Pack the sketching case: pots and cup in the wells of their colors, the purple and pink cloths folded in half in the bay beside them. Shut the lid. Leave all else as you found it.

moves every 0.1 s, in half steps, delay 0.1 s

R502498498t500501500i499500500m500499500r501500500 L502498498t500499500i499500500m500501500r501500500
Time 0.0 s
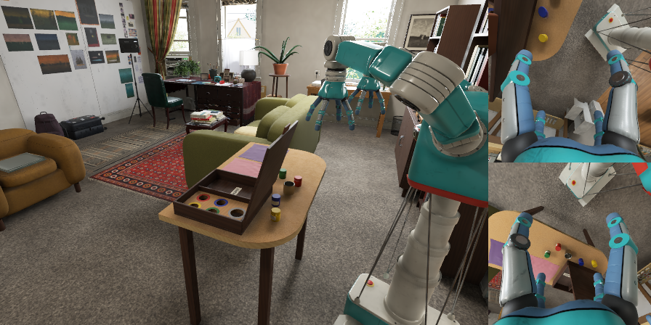C525 R623564515500600500434500425126t500427623i572500623m500572623r428500623e677521562 L568559450499600500567500575126t500573623i573500623m500427623r427500623e590520382

R500506506502500500500t500509500i491500500m500491500r509500500 L498508500500502502500t500491500i491500500m500509500r509500500
R499520520504498500500t500512500i488500500m500488500r512500500 L492524502500506502500t500488500i488500500m500512500r512500500
R497538536508498500500t500511500i489500500m500489500r511500500 L484548505502510504500t500489500i489500500m500511500r511500500
R494556550510498502500t500508499i490500499m500490499r510500499 L478568507502512508500t500492500i489500500m500511500r511500500
R494568558512496502500t500506500i490500500m500490500r510500500 L474582507502514510500t500494500i489500500m500511500r511500500
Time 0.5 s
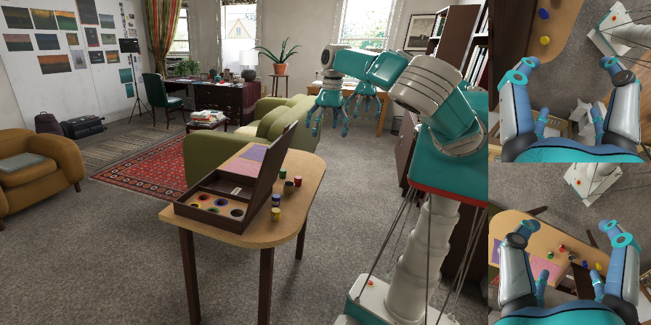C525 R622571521499600504434503425107t500440623i560500624m500560624r440500624e677523564 L565567451497600501570502571108t500561623i561500623m500439623r439500623e589521382

R493572564514496501500t500505500i489500500m500489500r511500500 L472588507502516510500t500495500i489500500m500511500r511500500
R493574566514496501500t500506500i488500500m500488500r512500500e507530528 L470592509504516510500t500495500i489500500m500511500r511500500
R493574566514496503500t500507500i489500500m500489500r511500500e509528526 L468592509504518510500t500494500i489500500m500511500r511500500e484522507
R493574566514496503500t500508500i490500500m500490500r510500500 L470592507502518510500t500492500i496500500m500504500r504500500e482522509
R493574566514494503500t500508500i495500500m500495500r505500500 L472592507502516510500t500492500i495500500m500505500r505500500
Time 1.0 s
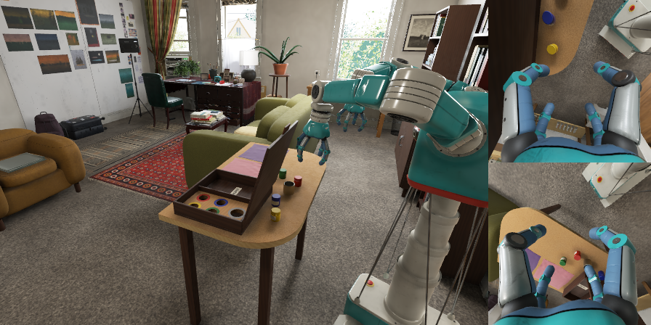C525 R620591539497599516437511423082t500449623i545500623m500545623r455500623e678532573 L556592453488599503580508559083t500552624i545500624m500455624r455500624e586526383

R493574566516496503500t500508500i496500500m500496500r504500500 L470592509504516510500t500491500i496500500m500504500r504500500
R493574566516496503500t500504500i499500500m500499500r501500500 L470590509504518510500t500502500
R491574564514496501500i492500499m500492499r508500499 L470590507504518510500t500496499i488500498m500512498r512500498e475526527
R493574566514496501500t500503500i499500500m500499500r501500500 L470592507502516510500t500498499i498500499m500502499r502500499
R493572566514496503500t500505499i493500499m500493499r507500499 L470590509502516510500t500491499i491500498m500509498r509500498
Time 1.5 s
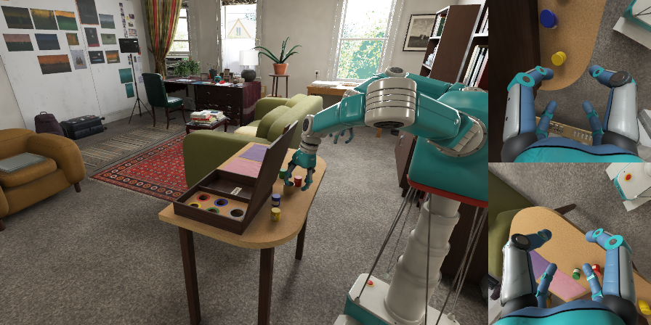C525 R617613558495596529440521423068t500457623i538500623m500538623r462500623e679542578 L547618456480598508588514546068t500545623i537500623m500463623r463500623e579532389

R493574566514496503500t500503500i503500500m500503500r497500500 L468588511504516510500t500497501i505500501m500495501r495500501
R493570562514496503500 L466582511502514508500t500499501e473544535
R494566556514496503500 L464576511t500501500i506500501m500494501r494500501
R494552546510496502500 L467558513502502502500
R497536534508498502500e496520498 L478538511
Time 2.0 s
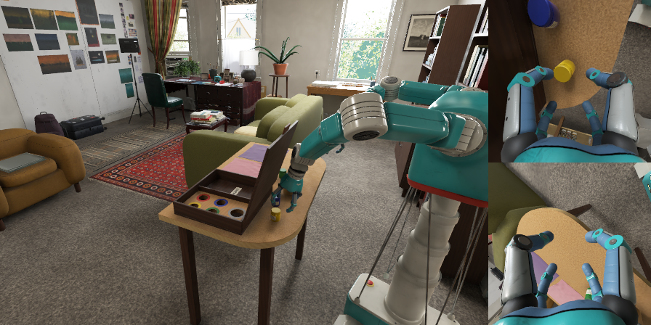C525 R615632575492591541443529423066t500460623i539500623m500539623r461500623e680554581 L538641459475596511591519536067t500540623i540500623m500460623r460500623e572542400

R499518518 L488520506
hold
R502498500
hold
hold
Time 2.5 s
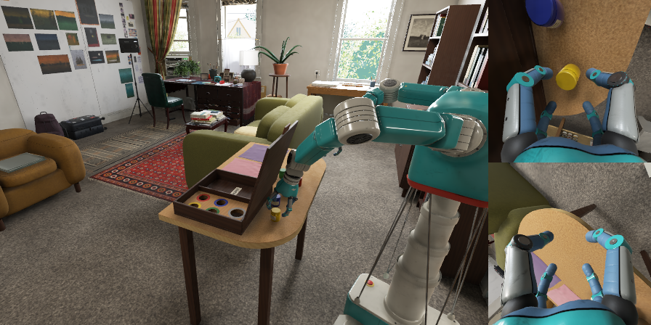C525 R615636578491590543443531424066t500460623i540500623m500540623r460500623e679557581 L535645460475596512591519536068t500540623i541500623m500459623r459500623e570546404

hold
R502494498
R502492496 L502494498
hold
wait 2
L500498498t500499500i499500500m500501500r501500500
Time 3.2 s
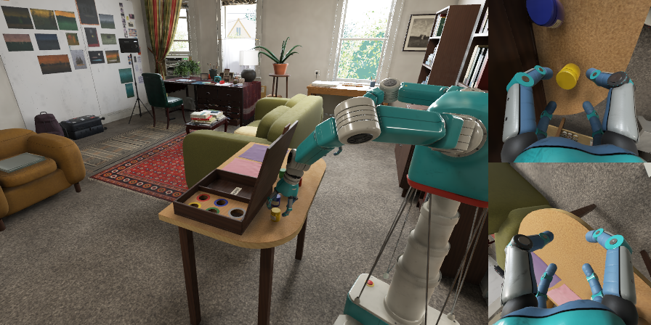C525 R615636578491590543443531424066t500460623i540500623m500540623r460500623e680556581 L535645460475596512591519536068t500540623i541500623m500459623r459500623e570545403

L496508502t500495500i495500500m500505500r505500500
L492520506
L492526508t500495500i495500500m500505500r505500500
L492528506t500495500i495500500m500505500r505500500
L494526504500500500500t500495500i495500500m500505500r505500500
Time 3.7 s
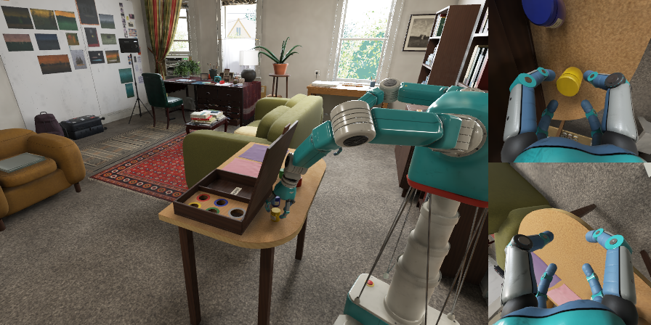C525 R615636578491590543443531424066t500460623i540500623m500540623r460500623e680556581 L533650461475596512591519536058t500535623i536500623m500464623r464500623e569548406

L496524502t500495500i495500500m500505500r505500500
L498512500t500495500i495500500m500505500r505500500
Lt500495500i495500500m500505500r505500500
Lt500495500i495500500m500505500r505500500
Lt500495500i495500500m500505500r505500500
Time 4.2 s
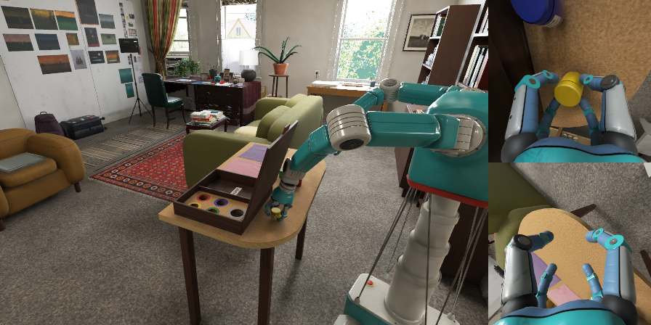C525 R615636578491590543443531424066t500460623i540500623m500540623r460500623e680556581 L532654462475596511591519536042t500527623i528500623m500472623r472500623e568552409

Lt500495500i495500500m500505500r505500500
Lt500495500i494500500m500505500r505500500
Lt500501500i499500500m500501500r505500500
Lt500501500r506500500
L502494500t500494498i491500497m500509497r507500497
L506476498t500488495i483500493m500516493r514500493
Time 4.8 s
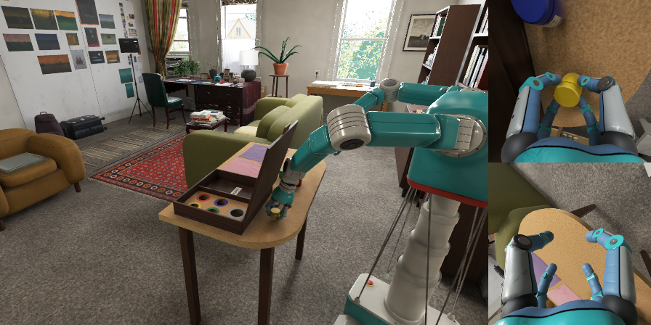C525 R615636578491590543443531424066t500460623i540500623m500540623r460500623e680556581 L532654462475596511591519536037t500525623i526500624m500474624r477500624e568551409

L514452497i482500493m500516494r514500493
L532428499t500490496m500515494
L550414508t500490496i482500493m500516494r514500494e517448469
L571426525t500488496i481500492m500518493r516500493e512456488
L588444542t500487494i479500490m500520491r518500491
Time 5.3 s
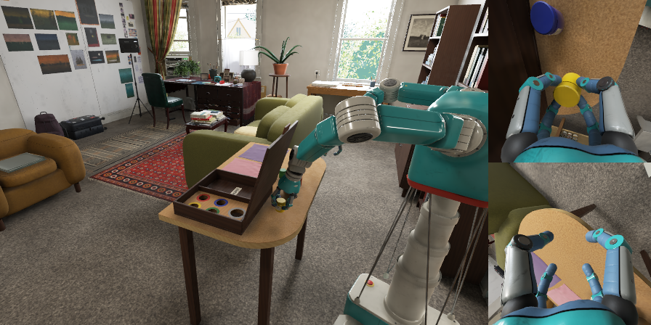C525 R615636578491590543443531424066t500460623i540500623m500540623r460500623e680556581 L539640462475596512591519536033t500522623i525500624m500476623r478500623e570543403

L594458552t500486494i478500490
L596460556m500520491
L598462556
L598462556e495480562
L598464554e499476572
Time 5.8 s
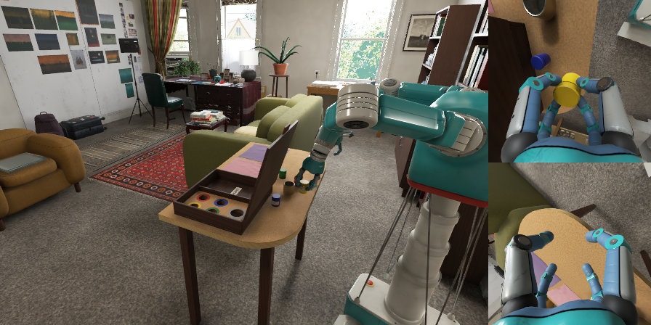C525 R615636578491590543443531424066t500460623i540500623m500540623r460500623e679556581 L563629476475596511591520536032t500522623i525500623m500476623r479500623e570537410

L596464554
L592464552
L584466547
L569472537
L545480524
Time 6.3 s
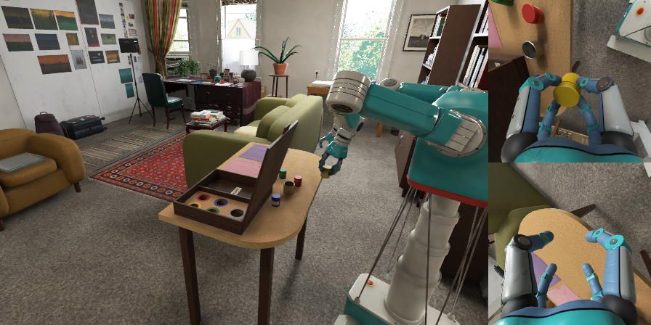C525 R615636578491590543443531424066t500460623i540500623m500540623r460500623e680556581 L588620491475596511591520536032t500522623i525500623m500476623r479500623e571532430

L524490511
hold
hold
hold
B500500502
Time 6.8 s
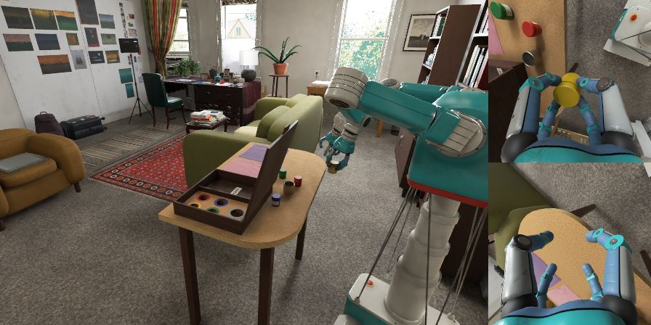C525 R615636578491590543443531424066t500460623i540500623m500540623r460500623e680556581 L594617495475596512591519536032t500522623i525500623m500476623r479500623e572531436

B500500509
B501500519
B502500530
R500496496500498500500 B502501539
B502503547
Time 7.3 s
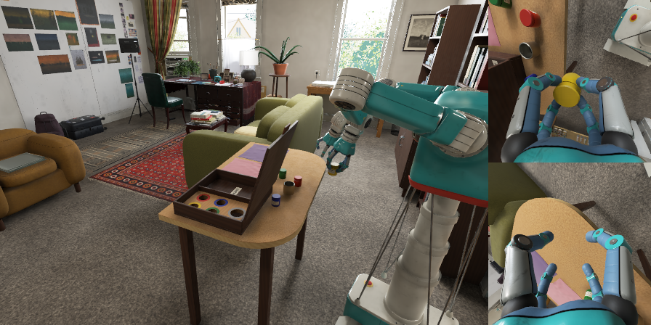C525 R608636574488590542448531420066t500460623i540500623m500540623r460500623e674556581 L593617489474596510589519542032t500522623i525500623m500476623r479500623e574531430

L500498498 B502504554
R498498500 Li478499490r517499492 B503506560
R498498498 B503508565
B504511567
L500496498 B504513569
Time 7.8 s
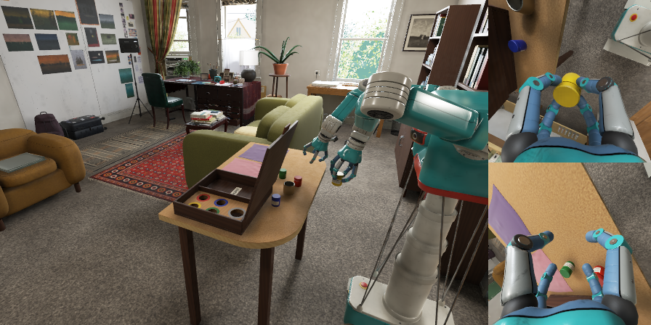C525 R586636553479590538469531410066t500460623i540500623m500540623r460500623e650556575 L591617467473596504577519561032t500522623i525500623m500476623r479500623e585531407

Lt500488495i481499492m499517493r514499494e504490504 B503516569
Lt500489495i482499492m499516493r512499495 B503519568
Lt500488494i480499491m499518492r514499494 B504522573
Lt500487494i479499490m499519491r516499493 B504524572
Lt500486493i478499489m499520490r517499492 B504527566
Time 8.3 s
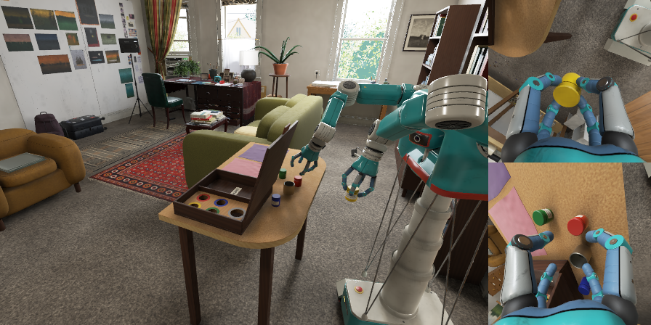C525 R565636520469590530496531405066t500460623i540500623m500540623r460500623e620556561 L595617440473596496555519581032t500522623i525500623m500476623r478500623e607530381

Li478499490m499520491r517499493 B505530566
Li478499490m499520491r517499492 B507532562
B508535551
B508536538
B507539525
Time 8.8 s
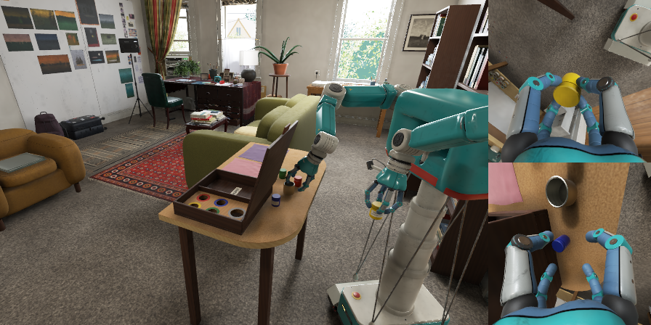C525 R555636486462590521522531407066t500460623i540500623m500540623r460500623e597556540 L606617417475596488531519593032t500522623i525500623m500476623r478500623e634530364

L500498502 B506541514
B505542510
B504543503
R504496502 B503543498
hold
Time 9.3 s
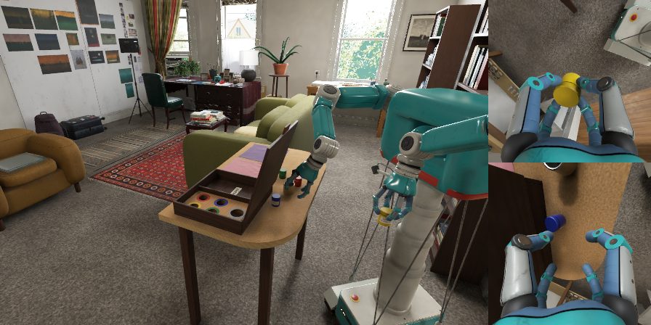C525 R552636476460590518529531409066t500460623i540500623m500540623r460500623e588556531 L608618411476596487524519595032t500522623i525500623m500476623r478500623e643530359

hold
hold
hold
Li478499490m499520491r517499492
Li478499490m499520491r517499492
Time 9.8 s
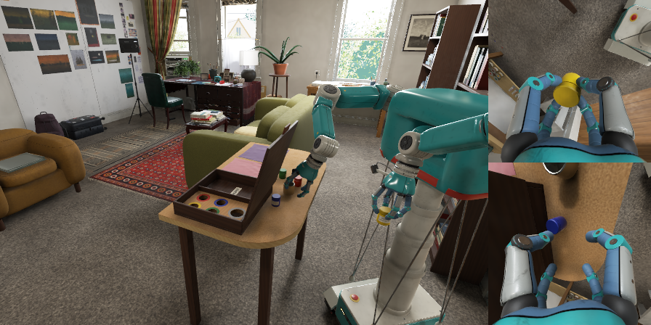C525 R553636478460590518528531409066t500460623i540500623m500540623r460500623e589556532 L608617412476596487525519595032t500522623i525500623m500476623r478500623e642530359

Li478499490m499520491r517499493
Li478499490m499520491r517499493
Li478499490m498520491r517499492
Rt500503500i498500500m500498500r502500500 Li478499490m498520491r517499492 B500500500
R492504508i496500500m500496500r504500500 Li478499490m498520491r517499492
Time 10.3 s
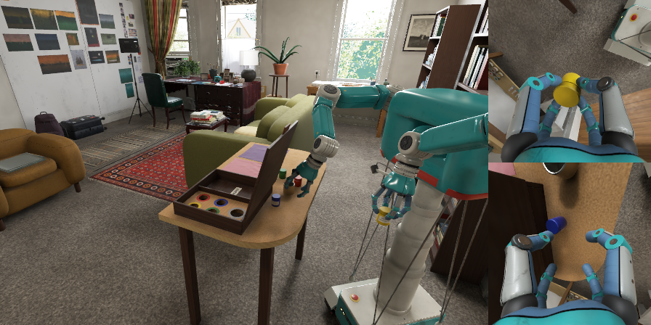C525 R552636478460590518528531409066t500460623i540500623m500540623r460500623e589556532 L608618412476596487525519595032t500522623i525500623m500476623r478500623e642530359

R481514513500500502500t500502500i499500500m500499500r501500500 Li478499490m498520491r517499492
R469524527502502502500t500504499i495500499m500495499r505500499 L502496502i478499490m498520491r517499492
R463530531502502502500t500509498i488500498m500488498r512500498 Li478499490m498520491r517499492
R467526527t500502500i498500500m500498500r502500500 Li478499490m498520491r517499492
R475518521500502502500t500498501 Li478499490m498520491r517499492
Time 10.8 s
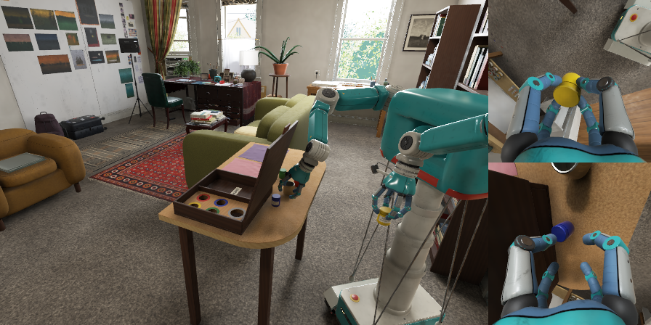C525 R545642482459589519527532409051t500468622i532500622m500532622r468500622e588560533 L608618411476596487524519595032t500522623i525500623m500476623r479500623e643530359

R486508511t500496501i505500501m500505501r495500501 L502496502i478499490m498520491r517499492
Li478499490m498520491r517499492
R502498500 L502498500i478499490m498520491r517498492
Li478499490m498520491r517498492
R502498500 Li478498490m498520491r517498492
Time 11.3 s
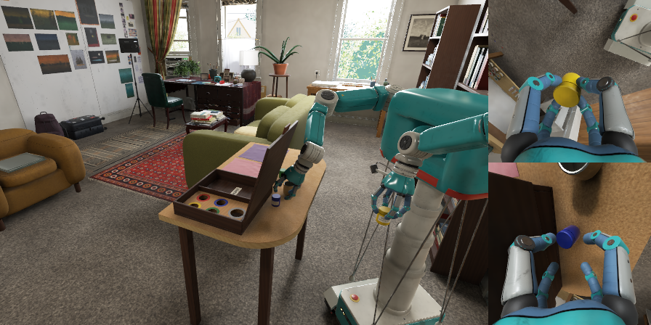C525 R542644485459589519526532409058t500464623i535500623m500535623r465500623e588563534 L607618412476596487525519595032t500522623i525500623m500476623r479500623e642530360

R496512502 L504496498i478498490m498520491r517498492
R486528505 Li478498490m498520491r517498492
R482534507 Li478498490m498520491r517498492
R482532509 Li478498490m498520491r517498492
R486530509 Li478498490m498520491r517498492
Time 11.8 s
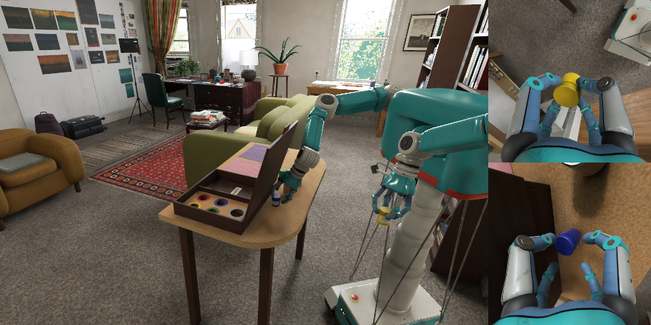C525 R539650486459589520526532409058t500464623i536500623m500536623r464500623e589567533 L608618411476596487525519595032t500522623i525500623m500476623r479500623e642530359

R486526507 Li478498490m498520491r517498492
R492516506 Li478498490m498520491r517498492
R498504502 Li478498490m498520491r517498492
Li478498490m498520491r517498492
Li478498490m498520491r517498492
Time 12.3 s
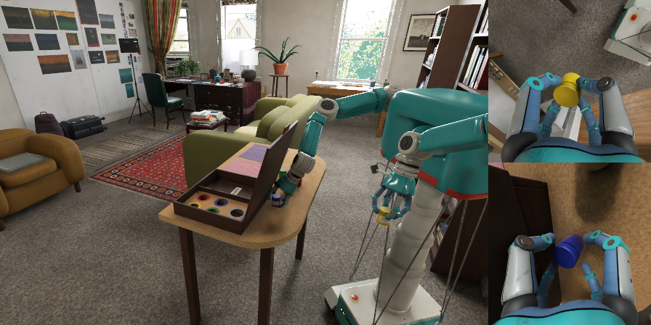C525 R536656488459589520526532409058t500464623i536500623m500536623r464500623e590572532 L608617411476596487525519595032t500522623i525500623m500476623r479500623e642530359

Rt500503500i498500500m500498500r502500500 Li478498490m498520491r517498492
Rt500505500i495500500m500495500r505500500 Li478498490m497520491r517498492
Rt500505500 Li478498490m497520491r517498492
Rt500505500i495500500m500495500r505500500 Li478498490m497520491r517498492
Rt500505500i496500500m500496500r505500500 Li478498490m497520491r517498492
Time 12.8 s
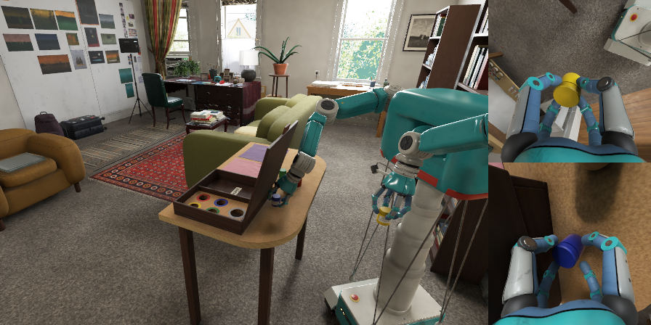C525 R536656487459589520526532409049t500469623i532500623m500532623r468500623e590572532 L608617411476596487525519595032t500522623i525500623m500476623r479500623e642530359

Rt500505500i496500500m500496500 Li478498490m497520491r517498492
Rt500505500i496500500m500496500r504500500 Li478498490m497520491r517498492
Rt500505500i496500500m500496500r505500500 Li478498490m497520491r517498492
Rt500505500i496500500m500496500 Li478498490m497520491r517498492
Rt500500499i496500500m500501500r505500500 Li478498490m497520491r517498492
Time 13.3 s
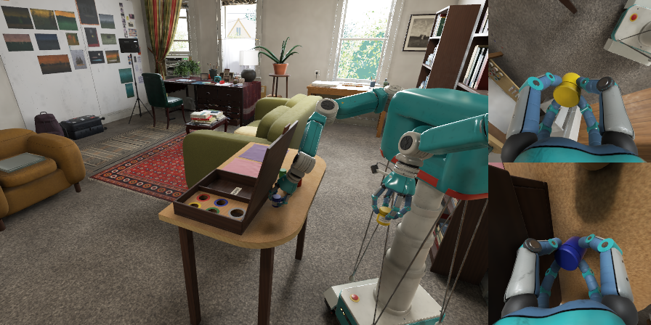C525 R536656487459589520526532409038t500475624i526500623m500527623r474500623e590572532 L608618411476596487525519595032t500522623i525500623m500476623r479500623e642530359

Rt500502499i499500500m500498500r502500500 Li478498490m497520491r517498492
Rt500508497i491500497m500490497r509500497 Li478498490m497520491r517498492
Rt500513495i484500493m500482493r516500493 Li478498490m497520491r517498492
Rt500515494i480500491m500479491r520500491 Li478498490m497520491r517498492
Li478498490m497520491r517498492
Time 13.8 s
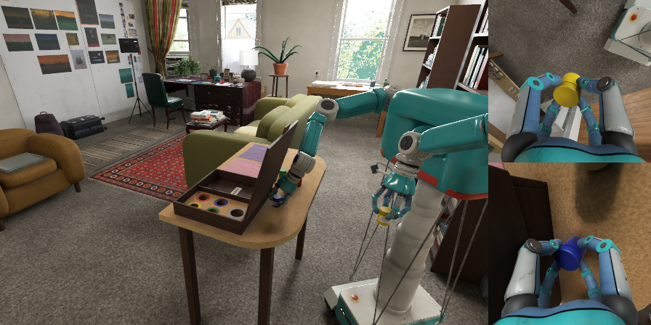C525 R536656487459589520526532409035t500477623i524500623m500525623r476500623e590572532 L608618411476596487525519595032t500522623i525500623m500476623r479500623e642530359

Li478498490m497520491r517498492
Ri482500492 Li478498490m497520491r517498492
Li478498490m497520491r517498492
Li478498490m497520491r517498492
R502496500 Li478498490m497520491r517498492
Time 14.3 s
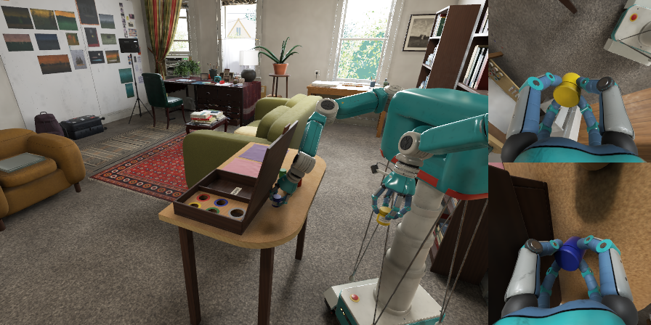C525 R536656487459589520526532409034t500478623i524500622m500525623r476500623e590572532 L608617411476596487525519595032t500522623i525500623m500476623r479500623e642530359

R510484496 Li478498490m497520491r517498492
R522468491 Li478498490m497520491r517498492
R535452487e494458508 Li478498490m497520491r517498492
R545442488e494450510 Li478498490m497520491r517498492
R556438494e493448516 Li478498490m497520491r517498492
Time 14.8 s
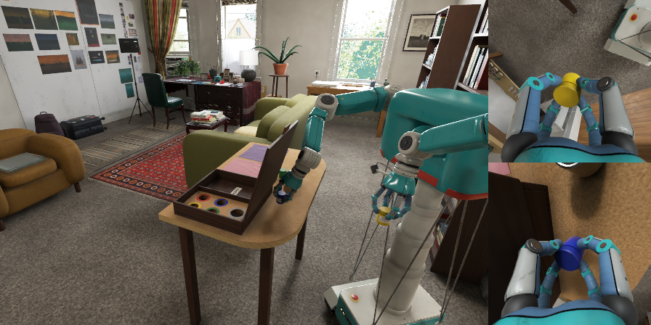C525 R542648485459589519526532409034t500478623i524500622m500525623r476500623e589567533 L608617411476596487525519595032t500522623i525500623m500476623r479500623e642530359

R568438501 Li478498490m497520491r517498492
R580434509 Li478498490m497520491r517498492
R586428513 Li478498490m497520491r517498492
R590430514502500498500 Li478498490m497520491r517498492
R589430516 Li479498490m497520491r517498492
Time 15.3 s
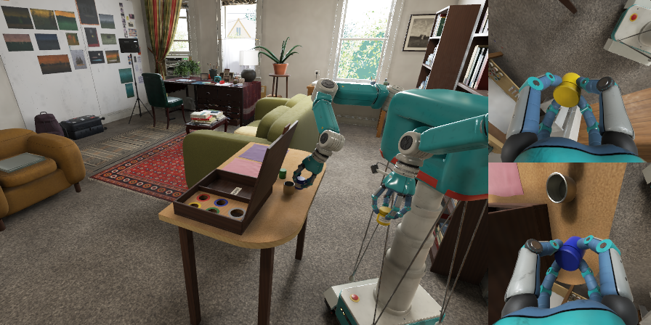C525 R564629487459589519527532409034t500478623i524500622m500525623r476500623e588549542 L608617411476596487525519595032t500522623i525500623m500476623r479500623e642530359

R585432515e507448518 Li479498490m497520491r517498492
R580438513500500500500e510448508 Li479498490m497520491r517498492
R566450509e508462504 Li479498490m497520491r517498492
R548464508 L502498500i479498490m497520491r517498492
R524478505 Li479498490m497520491r517498492
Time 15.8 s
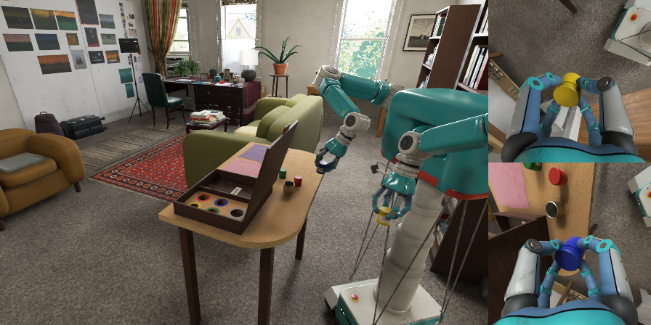C525 R582616490459589519527532409034t500478623i524500622m500525623r476500623e590539544 L608617411476596487525519595032t500522623i525500623m500476623r479500623e642530359

Li479498490m497520491r517498492
Li479498490m497520491r517498492
Li479498490m497520491r517498492
Li479498490m497520491r517498492
Li479498490m497520491r517498492
Li479498490m497520491r517498492 B500500501
Li479498490m497520491r517498492 B500500507
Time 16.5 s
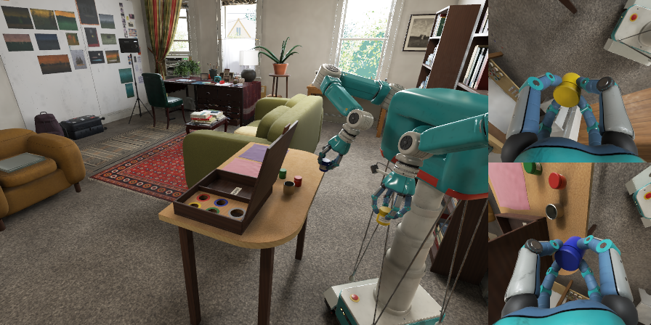C525 R583614491459589519527532409034t500478623i524500622m500525623r476500623e590537545 L608617411476596487525519595032t500522623i525500623m500476623r479500623e642530359

Li479498490m497520491r517498492 B500500516
Li479498490m497520491r517498492 B500500526
R504496498 Li479498490m496520491r517498492 B500501534
Li479498490m496520491r517498492 B500502542
L502498498i479498490m496520491r517498492 B500504549
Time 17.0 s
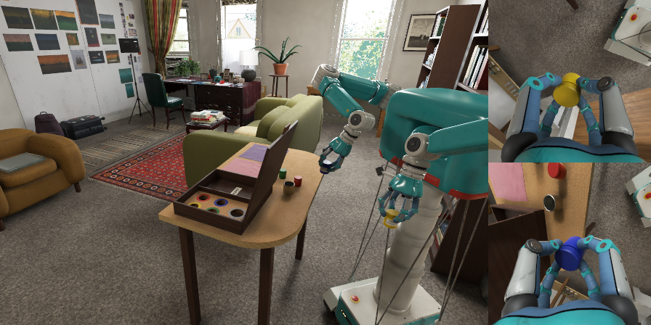C525 R583614484458589517533532411034t500478623i524500622m500525623r476500623e586537539 L612617407477596485518519596032t500522623i525500623m500476623r479500623e650530357

Li479498490m496520491r517498492 B500505556
Li479498490m496520491r517498492 B500507562
R502498500 Li479498490m496520491r517498492 B500509566
R502498498 Li479498490m496520491r517498492 B500511570
Li479498490m496520491r517498492 B500513574
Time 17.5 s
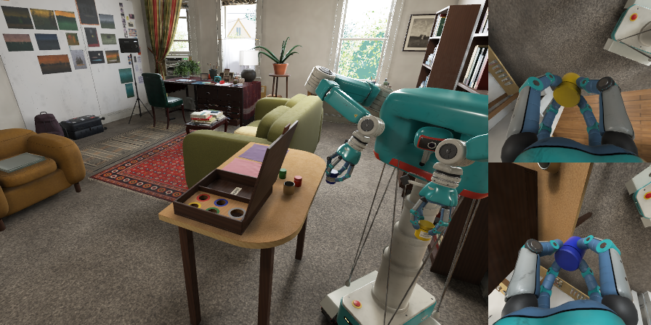C525 R583614463455589507551532420034t500478623i524500622m500525623r476500623e575538517 L629617394480596480497519598032t500522623i525500623m500476623r479500623e677530353

Li479498490m496520491r517498492 B500516575
Li479498490m496520491r517498492 B500519575
Li479498490m496520491r517498492 B499521574
L502498500i479498490m496520491r517498492 B499524572
Li479498490m496520491r518498492 B499527572
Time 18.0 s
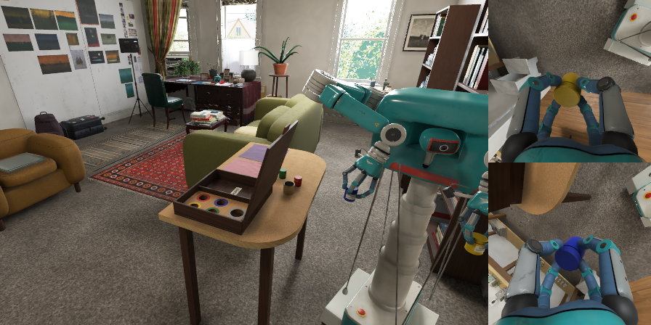C525 R591614434455589494573532439034t500478623i524500622m500525623r476500623e567538482 L655617382487596476468519593032t500522623i525500623m500476623r479500623e712530357

Li479498490m496520491r518498492 B499530570
L500498498i479498490m496520491r518498492 B499533562
Li479498490m496520491r517498492 B498535557
Li479498490m496520491r517498492 B498538547
Li479498490m496520491r517498492 B497541541
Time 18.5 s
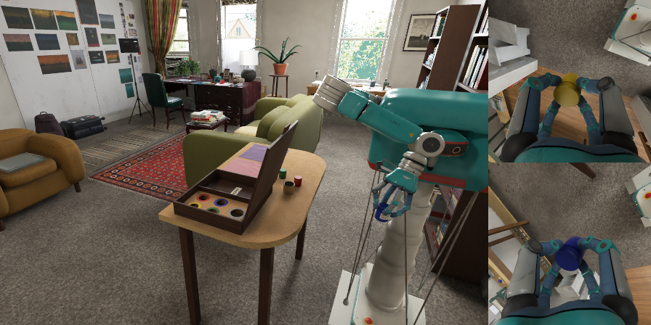C525 R606614408459589481587532463034t500478623i524500622m500525623r476500623e568538447 L682617377495596473442519579032t500522623i525500623m500476623r479500623e744530370

Li479498490m496520491r518498492 B497543537
Li479498490m496520491r518498492 B497545534
Li479498490m496520491r518498492 B497546533
Rt500512495i482501492m500480491r519501492 Li479498490m496520491r518498492 B498547529
Ri482501492r519501492 Li479498490m496520491r518498492 B499548528
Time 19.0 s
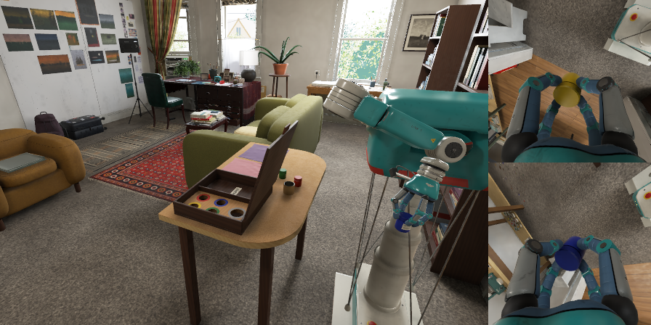C525 R614614398462589476591532474034t500478623i524500622m500525623r476500623e572538433 L694618377498596473433519571032t500522623i525500623m500476623r479500623e756530379

Ri482501492r518501492 Li479498490m496520491r518498492 B501549518
Ri482501492r518501492 L498498500i479498490m496520491r518498492 B504550506
Ri482501492r518501492 L498496502i479498490m496520491r518498492 B508550500
R502496502i482501492r518501492 Li479498490m496520491r518498492 B514551484
R498498500i482501492r518501492 Li479498490m496520491r518498492 B520551468
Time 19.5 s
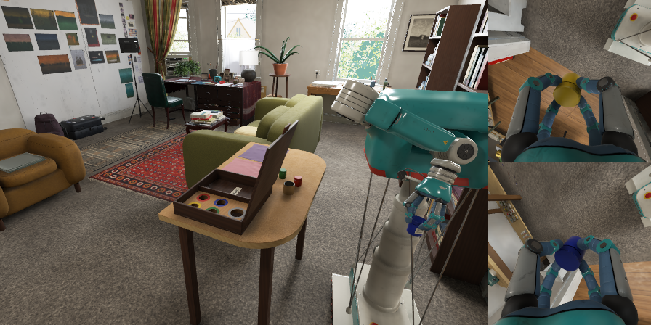C525 R620614393464589472593532482034t500478623i524500622m500525623r477500623e575538424 L702617379501596472427519565032t500522623i525500623m500476623r479500623e764530385

Ri482501492r518501492 L496498498i479498490m496520491r518498492 B525551461
Ri482501492r518501492 Li479498490m496520491r518498492 B529550455
Ri482501492r518501492 Li479498490m496520491r518497492 B533548451
Ri482501492r518501492 Li479498490m496520491r518497492 B538546448
Ri482501492r518501492 Li479498490m496520491r518497492 B543545445
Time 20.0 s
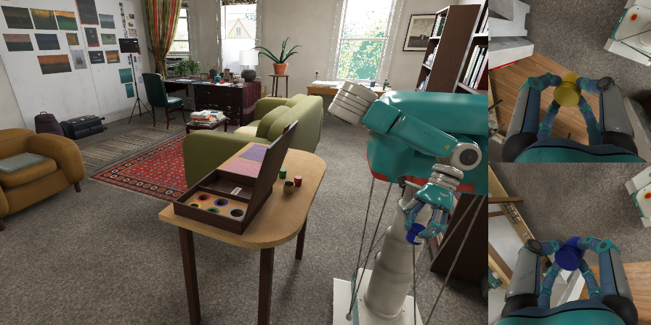C525 R614614385463589474592532478034t500478623i524500622m500525623r477500623e570537418 L694617367499596472430519569032t500522623i525500623m500476623r479500623e757530371

Ri482501492r518501492 Li479497491m496520491r518497492 B547543441
R498498500i482501492r518501492 L498498500i479497491m496520491r518497492 B551541438
Ri482501492r518501492 Lt499486493i479497491m496520491r518497492 B554539436
Ri482501492r518501492 Lt499486493i479497490m496520491r518497492 B557536434
Ri482501491r518501491 Lt499486493i479497490m496520491r518497492 B560533432
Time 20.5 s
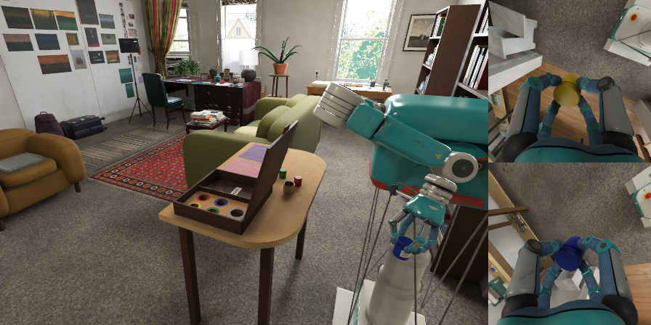C525 R597614371460589478589532468034t500478623i524500622m500525623r477500623e557537408 L675617344496596473438519576032t500522623i525500623m500476623r479500623e737530341

Ri482501491r518502491 Lt499486493i479497490m496520491r518497492 B562531429
Ri482502492r518502492 L498498500t499486493i479497490m496520491r518497492 B565528427
Ri482502492r518502492 Lt499486493i479497490m496520491r518497492 B567525426
R498500500i482502492r518502492 Lt499486493i479497490m496520491r518497492 B567522424
Ri482502492r518502492 Lt499486493i479497490m496520491r518497492 B569518422
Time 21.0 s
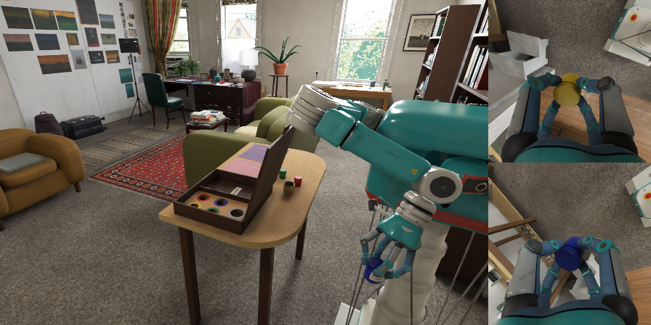C525 R571614353457589485583532455034t500478623i524500622m500525623r477500622e538537396 L644617314492596473450519585032t500522622i525500623m500476623r479500623e705530302

Ri482502492r518502492 Lt499486493i479497490m496520491r518497492 B570515422
R498498500i482502492r518502492 Lt499486493i479497490m496520491r518497492 B571511420
Ri482502492r518502492 Li479497490m496520491r518497492 B571508419
Ri482502492r518502492 Li479497490m496520491r518497492 B571504419
Ri482502492r518502492 L500498502i479497490m496520491r518497492 B572500420
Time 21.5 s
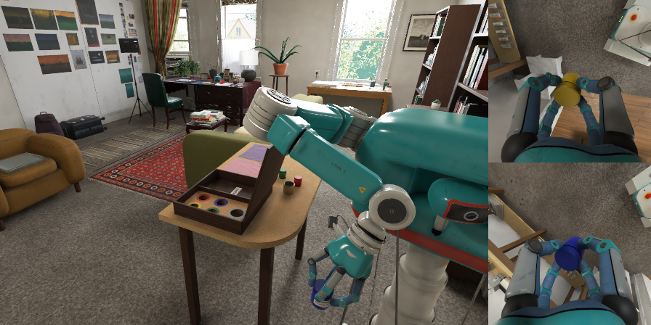C525 R537614339455589493573532440034t500478623i524500622m500525623r477500622e512538387 L602617286487596475467519592032t500522622i525500623m500476623r479500623e659530263

Ri482502492r518502492 Li479497491m496520492r518497492 B573497423
Ri482502492m501480490r518502492 Li480497491m496520492r518497492 B573494429
R500496502i482502492m501480490r518502492 Li479497491m496520491r518497492 B574492436
Ri482502492m501480491r518502492 L500496502t499486494i479497491m496521490r518497492 B573490446
Ri482502492m501480491r518502492 Lt499486494i479497491m496521490r518497492 B573488454
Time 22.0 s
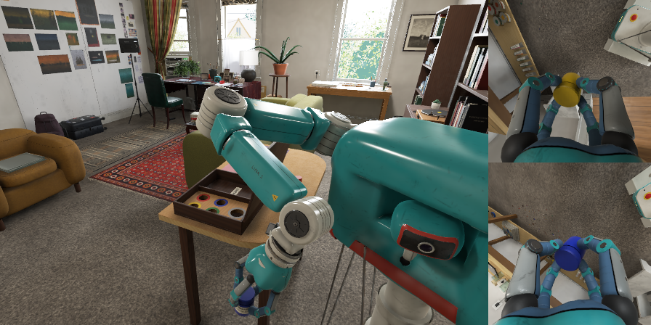C525 R498614336455589504556532424034t500478623i524500622m500525622r477500622e486537389 L548618270482596479491519598032t500522622i525500623m500476623r479500623e597530232

Ri482502492m501480491r518502492 Lt499486494i479497491m496521490r518497492 B572487463
Ri482502492m501480491r518502492 Li479497491m496520491r518497492 B571487474
Ri482502492m501480491r518502492 Li479497491m496520491r518497492 B568486476
Ri482502492m501480491r518502492 Lt499486493i479497490m496520490r518497492 B566486478
Ri482502492m501480491r518502492 Lt499486493i479497490m496521490r518497492 B564485480
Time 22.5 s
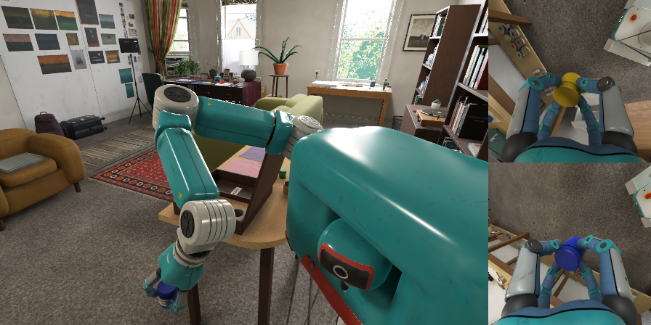C525 R461614340457589514538532413034t500478623i524500622m500525622r477500622e461537395 L495618265478596484512519597032t500522623i525500623m500476623r479500623e536530218

Ri482502492m501480491r518502492 Lt499486493i479497490m496521490r518497492 B562484482
R500498498i482502492m501480491r518502492 L502498498i479497491m496520491r518497492 B558484483
Ri482502492m501480491r518502492 Li480497491m496520491r518497492 B555483485
Ri482502492m501480491r518502492 Li480497491m496520491r518497492 B551483488
Ri482502492m501480491r518502492 Li479497491m495520491r518497492 B547482491
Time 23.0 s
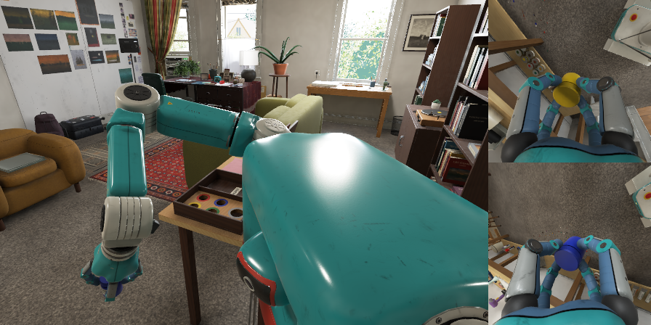C525 R428614346460589521524532408034t500478623i524500622m500525622r477500622e435537401 L450618267476596488528519594032t500522622i525500623m500476623r479500623e478530213

Ri482502492m501480491r518502492 L502496502i479497491m495520491r518497492 B543482494
Ri482502492m501480491r518502492 Li480497491m495520491r518497492 B539481496
Ri482502492m501480491r518502492 Li480497491m495520491r518497492 B534481499
Ri482502492m501480491r518502492 Li479497491m495520491r518497492 B529480502
Ri482502492m501480491r518502492 Li479497491m495520491r518497492 B524479506
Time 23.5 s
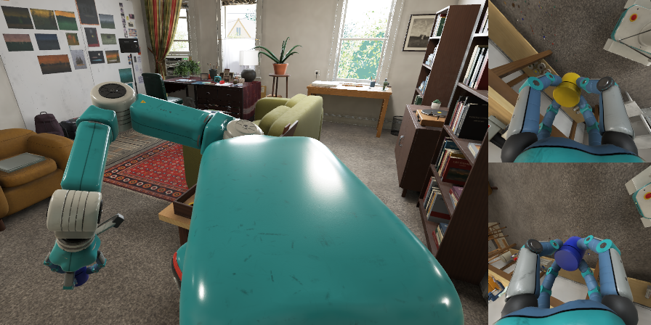C525 R410614352462589524515532406034t500478623i524500622m500525622r477500622e424537405 L424618271474596490537519591032t500522622i525500623m500476623r479500623e451530215

R504496500i482502492m501480491r518502492 Lt499486494i479497491m495520491r518497492 B519479509
Ri482502492m501480491r518502492 Lt499486494i480497491m495520491r518497492 B514479512
Ri482502492m501480491r518502492 Li480497491m495520491r518497492 B509478515
Ri482502492m501480491r518502492 Li480497491m495520491r518497492 B504478518
Ri482502492m501480491r518502492 Li480497491m495520491r518497492 B501478517
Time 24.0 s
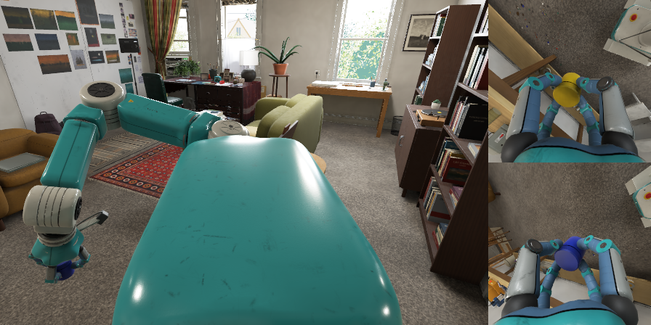C525 R400614356463589526511532406034t500478623i524500622m500525622r477500622e417537408 L411618274474596491540519589032t500522623i525500623m500477623r479500623e437530216

Ri482502492m501480491r518502492 Li480497491m495520491r518497492 B501479507
Ri482502492m501480491r518502492 Li480497491m495520491r518497492 B504479499
Ri482502492m501480491r518502492 Li480497491m495520491r518497492 B508479494
Ri482502492m501480491r518502492 Li480497491m495520491r518497492 B511478497
Ri482502492m501480491r518502492 Li480497491m495520491r518497492 B515478501
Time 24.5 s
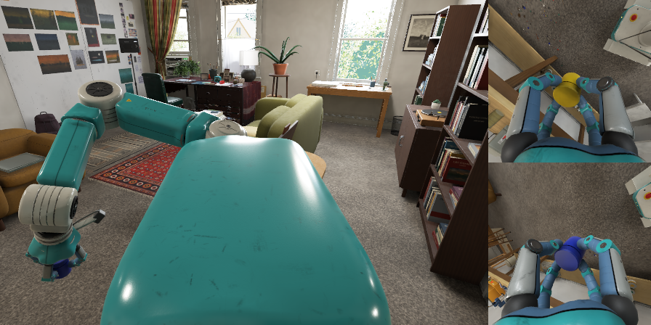C525 R398614357463589527509532406034t500478623i524500622m500525622r477500622e415537409 L408617275474596491542519589032t500522623i525500623m500477623r479500623e431530218

Ri482502492m501480491r518502492 Li480497491m495520491r518497492 B518477500
Ri482502492m501480491r518502492 Li480497491m495520491r518497492 B521477497
Ri481502492m501480491r518502492 Li480497491m495520491r518497492 B524476493
Ri481502492m501480491r518502492 Li480497491m495520491r518497492 B528475489
Ri481502491m501480491r518502492 Li480497491m495520491r518497492 B531475486
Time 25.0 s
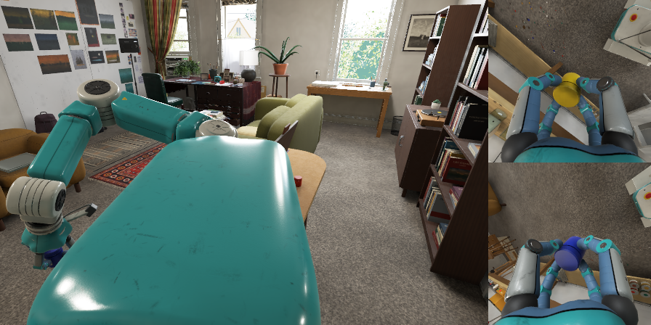C525 R389614366466589530501532405034t500478623i524500622m500525622r477500622e410538416 L391617283473596494550519585032t500522623i525500623m500477623r479500623e409530223

Ri481502491m501480491r518502492 Li480497491m495520491r518497492 B534474482
R502498502i481502491m501480491r518502492 L500498502i480497491m495520491r518497492 B538474479
Ri481502491m501480491r518502492 Li480497491m495520491r518497492 B541473476
Ri481502491m501480491r518502492 Li480497491m495520491r518497492 B543472473
Ri481502491m501480491r518502492 Li480497491m495520491r518497492 B545471470
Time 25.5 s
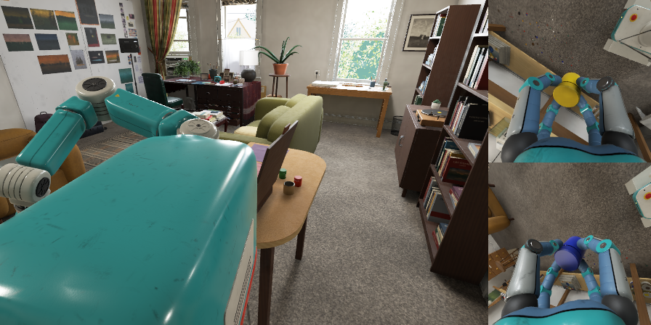C525 R375614382471589535487532406034t500477623i524500622m500525622r477500622e403537428 L364617300472596498562519576032t500522623i525500623m500477623r479500623e373530238

Ri481502491m501480491r518502492 Li480497491m495520491r518497492 B549469468
Ri481502491m501480491r518502492 Li480497491m495520491r518497492 B551468465
Ri481502491m501480491r518502492 Li480497491m495520491r518497492 B553467461
Ri481502491m501480491r518502492 Li480497491m495520491r518497492 B555466459
Ri481502491m501480491r518502492 Li480497491m495520491r518497492 B558465458
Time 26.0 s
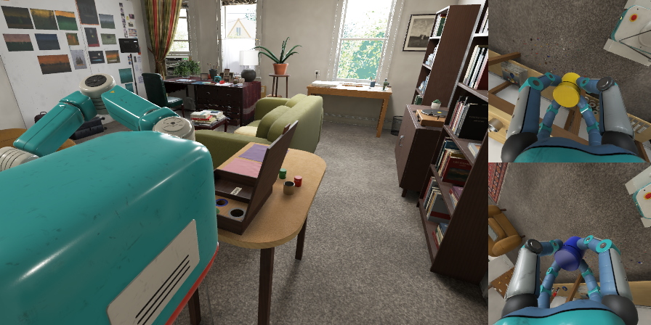C525 R359614407478589540468532411034t500477623i524500622m500525622r477500622e396538447 L332617329473596504576519562032t500522623i525500623m500477623r479500623e328530267

R500498502i481502491m501480491r518502492 L500498502i480497491m495520491r518497492 B561463455
Ri481502491m501480491r518502492 Li480497491m495520491r518497492 B563462452
Ri481502491m501480491r518502492 Li480497491m495520491r518497492 B566460451
Ri481502491m501480491r518502492 L500498502i480497491m495520491r518497492 B568459450
Ri481502491m501480491r518502492 Li480497491m495520491r518497492 B571457448
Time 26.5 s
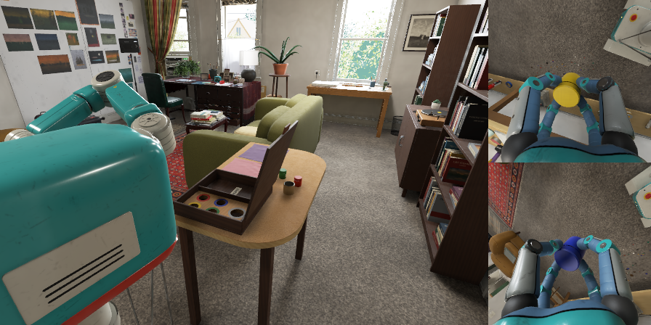C525 R347614440489589544447532422034t500477623i524500622m500525622r477500622e393537470 L301617371474596510589519541032t500522623i525500623m500477623r479500623e283530312

R502498502i481502491m501480491r518502492 Li480497491m495520491r518497492 B574455446
Ri481502491m501480491r518502492 Li480497491m495520491r518497492 B578454445
Ri481502491m501480491r518502492 Li480497491m495520491r518497492 B580453443
Ri481502491m501480491r518502492 L502496500i480497491m495520491r518497492 B583452441
Ri481502491m501480491r518502492 Li480497491m495520491r518497492 B583451441
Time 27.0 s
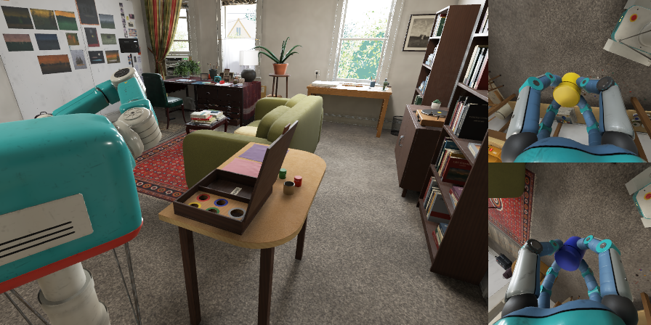C525 R344614481501589545427532439034t500477623i524500622m500525622r477500622e397538496 L281618427478596517597519515032t500522623i525500623m500477623r479500623e247530375

Ri481502491m501480491r518502492 Li480497491m495520491r518497492 B583450441
Ri481502491m501480491r518502492 Li480497491m495520491r518497492 B583448442
Ri481502491m501480491r518502492 Li480497491m495520491r518497492 B583447441
Ri481502491m501480491r518502492 L502498502i480497491m495520491r518497492 B584445440
Ri481502491m501480491r518502492 Li480497491m495520491r518497492 B583444440
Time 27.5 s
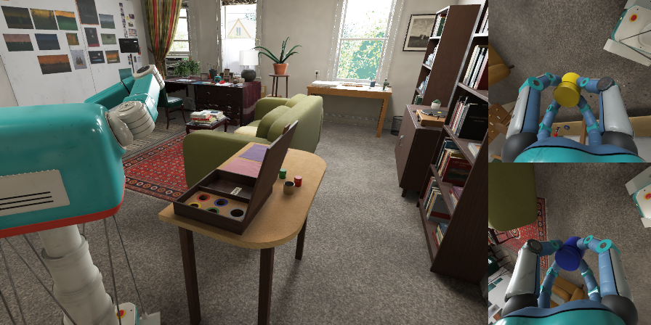C525 R353614525515589543413532464034t500477623i524500622m500525622r477500622e407538524 L277617492484596523597519486032t500522623i525500623m500477623r479500623e229530453

Ri481502491m501480491r518502492 Li480497491m495520491r518497492 B582443441
Ri481502491m502480491r518502492 Li480497491m495520491r518497492 B582441442
Ri481502491m502480491r518502492 Li480497491m495520491r518497492 B581440442
Ri481502491m502480491r518502492 Li480497491m495520491r518497492 B580439441
Ri481502491m502480491r518502492 Li480497491m495520491r518497492 B578438443
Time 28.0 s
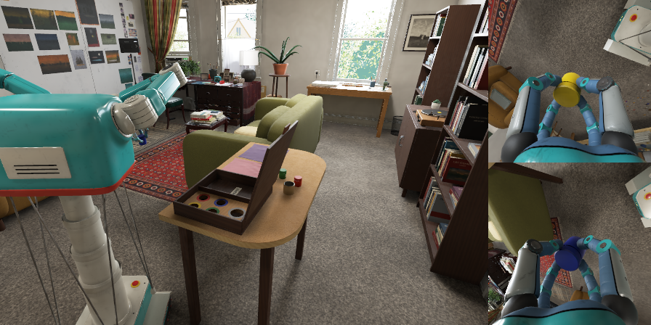C525 R374614565527589536406532492034t500477623i524500622m500525622r477500622e426538548 L292618557492596526588519457032t500522623i525500623m500477623r479500623e234530534

Ri481502491m502480491r518502492 Li480497491m495520491r518497492 B577436446
Ri481502491m502480491r518502492 Li480497491m495520491r518497492 B576434447
Ri481502491m502480491r518502492 Li480497491m495520491r518497492 B574433447
Ri481502491m502480491r518502492 Li480497491m495520491r518497492 B572432448
Ri481502491m502480491r518502492 Li480497491m495520491r518497492 B571430451
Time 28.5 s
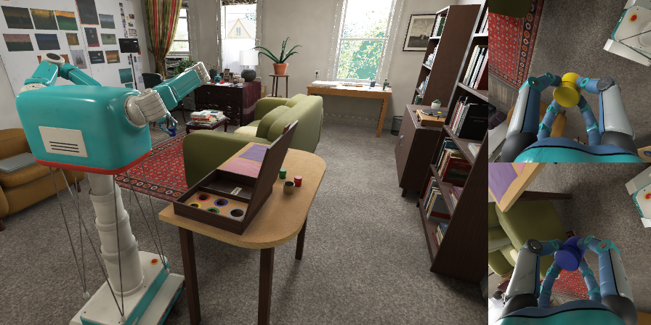C525 R405614597536589527407532519034t500477623i524500622m500525622r477500622e449538565 L323618613500596528572519434032t500522623i525500623m500477623r479500623e261530607

Ri481502491m502480491r518502492 Li480497491m495520491r518497492 B569429452
Ri481502491m502480491r518502492 Li480497491m495520491r518497492 B566427453
Ri481502491m502480491r518502492 Li480497491m495520491r518497492 B563426456
R500496496i481502491m502480491r518502492 L500496496i480497491m495520491r518497492 B561424460
Ri481502491m502480491r518502492 Li480497491m495520491r518497492 B559423462
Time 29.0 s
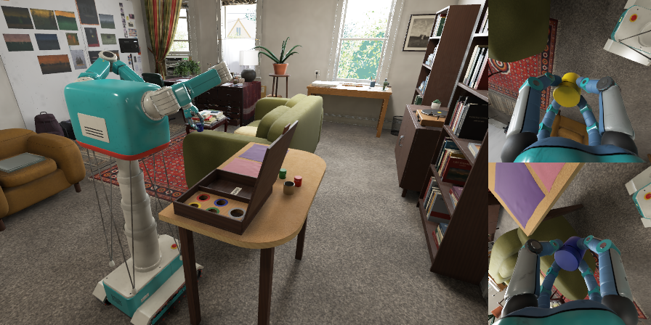C525 R439614617542589517415532543034t500477623i524500622m500525622r477500622e474538575 L365618654507596527552519417032t500522623i525500623m500477623r479500623e304530664

Ri481502491m502480491r518502492 Li480497491m495520491r518497492 B558421464
Ri481502491m502480491r518502492 Li480497491m495520491r518497492 B558420466
Ri481502491m502480491r518502492 Li480497491m495520491r518497492 B557419469
Ri481502491m502480491r518502492 Li480497491m495520491r518497492 B556418472
Ri481502491m502480491r518502492 Li480497491m495520491r518497492 B554418474
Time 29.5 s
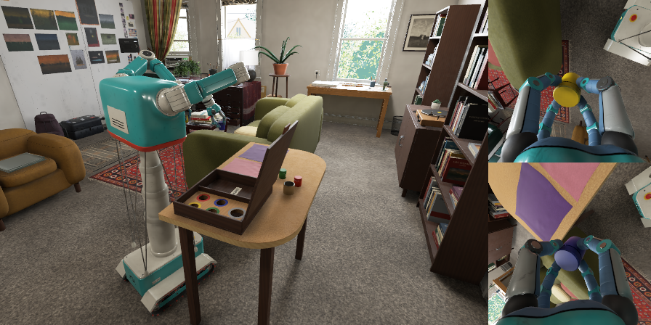C525 R473614626545589506428532561034t500477623i524500622m500525622r477500622e499537577 L409618678513596524532519407032t500522623i525500623m500477623r479500623e356530706

Ri481502491m502480491r518502492 Li480497491m495520491r518497492 B553417477
Ri481502491m502480491r518502492 Li480497491m495520491r518497492 B549417480
Ri481502491m502480491r518502492 Li480497491m495520491r518497492 B545416483
Ri481502491m502480491r518502492 Li480497491m495520491r518497492 B541415487
Ri481502491m502480491r518502492 Li480497491m495520491r518497492 B538414491
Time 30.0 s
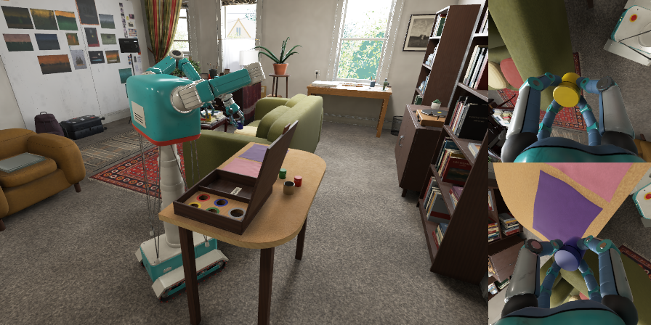C525 R496614628545589500437532571034t500477623i524500622m500525622r477500622e512537576 L441618690516596522517519403032t500522623i525500623m500477623r479500623e388530723

Ri481502491m502480491r518502492 L496496498i480497491m495520491r518497492 B534414494
Ri481502491m502480491r518502492 Li480497491m495520491r518497492 B531413496
Ri481502491m502480491r518502492 Li480497491m495520491r518497492 B527412500
Ri481502491m502480491r518502492 Li480496491m495520491r518497492 B522412504
R496496500i481502491m502480491r518502492 Li480496491m495520491r518497492 B518411508
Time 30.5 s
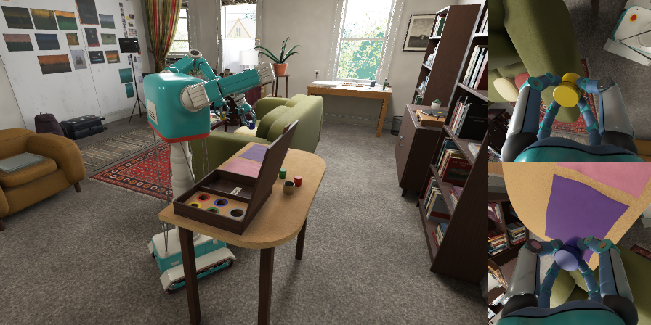C525 R513614628545589495445532577034t500477623i524500622m500525622r477500622e524537575 L464618695518596520507519402032t500522623i525500623m500477623r479500623e415530734

Ri481502491m502480491r518502492 Li480496491m495520491r518497492 B515411511
Ri481502491m502480491r518502492 Li480496491m495520491r518497492 B511410514
Ri481502491m502480491r518502492 Li480496491m495520491r518497492
Ri481502490m502480491r518502492 Li480496491m495520491r518497492 B503410519
Ri481502490m502480491r518502492 Li480496491m495520491r518497492 B499410503
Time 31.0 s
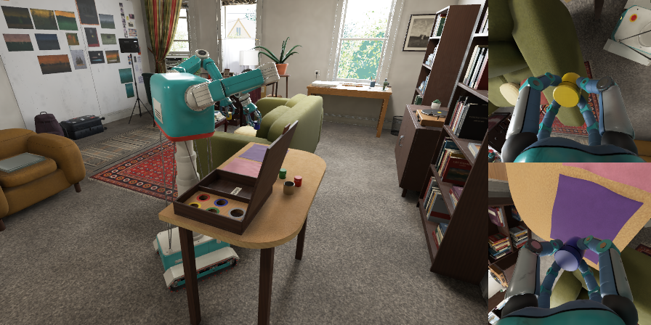C525 R519614630545589494447532578034t500477623i524500622m500525622r477500622e528537576 L472618697519596520505519402032t500522623i525500623m500477623r479500623e423530737

Ri481502491m502480491r518502492 Li480496491m495520491r518497492 B493414461
R504498494i481502491m502480491r518502492 Li480496491m495520491r518497492 B493415448
Ri481502491m502480491r518502492 Li480496491m495520491r518497492 B493414439
R496496498i481502491m502480491r518502492 L498496500i480496491m495520491r518497492 B492414432
Ri481502491m502480491r518502492 Li480496491m495520491r518497492 B491413425
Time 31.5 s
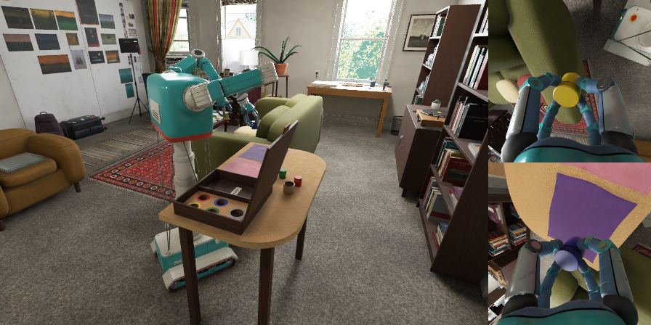C525 R515614628545589494447532578034t500478623i524500622m500525622r477500622e525537574 L468617695519596520505519402032t500522623i525500623m500477623r479500623e420530735

Ri481502491m502480491r518502492 Li480496491m495520491r518497492 B490412418
Ri481502491m502480491r518502492 Li480496491m495520491r518497492 B488411411
Ri481502491m502480491r518502492 L500498500i480496491m495520491r518497492 B486410406
Ri481502491m502480491r518502492 Li480496491m494520491r518497492 B486409403
R500498498i481502491m502480491r518502492 Li480496491m494520491r518497492 B485407398
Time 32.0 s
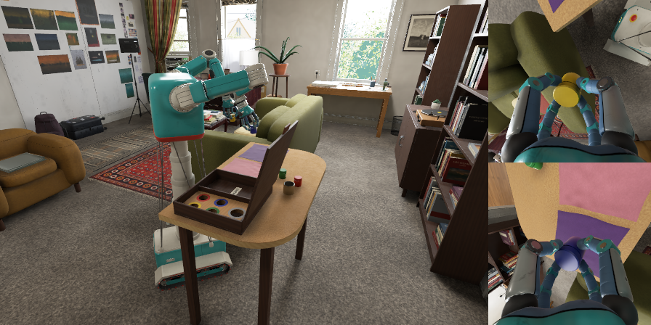C525 R513614606543589485464532588034t500478623i524500622m500525622r477500622e512537551 L481617682523596516485519403032t500522623i525500623m500477623r479500623e442530730

Ri481502491m502480491r518502492 Li480496491m494520491r518497492 B484406393
Ri481502491m502480491r518502492 Li480496491m494520491r518497492 B483405391
Ri481502491m502480491r518502492 Li480496491m494520491r518497492 B483402392
Ri481502491m502480491r518502492 L500498498500502500500i480496491m494520491r518497492 B483400391
Ri481502491m502480491r518502492 Li480496491m494520491r518497492 B483399390
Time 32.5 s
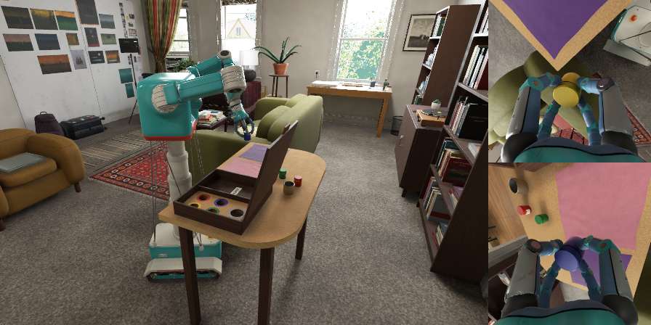C525 R503614577537589474490532594034t500478623i524500622m500525622r477500622e487538525 L494617660526596509458519411032t500522623i525500623m500477623r479500623e470530717

R500496498500502500500i481502491m502480491r518502492 Li480496491m494520491r518497492 B482397390
Ri481502491m502480491r518502492 Li480496491m494520491r518497492 B482395392
Ri481502491m502480491r518502492 Li480496491m494520491r518497492 B483393395
Ri481502491m502480491r518502492 Li480496491m494520491r518497492 B484390400
Ri481502491m502480491r518502492 Li480496491m494520491r518497492 B484389403
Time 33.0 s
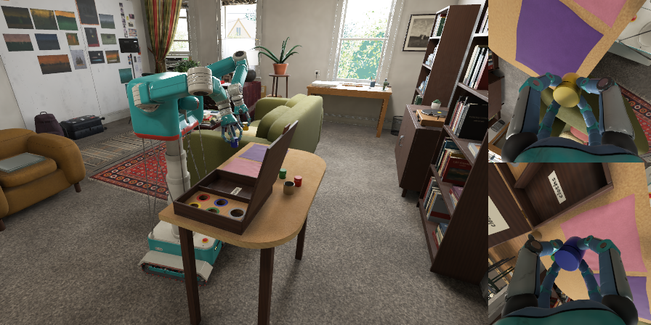C525 R487614552527589464519532593034t500478623i524500622m500525622r477500622e456537507 L502617633528596500434519428032t500522623i525500623m500477623r479500623e496530695

Ri481502491m502480491r518502492 Li480496491m494520491r518497492 B485387407
Ri481502491m502480491r518502492 Li480496491m494520491r518497492 B486385415
R500500496i481502491m502480491r518502492 L500498496i480496491m494520491r518497492 B490382439
R502500500500498500500i481502491m502480491r518502492 L502498500500498500500i480496491m494520491r518497492 B493379473
R504496510i481502491m502480491r518502492 L502498510i480496491m494520491r518497492 B493376488
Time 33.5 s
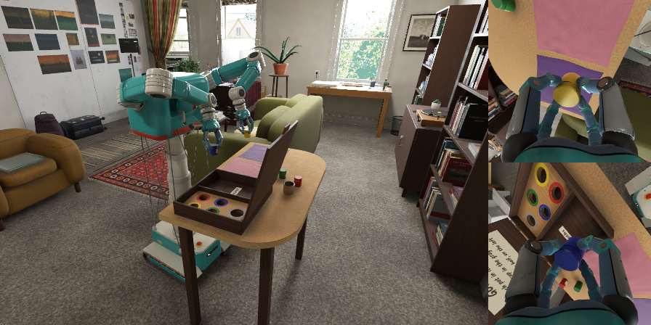C525 R465614528514589457547532582034t500477623i524500622m500525622r477500622e421537496 L505617600526596492414520453032t500522623i525500623m500477623r479500623e519530662

Ri481502491m502480491r518502492 Li480496491m494520491r518497492 B489379458
Ri481502491m502480491r518502492 L488492500i480496491m494520491r518497492 B495379450
Ri481502491m502480491r518502492 Li480496491m494520491r518497492 B500379456
Ri481502491m502480491r518502492 Li480496491m494520491r518497492
Ri481502491m502480491r518502492 Li480496491m494520491r518497492
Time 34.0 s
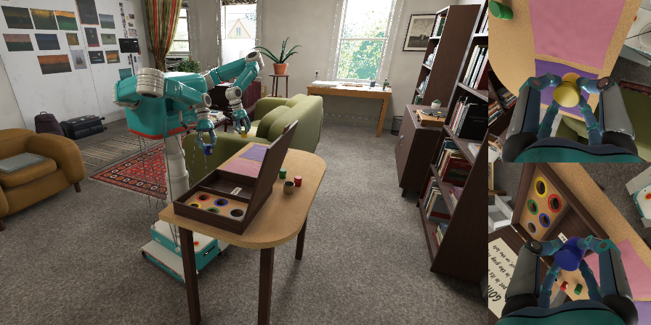C525 R454614526511589456554532578034t500477623i524500622m500525622r477500622e407538497 L500618595525596489411519459032t500522623i525500623m500477623r479500623e521530652

Ri481502491m502480491r518502492 L500496504i480496491m494520491r518497492
R500494508i481502491m502480491r518502492 Li480496491m494520491r518498492
Ri481502491m502480491r518502492 L496494506i480496491m494520491r518498492
Ri481502491m502480491r518502492 Li480496491m494520491r518498492
Ri481502491m502480491r518502492 Li480496491m494520491r518498492
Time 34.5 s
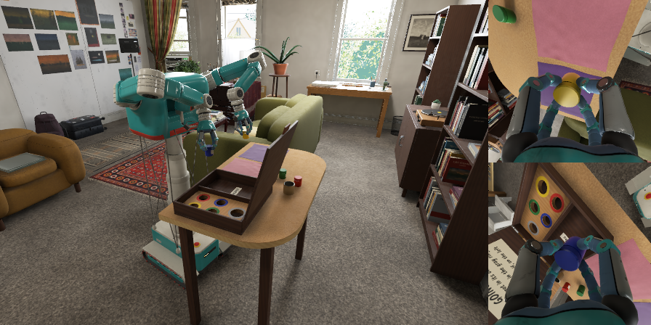C525 R461614529514589457548532582034t500478623i524500622m500525622r477500622e417538497 L502617601526596492414519453032t500522623i525500623m500476623r479500623e517530661

R496500494i481502491m502480491r518502492 Li480496491m494520491r518498492
Ri481502491m502480491r518502492 L500498498i480496491m494520491r518498492
Ri481502491m502480491r518502492 Li480496491m494520491r518498492
Ri481502491m502480491r518502492 Li480496491m494520491r518498492 B498500506
Ri481502491m502480491r518502492 Li480496491m494520491r518498492 B495499501
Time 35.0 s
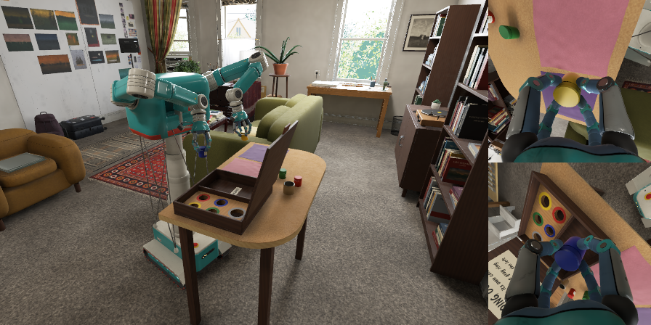C525 R454614523510589456555532577034t500478623i524500622m500525622r477500622e408538495 L501617591525596489410519460032t500522623i525500623m500477623r479500623e521530651

Ri481502491m502480491r518502492 Lt499486494i480496491m494520491r519498492 B496500483
Ri481502491m502480491r518502492 Li480496491m494520491r518498492 B505497486
R512504492i481502491m502480491r518502492 Li480496491m494520491r519498492 B505497461
R506504490i481502491m502480491r518502492 L508504492i480496491m494520491r518497492 B504498441
Ri481502491m502480491r518502492 L492494500t499486493i480496491m494520491r518497491 B502497431
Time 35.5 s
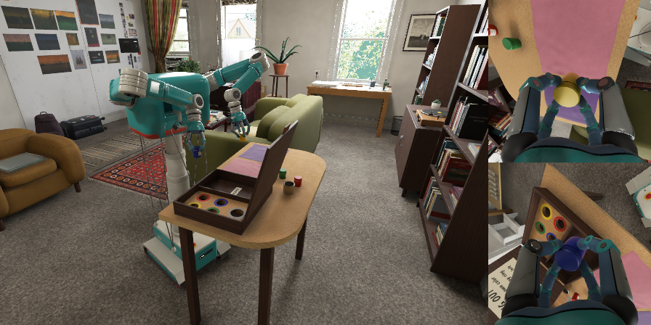C525 R446614521507589455560532573034t500478623i524500622m500525622r477500622e397538497 L499618585524596487407519468032t500522623i525500623m500477623r479500623e523530643

Ri481502491m502480491r518502492 Lt499486493i480496491m494520491r518497491 B501494432
R500496504i481502491m502480491r518502492 Lt499486493i480496491m494520491r518497491 B500491430
Ri481502491m502480491r518502492 L502500496t499486494i480496491m494520491r517497492 B501490430
Ri481502491m502480491r518502492 Lt499486494i480496491m494520491r517497492 B502488435
Ri481502491m502480491r518502492 Lt499486494i480496491m494520491r517497492 B502485451
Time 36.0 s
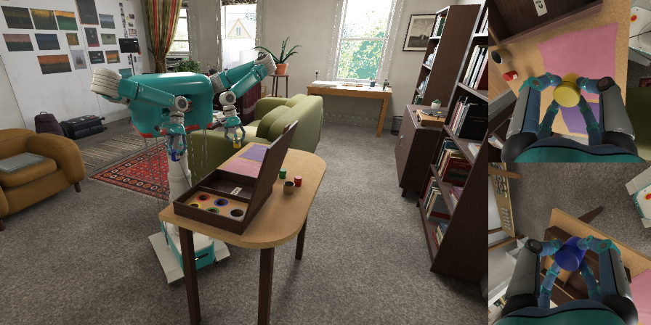C525 R422614513495589455577532555034t500478623i524500622m500525622r477500622e369538501 L489618562520596481402519492032t500522623i525500623m500476623r479500623e528530611

Ri481502491m502480491r518502492 Li480496491m494520491r518497492 B502483469
Ri481502491m502480491r518502492 Li480496491m494520491r518497492 B502482481
R500496502i481502491m502480491r518502492 Li480496491m494520491r517497492 B504481492
Ri481502491m502480491r518502492 L500496504i480496491m494520491r518497492 B514480494
Ri481502491m502480491r518502492 Li480496491m494520491r518497492 B528479495
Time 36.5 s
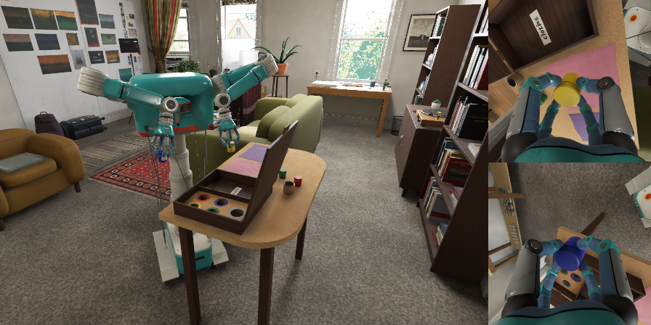C525 R411614510490589456583532545034t500478623i524500622m500525622r477500622e357538506 L483617550518596479402519504032t500522623i525500623m500477623r479500623e528530594

Ri481502491m502480491r518502492 Li480496491m494520491r518497492 B542480500
R504502492t500511496i481502491m502480491r518502492 Li480496491m494520491r518497492 B551482498
Ri481502491m502480491r518502492 Li480496491m494520491r518497492 B553482497
Ri481502491m502480491r518502492 Li480496491m494520491r518497492 B550482499
Rt500512495i481502491m502480491r518502492 Li480496491m494520491r518497492 B542482504
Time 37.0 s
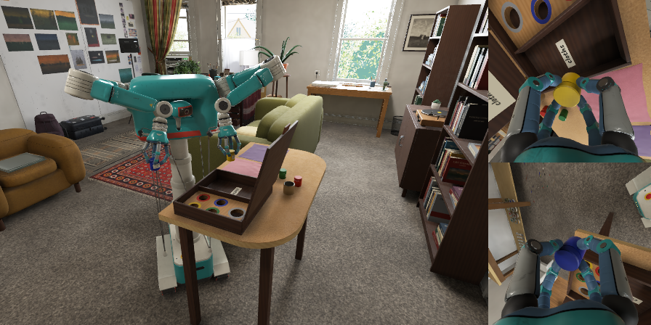C525 R409614488485589457587532537034t500477623i524500622m500525622r477500622e355538489 L485618521516596478403519514032t500522623i525500623m500477623r479500623e533530562

Ri481502491m502480491r518502492 Li480496491m494520491r518497492 B530482510
Ri481502491m502480491r518502492 Lt499486493i480496491m494520491r518497491
Ri481502491m502480491r518502492 Lt499486493i480496491m494520491r518497491
Ri481502491m502480491r518502492 L500494512i480496491m494520491r518497492
Ri481502491m502480491r518502492 Lt499486494i480496491m494520491r517497492
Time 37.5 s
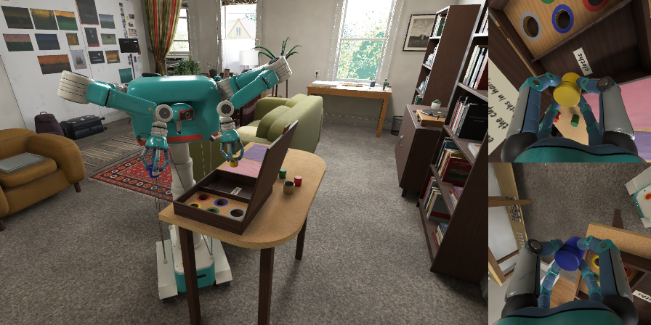C525 R414614477486589457587532538034t500477623i524500622m500525622r477500622e359538477 L489618510516596478403519513032t500522623i525500623m500476623r479500623e537530550

Ri481502491m502480491r518502492 Lt499486494i480496491m494520491r517497492
Ri481502491m502480491r518502492 L502498500t499486494i480496491m494520491r517497492
Ri481502491m502480491r518502492 Li480496491m494520491r518497492
Ri481502491m502480491r518502492 Li480496491m494520491r518497492
Ri481502491m502480491r518502492 Li480496491m494520491r518497492
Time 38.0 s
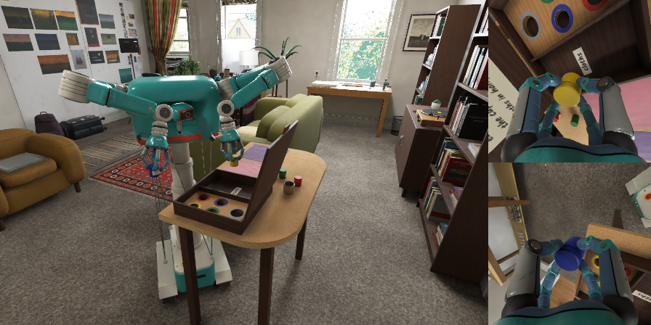C525 R413614477486589457587532537034t500477623i524500622m500525622r477500622e359538477 L489617510516596477403519513032t500522623i525500623m500477623r479500623e537530550

Ri481502491m502480491r518502492 Li480496491m494520491r518497492
R502498502500498500500i481502491m502480491r518502492 L500498502500502500500i480496491m494520491r518497492 B500500500
R516502507500488500500i481502491m502480491r518502492 L500498504500508500500t499486493i480496491m494520491r518497491
R534508505500476500500i481502491m502480491r518502492 L502500504500518500500t499486493i480496491m494520491r518497491
R558516504500462500500i481502491m502480491r518502492 L506504502500526500500i480496491m494520491r518497492
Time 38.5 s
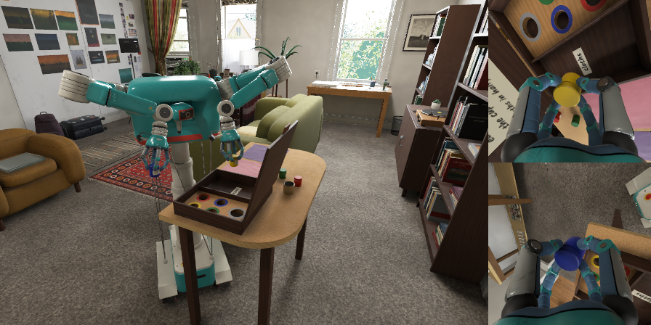C525 R414615477487589457586532540034t500477623i524500622m500525622r477500622e359538477 L489618510515596477403519516032t500522623i525500623m500477623r479500623e537530550

R576522505500452500500i481502491m502480491r518502492 L506504502498532500500t499486494i480496491m494520491r517497492
R584526507500446500500i481502491m502480491r518502492 L506506504500538500500t499486494i480496491m494520491r517497492
R584526507500444500500i481502491m502480491r518502492 L506506506500542500500t499486494i480496491m494520491r517497492
R586526506500444498500i481502491m502480491r518502492e538520506 L506508504500544502500i480496491m494520491r518497492
R586526506500442498500i481502491m502480491r518502492e538518508 L506508502500544502500i480496491m494520491r518497492
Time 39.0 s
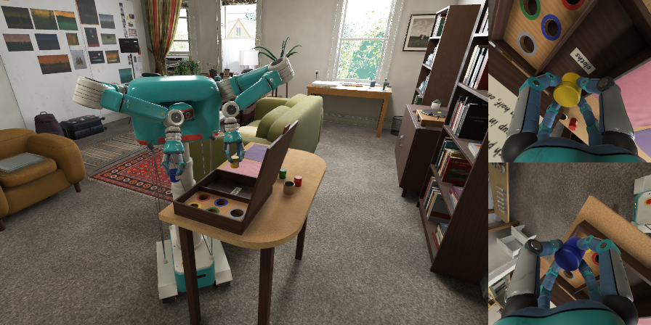C525 R435621478506589455560532573034t500477623i524500622m500525622r477500622e370544478 L490620511508596474413519546032t500522623i525500623m500477623r479500623e542532555

R586524506500442500500i481502491m502480491r518502492 L508506502500544500500i480496491m494520491r518497492e511498518
R584524505500444500500i481502491m502480491r518502492 L508506504498544500500i480496491m494520491r518497492e509498518
R584524505500444498500i481502491m502480491r518502492 L506506504498544500500t499486493i480496491m494520491r518497491
R584526505500442498500i481502491m502480491r518502492 L506508504500544500500t499486493i480496491m494520491r518497491
R584526505500442498500i481502491m502480491r518502492 L504506502500538500500t499486493i480496491m494520491r518497491
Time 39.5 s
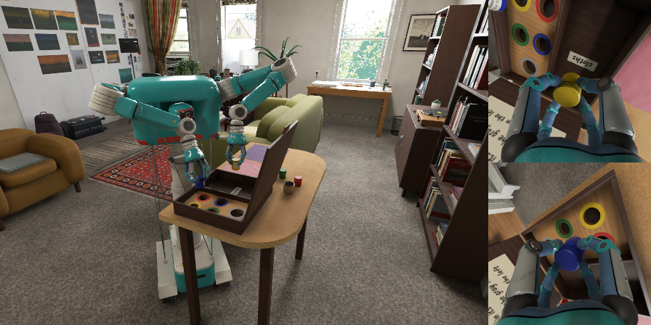C525 R459629480529589465515532594034t500477623i524500622m500525622r477500622e381550481 L492623511496596472439520577032t500522623i525500623m500477623r479500623e545532560

R578528505498446500500i481502491m502480491r518502492 L504504500500532500500t499486494i480496491m494520491r517497492
R560534504498458500500i481502491m502480491r518502492 L504502502500526500500t499486494i480496491m494520491r517497492
R540540504500472498500i481502491m502480491r518502492 L502502504500520500500t499486494i480496491m494520491r517497492
R520542503500486498500i481502491m502480491r518502492 L500500502500512500500i480496491m494520491r518497492
R508538500i481502491m502480491r518502492 Li480496491m494520491r518497492
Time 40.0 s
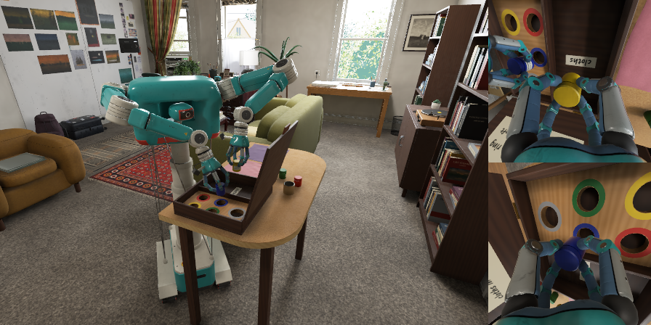C525 R477639481541589480475532591034t500477623i524500622m500525622r477500622e390561485 L493625511488596475463519591032t500522623i525500623m500477623r479500623e547533562

R502522500i481502491m502480491r518502492 Li480496491m494520491r518497492
Ri481502491m502480491r518502492 Li480496491m494520491r518497492
Ri481502491m502480491r518502492 Lt499486493i480496491m494520491r518497491
Ri481502491m502480491r518502492 Lt499486493i480496491m494520491r518497491
Ri481502491m502480491r518502492 Lt499486493i480496491m494520491r518497491
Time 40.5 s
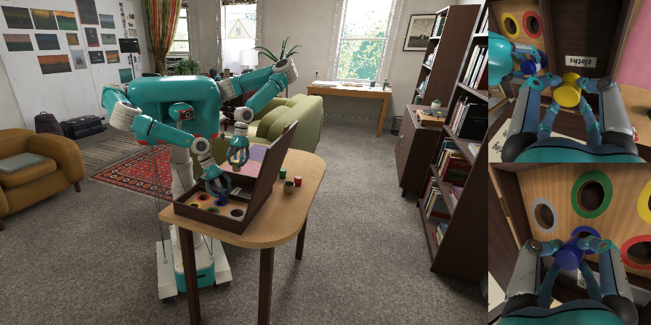C525 R478645481542589481473532591034t500477623i524500622m500525622r477500622e391566486 L493625511488596475465519592032t500522623i525500623m500477623r479500623e547533563

Ri481502491m502480491r518502492 Lt499486494i480496491m494520491r517497492
R494500502500500504500i481502491m502480491r518502492 Lt499486494i480496491m494519491r517497492
R488506504500500508500i481502491m502480491r518502492 Lt499486494i480496491m494519491r517497492
R488514506500500508500i481502491m502480491r518502492 Li480496491m494520491r518497492
R492520504i481502491m502480491r518502492e506506504 Li480496491m494520491r518497492
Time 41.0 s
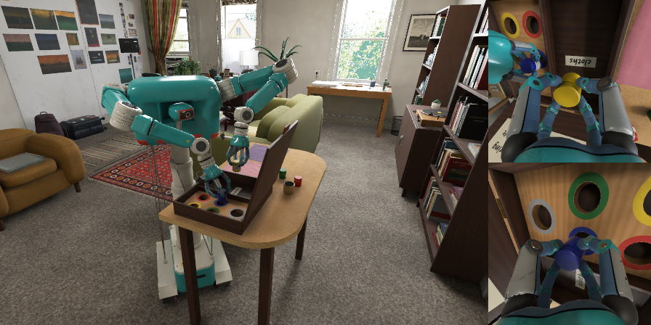C525 R477646481539590481472531591034t500477623i524500622m500525622r477500622e392566486 L493625511488596475465519592032t500522623i525500623m500476623r479500623e547533563

R496524502i481502491m502480491r518502492 Li480496491m494520491r518497492
R500522502i481502491m502480491r518502492 Lt499486493i480496491m494520491r518497491
R500516502i481502491m502480491r518502492 Lt499486493i480496491m494520491r518497491
Ri481502491m502480491r518502492 Li480496491m494520491r518497491
Ri481502491m502480491r518502492 Lt499486494i480496491m494519491r517497492
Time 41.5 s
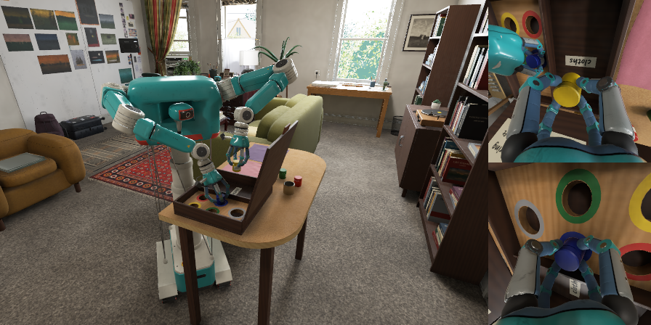C525 R476652481537591481471531591034t500477623i524500622m500525622r477500622e393569487 L493625511488596475465519592032t500522623i525500623m500476623r479500623e547533563

Ri481502491m502480491r518502492 Li480496491m494519491r517497492
Ri481502491m502480491r518502492 Li480496491m494520491r517497492
Rt500506498i490501496m501489496r509501497 Li480495491m494520491r518497492
Rt500501500i499500500m500499500r501500500 Li480495491m494520491r518497492
Rt500498500i501500500m500501500r499500500 Li480495491m494520491r518497492
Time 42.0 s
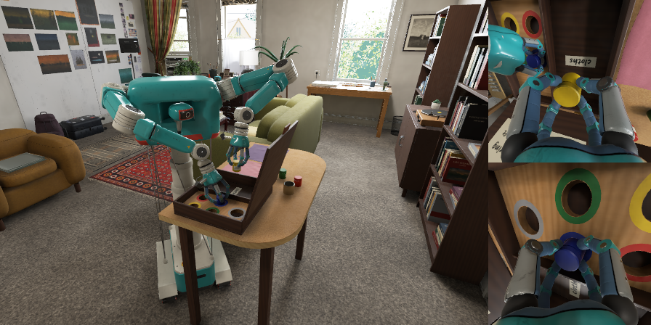C525 R476652481537591481471531591034t500477623i524500622m500525622r476500623e393569487 L493625511488596475465519592032t500522623i525500623m500477623r479500623e547533563

Rt500497500i502500500m500502500r498500500 Li480495491m494520491r518497491
Rt500496500i503500500m500503500r497500500 Li480495491m494520491r518497491
Rt500497500i503500500m500503500r497500500 Li480495491m493520491r518497491
Li480495491m493520491r518497492
R498496502t500498500m500501500r498500500 Li480495491m493520491r517497492
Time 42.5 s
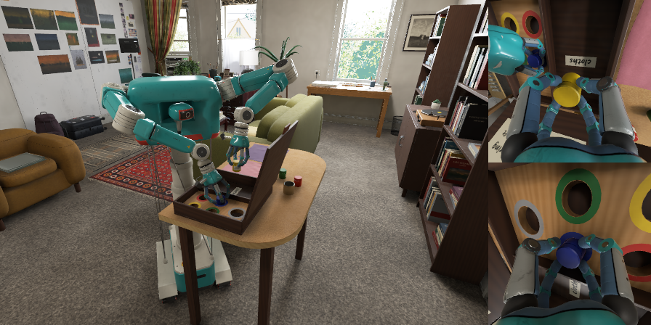C525 R476652481537591481471531591042t500473624i527500623m500529623r473500623e393569487 L493625511488596475465519592032t500522623i525500623m500477623r479500623e547533563

R496482502 Li480495491m493520491r517497492
R492458506i501500500 Li480495491m493520491r518497492
R482436509500504500500r499500500 Li480495491m493520491r518497492
R466422511502510500500 Li480495491m493520491r518497492
R454426508506524500500 Li480495491m493520491r518497491
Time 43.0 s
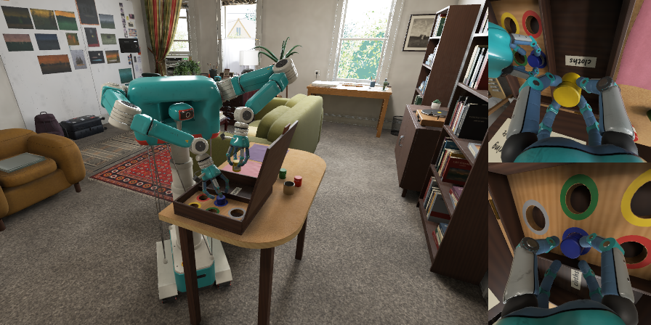C525 R474644482537591480473531591045t500471624i529500623m500529623r471500623e390563485 L493625511488596475465519592032t500522623i525500623m500477623r479500623e547533563

R448444506510544498500 Li480495491m493520491r518497491
R442460504512556496500e467462487 Li480495491m493520491r518497491
R438470503512558498500 Li480495491m493520491r518497492
R434472501512560498500 Li480495491m493520491r517497492
R434474501514560497500 Li480495491m493520491r517497492
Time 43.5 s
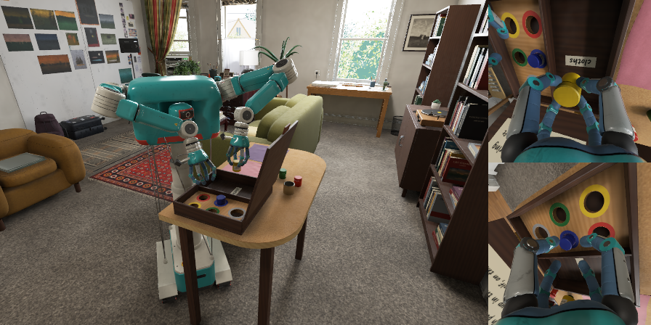C525 R460630483530592475511523597045t500471624i529500623m500529623r471500623e380551480 L493625511488596475465519592032t500522623i525500623m500477623r479500623e547533563

R434472501514560497500 L490498494i480495491m493520491r518497492
R434472503512560496500 L475502481i480495491m493520491r518497491
R434474501512560498500 L455508466i480495491m493520491r518497492
R434474499514558497500 L436512449i480495491m493520491r518497492e451512424
R434474501514558497500 L422516439i480495491m493520491r518497492e439514415
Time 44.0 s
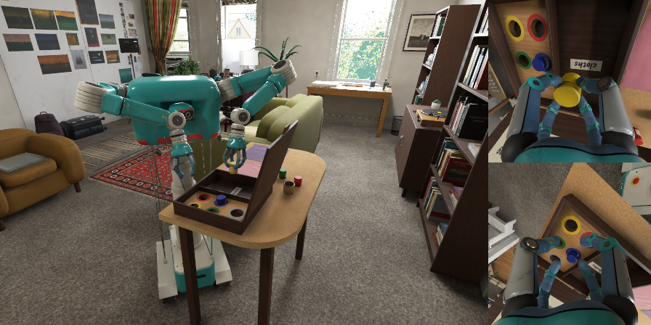C525 R441624483518595473562511578045t500471624i529500623m500529623r471500623e368546477 L488626507488596475465519592032t500522623i525500623m500477623r479500623e544535556

R434472501512560498500 L417516435i480495491m493520491r518497491e427518415
R434470501512560498500 L417516435i480495491m493519491r518497491
R434472501512558496500 L417516435i480495491m493519491r518497491
R434474501512558496500e442482502 L415518434i480495491m493520491r518497492
R434474501514560497500e442480506 L417518435i480495491m493520491r517497492
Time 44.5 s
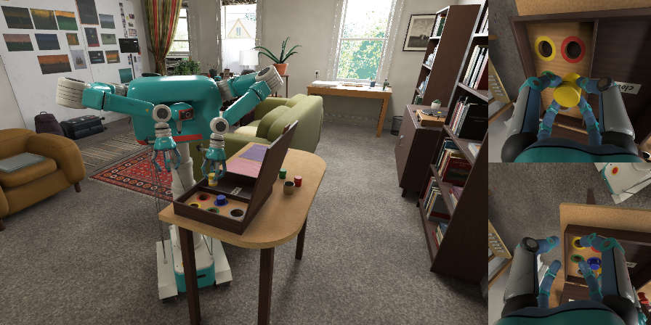C525 R423617482507597478594501534045t500471624i529500623m500529623r471500623e354542476 L467631489488596475465519592032t500522623i525500623m500476623r479500623e525540534

R434472501514560497500 L430524443i480495491m493520491r518497492
R434472501512558498500 L448536460i480495490m493519491r518497491
R434472501512558498500 L469542479i480495490m493519491r518497491
R436472501512558496500 L486540491i480495491m493520491r518497491
R450478502510546496500 L498530498i480495491m493520491r518497491
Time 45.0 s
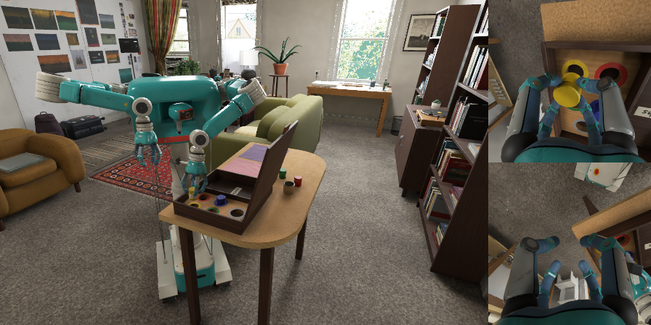C525 R405610482500599488598498478045t500471624i529500623m500529623r471500623e336538478 L450640475488596476465519592032t500522623i525500623m500476623r479500623e508551523

R476488503506522500500 Li480495491m493520491r518497491
Li480495491m493520491r518497491
Li480495491m493520491r518497491
Li480495491m493520491r518497491
L498498500502500498500i480495491m493520491r518497491
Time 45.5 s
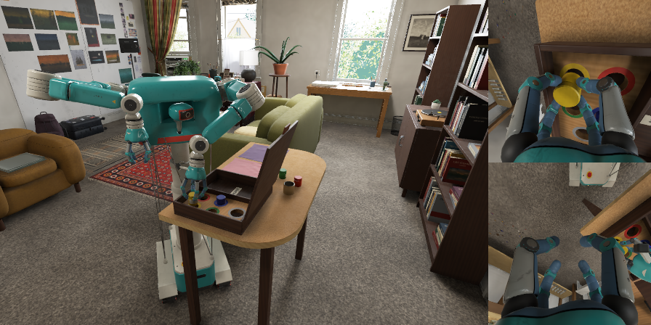C525 R398608482499600494591498458045t500471624i529500623m500529623r471500623e329537480 L450645475488596475465519592032t500522623i525500623m500477623r479500623e507554523

L500502498510500496500i480495491m493520491r518497491
L500510498512500496500i480495491m493520491r518497491
L498520500i480495491m493520491r518497491
L500526502i480495491m493520491r518497491
L500526502i480495491m493520491r518497491
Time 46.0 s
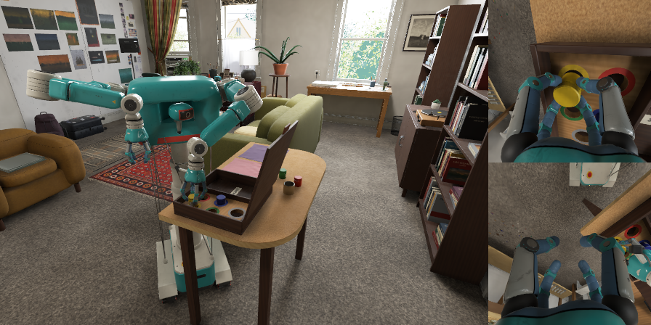C525 R398608482499600493591498459045t500471624i529500623m500529623r471500623e329537480 L450647474490598481465514593032t500522623i525500623m500477623r479500623e505557522

L500520502i480495491m493520491r518497491
Li480495491m493520491r518497491
L500498502i480495491m493520491r518497491
Li480495491m493520491r518497491
Li480495491m493520491r518497491
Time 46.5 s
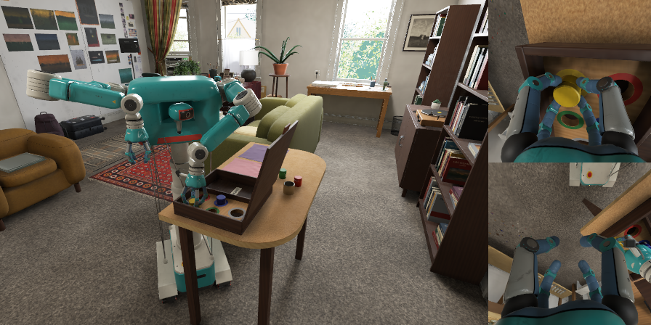C525 R398608482499600493591498459045t500471624i529500623m500529623r471500623e329537480 L450652475490598481465514593032t500522623i525500623m500477623r479500623e504561522

Lt500493497i490497496m497510496r509498496
Lt500501500i499500500m500501500r501500500
L500494502t500502500i501500500m500499500r499500500
Lt500503500i502500500m500498500r497500500
Lt500503500i503500500m500497500r497500500
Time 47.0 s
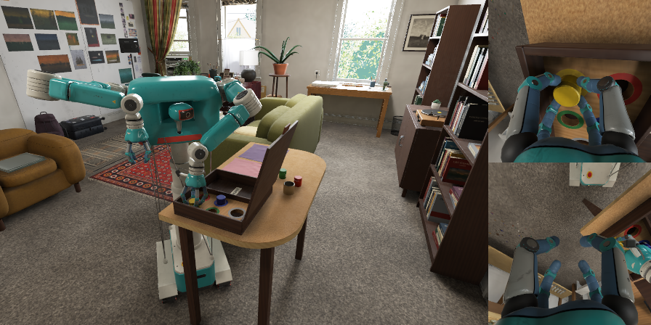C525 R398608482499600493591498459045t500471624i529500623m500529623r470500623e329537480 L450652475490598481465514593036t500524623i527500623m500475623r478500624e504560522

Lt500504500i505500500m500495500r493500500
Lt500504500i504500500m500496500
Li501500500m500498500
R484492501502512498500t500492499i508500500m500508500r492500500 L500486504t500507500i505500500m500494500r492500500
R460482500506534498500t500489499i510500500m500510500r490500500 L502462508t500513500i511500500m500488500r487500500
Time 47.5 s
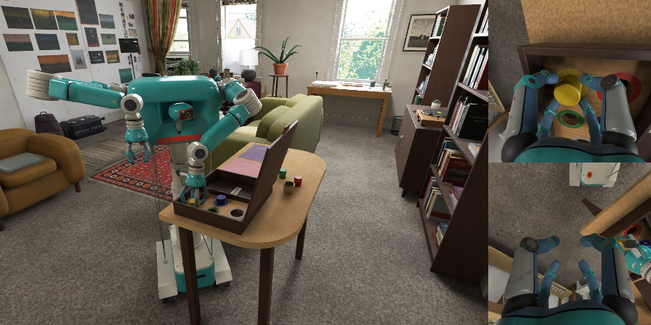C525 R398608482499600493591498459045t500471624i529500623m500529623r471500623e329537480 L450652475490598481465514593045t500529623i531500623m500471623r471500624e504560522

R450480502508544498500t500491500 L511436516
R460482502508536498500 L525416529500500498500t500507500e533426517
R478488503506520498500 L546426544502500498500
R490494502502508498500 L572458557504500498500
R498498502500502500500 L589488568506500498500
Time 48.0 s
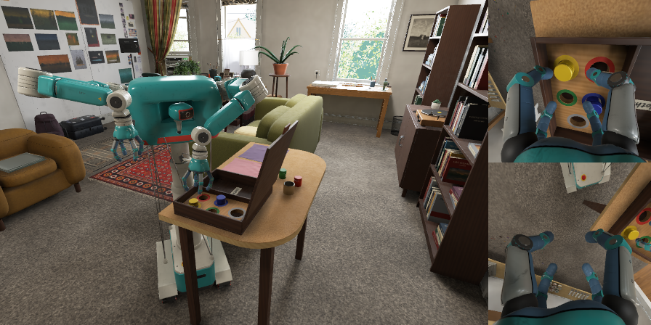C525 R389604482500600500576500434065t500461623i539500623m500539623r461500623e319535484 L455636480490598481465515593068t500541623i541500623m500459623r459500624e512546526

L597500570506500496500
L597504570506500496500
L595504568506500496500e570486561
L595504570506500496500e563484565
L595504570506500496500
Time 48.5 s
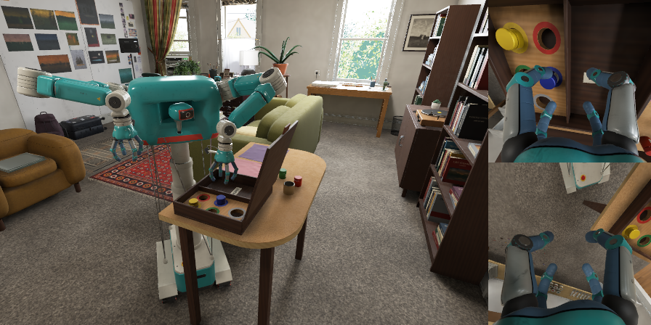C525 R389604482500600500575500434065t500461623i539500623m500539623r461500623e318536484 L481636499493599486465511593069t500541623i542500623m500459623r458500624e533541541

L595506570506500498500
L595506568506500498500
L595504568506500496500
L595504570506500496500e540492588
L595506570506500496500e536496592
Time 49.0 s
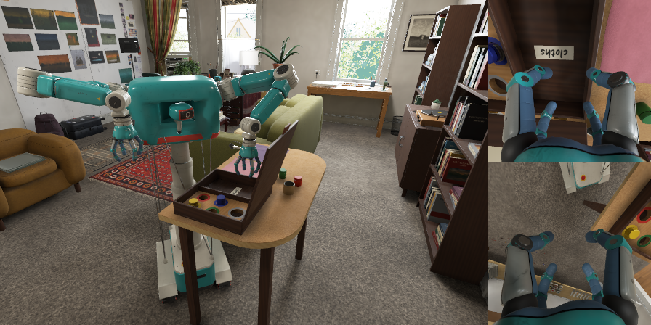C525 R389604482500600500575500434065t500461623i539500623m500539623r461500623e318536484 L507638518495600491466507594069t500541623i542500623m500459623r458500624e549539563

L595504568504500496500e532510597
L595506568506500496500e526512597
L597506568506500496500e520514601
L593504566504500496500
L589504564504500496500
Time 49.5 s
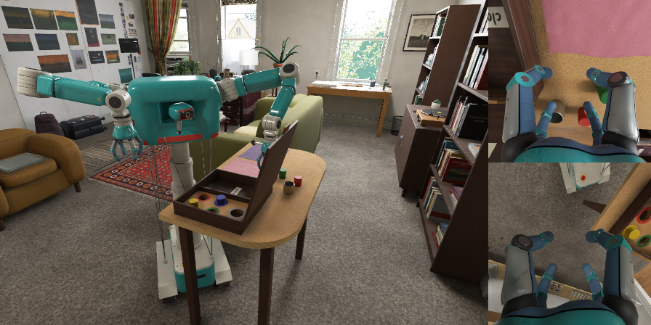C525 R389604482500600500575500434065t500461623i539500623m500539623r461500623e318536484 L536640539498600497466502594069t500541623i542500623m500459623r458500624e557541595

L576502555504500498500
L554502540504502498500
L533500523
L514498509
L502498502
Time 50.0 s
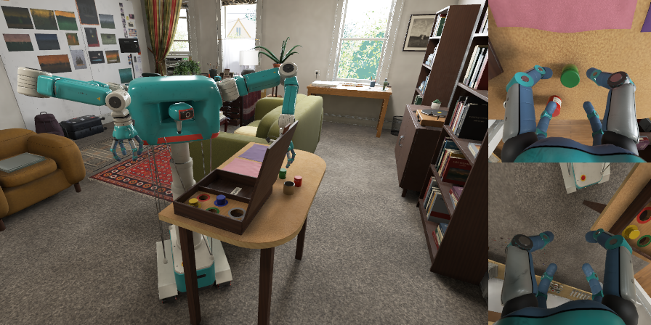C525 R389604482500600500575500434065t500461623i539500623m500539623r461500623e318536484 L551641550500600500466500594069t500541623i542500623m500459623r458500624e557541605

hold
hold
hold
hold
hold
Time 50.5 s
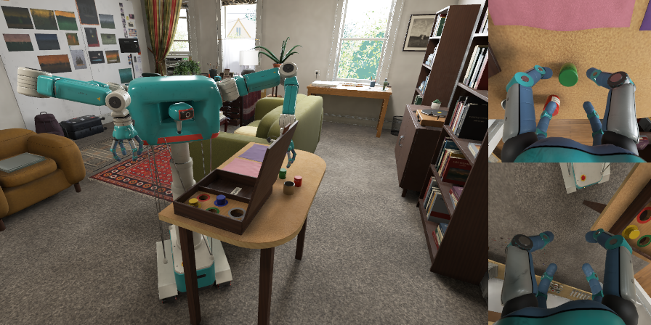C525 R389604482500600500575500434065t500461623i539500623m500539623r461500623e318536484 L551641550500600500466500594069t500541623i542500623m500459623r458500624e557541606

L498498500
hold
L500498500
hold
L500500502t500496500i496500500m500504500r504500500
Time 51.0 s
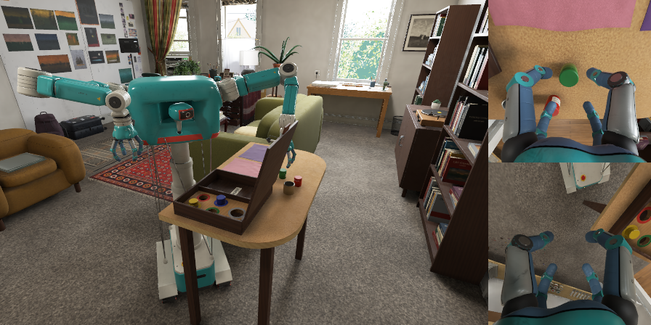C525 R389604482500600500575500434065t500461623i539500623m500539623r461500623e318536484 L551641550500600500466500594069t500541623i542500623m500459623r458500624e557541605

L500516500500498500500t500495500i495500500m500505500r505500500
L500534500t500495500i495500500m500505500
L502540500t500495500i495500500m500505500r506500500
L502540500t500495500i495500500m500505500r506500500
L500536502t500495500i494500500m500505500r506500500
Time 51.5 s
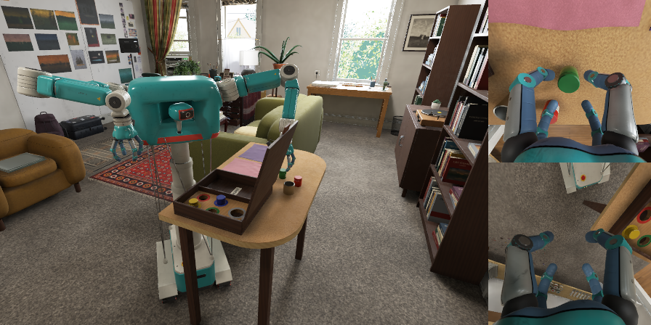C525 R389604482500600500575500434065t500461623i539500623m500539623r461500623e318536484 L552648549500600500466500594059t500536623i537500623m500464623r463500624e558543601

L498530502t500495500i494500500m500506500r506500500
L500516500t500495500i494500500m500505500r506500500
L500504500t500495500i494500500m500505500r506500500
Lt500495500i494500500m500506500r506500500
Lt500495500i494500500m500506500r506500500
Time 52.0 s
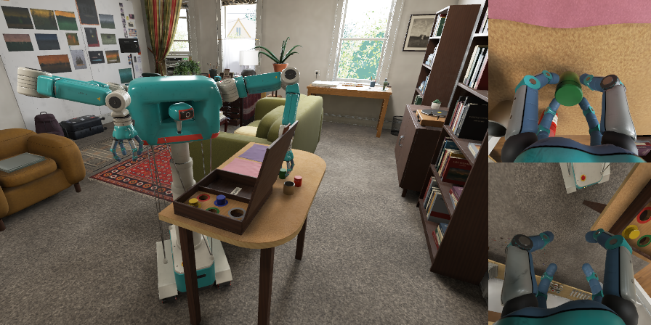C525 R389604482500600500575500434065t500461623i539500623m500539623r461500623e318536484 L552654549500600500466500594044t500528623i529500623m500471623r472500624e558546597

Lt500495500i494500500m500506500r506500500
L500498502t500495500i494500500m500506500r507500500
Lt500499499i497500499m500502499r503500499
Lt500494497i490500495m500509496r510500495
L500494502t500489495i483500492m500517492r517500491
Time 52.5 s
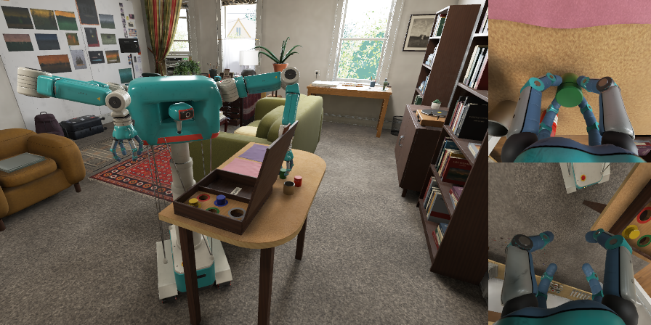C525 R389604482500600500575500434065t500461623i539500623m500539623r461500623e318536484 L552654549500600500466500594034t500524624i525500624m500476624r477500625e558546597

L500474500t500485493i478500489m500521490r521500489
L496446498t500486494i479500490m500520491
L487420487m500519491
L471410473
L448430448
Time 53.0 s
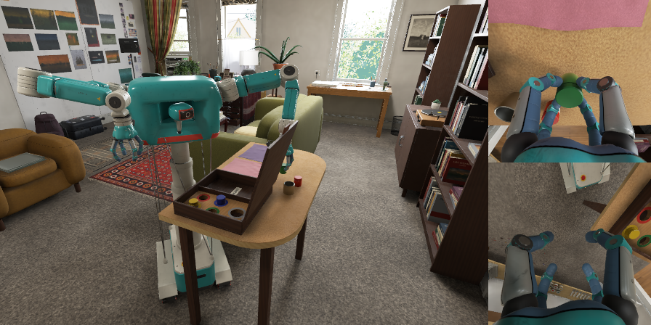C525 R389604482499600500575500434065t500461623i539500623m500539623r461500623e318536484 L551644548500600500466500594032t500523623i523500623m500477623r478500623e557542602

L429462427
L419484417
L415494412
L415498414
L415498416500500500500e471506387
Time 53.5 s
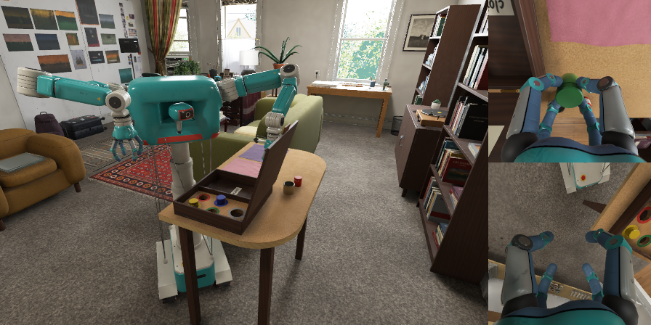C525 R389604482499600500575500434065t500461623i539500623m500539623r461500623e318536484 L532635529500600500466500594032t500523623i523500623m500477623r478500623e556541585

L415498414
L415498414
L417498417
L417496417
L415496414e432512409
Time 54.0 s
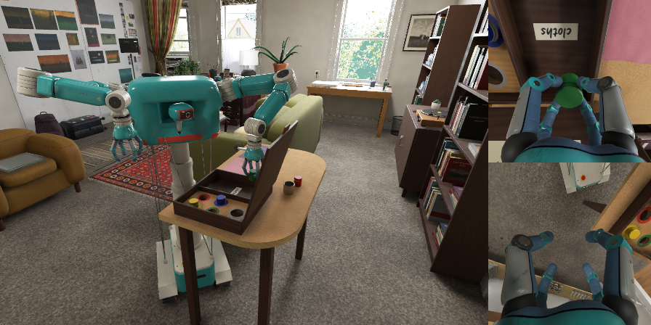C525 R389604482499600500575500434065t500461623i539500623m500539623r461500623e318536484 L507635503500600500466500594032t500523623i523500623m500477623r478500623e543545551

L415498414
L417496415
L417496417
L417498417
L417500419
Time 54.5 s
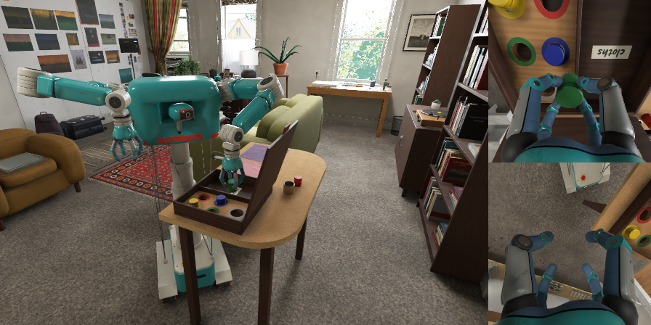C525 R389604482499600500575500434065t500461623i539500623m500539623r461500623e318536484 L487635481500600500466500594032t500523623i523500623m500477623r478500623e526550533

L431512431
L450526448
L473538473
L488538490
L498522498
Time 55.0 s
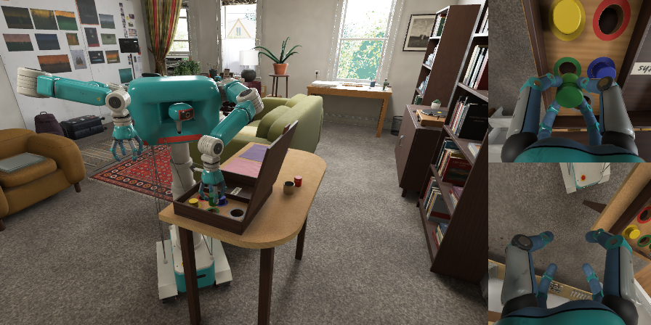C525 R389604482500600500575500434065t500461623i539500623m500539623r461500623e318536484 L471641465500600501466499594032t500523623i523500623m500477623r478500623e506560522

L500506502
hold
hold
hold
hold
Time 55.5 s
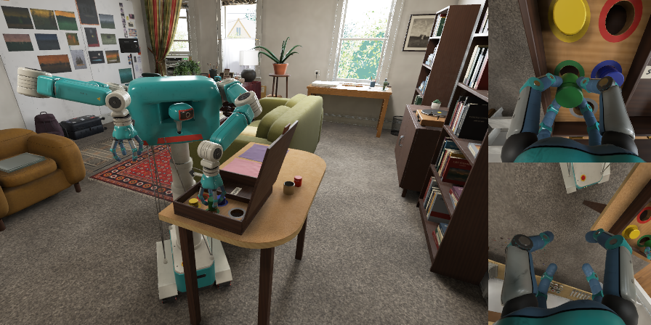C525 R389604482500600500575500434065t500461623i539500623m500539623r461500623e318536484 L470644464500600500466500594032t500523623i523500623m500477623r478500623e505563522

hold
L502494502
hold
L500496502
Lm501519491r519501491
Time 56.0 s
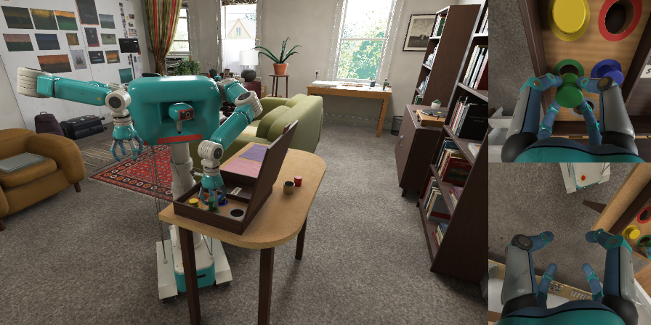C525 R389604482500600500575500434065t500461623i539500623m500539623r461500623e318536484 L471644464500600500466500594032t500523623i523500623m500477623r478500623e506563522

hold
L496502502
L490512506
L490522506
L494526504
L498528502
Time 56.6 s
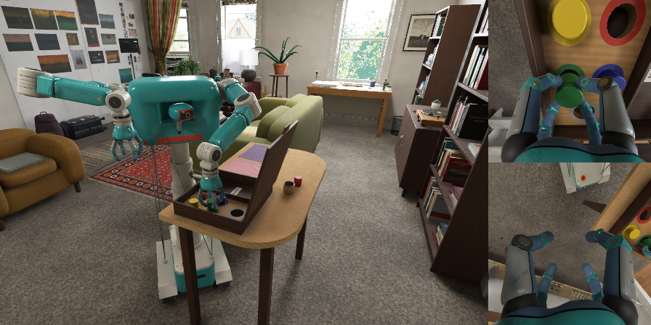C525 R389604482500600500575500434065t500461623i539500623m500539623r461500623e318536484 L469647465500600500466500594032t500523623i523500623m500478623r478500623e504564522

L500526502
L500518502
hold
hold
L500500502
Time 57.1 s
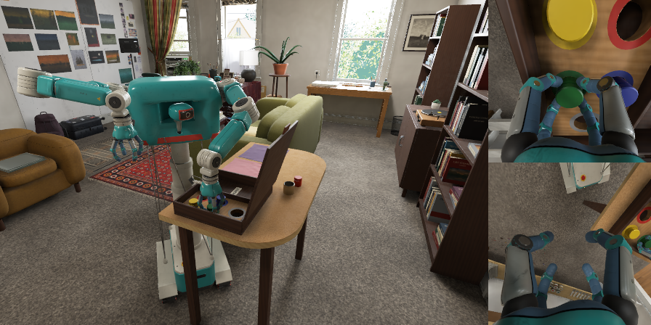C525 R389604482500600500575500434065t500461623i539500623m500539623r461500623e318536484 L469653465500600500466500594032t500523623i523500623m500478623r478500623e503569522

hold
Lt500493497i489500496m501510496r510500496
L500498502t500501500i499500500m500501500r501500500
Lt500502500i501500500m500499500r499500500
Lt500503500i503500500m500497500r497500500
L500498502t500503500i503500500m500496500r497500500
Lt500504500i504500500m500495500r494500500
Lr495500500
hold
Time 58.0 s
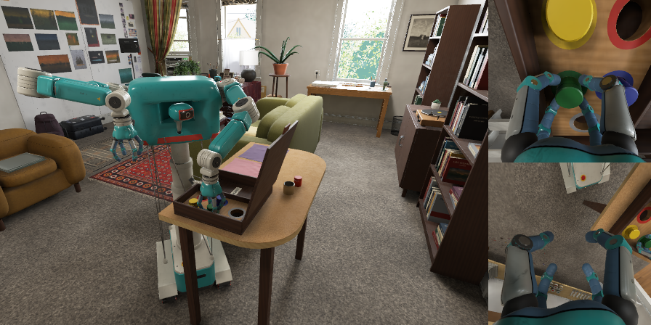C525 R389604482500600500575500434065t500461623i539500623m500539623r461500623e318536484 L469653465500600500466500594042t500528623i528500623m500472623r473500623e503569522

L500482502t500507500i508500500m500493500r492500500
L500460502t500513500i513500500m500487500r487500500
L509438514500498500500
L527424537500492500500e553426516
Re500496500 L548434562500486500500e575426531
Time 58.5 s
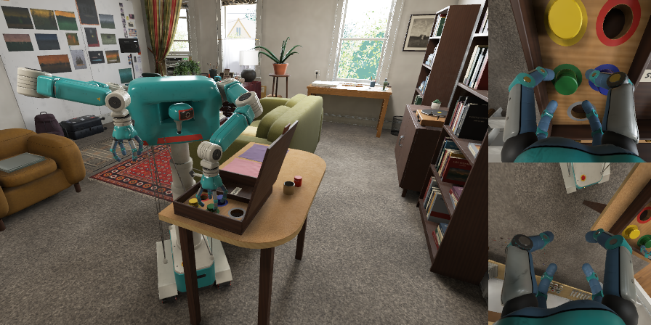C525 R389604482500600500575500434065t500461623i539500623m500539623r461500623e318536484 L471643467500600500464500593066t500540623i539500623m500461623r460500623e506563522

L563464585500482500500
L570492597502480500500
L572496597502480500500
L572498599500482500500
L572498599500482500500
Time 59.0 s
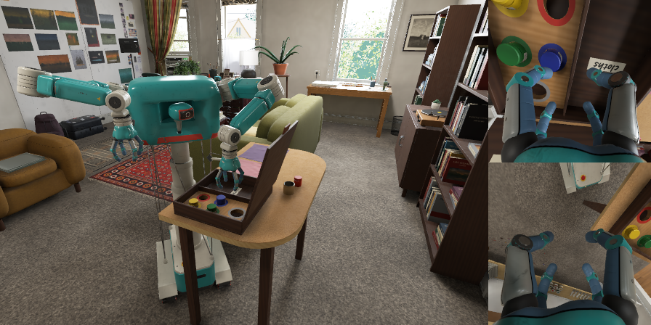C525 R389604482500600500575500434065t500461623i539500623m500539623r461500623e318535484 L488637490500600500449500586070t500542623i541500623m500458623r458500623e529548535

L572500599502480500500e565476575
L572500599502480500500
L574498595500480500500
L578498593500480498500
L585500586502480498500
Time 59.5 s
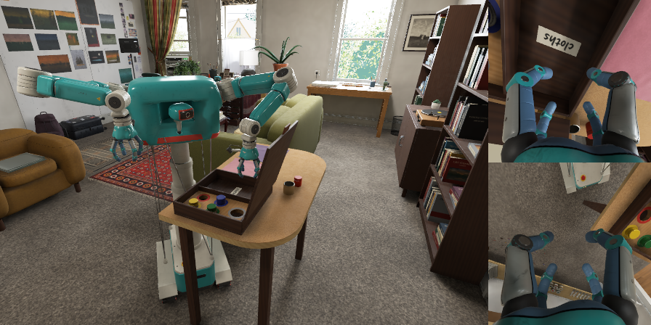C525 R389604482500600500575500434065t500461623i539500623m500539623r461500623e318535484 L508637517500600499434501575070t500542623i541500623m500458623r458500623e547542558

L593502574502478500500
L604502556500476500500e526492595
L610502541500478500500
L615502523500478500500
L620504509502478500500
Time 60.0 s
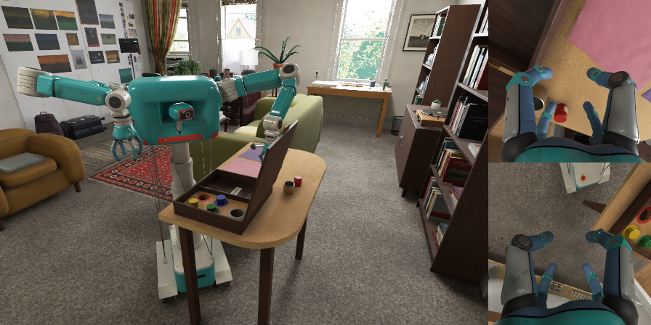C525 R389604482500600500575500434065t500461623i539500623m500539623r461500623e318535484 L536638533500600500420500559070t500542623i541500623m500458623r458500623e556541585

L618504495500480498500
L615504487500480498500
L595502484500484498500
L567500487500490500500
L540498494500494500500e499500486
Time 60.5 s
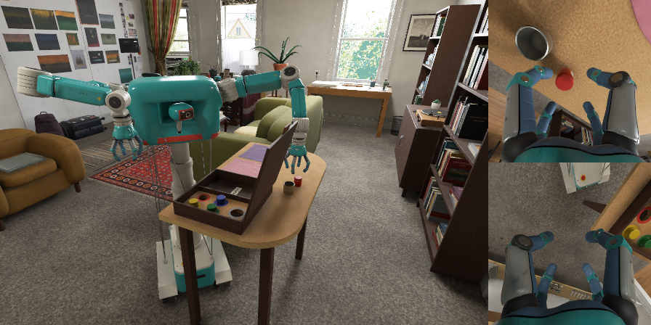C525 R389604482500600500575500434065t500461623i539500623m500539623r461500623e318535484 L565640531500600500410500544070t500542623i541500623m500458623r458500623e557544590

L516498497e498498492
Le500500500
hold
hold
hold
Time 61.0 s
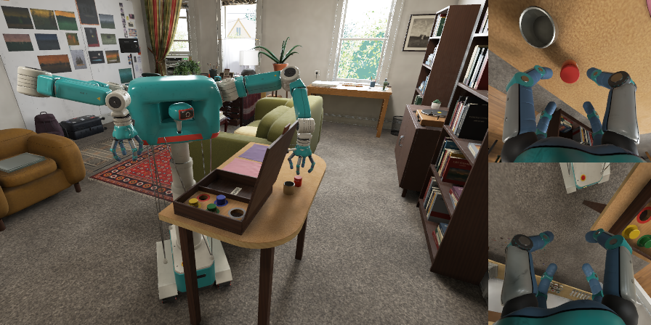C525 R389604482500600500575500434065t500461623i539500623m500539623r461500623e318535484 L568640530500600500410500543070t500542623i541500623m500458623r458500623e557544588

hold
L496518502500498500500t500496500i496500500m500504500r504500500
L494538502t500495500i495500500m500505500r505500500
L494546500i495500500r505500500
L496542500t500495500i495500500m500505500r505500500
L498538502t500496500i495500500m500505500r505500500
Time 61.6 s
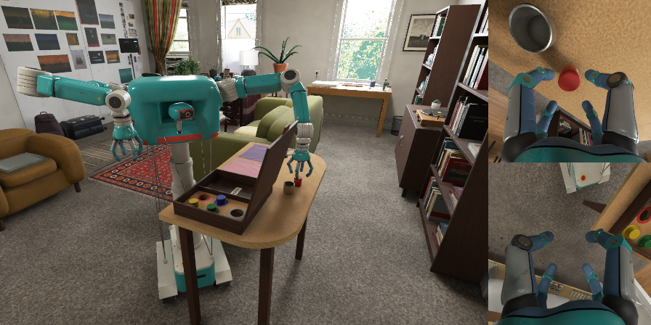C525 R389604482500600500575500434065t500461623i539500623m500539623r461500623e318535484 L567647530500600500409500542062t500538623i538500623m500462623r462500623e558547585

L498532502t500496500i495500500m500505500r505500500
L500518500t500496500i495500500m500505500r505500500
L500504500t500496500i495500500m500505500r505500500
Lt500496500i495500500m500505500r505500500
Lt500496500i495500500m500505500r505500500
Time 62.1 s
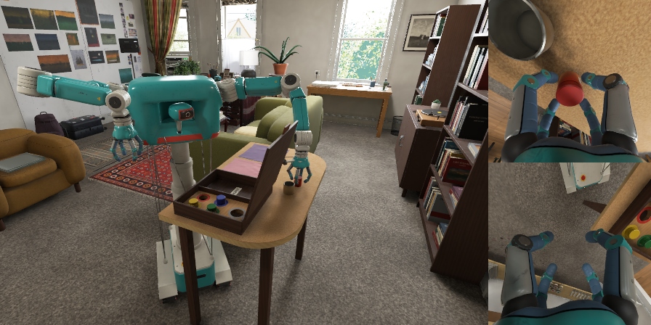C525 R389604482500600500575500434065t500461623i539500623m500539623r461500623e318535484 L567654530500600500409500542049t500532623i531500623m500469623r469500623e558551582

L500498502t500496500i495500500m500505500r505500500
Lt500496500i495500500m500505500r505500500
Lt500496500i495500500m500505500r505500500
Lt500496500i494500500m500505500r505500500
L500492502t500501500i499500500m500505500r506500500
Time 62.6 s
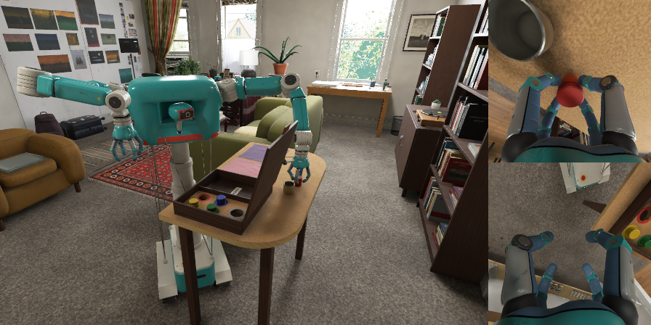C525 R389604482500600500575500434065t500461623i539500623m500539623r461500623e318535484 L567654530500600500409500542037t500526623i525500624m500475623r475500623e558551582

L500472502t500498499i496500498m500503499r504500498
L496444502t500492497i488500495m500510496r511500495e499468522
L478416503498498500500t500487495i480500491m500517492r518500491e497450534
L454406508500494500500t500486494i478500489m500519490r520500490
L421430517500486500500i479500490
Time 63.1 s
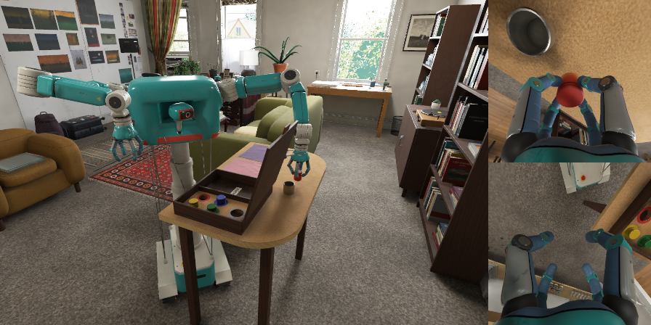C525 R389604482499600500575500434065t500461623i539500623m500539623r461500623e318535484 L565644530500600500409500542033t500524623i524500623m500478623r477500623e557545587

L393464522500478500500
L379486521500476500500m500518492
L375494515500476500500
L376498503500476500500
L376498489502474502500e487496423
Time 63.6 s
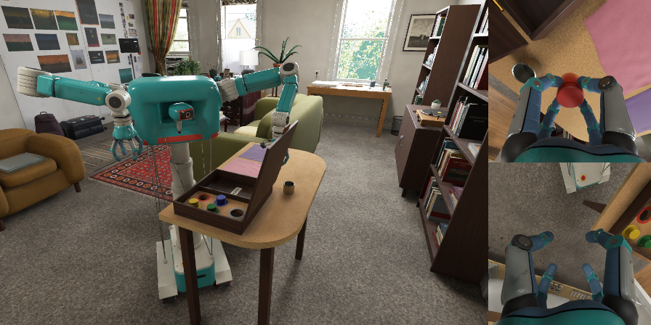C525 R389604482499600500575500434065t500461623i539500623m500539623r461500623e318535484 L538634534501600499403501525032t500524622i523500623m500478622r478500623e557539591

L379498471502474502500
L384498455500474500500
L388498443500476500500
L397498434500476500500e447510386
L397498430498476500500e434508389
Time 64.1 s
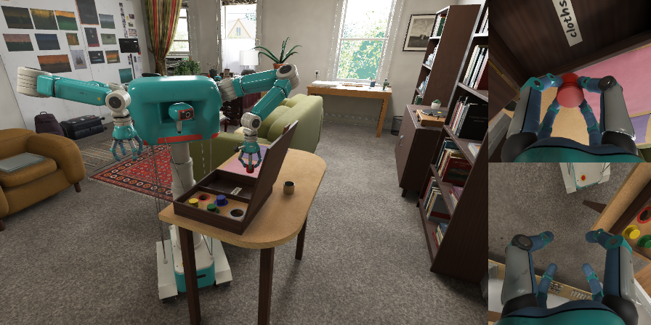C525 R389604482499600500575500434065t500461623i539500623m500539623r461500623e318535484 L506635525501600500400501503032t500524622i523500623m500478623r478500623e550540565

L395496428498476500500e430514399
L399496430500478502500e426518411
L401498430500478502500e417514419
L399498428498478500500e413516426
L399498430498478500500e411524434
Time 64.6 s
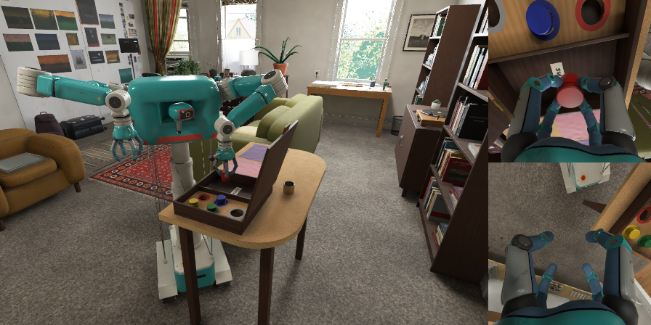C525 R389604482499600500575500434065t500461623i539500623m500539623r461500623e318535484 L478635505500600500402500481032t500524622i523500623m500478623r478500623e530544537

L412512442500480500500e422530449
L434526455500484500500e434536461
L463538474498492500500e457534476
L486540491
L498524500
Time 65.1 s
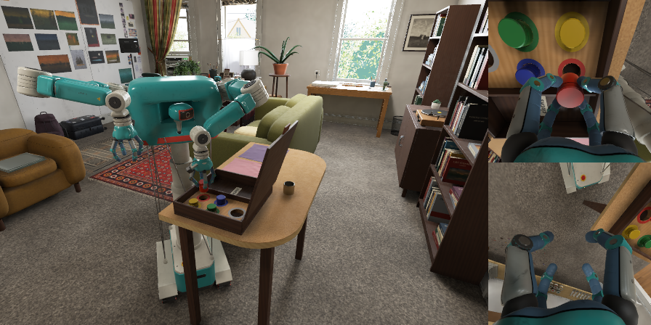C525 R389604482500600500575500434065t500461623i539500623m500539623r461500623e318535484 L458640490501600500406501466032t500524622i523500623m500478623r478500623e511552524

L500506502
Li480501490r519501491
Li480501490m501518491r519501491
L500498502i480501491r519501492
L498508504i480501491m501518491r519501491
L498520506i480501491r519501492
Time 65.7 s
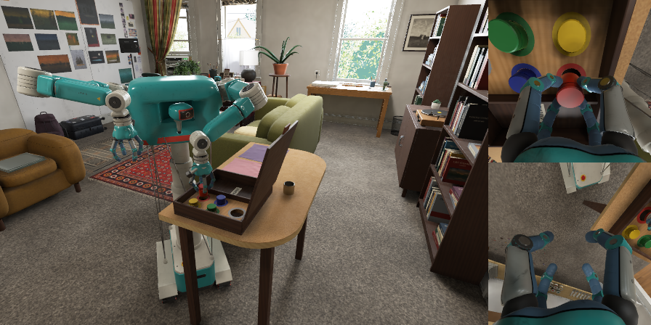C525 R389604482500600500575500434065t500461623i539500623m500539623r461500623e318535484 L457644490500600500406500466032t500524622i523500623m500478622r478500623e510554524

L498524506i480501491r519501491
L500524502i480501491m501518492r519501491
L500524500i480501491m501518492r519501491
L498522502i480501491m501518492r519502491
L498512504i480502491m501518491r519502491
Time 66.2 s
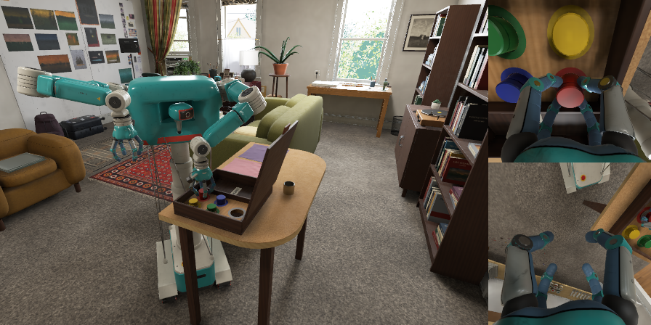C525 R389604482500600500575500434065t500461623i539500623m500539623r461500623e318535484 L457651491500600500406500466032t500524622i523500623m500478622r478500623e509559523

L500502502i480502491m501518491r519502491
Li480502491m501518491r519502491
Li480502491m501518491r519502491
Lt500490497i484501494m501514494r515501494
Lt500497499i495500498m500505498r505500498
L500498502t500501500i501500500m500499500r499500500
Lt500502500i502500500m500498500r498500500
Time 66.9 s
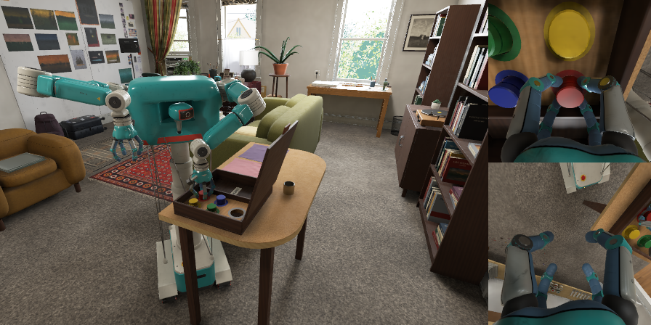C525 R389604482500600500575500434065t500461623i539500623m500539623r461500623e318535484 L457653491500600500406500466033t500524623i524500623m500478623r477500623e509560523

Lt500503500i503500500m500497500r497500500
Lt500503500i503500500m500497500r497500500
L500496500
L500492500t500503500i504500500m500495500r495500500
L500470502t500511500i512500500m500487500r487500500
L506444506500498500500t500516500i517500500m500482500r482500500
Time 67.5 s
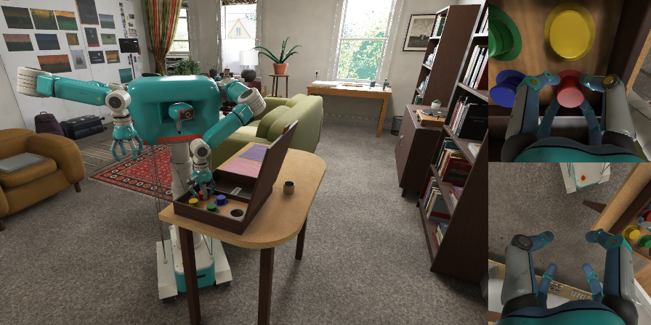C525 R389604482500600500575500434065t500461623i539500623m500539623r461500623e318535484 L457652491500600500406500466044t500529623i529500623m500472623r472500623e509560523

L525424523500496502500
L550424544502494504500t500508500m500490500
L573450565502490506500
L589480580502486506500
L595496586502486506500e593480576
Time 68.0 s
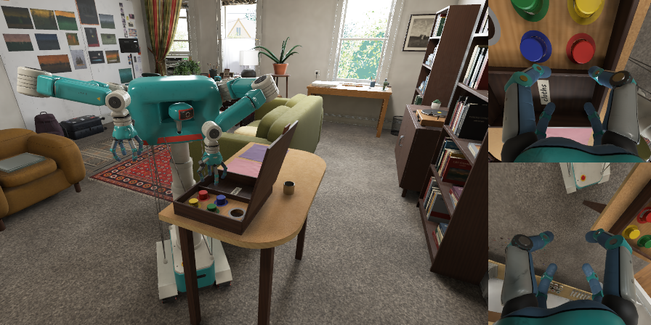C525 R389604482500600500575500434065t500461623i539500623m500539623r461500623e318535484 L469636501497600500408497460076t500545623i544500623m500456623r455500623e523547531

L597500586502486506500e590482588
L595500584502486508500e584484598
L595500584504486508500
L597498584502486506500
L597500586502486506500
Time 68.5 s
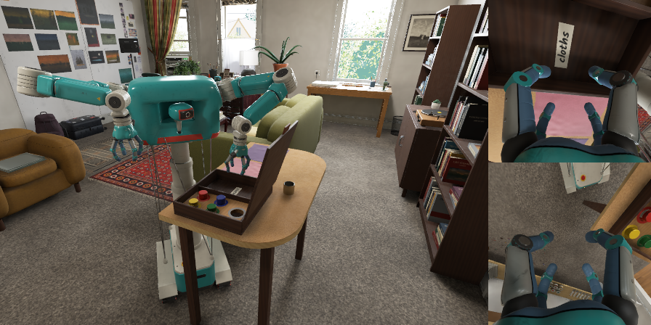C525 R389604482500600500575500434065t500461623i539500623m500539623r461500623e318535484 L495637525490600501415492448076t500545623i545500623m500455623r455500623e547543557

L597500584502488506500
L599500580502486506500
L605498566502484506500
L614498549502484508500
L621500521502486508500
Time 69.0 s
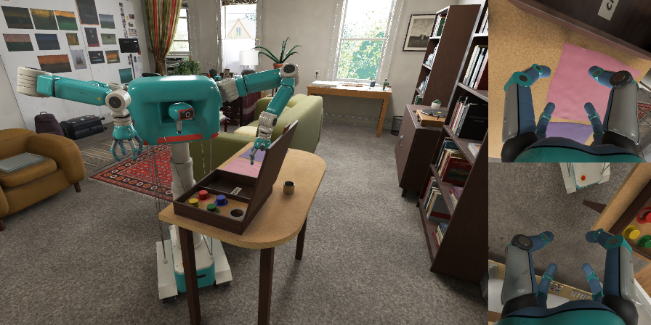C525 R389604482500600500575500434065t500461623i539500623m500539623r461500623e318535484 L523637545484599500424487437076t500545623i545500623m500455623r455500623e557541595

L624500497502486508500
L623498473504486506500e501500486
L616498453502486506500
L601500432500486506500
L583502419502488506500
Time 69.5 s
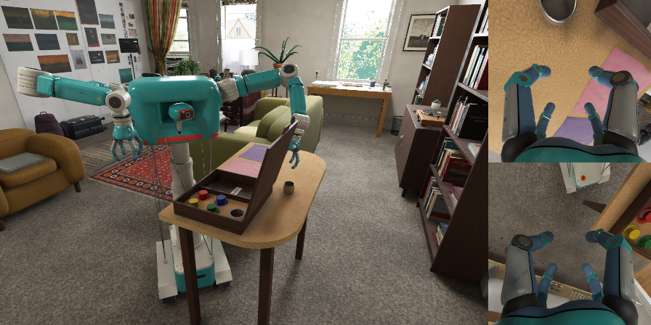C525 R389604482500600500575500434065t500461623i539500623m500539623r461500623e318535484 L557638538475597498435482426076t500545623i545500623m500455623r455500623e558543596

L536506403502492502500
L490508398
L473506419
L476504445
L487502473
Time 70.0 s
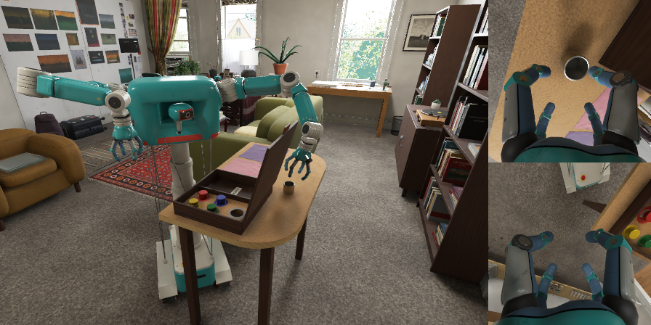C525 R389604482500600500575500434065t500461623i539500623m500539623r461500623e318535484 L559640516474597499438482423076t500545623i545500623m500455623r455500623e556549578

L494498492498500500500
hold
hold
hold
hold
L492516502t500495500i495500500m500505500r505500500
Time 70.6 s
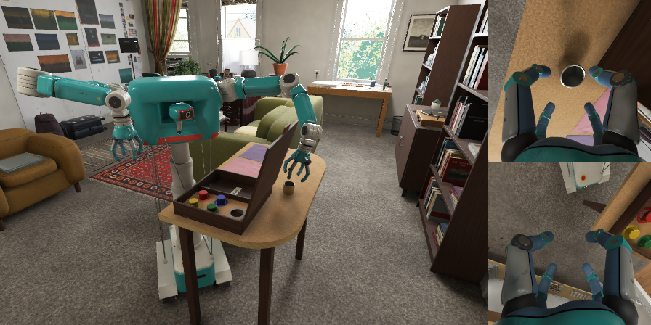C525 R389604482500600500575500434065t500461623i539500623m500539623r461500623e318535484 L558640514474597498438482424076t500545623i545500623m500455623r455500623e556550575

L484534501e497512484
L482542501t500495500i495500500m500505500r505500500
L484542499t500495500i495500500m500505500r505500500
L488538502t500495500i495500500m500505500r505500500
L490530502t500495500i495500500m500505500r505500500
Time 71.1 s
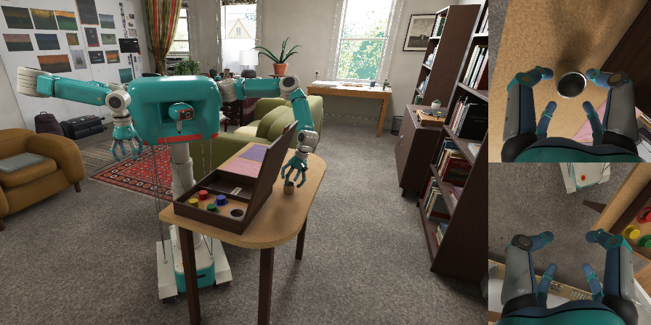C525 R389604482500600500575500434065t500461623i539500623m500539623r461500623e318535484 L555649514474597498438482424066t500539623i540500623m500460623r460500623e555554571

L494518502t500495500i495500500m500505500r505500500
L498504500t500495500i495500500m500505500r505500500
Lt500495500i495500500m500505500r505500500
Lt500495500i495500500m500505500r505500500
Lt500495500i494500500m500505500r505500500
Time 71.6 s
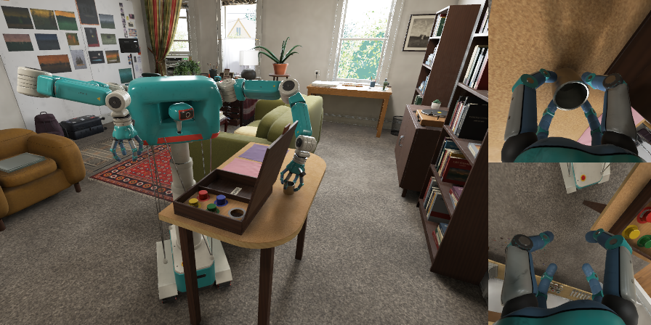C525 R389604482500600500575500434065t500461623i539500623m500539623r461500623e318535484 L553654513474597498438482424051t500532623i533500623m500467623r467500623e555556570

Lt500501500i494500500m500505500r505500500
Lt500499499i497500499m500502499r502500499
Lt500493498i490500497m500509497r509500497
L500494502t500487496i483500493m500516494r516500494
L506474506t500485495i479500491m500521492r520500492
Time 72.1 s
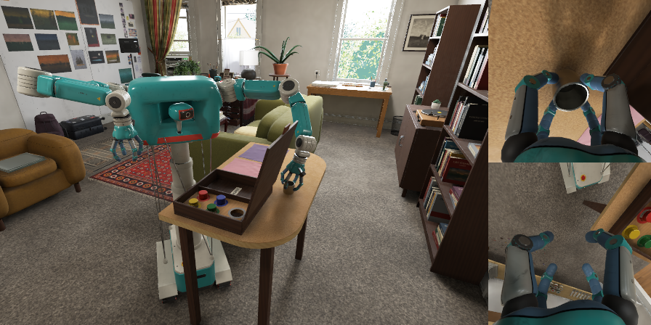C525 R389604482500600500575500434065t500461623i539500623m500539623r461500623e318535484 L553654513474597498438482424046t500529623i530500624m500470623r470500623e555556570

L513452517
L520440545500498500500
L513440571500492500500i480500492r519500493
L479454569500472500500
L444468558500452500500
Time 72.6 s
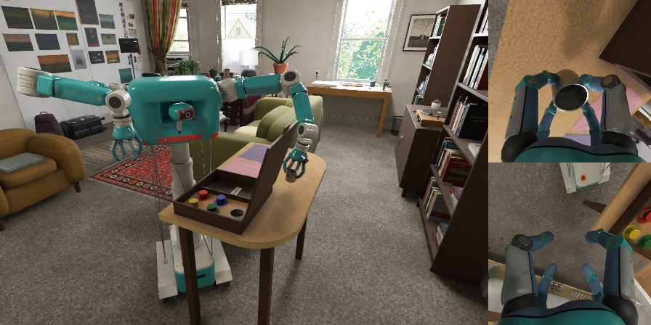C525 R389604482499600500575500434065t500461623i539500623m500539623r461500623e318535484 L556641524475597496442482420045t500528623i529500623m500470623r471500622e557548581

L422476547500442500500
L414480543500440500500
L413482534500440500500
L417482525502440502500
L424484509502438502500
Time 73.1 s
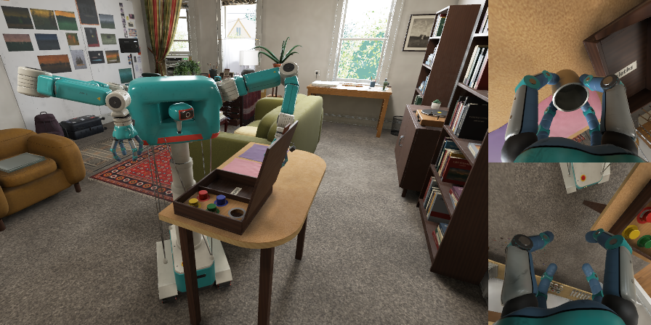C525 R389604482499600500575500434065t500461623i539500623m500539623r461500623e318535484 L535636535481597483491481402045t500528623i529500623m500470623r471500622e557540599

L430486491502438500500e503506486
L437490473500440500500e504510462
L446494458500440500500
L452494438500438500500
L459496424500438500500
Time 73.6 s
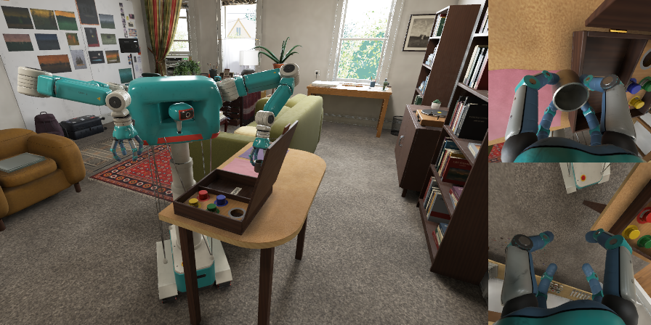C525 R389604482499600500575500434065t500461623i539500623m500539623r461500623e318535484 L518634528492597476544481412045t500528623i529500623m500470623r471500622e557541592

L461498416500438500500
L464498410500438502500e468512391
L464496408500438500500
L464494408500440500500
L464498410500440500500
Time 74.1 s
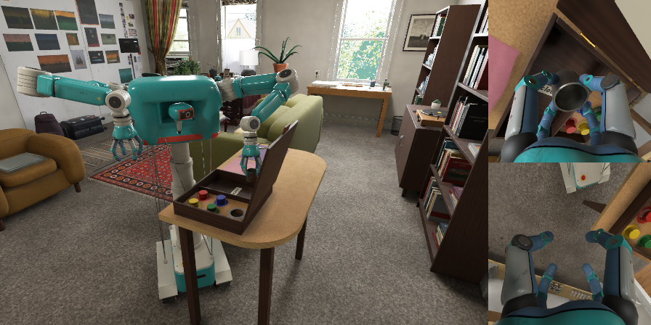C525 R389604482500600500575500434065t500461623i539500623m500539623r461500623e318535484 L508634504506597475585482450045t500528623i529500623m500470623r471500622e551544564

L464498408500440500500
L464498408498440500500e431518413
L464496408498440500500
L466496409500440498500
L468500413500442498500
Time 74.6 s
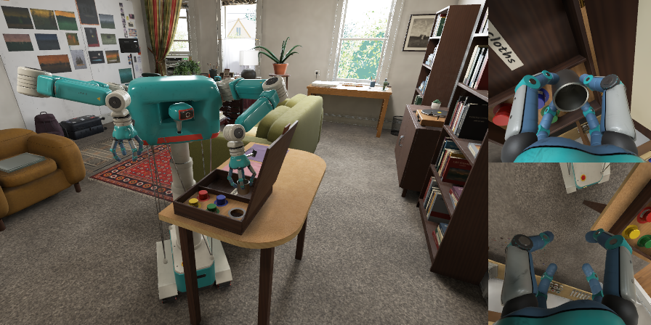C525 R389604482499600500575500434065t500461623i539500623m500539623r461500623e318535484 L499634478518597482598482504045t500528623i529500623m500470623r471500622e534550540

L473512431498452500500
L480526451498466500500
L491536474498482500500
L496538490
L500524498
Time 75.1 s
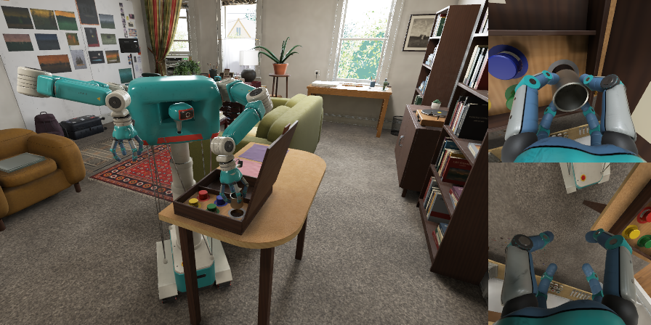C525 R389604482500600500575500434065t500461623i539500623m500539623r461500623e318535484 L494640464523597489592482535045t500528623i529500623m500470623r471500622e517559527

hold
hold
hold
L502504500504500504500
L504512496506500508500
L502522498506500506500
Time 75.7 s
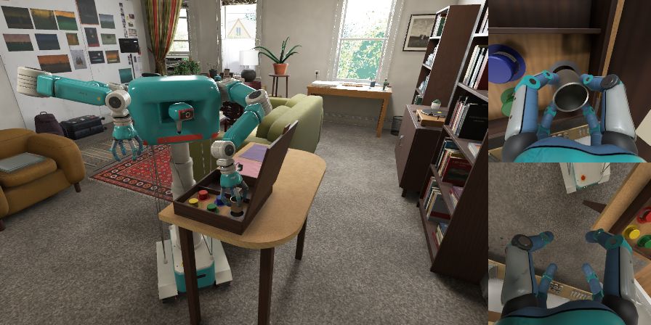C525 R389604482500600500575500434065t500461623i539500623m500539623r461500623e318535484 L494643464522597490592483535045t500528623i529500623m500470623r471500622e516562526

L500526500
L498526502
L500524502
L500514502
hold
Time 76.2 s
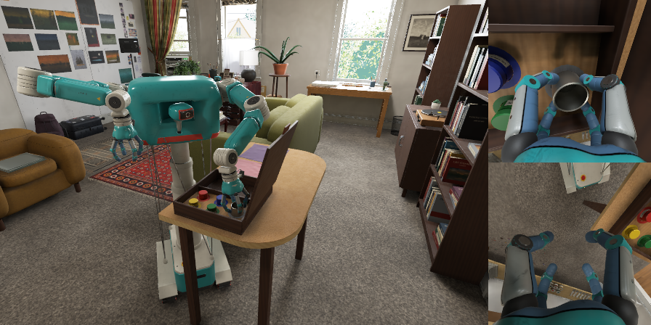C525 R389604482500600500575500434065t500461623i539500623m500539623r461500623e318535484 L494651463519598493593484535045t500528623i529500623m500470623r471500622e514568526

hold
L500496502t500490497i485500495m500515495r514500496
L500494502t500496499i495500499m500505499r505500499
Lt500501500i501500500m500499500r499500500
Lt500502500i502500500m500498500r498500500
Lt500503500i503500500m500497500r497500500
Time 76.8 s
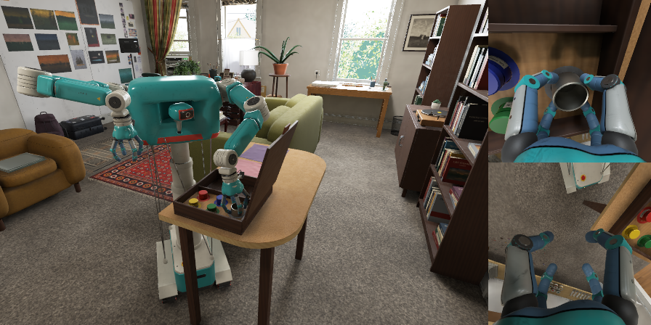C525 R389604482500600500575500434065t500461623i539500623m500539623r461500623e318535484 L494651463519598492593484535048t500530623i531500623m500469623r470500623e514568526

Lt500504500i504500500m500496500r496500500
Lt500505500i504500500m500496500r496500500
hold
L500492502t500504500i503500500m500497500r496500500
R506500500 L494472504t500504500i505500500m500496500r495500500
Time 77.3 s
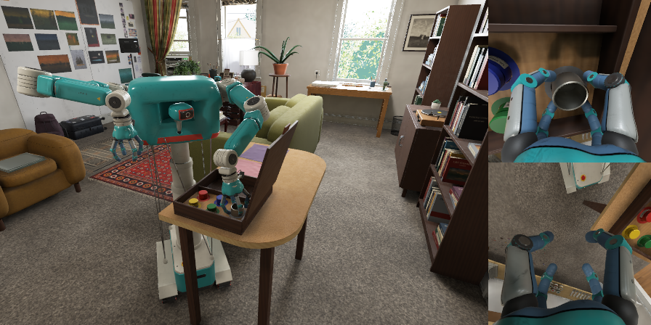C525 R389604482500600500575500434065t500461623i539500623m500539623r461500623e318535484 L494651463519598492593484534058t500536623i535500623m500464623r465500623e514568526

R514504501500502500500 L490446508500502500500
R522508501500504500500 L493426524500508500500
R528510501500504500500 L502422544502518498500
R536512499500504500500 L517444569504536498500t500501500m500499500
R540514500498504500500 L532474589506552498500
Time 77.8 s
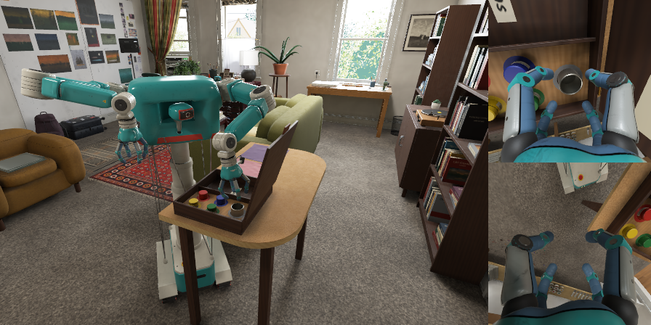C525 R394606482499600500573501432065t500461623i539500623m500539623r461500623e323536482 L494636470520598491595483525064t500539623i539500623m500461623r461500623e521558529

R546518500498506500500 L542490600508560498500e579462565
R550520500500506500500 L544496604508560500500
R550520498500506500500 L544498604508560500500
R550518498500506500500e555506488 L544498604508562498500
R550518498500506500500e552508490 L544498602506560498500
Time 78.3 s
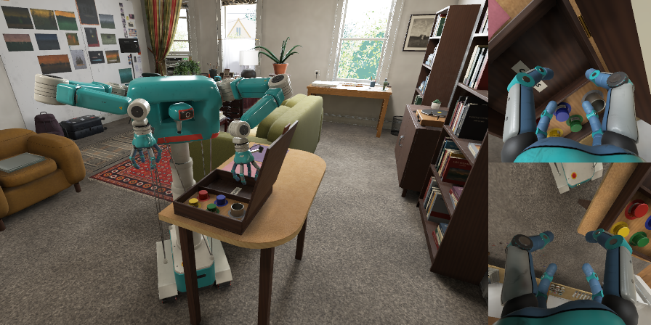C525 R407612481499600500569501428065t500461623i539500623m500539623r461500623e337540477 L505634497515598487593482469065t500540623i540500623m500461623r461500623e541548547

R550518498498506498500 L544498600506560498500
R550520498498506498500 L538498592508560498500
R550520498500506500500 L533496577508560498500e529482575
R550520498500506500500 L526496557506562498500e520482561
R548520498498506500500 L519496535506562498500e512488543
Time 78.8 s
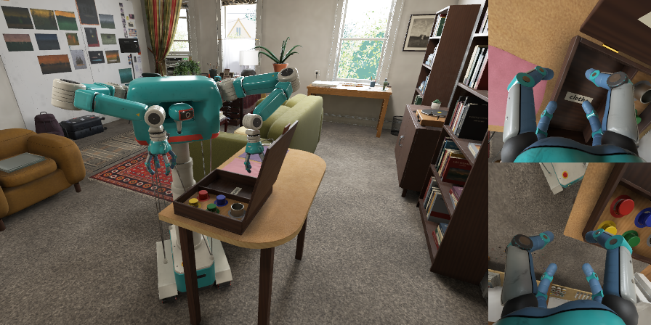C525 R423619480499600500565501424065t500461623i539500623m500539623r461500623e354545475 L516634522508599486556484419065t500540623i540500623m500461623r461500623e554543573

R550520498498506500500 L509498514508560498500e505492518
R550520498500506500500 L500498496508560498500e498494496
R550518496500506498500 L491498474506562498500
R550520498500506498500 L482498453506562498500
R550520498500506500500 L473498433506560498500
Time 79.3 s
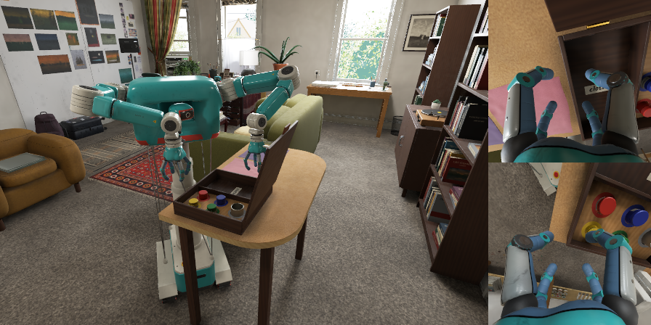C525 R435624479500600500561500421065t500461623i539500623m500539623r461500623e365549476 L516634520503599489509489401065t500540623i540500623m500461623r461500623e554542573

R550518498500506500500 L467498415506560498500
R550518498498506500500 L462496402506562498500e456508412
R548518498498506498500 L460496400506562498500e448512412
R544518498500506498500 L460496398504560498500
R540516500500504500500 L458498398504560498500
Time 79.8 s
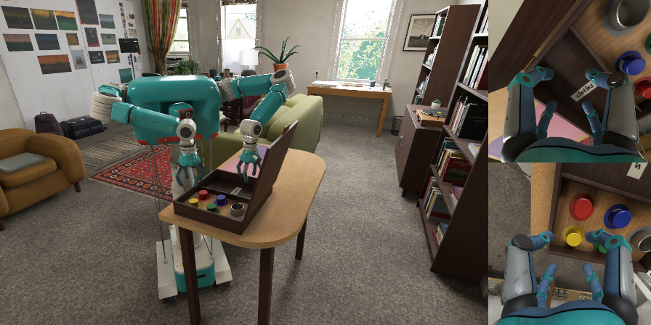C525 R450631479500600500555500417065t500461623i539500623m500539623r461500623e381557480 L505634492500600495449496414065t500540623i540500623m500461623r461500623e541545547

R532510501500502500500 L460498402506560498500
R526508501500502500500 L464498408506556498500
R520506501498504500500 L471498429502544500500
R514504501 L480496451500530500500
R508500500 L493496476500516500500
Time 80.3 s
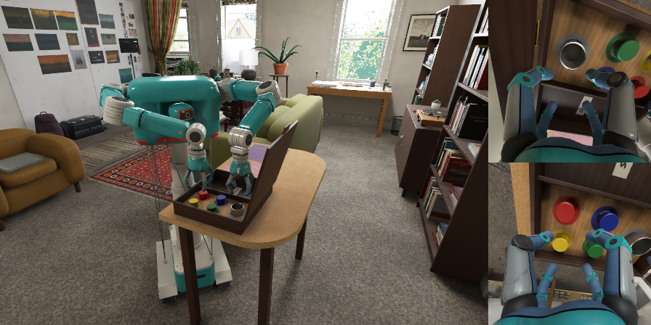C525 R456634478499600500553500415065t500461623i539500623m500539623r461500623e387560483 L497634472500600500418500443065t500540623i540500623m500461623r461500623e527553533

R502498502500500498500
hold
hold
B499500501
B491500510
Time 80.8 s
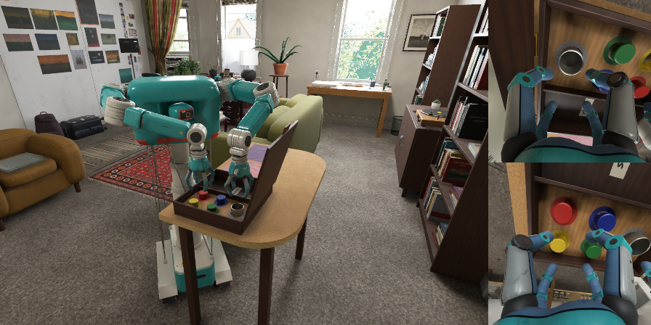C525 R457634478500600500553500415065t500461623i539500623m500539623r461500623e388560484 L497634470500600500415500447065t500540623i540500623m500461623r461500623e524554531

L498496502 B477499527
L498494510 B464499543
R500492512 L500492512 B454500553
L500494506 B449501562
B450502568
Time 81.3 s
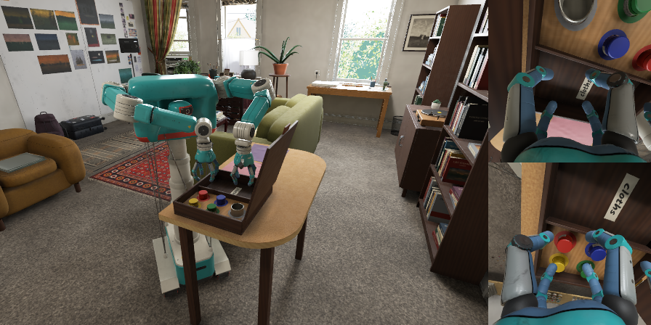C525 R461634500500600500563500422065t500461623i539500623m500539623r461500623e391560495 L501634496500600500422500437065t500540623i540500623m500461623r461500623e523554556

R502498500 B459503564
B471505556
B486506543
L502500496 B496506533
R502500496 B501506523
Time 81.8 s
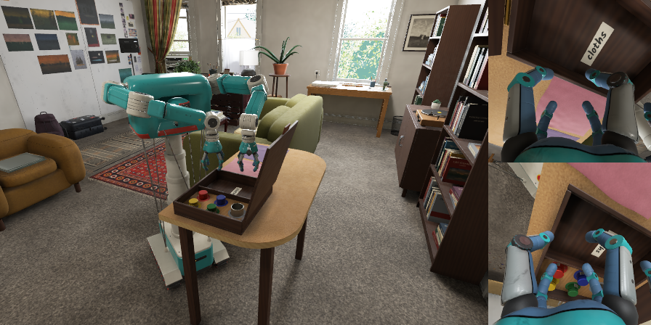C525 R467634523500600500573500432065t500461623i539500623m500539623r461500623e397560510 L507634524500600500432500427065t500540623i540500623m500461623r461500623e518554589

L498498498 B502507521
R496496502 B503508525
B504510532
B505511538
B506513545
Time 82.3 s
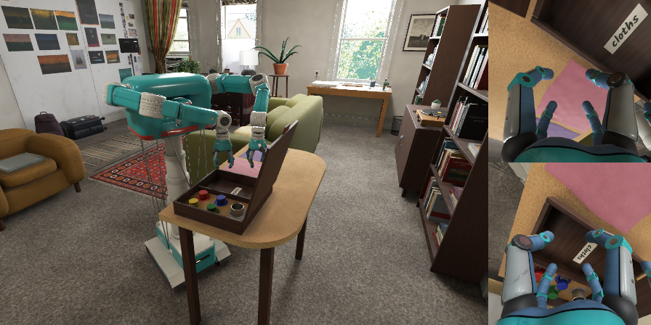C525 R480634530500600500582500443065t500461623i539500623m500539623r461500623e415560507 L520634537500600500443500418065t500540623i540500623m500461623r461500623e521554605

B507515551
B509517553
R502498502 B510520552
B510523553
L500498502 B510525557
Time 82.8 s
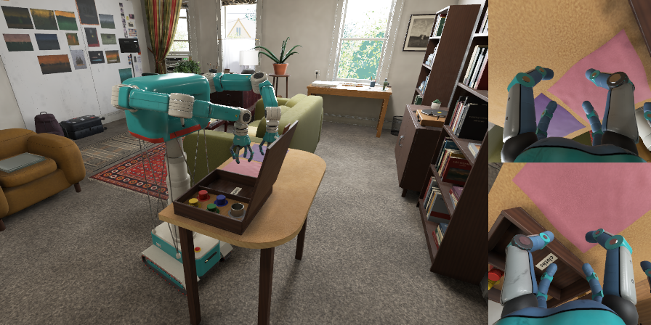C525 R502634548500600500595500468065t500461623i539500623m500539623r461500623e445560509 L538634566500600500468500405065t500540623i540500623m500461623r461500623e521554631

B510529556
R500498502 B510532557
B510535557
B510538556
B510541553
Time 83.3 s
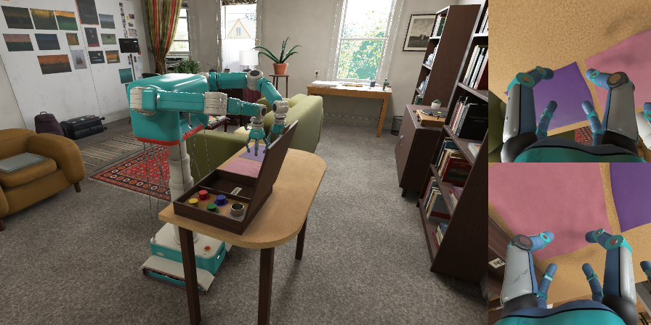C525 R519634571500600500600500494065t500461623i539500623m500539623r461500623e471560516 L549634598500600500494500400065t500540623i540500623m500461623r461500623e516554654

B511544550
B512546545
B513549539
B514551533
B514553527
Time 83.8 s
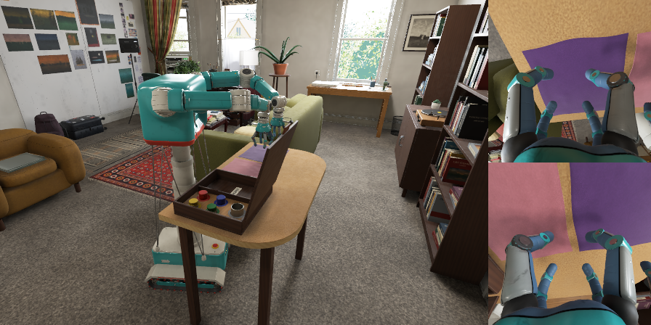C525 R528634595500600500598500519065t500461623i539500623m500539623r461500623e496560531 L550634629500600500520500402065t500540623i540500623m500461623r461500623e503554676

B513554520
B511556510
L498496498 B509557502
R496496498 B507558493
hold
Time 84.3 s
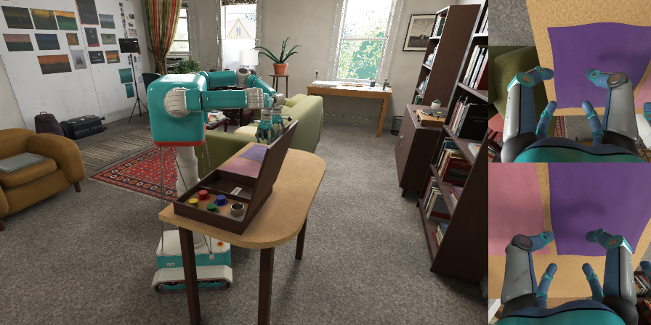C525 R532634608500600500595500532065t500461623i539500623m500539623r461500623e510560542 L550634645500600500532500405065t500540623i540500623m500461623r461500623e496554686

hold
hold
hold
hold
hold
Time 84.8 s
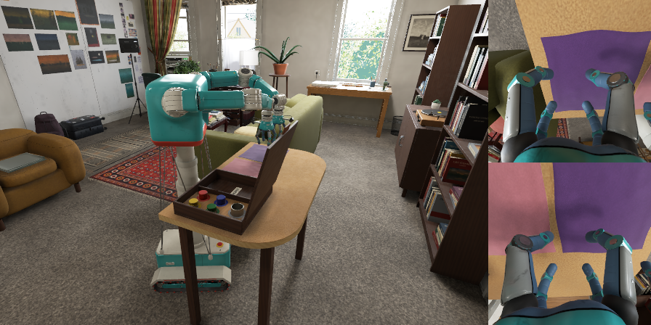C525 R532634605500600500596500528065t500461623i539500623m500539623r461500623e508560539 L551634640500600500529500404065t500540623i540500623m500461623r461500623e500554683

hold
hold
hold
L498496500
R498500500 L498500500 B500500502
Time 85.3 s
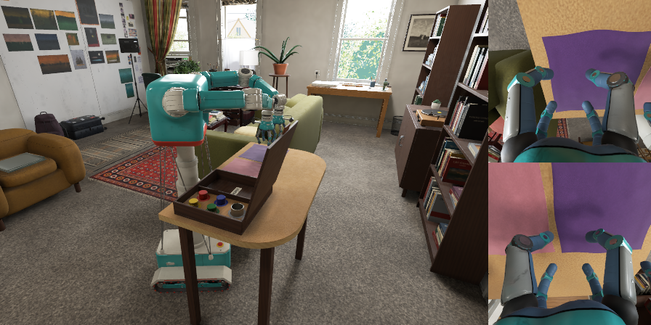C525 R532634604500600500596500527065t500461623i539500623m500539623r461500623e508560539 L552634639500600500528500404065t500540623i540500623m500461623r461500623e500554684

R502516502 L500516502
R506536504500498500500 L506538508500498500500
R514554495 L508554492
R516568491 L516566491
R514568497502498500500 L514568495
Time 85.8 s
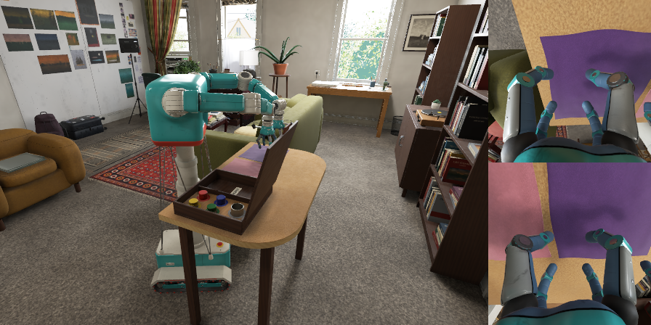C525 R534644604500600500596500529065t500461623i539500623m500539623r461500623e507566542 L553644640500600500529500404065t500540623i540500623m500461623r461500623e500560682

R510558502 L508560502500498498500
R506546502500498498500 L502546504
R504534502 L502534504
R502526502 L502524502
R500520500 L498520502
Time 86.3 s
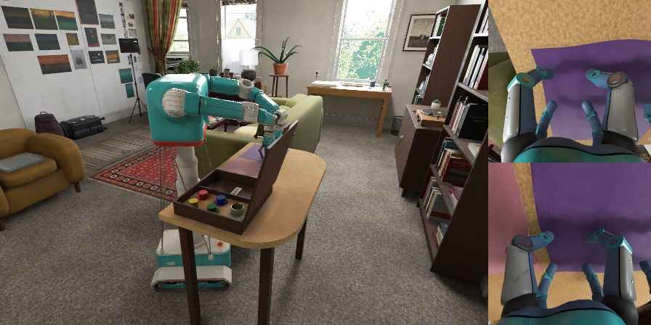C525 R537658604500600500595500530065t500461623i539500623m500539623r461500623e504577545 L556658640500600500530500405065t500540623i540500623m500461623r461500623e501571676

R498510500 L498510500
hold
hold
hold
hold
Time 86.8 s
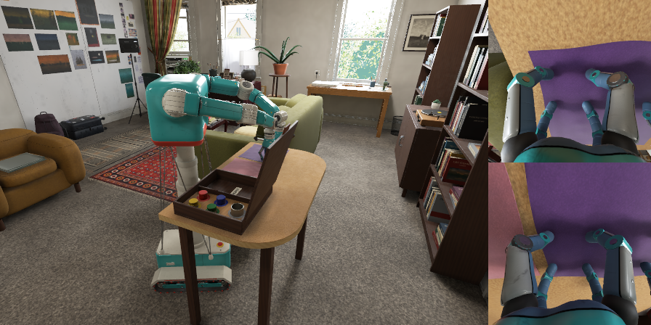C525 R537660604500600500595500530065t500461623i539500623m500539623r461500623e504579546 L556660640501600500530500405066t500540623i539500623m500460623r461500623e501573675

hold
R500498500
hold
R500498500
hold
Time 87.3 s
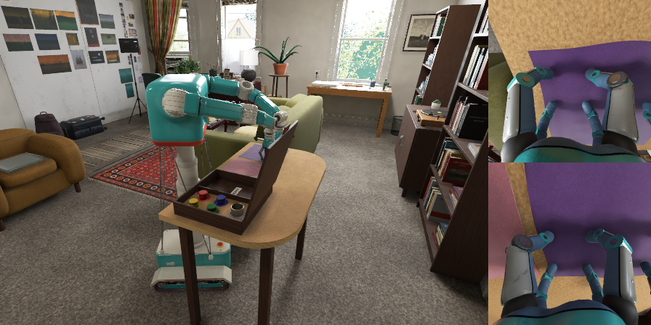C525 R537660604500600500595500530065t500461623i539500623m500539623r461500623e504579546 L556660640501600500530500405066t500540623i539500623m500460623r461500623e501573675

hold
R498500500 Lr499500501
R498502500 Lm500499501
R500502500 Li501500500
hold
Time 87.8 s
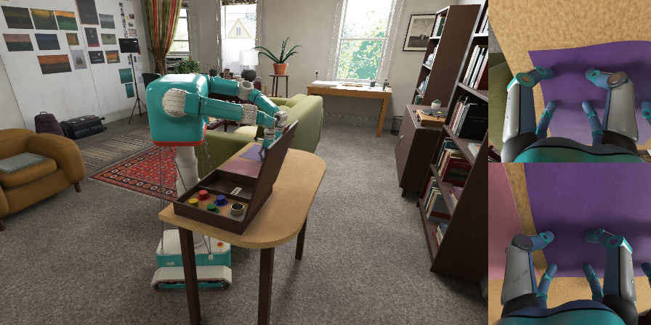C525 R537661604500600500595500530065t500460623i539500623m500539623r461500623e503579547 L556660640501600500530500405066t500540623i539500623m500460623r461500623e501573675

hold
R500502500
R500504500
Rr499500500
Lr498500500
hold
L498502502500498500500
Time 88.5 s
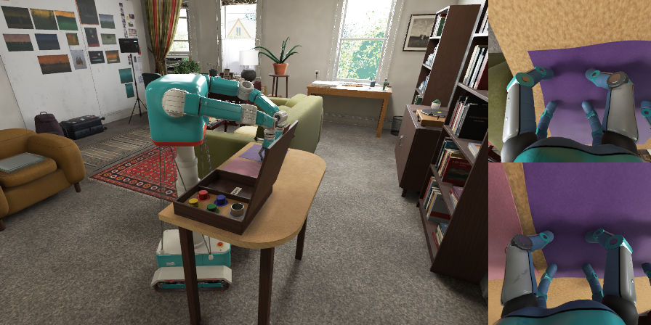C525 R537661604500600500596500530066t500460623i539500623m500539623r461500623e503580547 L556660640500600500530500404066t500540623i540500623m500460623r461500623e501573675

Rt500500499i501500500
Ri501500501r499500501
R498504500 L496502502i501500501
R492504504m500501500 L490502504r498500500
R486504507t500500501e500496504 L484502507
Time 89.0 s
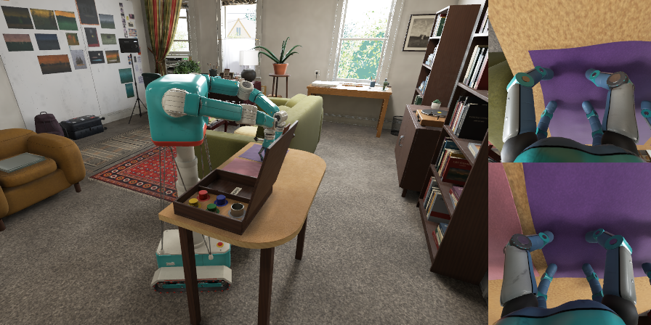C525 R537661604500600500596500530066t500460622i539500623m500539623r460500623e503580547 L556660640501600500530500405065t500540623i540500623m500461623r460500623e501573675

R480504509 L480502511m500498500
R474504511500498502500i503500500 L477502513
R474504511i504500500r502500500 L475502513i497500500m500497500
R474504511r503500500 L477502513
R474504511i505500501 L477502513i496500499r499500500
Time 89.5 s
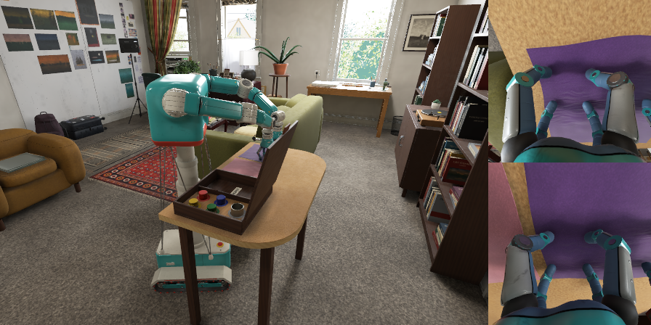C525 R534661606501600499595499530066t500461623i538500623m500540623r458500623e503578547 L552660642501600500530500405065t500540623i543500624m500461623r460500623e500571680

R476504511r504500500 L477502513i496500499
R475504513t500498500 L477502513i496500499
R475504513i505500501r505500500 L478502511500500502500i496500500r499500500
R480504509 L484502509i497500500m500497501
Rt500498500r506500500 Lr499500500
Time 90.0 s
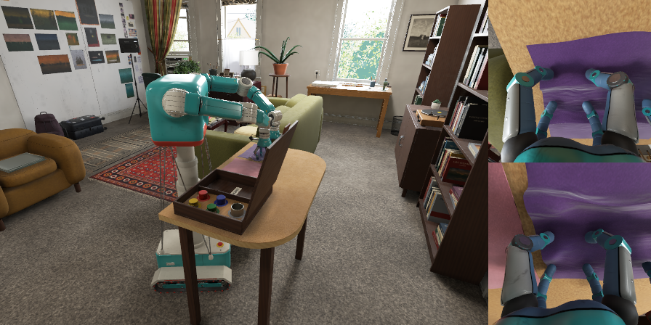C525 R530661608501600499595499530066t500461623i538500623m500540623r458500623e503578548 L548660644501600500530500405065t500540623i539500623m500461623r460500623e499569684

Ri506500501 Lm500496501
Rt500498500r506500499
R492502504r506500499 L494498504i499500500
R492484504i506500501r506500499 L494482504m500495501
R490464504 L494462504r500500501
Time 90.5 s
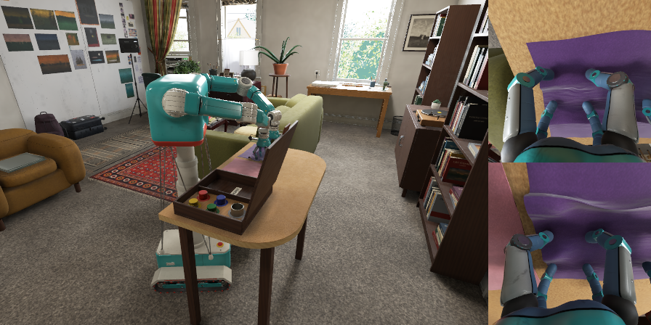C525 R529661608501600500595499530067t500460623i539500623m500540623r461500623e503578548 L547660644501600500530500405065t500540623i539500623m500461623r460500623e499569685

R482458507t500501500i501500500r499500500 L484456507i501500500m500499500r501500500
R467468515i497500499r497500500 L467466515m500502499r501500500
R453482524i496500499 L455482522
R449494528e495490518 L451494526i501500500
R459510522r498500501 L459508520m500501500
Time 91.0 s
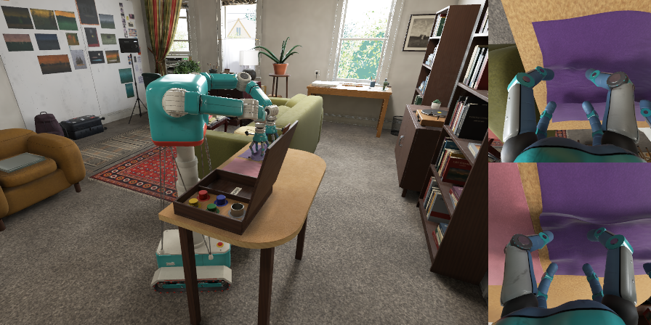C525 R522654612500600500595500530067t500460623i542500623m500540623r462500623e505573547 L541652648500600500530500405067t500540623i539500623m500459623r460500623e497561692

R471520513 L471520515
R486528505 L486528507
R494530502 L496528502e504512490
R500518500 L498518500e504506490
Le502504496
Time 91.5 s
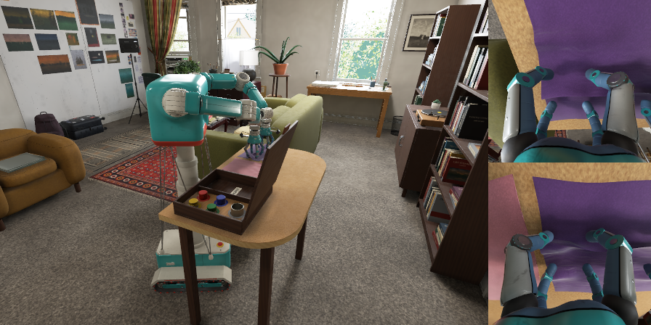C525 R516660615500600500595500530067t500460623i540500623m500540623r460500623e503576551 L535658651500600500530500405066t500540623i539500623m500460623r460500623e495563695

R498498500
hold
Rt500504500i496500500m500496500r505500500 Lt500496500i496500500m500504500r504500500
Rt500505500i495500500m500495500 Lt500495500i495500500m500505500r505500500
Rt500505500i495500500r505500500 Lt500495500m500505500r505500500
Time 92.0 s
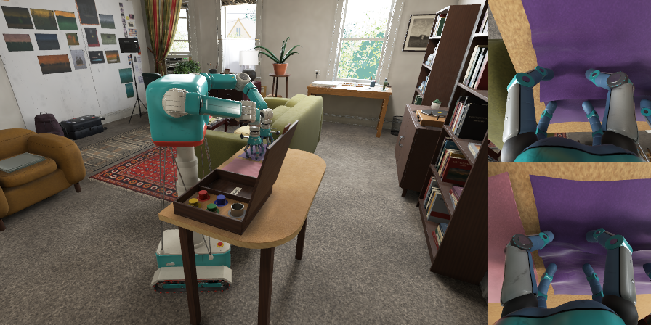C525 R516660615500600500595500530066t500461623i540500623m500540623r461500623e502577551 L535659651500600500530500405065t500539623i539500623m500461623r461500623e495563695

Rt500505500i495500500m500495500r506500500 Lt500495500i495500500m500505500r505500500
Rt500505500i495500500m500495500r506500500 Lt500495500i495500500m500505500r505500500
Rt500505500i495500500m500495500r506500500 Lt500495500i495500500m500505500r505500500
Rt500505500i495500500m500495500r506500500 Lt500495500i495500500m500505500r505500500
Rt500505500i495500500m500495500r506500500 Lt500495500i495500500m500505500r505500500
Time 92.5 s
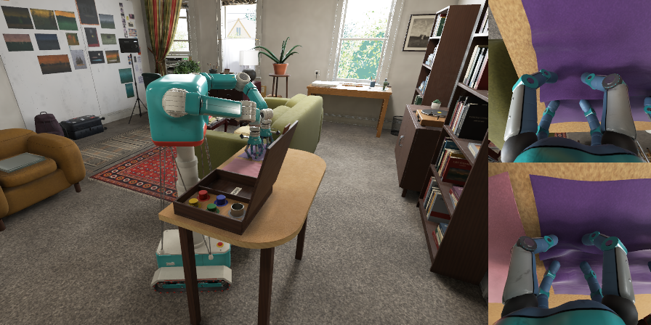C525 R516660615500600500595500530050t500469623i532500623m500532623r469500624e502577551 L535659651500600500530500405050t500531623i532500623m500468623r468500623e495563695

Rt500505500i495500500m500495500r506500500 Lt500495500i495500500m500505500r505500500
Rt500505500i495500500m500495500r506500500 Lt500495500i495500500m500505500r505500500
Rt500505500i495500500m500495500r506500500 Lt500495500i495500500m500505500r505500500
Rt500505500i495500500m500495500r506500499 Lt500495500i495500500m500505500r505500500
Rt500505500i495500500m500495500r506500499 Lt500495500i495500500m500505500r505500500
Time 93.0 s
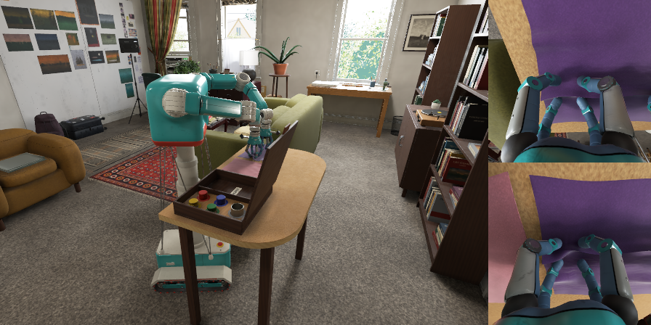C525 R516660615500600500595500530036t500476623i526500623m500526623r477500624e502577551 L535659651500600500530500405035t500524623i525500623m500475623r475500623e495563695

Rt500505500i495500500m500495500r506500500 Lt500495500i495500500m500505500r505500500
Rt500505500i495500500m500495500r505500500 Lt500495500i495500500m500505500r505500500
Rt500505500i495500500m500495500r505500500 Lt500495500i495500500m500505500r505500500
Rt500505500i495500500m500495500r506500500 Lt500495500i495500500m500505500r505500500
Rt500505500i495500500m500495500r505500500 Lt500495500i495500500m500506500r505500500
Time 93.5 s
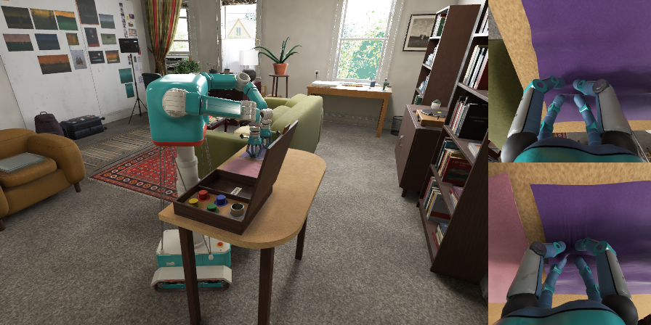C525 R516660615500600500595500530022t500483623i519500623m500519623r484500623e502577551 L535659651500600500530500405021t500516623i518500623m500481623r481500623e495563695

Rt500505500i494500500m500495500r506500500 Lt500495500i495500500m500506500r505500500
Rt500505500i494500500m500495500r506500500 Lt500495500i495500500m500506500r506500500
Rt500505500i494500500m500495500r506500500 Lt500495500i495500500m500506500r506500500
Rt500506499i493500499m500495500r507500499 Lt500495500i495500500m500506500r506500500
Rt500507499i493500499m500494500r510500500 Lt500495500i494500500m500507500r506500500
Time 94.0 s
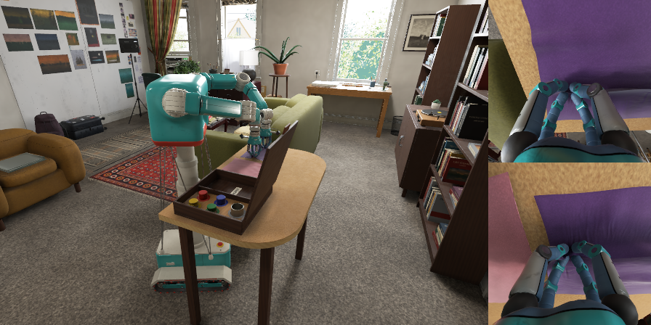C525 R516660615500600500595500530010t500489624i513500624m500512623r490500625e502577551 L535659651500600500530500405007t500509623i512500623m500488624r488500624e495563695

Rt500508499m500494500r511500500 Lt500494500i494500500m500508499r507500499
Rt500502498i497500498m500493499r506500498 Lt500493499i493500499m500504498r509500499
Rm500491500r504500496 Lt500496498i491500501r508500500
Rm500490500 Li490500499r505500497
Rm500489499 Lt500489495i484500495m500513494r515500493
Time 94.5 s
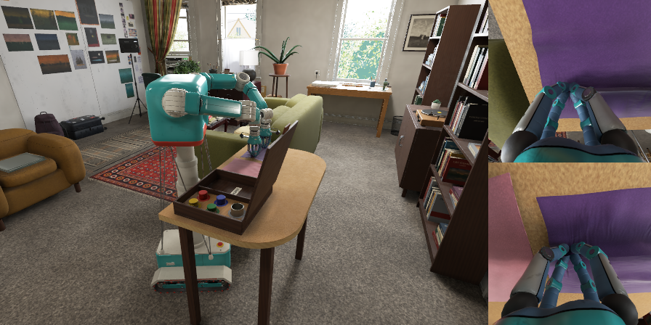C525 R516660615500600500595500530006t500489625i512500625m500509626r492500627e502576551 L534658651500600500530500405005t500507626i508500626m500489626r490500627e495563695

Rt500514492i481500489m500480485r523500487 Lt500477486i473500477m500528481r531500478
Rt500524484i468500476m500467468r537500472 L500500498t500469477i462500460m500540466r542500463
R498502498t500531476i460500463m500460453r545500458 Lt500467472i460500453m500542459r545500455
Rm500461456 Li460500456m500541461
Ri462500465m500461457 Li461500457r544500456
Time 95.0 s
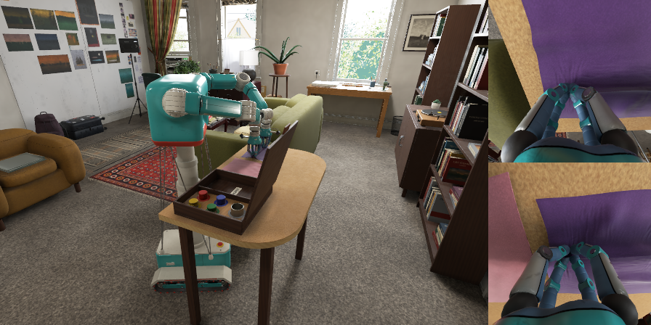C525 R516660615500600500595500530001t500491623i510500623m500506625r493500625e502576551 L535659651500600500530500405001t500506625i505500625m500491624r491500626e495563695

R498496500t500529477 L498494500t500468473i461500458
R498490500i463500466 L498488500
R498482500 L500482500
R498478500m500461458 L498478500
R498478500 L498478500
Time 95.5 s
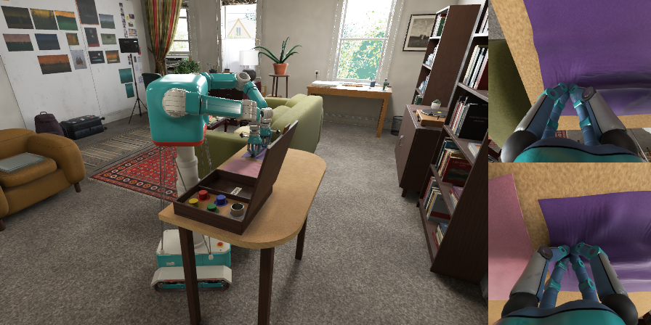C525 R516658615500600500595500531001t500491623i509500622m500506625r494500625e503575550 L535657651500600500530500405001t500505625i505500625m500491624r491500626e495562695

R500480500 L500480500
R500486500 L500486500
R498494500
hold
hold
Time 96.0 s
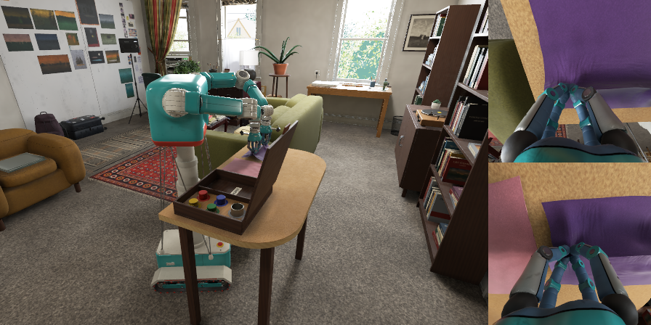C525 R516655615500600500595500530001t500491623i509500622m500506625r494500625e504573550 L535653651500600500530500405001t500505625i505500625m500491624r491500626e495559696

hold
hold
R496498500
hold
hold
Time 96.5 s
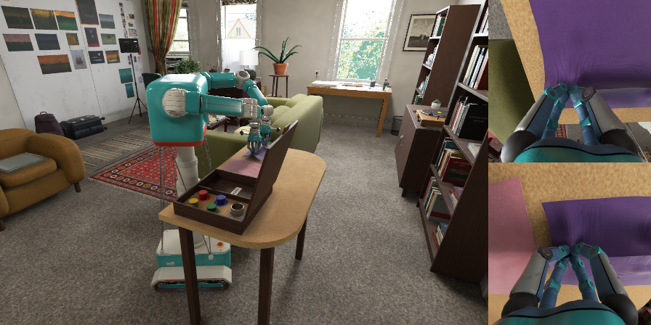C525 R516655615500600500595500530001t500491623i509500622m500506625r494500625e504573550 L535653651500600500530500405001t500505625i505500625m500491624r491500626e495559696

hold
R498474500 L498474500
R498448500 L498448500
R498428500e510454492 L498426500
R498418498e510446490 L498418500
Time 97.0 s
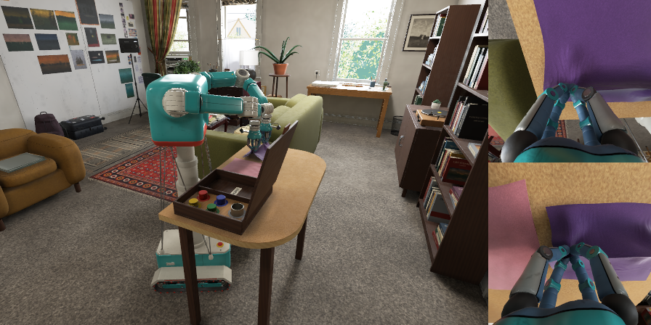C525 R516650615500600500595500531001t500491623i509500622m500506625r494500625e505570549 L535648651500600500530500405001t500505625i505500625m500491624r491500626e494556697

R498414500e506444488 L500414500
R496414498 L498414500
R492414492 L494414492
R485422485498504502500 L489422484500504502500
R473440485498522500500 L495438470500520502500
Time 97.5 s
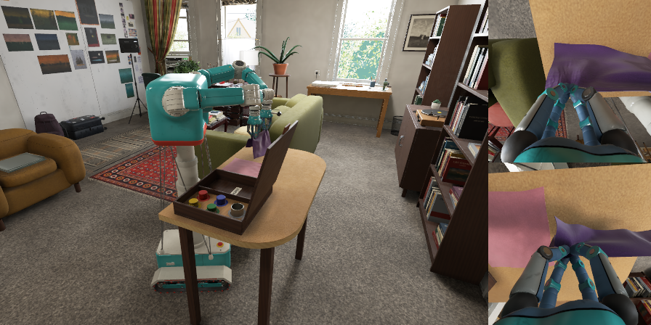C525 R515628615500600500595500530001t500491623i509500622m500506625r494500625e507556545 L534626650500600500530500405001t500505625i505500625m500491624r491500626e490543701

R457462486500540500500 L502460454500540500500
R445476484500552500500e501470484 L503476438500552500500
R441484482500556500500e498470488 L499482428500556500500
R443488482500556500500 L493488426500556500500e524500447
R449490484500552500500 L489490427500552500500
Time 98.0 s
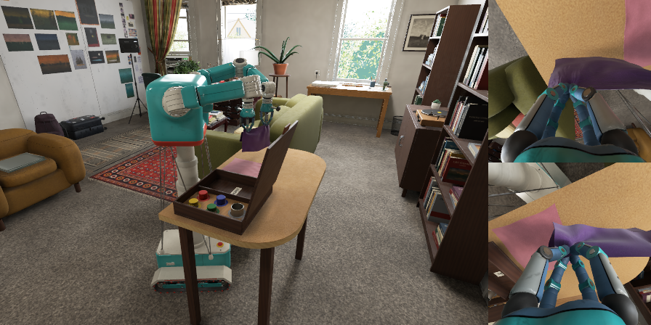C525 R504618610500600500600500495001t500491623i509500622m500506625r494500626e507546540 L534616637500600500494500400001t500505625i505500625m500491624r492500626e494540693

R460492488500542500500 L488492441500540498500
R472496493500528500500 L490494460498526498500
R486496497500514502500r543500457 L495494480498514500500
L498496494
hold
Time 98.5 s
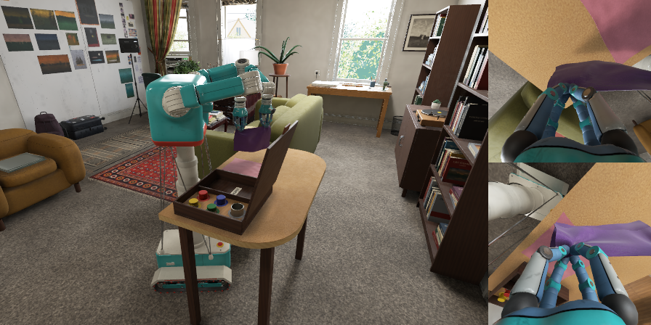C525 R495616608500600500593500463001t500491623i509500622m500506625r494500626e507543539 L532614623500600500463500407001t500505624i505500625m500491624r492500626e497540684

hold
hold
hold
L498498500
hold
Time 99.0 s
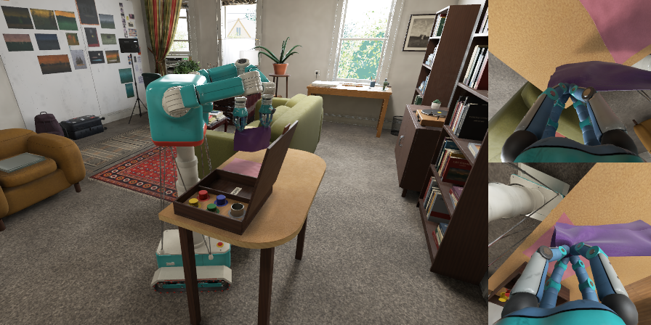C525 R495616607499600500593501463001t500491623i509500622m500506625r494500626e507543539 L532615623500600500462500407001t500505624i505500625m500491624r492500626e498540684

hold
hold
hold
R498498500500502498500
hold
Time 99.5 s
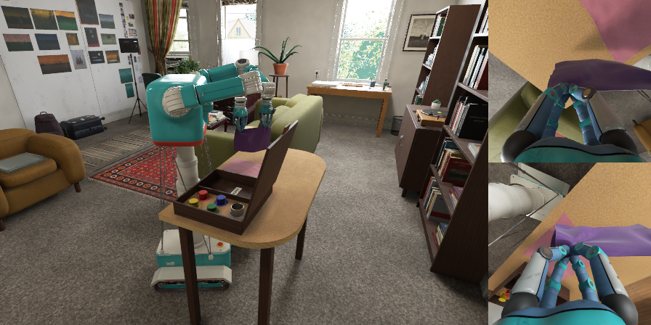C525 R495616608499600500593501463001t500491623i509500622m500506625r494500626e507543539 L532615623500600500463500407001t500505624i505500625m500491624r492500626e498540684

hold
hold
hold
hold
hold
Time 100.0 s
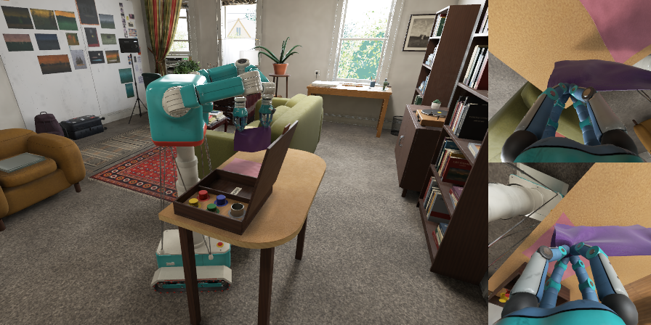C525 R495616608500600500593500462001t500491623i509500622m500506625r494500626e507543539 L532615623500600500463500407001t500505624i505500625m500491624r492500626e498540684

hold
hold
hold
hold
hold
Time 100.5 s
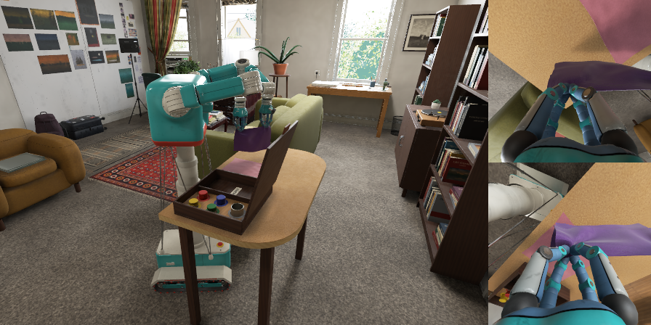C525 R495616608500600500593500462001t500491623i509500622m500506625r494500626e507543539 L532615623500600500463500407001t500505624i505500625m500491624r492500626e498540684

hold
hold
hold
hold
hold
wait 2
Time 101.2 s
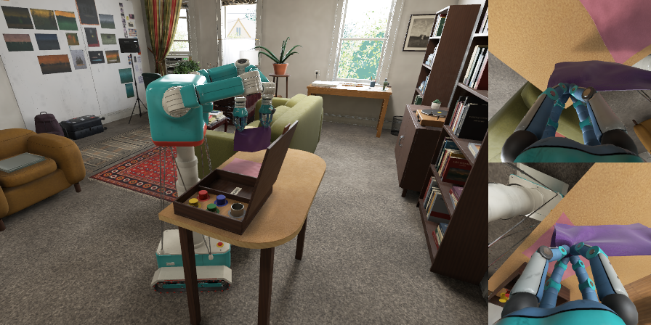C525 R495616608500600500593500462001t500491623i509500622m500506625r494500626e507543539 L532615623500600500463500407001t500505624i505500625m500491624r492500626e498540684

B500500494
B500500483
B500500470
B499499460
L498498498 B499497452
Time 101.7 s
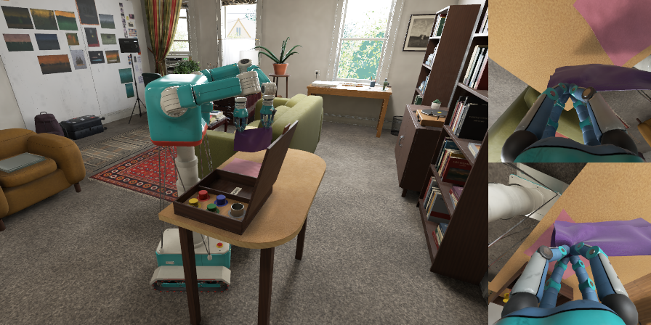C525 R496616604500600500590500457001t500491623i509500622m500506625r494500626e505543536 L534615617500600500457500410001t500505624i505500625m500491624r492500626e502540681

R498498498 L500498498 B499496444
B499494437
L500498498 B499492431
B499490426
B499488424
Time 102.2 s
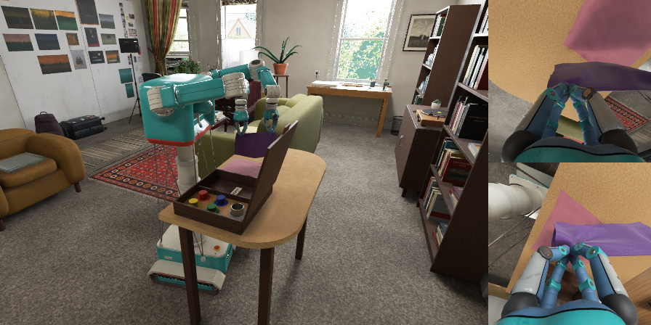C525 R497616588500600500578500437001t500491623i509500622m500506625r494500626e491543521 L537615592500600500438500422001t500505624i506500625m500491624r492500626e519540663

B498485424
R500498498 L500498498 B497482427
B497479429
B497476429
B497474433
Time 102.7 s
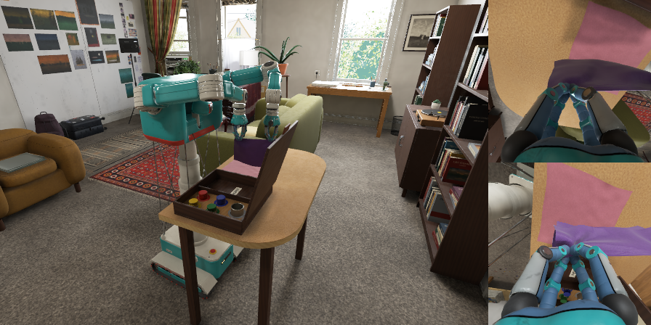C525 R494616568500600500557500418001t500491623i509500622m500506625r494500626e469543506 L534615561500600500418500443001t500505624i506500625m500491624r492500626e537540633

B497471436
B499468441
B500466447
B501464460
B503463466
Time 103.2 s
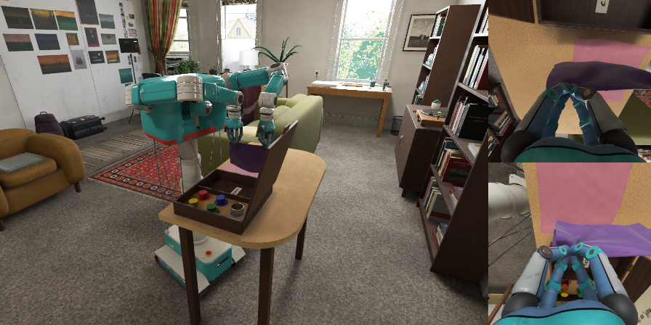C525 R489617556500600500540500408001t500491623i509500622m500506625r494500626e450543499 L526615541500600500408500460001t500505624i506500625m500491624r492500626e544540610

B504462474
L498498498 B505460498
R502498502
hold
hold
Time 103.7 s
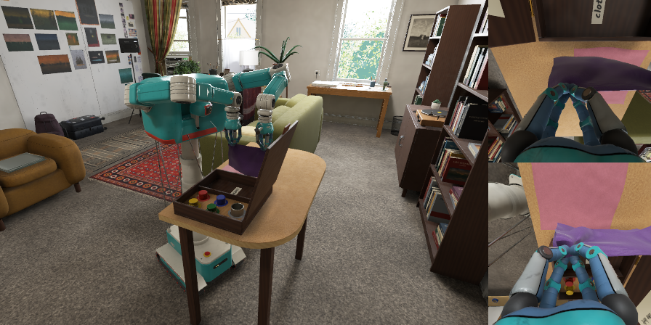C525 R487616552500600500534500406001t500491623i509500622m500506625r494500626e444543498 L524615535500600500406500466001t500505624i506500625m500491624r492500626e545540601

hold
hold
hold
hold
hold
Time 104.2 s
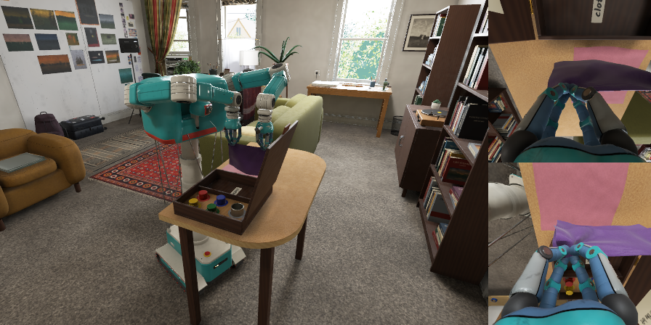C525 R487616553500600500534500406001t500491623i509500622m500506625r494500626e444543498 L524615536500600500406500465000t500505624i506500625m500491624r492500626e545540602

B500500500
hold
hold
R500498504 L504496506
R504498504500498500500 L506498506500498500500
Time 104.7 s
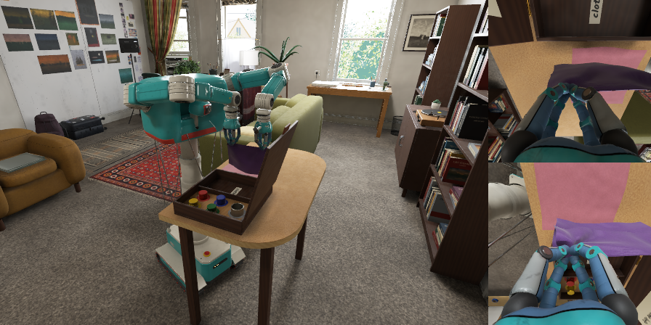C525 R486616553500600500534500406001t500491623i509500622m500506625r494500626e443543498 L523615536500600500406500466000t500505624i506500625m500491624r492500626e545540602

hold
R496496502 L494496500
R496498498500502500500 L496498496500502500500
hold
hold
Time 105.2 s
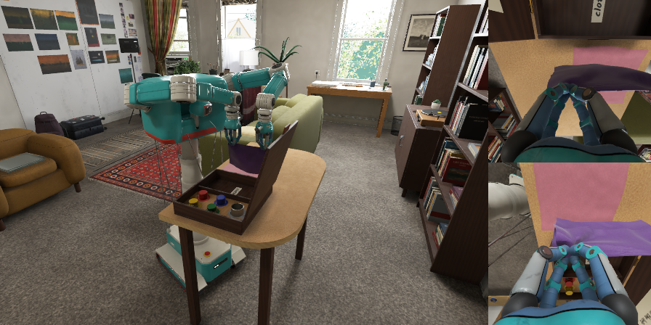C525 R487616553500600500535500406001t500491623i509500622m500506625r494500626e444543498 L524615536500600500406500465000t500505624i506500625m500491624r492500626e545540602

hold
hold
hold
hold
hold
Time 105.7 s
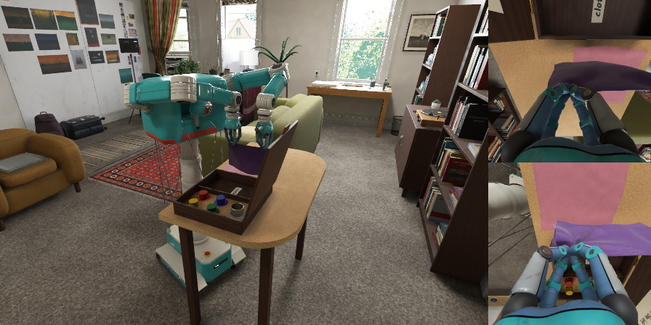C525 R487616553500600500535500406001t500491623i509500622m500506625r494500626e444543498 L524615536500600500406500465000t500505624i506500625m500491624r492500626e545540602

hold
hold
hold
hold
hold
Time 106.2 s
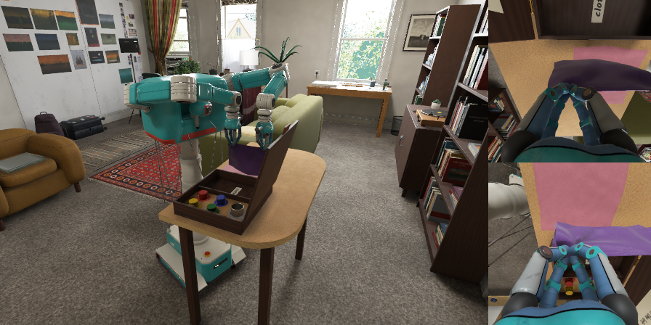C525 R487616553500600500534500406001t500491623i509500622m500506625r494500626e444543498 L524615536500600500406500465000t500505624i506500625m500491624r492500626e545540602

hold
hold
hold
hold
hold
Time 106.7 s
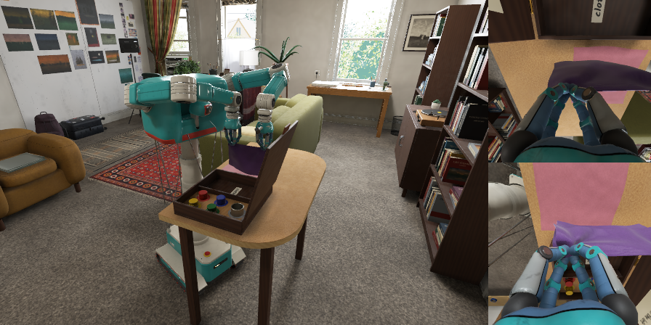C525 R487616553500600500534500406001t500491623i509500622m500506625r494500626e444543498 L524615536500600500406500465000t500505624i506500625m500491624r492500626e545540602

R495480482 L493480482
R488466459 L488466461
R480464445500498500500 L482464445500498500500
R476474441 L478472441
R476486443 L476486443
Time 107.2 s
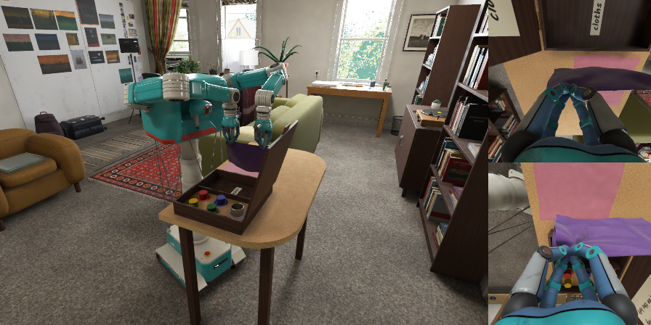C525 R484611543501600500535500406001t500491623i509500622m500506625r494500626e439540492 L521609527499600500407499464000t500505624i506500625m500491624r492500626e542540596

R474496445 L474496445
R474500449 L474498449
R478500459 L478498459
R487498477 L487498477
hold
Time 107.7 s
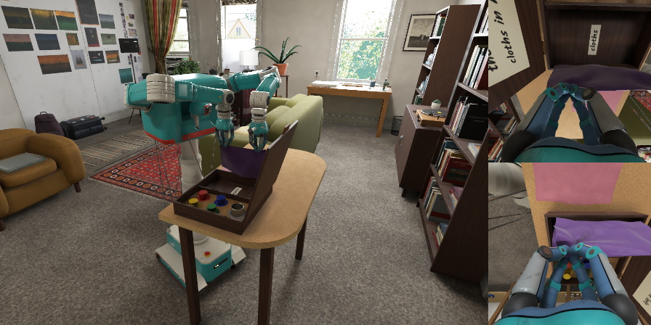C525 R479610530500600500535500406001t500491623i509500622m500506625r494500626e428540482 L515609513499600500407500464000t500505624i506500625m500491624r492500626e532543584

hold
hold
hold
hold
hold
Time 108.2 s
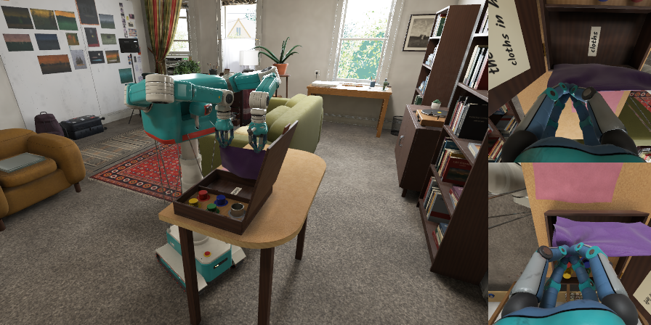C525 R479610530500600500535500406001t500491623i509500622m500506625r494500626e428540481 L515609513499600500407499464000t500505624i506500625m500491624r492500626e531543583

hold
hold
hold
hold
hold
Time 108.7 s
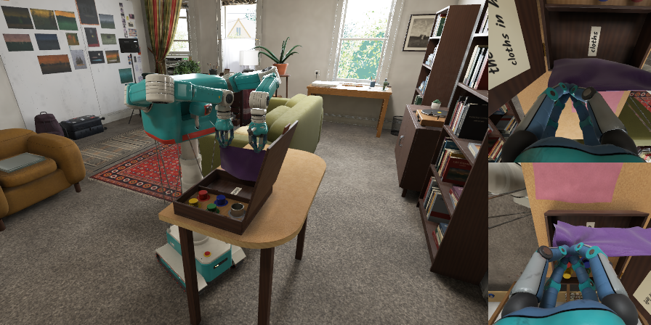C525 R479610530500600500535500406001t500491623i509500622m500506625r494500626e428540481 L515609513499600500407499464000t500505624i506500625m500491624r492500626e531543583

hold
hold
hold
hold
hold
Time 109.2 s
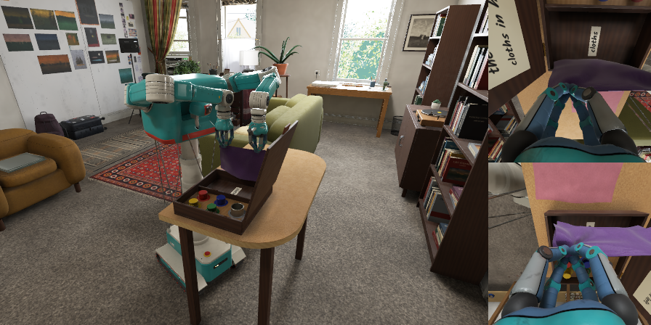C525 R479610530500600500535500406001t500491623i509500622m500506625r494500626e428540481 L515609513499600500407499464000t500505624i506500625m500491624r492500626e531543583

hold
hold
hold
hold
hold
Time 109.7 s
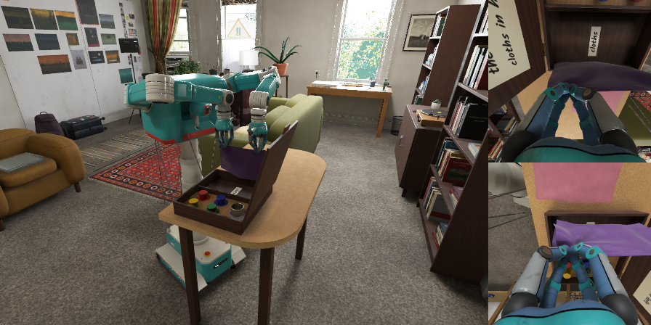C525 R479610530500600500535500406001t500491623i509500622m500506625r494500626e428540481 L515609513499600500407499464000t500505624i506500625m500491624r492500626e531543583

hold
hold
hold
hold
hold
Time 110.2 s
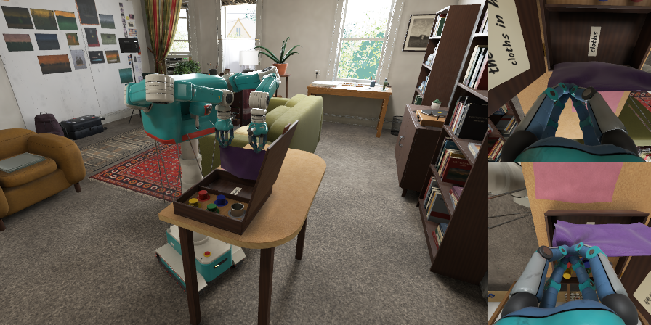C525 R479610530500600500535500406001t500491623i509500622m500506625r494500626e428540481 L515609513499600500407499464000t500505624i506500625m500491624r492500626e531543583

hold
hold
hold
hold
hold
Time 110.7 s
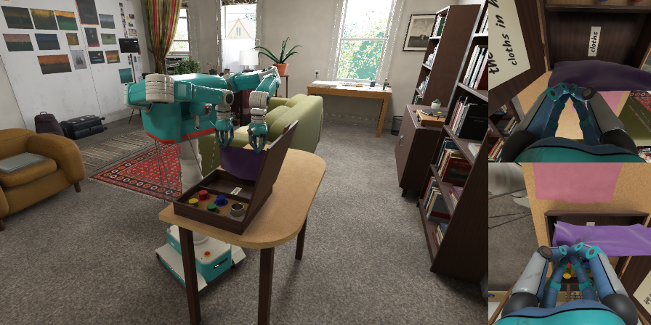C525 R479610530500600500535500406001t500491623i509500622m500506625r494500626e428540481 L515609513499600500407499464000t500505624i506500625m500491624r492500626e531543583

hold
hold
hold
hold
hold
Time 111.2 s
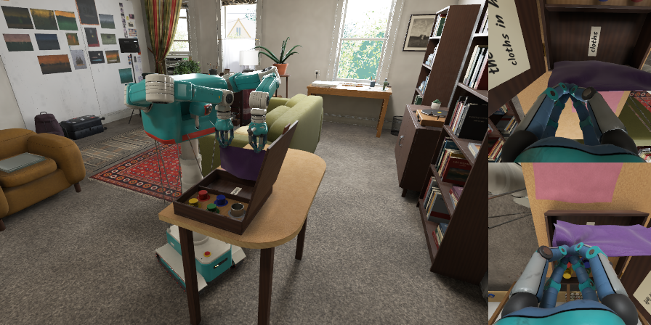C525 R479610530500600500535500406001t500491623i509500622m500506625r494500626e428540481 L515609513499600500407499464000t500505624i506500625m500491624r492500626e531543583

hold
hold
hold
hold
R498500502 L498500500
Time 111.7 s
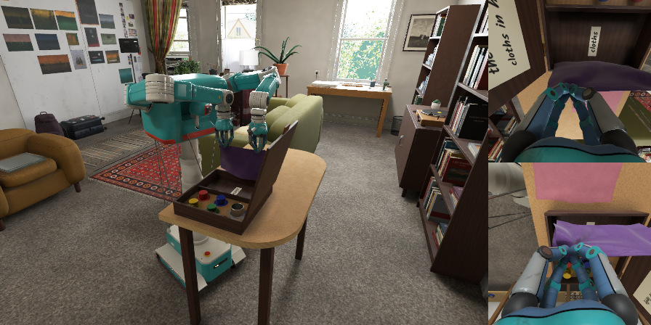C525 R479610530500600500535500406001t500491623i509500622m500506625r494500626e428540481 L515609513499600500407499464000t500505624i506500625m500491624r492500626e531543583

R500518502 L500518500
R500540502 L500540502
R500552500e510528500 L500554502
R500554500e508524500 L500554500
R496546494 L496546494
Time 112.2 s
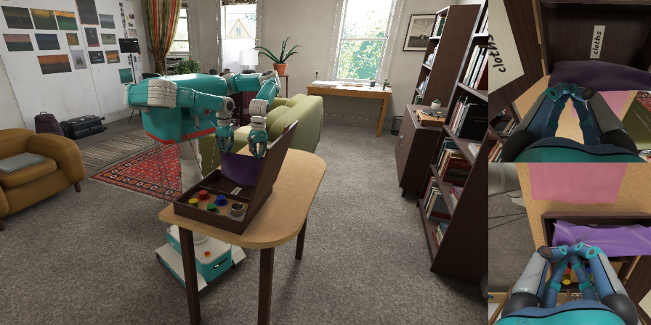C525 R479620530500600500535500406001t500491623i509500622m500506625r494500626e429544481 L515618513499600500407499464000t500505624i506500625m500491624r492500626e531547582

R491538486 L490538488
R489532482 L489532482
R489530482 L491530482
R496532496 L496530496498502498500
R502534510 L502534510
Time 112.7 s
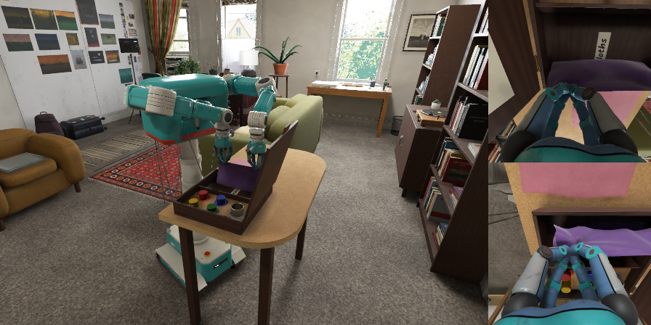C525 R477630526500600500535500406001t500491623i509500622m500506625r494500626e428550480 L514629509500600500407500464000t500505624i506500625m500491624r492500626e527555578

R507534516 L505534516
R506532512 L505532514
R502530506 L502530506
R498526502 L498524500
R498514500 L498514500
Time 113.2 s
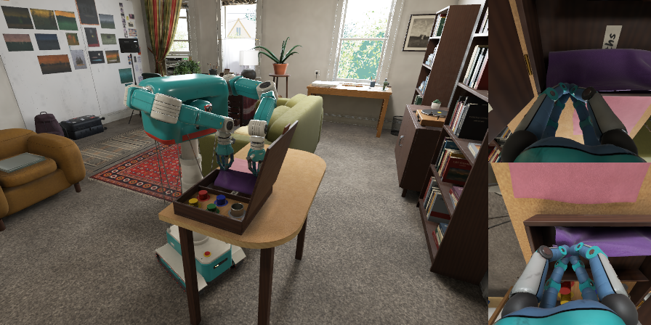C525 R478640528500600500535500406001t500491623i509500622m500506625r494500626e431557481 L515638511500600500406500465000t500505624i506500625m500491624r492500626e529560579

R498502500
hold
hold
hold
hold
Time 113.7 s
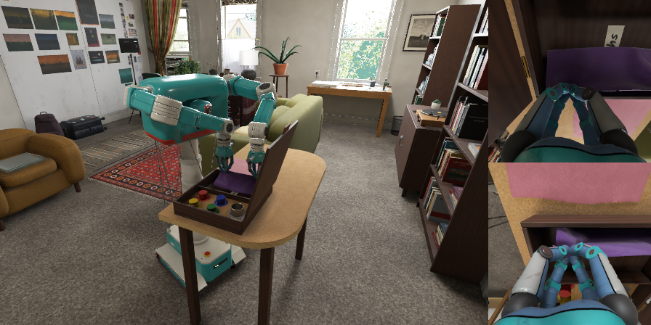C525 R478641528500600500535500406001t500491623i509500622m500506625r494500626e431558481 L515640511500600499406500465000t500505624i506500625m500491624r492500626e528562579

R491500486 L491502486494500500500
R483506467 L481506469488500498500
R480514461 L478514461486500497500
R481520463 L481518463484500497500
R483524465500502500500e475508483 L483524469484500497500
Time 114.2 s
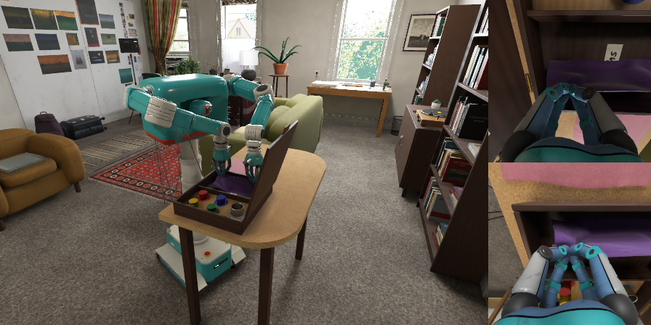C525 R475644521500600500535500406001t500491623i509500622m500506625r494500626e427559478 L511642504501600491406498465000t500505624i506500625m500491624r492500626e525563576

R483528467e482510489 L483528471484500497500
R485528473 L485530473486500497500
R487528477 L487528477490500498500
R489528480 L489526480494500498500
R491524484 L491524484
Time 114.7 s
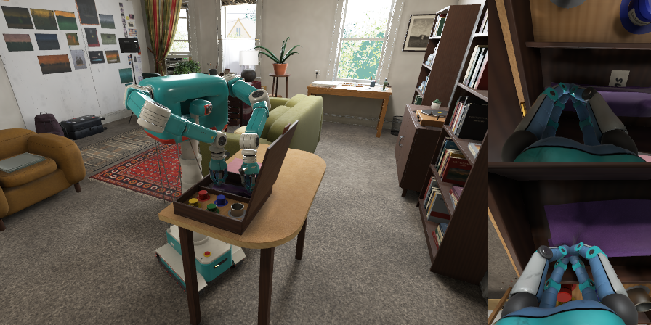C525 R471652513500600500535500406001t500491623i509500622m500506625r494500626e422562475 L508650497504598480406496465000t500505624i506500625m500491624r492500626e520570573

R494514492 L494514492
R498502498
hold
hold
hold
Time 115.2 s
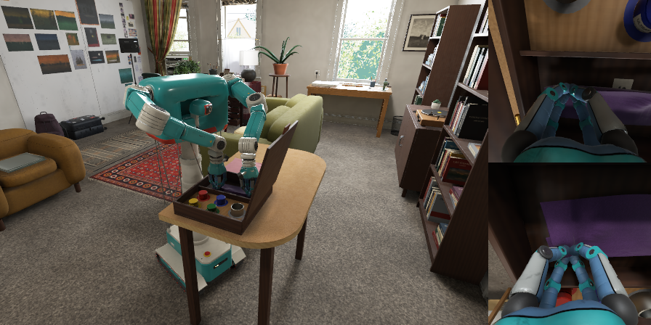C525 R470655511500600500535500406001t500491623i509500622m500506625r494500626e420565474 L507653495504598480406497465000t500505624i506500625m500491624r492500626e516573572

R500476504 L500476502502500500500
R502456506 L502456504504500502500
R504448510 L504446508506500502500
R503448514 L503448514508502500500
R507450520 L507450520510500500500
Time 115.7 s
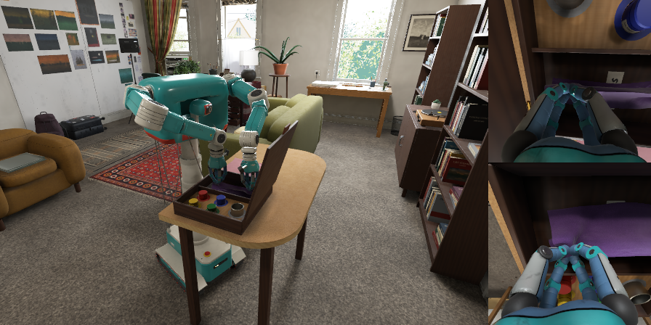C525 R471647513500600500535500406001t500491623i509500622m500506625r494500626e420560474 L508645496503599483406497465000t500505624i506500625m500491624r492500626e518568572

R509454526 L511452524510500502500
R513460533 L513458531512500504500
R515466535e523478517 L515466533514500503500
R515472535 L515474533514500503500
R513478531 L513478529514500503500
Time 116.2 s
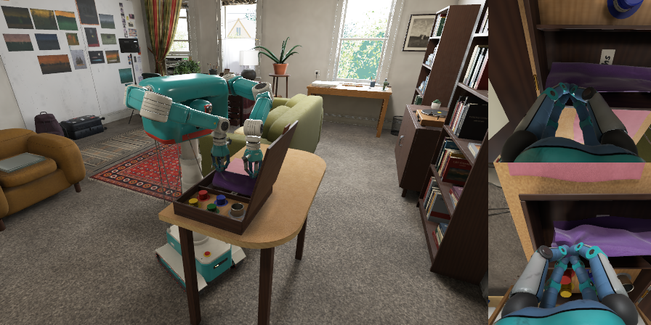C525 R475636520500600500535500406001t500491623i509500622m500506625r494500626e424554476 L511635504501600494406499465000t500505624i506500625m500491624r492500626e523561575

R507486518 L507484516
R500494506 L502492506504500500500
hold
hold
hold
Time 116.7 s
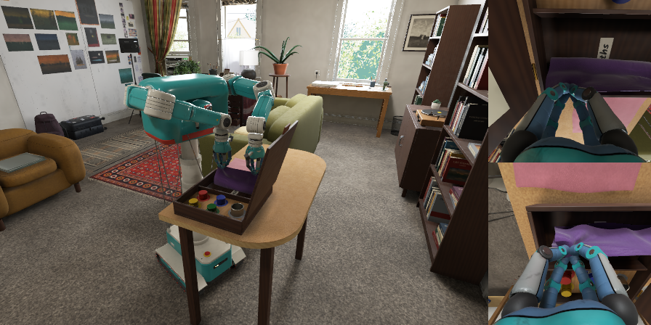C525 R476634523500600500535500406001t500491623i509500622m500506625r494500626e427552478 L512632507500600500406500465000t500505624i506500625m500491624r492500626e525559576

hold
hold
hold
hold
hold
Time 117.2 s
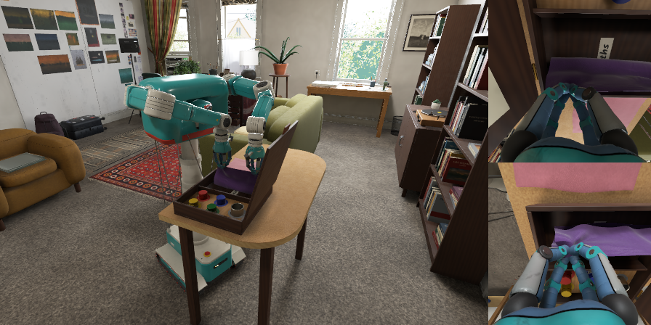C525 R476634523500600500535500406001t500491623i509500622m500506625r494500626e427552478 L513632507500600500406500465000t500505624i506500625m500491624r492500626e525559576

hold
hold
hold
hold
hold
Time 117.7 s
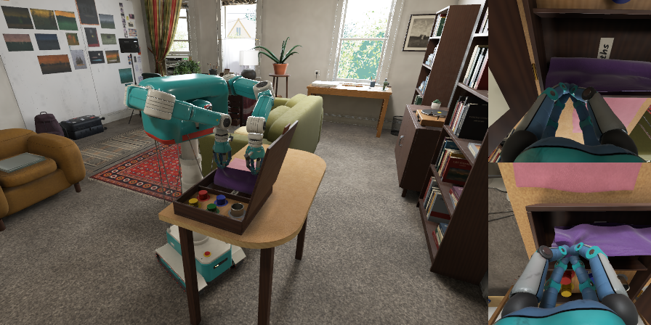C525 R476634523500600500535500406001t500491623i509500622m500506625r494500626e427552478 L512632507500600500406500465000t500505624i506500625m500491624r492500626e525559576

hold
hold
hold
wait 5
R504478510 L504478510
R507460518 L507460518e521464515
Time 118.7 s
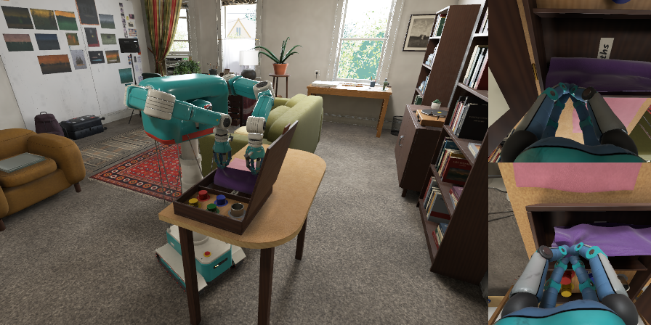C525 R476634523500600500535500406001t500491623i509500622m500506625r494500626e427552478 L513632507500600500406500465000t500505624i506500625m500491624r492500626e525559576

R509448526 L509448524
R511448528 L509448528
R513456535 L513456535
R516468541 L518466541
R520482545 L520480545
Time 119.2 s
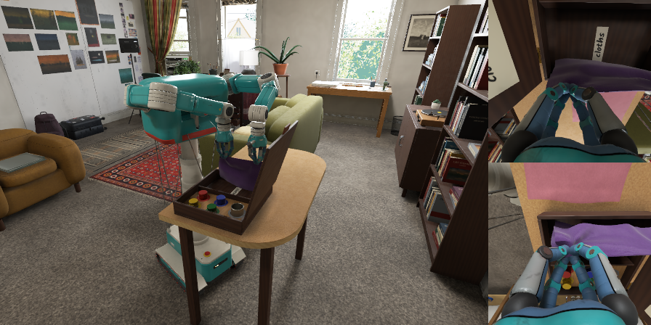C525 R479623530500600500535500406001t500491623i509500622m500506625r494500626e430546482 L515621513500600499406500465000t500505624i506500625m500491624r492500626e531549582

R520494545500500500500 L518492543
R515508535 L515508533
R507518520 L509518522
R502526508 L502526510
R498528498e504510502 L498528498
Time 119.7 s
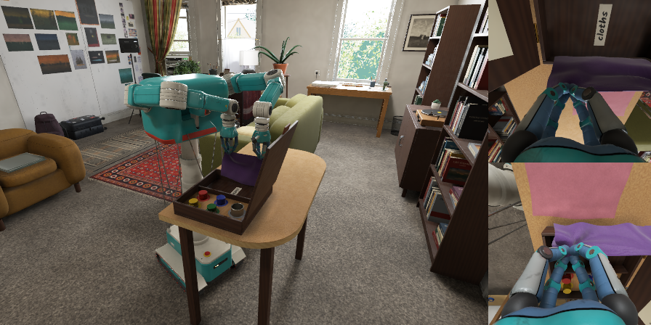C525 R483623539500600500535500406001t500491623i509500622m500506625r494500626e437547488 L520621523500600499406500465000t500505624i506500625m500491624r492500626e539547590

R492526488e496510494 L492526488
R489520482 L489520482
R485518475 L485518477
R485516473 L487516475
R487514475 L487514473
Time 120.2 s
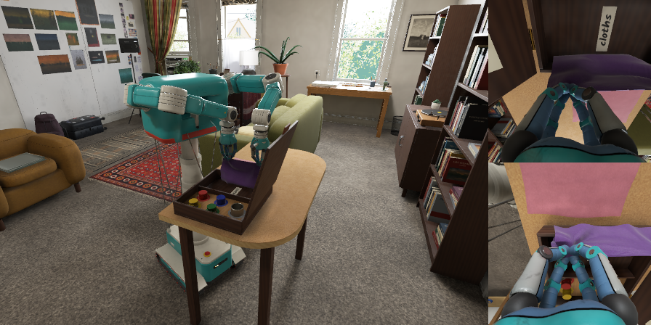C525 R482630536500600500535500406001t500491623i509500622m500506625r494500626e436551486 L518628519500600500406500465000t500505624i506500625m500491624r492500626e536552586

R487516477 L487516475
R487520477 L487518479
R489522480 L489520482
R489522480 L489522480
R489520480 L489522480
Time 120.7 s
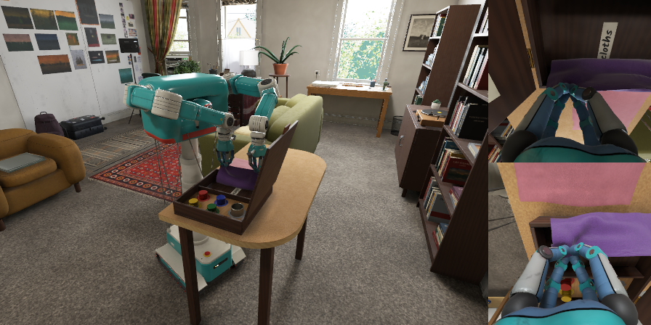C525 R478636529500600500535500406001t500491623i509500622m500506625r494500626e432554482 L515634512500600500406500465000t500505624i506500625m500491624r492500626e530557580

R489520480 L489522480
R489520480 L489520480
R489520482 L489520480
R491518484 L489516484
R494510490 L492510492
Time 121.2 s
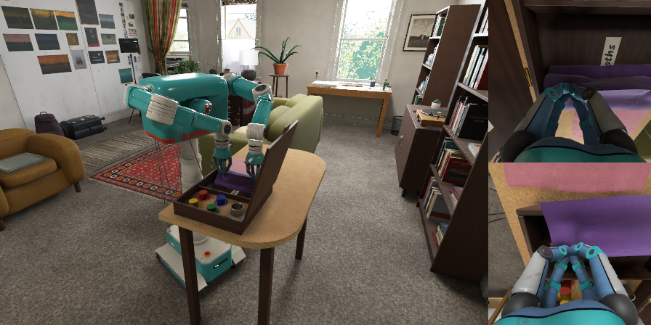C525 R476642523500600500535500406001t500491623i509500622m500506625r494500626e428557479 L512640506500600500406500465000t500505624i506500625m500491624r492500626e523564575

L498502498
hold
hold
hold
hold
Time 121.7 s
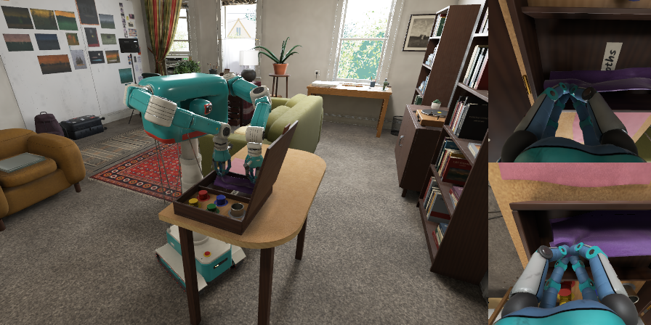C525 R475644522500600500535500406001t500491623i509500622m500506625r494500626e427558478 L512642505500600500406500465000t500505624i506500625m500491624r492500626e521565574

hold
hold
R492496492 L494494492494500500500
R489494482 L489492482490500498500
R487494475 L487492477490502498500
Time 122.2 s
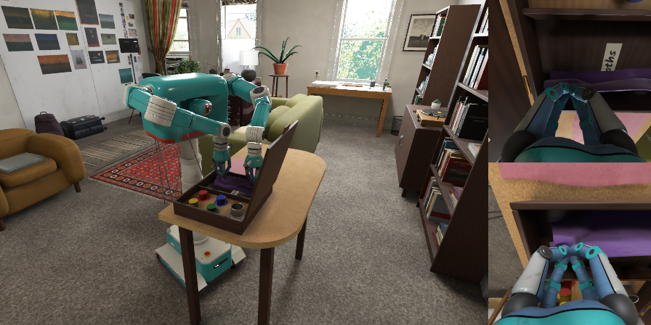C525 R475644521500600500535500406001t500491623i509500622m500506625r494500626e426558478 L511642504500600498407499464000t500505624i506500625m500491624r492500626e521565574

R487494479e486490491 L487496479494502498500
R492496488 L492496488
hold
hold
hold
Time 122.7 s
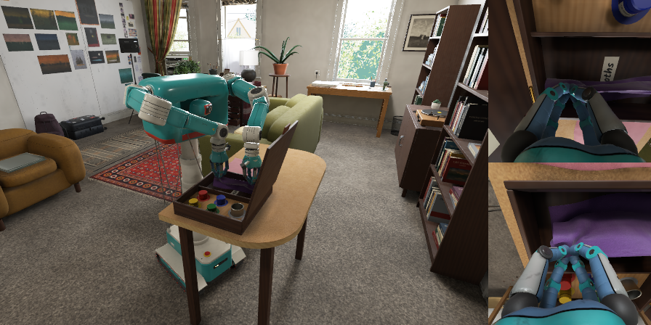C525 R473643517500600500535500406001t500491623i509500622m500506625r494500626e423556476 L509641500501600493406499465000t500505624i506500625m500491624r492500626e518566572

hold
R494508494 L496508494496500500500
R491516486 L493518486492500500500
R491520484 L491522486492500498500
R493522486 L490520488492500498500
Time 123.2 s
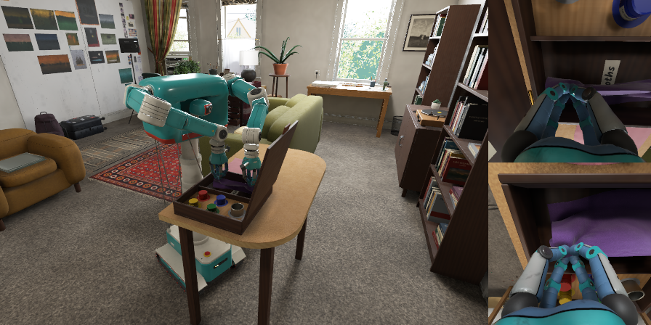C525 R472645515500600500535500406001t500491623i509500622m500506625r494500626e422557475 L509643498501600491406498465000t500505624i506500625m500491624r492500626e517567571

R494524490 L492520490492500498500
R494522492 L496522494492500498500
R496522498 L498524498492500500500
R498522502 L498522502494500500500
R500520504 L500518502
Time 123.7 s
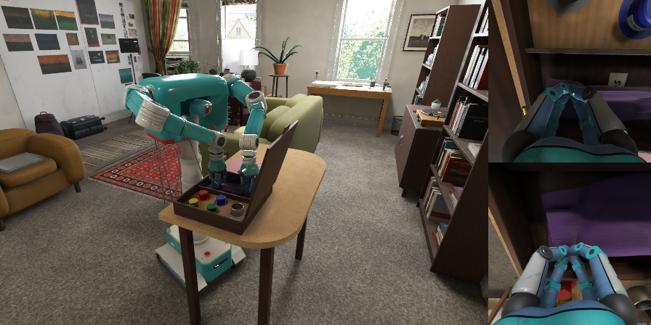C525 R471652512500600500535500406001t500491623i509500622m500506625r494500626e421562474 L507650495503599484406497465000t500505624i506500625m500491624r492500626e515571571

R500518504 L500518504
R500510502
hold
hold
L498498500
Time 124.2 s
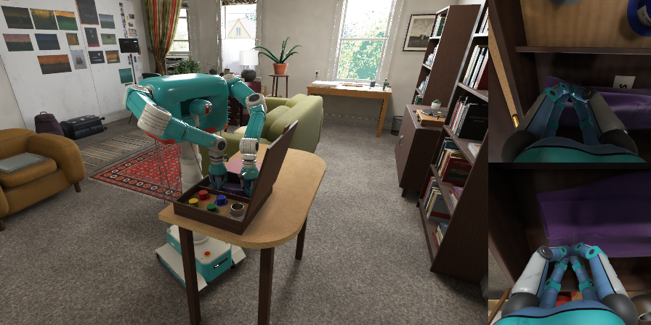C525 R471656512500600500535500406001t500491623i509500622m500506625r494500626e422565475 L508654496503598483406497465000t500505624i506500625m500491624r492500626e515574572

hold
hold
R492496492 L494494492
R489494480 L489492480498500500500
R485492473 L487492473
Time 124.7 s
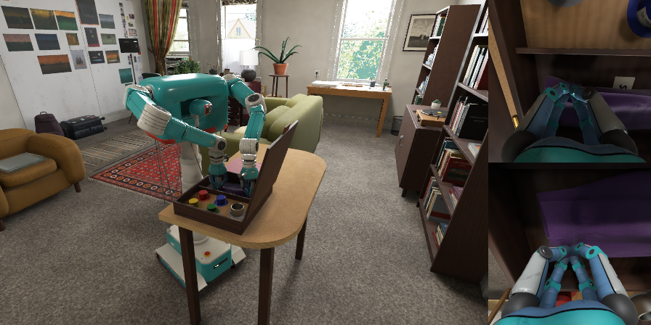C525 R471656512500600500535500406001t500491623i509500622m500506625r494500626e421565474 L507654495503598483406497465000t500505624i506500625m500491624r492500626e514574571

R485492475 L487492475498500498500
R491494484 L491494484496500498500
R494498492 L494498492
hold
R500500502 L500498500498500500500
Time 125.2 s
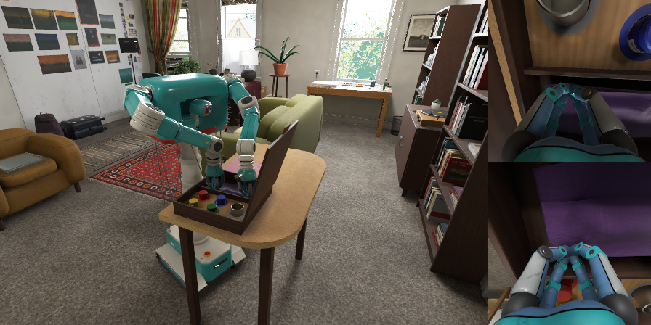C525 R468655506500600500535500406001t500491623i509500622m500506625r494500626e417563472 L505653490504598481406497465000t500505624i506500625m500491624r492500626e506576568

R504502508 L504500508
R505504516e514500507 L505504516498500500500
R507506520 L507506520
R507504520 L507504520
R507504520 L509502518
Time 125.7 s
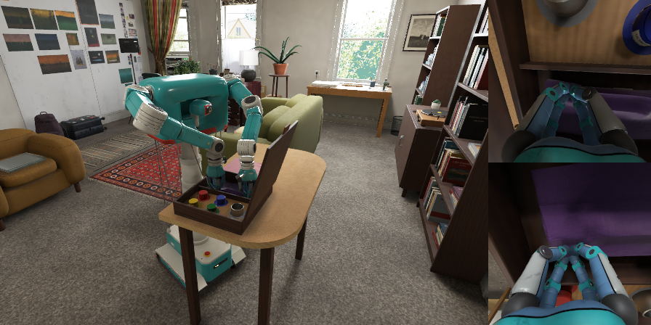C525 R469656509500600500535500406001t500491623i509500622m500506625r494500626e419564473 L506655492504598480406497465000t500505624i506500625m500491624r492500626e511576570

R507504520 L509502518
L506502512
hold
hold
hold
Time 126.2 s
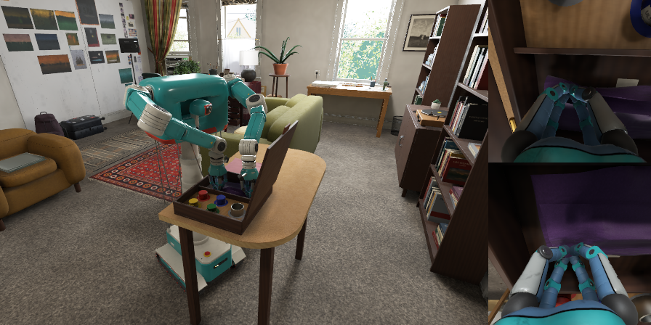C525 R471657512500600500535500406001t500491623i508500622m500506625r494500626e422565475 L507656495504598480406497465000t500505624i506500625m500491624r492500626e516575572

hold
hold
R498480506 L500476504502500500500
R500456510 L502452508506500500500
R504442512 L506438510508500502500
R505438514 L505438514510500502500
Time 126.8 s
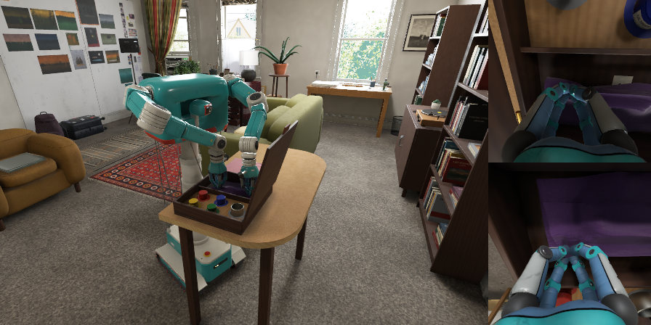C525 R471653513500600500535500406001t500491623i508500622m500506625r494500626e421563474 L508651496504598482406497465000t500505624i506500625m500491624r492500626e517571572

R509434522e510456504 L509434520510500502500
R513432531 L513432531510500502500
R514430539 L517428537510500502500
R516430541 L516428539510500500500
R516432541 L518432541508500500500
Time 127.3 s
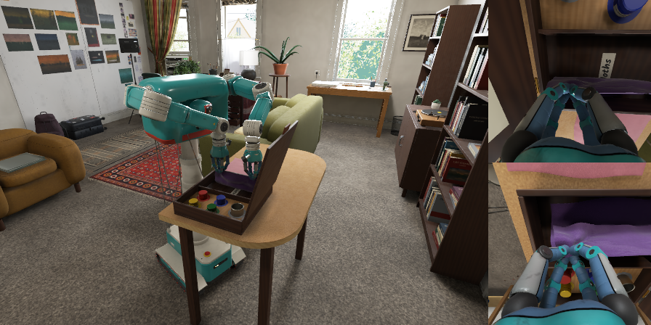C525 R474636519500600500535500406001t500491623i508500622m500506625r494500626e424552476 L511634503501600491407498465000t500505624i506500625m500491624r492500626e524559576

R518438545 L520438543508500502500
R522452551 L522452549510500502500e529458529
R522468553 L524468553510500502500e531468533
R522484553 L524482555
R524494553 L524492553
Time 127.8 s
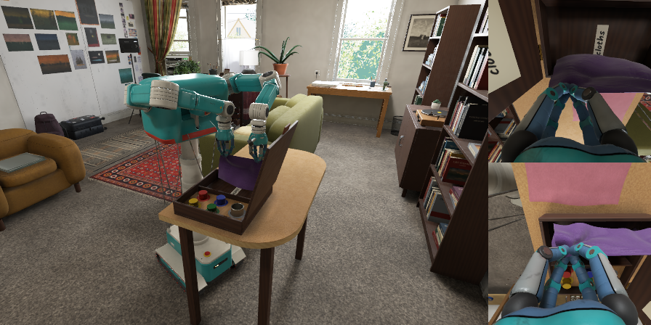C525 R480622532500600500535500406001t500491623i508500622m500506625r494500626e431545483 L516620515500600499407500464000t500505624i506500625m500491624r492500626e533548584

R516510539 L517510537
R507526518 L507526518
R498536502 L498536502
R496540496e504520500 L496540496
R496538494e502516500 L496540494
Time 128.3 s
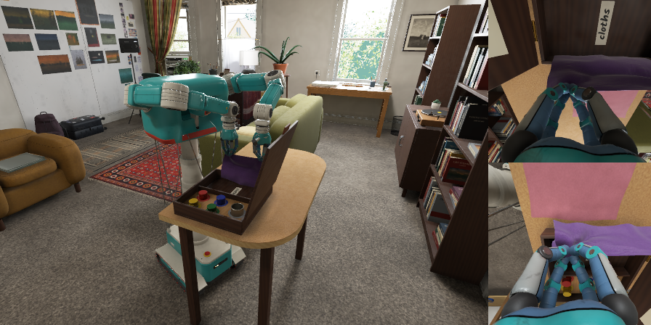C525 R483626540500600500535500406001t500491623i508500622m500506625r494500626e438548489 L520624523500600499407499464000t500505624i506500625m500491624r492500626e539549590

R494536494 L494536494
R494536494 L494536496
R496534496 L498532496
R498532500 L498532502
R500528504 L500528504
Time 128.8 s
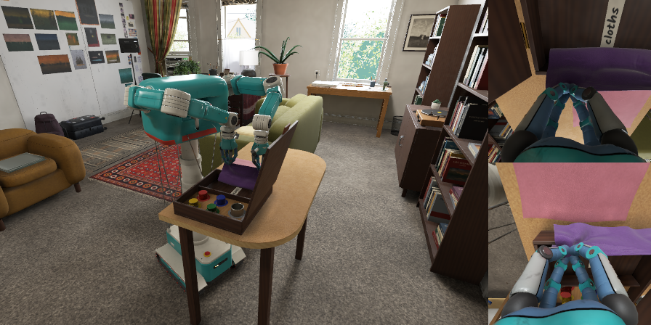C525 R482637538500600500535500406001t500491623i508500622m500506625r494500626e438554488 L519635521500600499407499464000t500505624i506500625m500491624r492500626e537556587

R502526506 L502526506
R502524506 L502524506
R500514504 L500514504
hold
R500498502
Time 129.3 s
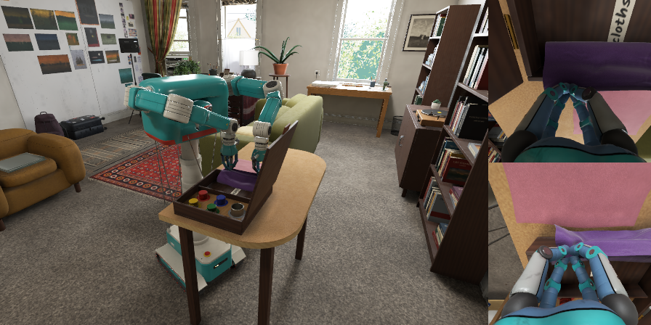C525 R483644539500600500535500406001t500491623i508500622m500506625r494500626e440559490 L520642522500600499407499464000t500505624i506500625m500491624r492500626e537560587

L500496502502500500500
L500496502
hold
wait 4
R498496502i464500467m500462461r542500459 Lt500469474i461500461m500540461r543500457
R498494502t500518486i475500480m500473476r530500474 L498496502t500481485i473500476m500529476r531500473
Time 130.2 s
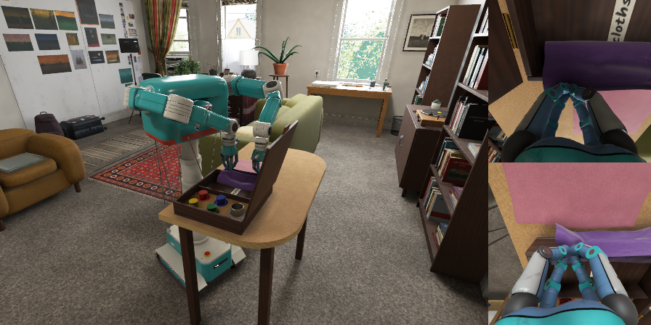C525 R483644539500600500535500406001t500491623i508500622m500506625r494500626e440559490 L520642522500600500407500464000t500505624i506500625m500491624r492500626e537560587

Rt500495497i501500496m500501494r504500492 L498494502t500505496i501500494m500501494r504500491
R498494500t500479500i522500501m500524499r477500498 Lt500526500i526500499m500479499r479500497
Rt500475501i526500502m500528499r472500498 L500494500t500528500i528500499m500475500r474500498
R500494502t500477502i526500503m500529500r471500499 L500494500t500527500i529500500m500474501r473500500
R500494502t500491500i512500501m500514500r485500500 L498494502t500511499i513500499m500487500r486500500
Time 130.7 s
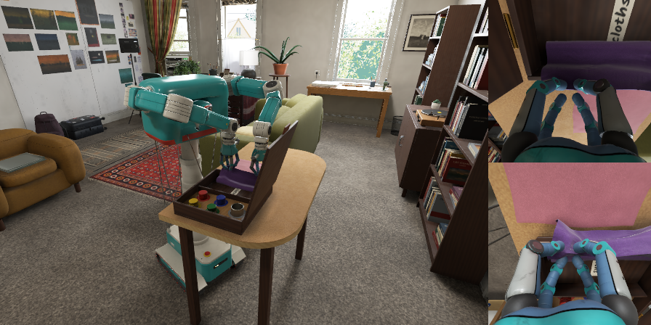C525 R483644539500600500535500406031t500475623i522500622m500520623r481500623e440559490 L520642522500600500407500464031t500524624i521500623m500479622r480500622e537560587

Rt500499500i503500500m500504500r495500500 L498494502t500502500i504500500m500496500r496500500
R498496502r501500501
R498494502 L500494500r501500501
Li499500500
L498496502i499500500m500501500
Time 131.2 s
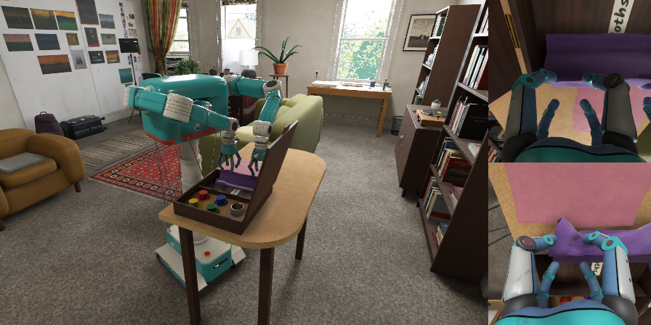C525 R483643539500600500535500406053t500467623i533500623m500533623r467500623e440558490 L520641522500600500407500464053t500533623i534500623m500466623r467500623e537559587

hold
hold
hold
R494506494 L496504494
R493512486 L493512486
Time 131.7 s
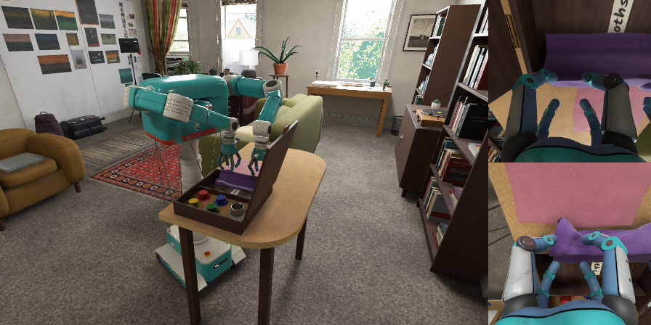C525 R483643539500600500535500406052t500467623i533500623m500533623r467500623e440558490 L520641522500600500407500464052t500533623i533500623m500467623r467500623e537559587

R492516488 L490516488
R496518494 L496518496
R498518498 L498518500
R498518500 L498518500
R498518500 L498518500
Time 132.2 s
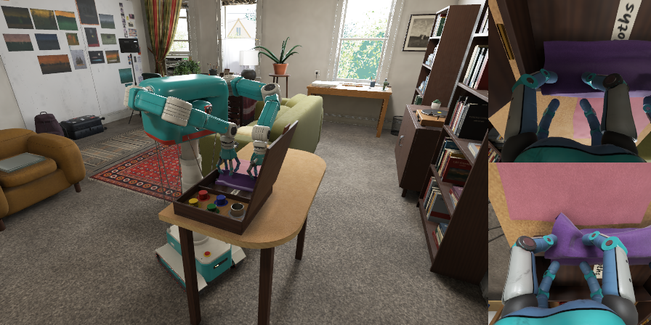C525 R482648536500600500535500406052t500467623i533500623m500533623r467500623e439561488 L519646520499600500407500464052t500533623i533500623m500467623r467500623e535563584

R498516500 L498518500
R498510502
hold
L500496502
hold
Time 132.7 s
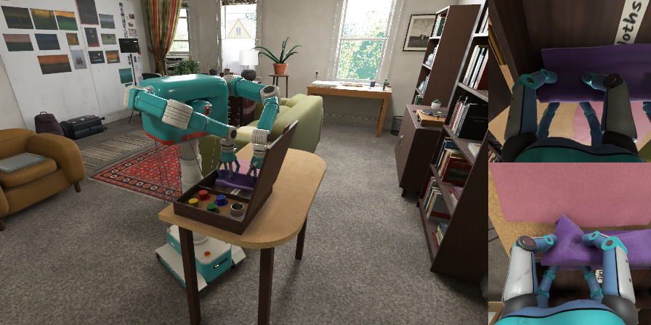C525 R481652536500600500535500406052t500467623i533500623m500533623r467500623e439564489 L518650519500600500407500464052t500533623i533500623m500467623r467500623e534566584

hold
Rt500504500i496500500m500497500r504500500 Lt500496500i496500500m500504500r505500500
Rt500505500i495500500m500496500r505500500 Lt500495500i495500500
Rt500505500m500496500r505500500 Lt500495500m500504500r506500500
Rt500505500i495500500m500496500r505500500 Lt500495500i495500500m500504500r506500500
Rt500505500i495500500m500496500r505500500 Lt500495500i495500500m500504500r506500500
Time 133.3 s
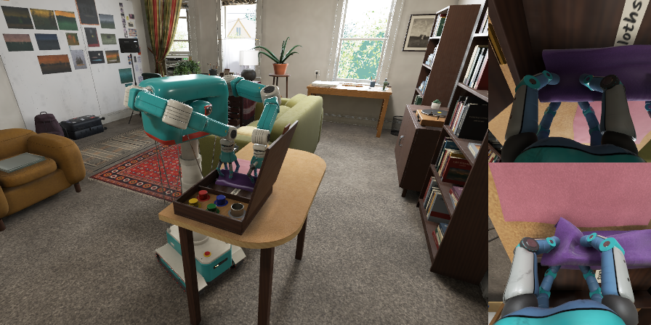C525 R482651536500600500535500406044t500472623i529500623m500529623r472500623e439564489 L518650520500600500407500464044t500528623i529500623m500471623r472500623e534566584

Rt500505500i495500500m500496500r505500500 Lt500495500m500504500r506500500
Rt500505500i495500500m500496500r505500500 Lt500495500i495500500m500504500r506500500
Rt500505500i495500500m500496500r505500500 Lt500495500i495500500m500504500r506500500
Rt500505500i495500500m500496500r505500500 Lt500495500i495500500m500504500r506500500
Rt500505500i495500500m500496500r506500500 Lt500495500i495500500m500504500r506500500
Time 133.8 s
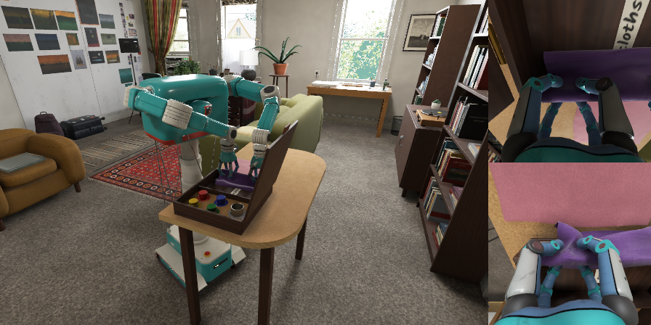C525 R482651536500600500535500406031t500480623i523500623m500524623r479500623e439564489 L518650520500600500407500464031t500520623i522500623m500476623r480500624e534566584

Rt500505500i494500500m500496500r506500500 Lt500495500i495500500m500504500r506500499
Rt500506500i494500500m500496501r506500500 Lt500495500i495500500m500504500r506500499
Rt500506499i494500499m500496500r506500499 Lt500494500i495500500m500504500r506500500
Rt500507499i494500499m500495500r506500499 Lt500493499i494500499m500504500
Rt500502499i493500499m500494500r507500499 Lt500498499i493500499m500505500r507500499
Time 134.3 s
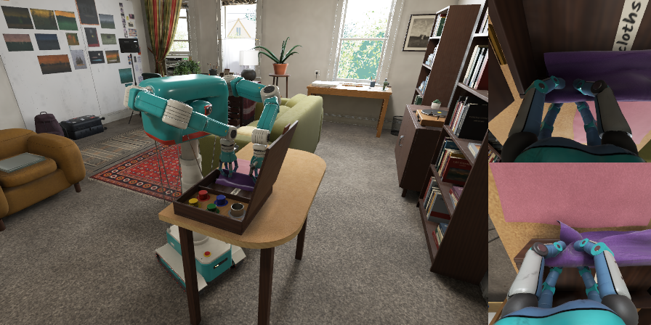C525 R482651536500600500535500406022t500483625i518500624m500519623r484500624e439564489 L518649519499600500407499464021t500516625i518500624m500482623r484500625e534566584

Rm500495500 Li493500499m500505500r504500498
Ri492500499m500495500r502500499 Li494500499m500505500
Ri497500498m500494499 Li497500499m500506500
Ri497500498m500493499 Li497500498m500507499
Rm500492499 L500500502m500508499
R500498500t500505498i492500497m500495497r506500497 Lt500496498i493500497m500506497r506500497
Lt500495498
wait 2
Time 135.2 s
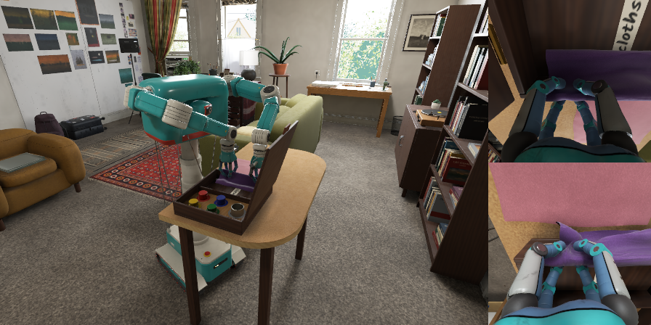C525 R482651536500600500535500406019t500483624i517500625m500515624r485500624e439564489 L518649519500600500407500464018t500517624i517500624m500485625r485500624e534566584

Rr506500498
Lt500496498i494500497
hold
Li494500498
hold
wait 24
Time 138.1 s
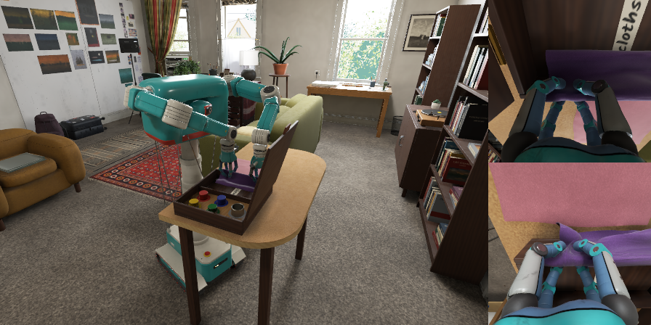C525 R482651536500600500535500406019t500483624i517500625m500515624r485500624e439564489 L518650519500600500407500464018t500517624i517500624m500485624r485500624e534566584

hold
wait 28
R498496502 L500496502
R498492502 L500492502
R500490500 L500490502
R500486500 L500486500
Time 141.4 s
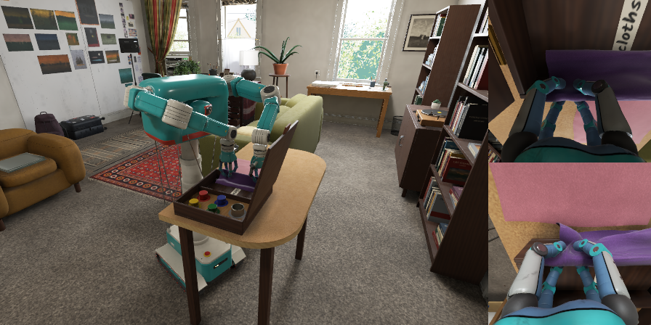C525 R482651536500600500535500406018t500483624i517500625m500515624r485500624e439564489 L518649520499600500407500464018t500517624i517500625m500485624r485500624e534565584

R500486500 L498484500
R498486500 L498484500
R498486500 L498486500
R498486502 L498486500
R498488502 L498486498
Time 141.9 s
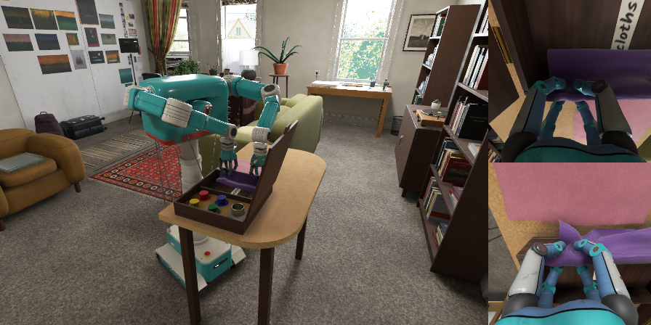C525 R482649536500600500535500406018t500483624i517500625m500515624r485500624e438562488 L519647520500600500407500464019t500517624i517500624m500485625r485500624e534564584

R498488502 L498486498
R498488500 L498488498
R498488502e502486502 L498488498
R498490502e502486502 L498488498
R500490502e500494500 L498488498
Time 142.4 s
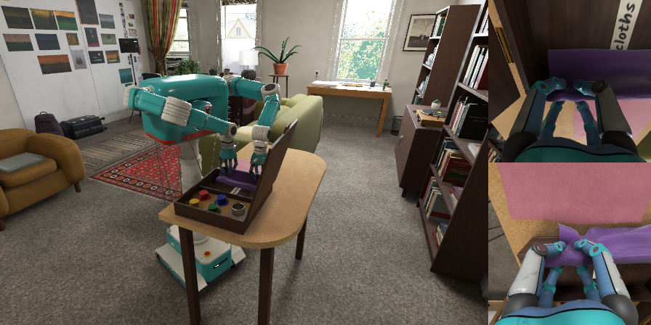C525 R482647536500600500535500406018t500483624i517500625m500515624r485500625e438560488 L519645520500600501407500464019t500516624i516500624m500484625r485500624e535563584

R498490502 L498490500
L498490498
R498490502 L498490498
L496488498
R498492500
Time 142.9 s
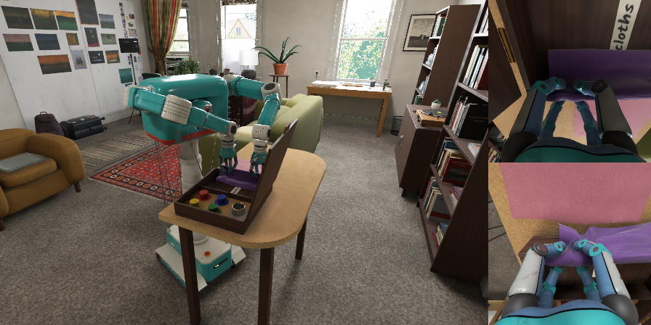C525 R482646536500600500535500406018t500483624i517500625m500515624r484500625e438559488 L519644520500600501407500464019t500516624i516500624m500484625r485500624e535562584

R498492500 L496490498
R498492500
L498496502
L500496502
hold
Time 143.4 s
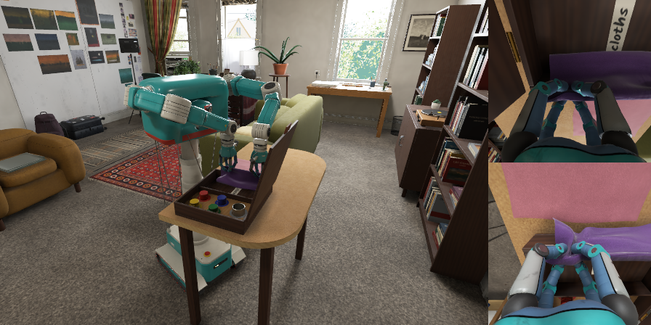C525 R482645536500600500535500406011t500487623i512500623m500511622r489500623e438559488 L518643519500600500407500464010t500513622i512500623m500489623r489500622e535561584

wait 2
R500498504 L500498506
R500498508500498500500 L502498510
R500498510 L502498512500498500500
R502498510500498500500 L502498510
R502498510 L502498510
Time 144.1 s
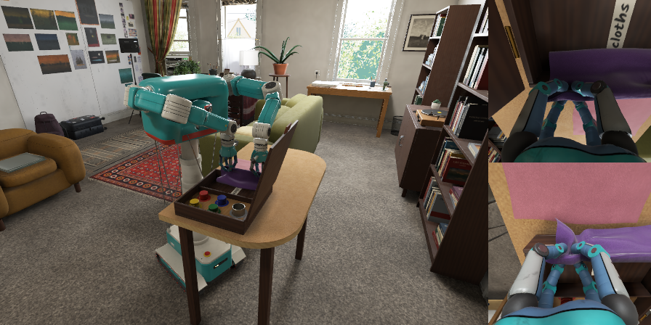C525 R482645537500600500536500407011t500486623i512500623m500511622r488500623e439559489 L519643521500600500407500464010t500513622i512500623m500490622r490500622e536561586

R502498512 L502500510500498500500
L500498508
R500500512 L500498506
hold
hold
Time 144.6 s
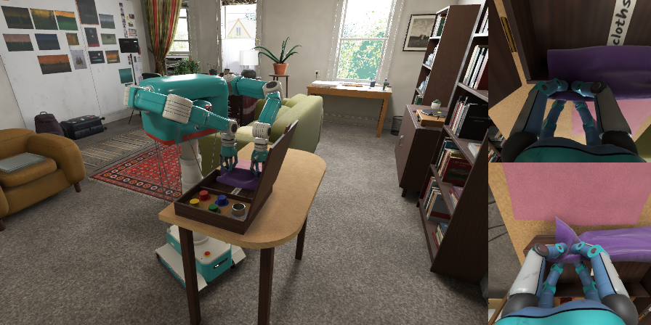C525 R482645537500600499536499407011t500486623i511500623m500511622r486500624e439559489 L519643522499600500407500463010t500513622i513500623m500490622r490500622e537561587

R500500510502498498500
hold
hold
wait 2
R500498512t500499500i500500499m500501501r503500499 L500496504t500502500i501500499m500499500r498500500
R501498514t500492500i509500500m500509501r494500499 L500496506t500509501i509500500m500490501r490500501
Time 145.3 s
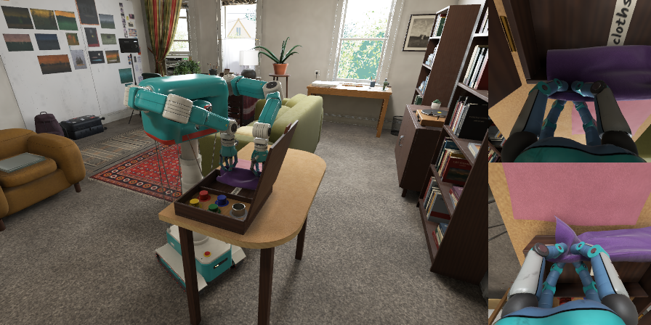C525 R482645537500600499537499407011t500486623i511500623m500511622r486500624e439559489 L519643522499600500407500463010t500513622i512500623m500490622r490500622e537561587

R501498514t500484500i518500501m500518501r485500499 L502496506t500517501i517500500m500481501r481500501
R502498506t500483500i521500501m500520500r481500500 L502498506t500517501i519500501m500479501r479500501
R502496504 L502498506t500512500
R502496506 L502498506
R500496506m500504500 L502496506
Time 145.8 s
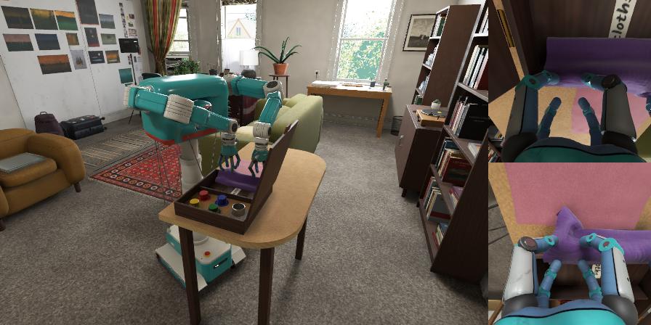C525 R483645540501600500537500407048t500468623i530500623m500530623r470500623e440559490 L520643524499600500407500463048t500531623i531500623m500470623r469500623e538560588

R500498506 L502496506
R502498506 L500496506
R502498506 L500498506
R500498506 L502498506
R500498506 L502498506
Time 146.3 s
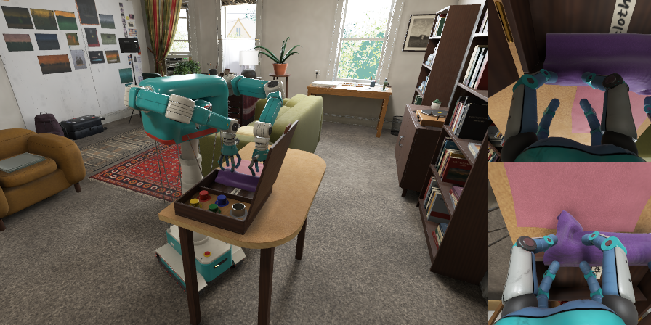C525 R483645541501600500537500407052t500467623i533500623m500532623r468500623e441560491 L521643525499600500407500463052t500533623i533500623m500467624r467500623e539560589

R500496506 Le498492498
R500496504 L500496504
R500498502
hold
hold
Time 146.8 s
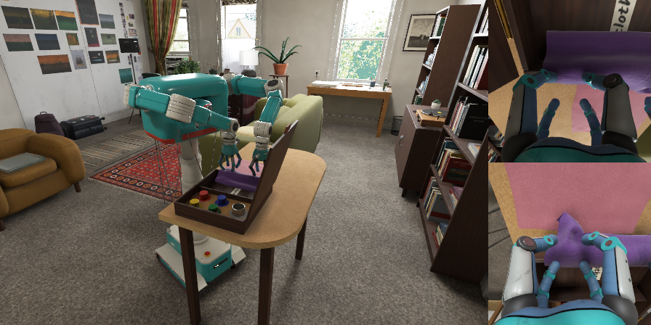C525 R484645542501600500537500407052t500467623i533500623m500532623r468500623e442559492 L521643526499600500407500463052t500533623i533500623m500467624r467500623e539559589

hold
R494492492 L494492492
R491490482 L491488482
R489492476 L489490476
R489500478 L489498478
R493508486 L493508486
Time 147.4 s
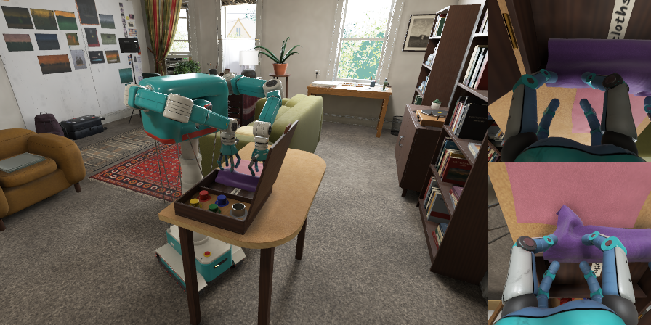C525 R482644538501600500537500407052t500467623i533500623m500532623r468500623e439558489 L520642522499600500407500463052t500533623i533500623m500467624r467500623e537559587

R496516494 L496516496
R498518498 L498520500
R498520502 L498520500
R498520502 L498518500
R500516502 L498516502
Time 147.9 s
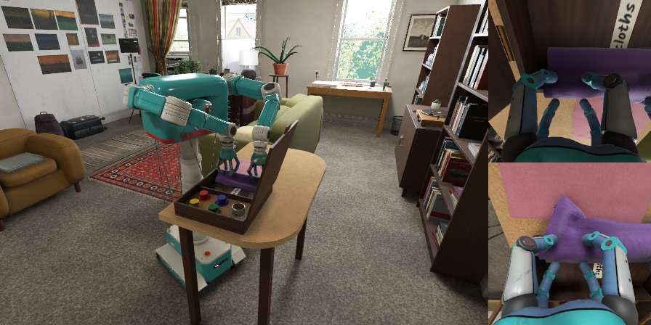C525 R481648536501600500537500407052t500467623i533500623m500532623r468500623e438561488 L519647520499600500407500463052t500533623i533500623m500467624r467500623e534563584

R500508502 L498508502
hold
hold
hold
Rt500505500i495500500m500496500r505500500 Lt500495500i495500500m500506500r505500500
hold
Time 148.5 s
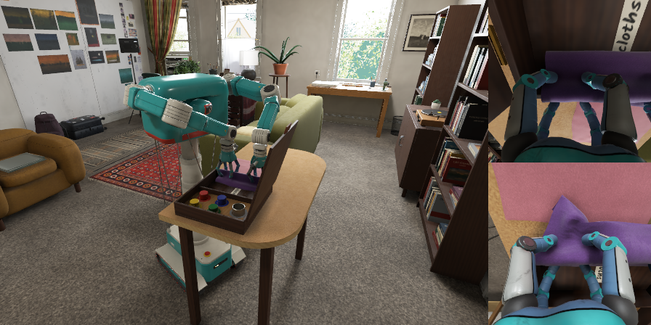C525 R481651536501600500537500407051t500468623i533500623m500532623r468500623e439563489 L518649520499600500407500463052t500533623i533500623m500467624r467500623e534565584

Rt500505500i495500500m500496500r505500500 Lt500495500i495500500r505500500
Rt500505500i495500500m500496500r505500500 Lt500495500i495500500m500506500r505500500
Rt500505500i495500500m500496500r505500500 Lt500495500i495500500m500506500r505500500
Rt500505500i495500500m500496500r505500500 Lt500495500i495500500m500506500r505500500
Rt500505500i495500500m500496500r506500500 Lt500495500i494500500m500506500r505500500
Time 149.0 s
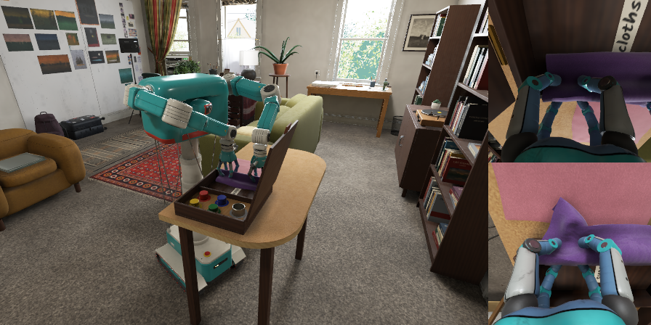C525 R481651536501600500537500407037t500476623i525500623m500527623r475500623e439563489 L518649520499600500407500463035t500524623i525500623m500476624r474500623e534565584

Rt500505500i495500500m500496500r506500500 Lt500495500i494500500m500506500r505500500
Rt500505500i495500500m500496500r506500500 Lt500495500i494500500m500506500r505500500
Rt500505500i495500500m500496500r506500500 Lt500495500i494500500m500506500r505500500
Rt500505500i495500500m500495500r506500500 Lt500495500i494500500m500506500r505500500
Rt500505500i495500500r506500500 Lt500495500i494500499m500507499r505500500
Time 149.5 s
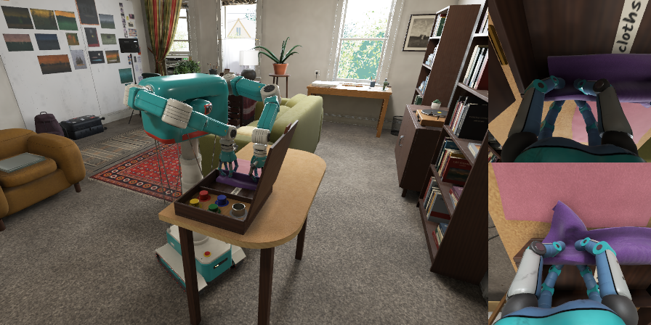C525 R481651536501600500537500407026t500482623i519500623m500521623r483500624e439563489 L519649520499600500407500463020t500517623i518500624m500484624r481500623e534564584

Rt500506499i494500499m500495500r506500499 L500498502t500494500i493500499m500507499r505500500
Rt500505499i494500500m500495500r507500499 Lt500493500i492500499m500508499r506500500
Rt500502499i494500500m500495500r506500499 Lt500498499m500504499r506500500
Ri493500499m500495500r503500499 Li497500498m500504498r508500499
Ri491500498m500494499r503500498 Lt500493497i493500497m500508497r505500498
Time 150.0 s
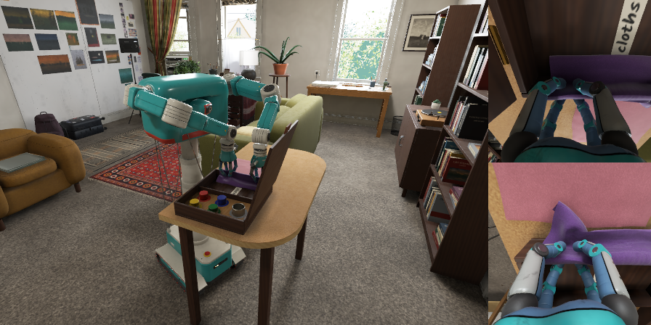C525 R481651536501600500537500407020t500483624i516500625m500517624r484500625e439563489 L519649520499600500407499463019t500517625i517500626m500485626r484500625e534564584

Ri496500498m500493499 Lm500508497r505500497
Rt500504498i493500497m500496498r506500497 Lt500492498
Rr507500498
Rm500496498
hold
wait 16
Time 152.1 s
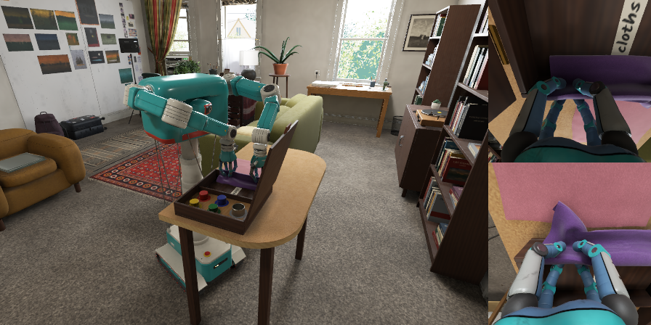C525 R481651536501600500537500407020t500483624i516500625m500517624r484500625e439563489 L518649520499600500407499463018t500516626i517500625m500485625r484500625e534564584

hold
hold
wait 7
R498496500 L500498504
R498494500 L500494504
R500490500r506500497 L500492504
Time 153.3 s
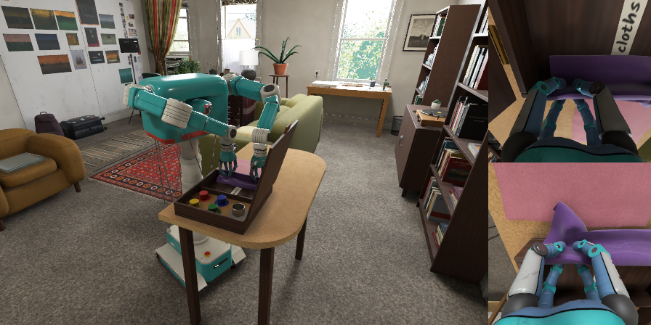C525 R481651536501600500537500407020t500483624i516500625m500516624r484500625e439563489 L518649520499600500407499463018t500516626i517500625m500485626r484500625e534564584

R500488500 L500488502
R500486500 L500486500
R500486500 L500484500
R500484500 L500484500
R500486500 L500486500
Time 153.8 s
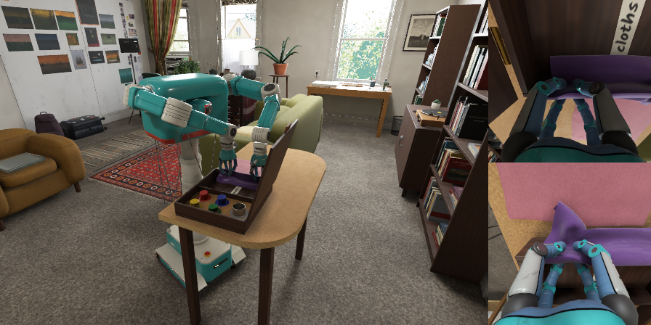C525 R481649536500600500537500407019t500483624i516500625m500516624r484500625e438562488 L519647520499600500407500463018t500516626i516500625m500484626r484500625e534563584

R500488500 L500486500
R498488500 L498484500
R498488500 L498484500
R498490502 L498486502m500509496
R498490502 L498488502
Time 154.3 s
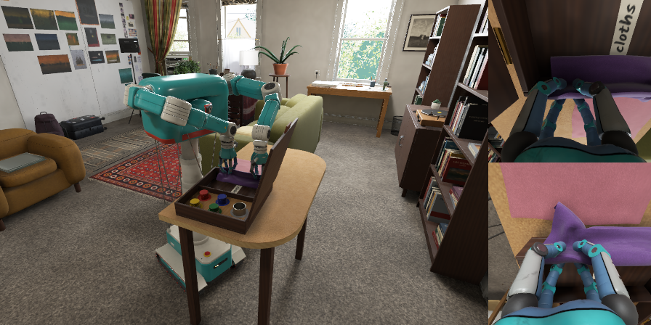C525 R481647536501600500537500407019t500484624i516500625m500516624r484500625e438561488 L519645520499600500407500463018t500516626i516500625m500484626r483500625e535562584

R498488502 L498488500
R500488500 L498488500
R500490502 L500488500
R498490502 L498488500
R498490502 L498488500
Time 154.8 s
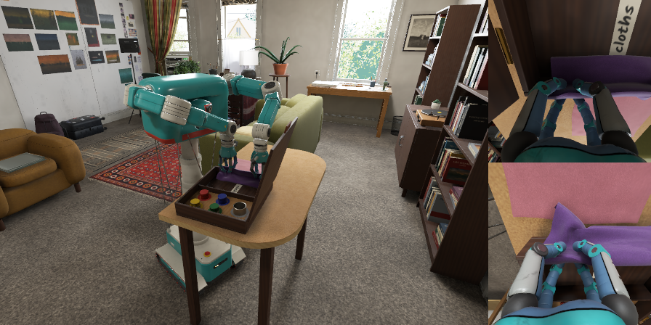C525 R482645536501600500537500407019t500484624i516500625m500516624r484500625e438560488 L519643520499600500407500463018t500516626i516500625m500484626r483500625e535561585

L498490500
R498492502 L498492500
L498492500
hold
hold
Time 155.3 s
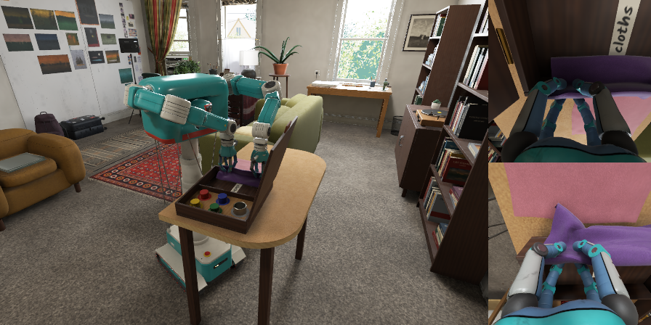C525 R481644536501600500537500407019t500484624i516500625m500516624r484500625e438559488 L519643520499600501407500463018t500515626i516500625m500484626r483500625e535560585

R500500502 L498498500
R498504502 L498502500
R498506502 L498506500
R498506500 L498506500
R498506500 L496506500
R498506500 L496506500
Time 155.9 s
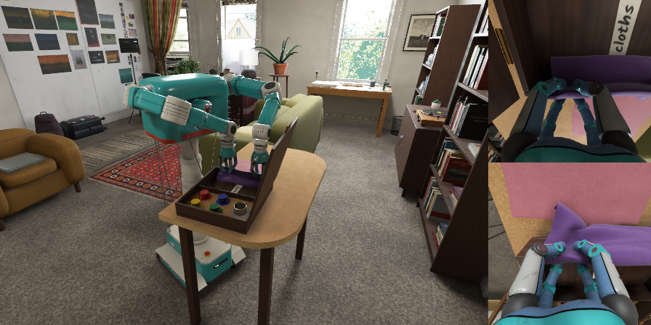C525 R482646536501600500537500407019t500484624i516500625m500516624r484500625e438560488 L519644520499600500407500462018t500515625i515500625m500483626r483500625e535561585

R498506500 L496506500
R498508500e504502504 L498508500
R498508500 L498508500
R498506502 L498508500
R498506502 L498510500
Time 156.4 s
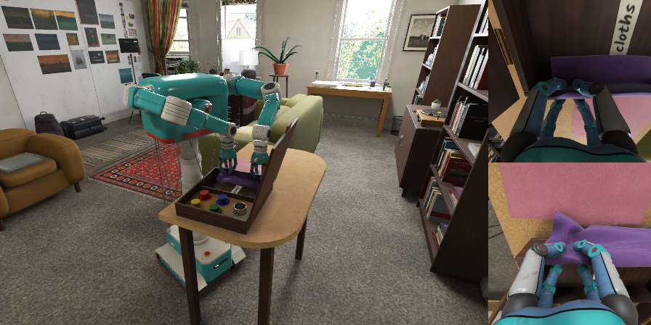C525 R482648536501600500537500407019t500484624i515500625m500516624r484500625e438561488 L519645520500600500407500462018t500515625i515500625m500484626r483500625e535562585

hold
R500496500
R498488502
R498486502
R500486502
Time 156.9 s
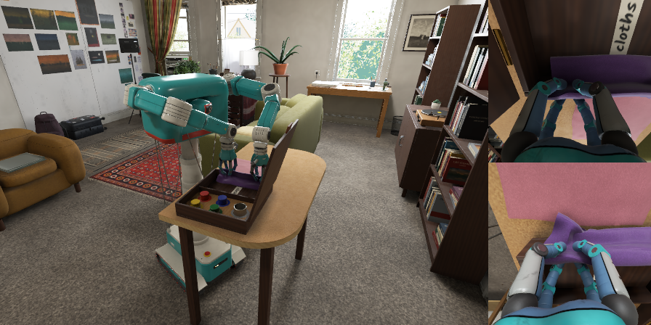C525 R481649536501600500537500407019t500484624i516500625m500516624r484500625e438561488 L519647520500600500407500463018t500515625i515500625m500483626r483500625e534563584

R498488502 L496496500
R498488502
R498486500
R500486500
R500488500
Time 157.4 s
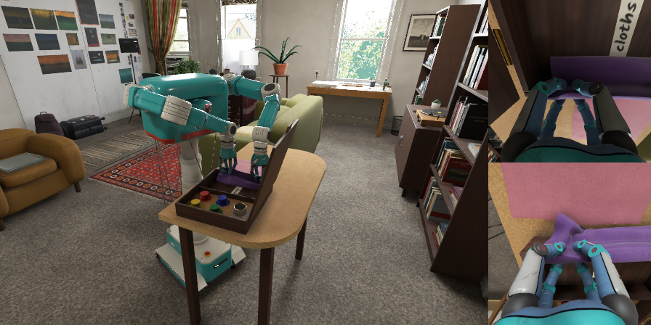C525 R481646536501600500537500407019t500484624i516500625m500516624r484500625e438560488 L519647520500600500407500462018t500515625i515500625m500483626r483500625e534563584

R498490502
R496492502
R498494500
R498494500
hold
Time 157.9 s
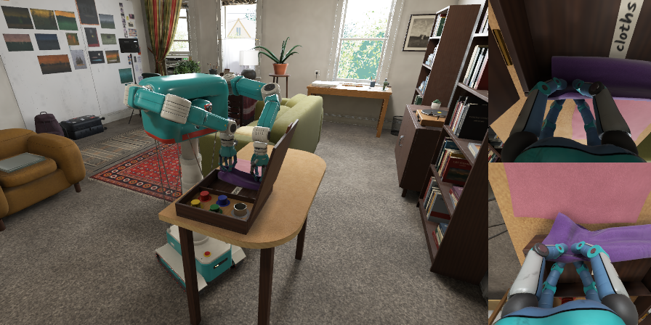C525 R482644536501600500537500407013t500487622i512500624m500513623r488500623e438559488 L519647520500600500407500462018t500515625i515500625m500483626r483500625e534563584

R498496502
R498496502
hold
hold
hold
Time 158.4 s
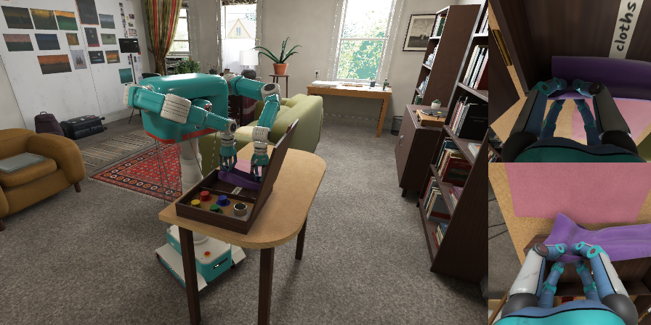C525 R482644536501600500537500407013t500487622i511500624m500513623r488500623e438558488 L519647520500600500407500462018t500515625i515500625m500483626r483500625e534563584

hold
L496492500
L496490500
L496486498
L496484498
L496484500
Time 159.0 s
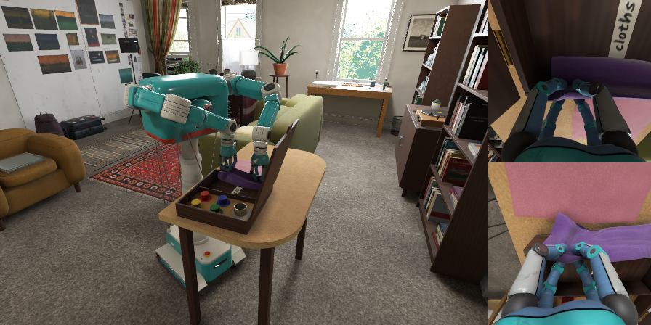C525 R482644536501600500537500407013t500487622i511500624m500513623r488500623e438558488 L519646520500600501407500462018t500515625i515500625m500483626r483500625e535563584

L496486500
L498486500
L498488500
L496490498
L496492500
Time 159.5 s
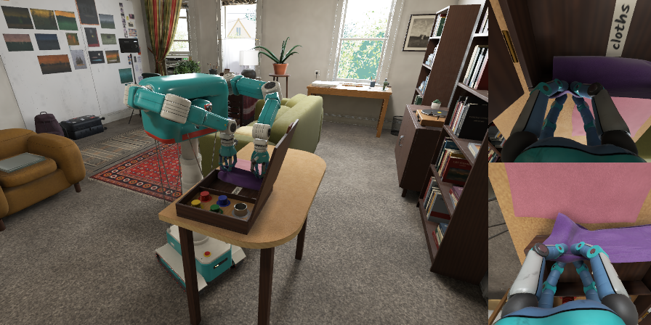C525 R482644536501600500537500407013t500487622i511500623m500513623r488500623e438558488 L519644520500600500407500463010t500510624i512500623m500487625r485500624e535561585

L496492500
L498494502
L500492502
hold
L498494500
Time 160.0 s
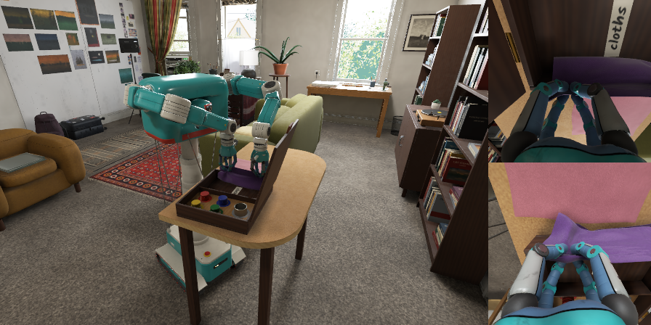C525 R482644536501600500537500407013t500487622i511500623m500513623r488500623e438558488 L519642520499600500407500463007t500510623i511500623m500490624r488500623e535560585

Li498500499
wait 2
Rt500507497i488500494m500489495r512500495 Lt500492495i489500494m500513493r511500494
Rt500516491i475500483m500476485r524500484 Lt500486491i479500487m500522486r520500488
Rt500524483i465500469m500467471r534500470 Lt500485491i479500487m500523485r521500487
R498494500t500523482i463500465m500468471r536500467 L498492502t500485491i479500486m500523485r520500487
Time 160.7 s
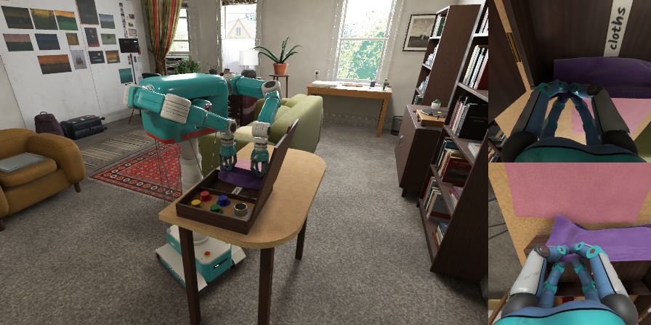C525 R482644536501600500537500407003t500491621i510500623m500507621r491500622e438558488 L519642520499600500407500463003t500508622i509500622m500492623r490500622e535560585

R496474500 L500472502t500485490i478500485m500523484r521500486
R496446502m500470472 L500446502t500484490i477500484m500524483r522500485
R496424502500498500500i464500466r533500469 L500422504500498498500t500483489i477500483m500525482r523500484
R496412502500496500500e490444498 L500410506500496498500i476500482m500526481r524500483
R498408504e488438500 L500408506500496500500t500482488i475500481m500527480r525500482
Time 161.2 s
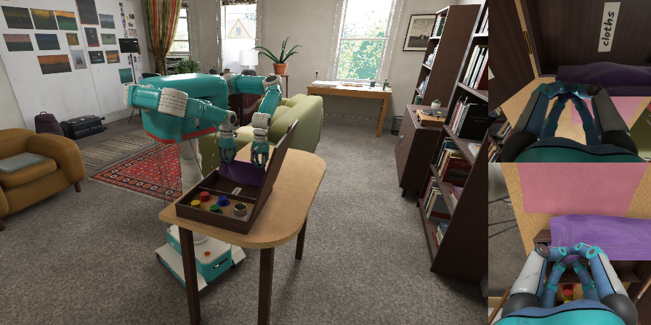C525 R481632536501600500538500407001t500492620i509500622m500506620r493500621e436553487 L519630521500600500408500462002t500508622i509500622m500492622r491500622e536554586

R500412510500498502500 L504412512t500481487i474500480m500528479r526500481
R511432532500498500500 L515430535500498500500t500480486i473500479m500528477r526500480
R520458559500498500500 L522456559500498500500i472500478m500529477r527500479
R523492565 L527494567t500479485i471500477m500530475r528500478
R522522559 L526522559t500478484i471500476m500531474r529500477e530498547
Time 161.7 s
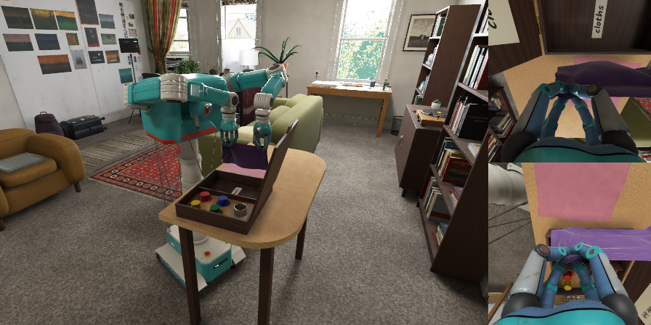C525 R484615544501600500540500408001t500492620i509500622m500506620r493500621e438541491 L522613529500600500408500460002t500508622i508500622m500493622r491500622e541541595

R514538539 L514540539i470500475m500531473r530500476e519510527
R505542520 L507542522t500477482i469500473m500532471r531500474e510518508
R500528508 L504528510i468500472m500533470r531500473
Lt500476481i468500471m500534469r532500472
Lt500475481i467500470m500534468r533500471
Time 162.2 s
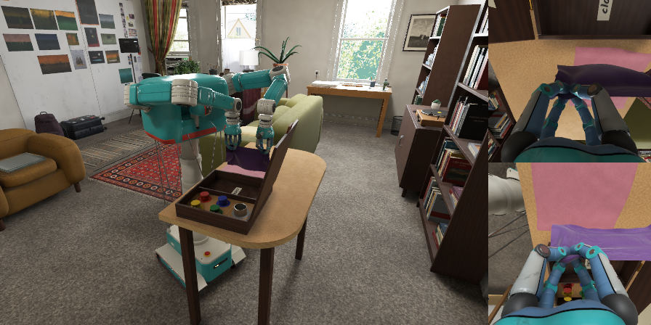C525 R487623552500600500540500408001t500492620i509500622m500506620r493500621e445546498 L525621537500600500408500460002t500508622i508500622m500493622r491500621e546543602

Lt500475480i466500469m500535467r533500470
L500498502
hold
hold
hold
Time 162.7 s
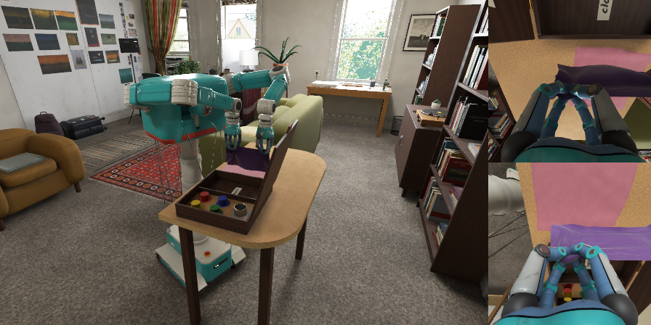C525 R487623552501600500540500408001t500492620i509500622m500506620r493500621e445546498 L525621537500600500408500460001t500508622i508500622m500493622r491500621e546543602

hold
hold
hold
hold
hold
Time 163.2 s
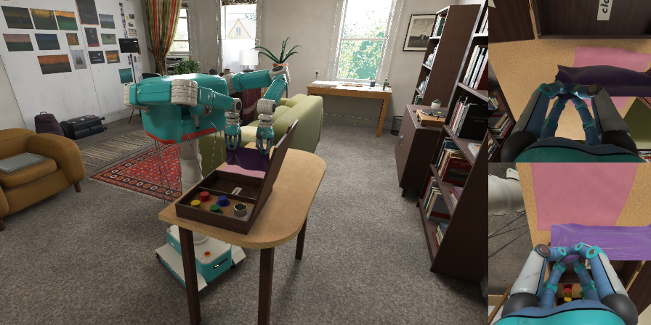C525 R487623552501600500540500408001t500492620i509500622m500506620r493500621e445546498 L525621537500600500408500460001t500508622i508500622m500493622r491500621e546543602

hold
hold
R491512484 L491510484496500500500
R483526465 L483526465492500498500
R476538449 L478538449492500498500
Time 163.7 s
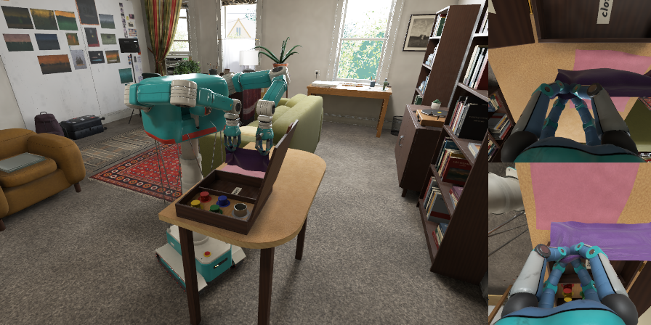C525 R486625549500600500540500408001t500492620i509500622m500506620r493500621e444547497 L524623535500600498408499460001t500508622i508500621m500493622r491500621e546544601

R472542441 L474542443492500498500
R470540441 L472540443490500498500
R472534443 L474534445490500498500
R474530443e465508467 L474530445490500498500
R474528445 L476528445490500498500
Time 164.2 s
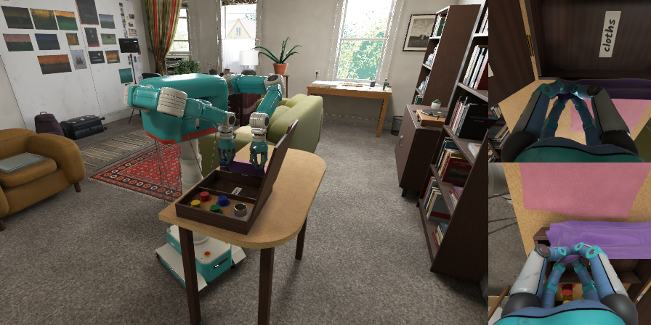C525 R480636533501600500540500408001t500492620i509500622m500506620r493500621e436552486 L517634519502600490408498460001t500508622i508500621m500493622r491500621e539553589

R476526445 L476526447490500500500
R476526447 L478524447490500500500
R478528451 L480526451492500498500
R480526457 L482526457492500498500
R482526459 L482528461492500498500
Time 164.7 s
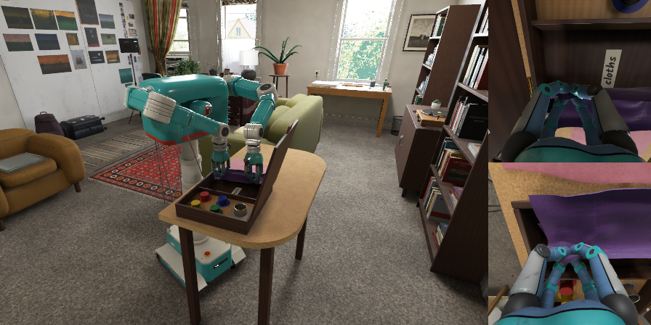C525 R473645518500600500540500408001t500492620i509500622m500506620r493500621e425556477 L511643503503598482408496460001t500508622i508500621m500493622r491500621e527564578

R483528463 L483530463494500498500
R485530467 L485530465
R487528471 L487526471
R489526478 L491526478
R491524482e494510498 L493522482
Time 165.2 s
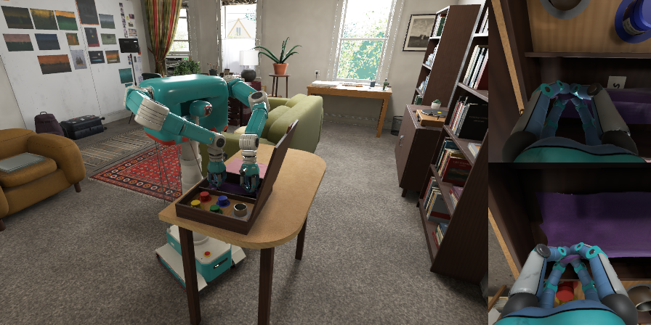C525 R470653509500600500540500408001t500492620i509500622m500506620r493500621e420560474 L508651495504598480408495461001t500508622i508500621m500493622r491500621e519571573

R492514490 L494512490
hold
hold
R500496502 L500498500
hold
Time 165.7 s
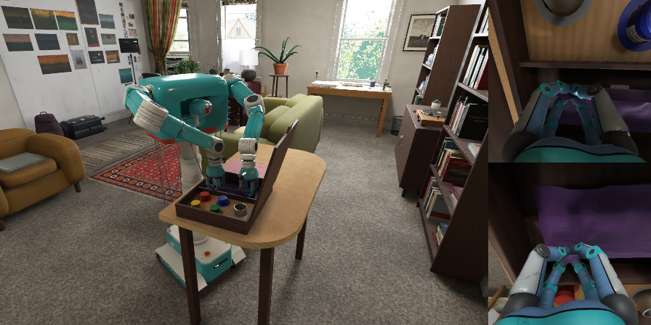C525 R469656507500600500540500408001t500492620i509500622m500506620r493500621e419561473 L507653493504598480408495461001t500508622i508500621m500493622r491500621e513575571

hold
R502474508 L504474508
R505452516 L505450514502500500500
R507438522 L509438520504500500500
R505436526 L509436524506500502500
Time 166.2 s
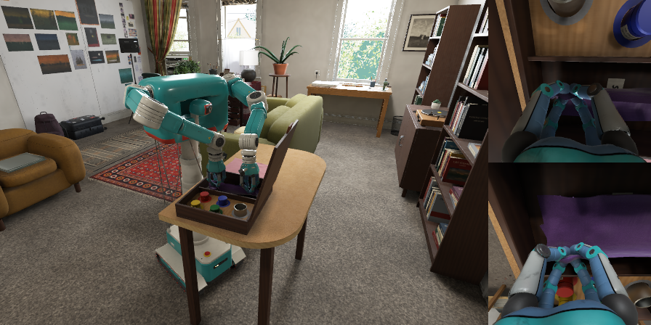C525 R470649509500600500540500408001t500492620i509500622m500506620r493500621e420558473 L508647495504598481408496461001t500508622i508500621m500493622r491500621e516571572

R509438530 L511434528506500502500
R511442534 L513438533506500500500
R512444539 L516442539508500500500
R514446543e525466521 L516442543508500502500
R516454545 L518450545508500502500
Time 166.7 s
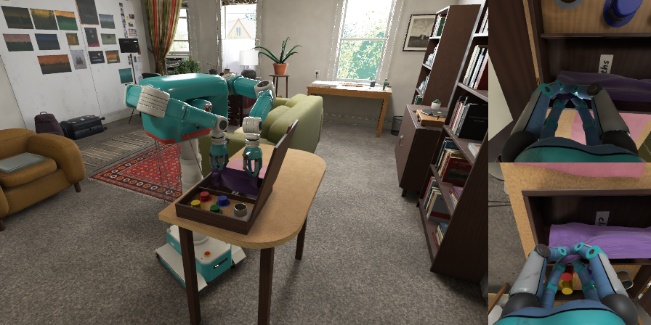C525 R473634518501600500540500408001t500492620i509500622m500506620r493500621e422550476 L511632503502599487408497460001t500508622i508500621m500493622r491500621e526559577

R518462549 L520460549510500500500
R518474551 L520470551512500500500
R518484551 L520480549512500502500
R516490547 L520490547512500502500
R514496541 L516494543510500500500
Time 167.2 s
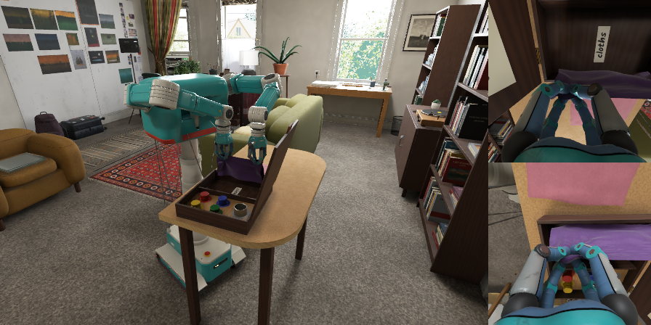C525 R478626531500600500540500408001t500492620i509500622m500506620r493500621e431545483 L516624516501600496408499460001t500508622i508500621m500493622r491500621e534551585

R507498524 L509496524506500500500
L504496510504500500500
R498498502
hold
hold
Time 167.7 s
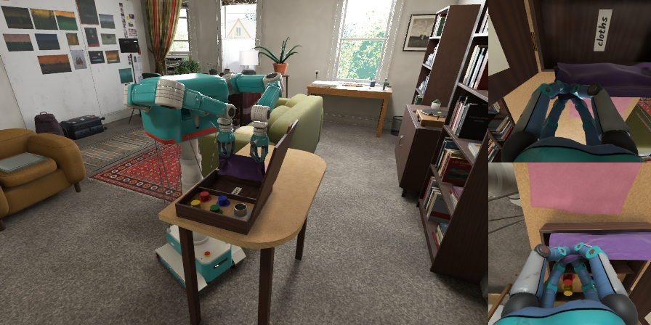C525 R480626535500600500540500408001t500492620i509500622m500506620r493500621e435545486 L518624520500600500408500460001t500508622i508500621m500493622r491500621e537551587

hold
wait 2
R498516500 L498514500498500500500
R496532498 L498530498494500498500e498510496
R494538492 L496536494494500498500
R493534486 L492530488494500498500
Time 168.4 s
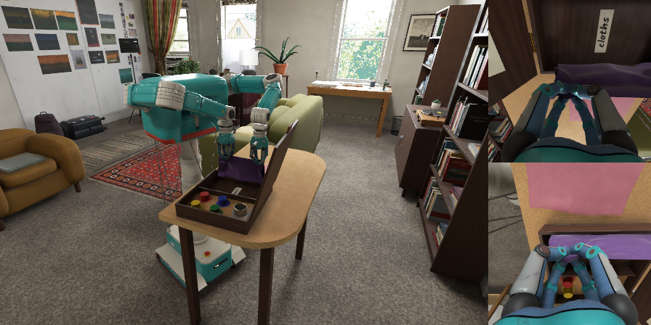C525 R480630535500600500540500408001t500492620i509500622m500506620r493500621e435547486 L518628520500600498408500460001t500508622i508500621m500493622r491500621e537552587

R489530480 L491528482494500498500
R487528473e488512488 L489526478494500498500
R487526471 L489524476494500500500
R487524471 L489520474494500500500
R487524471 L487522473494500498500
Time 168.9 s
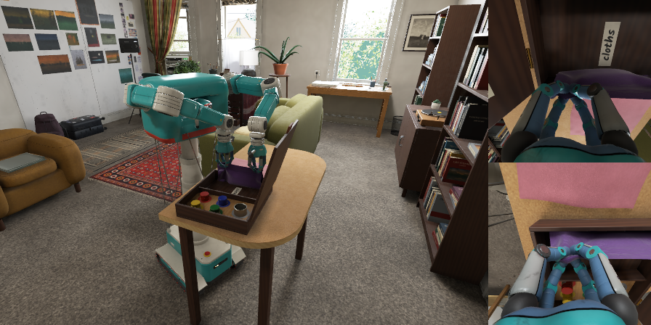C525 R478638529500600500540500408001t500492620i509500622m500506620r493500621e433551483 L515636514502600493408499460001t500508622i508500621m500493622r491500621e534557583

R487520471 L487520471494500498500
R487520473 L489520474494500498500
R487522475 L489520476
R487522477 L489520478
R489520478 L489520480498500500500
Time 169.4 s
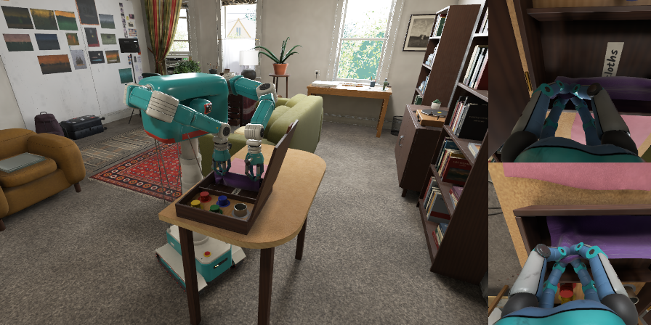C525 R475644522500600500540500408001t500492620i509500622m500506620r493500621e428555479 L512642507503599489408498460001t500508622i508500621m500493622r491500621e528563578

R489520478 L491520480
R491518482 L493518482
R494510490 L494510490
L498500498
hold
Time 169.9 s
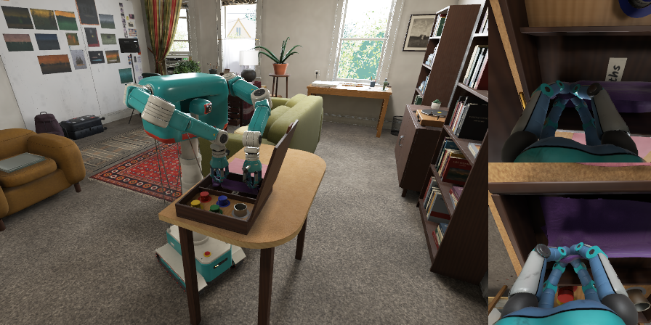C525 R473650516500600500540500408001t500492620i509500622m500506620r493500621e425558477 L510648502503599488408498460001t500508622i508500621m500493622r491500621e522568575

hold
R500490508 L500494502
R503482514 L500492504
R507476520 L502490508
R509474522 L502488510
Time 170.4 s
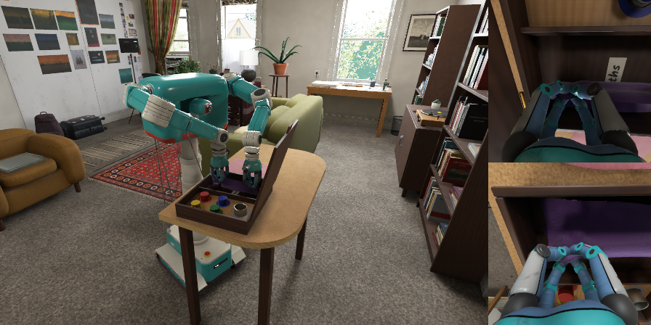C525 R473648517500600500540500408001t500492620i509500622m500506620r493500621e426558477 L510647502503599488408498460001t500508622i508500621m500493622r491500621e522568575

R509474524 L502486510
R509478528 L502488508
R511488530 L502488508
R513496531 L502488508
R511498528 L502490508
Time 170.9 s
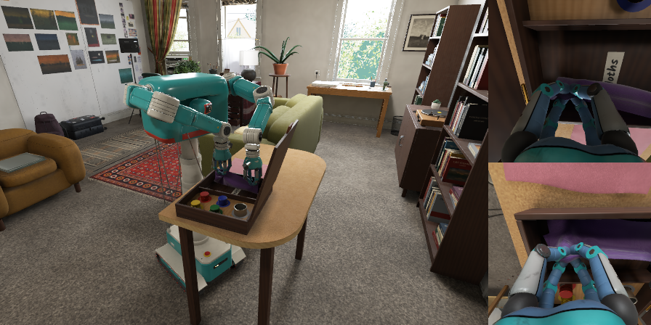C525 R476643524500600500540500408001t500492620i509500622m500506620r493500621e430555480 L511645504503599488408498460001t500508622i508500621m500493622r491500621e525565576

R509498524 L502492506
R503498514
R500498506 L500494502
L500496500
hold
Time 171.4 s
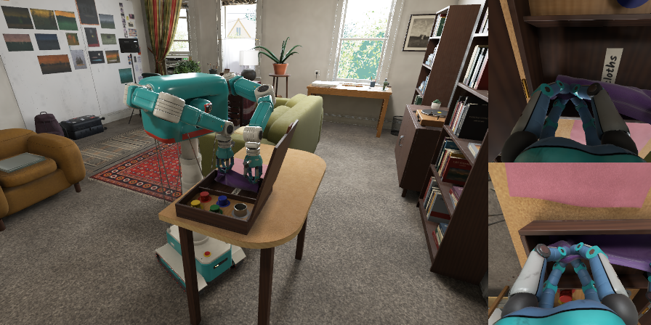C525 R478644529500600500540500408001t500492620i509500622m500506620r493500621e433556483 L511644506503599488408498460001t500508622i508500621m500493622r491500621e526564577

R498496504 L500496502
R502482508 L506484510
R505464516 L511470520
R505452522 L513460531498500500500
R505450524e510464512 L515456537
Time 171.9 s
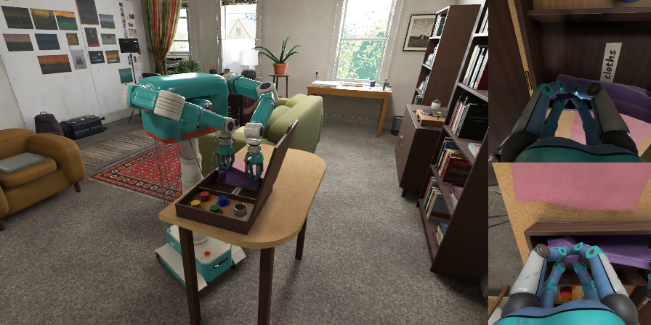C525 R479639531500600500540500408001t500492620i509500622m500506620r493500621e434554484 L513640508503599488408498460001t500508622i508500621m500493622r491500621e529561579

R505460522e511470514 L515462533498500498500
R503474520e510490510 L511476526498500498500
R501488514e506496506 L507486518498500500500
R500500508e506506504 L506496510498500500500
R498514504e504512502 L502506504498500500500
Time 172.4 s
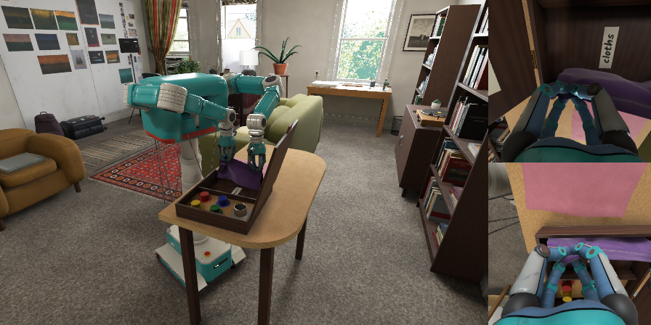C525 R481632536501600500540500408001t500492620i509500622m500506620r493500621e436549487 L515634515503599486408498461001t500508622i508500621m500493622r491500621e536554586

R498526500 L498510496
R496536496 L496518492498500500500
R498532492 L495516484
R494534490 L489522480498500498500
R491534484 L487524475
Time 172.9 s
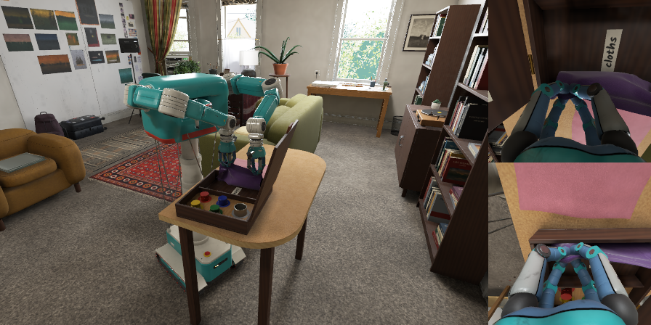C525 R481640534500600500540500408001t500492620i509500622m500506620r493500621e437553487 L515638513503599485408497461001t500508622i508500621m500493622r491500621e535557585

R487534477 L487524471498500500500
R487532471 L487526469496500500500
R485530469 L485526469
R485530469 L485526469
R485526471 L487526471
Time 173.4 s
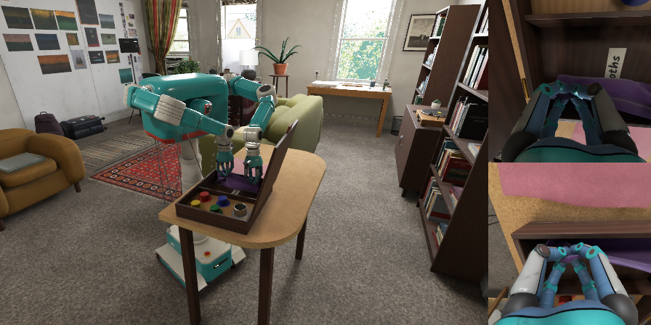C525 R478648527500600500540500408001t500492620i509500622m500506620r493500621e434559483 L511646505504599483408497461001t500508622i508500621m500493622r491500621e529564579

R487522473 L489524476
R489518478 L491520480
R491514484 L493516486
R494508492 L496508492
hold
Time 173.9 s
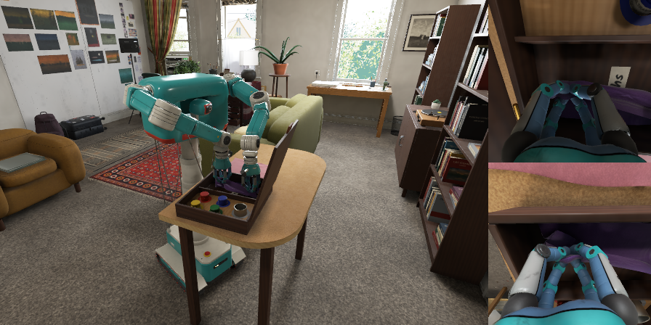C525 R475654522500600500540500408001t500492620i509500622m500506620r493500621e430562480 L509652499504599483408497461001t500508622i508500621m500493622r491500621e520571574

hold
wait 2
R496498496 L498498496
R494498490 L496498492496500498500
R490498488e494492496 L494500490494500498500
R490500488 L496502490
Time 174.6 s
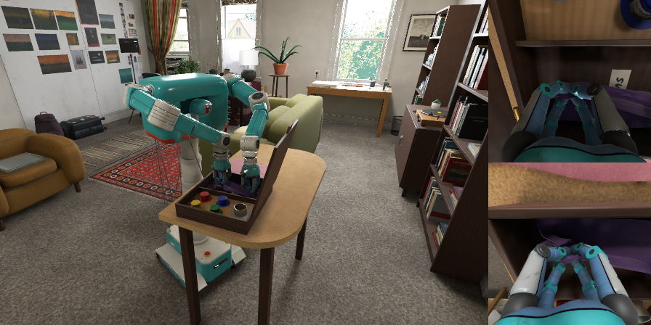C525 R475654520500600500540500408001t500492620i509500622m500506620r493500621e429562480 L509652498504598482408497461001t500508622i508500621m500493622r491500621e519572574

R492500488 L498502494
R492500492 L498500496498498500500
R496498496 L498498498
hold
hold
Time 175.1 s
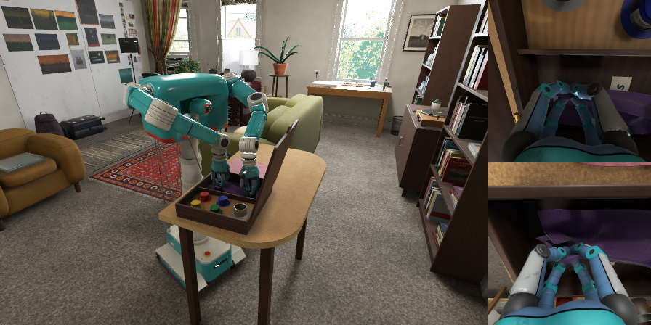C525 R474655517500600500540500408001t500492620i509500622m500506620r493500621e427561478 L508653496505598480408496460001t500508622i508500621m500493622r491500621e517573573

R492498492 L498498498
R489498484 L498498496
R487498477 L498498494
R487498475 L498498494
R489500480 L498498496
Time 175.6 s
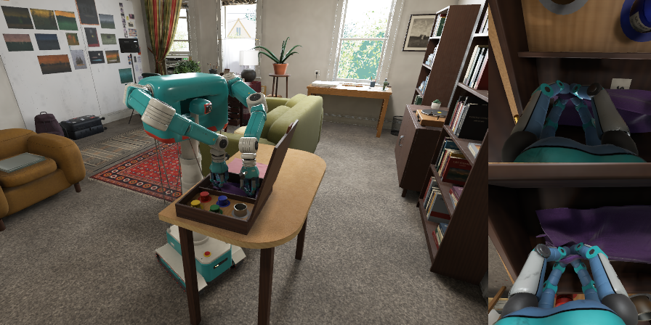C525 R472655514500600500540500408001t500492620i509500622m500506620r493500621e425561477 L508653495505598480408496460001t500508622i508500621m500493622r491500621e516573572

R491500486 L498498496
R494500492
R496498498
hold
hold
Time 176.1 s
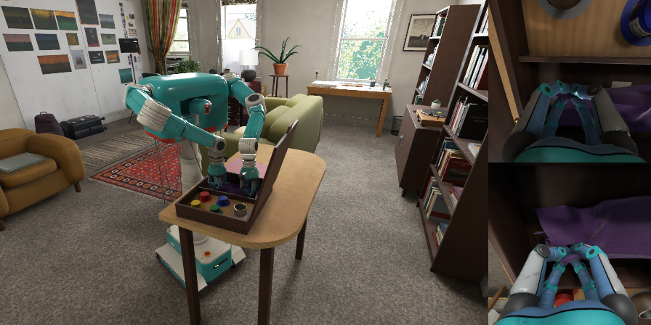C525 R470655510500600500540500408001t500492620i509500622m500506620r493500621e422561475 L508653494505598480408496460001t500508622i508500621m500493622r491500621e514574572

hold
R500496504t500519486i467500471m500474477r530500474 L500498502t500478483i470500473m500531471r530500474
R500494504t500506495i484500487m500489491r513500489 L502496504t500492493i486500489m500515488r515500489
R500492504t500489502i507500499m500510501r491500500 L502494504t500510500i508500500m500492499r493500500
R500492504t500484503i516500501m500518503r483500502 L500492504t500517502i517500502m500483501r485500502
R500492506t500483503i517500501m500521504r481500502 L498492504t500518502i518500502m500481501r482500502
R500492506t500490502m500515503r486500503 L500492504t500511502m500485502r487500502
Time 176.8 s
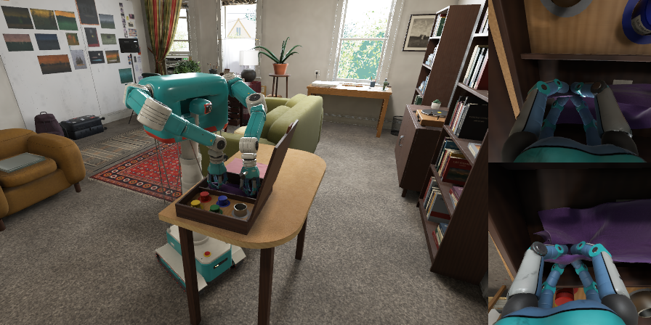C525 R471654511500600500540500408015t500484621i513500621m500512620r488500621e422560475 L508653495505598480408496460014t500515622i513500621m500488621r487500621e516573572

R502492504t500497501i505500501m500506501r494500501 L500492504t500503500i506500501m500494501r494500501
R502492504 L500492504i501500500r499500500
Rt500501500i499500500m500499500r501500500
Rt500505498i493500498m500493498r507500498 Li499500500m500501500r501500500
Rt500507498i491500497m500491497r510500497
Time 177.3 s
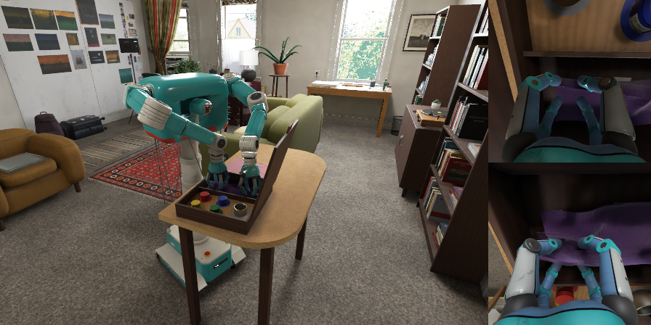C525 R471653512500600500540500408037t500475623i525500623m500526623r475500623e423560475 L509652495505598480408496460037t500525623i526500623m500475623r475500623e517572573

Rt500505499i494500498m500493498r507500498 L498498502
Rt500501500i498500500m500498500r503500500
Rr500500501
Ri501500501r499500501
Ri501500501m500501501r498500501
R498496502t500499501i502500501m500502501 L498494502
R498486500 L498484502
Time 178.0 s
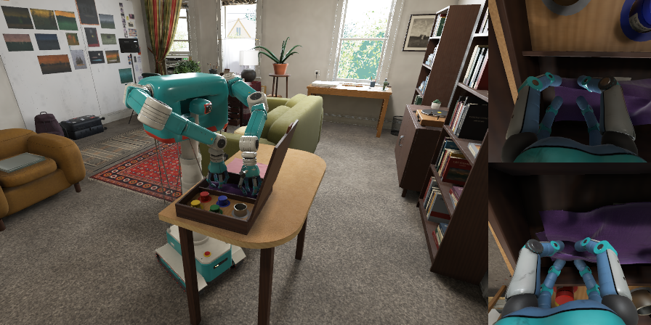C525 R471653512500600500540500408026t500480622i520500622m500519622r482500622e423560475 L508652496505598480408496460036t500525623i525500623m500475623r476500623e517572573

R498474500 L498474502
R498464502 L500464502
R500458504 L502458506
R504458510t500496501i504500501m500504501r495500501 L505456514
R507460518 L507458522
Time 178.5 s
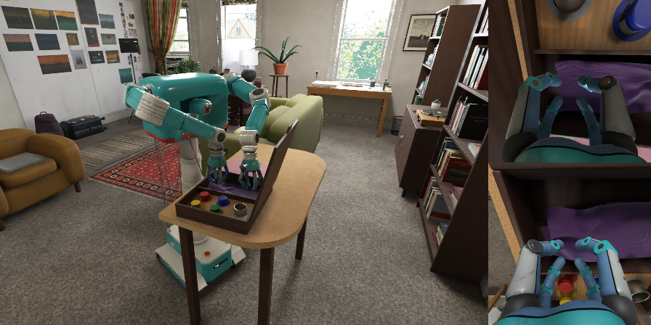C525 R471645512500600500540500408028t500479623i521500623m500521622r481500622e421556474 L509644496505598480408497460036t500525623i525500623m500475623r476500623e520567573

R509470526t500497500e517478513 L511468530
R509478530i502500500r497500500 L511476534
R505486520 L507486524
Rr499500500
hold
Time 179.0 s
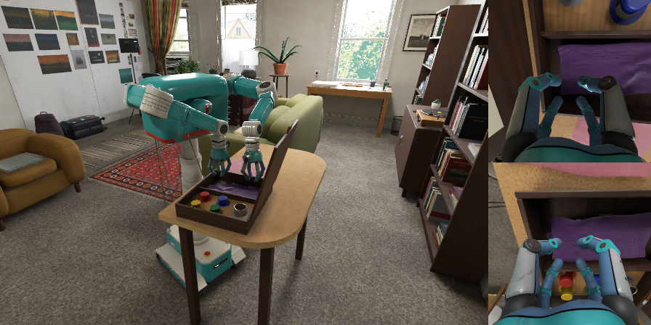C525 R473640518500600500540500408035t500475623i525500623m500524623r475500623e425551477 L511638503505598480408496460036t500525623i525500623m500475623r476500623e528560579

hold
R500498502
hold
R494498504502494502500t500492500i508500500m500509500r492500500
R484496505506484506500t500483500i517500500m500517500r483500500
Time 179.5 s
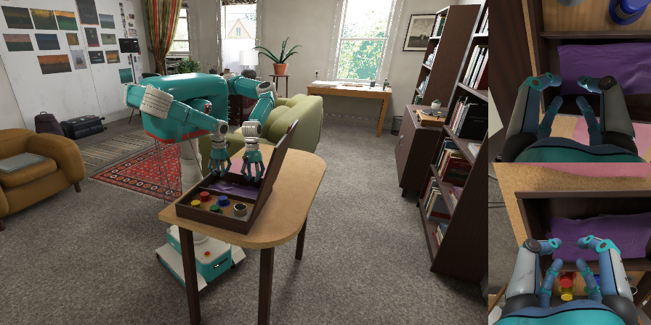C525 R473640518500600501541501409038t500474623i526500623m500526623r474500623e425551477 L511638503505598480408496460036t500525623i525500623m500475623r476500623e528560579

R472496509510472508500t500479500i521500500m500521500r479500500
R459496512513460513500
R453496514515452517500
R451496516515450517500
R451496516515450517500
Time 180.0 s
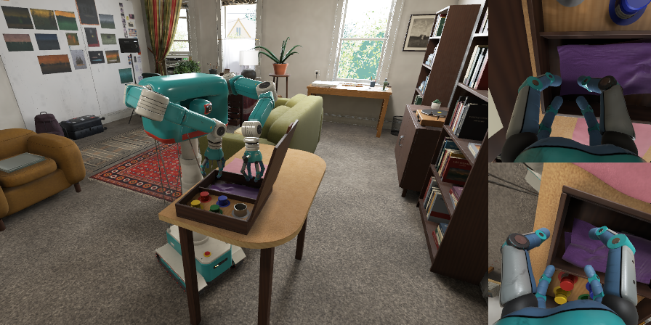C525 R464639520487599509567515428078t500454623i546500623m500545623r454500623e422552475 L511638503505598480408496460036t500525623i525500623m500475623r476500623e528560579

R451496516515450517500
R457498514515454515500e504508500
R467502513513462513500
R480512509508474508500
R488524506
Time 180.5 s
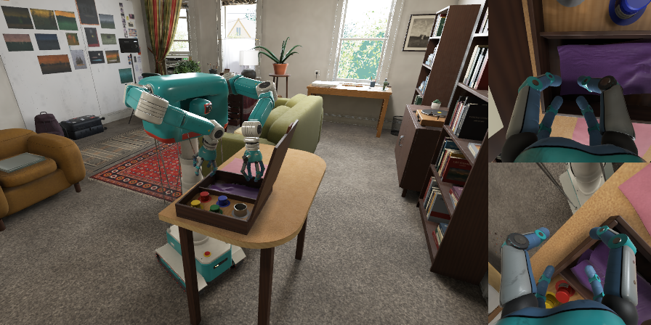C525 R452640524470594513587533463079t500453623i546500623m500546623r454500623e421555474 L511638503505598480408496460036t500525623i525500623m500475623r476500623e528560579

R492532502
R496536502
R498536502
R500534500
R498524500
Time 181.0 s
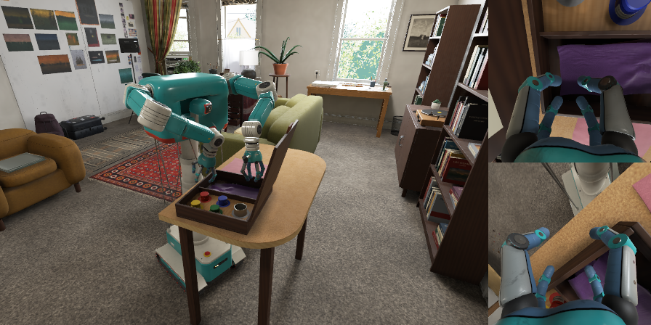C525 R451649524469594513587534465079t500453623i546500623m500546623r454500623e422561475 L511638503505598480408496460036t500525623i525500623m500475623r476500623e528560579

R498510502500500500500
R500500502
hold
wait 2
R500504502
R502512504
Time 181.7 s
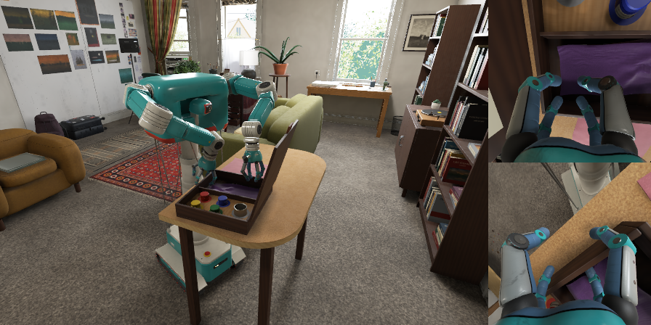C525 R451652524468594513587534465079t500453623i546500623m500546623r454500623e423564475 L511638503505598480408496460036t500525623i525500623m500475623r476500623e528560579

R502514504
R502510502
R500508502
hold
R498504500
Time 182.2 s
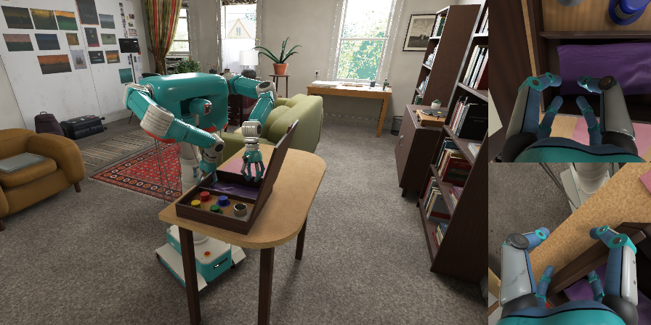C525 R452655525469594513588534465079t500453623i547500623m500546623r454500623e424566476 L511638503505598480408496460036t500525623i525500623m500475623r476500623e528560579

Rm500502500
hold
Rm500503501
hold
hold
Rm500503501
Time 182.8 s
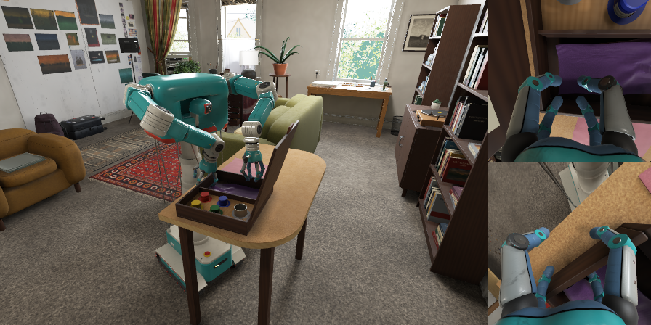C525 R452655524470594512588533465079t500453623i547500623m500546623r454500623e423566476 L511638503505598480408496460036t500525623i525500623m500475623r476500623e528560579

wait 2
R492498502498500498500m500503501
R490496502496500492500m500504501
R492498500495500486500m500503501e492484494
R492500498493500482500
R494506500493500484500m500499500
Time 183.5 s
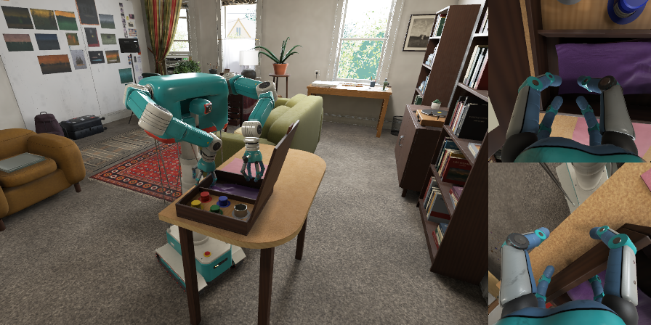C525 R451655524476596510590526464082t500453623i547500623m500549624r454500623e422564475 L511638503505598480408496460036t500525623i525500623m500475623r476500623e528560579

R496510500495500486500m500497499
R498508502
R498506502
R498504506
R500504512m500499501
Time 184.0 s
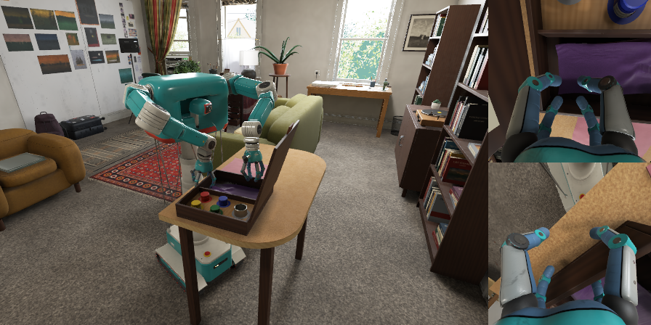C525 R451657524486599506592515464081t500453623i547500623m500547622r454500623e421564474 L511638503505598480408496460036t500525623i525500623m500475623r476500623e528560579

R501502516500500502500m500499501
R503502518
R505502522
R507502522m500501501
R507502522m500502501
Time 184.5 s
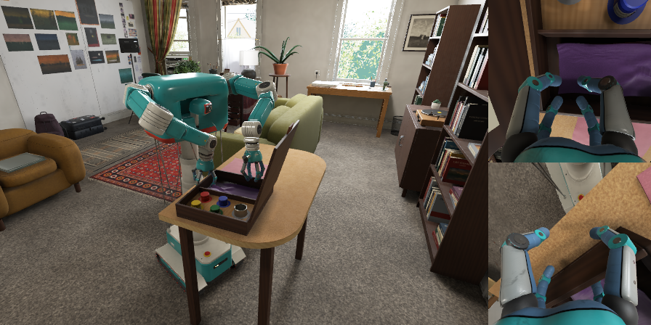C525 R452657527487599505592514463078t500453623i547500623m500545622r454500623e423565476 L511638503505598480408496460036t500525623i525500623m500475623r476500623e528560579

R505502522m500503501
R505502520
R503502518m500504502
R502502512m500505502
hold
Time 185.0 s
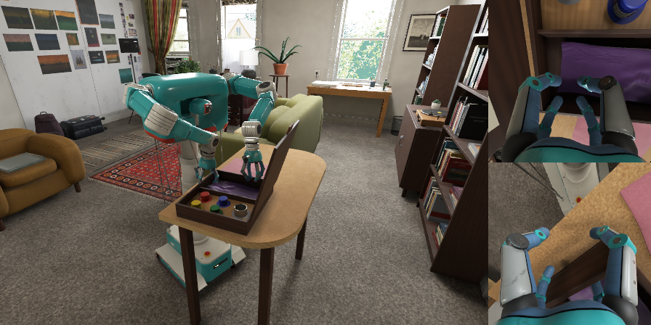C525 R454657532487599505592514463078t500453623i547500623m500544623r454500623e427566479 L511638503505598480408496460036t500525623i525500623m500475623r476500623e528560579

Rm500505501
Rm500506501
L498500502t500505500i504500500m500495500r495500500
Rm500507501 L486510505506500502500t500510500i510500500m500490500r490500500
Rm500507500 L470520511512502502500i509500500
L459526512516502503500
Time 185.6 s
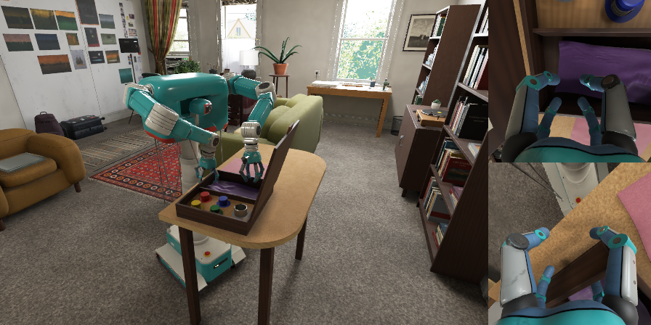C525 R454657533487599505592514463078t500453623i547500623m500545623r454500623e427566479 L508640504504599484408497461051t500533623i532500623m500468623r469500623e526562577

Rm500508500 L457530514518500503500
L459534516518500505500
L463534515518500505500
Rm500508501 L474530511512500502500
L484526505506500500500
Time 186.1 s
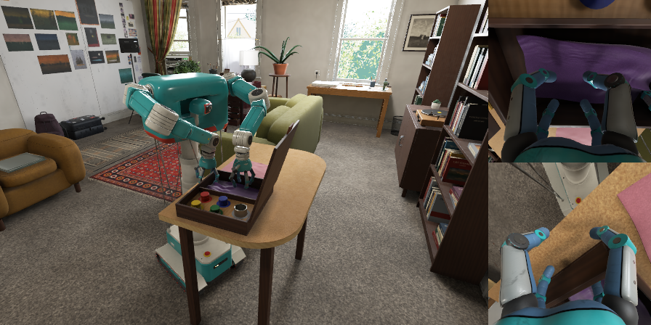C525 R454657533487599505592514463079t500453623i547500623m500546623r454500623e427566479 L498649507500600499408500461056t500535623i534500623m500465623r466500623e519568573

L494524504
L496524504
Rm500508500 L498524502
L498520500
L498512500
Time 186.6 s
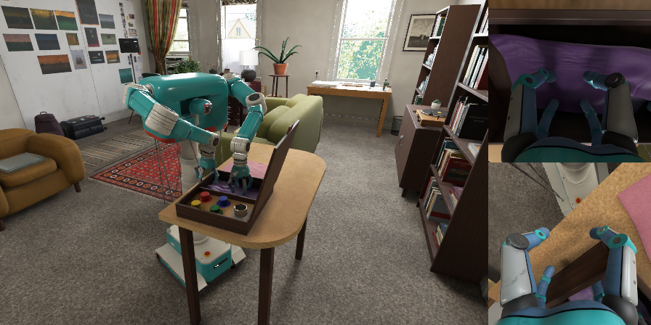C525 R454657533487599505592514463080t500453623i547500623m500546623r454500623e427566479 L497656508500600501408500460056t500535623i534500623m500465623r466500623e515573572

hold
hold
hold
Rm500507501
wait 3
L500502500
L500504500
L500502500500498500500
L498502498500496500500
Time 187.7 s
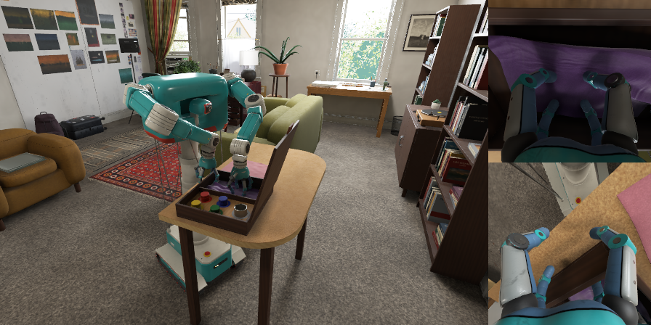C525 R454657533487599505592514463081t500453623i547500623m500547623r454500623e427566479 L497658508500600500408500460056t500535623i534500623m500465623r465500623e514575572

L498502496500496500500
L496502496500494500500
L496502494500492502500i501500501m500500501
L496502494500492502500i502500501
L494502494500494500500
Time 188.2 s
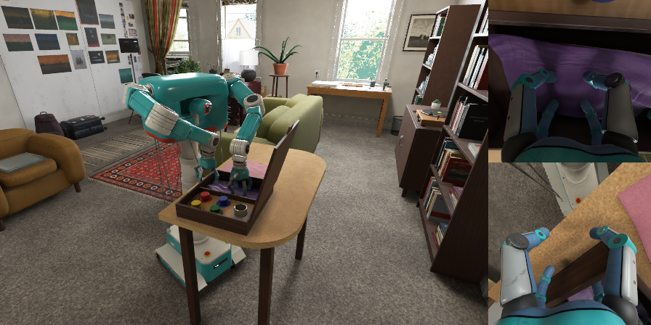C525 R454657533487599505592514463081t500453623i547500623m500547623r454500623e427566479 L496658507500600501410501456056t500535623i534500623m500465623r465500623e513575571

Rm500506501 L494502494498494500500
L496502494498492500500m500502500
L496502496500492502500
L496502496500494502500i502500500
L496502496m500502500
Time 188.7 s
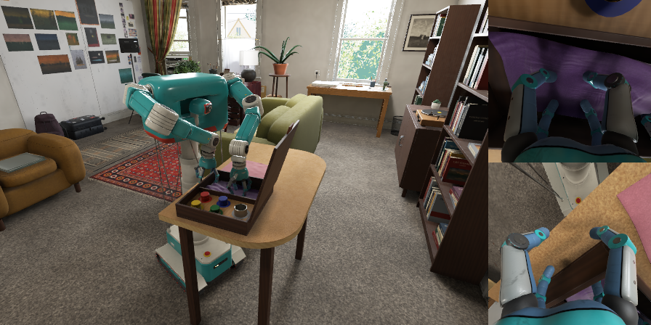C525 R454657533487599505592514463080t500453623i547500623m500547623r454500623e427566479 L496657505501600500413501450057t500535623i534500623m500464623r465500623e511575570

L496502498500498500500i503500500
hold
L498502500m500502500
Rm500506500
L498500500m500502500
L498484500
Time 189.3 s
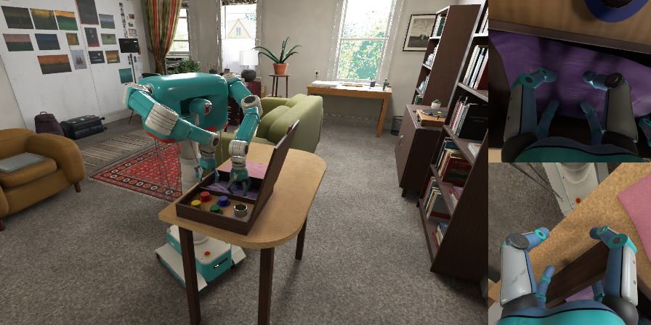C525 R454657533487599505592514463080t500453623i547500623m500547623r454500623e427566479 L495658505501600500414501448056t500535623i535500623m500465623r465500623e510576570

L500466502
L508450510498504502500i499500500m500501500
L513446521496508500500m500499500
L523446533494512500500
L528448539492516500500
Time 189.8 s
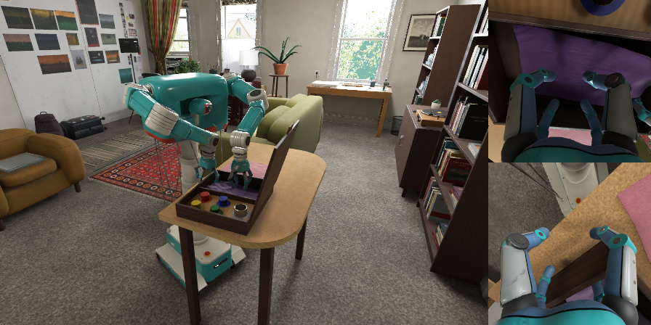C525 R454657533487599505592514463080t500453623i547500623m500547623r454500623e427566479 L497647508501600498412500452055t500535623i536500623m500466623r465500623e517568572

Rm500506501 L525456535492514500500
L517468525496510500500
L508482512
hold
L500498502500500500500
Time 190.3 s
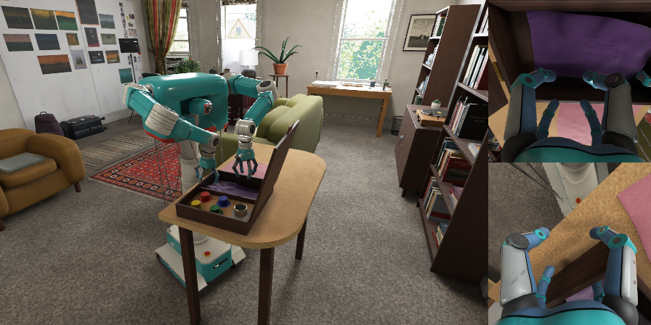C525 R454657533487599505592514463080t500453623i547500623m500547623r454500623e427566479 L502639514501600493408498460056t500535623i535500623m500466623r465500623e529559579

hold
hold
R498482500t500504500i496500500m500499501r504500500 L504498496t500505500i504500500m500495500r495500500
R498458500t500505500i495500500m500496500r505500500 L508496490
R500438502t500505500 L512494488i504500500m500495500
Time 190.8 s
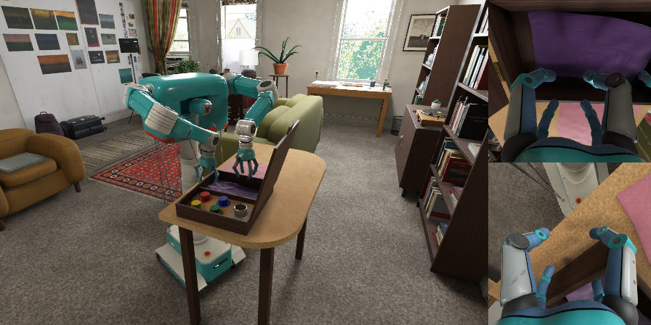C525 R454654533486599506592515463080t500455623i545500623m500549624r455500623e427565478 L503639514501600493408498460059t500537623i536500623m500464623r464500623e529559580

R500432502500502500500t500504500i495500500r504500500e496448496 L512494488
R508440496498512500500t500503500i497500500m500495500r503500500e494458496 L512494488
R521458487496526498500t500505499i493500499m500493499r508500499e494472496 L512494488
R535476477494540494500t500501500i499500500m500497500r501500500 L513496487
R541488472492548492500 L512494488
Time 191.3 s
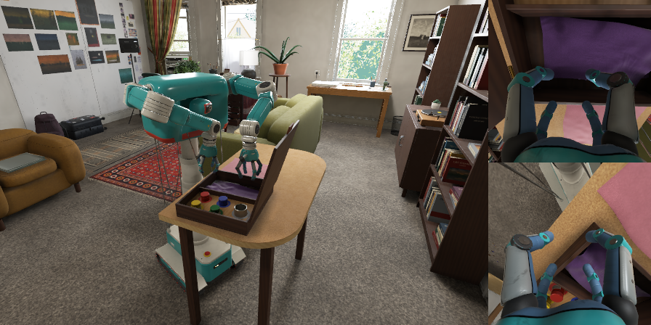C525 R458641531488599505586513451065t500461623i538500623m500540623r462500623e425555477 L507638510501600494408498460066t500539623i539500623m500460623r461500623e528560579

R547490470492552492500 L512492488
R547492472492554492500r499500500 L512494488
R543492474492552492500 L512496488
R539492476492548492500 L512494488
R531494481494536494500 L510494488
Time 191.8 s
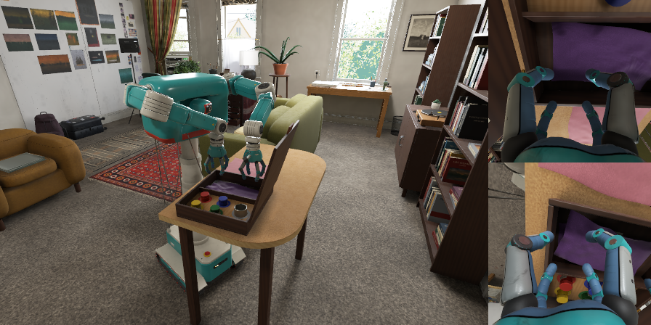C525 R470639523497600502553503415066t500461623i539500623m500540623r461500623e425553477 L511637507501600494408498460066t500540623i539500623m500460623r461500623e527561577

R521494487496524496500 L506496492
R510496494498512498500 L502498496
hold
L500496502
hold
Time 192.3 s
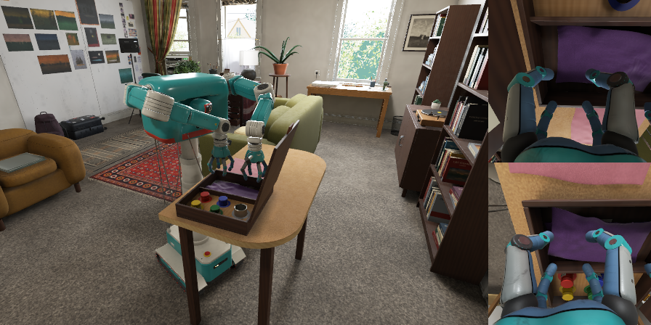C525 R475638520500600500539500408066t500461623i539500623m500540623r461500623e425553477 L512637505501600494408498460066t500540623i539500623m500460623r461500623e525562576

hold
hold
R507500518t500496500i504500500m500504500r496500500
R518504541e535504523
R528506557
R531508563i502500500r498500500
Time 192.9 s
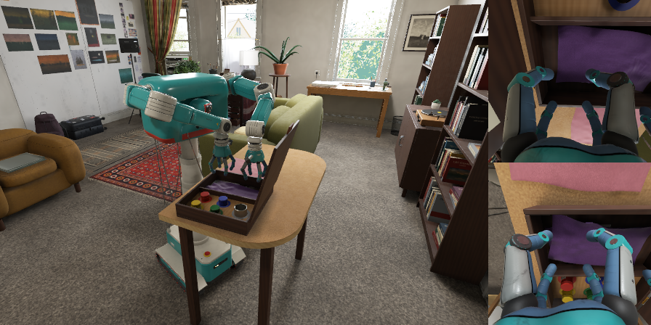C525 R476639524500600500540500408071t500458623i542500623m500542623r458500623e429554480 L512637505501600494408498460066t500540623i539500623m500460623r461500623e525562577

R528518559
R520528545
R511540524
R504548510
R500546504
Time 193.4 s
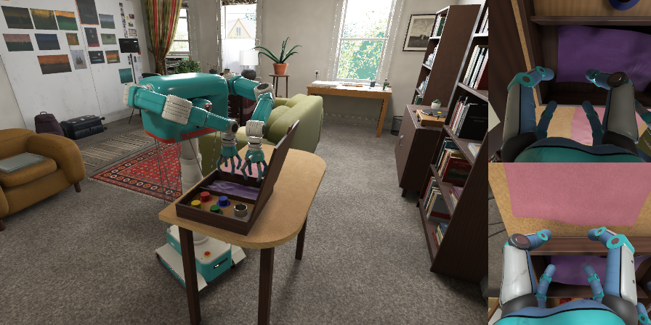C525 R483646537500600500539500408073t500457623i543500623m500543623r457500623e439561489 L512637505501600493408498460066t500540623i539500623m500460623r461500623e525562577

R498540502
R498532500e504516506
R500524500
R500520500
R498518502
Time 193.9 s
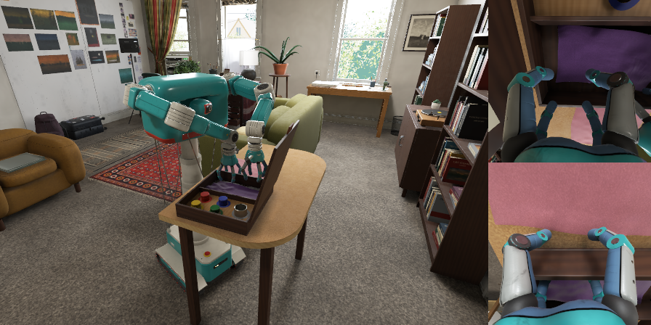C525 R483657537500600500539500408073t500457623i543500623m500543623r457500623e440567491 L512637505501600494408498460066t500540623i539500623m500460623r461500623e526562577

R498510502
hold
hold
Rr499500501
hold
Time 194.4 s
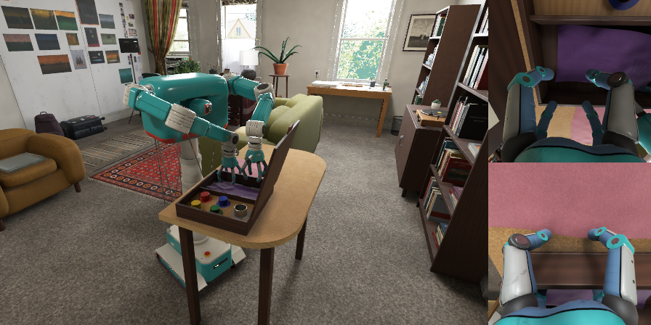C525 R483659537500600500540500408074t500457623i543500623m500544623r457500623e441569492 L512637505501600493408498460066t500540623i539500623m500460623r461500623e526562577

hold
hold
Rr498500501
hold
hold
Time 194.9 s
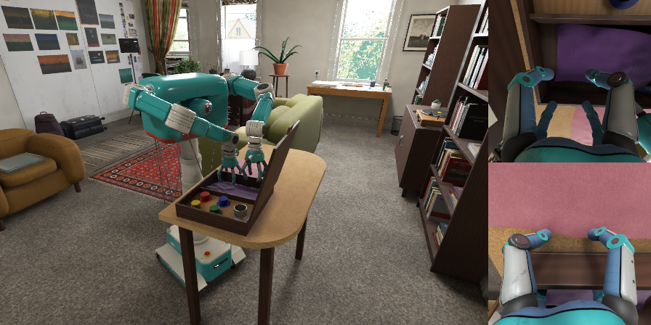C525 R483659537500600499540500408074t500457623i543500623m500544623r457500623e441569492 L512637505501600493408498460066t500540623i539500623m500460623r461500623e526562577

hold
Rr497500502
hold
hold
R496502498
R494502494
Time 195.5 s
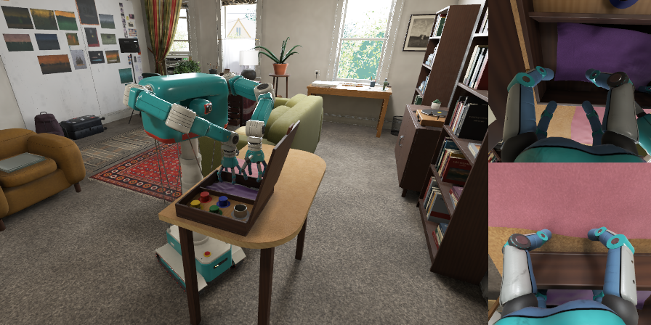C525 R483659537499600499540500408074t500457623i543500623m500544623r457500623e441569492 L512637505501600493408498460066t500540623i539500623m500460623r461500623e525562577

R490504488r496500501
R491504484
R491504482
R491504484r495500500
R491504484
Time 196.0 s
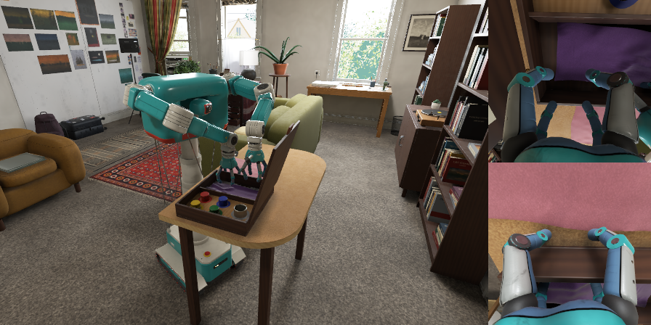C525 R482659534499600500539500408074t500457623i543500623m500544623r458500624e439568490 L512637505501600493408498460066t500540623i539500623m500460623r461500623e526562577

R493502486r494500500
R492502488
R492502490
R494502492
hold
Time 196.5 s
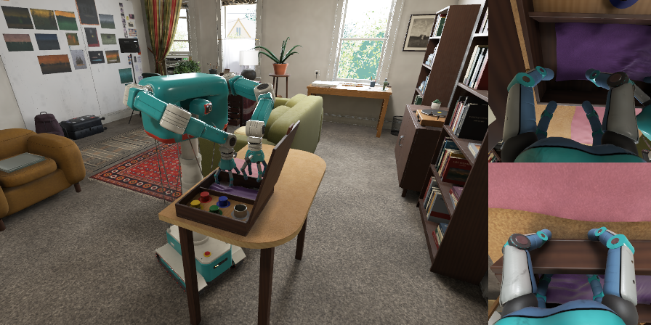C525 R481659531500600500540500408074t500457623i543500623m500544623r455500623e437568487 L512637505501600493408498460066t500540623i539500623m500460623r461500623e526562577

Rr497500501
hold
R498498498t500504500i496500500m500496500r502500501
R498478500r505500500
R498454500t500503500i497500500
R498434500i498500500r502500500
R496426498r502500500e492448490
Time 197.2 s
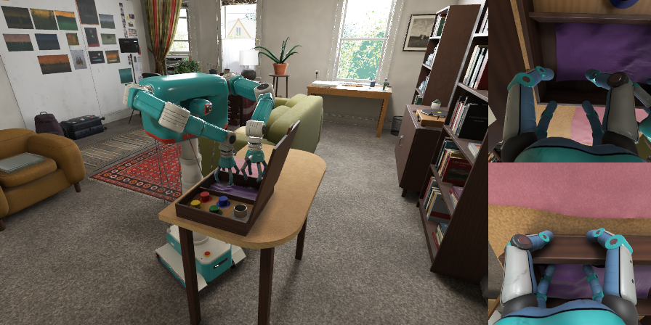C525 R480655530500600500540500408067t500460623i540500623m500541623r458500623e436565486 L512637505501600494408498460066t500540623i539500623m500460623r461500623e526562577

R487434481
R479446465500502500500t500501500
R476464459
R477480463
R485490477
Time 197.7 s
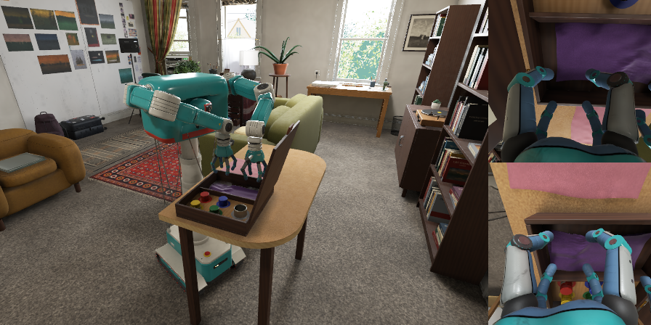C525 R477639524500600500539500408066t500460623i540500623m500540623r460500623e429554480 L512637505501600494408498460066t500540623i539500623m500460623r461500623e525562577

hold
hold
hold
R502484506500494500500 L505484514500494500500
R506472510500484500500 L513472533500484500500
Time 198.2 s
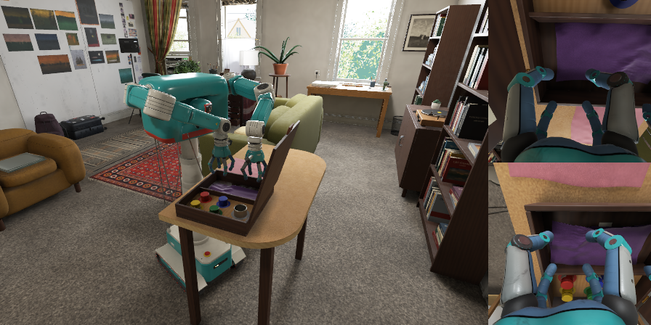C525 R475638521500600500539500408066t500460623i540500623m500540623r460500623e427553478 L512637505501600494408498460066t500540623i539500623m500460623r461500623e525562577

R513478521500466500500 L525478565500466498500
R519490527500450500500 L534490593500450498500e567458563
R525496529500442500500 L538496610500442500500e567458575
R531496529500440500500e535502529 L535498614502440502500e561464579
R535496531500440500500 L529500613504440504500
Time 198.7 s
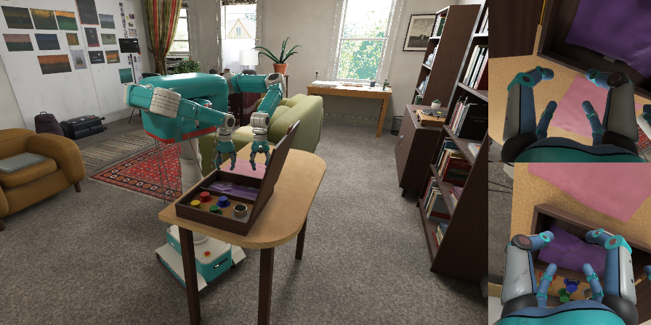C525 R481635528500600500576500435066t500460623i540500623m500540623r460500623e433552483 L522634530504600495436498424066t500540623i539500623m500460623r461500623e543550595

R543496530500440498500 L525498613504440502500
R545500532500440500500 L517502613504440502500
R549502532500440500500 L514502609502440502500
R553508534500440500500 L512510605502440502500
R557514534500440500500 L506516600502440502500
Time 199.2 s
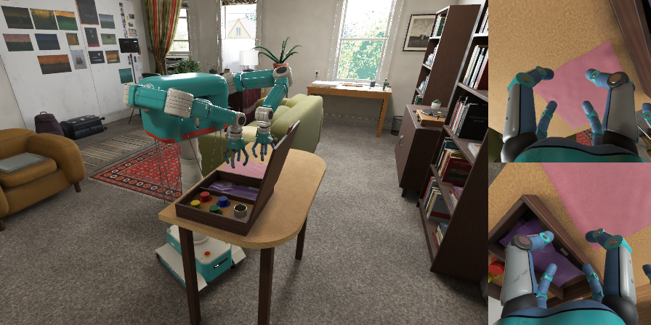C525 R493635535500600500598500480066t500460623i540500623m500540623r460500623e441555491 L526635557504600498481499402066t500540623i539500623m500460623r461500623e552545613

R557520534500442500500e540526556 L502522594502442504500
R555522534500446498500e538524558 L499524584502446504500
R545518528500456498500 L497520564502458502500
R529512519500470498500 L496514544502472502500
R514504511500486498500 L497506520500486502500e501502514
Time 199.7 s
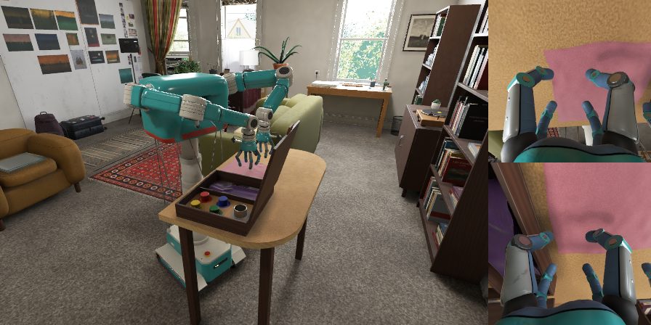C525 R507641544500600500596500527066t500460623i540500623m500540623r460500623e450562505 L527641579501600500527500404066t500540623i539500623m500460623r461500623e556547631

R504500504 Le500498502
hold
hold
R502518498 L502518500
R506542494 L506540496
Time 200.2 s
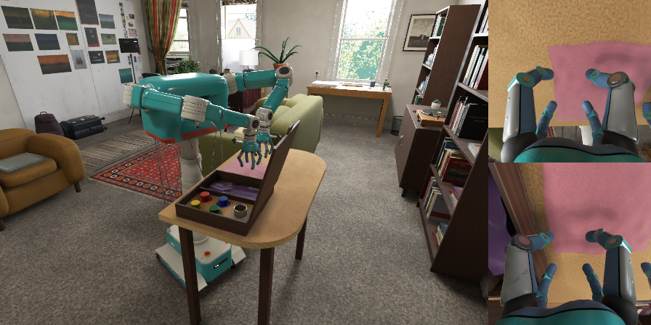C525 R508642544500600500595499531066t500460623i540500623m500540623r460500623e451563507 L527642580500600500531500405066t500540623i539500623m500460623r461500623e556547633

R510558492 L508556492
R512562490 L510558492
R506554494 L506548494
R502538496 L502536498e499522486
R502528498 L500526500
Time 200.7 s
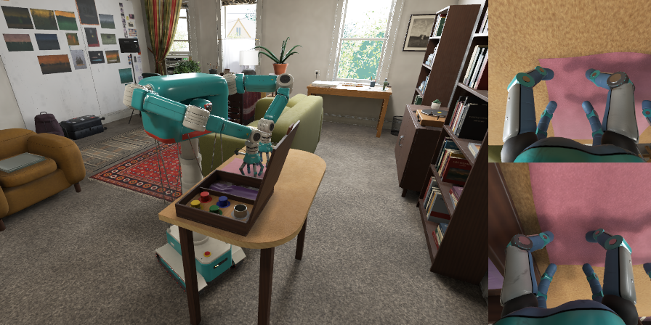C525 R510657542500600500595500531066t500460623i540500623m500540623r460500623e452574511 L529656578500600500531500405066t500540623i539500623m500460623r461500623e556557629

R500522500 L500520500
R498512502 L500512502
hold
Rr501500500
hold
L498502502
R492504504 L492502504
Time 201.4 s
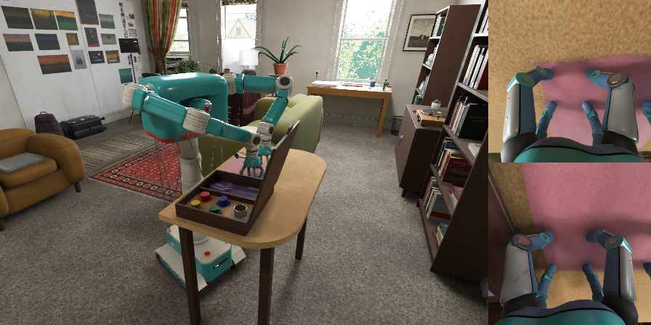C525 R511661542501600500595499531066t500460623i540500623m500540623r460500623e451577513 L529660578500600500531500405066t500540623i539500623m500460623r461500623e556560627

R486502507 L486504507
R480502511i501500500 L480504511i501500501r499500501
R475502513t500499500r502500500 L475504515i500500501r498500501
R475502513 L475504517
R478502511500500502500t500498500e500492494 L475504517i496500500m500498501r497500501
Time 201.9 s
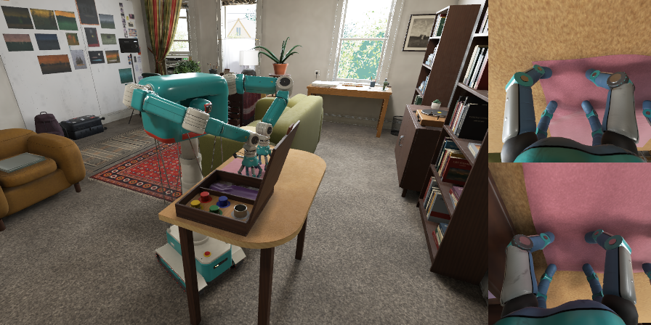C525 R508661544501600500595499531065t500462623i538500623m500540623r459500623e451576511 L527660579501600499530499405064t500540623i543500623m500462623r462500623e556560627

R478502511i503500501r503500501 L475504517502498502500i495500500r496500501
R476502511t500497501 L475504517i494500500
R476504511i504500501m500498501 L475504517i494500500m500497501r495500501
R478504511 L477504515m500496501
R482504509m500499500r504500500 Li495500499r495500500
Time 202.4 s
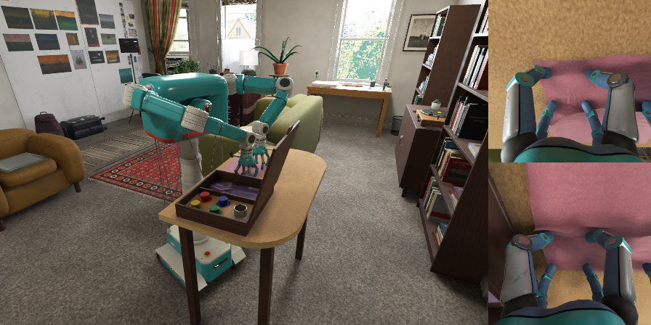C525 R504661546501600500595499531066t500461623i539500623m500540623r459500624e450574509 L522660581501600500531499405064t500540623i542500623m500462623r462500623e556561627

L490504510i495500499
Rt500497500i504500500 Li495500499
Li496500500m500494501r495500501
Rr504500499
Rt500497500r505500499 Lm500493501
R494504504 Li499500501m500492501
R500504500i504500501 L502504502i499500500
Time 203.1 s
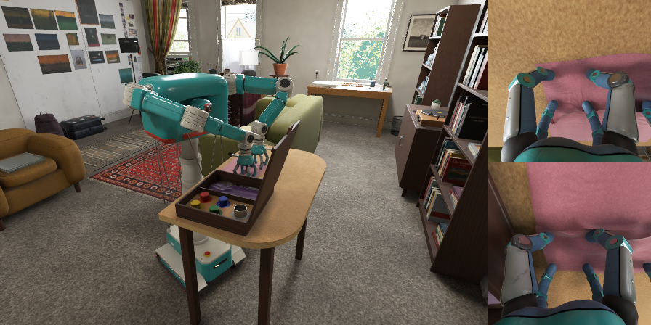C525 R502661546501600499595499531066t500461623i540500623m500540623r460500623e450574508 L521660582501600500531500405064t500540623i538500623m500463623r461500623e556562627

R508504496m500498500 L510504498i499500500m500492500
R518502491 L518504493m500492500e500496498
R527502485r501500500 L529504487i501500500e500490496
R531504485 L533504483i503500500m500497500
R529502485t500501500m500499500r502500500 L533504483i504500501r501500500
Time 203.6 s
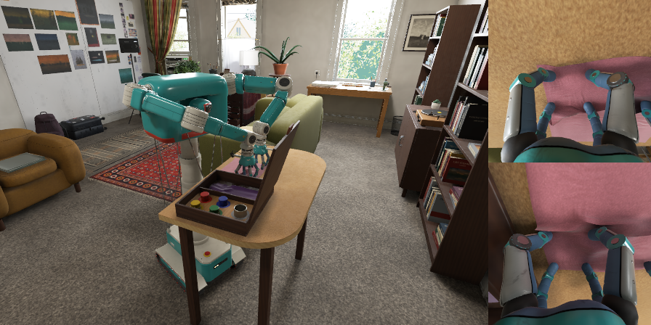C525 R505661545500600500595500531066t500458623i545500623m500538623r464500622e451575510 L523660581500600500531500405070t500539623i535500623m500455623r456500623e556560627

R527502485t500505499i491500499m500494499r506500499 L531504487t500500501i500500501m500499500r500500499
R521500487t500509499i485500498m500489498r511500498 L526502489t500496500i494500500m500507500r509500500
R510492492t500509499i483500498m500489498r511500498 L516492495t500492499i489500498m500514499r515500499
R498482500i488500498m500493499r507500499 L502484500t500491498i488500497m500517498r516500498
R484482509t500504499i494500499r503500500 L482484509t500493499i491500498m500511498r511500498
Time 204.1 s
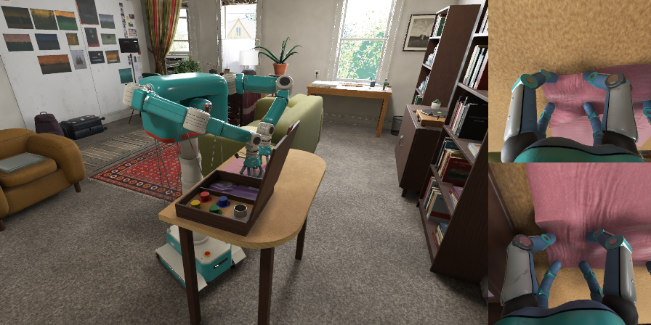C525 R511661542500600500595500531050t500465622i536500622m500529621r473500621e452577514 L529660578500600500531500405063t500535623i531500622m500458623r459500623e556559627

R471492515t500496501i505500501m500511502r488500502 L471490515t500508501i513500502m500496500r496500500
R478502511t500492501i509500501m500514502r484500502 L477502513m500493502
R488510506i508500502r486500502 L488510506
R496512504i505500501 L496512502m500497501r496500501
R496508504 L498508502
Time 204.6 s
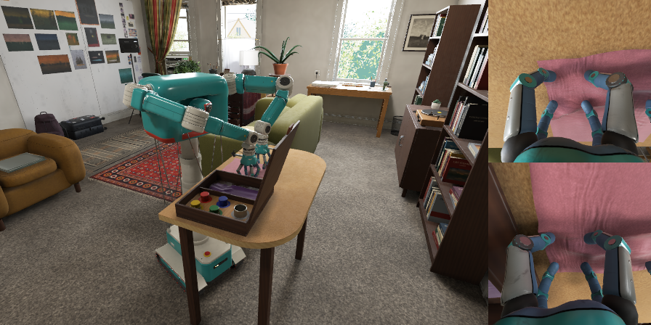C525 R506660544500600500595500531062t500462623i538500623m500537623r463500623e451575510 L525659580500600500531500405063t500538623i537500623m500462623r462500623e556560627

R492504506 L492504506
R486504507 L486504509i502500500m500499500
R480502509 L479504513
R476502511i503500500 L477504515m500497500
R475504513i504500500e498494494 L477502515r497500501
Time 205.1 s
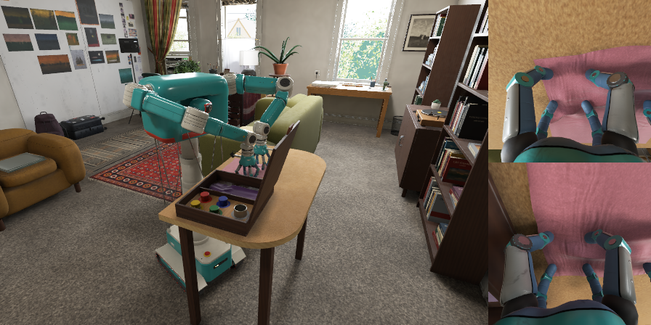C525 R505661545501600500595499531066t500460623i537500623m500540623r459500623e450575509 L523660581501600500531500405063t500539623i541500623m500463623r463500623e556561627

R478504511 L477502515r496500501
R478504511i504500501 L477502513i498500501m500496501r495500501e500504496
R477504513i504500501r503500500 L477502513e500504496
R475504513t500499501 L477502515i497500501r494500501e498508496
R477504513i504500501r504500500 L477504515i495500500
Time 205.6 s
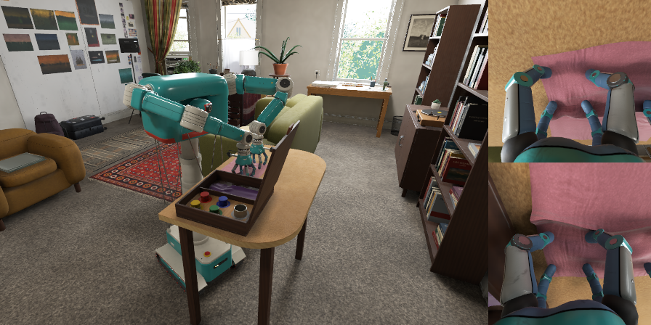C525 R500661547501600500595499531066t500461623i538500623m500540623r458500623e450573508 L518660583501600500531499405065t500539623i543500623m500460623r462500623e556562626

R484504509t500498501r505500501 Li494500500r495500500
Ri505500501 Li493500500
R492504506r505500500 Lr494500500
Li492500500r495500501
Rt500497500i504500501 Li492500499
R492500504 L492500506i491500499m500497501
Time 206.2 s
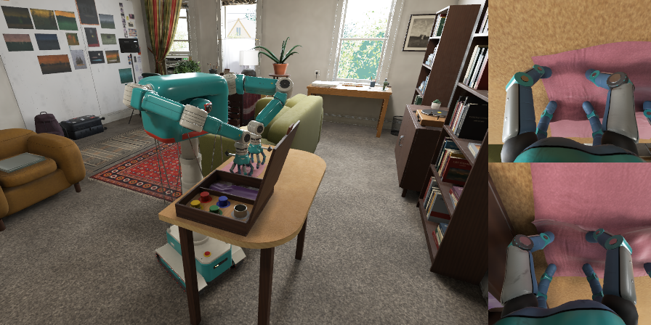C525 R498661549501600499595499531065t500461623i540500623m500540623r459500624e450573507 L516660584501600500531500405065t500539623i543500624m500461623r460500623e556562626

R492482504r505500499 L492482506i491500499
R492462506t500498500i504500501r505500500 L492464506
R477462513t500501500i499500500r501500500 L480462511i501500500m500500499r501500499
R459476522i497500499r497500500 L463474521i504500500m500502499r503500499
R455496522 L459494522i505500500
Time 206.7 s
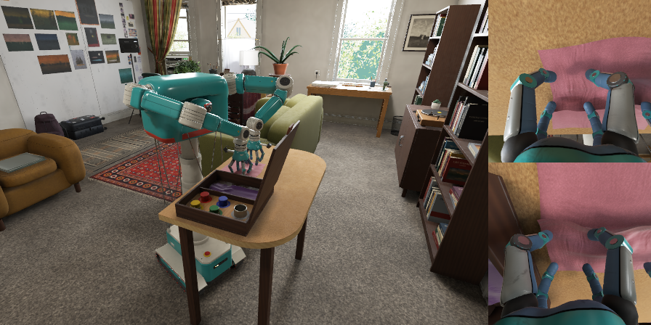C525 R495655550500600500595500531068t500459623i543500624m500540623r464500623e449569505 L514655586500600500531500405068t500539623i534500623m500458624r457500624e556560627

R461512518 L463512519r502500500e497522484
R477524513 L478524511
R492528506e504514510 L492528506
R498520502 L498518502
L500506502
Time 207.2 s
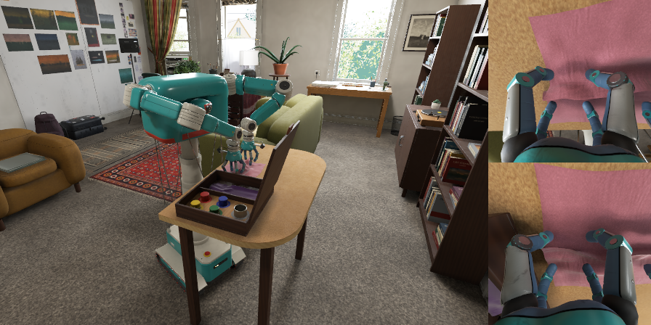C525 R487660554500600500595500531067t500460623i540500623m500540623r460500623e449570504 L506659590500600500531500405066t500539623i539500623m500460623r460500623e556566625

hold
hold
Rt500505500i496500500m500496500r504500500 Lt500496500i496500500m500504500r504500500
Ri495500500m500495500r505500500 Lt500495500m500505500r505500500
Rt500505500i495500500 Li496500500m500505500r505500500
Rt500506500i495500500m500495500r505500500 Lt500495500i496500500m500505500r505500500
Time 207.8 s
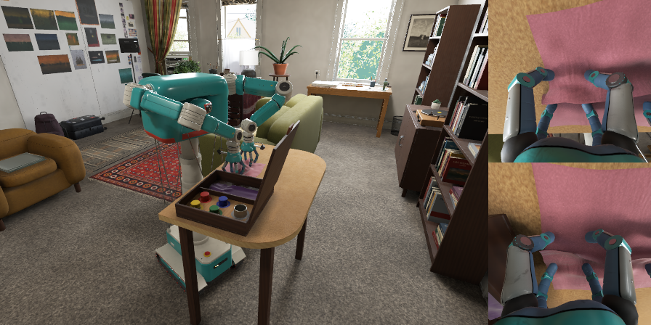C525 R487660554500600500595500531061t500463624i538500623m500538623r463500623e449570504 L507659590500600500531500405061t500537623i537500623m500462623r462500623e556566625

Rt500506500i495500500m500495500r505500500 Lt500495500i496500500m500505500r505500500
Rt500506500i495500500r505500500 Li496500500m500505500r505500500
Rt500506500i495500500m500495500r505500500 Lt500495500i496500500m500505500r505500500
Rt500506500i495500500m500496500r505500500 Lt500495500i496500500m500505500r505500500
Rt500506500i495500500m500496500r505500500 Li496500500m500505500r505500500
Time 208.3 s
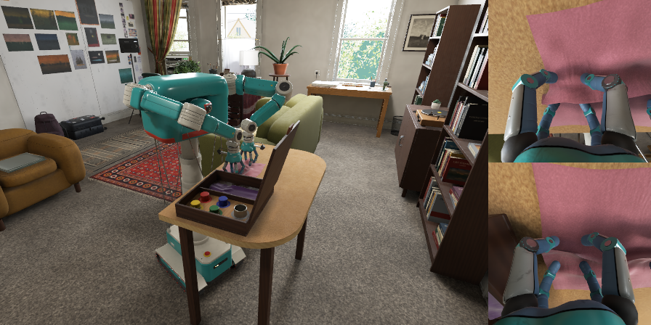C525 R487660554500600500595500531047t500471623i531500623m500531623r469500623e449570504 L507659590500600500531500405048t500530623i532500623m500469623r469500623e556566625

Rt500506500i495500500m500496500r505500500 Lt500496500i496500500m500505500r505500500
Rt500506500i495500500m500496500r505500500 Lt500496500i496500500m500505500r505500500
Rt500506500i495500500m500496500r505500500 Lt500496500i496500500m500505500r505500500
Rt500506500i495500500m500496500r505500500 Lt500496500i496500500m500505500r505500500
Rt500506500i495500500m500496500r505500500 Lt500496500i496500500m500505500r505500500
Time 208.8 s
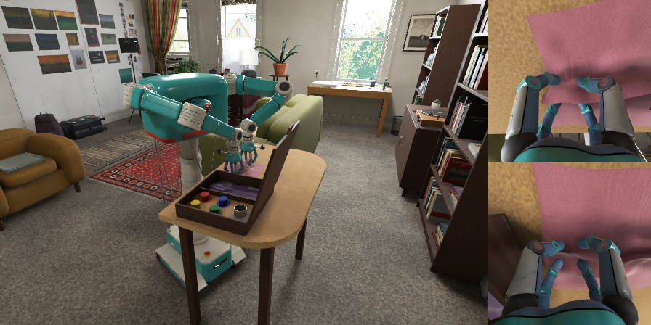C525 R488660554500600500595500531032t500480624i524500623m500526623r476500623e449570504 L507659590500600500531500405034t500523623i526500623m500476623r476500623e556566625

Rt500506500i495500500m500496500r505500500 Lt500496500i496500500m500505500r505500500
Rt500506499i495500500m500496500r505500500 Lt500496500i496500500m500505500r505500500
Rt500506499i495500500m500496500r505500500 Lt500496500i496500500m500505500r505500500
Rt500506500i495500500m500495500r505500500 Lt500496500i496500500m500505500r505500500
Ri495500500m500495500r505500500 Lt500496500i496500500m500505500r505500500
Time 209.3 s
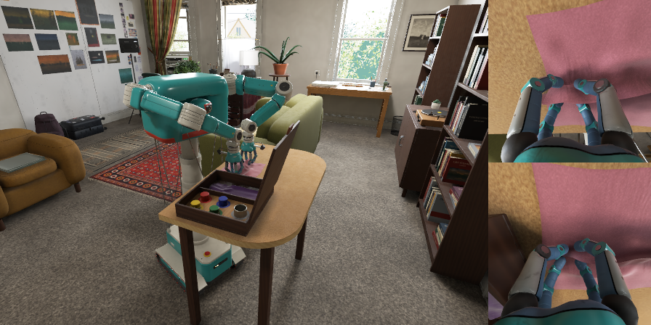C525 R487660554500600500595500531018t500489623i517500623m500521623r483500623e449570504 L507659590500600500531500405022t500517623i521500623m500482623r482500623e556566625

Rt500504500i494500500m500495500r505500500 Lt500495500i496500500m500505500r506500500
Rt500505500i494500500m500495500r505500500 Lt500495500i496500500m500506500r506500500
Rt500505500i494500500m500495500r506500500 Lt500495500i496500500m500506499r506500499
Rt500506500i494500500m500495500r506500500 Lt500495500i496500500m500506499r506500499
Rt500507499i493500499m500494500r508500499 Lt500495499i496500500m500506499r507500499
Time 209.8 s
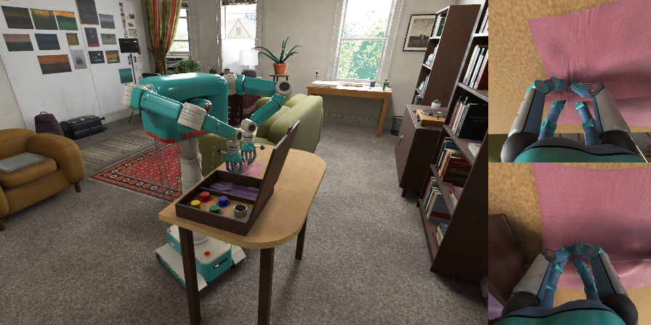C525 R487660554500600500595500531007t500494624i511500624m500515624r488500624e449570504 L507659590500600500531500405009t500511623i516500623m500489624r489500624e556566625

Rt500503498i492500500m500493499r509500498 Lt500494500i495500500m500505500
Ri490500500m500492498r505500497 Lt500494499i495500500m500506500r508500500
Ri490500499m500491498r505500497 Lt500498499i495500500m500508501r503500498
Rm500491498 Li494500500m500506501
Rt500511495i486500492m500488494r515500493 Li492500499m500502498
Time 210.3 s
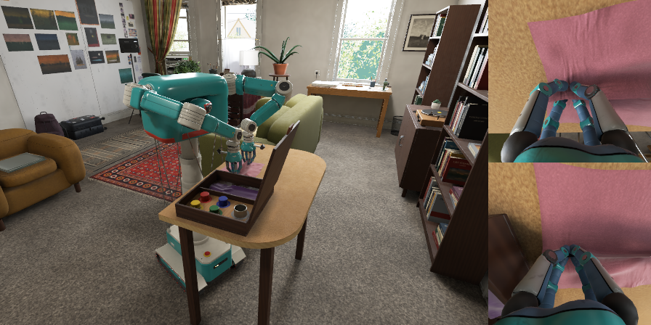C525 R487660554500600500595500531005t500493625i507500627m500512625r488500626e449570504 L506659590500600500531500405005t500510625i512500624m500492626r491500626e556565625

Rt500522486i470500477m500473481r530500480 Li491500498m500502496
Rt500531475i458500459m500462465r541500464 Lt500491496i488500494m500513493r510500495
Rt500533472i456500455m500460461r542500459 Lt500481488i474500481m500531481r526500483
Lt500472479i463500466m500543465r537500468
Ri457500457m500461462 Lt500470475i460500460m500546457r540500461
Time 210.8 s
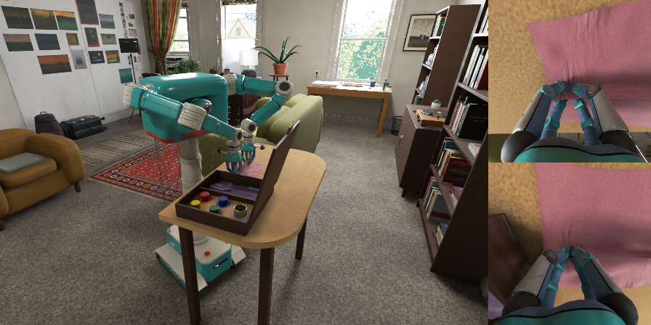C525 R488660554500600500595500531002t500495625i505500626m500510624r490500625e449570504 L506659590500600500531500405003t500510624i509500625m500493626r491500624e556566625

Li461500461r539500462
hold
Rt500532473
R498494500 L500494502
R498488500 L498488502
R498482498 L498482502
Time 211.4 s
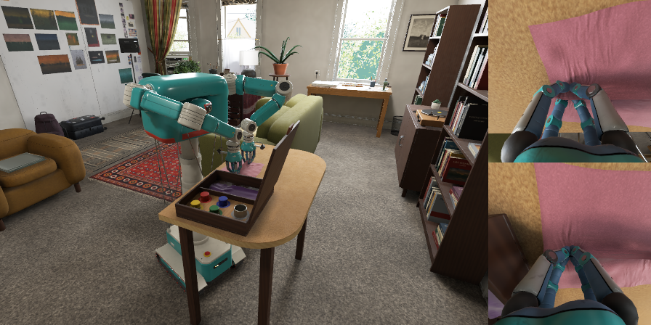C525 R488659554500600500595500531002t500495625i505500626m500510624r490500625e449570504 L506659590500600500531500405001t500509624i509500624m500494626r492500623e556565625

R500480498 L500478502
R500480500 L500478502
R498480500 L498480502t500471476
L498486502
R498494500
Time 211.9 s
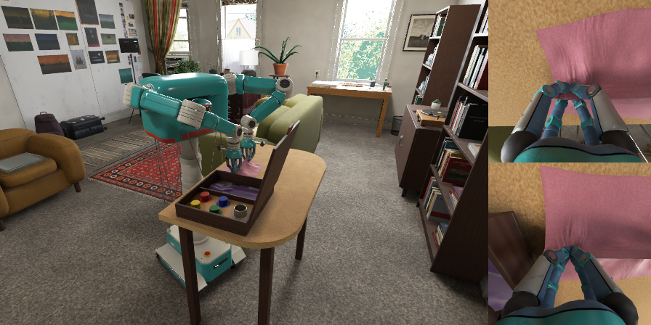C525 R488655554500600500595500531002t500495625i505500626m500510624r490500625e449567503 L506654590500600500531500405001t500509624i509500624m500494626r492500623e556562626

hold
hold
R498488500 L500488502
R498478500 L500478502
R498468500 L500470500
R498466500 L500468502
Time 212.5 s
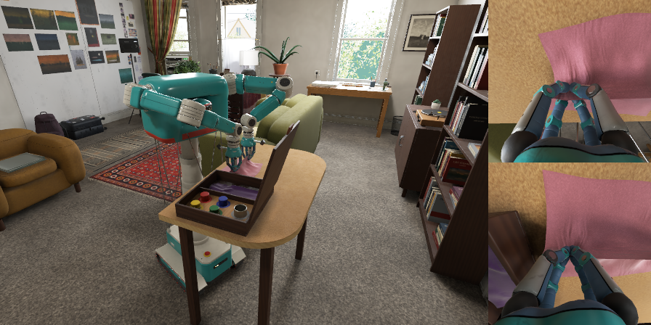C525 R488653554500600500595500531002t500495625i505500626m500510624r490500625e449566503 L506652590500600500531500405001t500509624i509500624m500494626r492500623e556560626

R500478500 L498478502
L500490502
hold
R498498500
hold
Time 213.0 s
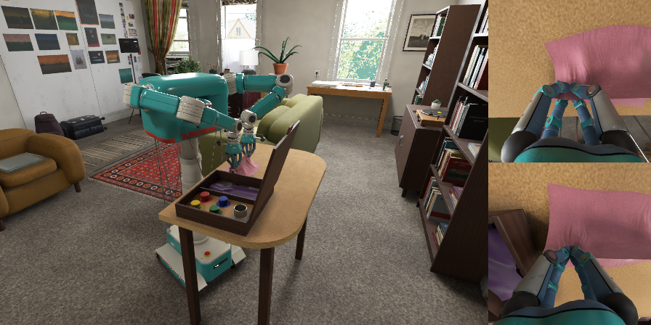C525 R488648554500600500595500531002t500495625i505500626m500510624r490500625e448563502 L507647590500600500531500405001t500509624i509500624m500494626r492500623e556557627

R498496500500502500500 L500496500500502500500
R494486496500512500500e500500498 L508486488500512500500e498480492
R488474492500524500500e494480488 L519476475500524500500e496464488
R485462487500538500500 L528462457500538500500e494452488
R483454487500550500500 L536452441500550500500e491446484
R483454487500556500500 L539454432500556500500e489452478
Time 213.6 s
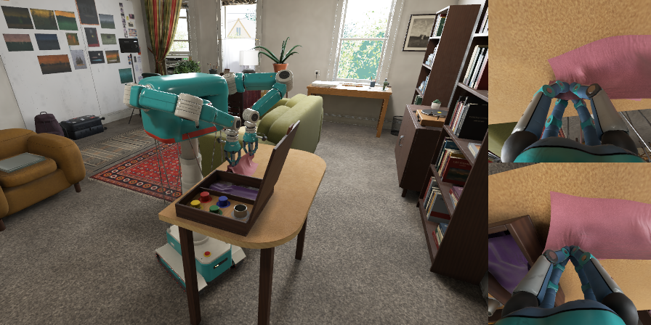C525 R486644552500600500599500514001t500495625i505500626m500510624r490500625e447559500 L510643584500600500514500401001t500509624i509500624m500494626r492500623e555550625

R484458489500556500500 L537458427500558502500
R488464496500556500500 L533464427500558502500
R492470502498558500500 L529472429498558500500
R496474504498558500500 L525474425498560500500
R500476502500558500500m500462463 L519476423500560500500
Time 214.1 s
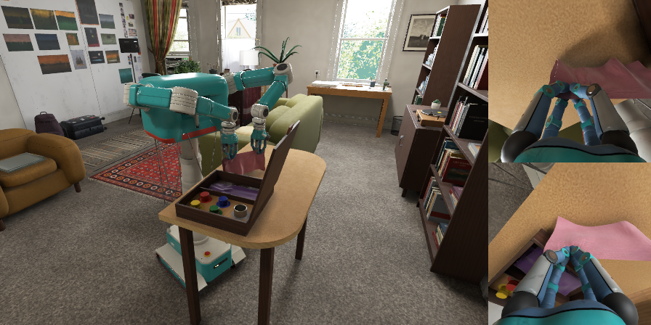C525 R483634550500600500592499462001t500495624i505500626m500509624r490500625e444553496 L520633565500600500462500407001t500509624i508500624m500495626r492500623e553542618

R506478502502558500500 L515478423500560500500
R510478502500558500500 L511478422498560500500
R512480502500556500500 L507480424498556500500
R514482503500552500500r541500460e504490506 L503482432500552500500
R514484501500540500500e506486510 L500484446500542498500
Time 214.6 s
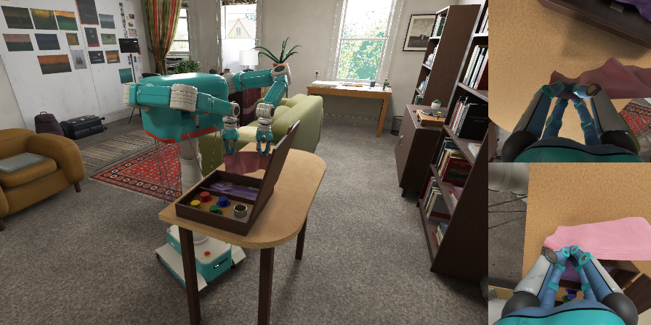C525 R485628550500600500555500417000t500495624i505500626m500509623r491500625e444550496 L525627542500600500417500444001t500509623i508500624m500495626r492500624e547545603

R512488502500528500500e504492506 L499488464498528498500e485500475
R504492502500514500500 L499494486498514500500
R500494502
hold
hold
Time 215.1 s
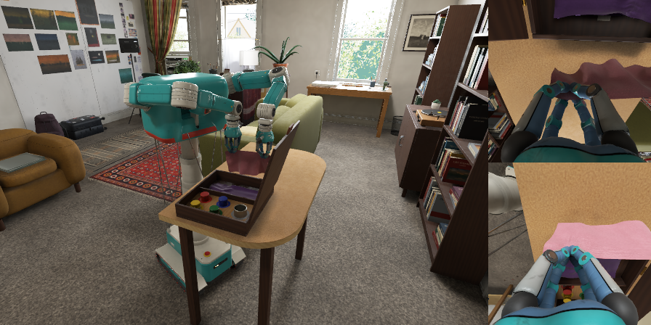C525 R487626550500600500540500408000t500496624i505500626m500509623r491500624e445548497 L525625535500600500408500460001t500509623i508500624m500495626r492500624e545545599

hold
hold
hold
L498496502
hold
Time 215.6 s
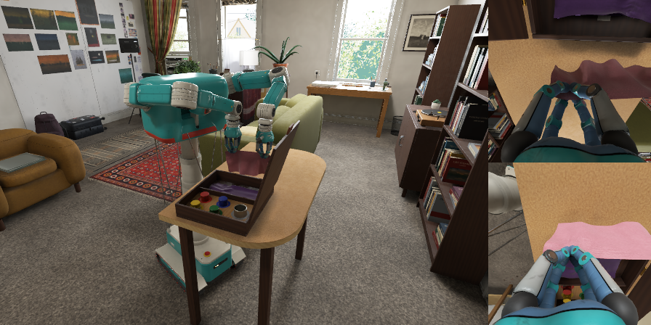C525 R487626550500600500540500408000t500496624i505500626m500509623r491500624e445548497 L525625535500600500409500460001t500509623i508500624m500495626r492500624e545545599

hold
hold
hold
hold
hold
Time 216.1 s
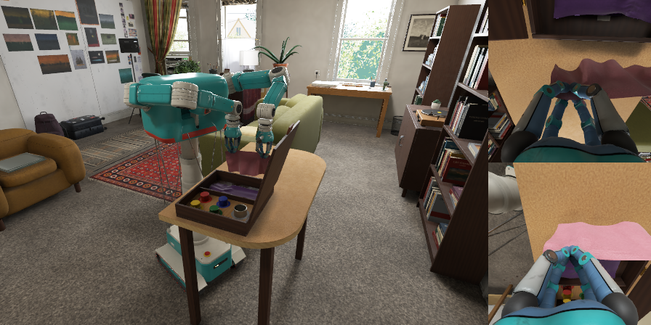C525 R487626550500600500540500408000t500496624i505500626m500509623r491500624e445548497 L525625535500600500409500460001t500509623i508500624m500495626r492500624e545545600

hold
hold
hold
hold
hold
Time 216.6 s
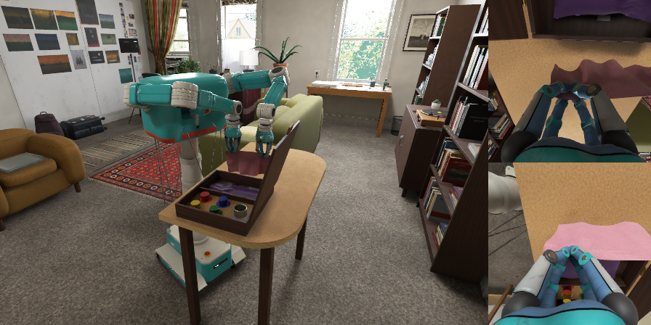C525 R487626550500600500540500408000t500496624i505500626m500509623r491500624e445548497 L525625535500600500409500460001t500509623i508500624m500495626r492500624e545545600

hold
hold
hold
R491510480 L491508480494502498500
R482522455 L482522457488502498500
R473532437 L472532439486500497500
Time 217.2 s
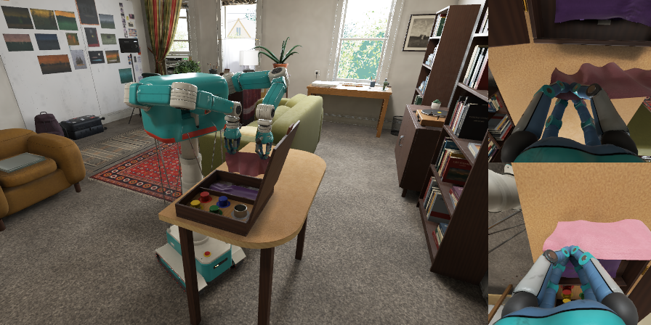C525 R486628547500600500540500408000t500496624i505500626m500509623r491500624e444549496 L523627532501600497408500460001t500509623i508500624m500495626r492500624e544545598

R469536431500502500500 L469536431486500497500
R471534435 L471534433486500497500
R472530439 L472532439484500497500
R472528439e461508464 L472530443484500497500
R472530441e461506466 L472528443484502497500
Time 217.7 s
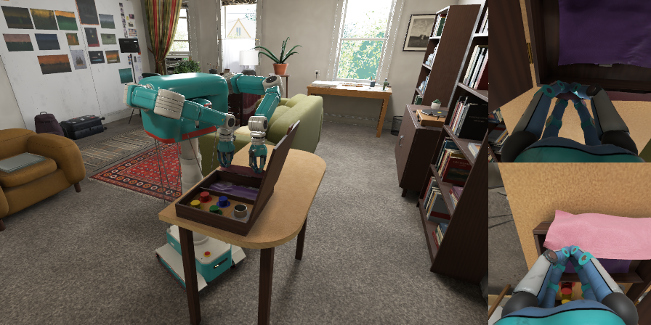C525 R479637529500600500540500408000t500496624i505500626m500509623r491500624e434553484 L516637514503599484408496460001t500509623i508500624m500495626r492500623e537554587

R474528445 L474528445484500495500i462500463
R476526447 L476528449486500495500
R478526451 L478526453486500497500
R480528455 L480528457488500500500m500544456
R484530461 L484530461
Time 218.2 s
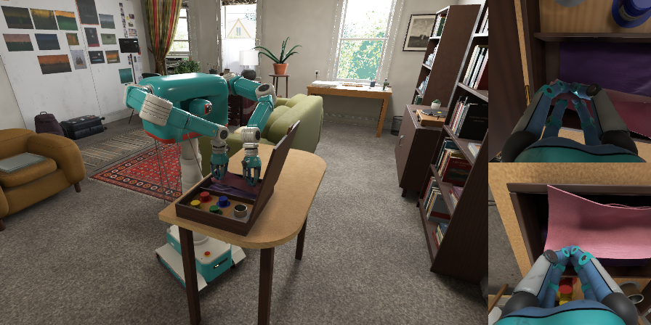C525 R473646514500600500540500408000t500496624i505500626m500509623r491500624e424556476 L510645499506596472408494461001t500509623i508500624m500495626r492500624e528563578

R485530467 L483528465
R487528473 L485528473
R489526478 L489526480498500498500
R492514488 L494516490
hold
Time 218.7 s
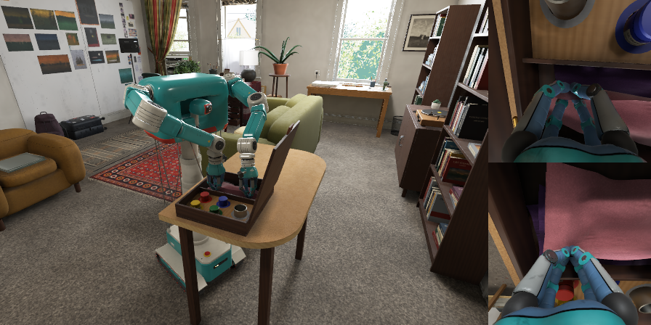C525 R469654506500600500540500408000t500496624i505500626m500509623r491500624e419561473 L507653491506595470408493461001t500509623i508500624m500495626r492500623e517573573

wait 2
R500498502
Rt500531474m500463464r540500461 Lt500471477m500543457r538500463
R500496504t500521483i468500472m500472476r531500474 L500494502t500480485i472500476m500532472r529500476
R500494504t500499495i494500491m500494493r507500492 Lt500499495i494500492m500507490r506500492
R500492504t500484498i518500498m500512499r488500498 L500492504t500513499i513500499m500485496r487500499
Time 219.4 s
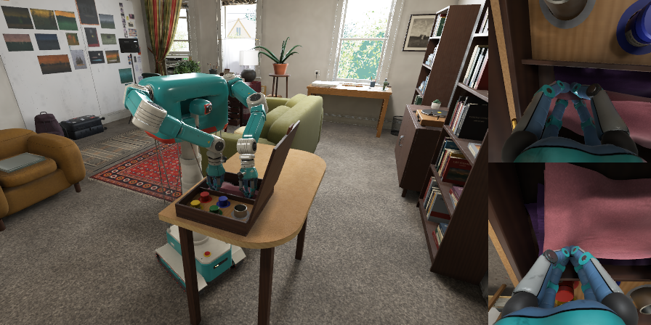C525 R469654506500600500540500408000t500495624i505500626m500509623r491500624e418562473 L507653491506595470408494461001t500509623i508500624m500495626r492500623e517573572

R500492504t500482500i520500498m500515501r485500499 L500492504t500515501i516500501m500480498r484500501
R502492504t500481501i521500498m500516502r484500500 L500492504t500516502i517500502m500480498r482500502
R502492504t500491501i511500500m500509502r491500501 L500492504t500507501i510500501m500488500r490500501
R500492504t500498500i503500500m500503500r497500501 L500492504t500501500i503500500m500497500r497500500
R500492504i499500501 L500494506t500499500i499500500m500499501r501500500
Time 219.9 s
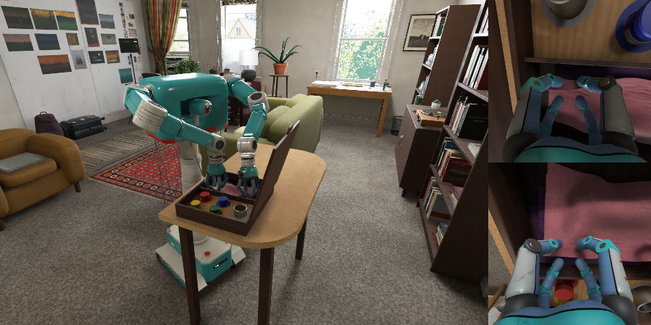C525 R470653507500600500540500408035t500475623i525500622m500524623r476500622e419561473 L507652492506595470408494461036t500525623i524500623m500476622r476500623e518572573

R500494504m500499500 Lt500494498i491500497m500507498r509500497
Rr501500500 L500496502t500489496i484500494m500515495r516500494
Lt500488495i482500492m500518493r518500492
Lt500492497i489500495m500511495r511500495
Lt500498500i498500500m500502500r502500500
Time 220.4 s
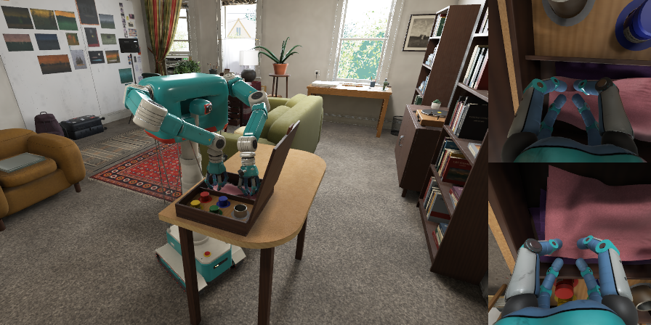C525 R470652508500600500540500408034t500476623i524500623m500523623r476500623e419561473 L507652492506595470408494461011t500514619i510500617m500489618r491500617e519571573

Lt500502503i504500504m500496503r496500504
Lt500504503i505500504m500495504r494500504
Li505500503m500495503r495500503
Li503500502r497500502
Lt500501501i503500502m500497502r497500502
Lt500501501
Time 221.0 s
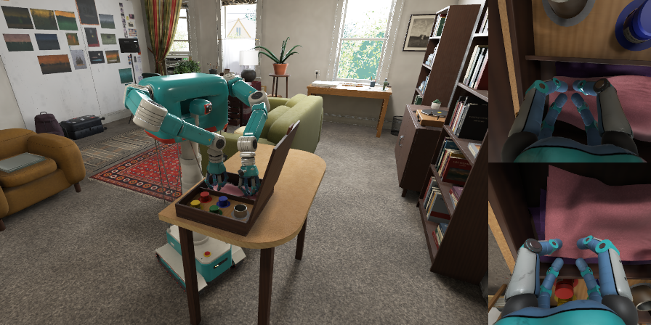C525 R470652507500600500540500408034t500476623i524500623m500523623r477500623e419561473 L507652492506595470408494461019t500516622i514500622m500484622r486500621e519571573

Lt500501501i502500501m500498501r498500501
hold
Lr499500501
R498492500e496500498 L498492502e496494498
R498482500e488502496 L498482500e496484500
R500472502e484500495 L500470500m500499500e498476500
R500462504e484494495 L500460502t500503501i504500501m500498501r496500501e500468502
R500450502e484484495 L500450502t500506501i507500501m500494501r493500501e500458502
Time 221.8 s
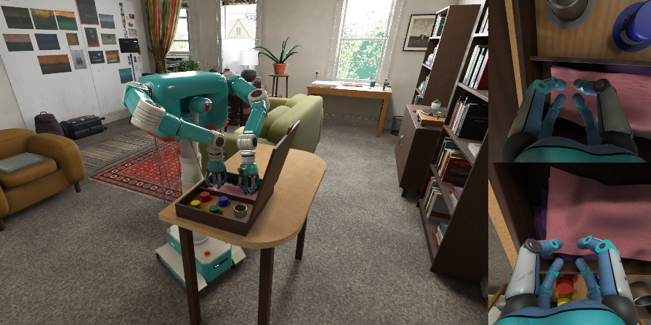C525 R470649507500600500540500408034t500476623i524500623m500523623r477500623e417561472 L507648492506595470408494461021t500517623i516500622m500482622r484500623e518568573

R498442502e484478495 L498442502i507500501e502454502
R498448502e486476497 L498446502r495500500e502456502
R498454500e490474500 L500452502e500458502
R500456500e492474500 L498456502e498460500
R500454502e492474500 L498456500e498460500
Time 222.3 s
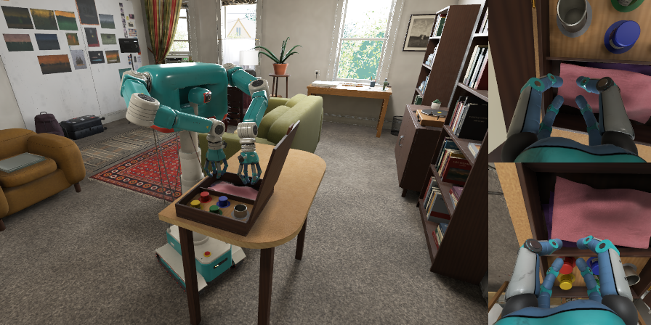C525 R470636507500600500540500408034t500476623i524500623m500523623r477500623e414555472 L507635492506595470408494461033t500523624i523500623m500477623r477500623e519556574

R498458504e492476500 L498458500e498464500
R498458502e492476500 L498456502e500464500
R500456502e492474500 L498456502e500462500
R500460502e494476502 L500460502e498464500
R500458502e494474502 L500458502e498462500
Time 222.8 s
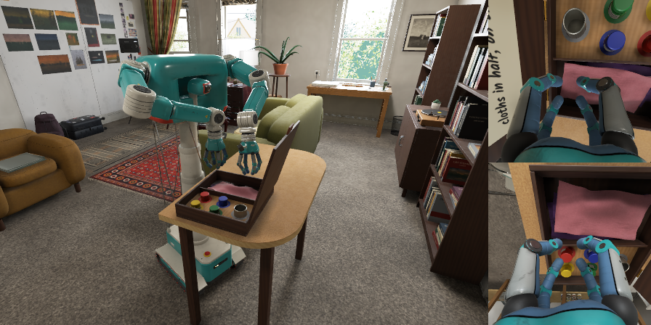C525 R470624507500600499539500408034t500476623i524500623m500523623r477500623e412548472 L507624492506595470408493461033t500523624i523500623m500477623r476500623e519545574

R498454500e492472500 L498452502e500458500
R498456502e492476500 L498456502e500462500
R498462502e492480502 L500462502e498466500
R500460502e492480504 L500460502e498464500
R500462502e492482504 L498460502e496464500
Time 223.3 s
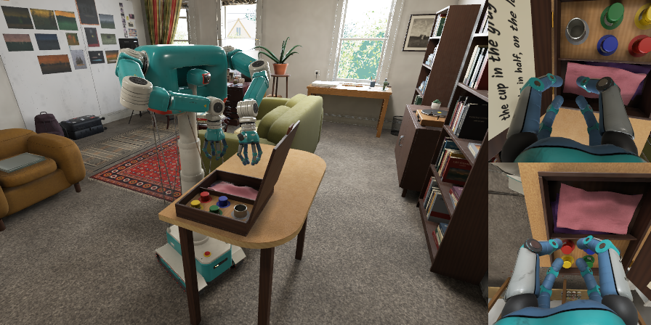C525 R470613507500600499539500408034t500476623i524500623m500523623r477500623e410541472 L507613492506595470408494461033t500523624i523500623m500477623r476500623e519535574

R498470502e492490506 L498470502e494472500
R498482502e492506506 L498482502
Re492512502
hold
R500496500500500498500
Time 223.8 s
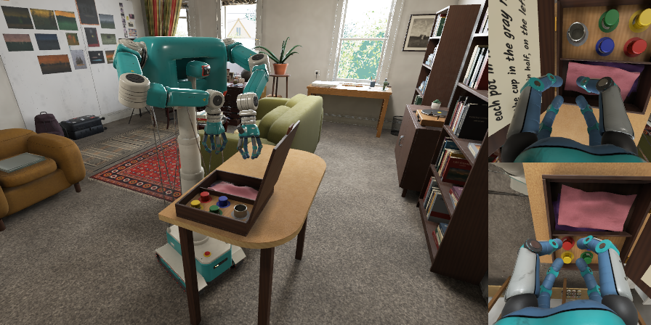C525 R470608507500600500539500408034t500476623i524500623m500523623r477500623e408540474 L507607492506595470408494461033t500523624i523500623m500477623r476500623e518529574

hold
R498496502
R506490498500500498500t500492500i508500500m500508500r492500500 L504496512502498500500
R521476487496500492500t500486500i514500500m500514500r486500500 L513496535504494502500
R539460476493500484500 L523496563508488504500
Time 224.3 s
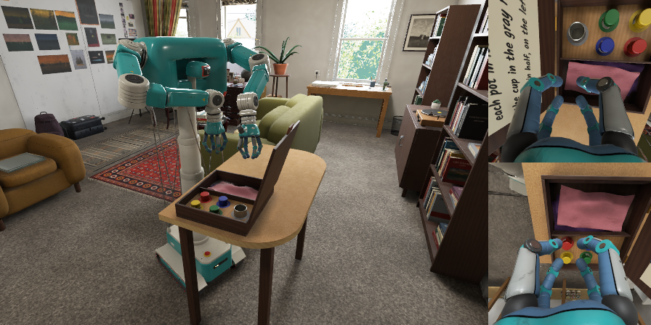C525 R471607507501600500539499408036t500475623i525500623m500524623r476500623e408540473 L508607493506595470408494460033t500523624i523500623m500477623r476500623e519528575

R558442464491500478500m500509500r491500500 L534496593510484504500
R568434455489500474500 L539496612512480504500
R574428451487500469500 L541496618514478507500
R574426451487502469500 L541498620514478507500
R574426449487502469500e514468499 L541498620514478507500
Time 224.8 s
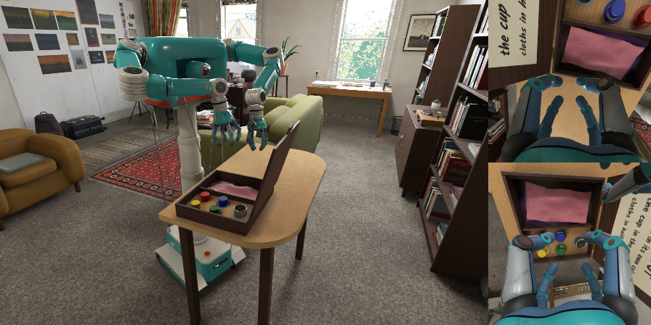C525 R487593496522597491537483409061t500462623i537500623m500537623r463500623e410533472 L517607518506598480416494446033t500523624i523500623m500477623r476500623e537521589

R576428449487500469500e512468498 L543496620514478507500
R574428451487500469500 L541496618514478507500
R576426451487502469500 L541498618516478507500
R574428451487502469500 L539498614514480507500
R578432451487500469500 L536496600512482504500
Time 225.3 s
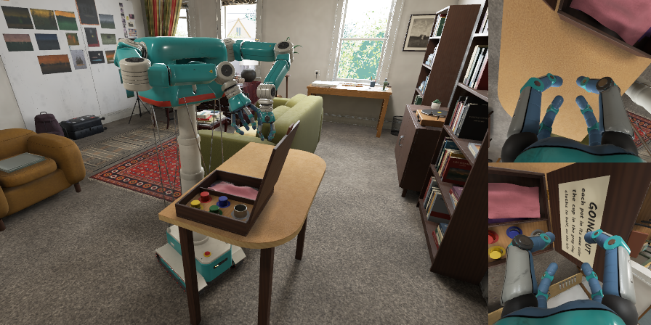C525 R509573482548586480529464411062t500462623i538500623m500537623r463500623e414526472 L528607550503600493430497429033t500523624i523500623m500477623r476500623e551516611

R582438449487500469500 L525496573510486504500e514484549
R588450452491502476500 L514498547506490502500
R590470454494502488500
R584484461 L502498506502500500500
R565490473
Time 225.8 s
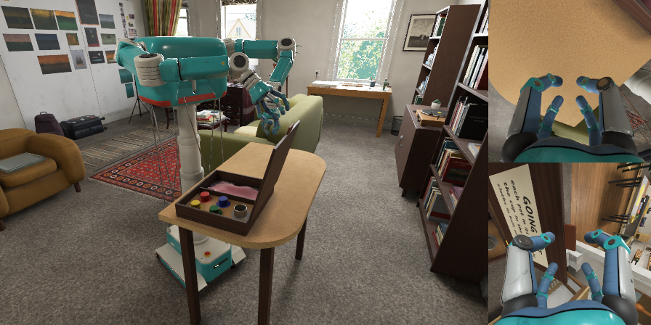C525 R532559468565571473518451415062t500462623i538500623m500537623r463500623e426523479 L534607568500600500438500421033t500523624i523500623m500477623r476500623e555512624

R539494484
R514496495
hold
hold
R498498502
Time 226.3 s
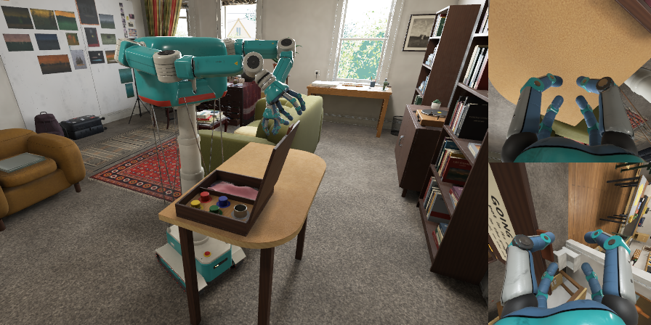C525 R542559464565571472518450415062t500462623i538500623m500537623r463500623e436522488 L534607568500600500438500422033t500523624i523500623m500477623r476500623e555512624

R496506502
R492520504e490506494
R488532506
R488536506
R488536504
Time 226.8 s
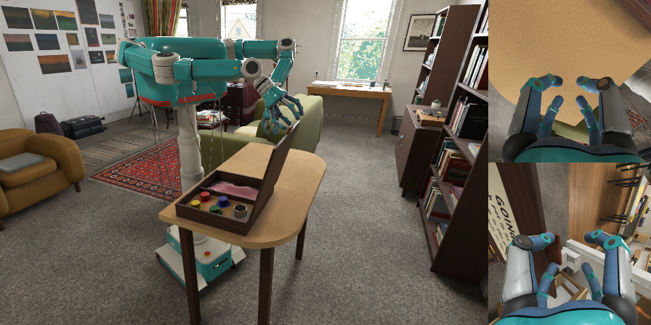C525 R541564465565571472518450415062t500462623i538500623m500537623r463500623e435523487 L534607568500600500438500422033t500523624i523500623m500477623r476500623e555512624

R488532506
R490532506
R492528506
R482518509500498500500
R463498517502498500500
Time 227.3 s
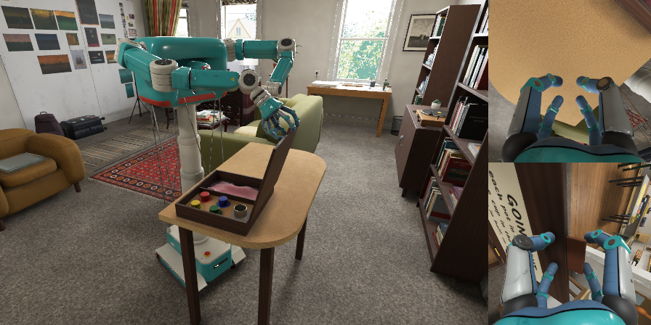C525 R538573466565571473518450415062t500462623i538500623m500538623r463500623e432529486 L534607568500600500438500422033t500523624i523500623m500477623r476500623e555512624

R439486524504496500500
R419480533506494498500e420494445
R404482540506494498500e414498448
R400488544506494500500e414504458
R402494544508494500500e417504467
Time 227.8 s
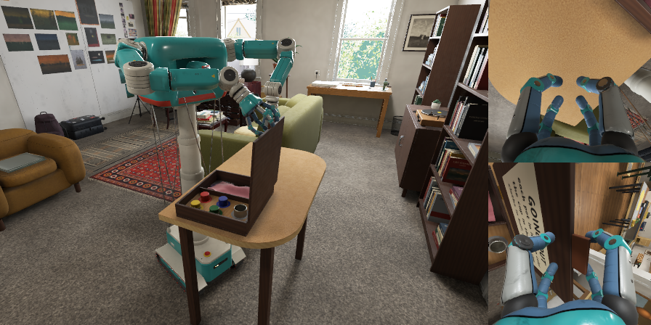C525 R519570473566571478521454414062t500462623i539500623m500538623r463500623e415529474 L534607568500600500438500422033t500523624i523500623m500477623r476500623e555512624

R402500544508494500500i498500499
R404508544506494500500
R404516542506494500500
R404524542508494500500i498500500
R408532540508494500500e420508495
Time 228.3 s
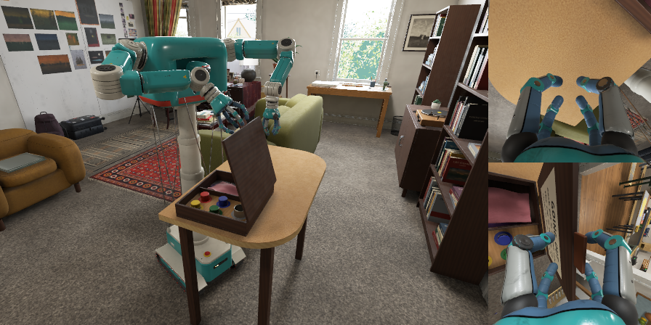C525 R493573484567573486526459413062t500462623i538500623m500538623r463500623e392532467 L534607568500600500438500422033t500523624i523500623m500477623r476500623e555512624

R412538540506494502500
R414544539506494502500i500500501
R418554537506494500500i501500500
R425564533506496500500
R433572529506496500500
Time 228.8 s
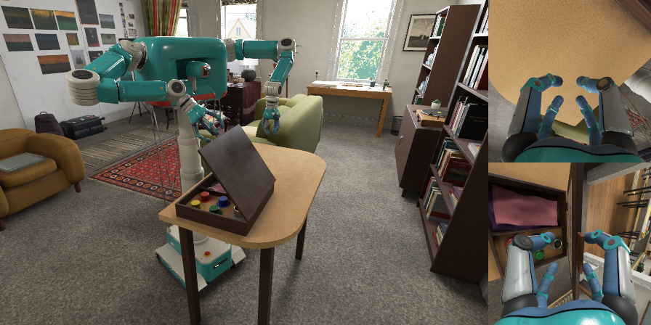C525 R470586494567574494531464412062t500462623i537500623m500538623r463500623e371536467 L534607568500600500438500422033t500523624i523500623m500477623r476500623e555512624

R441580526
R447586524502498500500
R453588522e463542529
R459590518
R467592515
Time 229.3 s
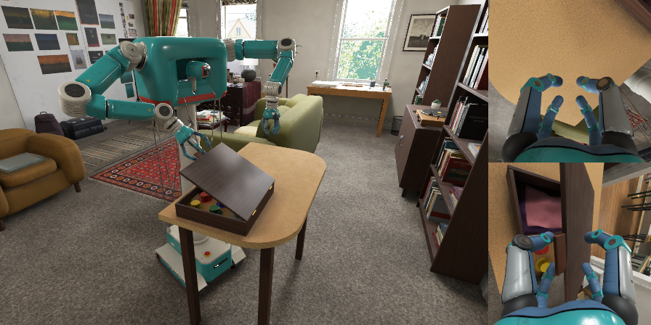C525 R455609501567574497533467412063t500462623i538500623m500538623r463500623e357548474 L534607568500600500438500422033t500523624i523500623m500477623r476500623e555512624

R476586511
R482570507
R488558506
R494552504
R496548504t500501500
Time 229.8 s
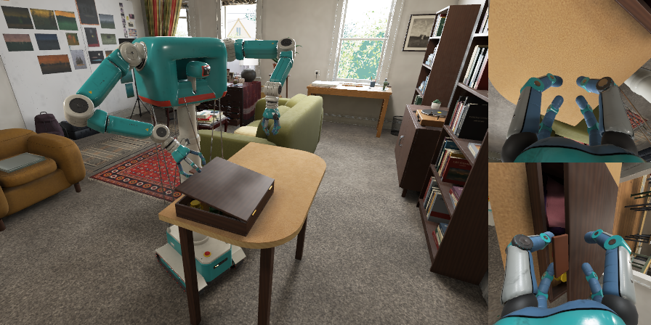C525 R449631503567574497533467412063t500462623i538500623m500538623r463500623e352560483 L534607568500600500438500422033t500523624i523500623m500477623r476500623e555512624

R496544504e505522514
R498538502
R498534500
R500528500t500502500
R500526500
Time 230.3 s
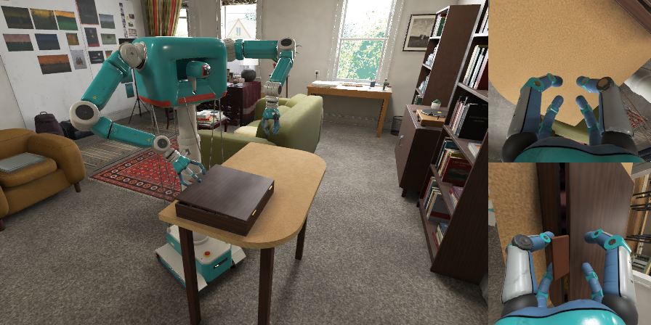C525 R448642504567574497533467412063t500462623i538500623m500538623r463500623e353566487 L534607568500600500438500422033t500523624i523500623m500477623r476500623e555512624

R500520502
hold
R500500500
Rt500503500
Rm500499500
R492498504
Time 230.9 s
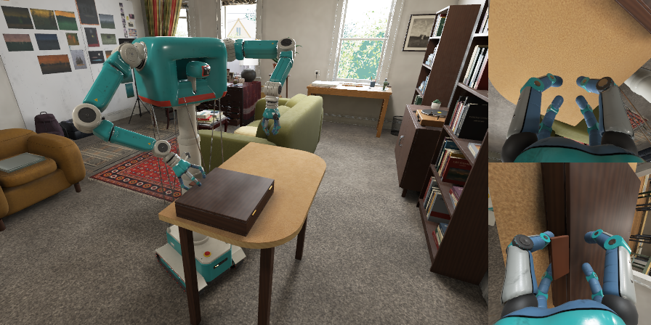C525 R448646504567574497533466412064t500461624i538500623m500538623r463500623e353569489 L534607568500600500438500422033t500523624i523500623m500477623r476500623e555512624

R476498511
R461496516m500498500
R455492520m500499500
R461474518t500499500
R478442509t500498500e475466485
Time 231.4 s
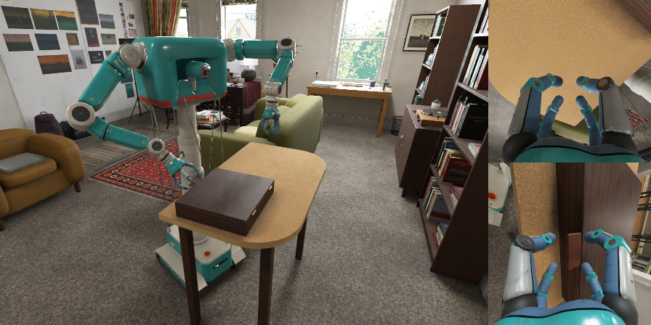C525 R440645507567574497533467412060t500464623i538500623m500537623r463500623e346568492 L534607568500600500438500422033t500523624i523500623m500477623r476500623e555512624

R492414504e483452469
R496398502e487444465
R496404502e489446470
R498426502e495460478
R498454502e496476488
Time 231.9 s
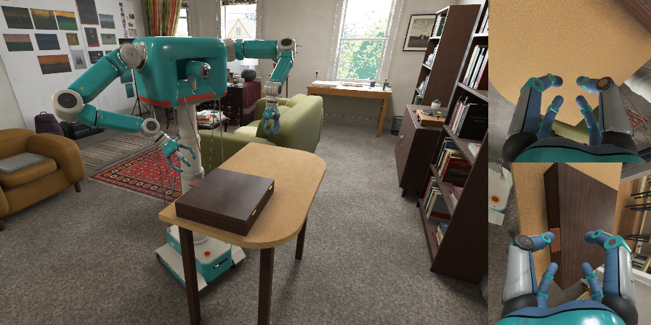C525 R438622508567574497533467412062t500462623i538500623m500537623r463500623e341555485 L534607568500600500438500422033t500523624i523500623m500477623r476500623e555512624

R498478502e498490496
Re498496498
hold
hold
hold
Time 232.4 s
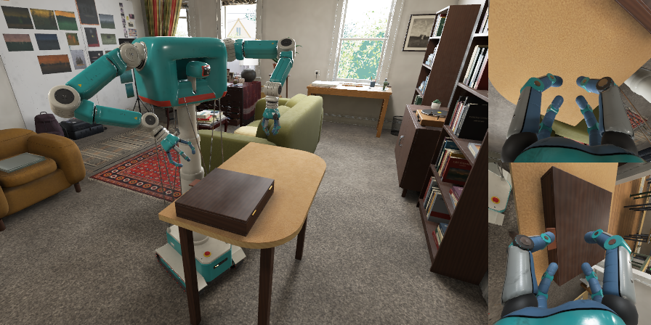C525 R438618508567574497533467412062t500462623i538500623m500537623r463500623e341552483 L534607568500600500438500422033t500523624i523500623m500477623r476500623e555512624

hold
hold
hold
hold
hold
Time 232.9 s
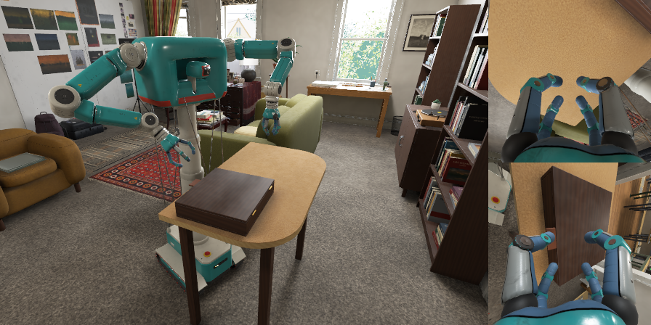C525 R438618508567574497533467412062t500462623i538500623m500537623r463500623e341552483 L534607568500600500438500422033t500523624i523500623m500477623r476500623e555512624

hold
hold
hold
R500498500
done
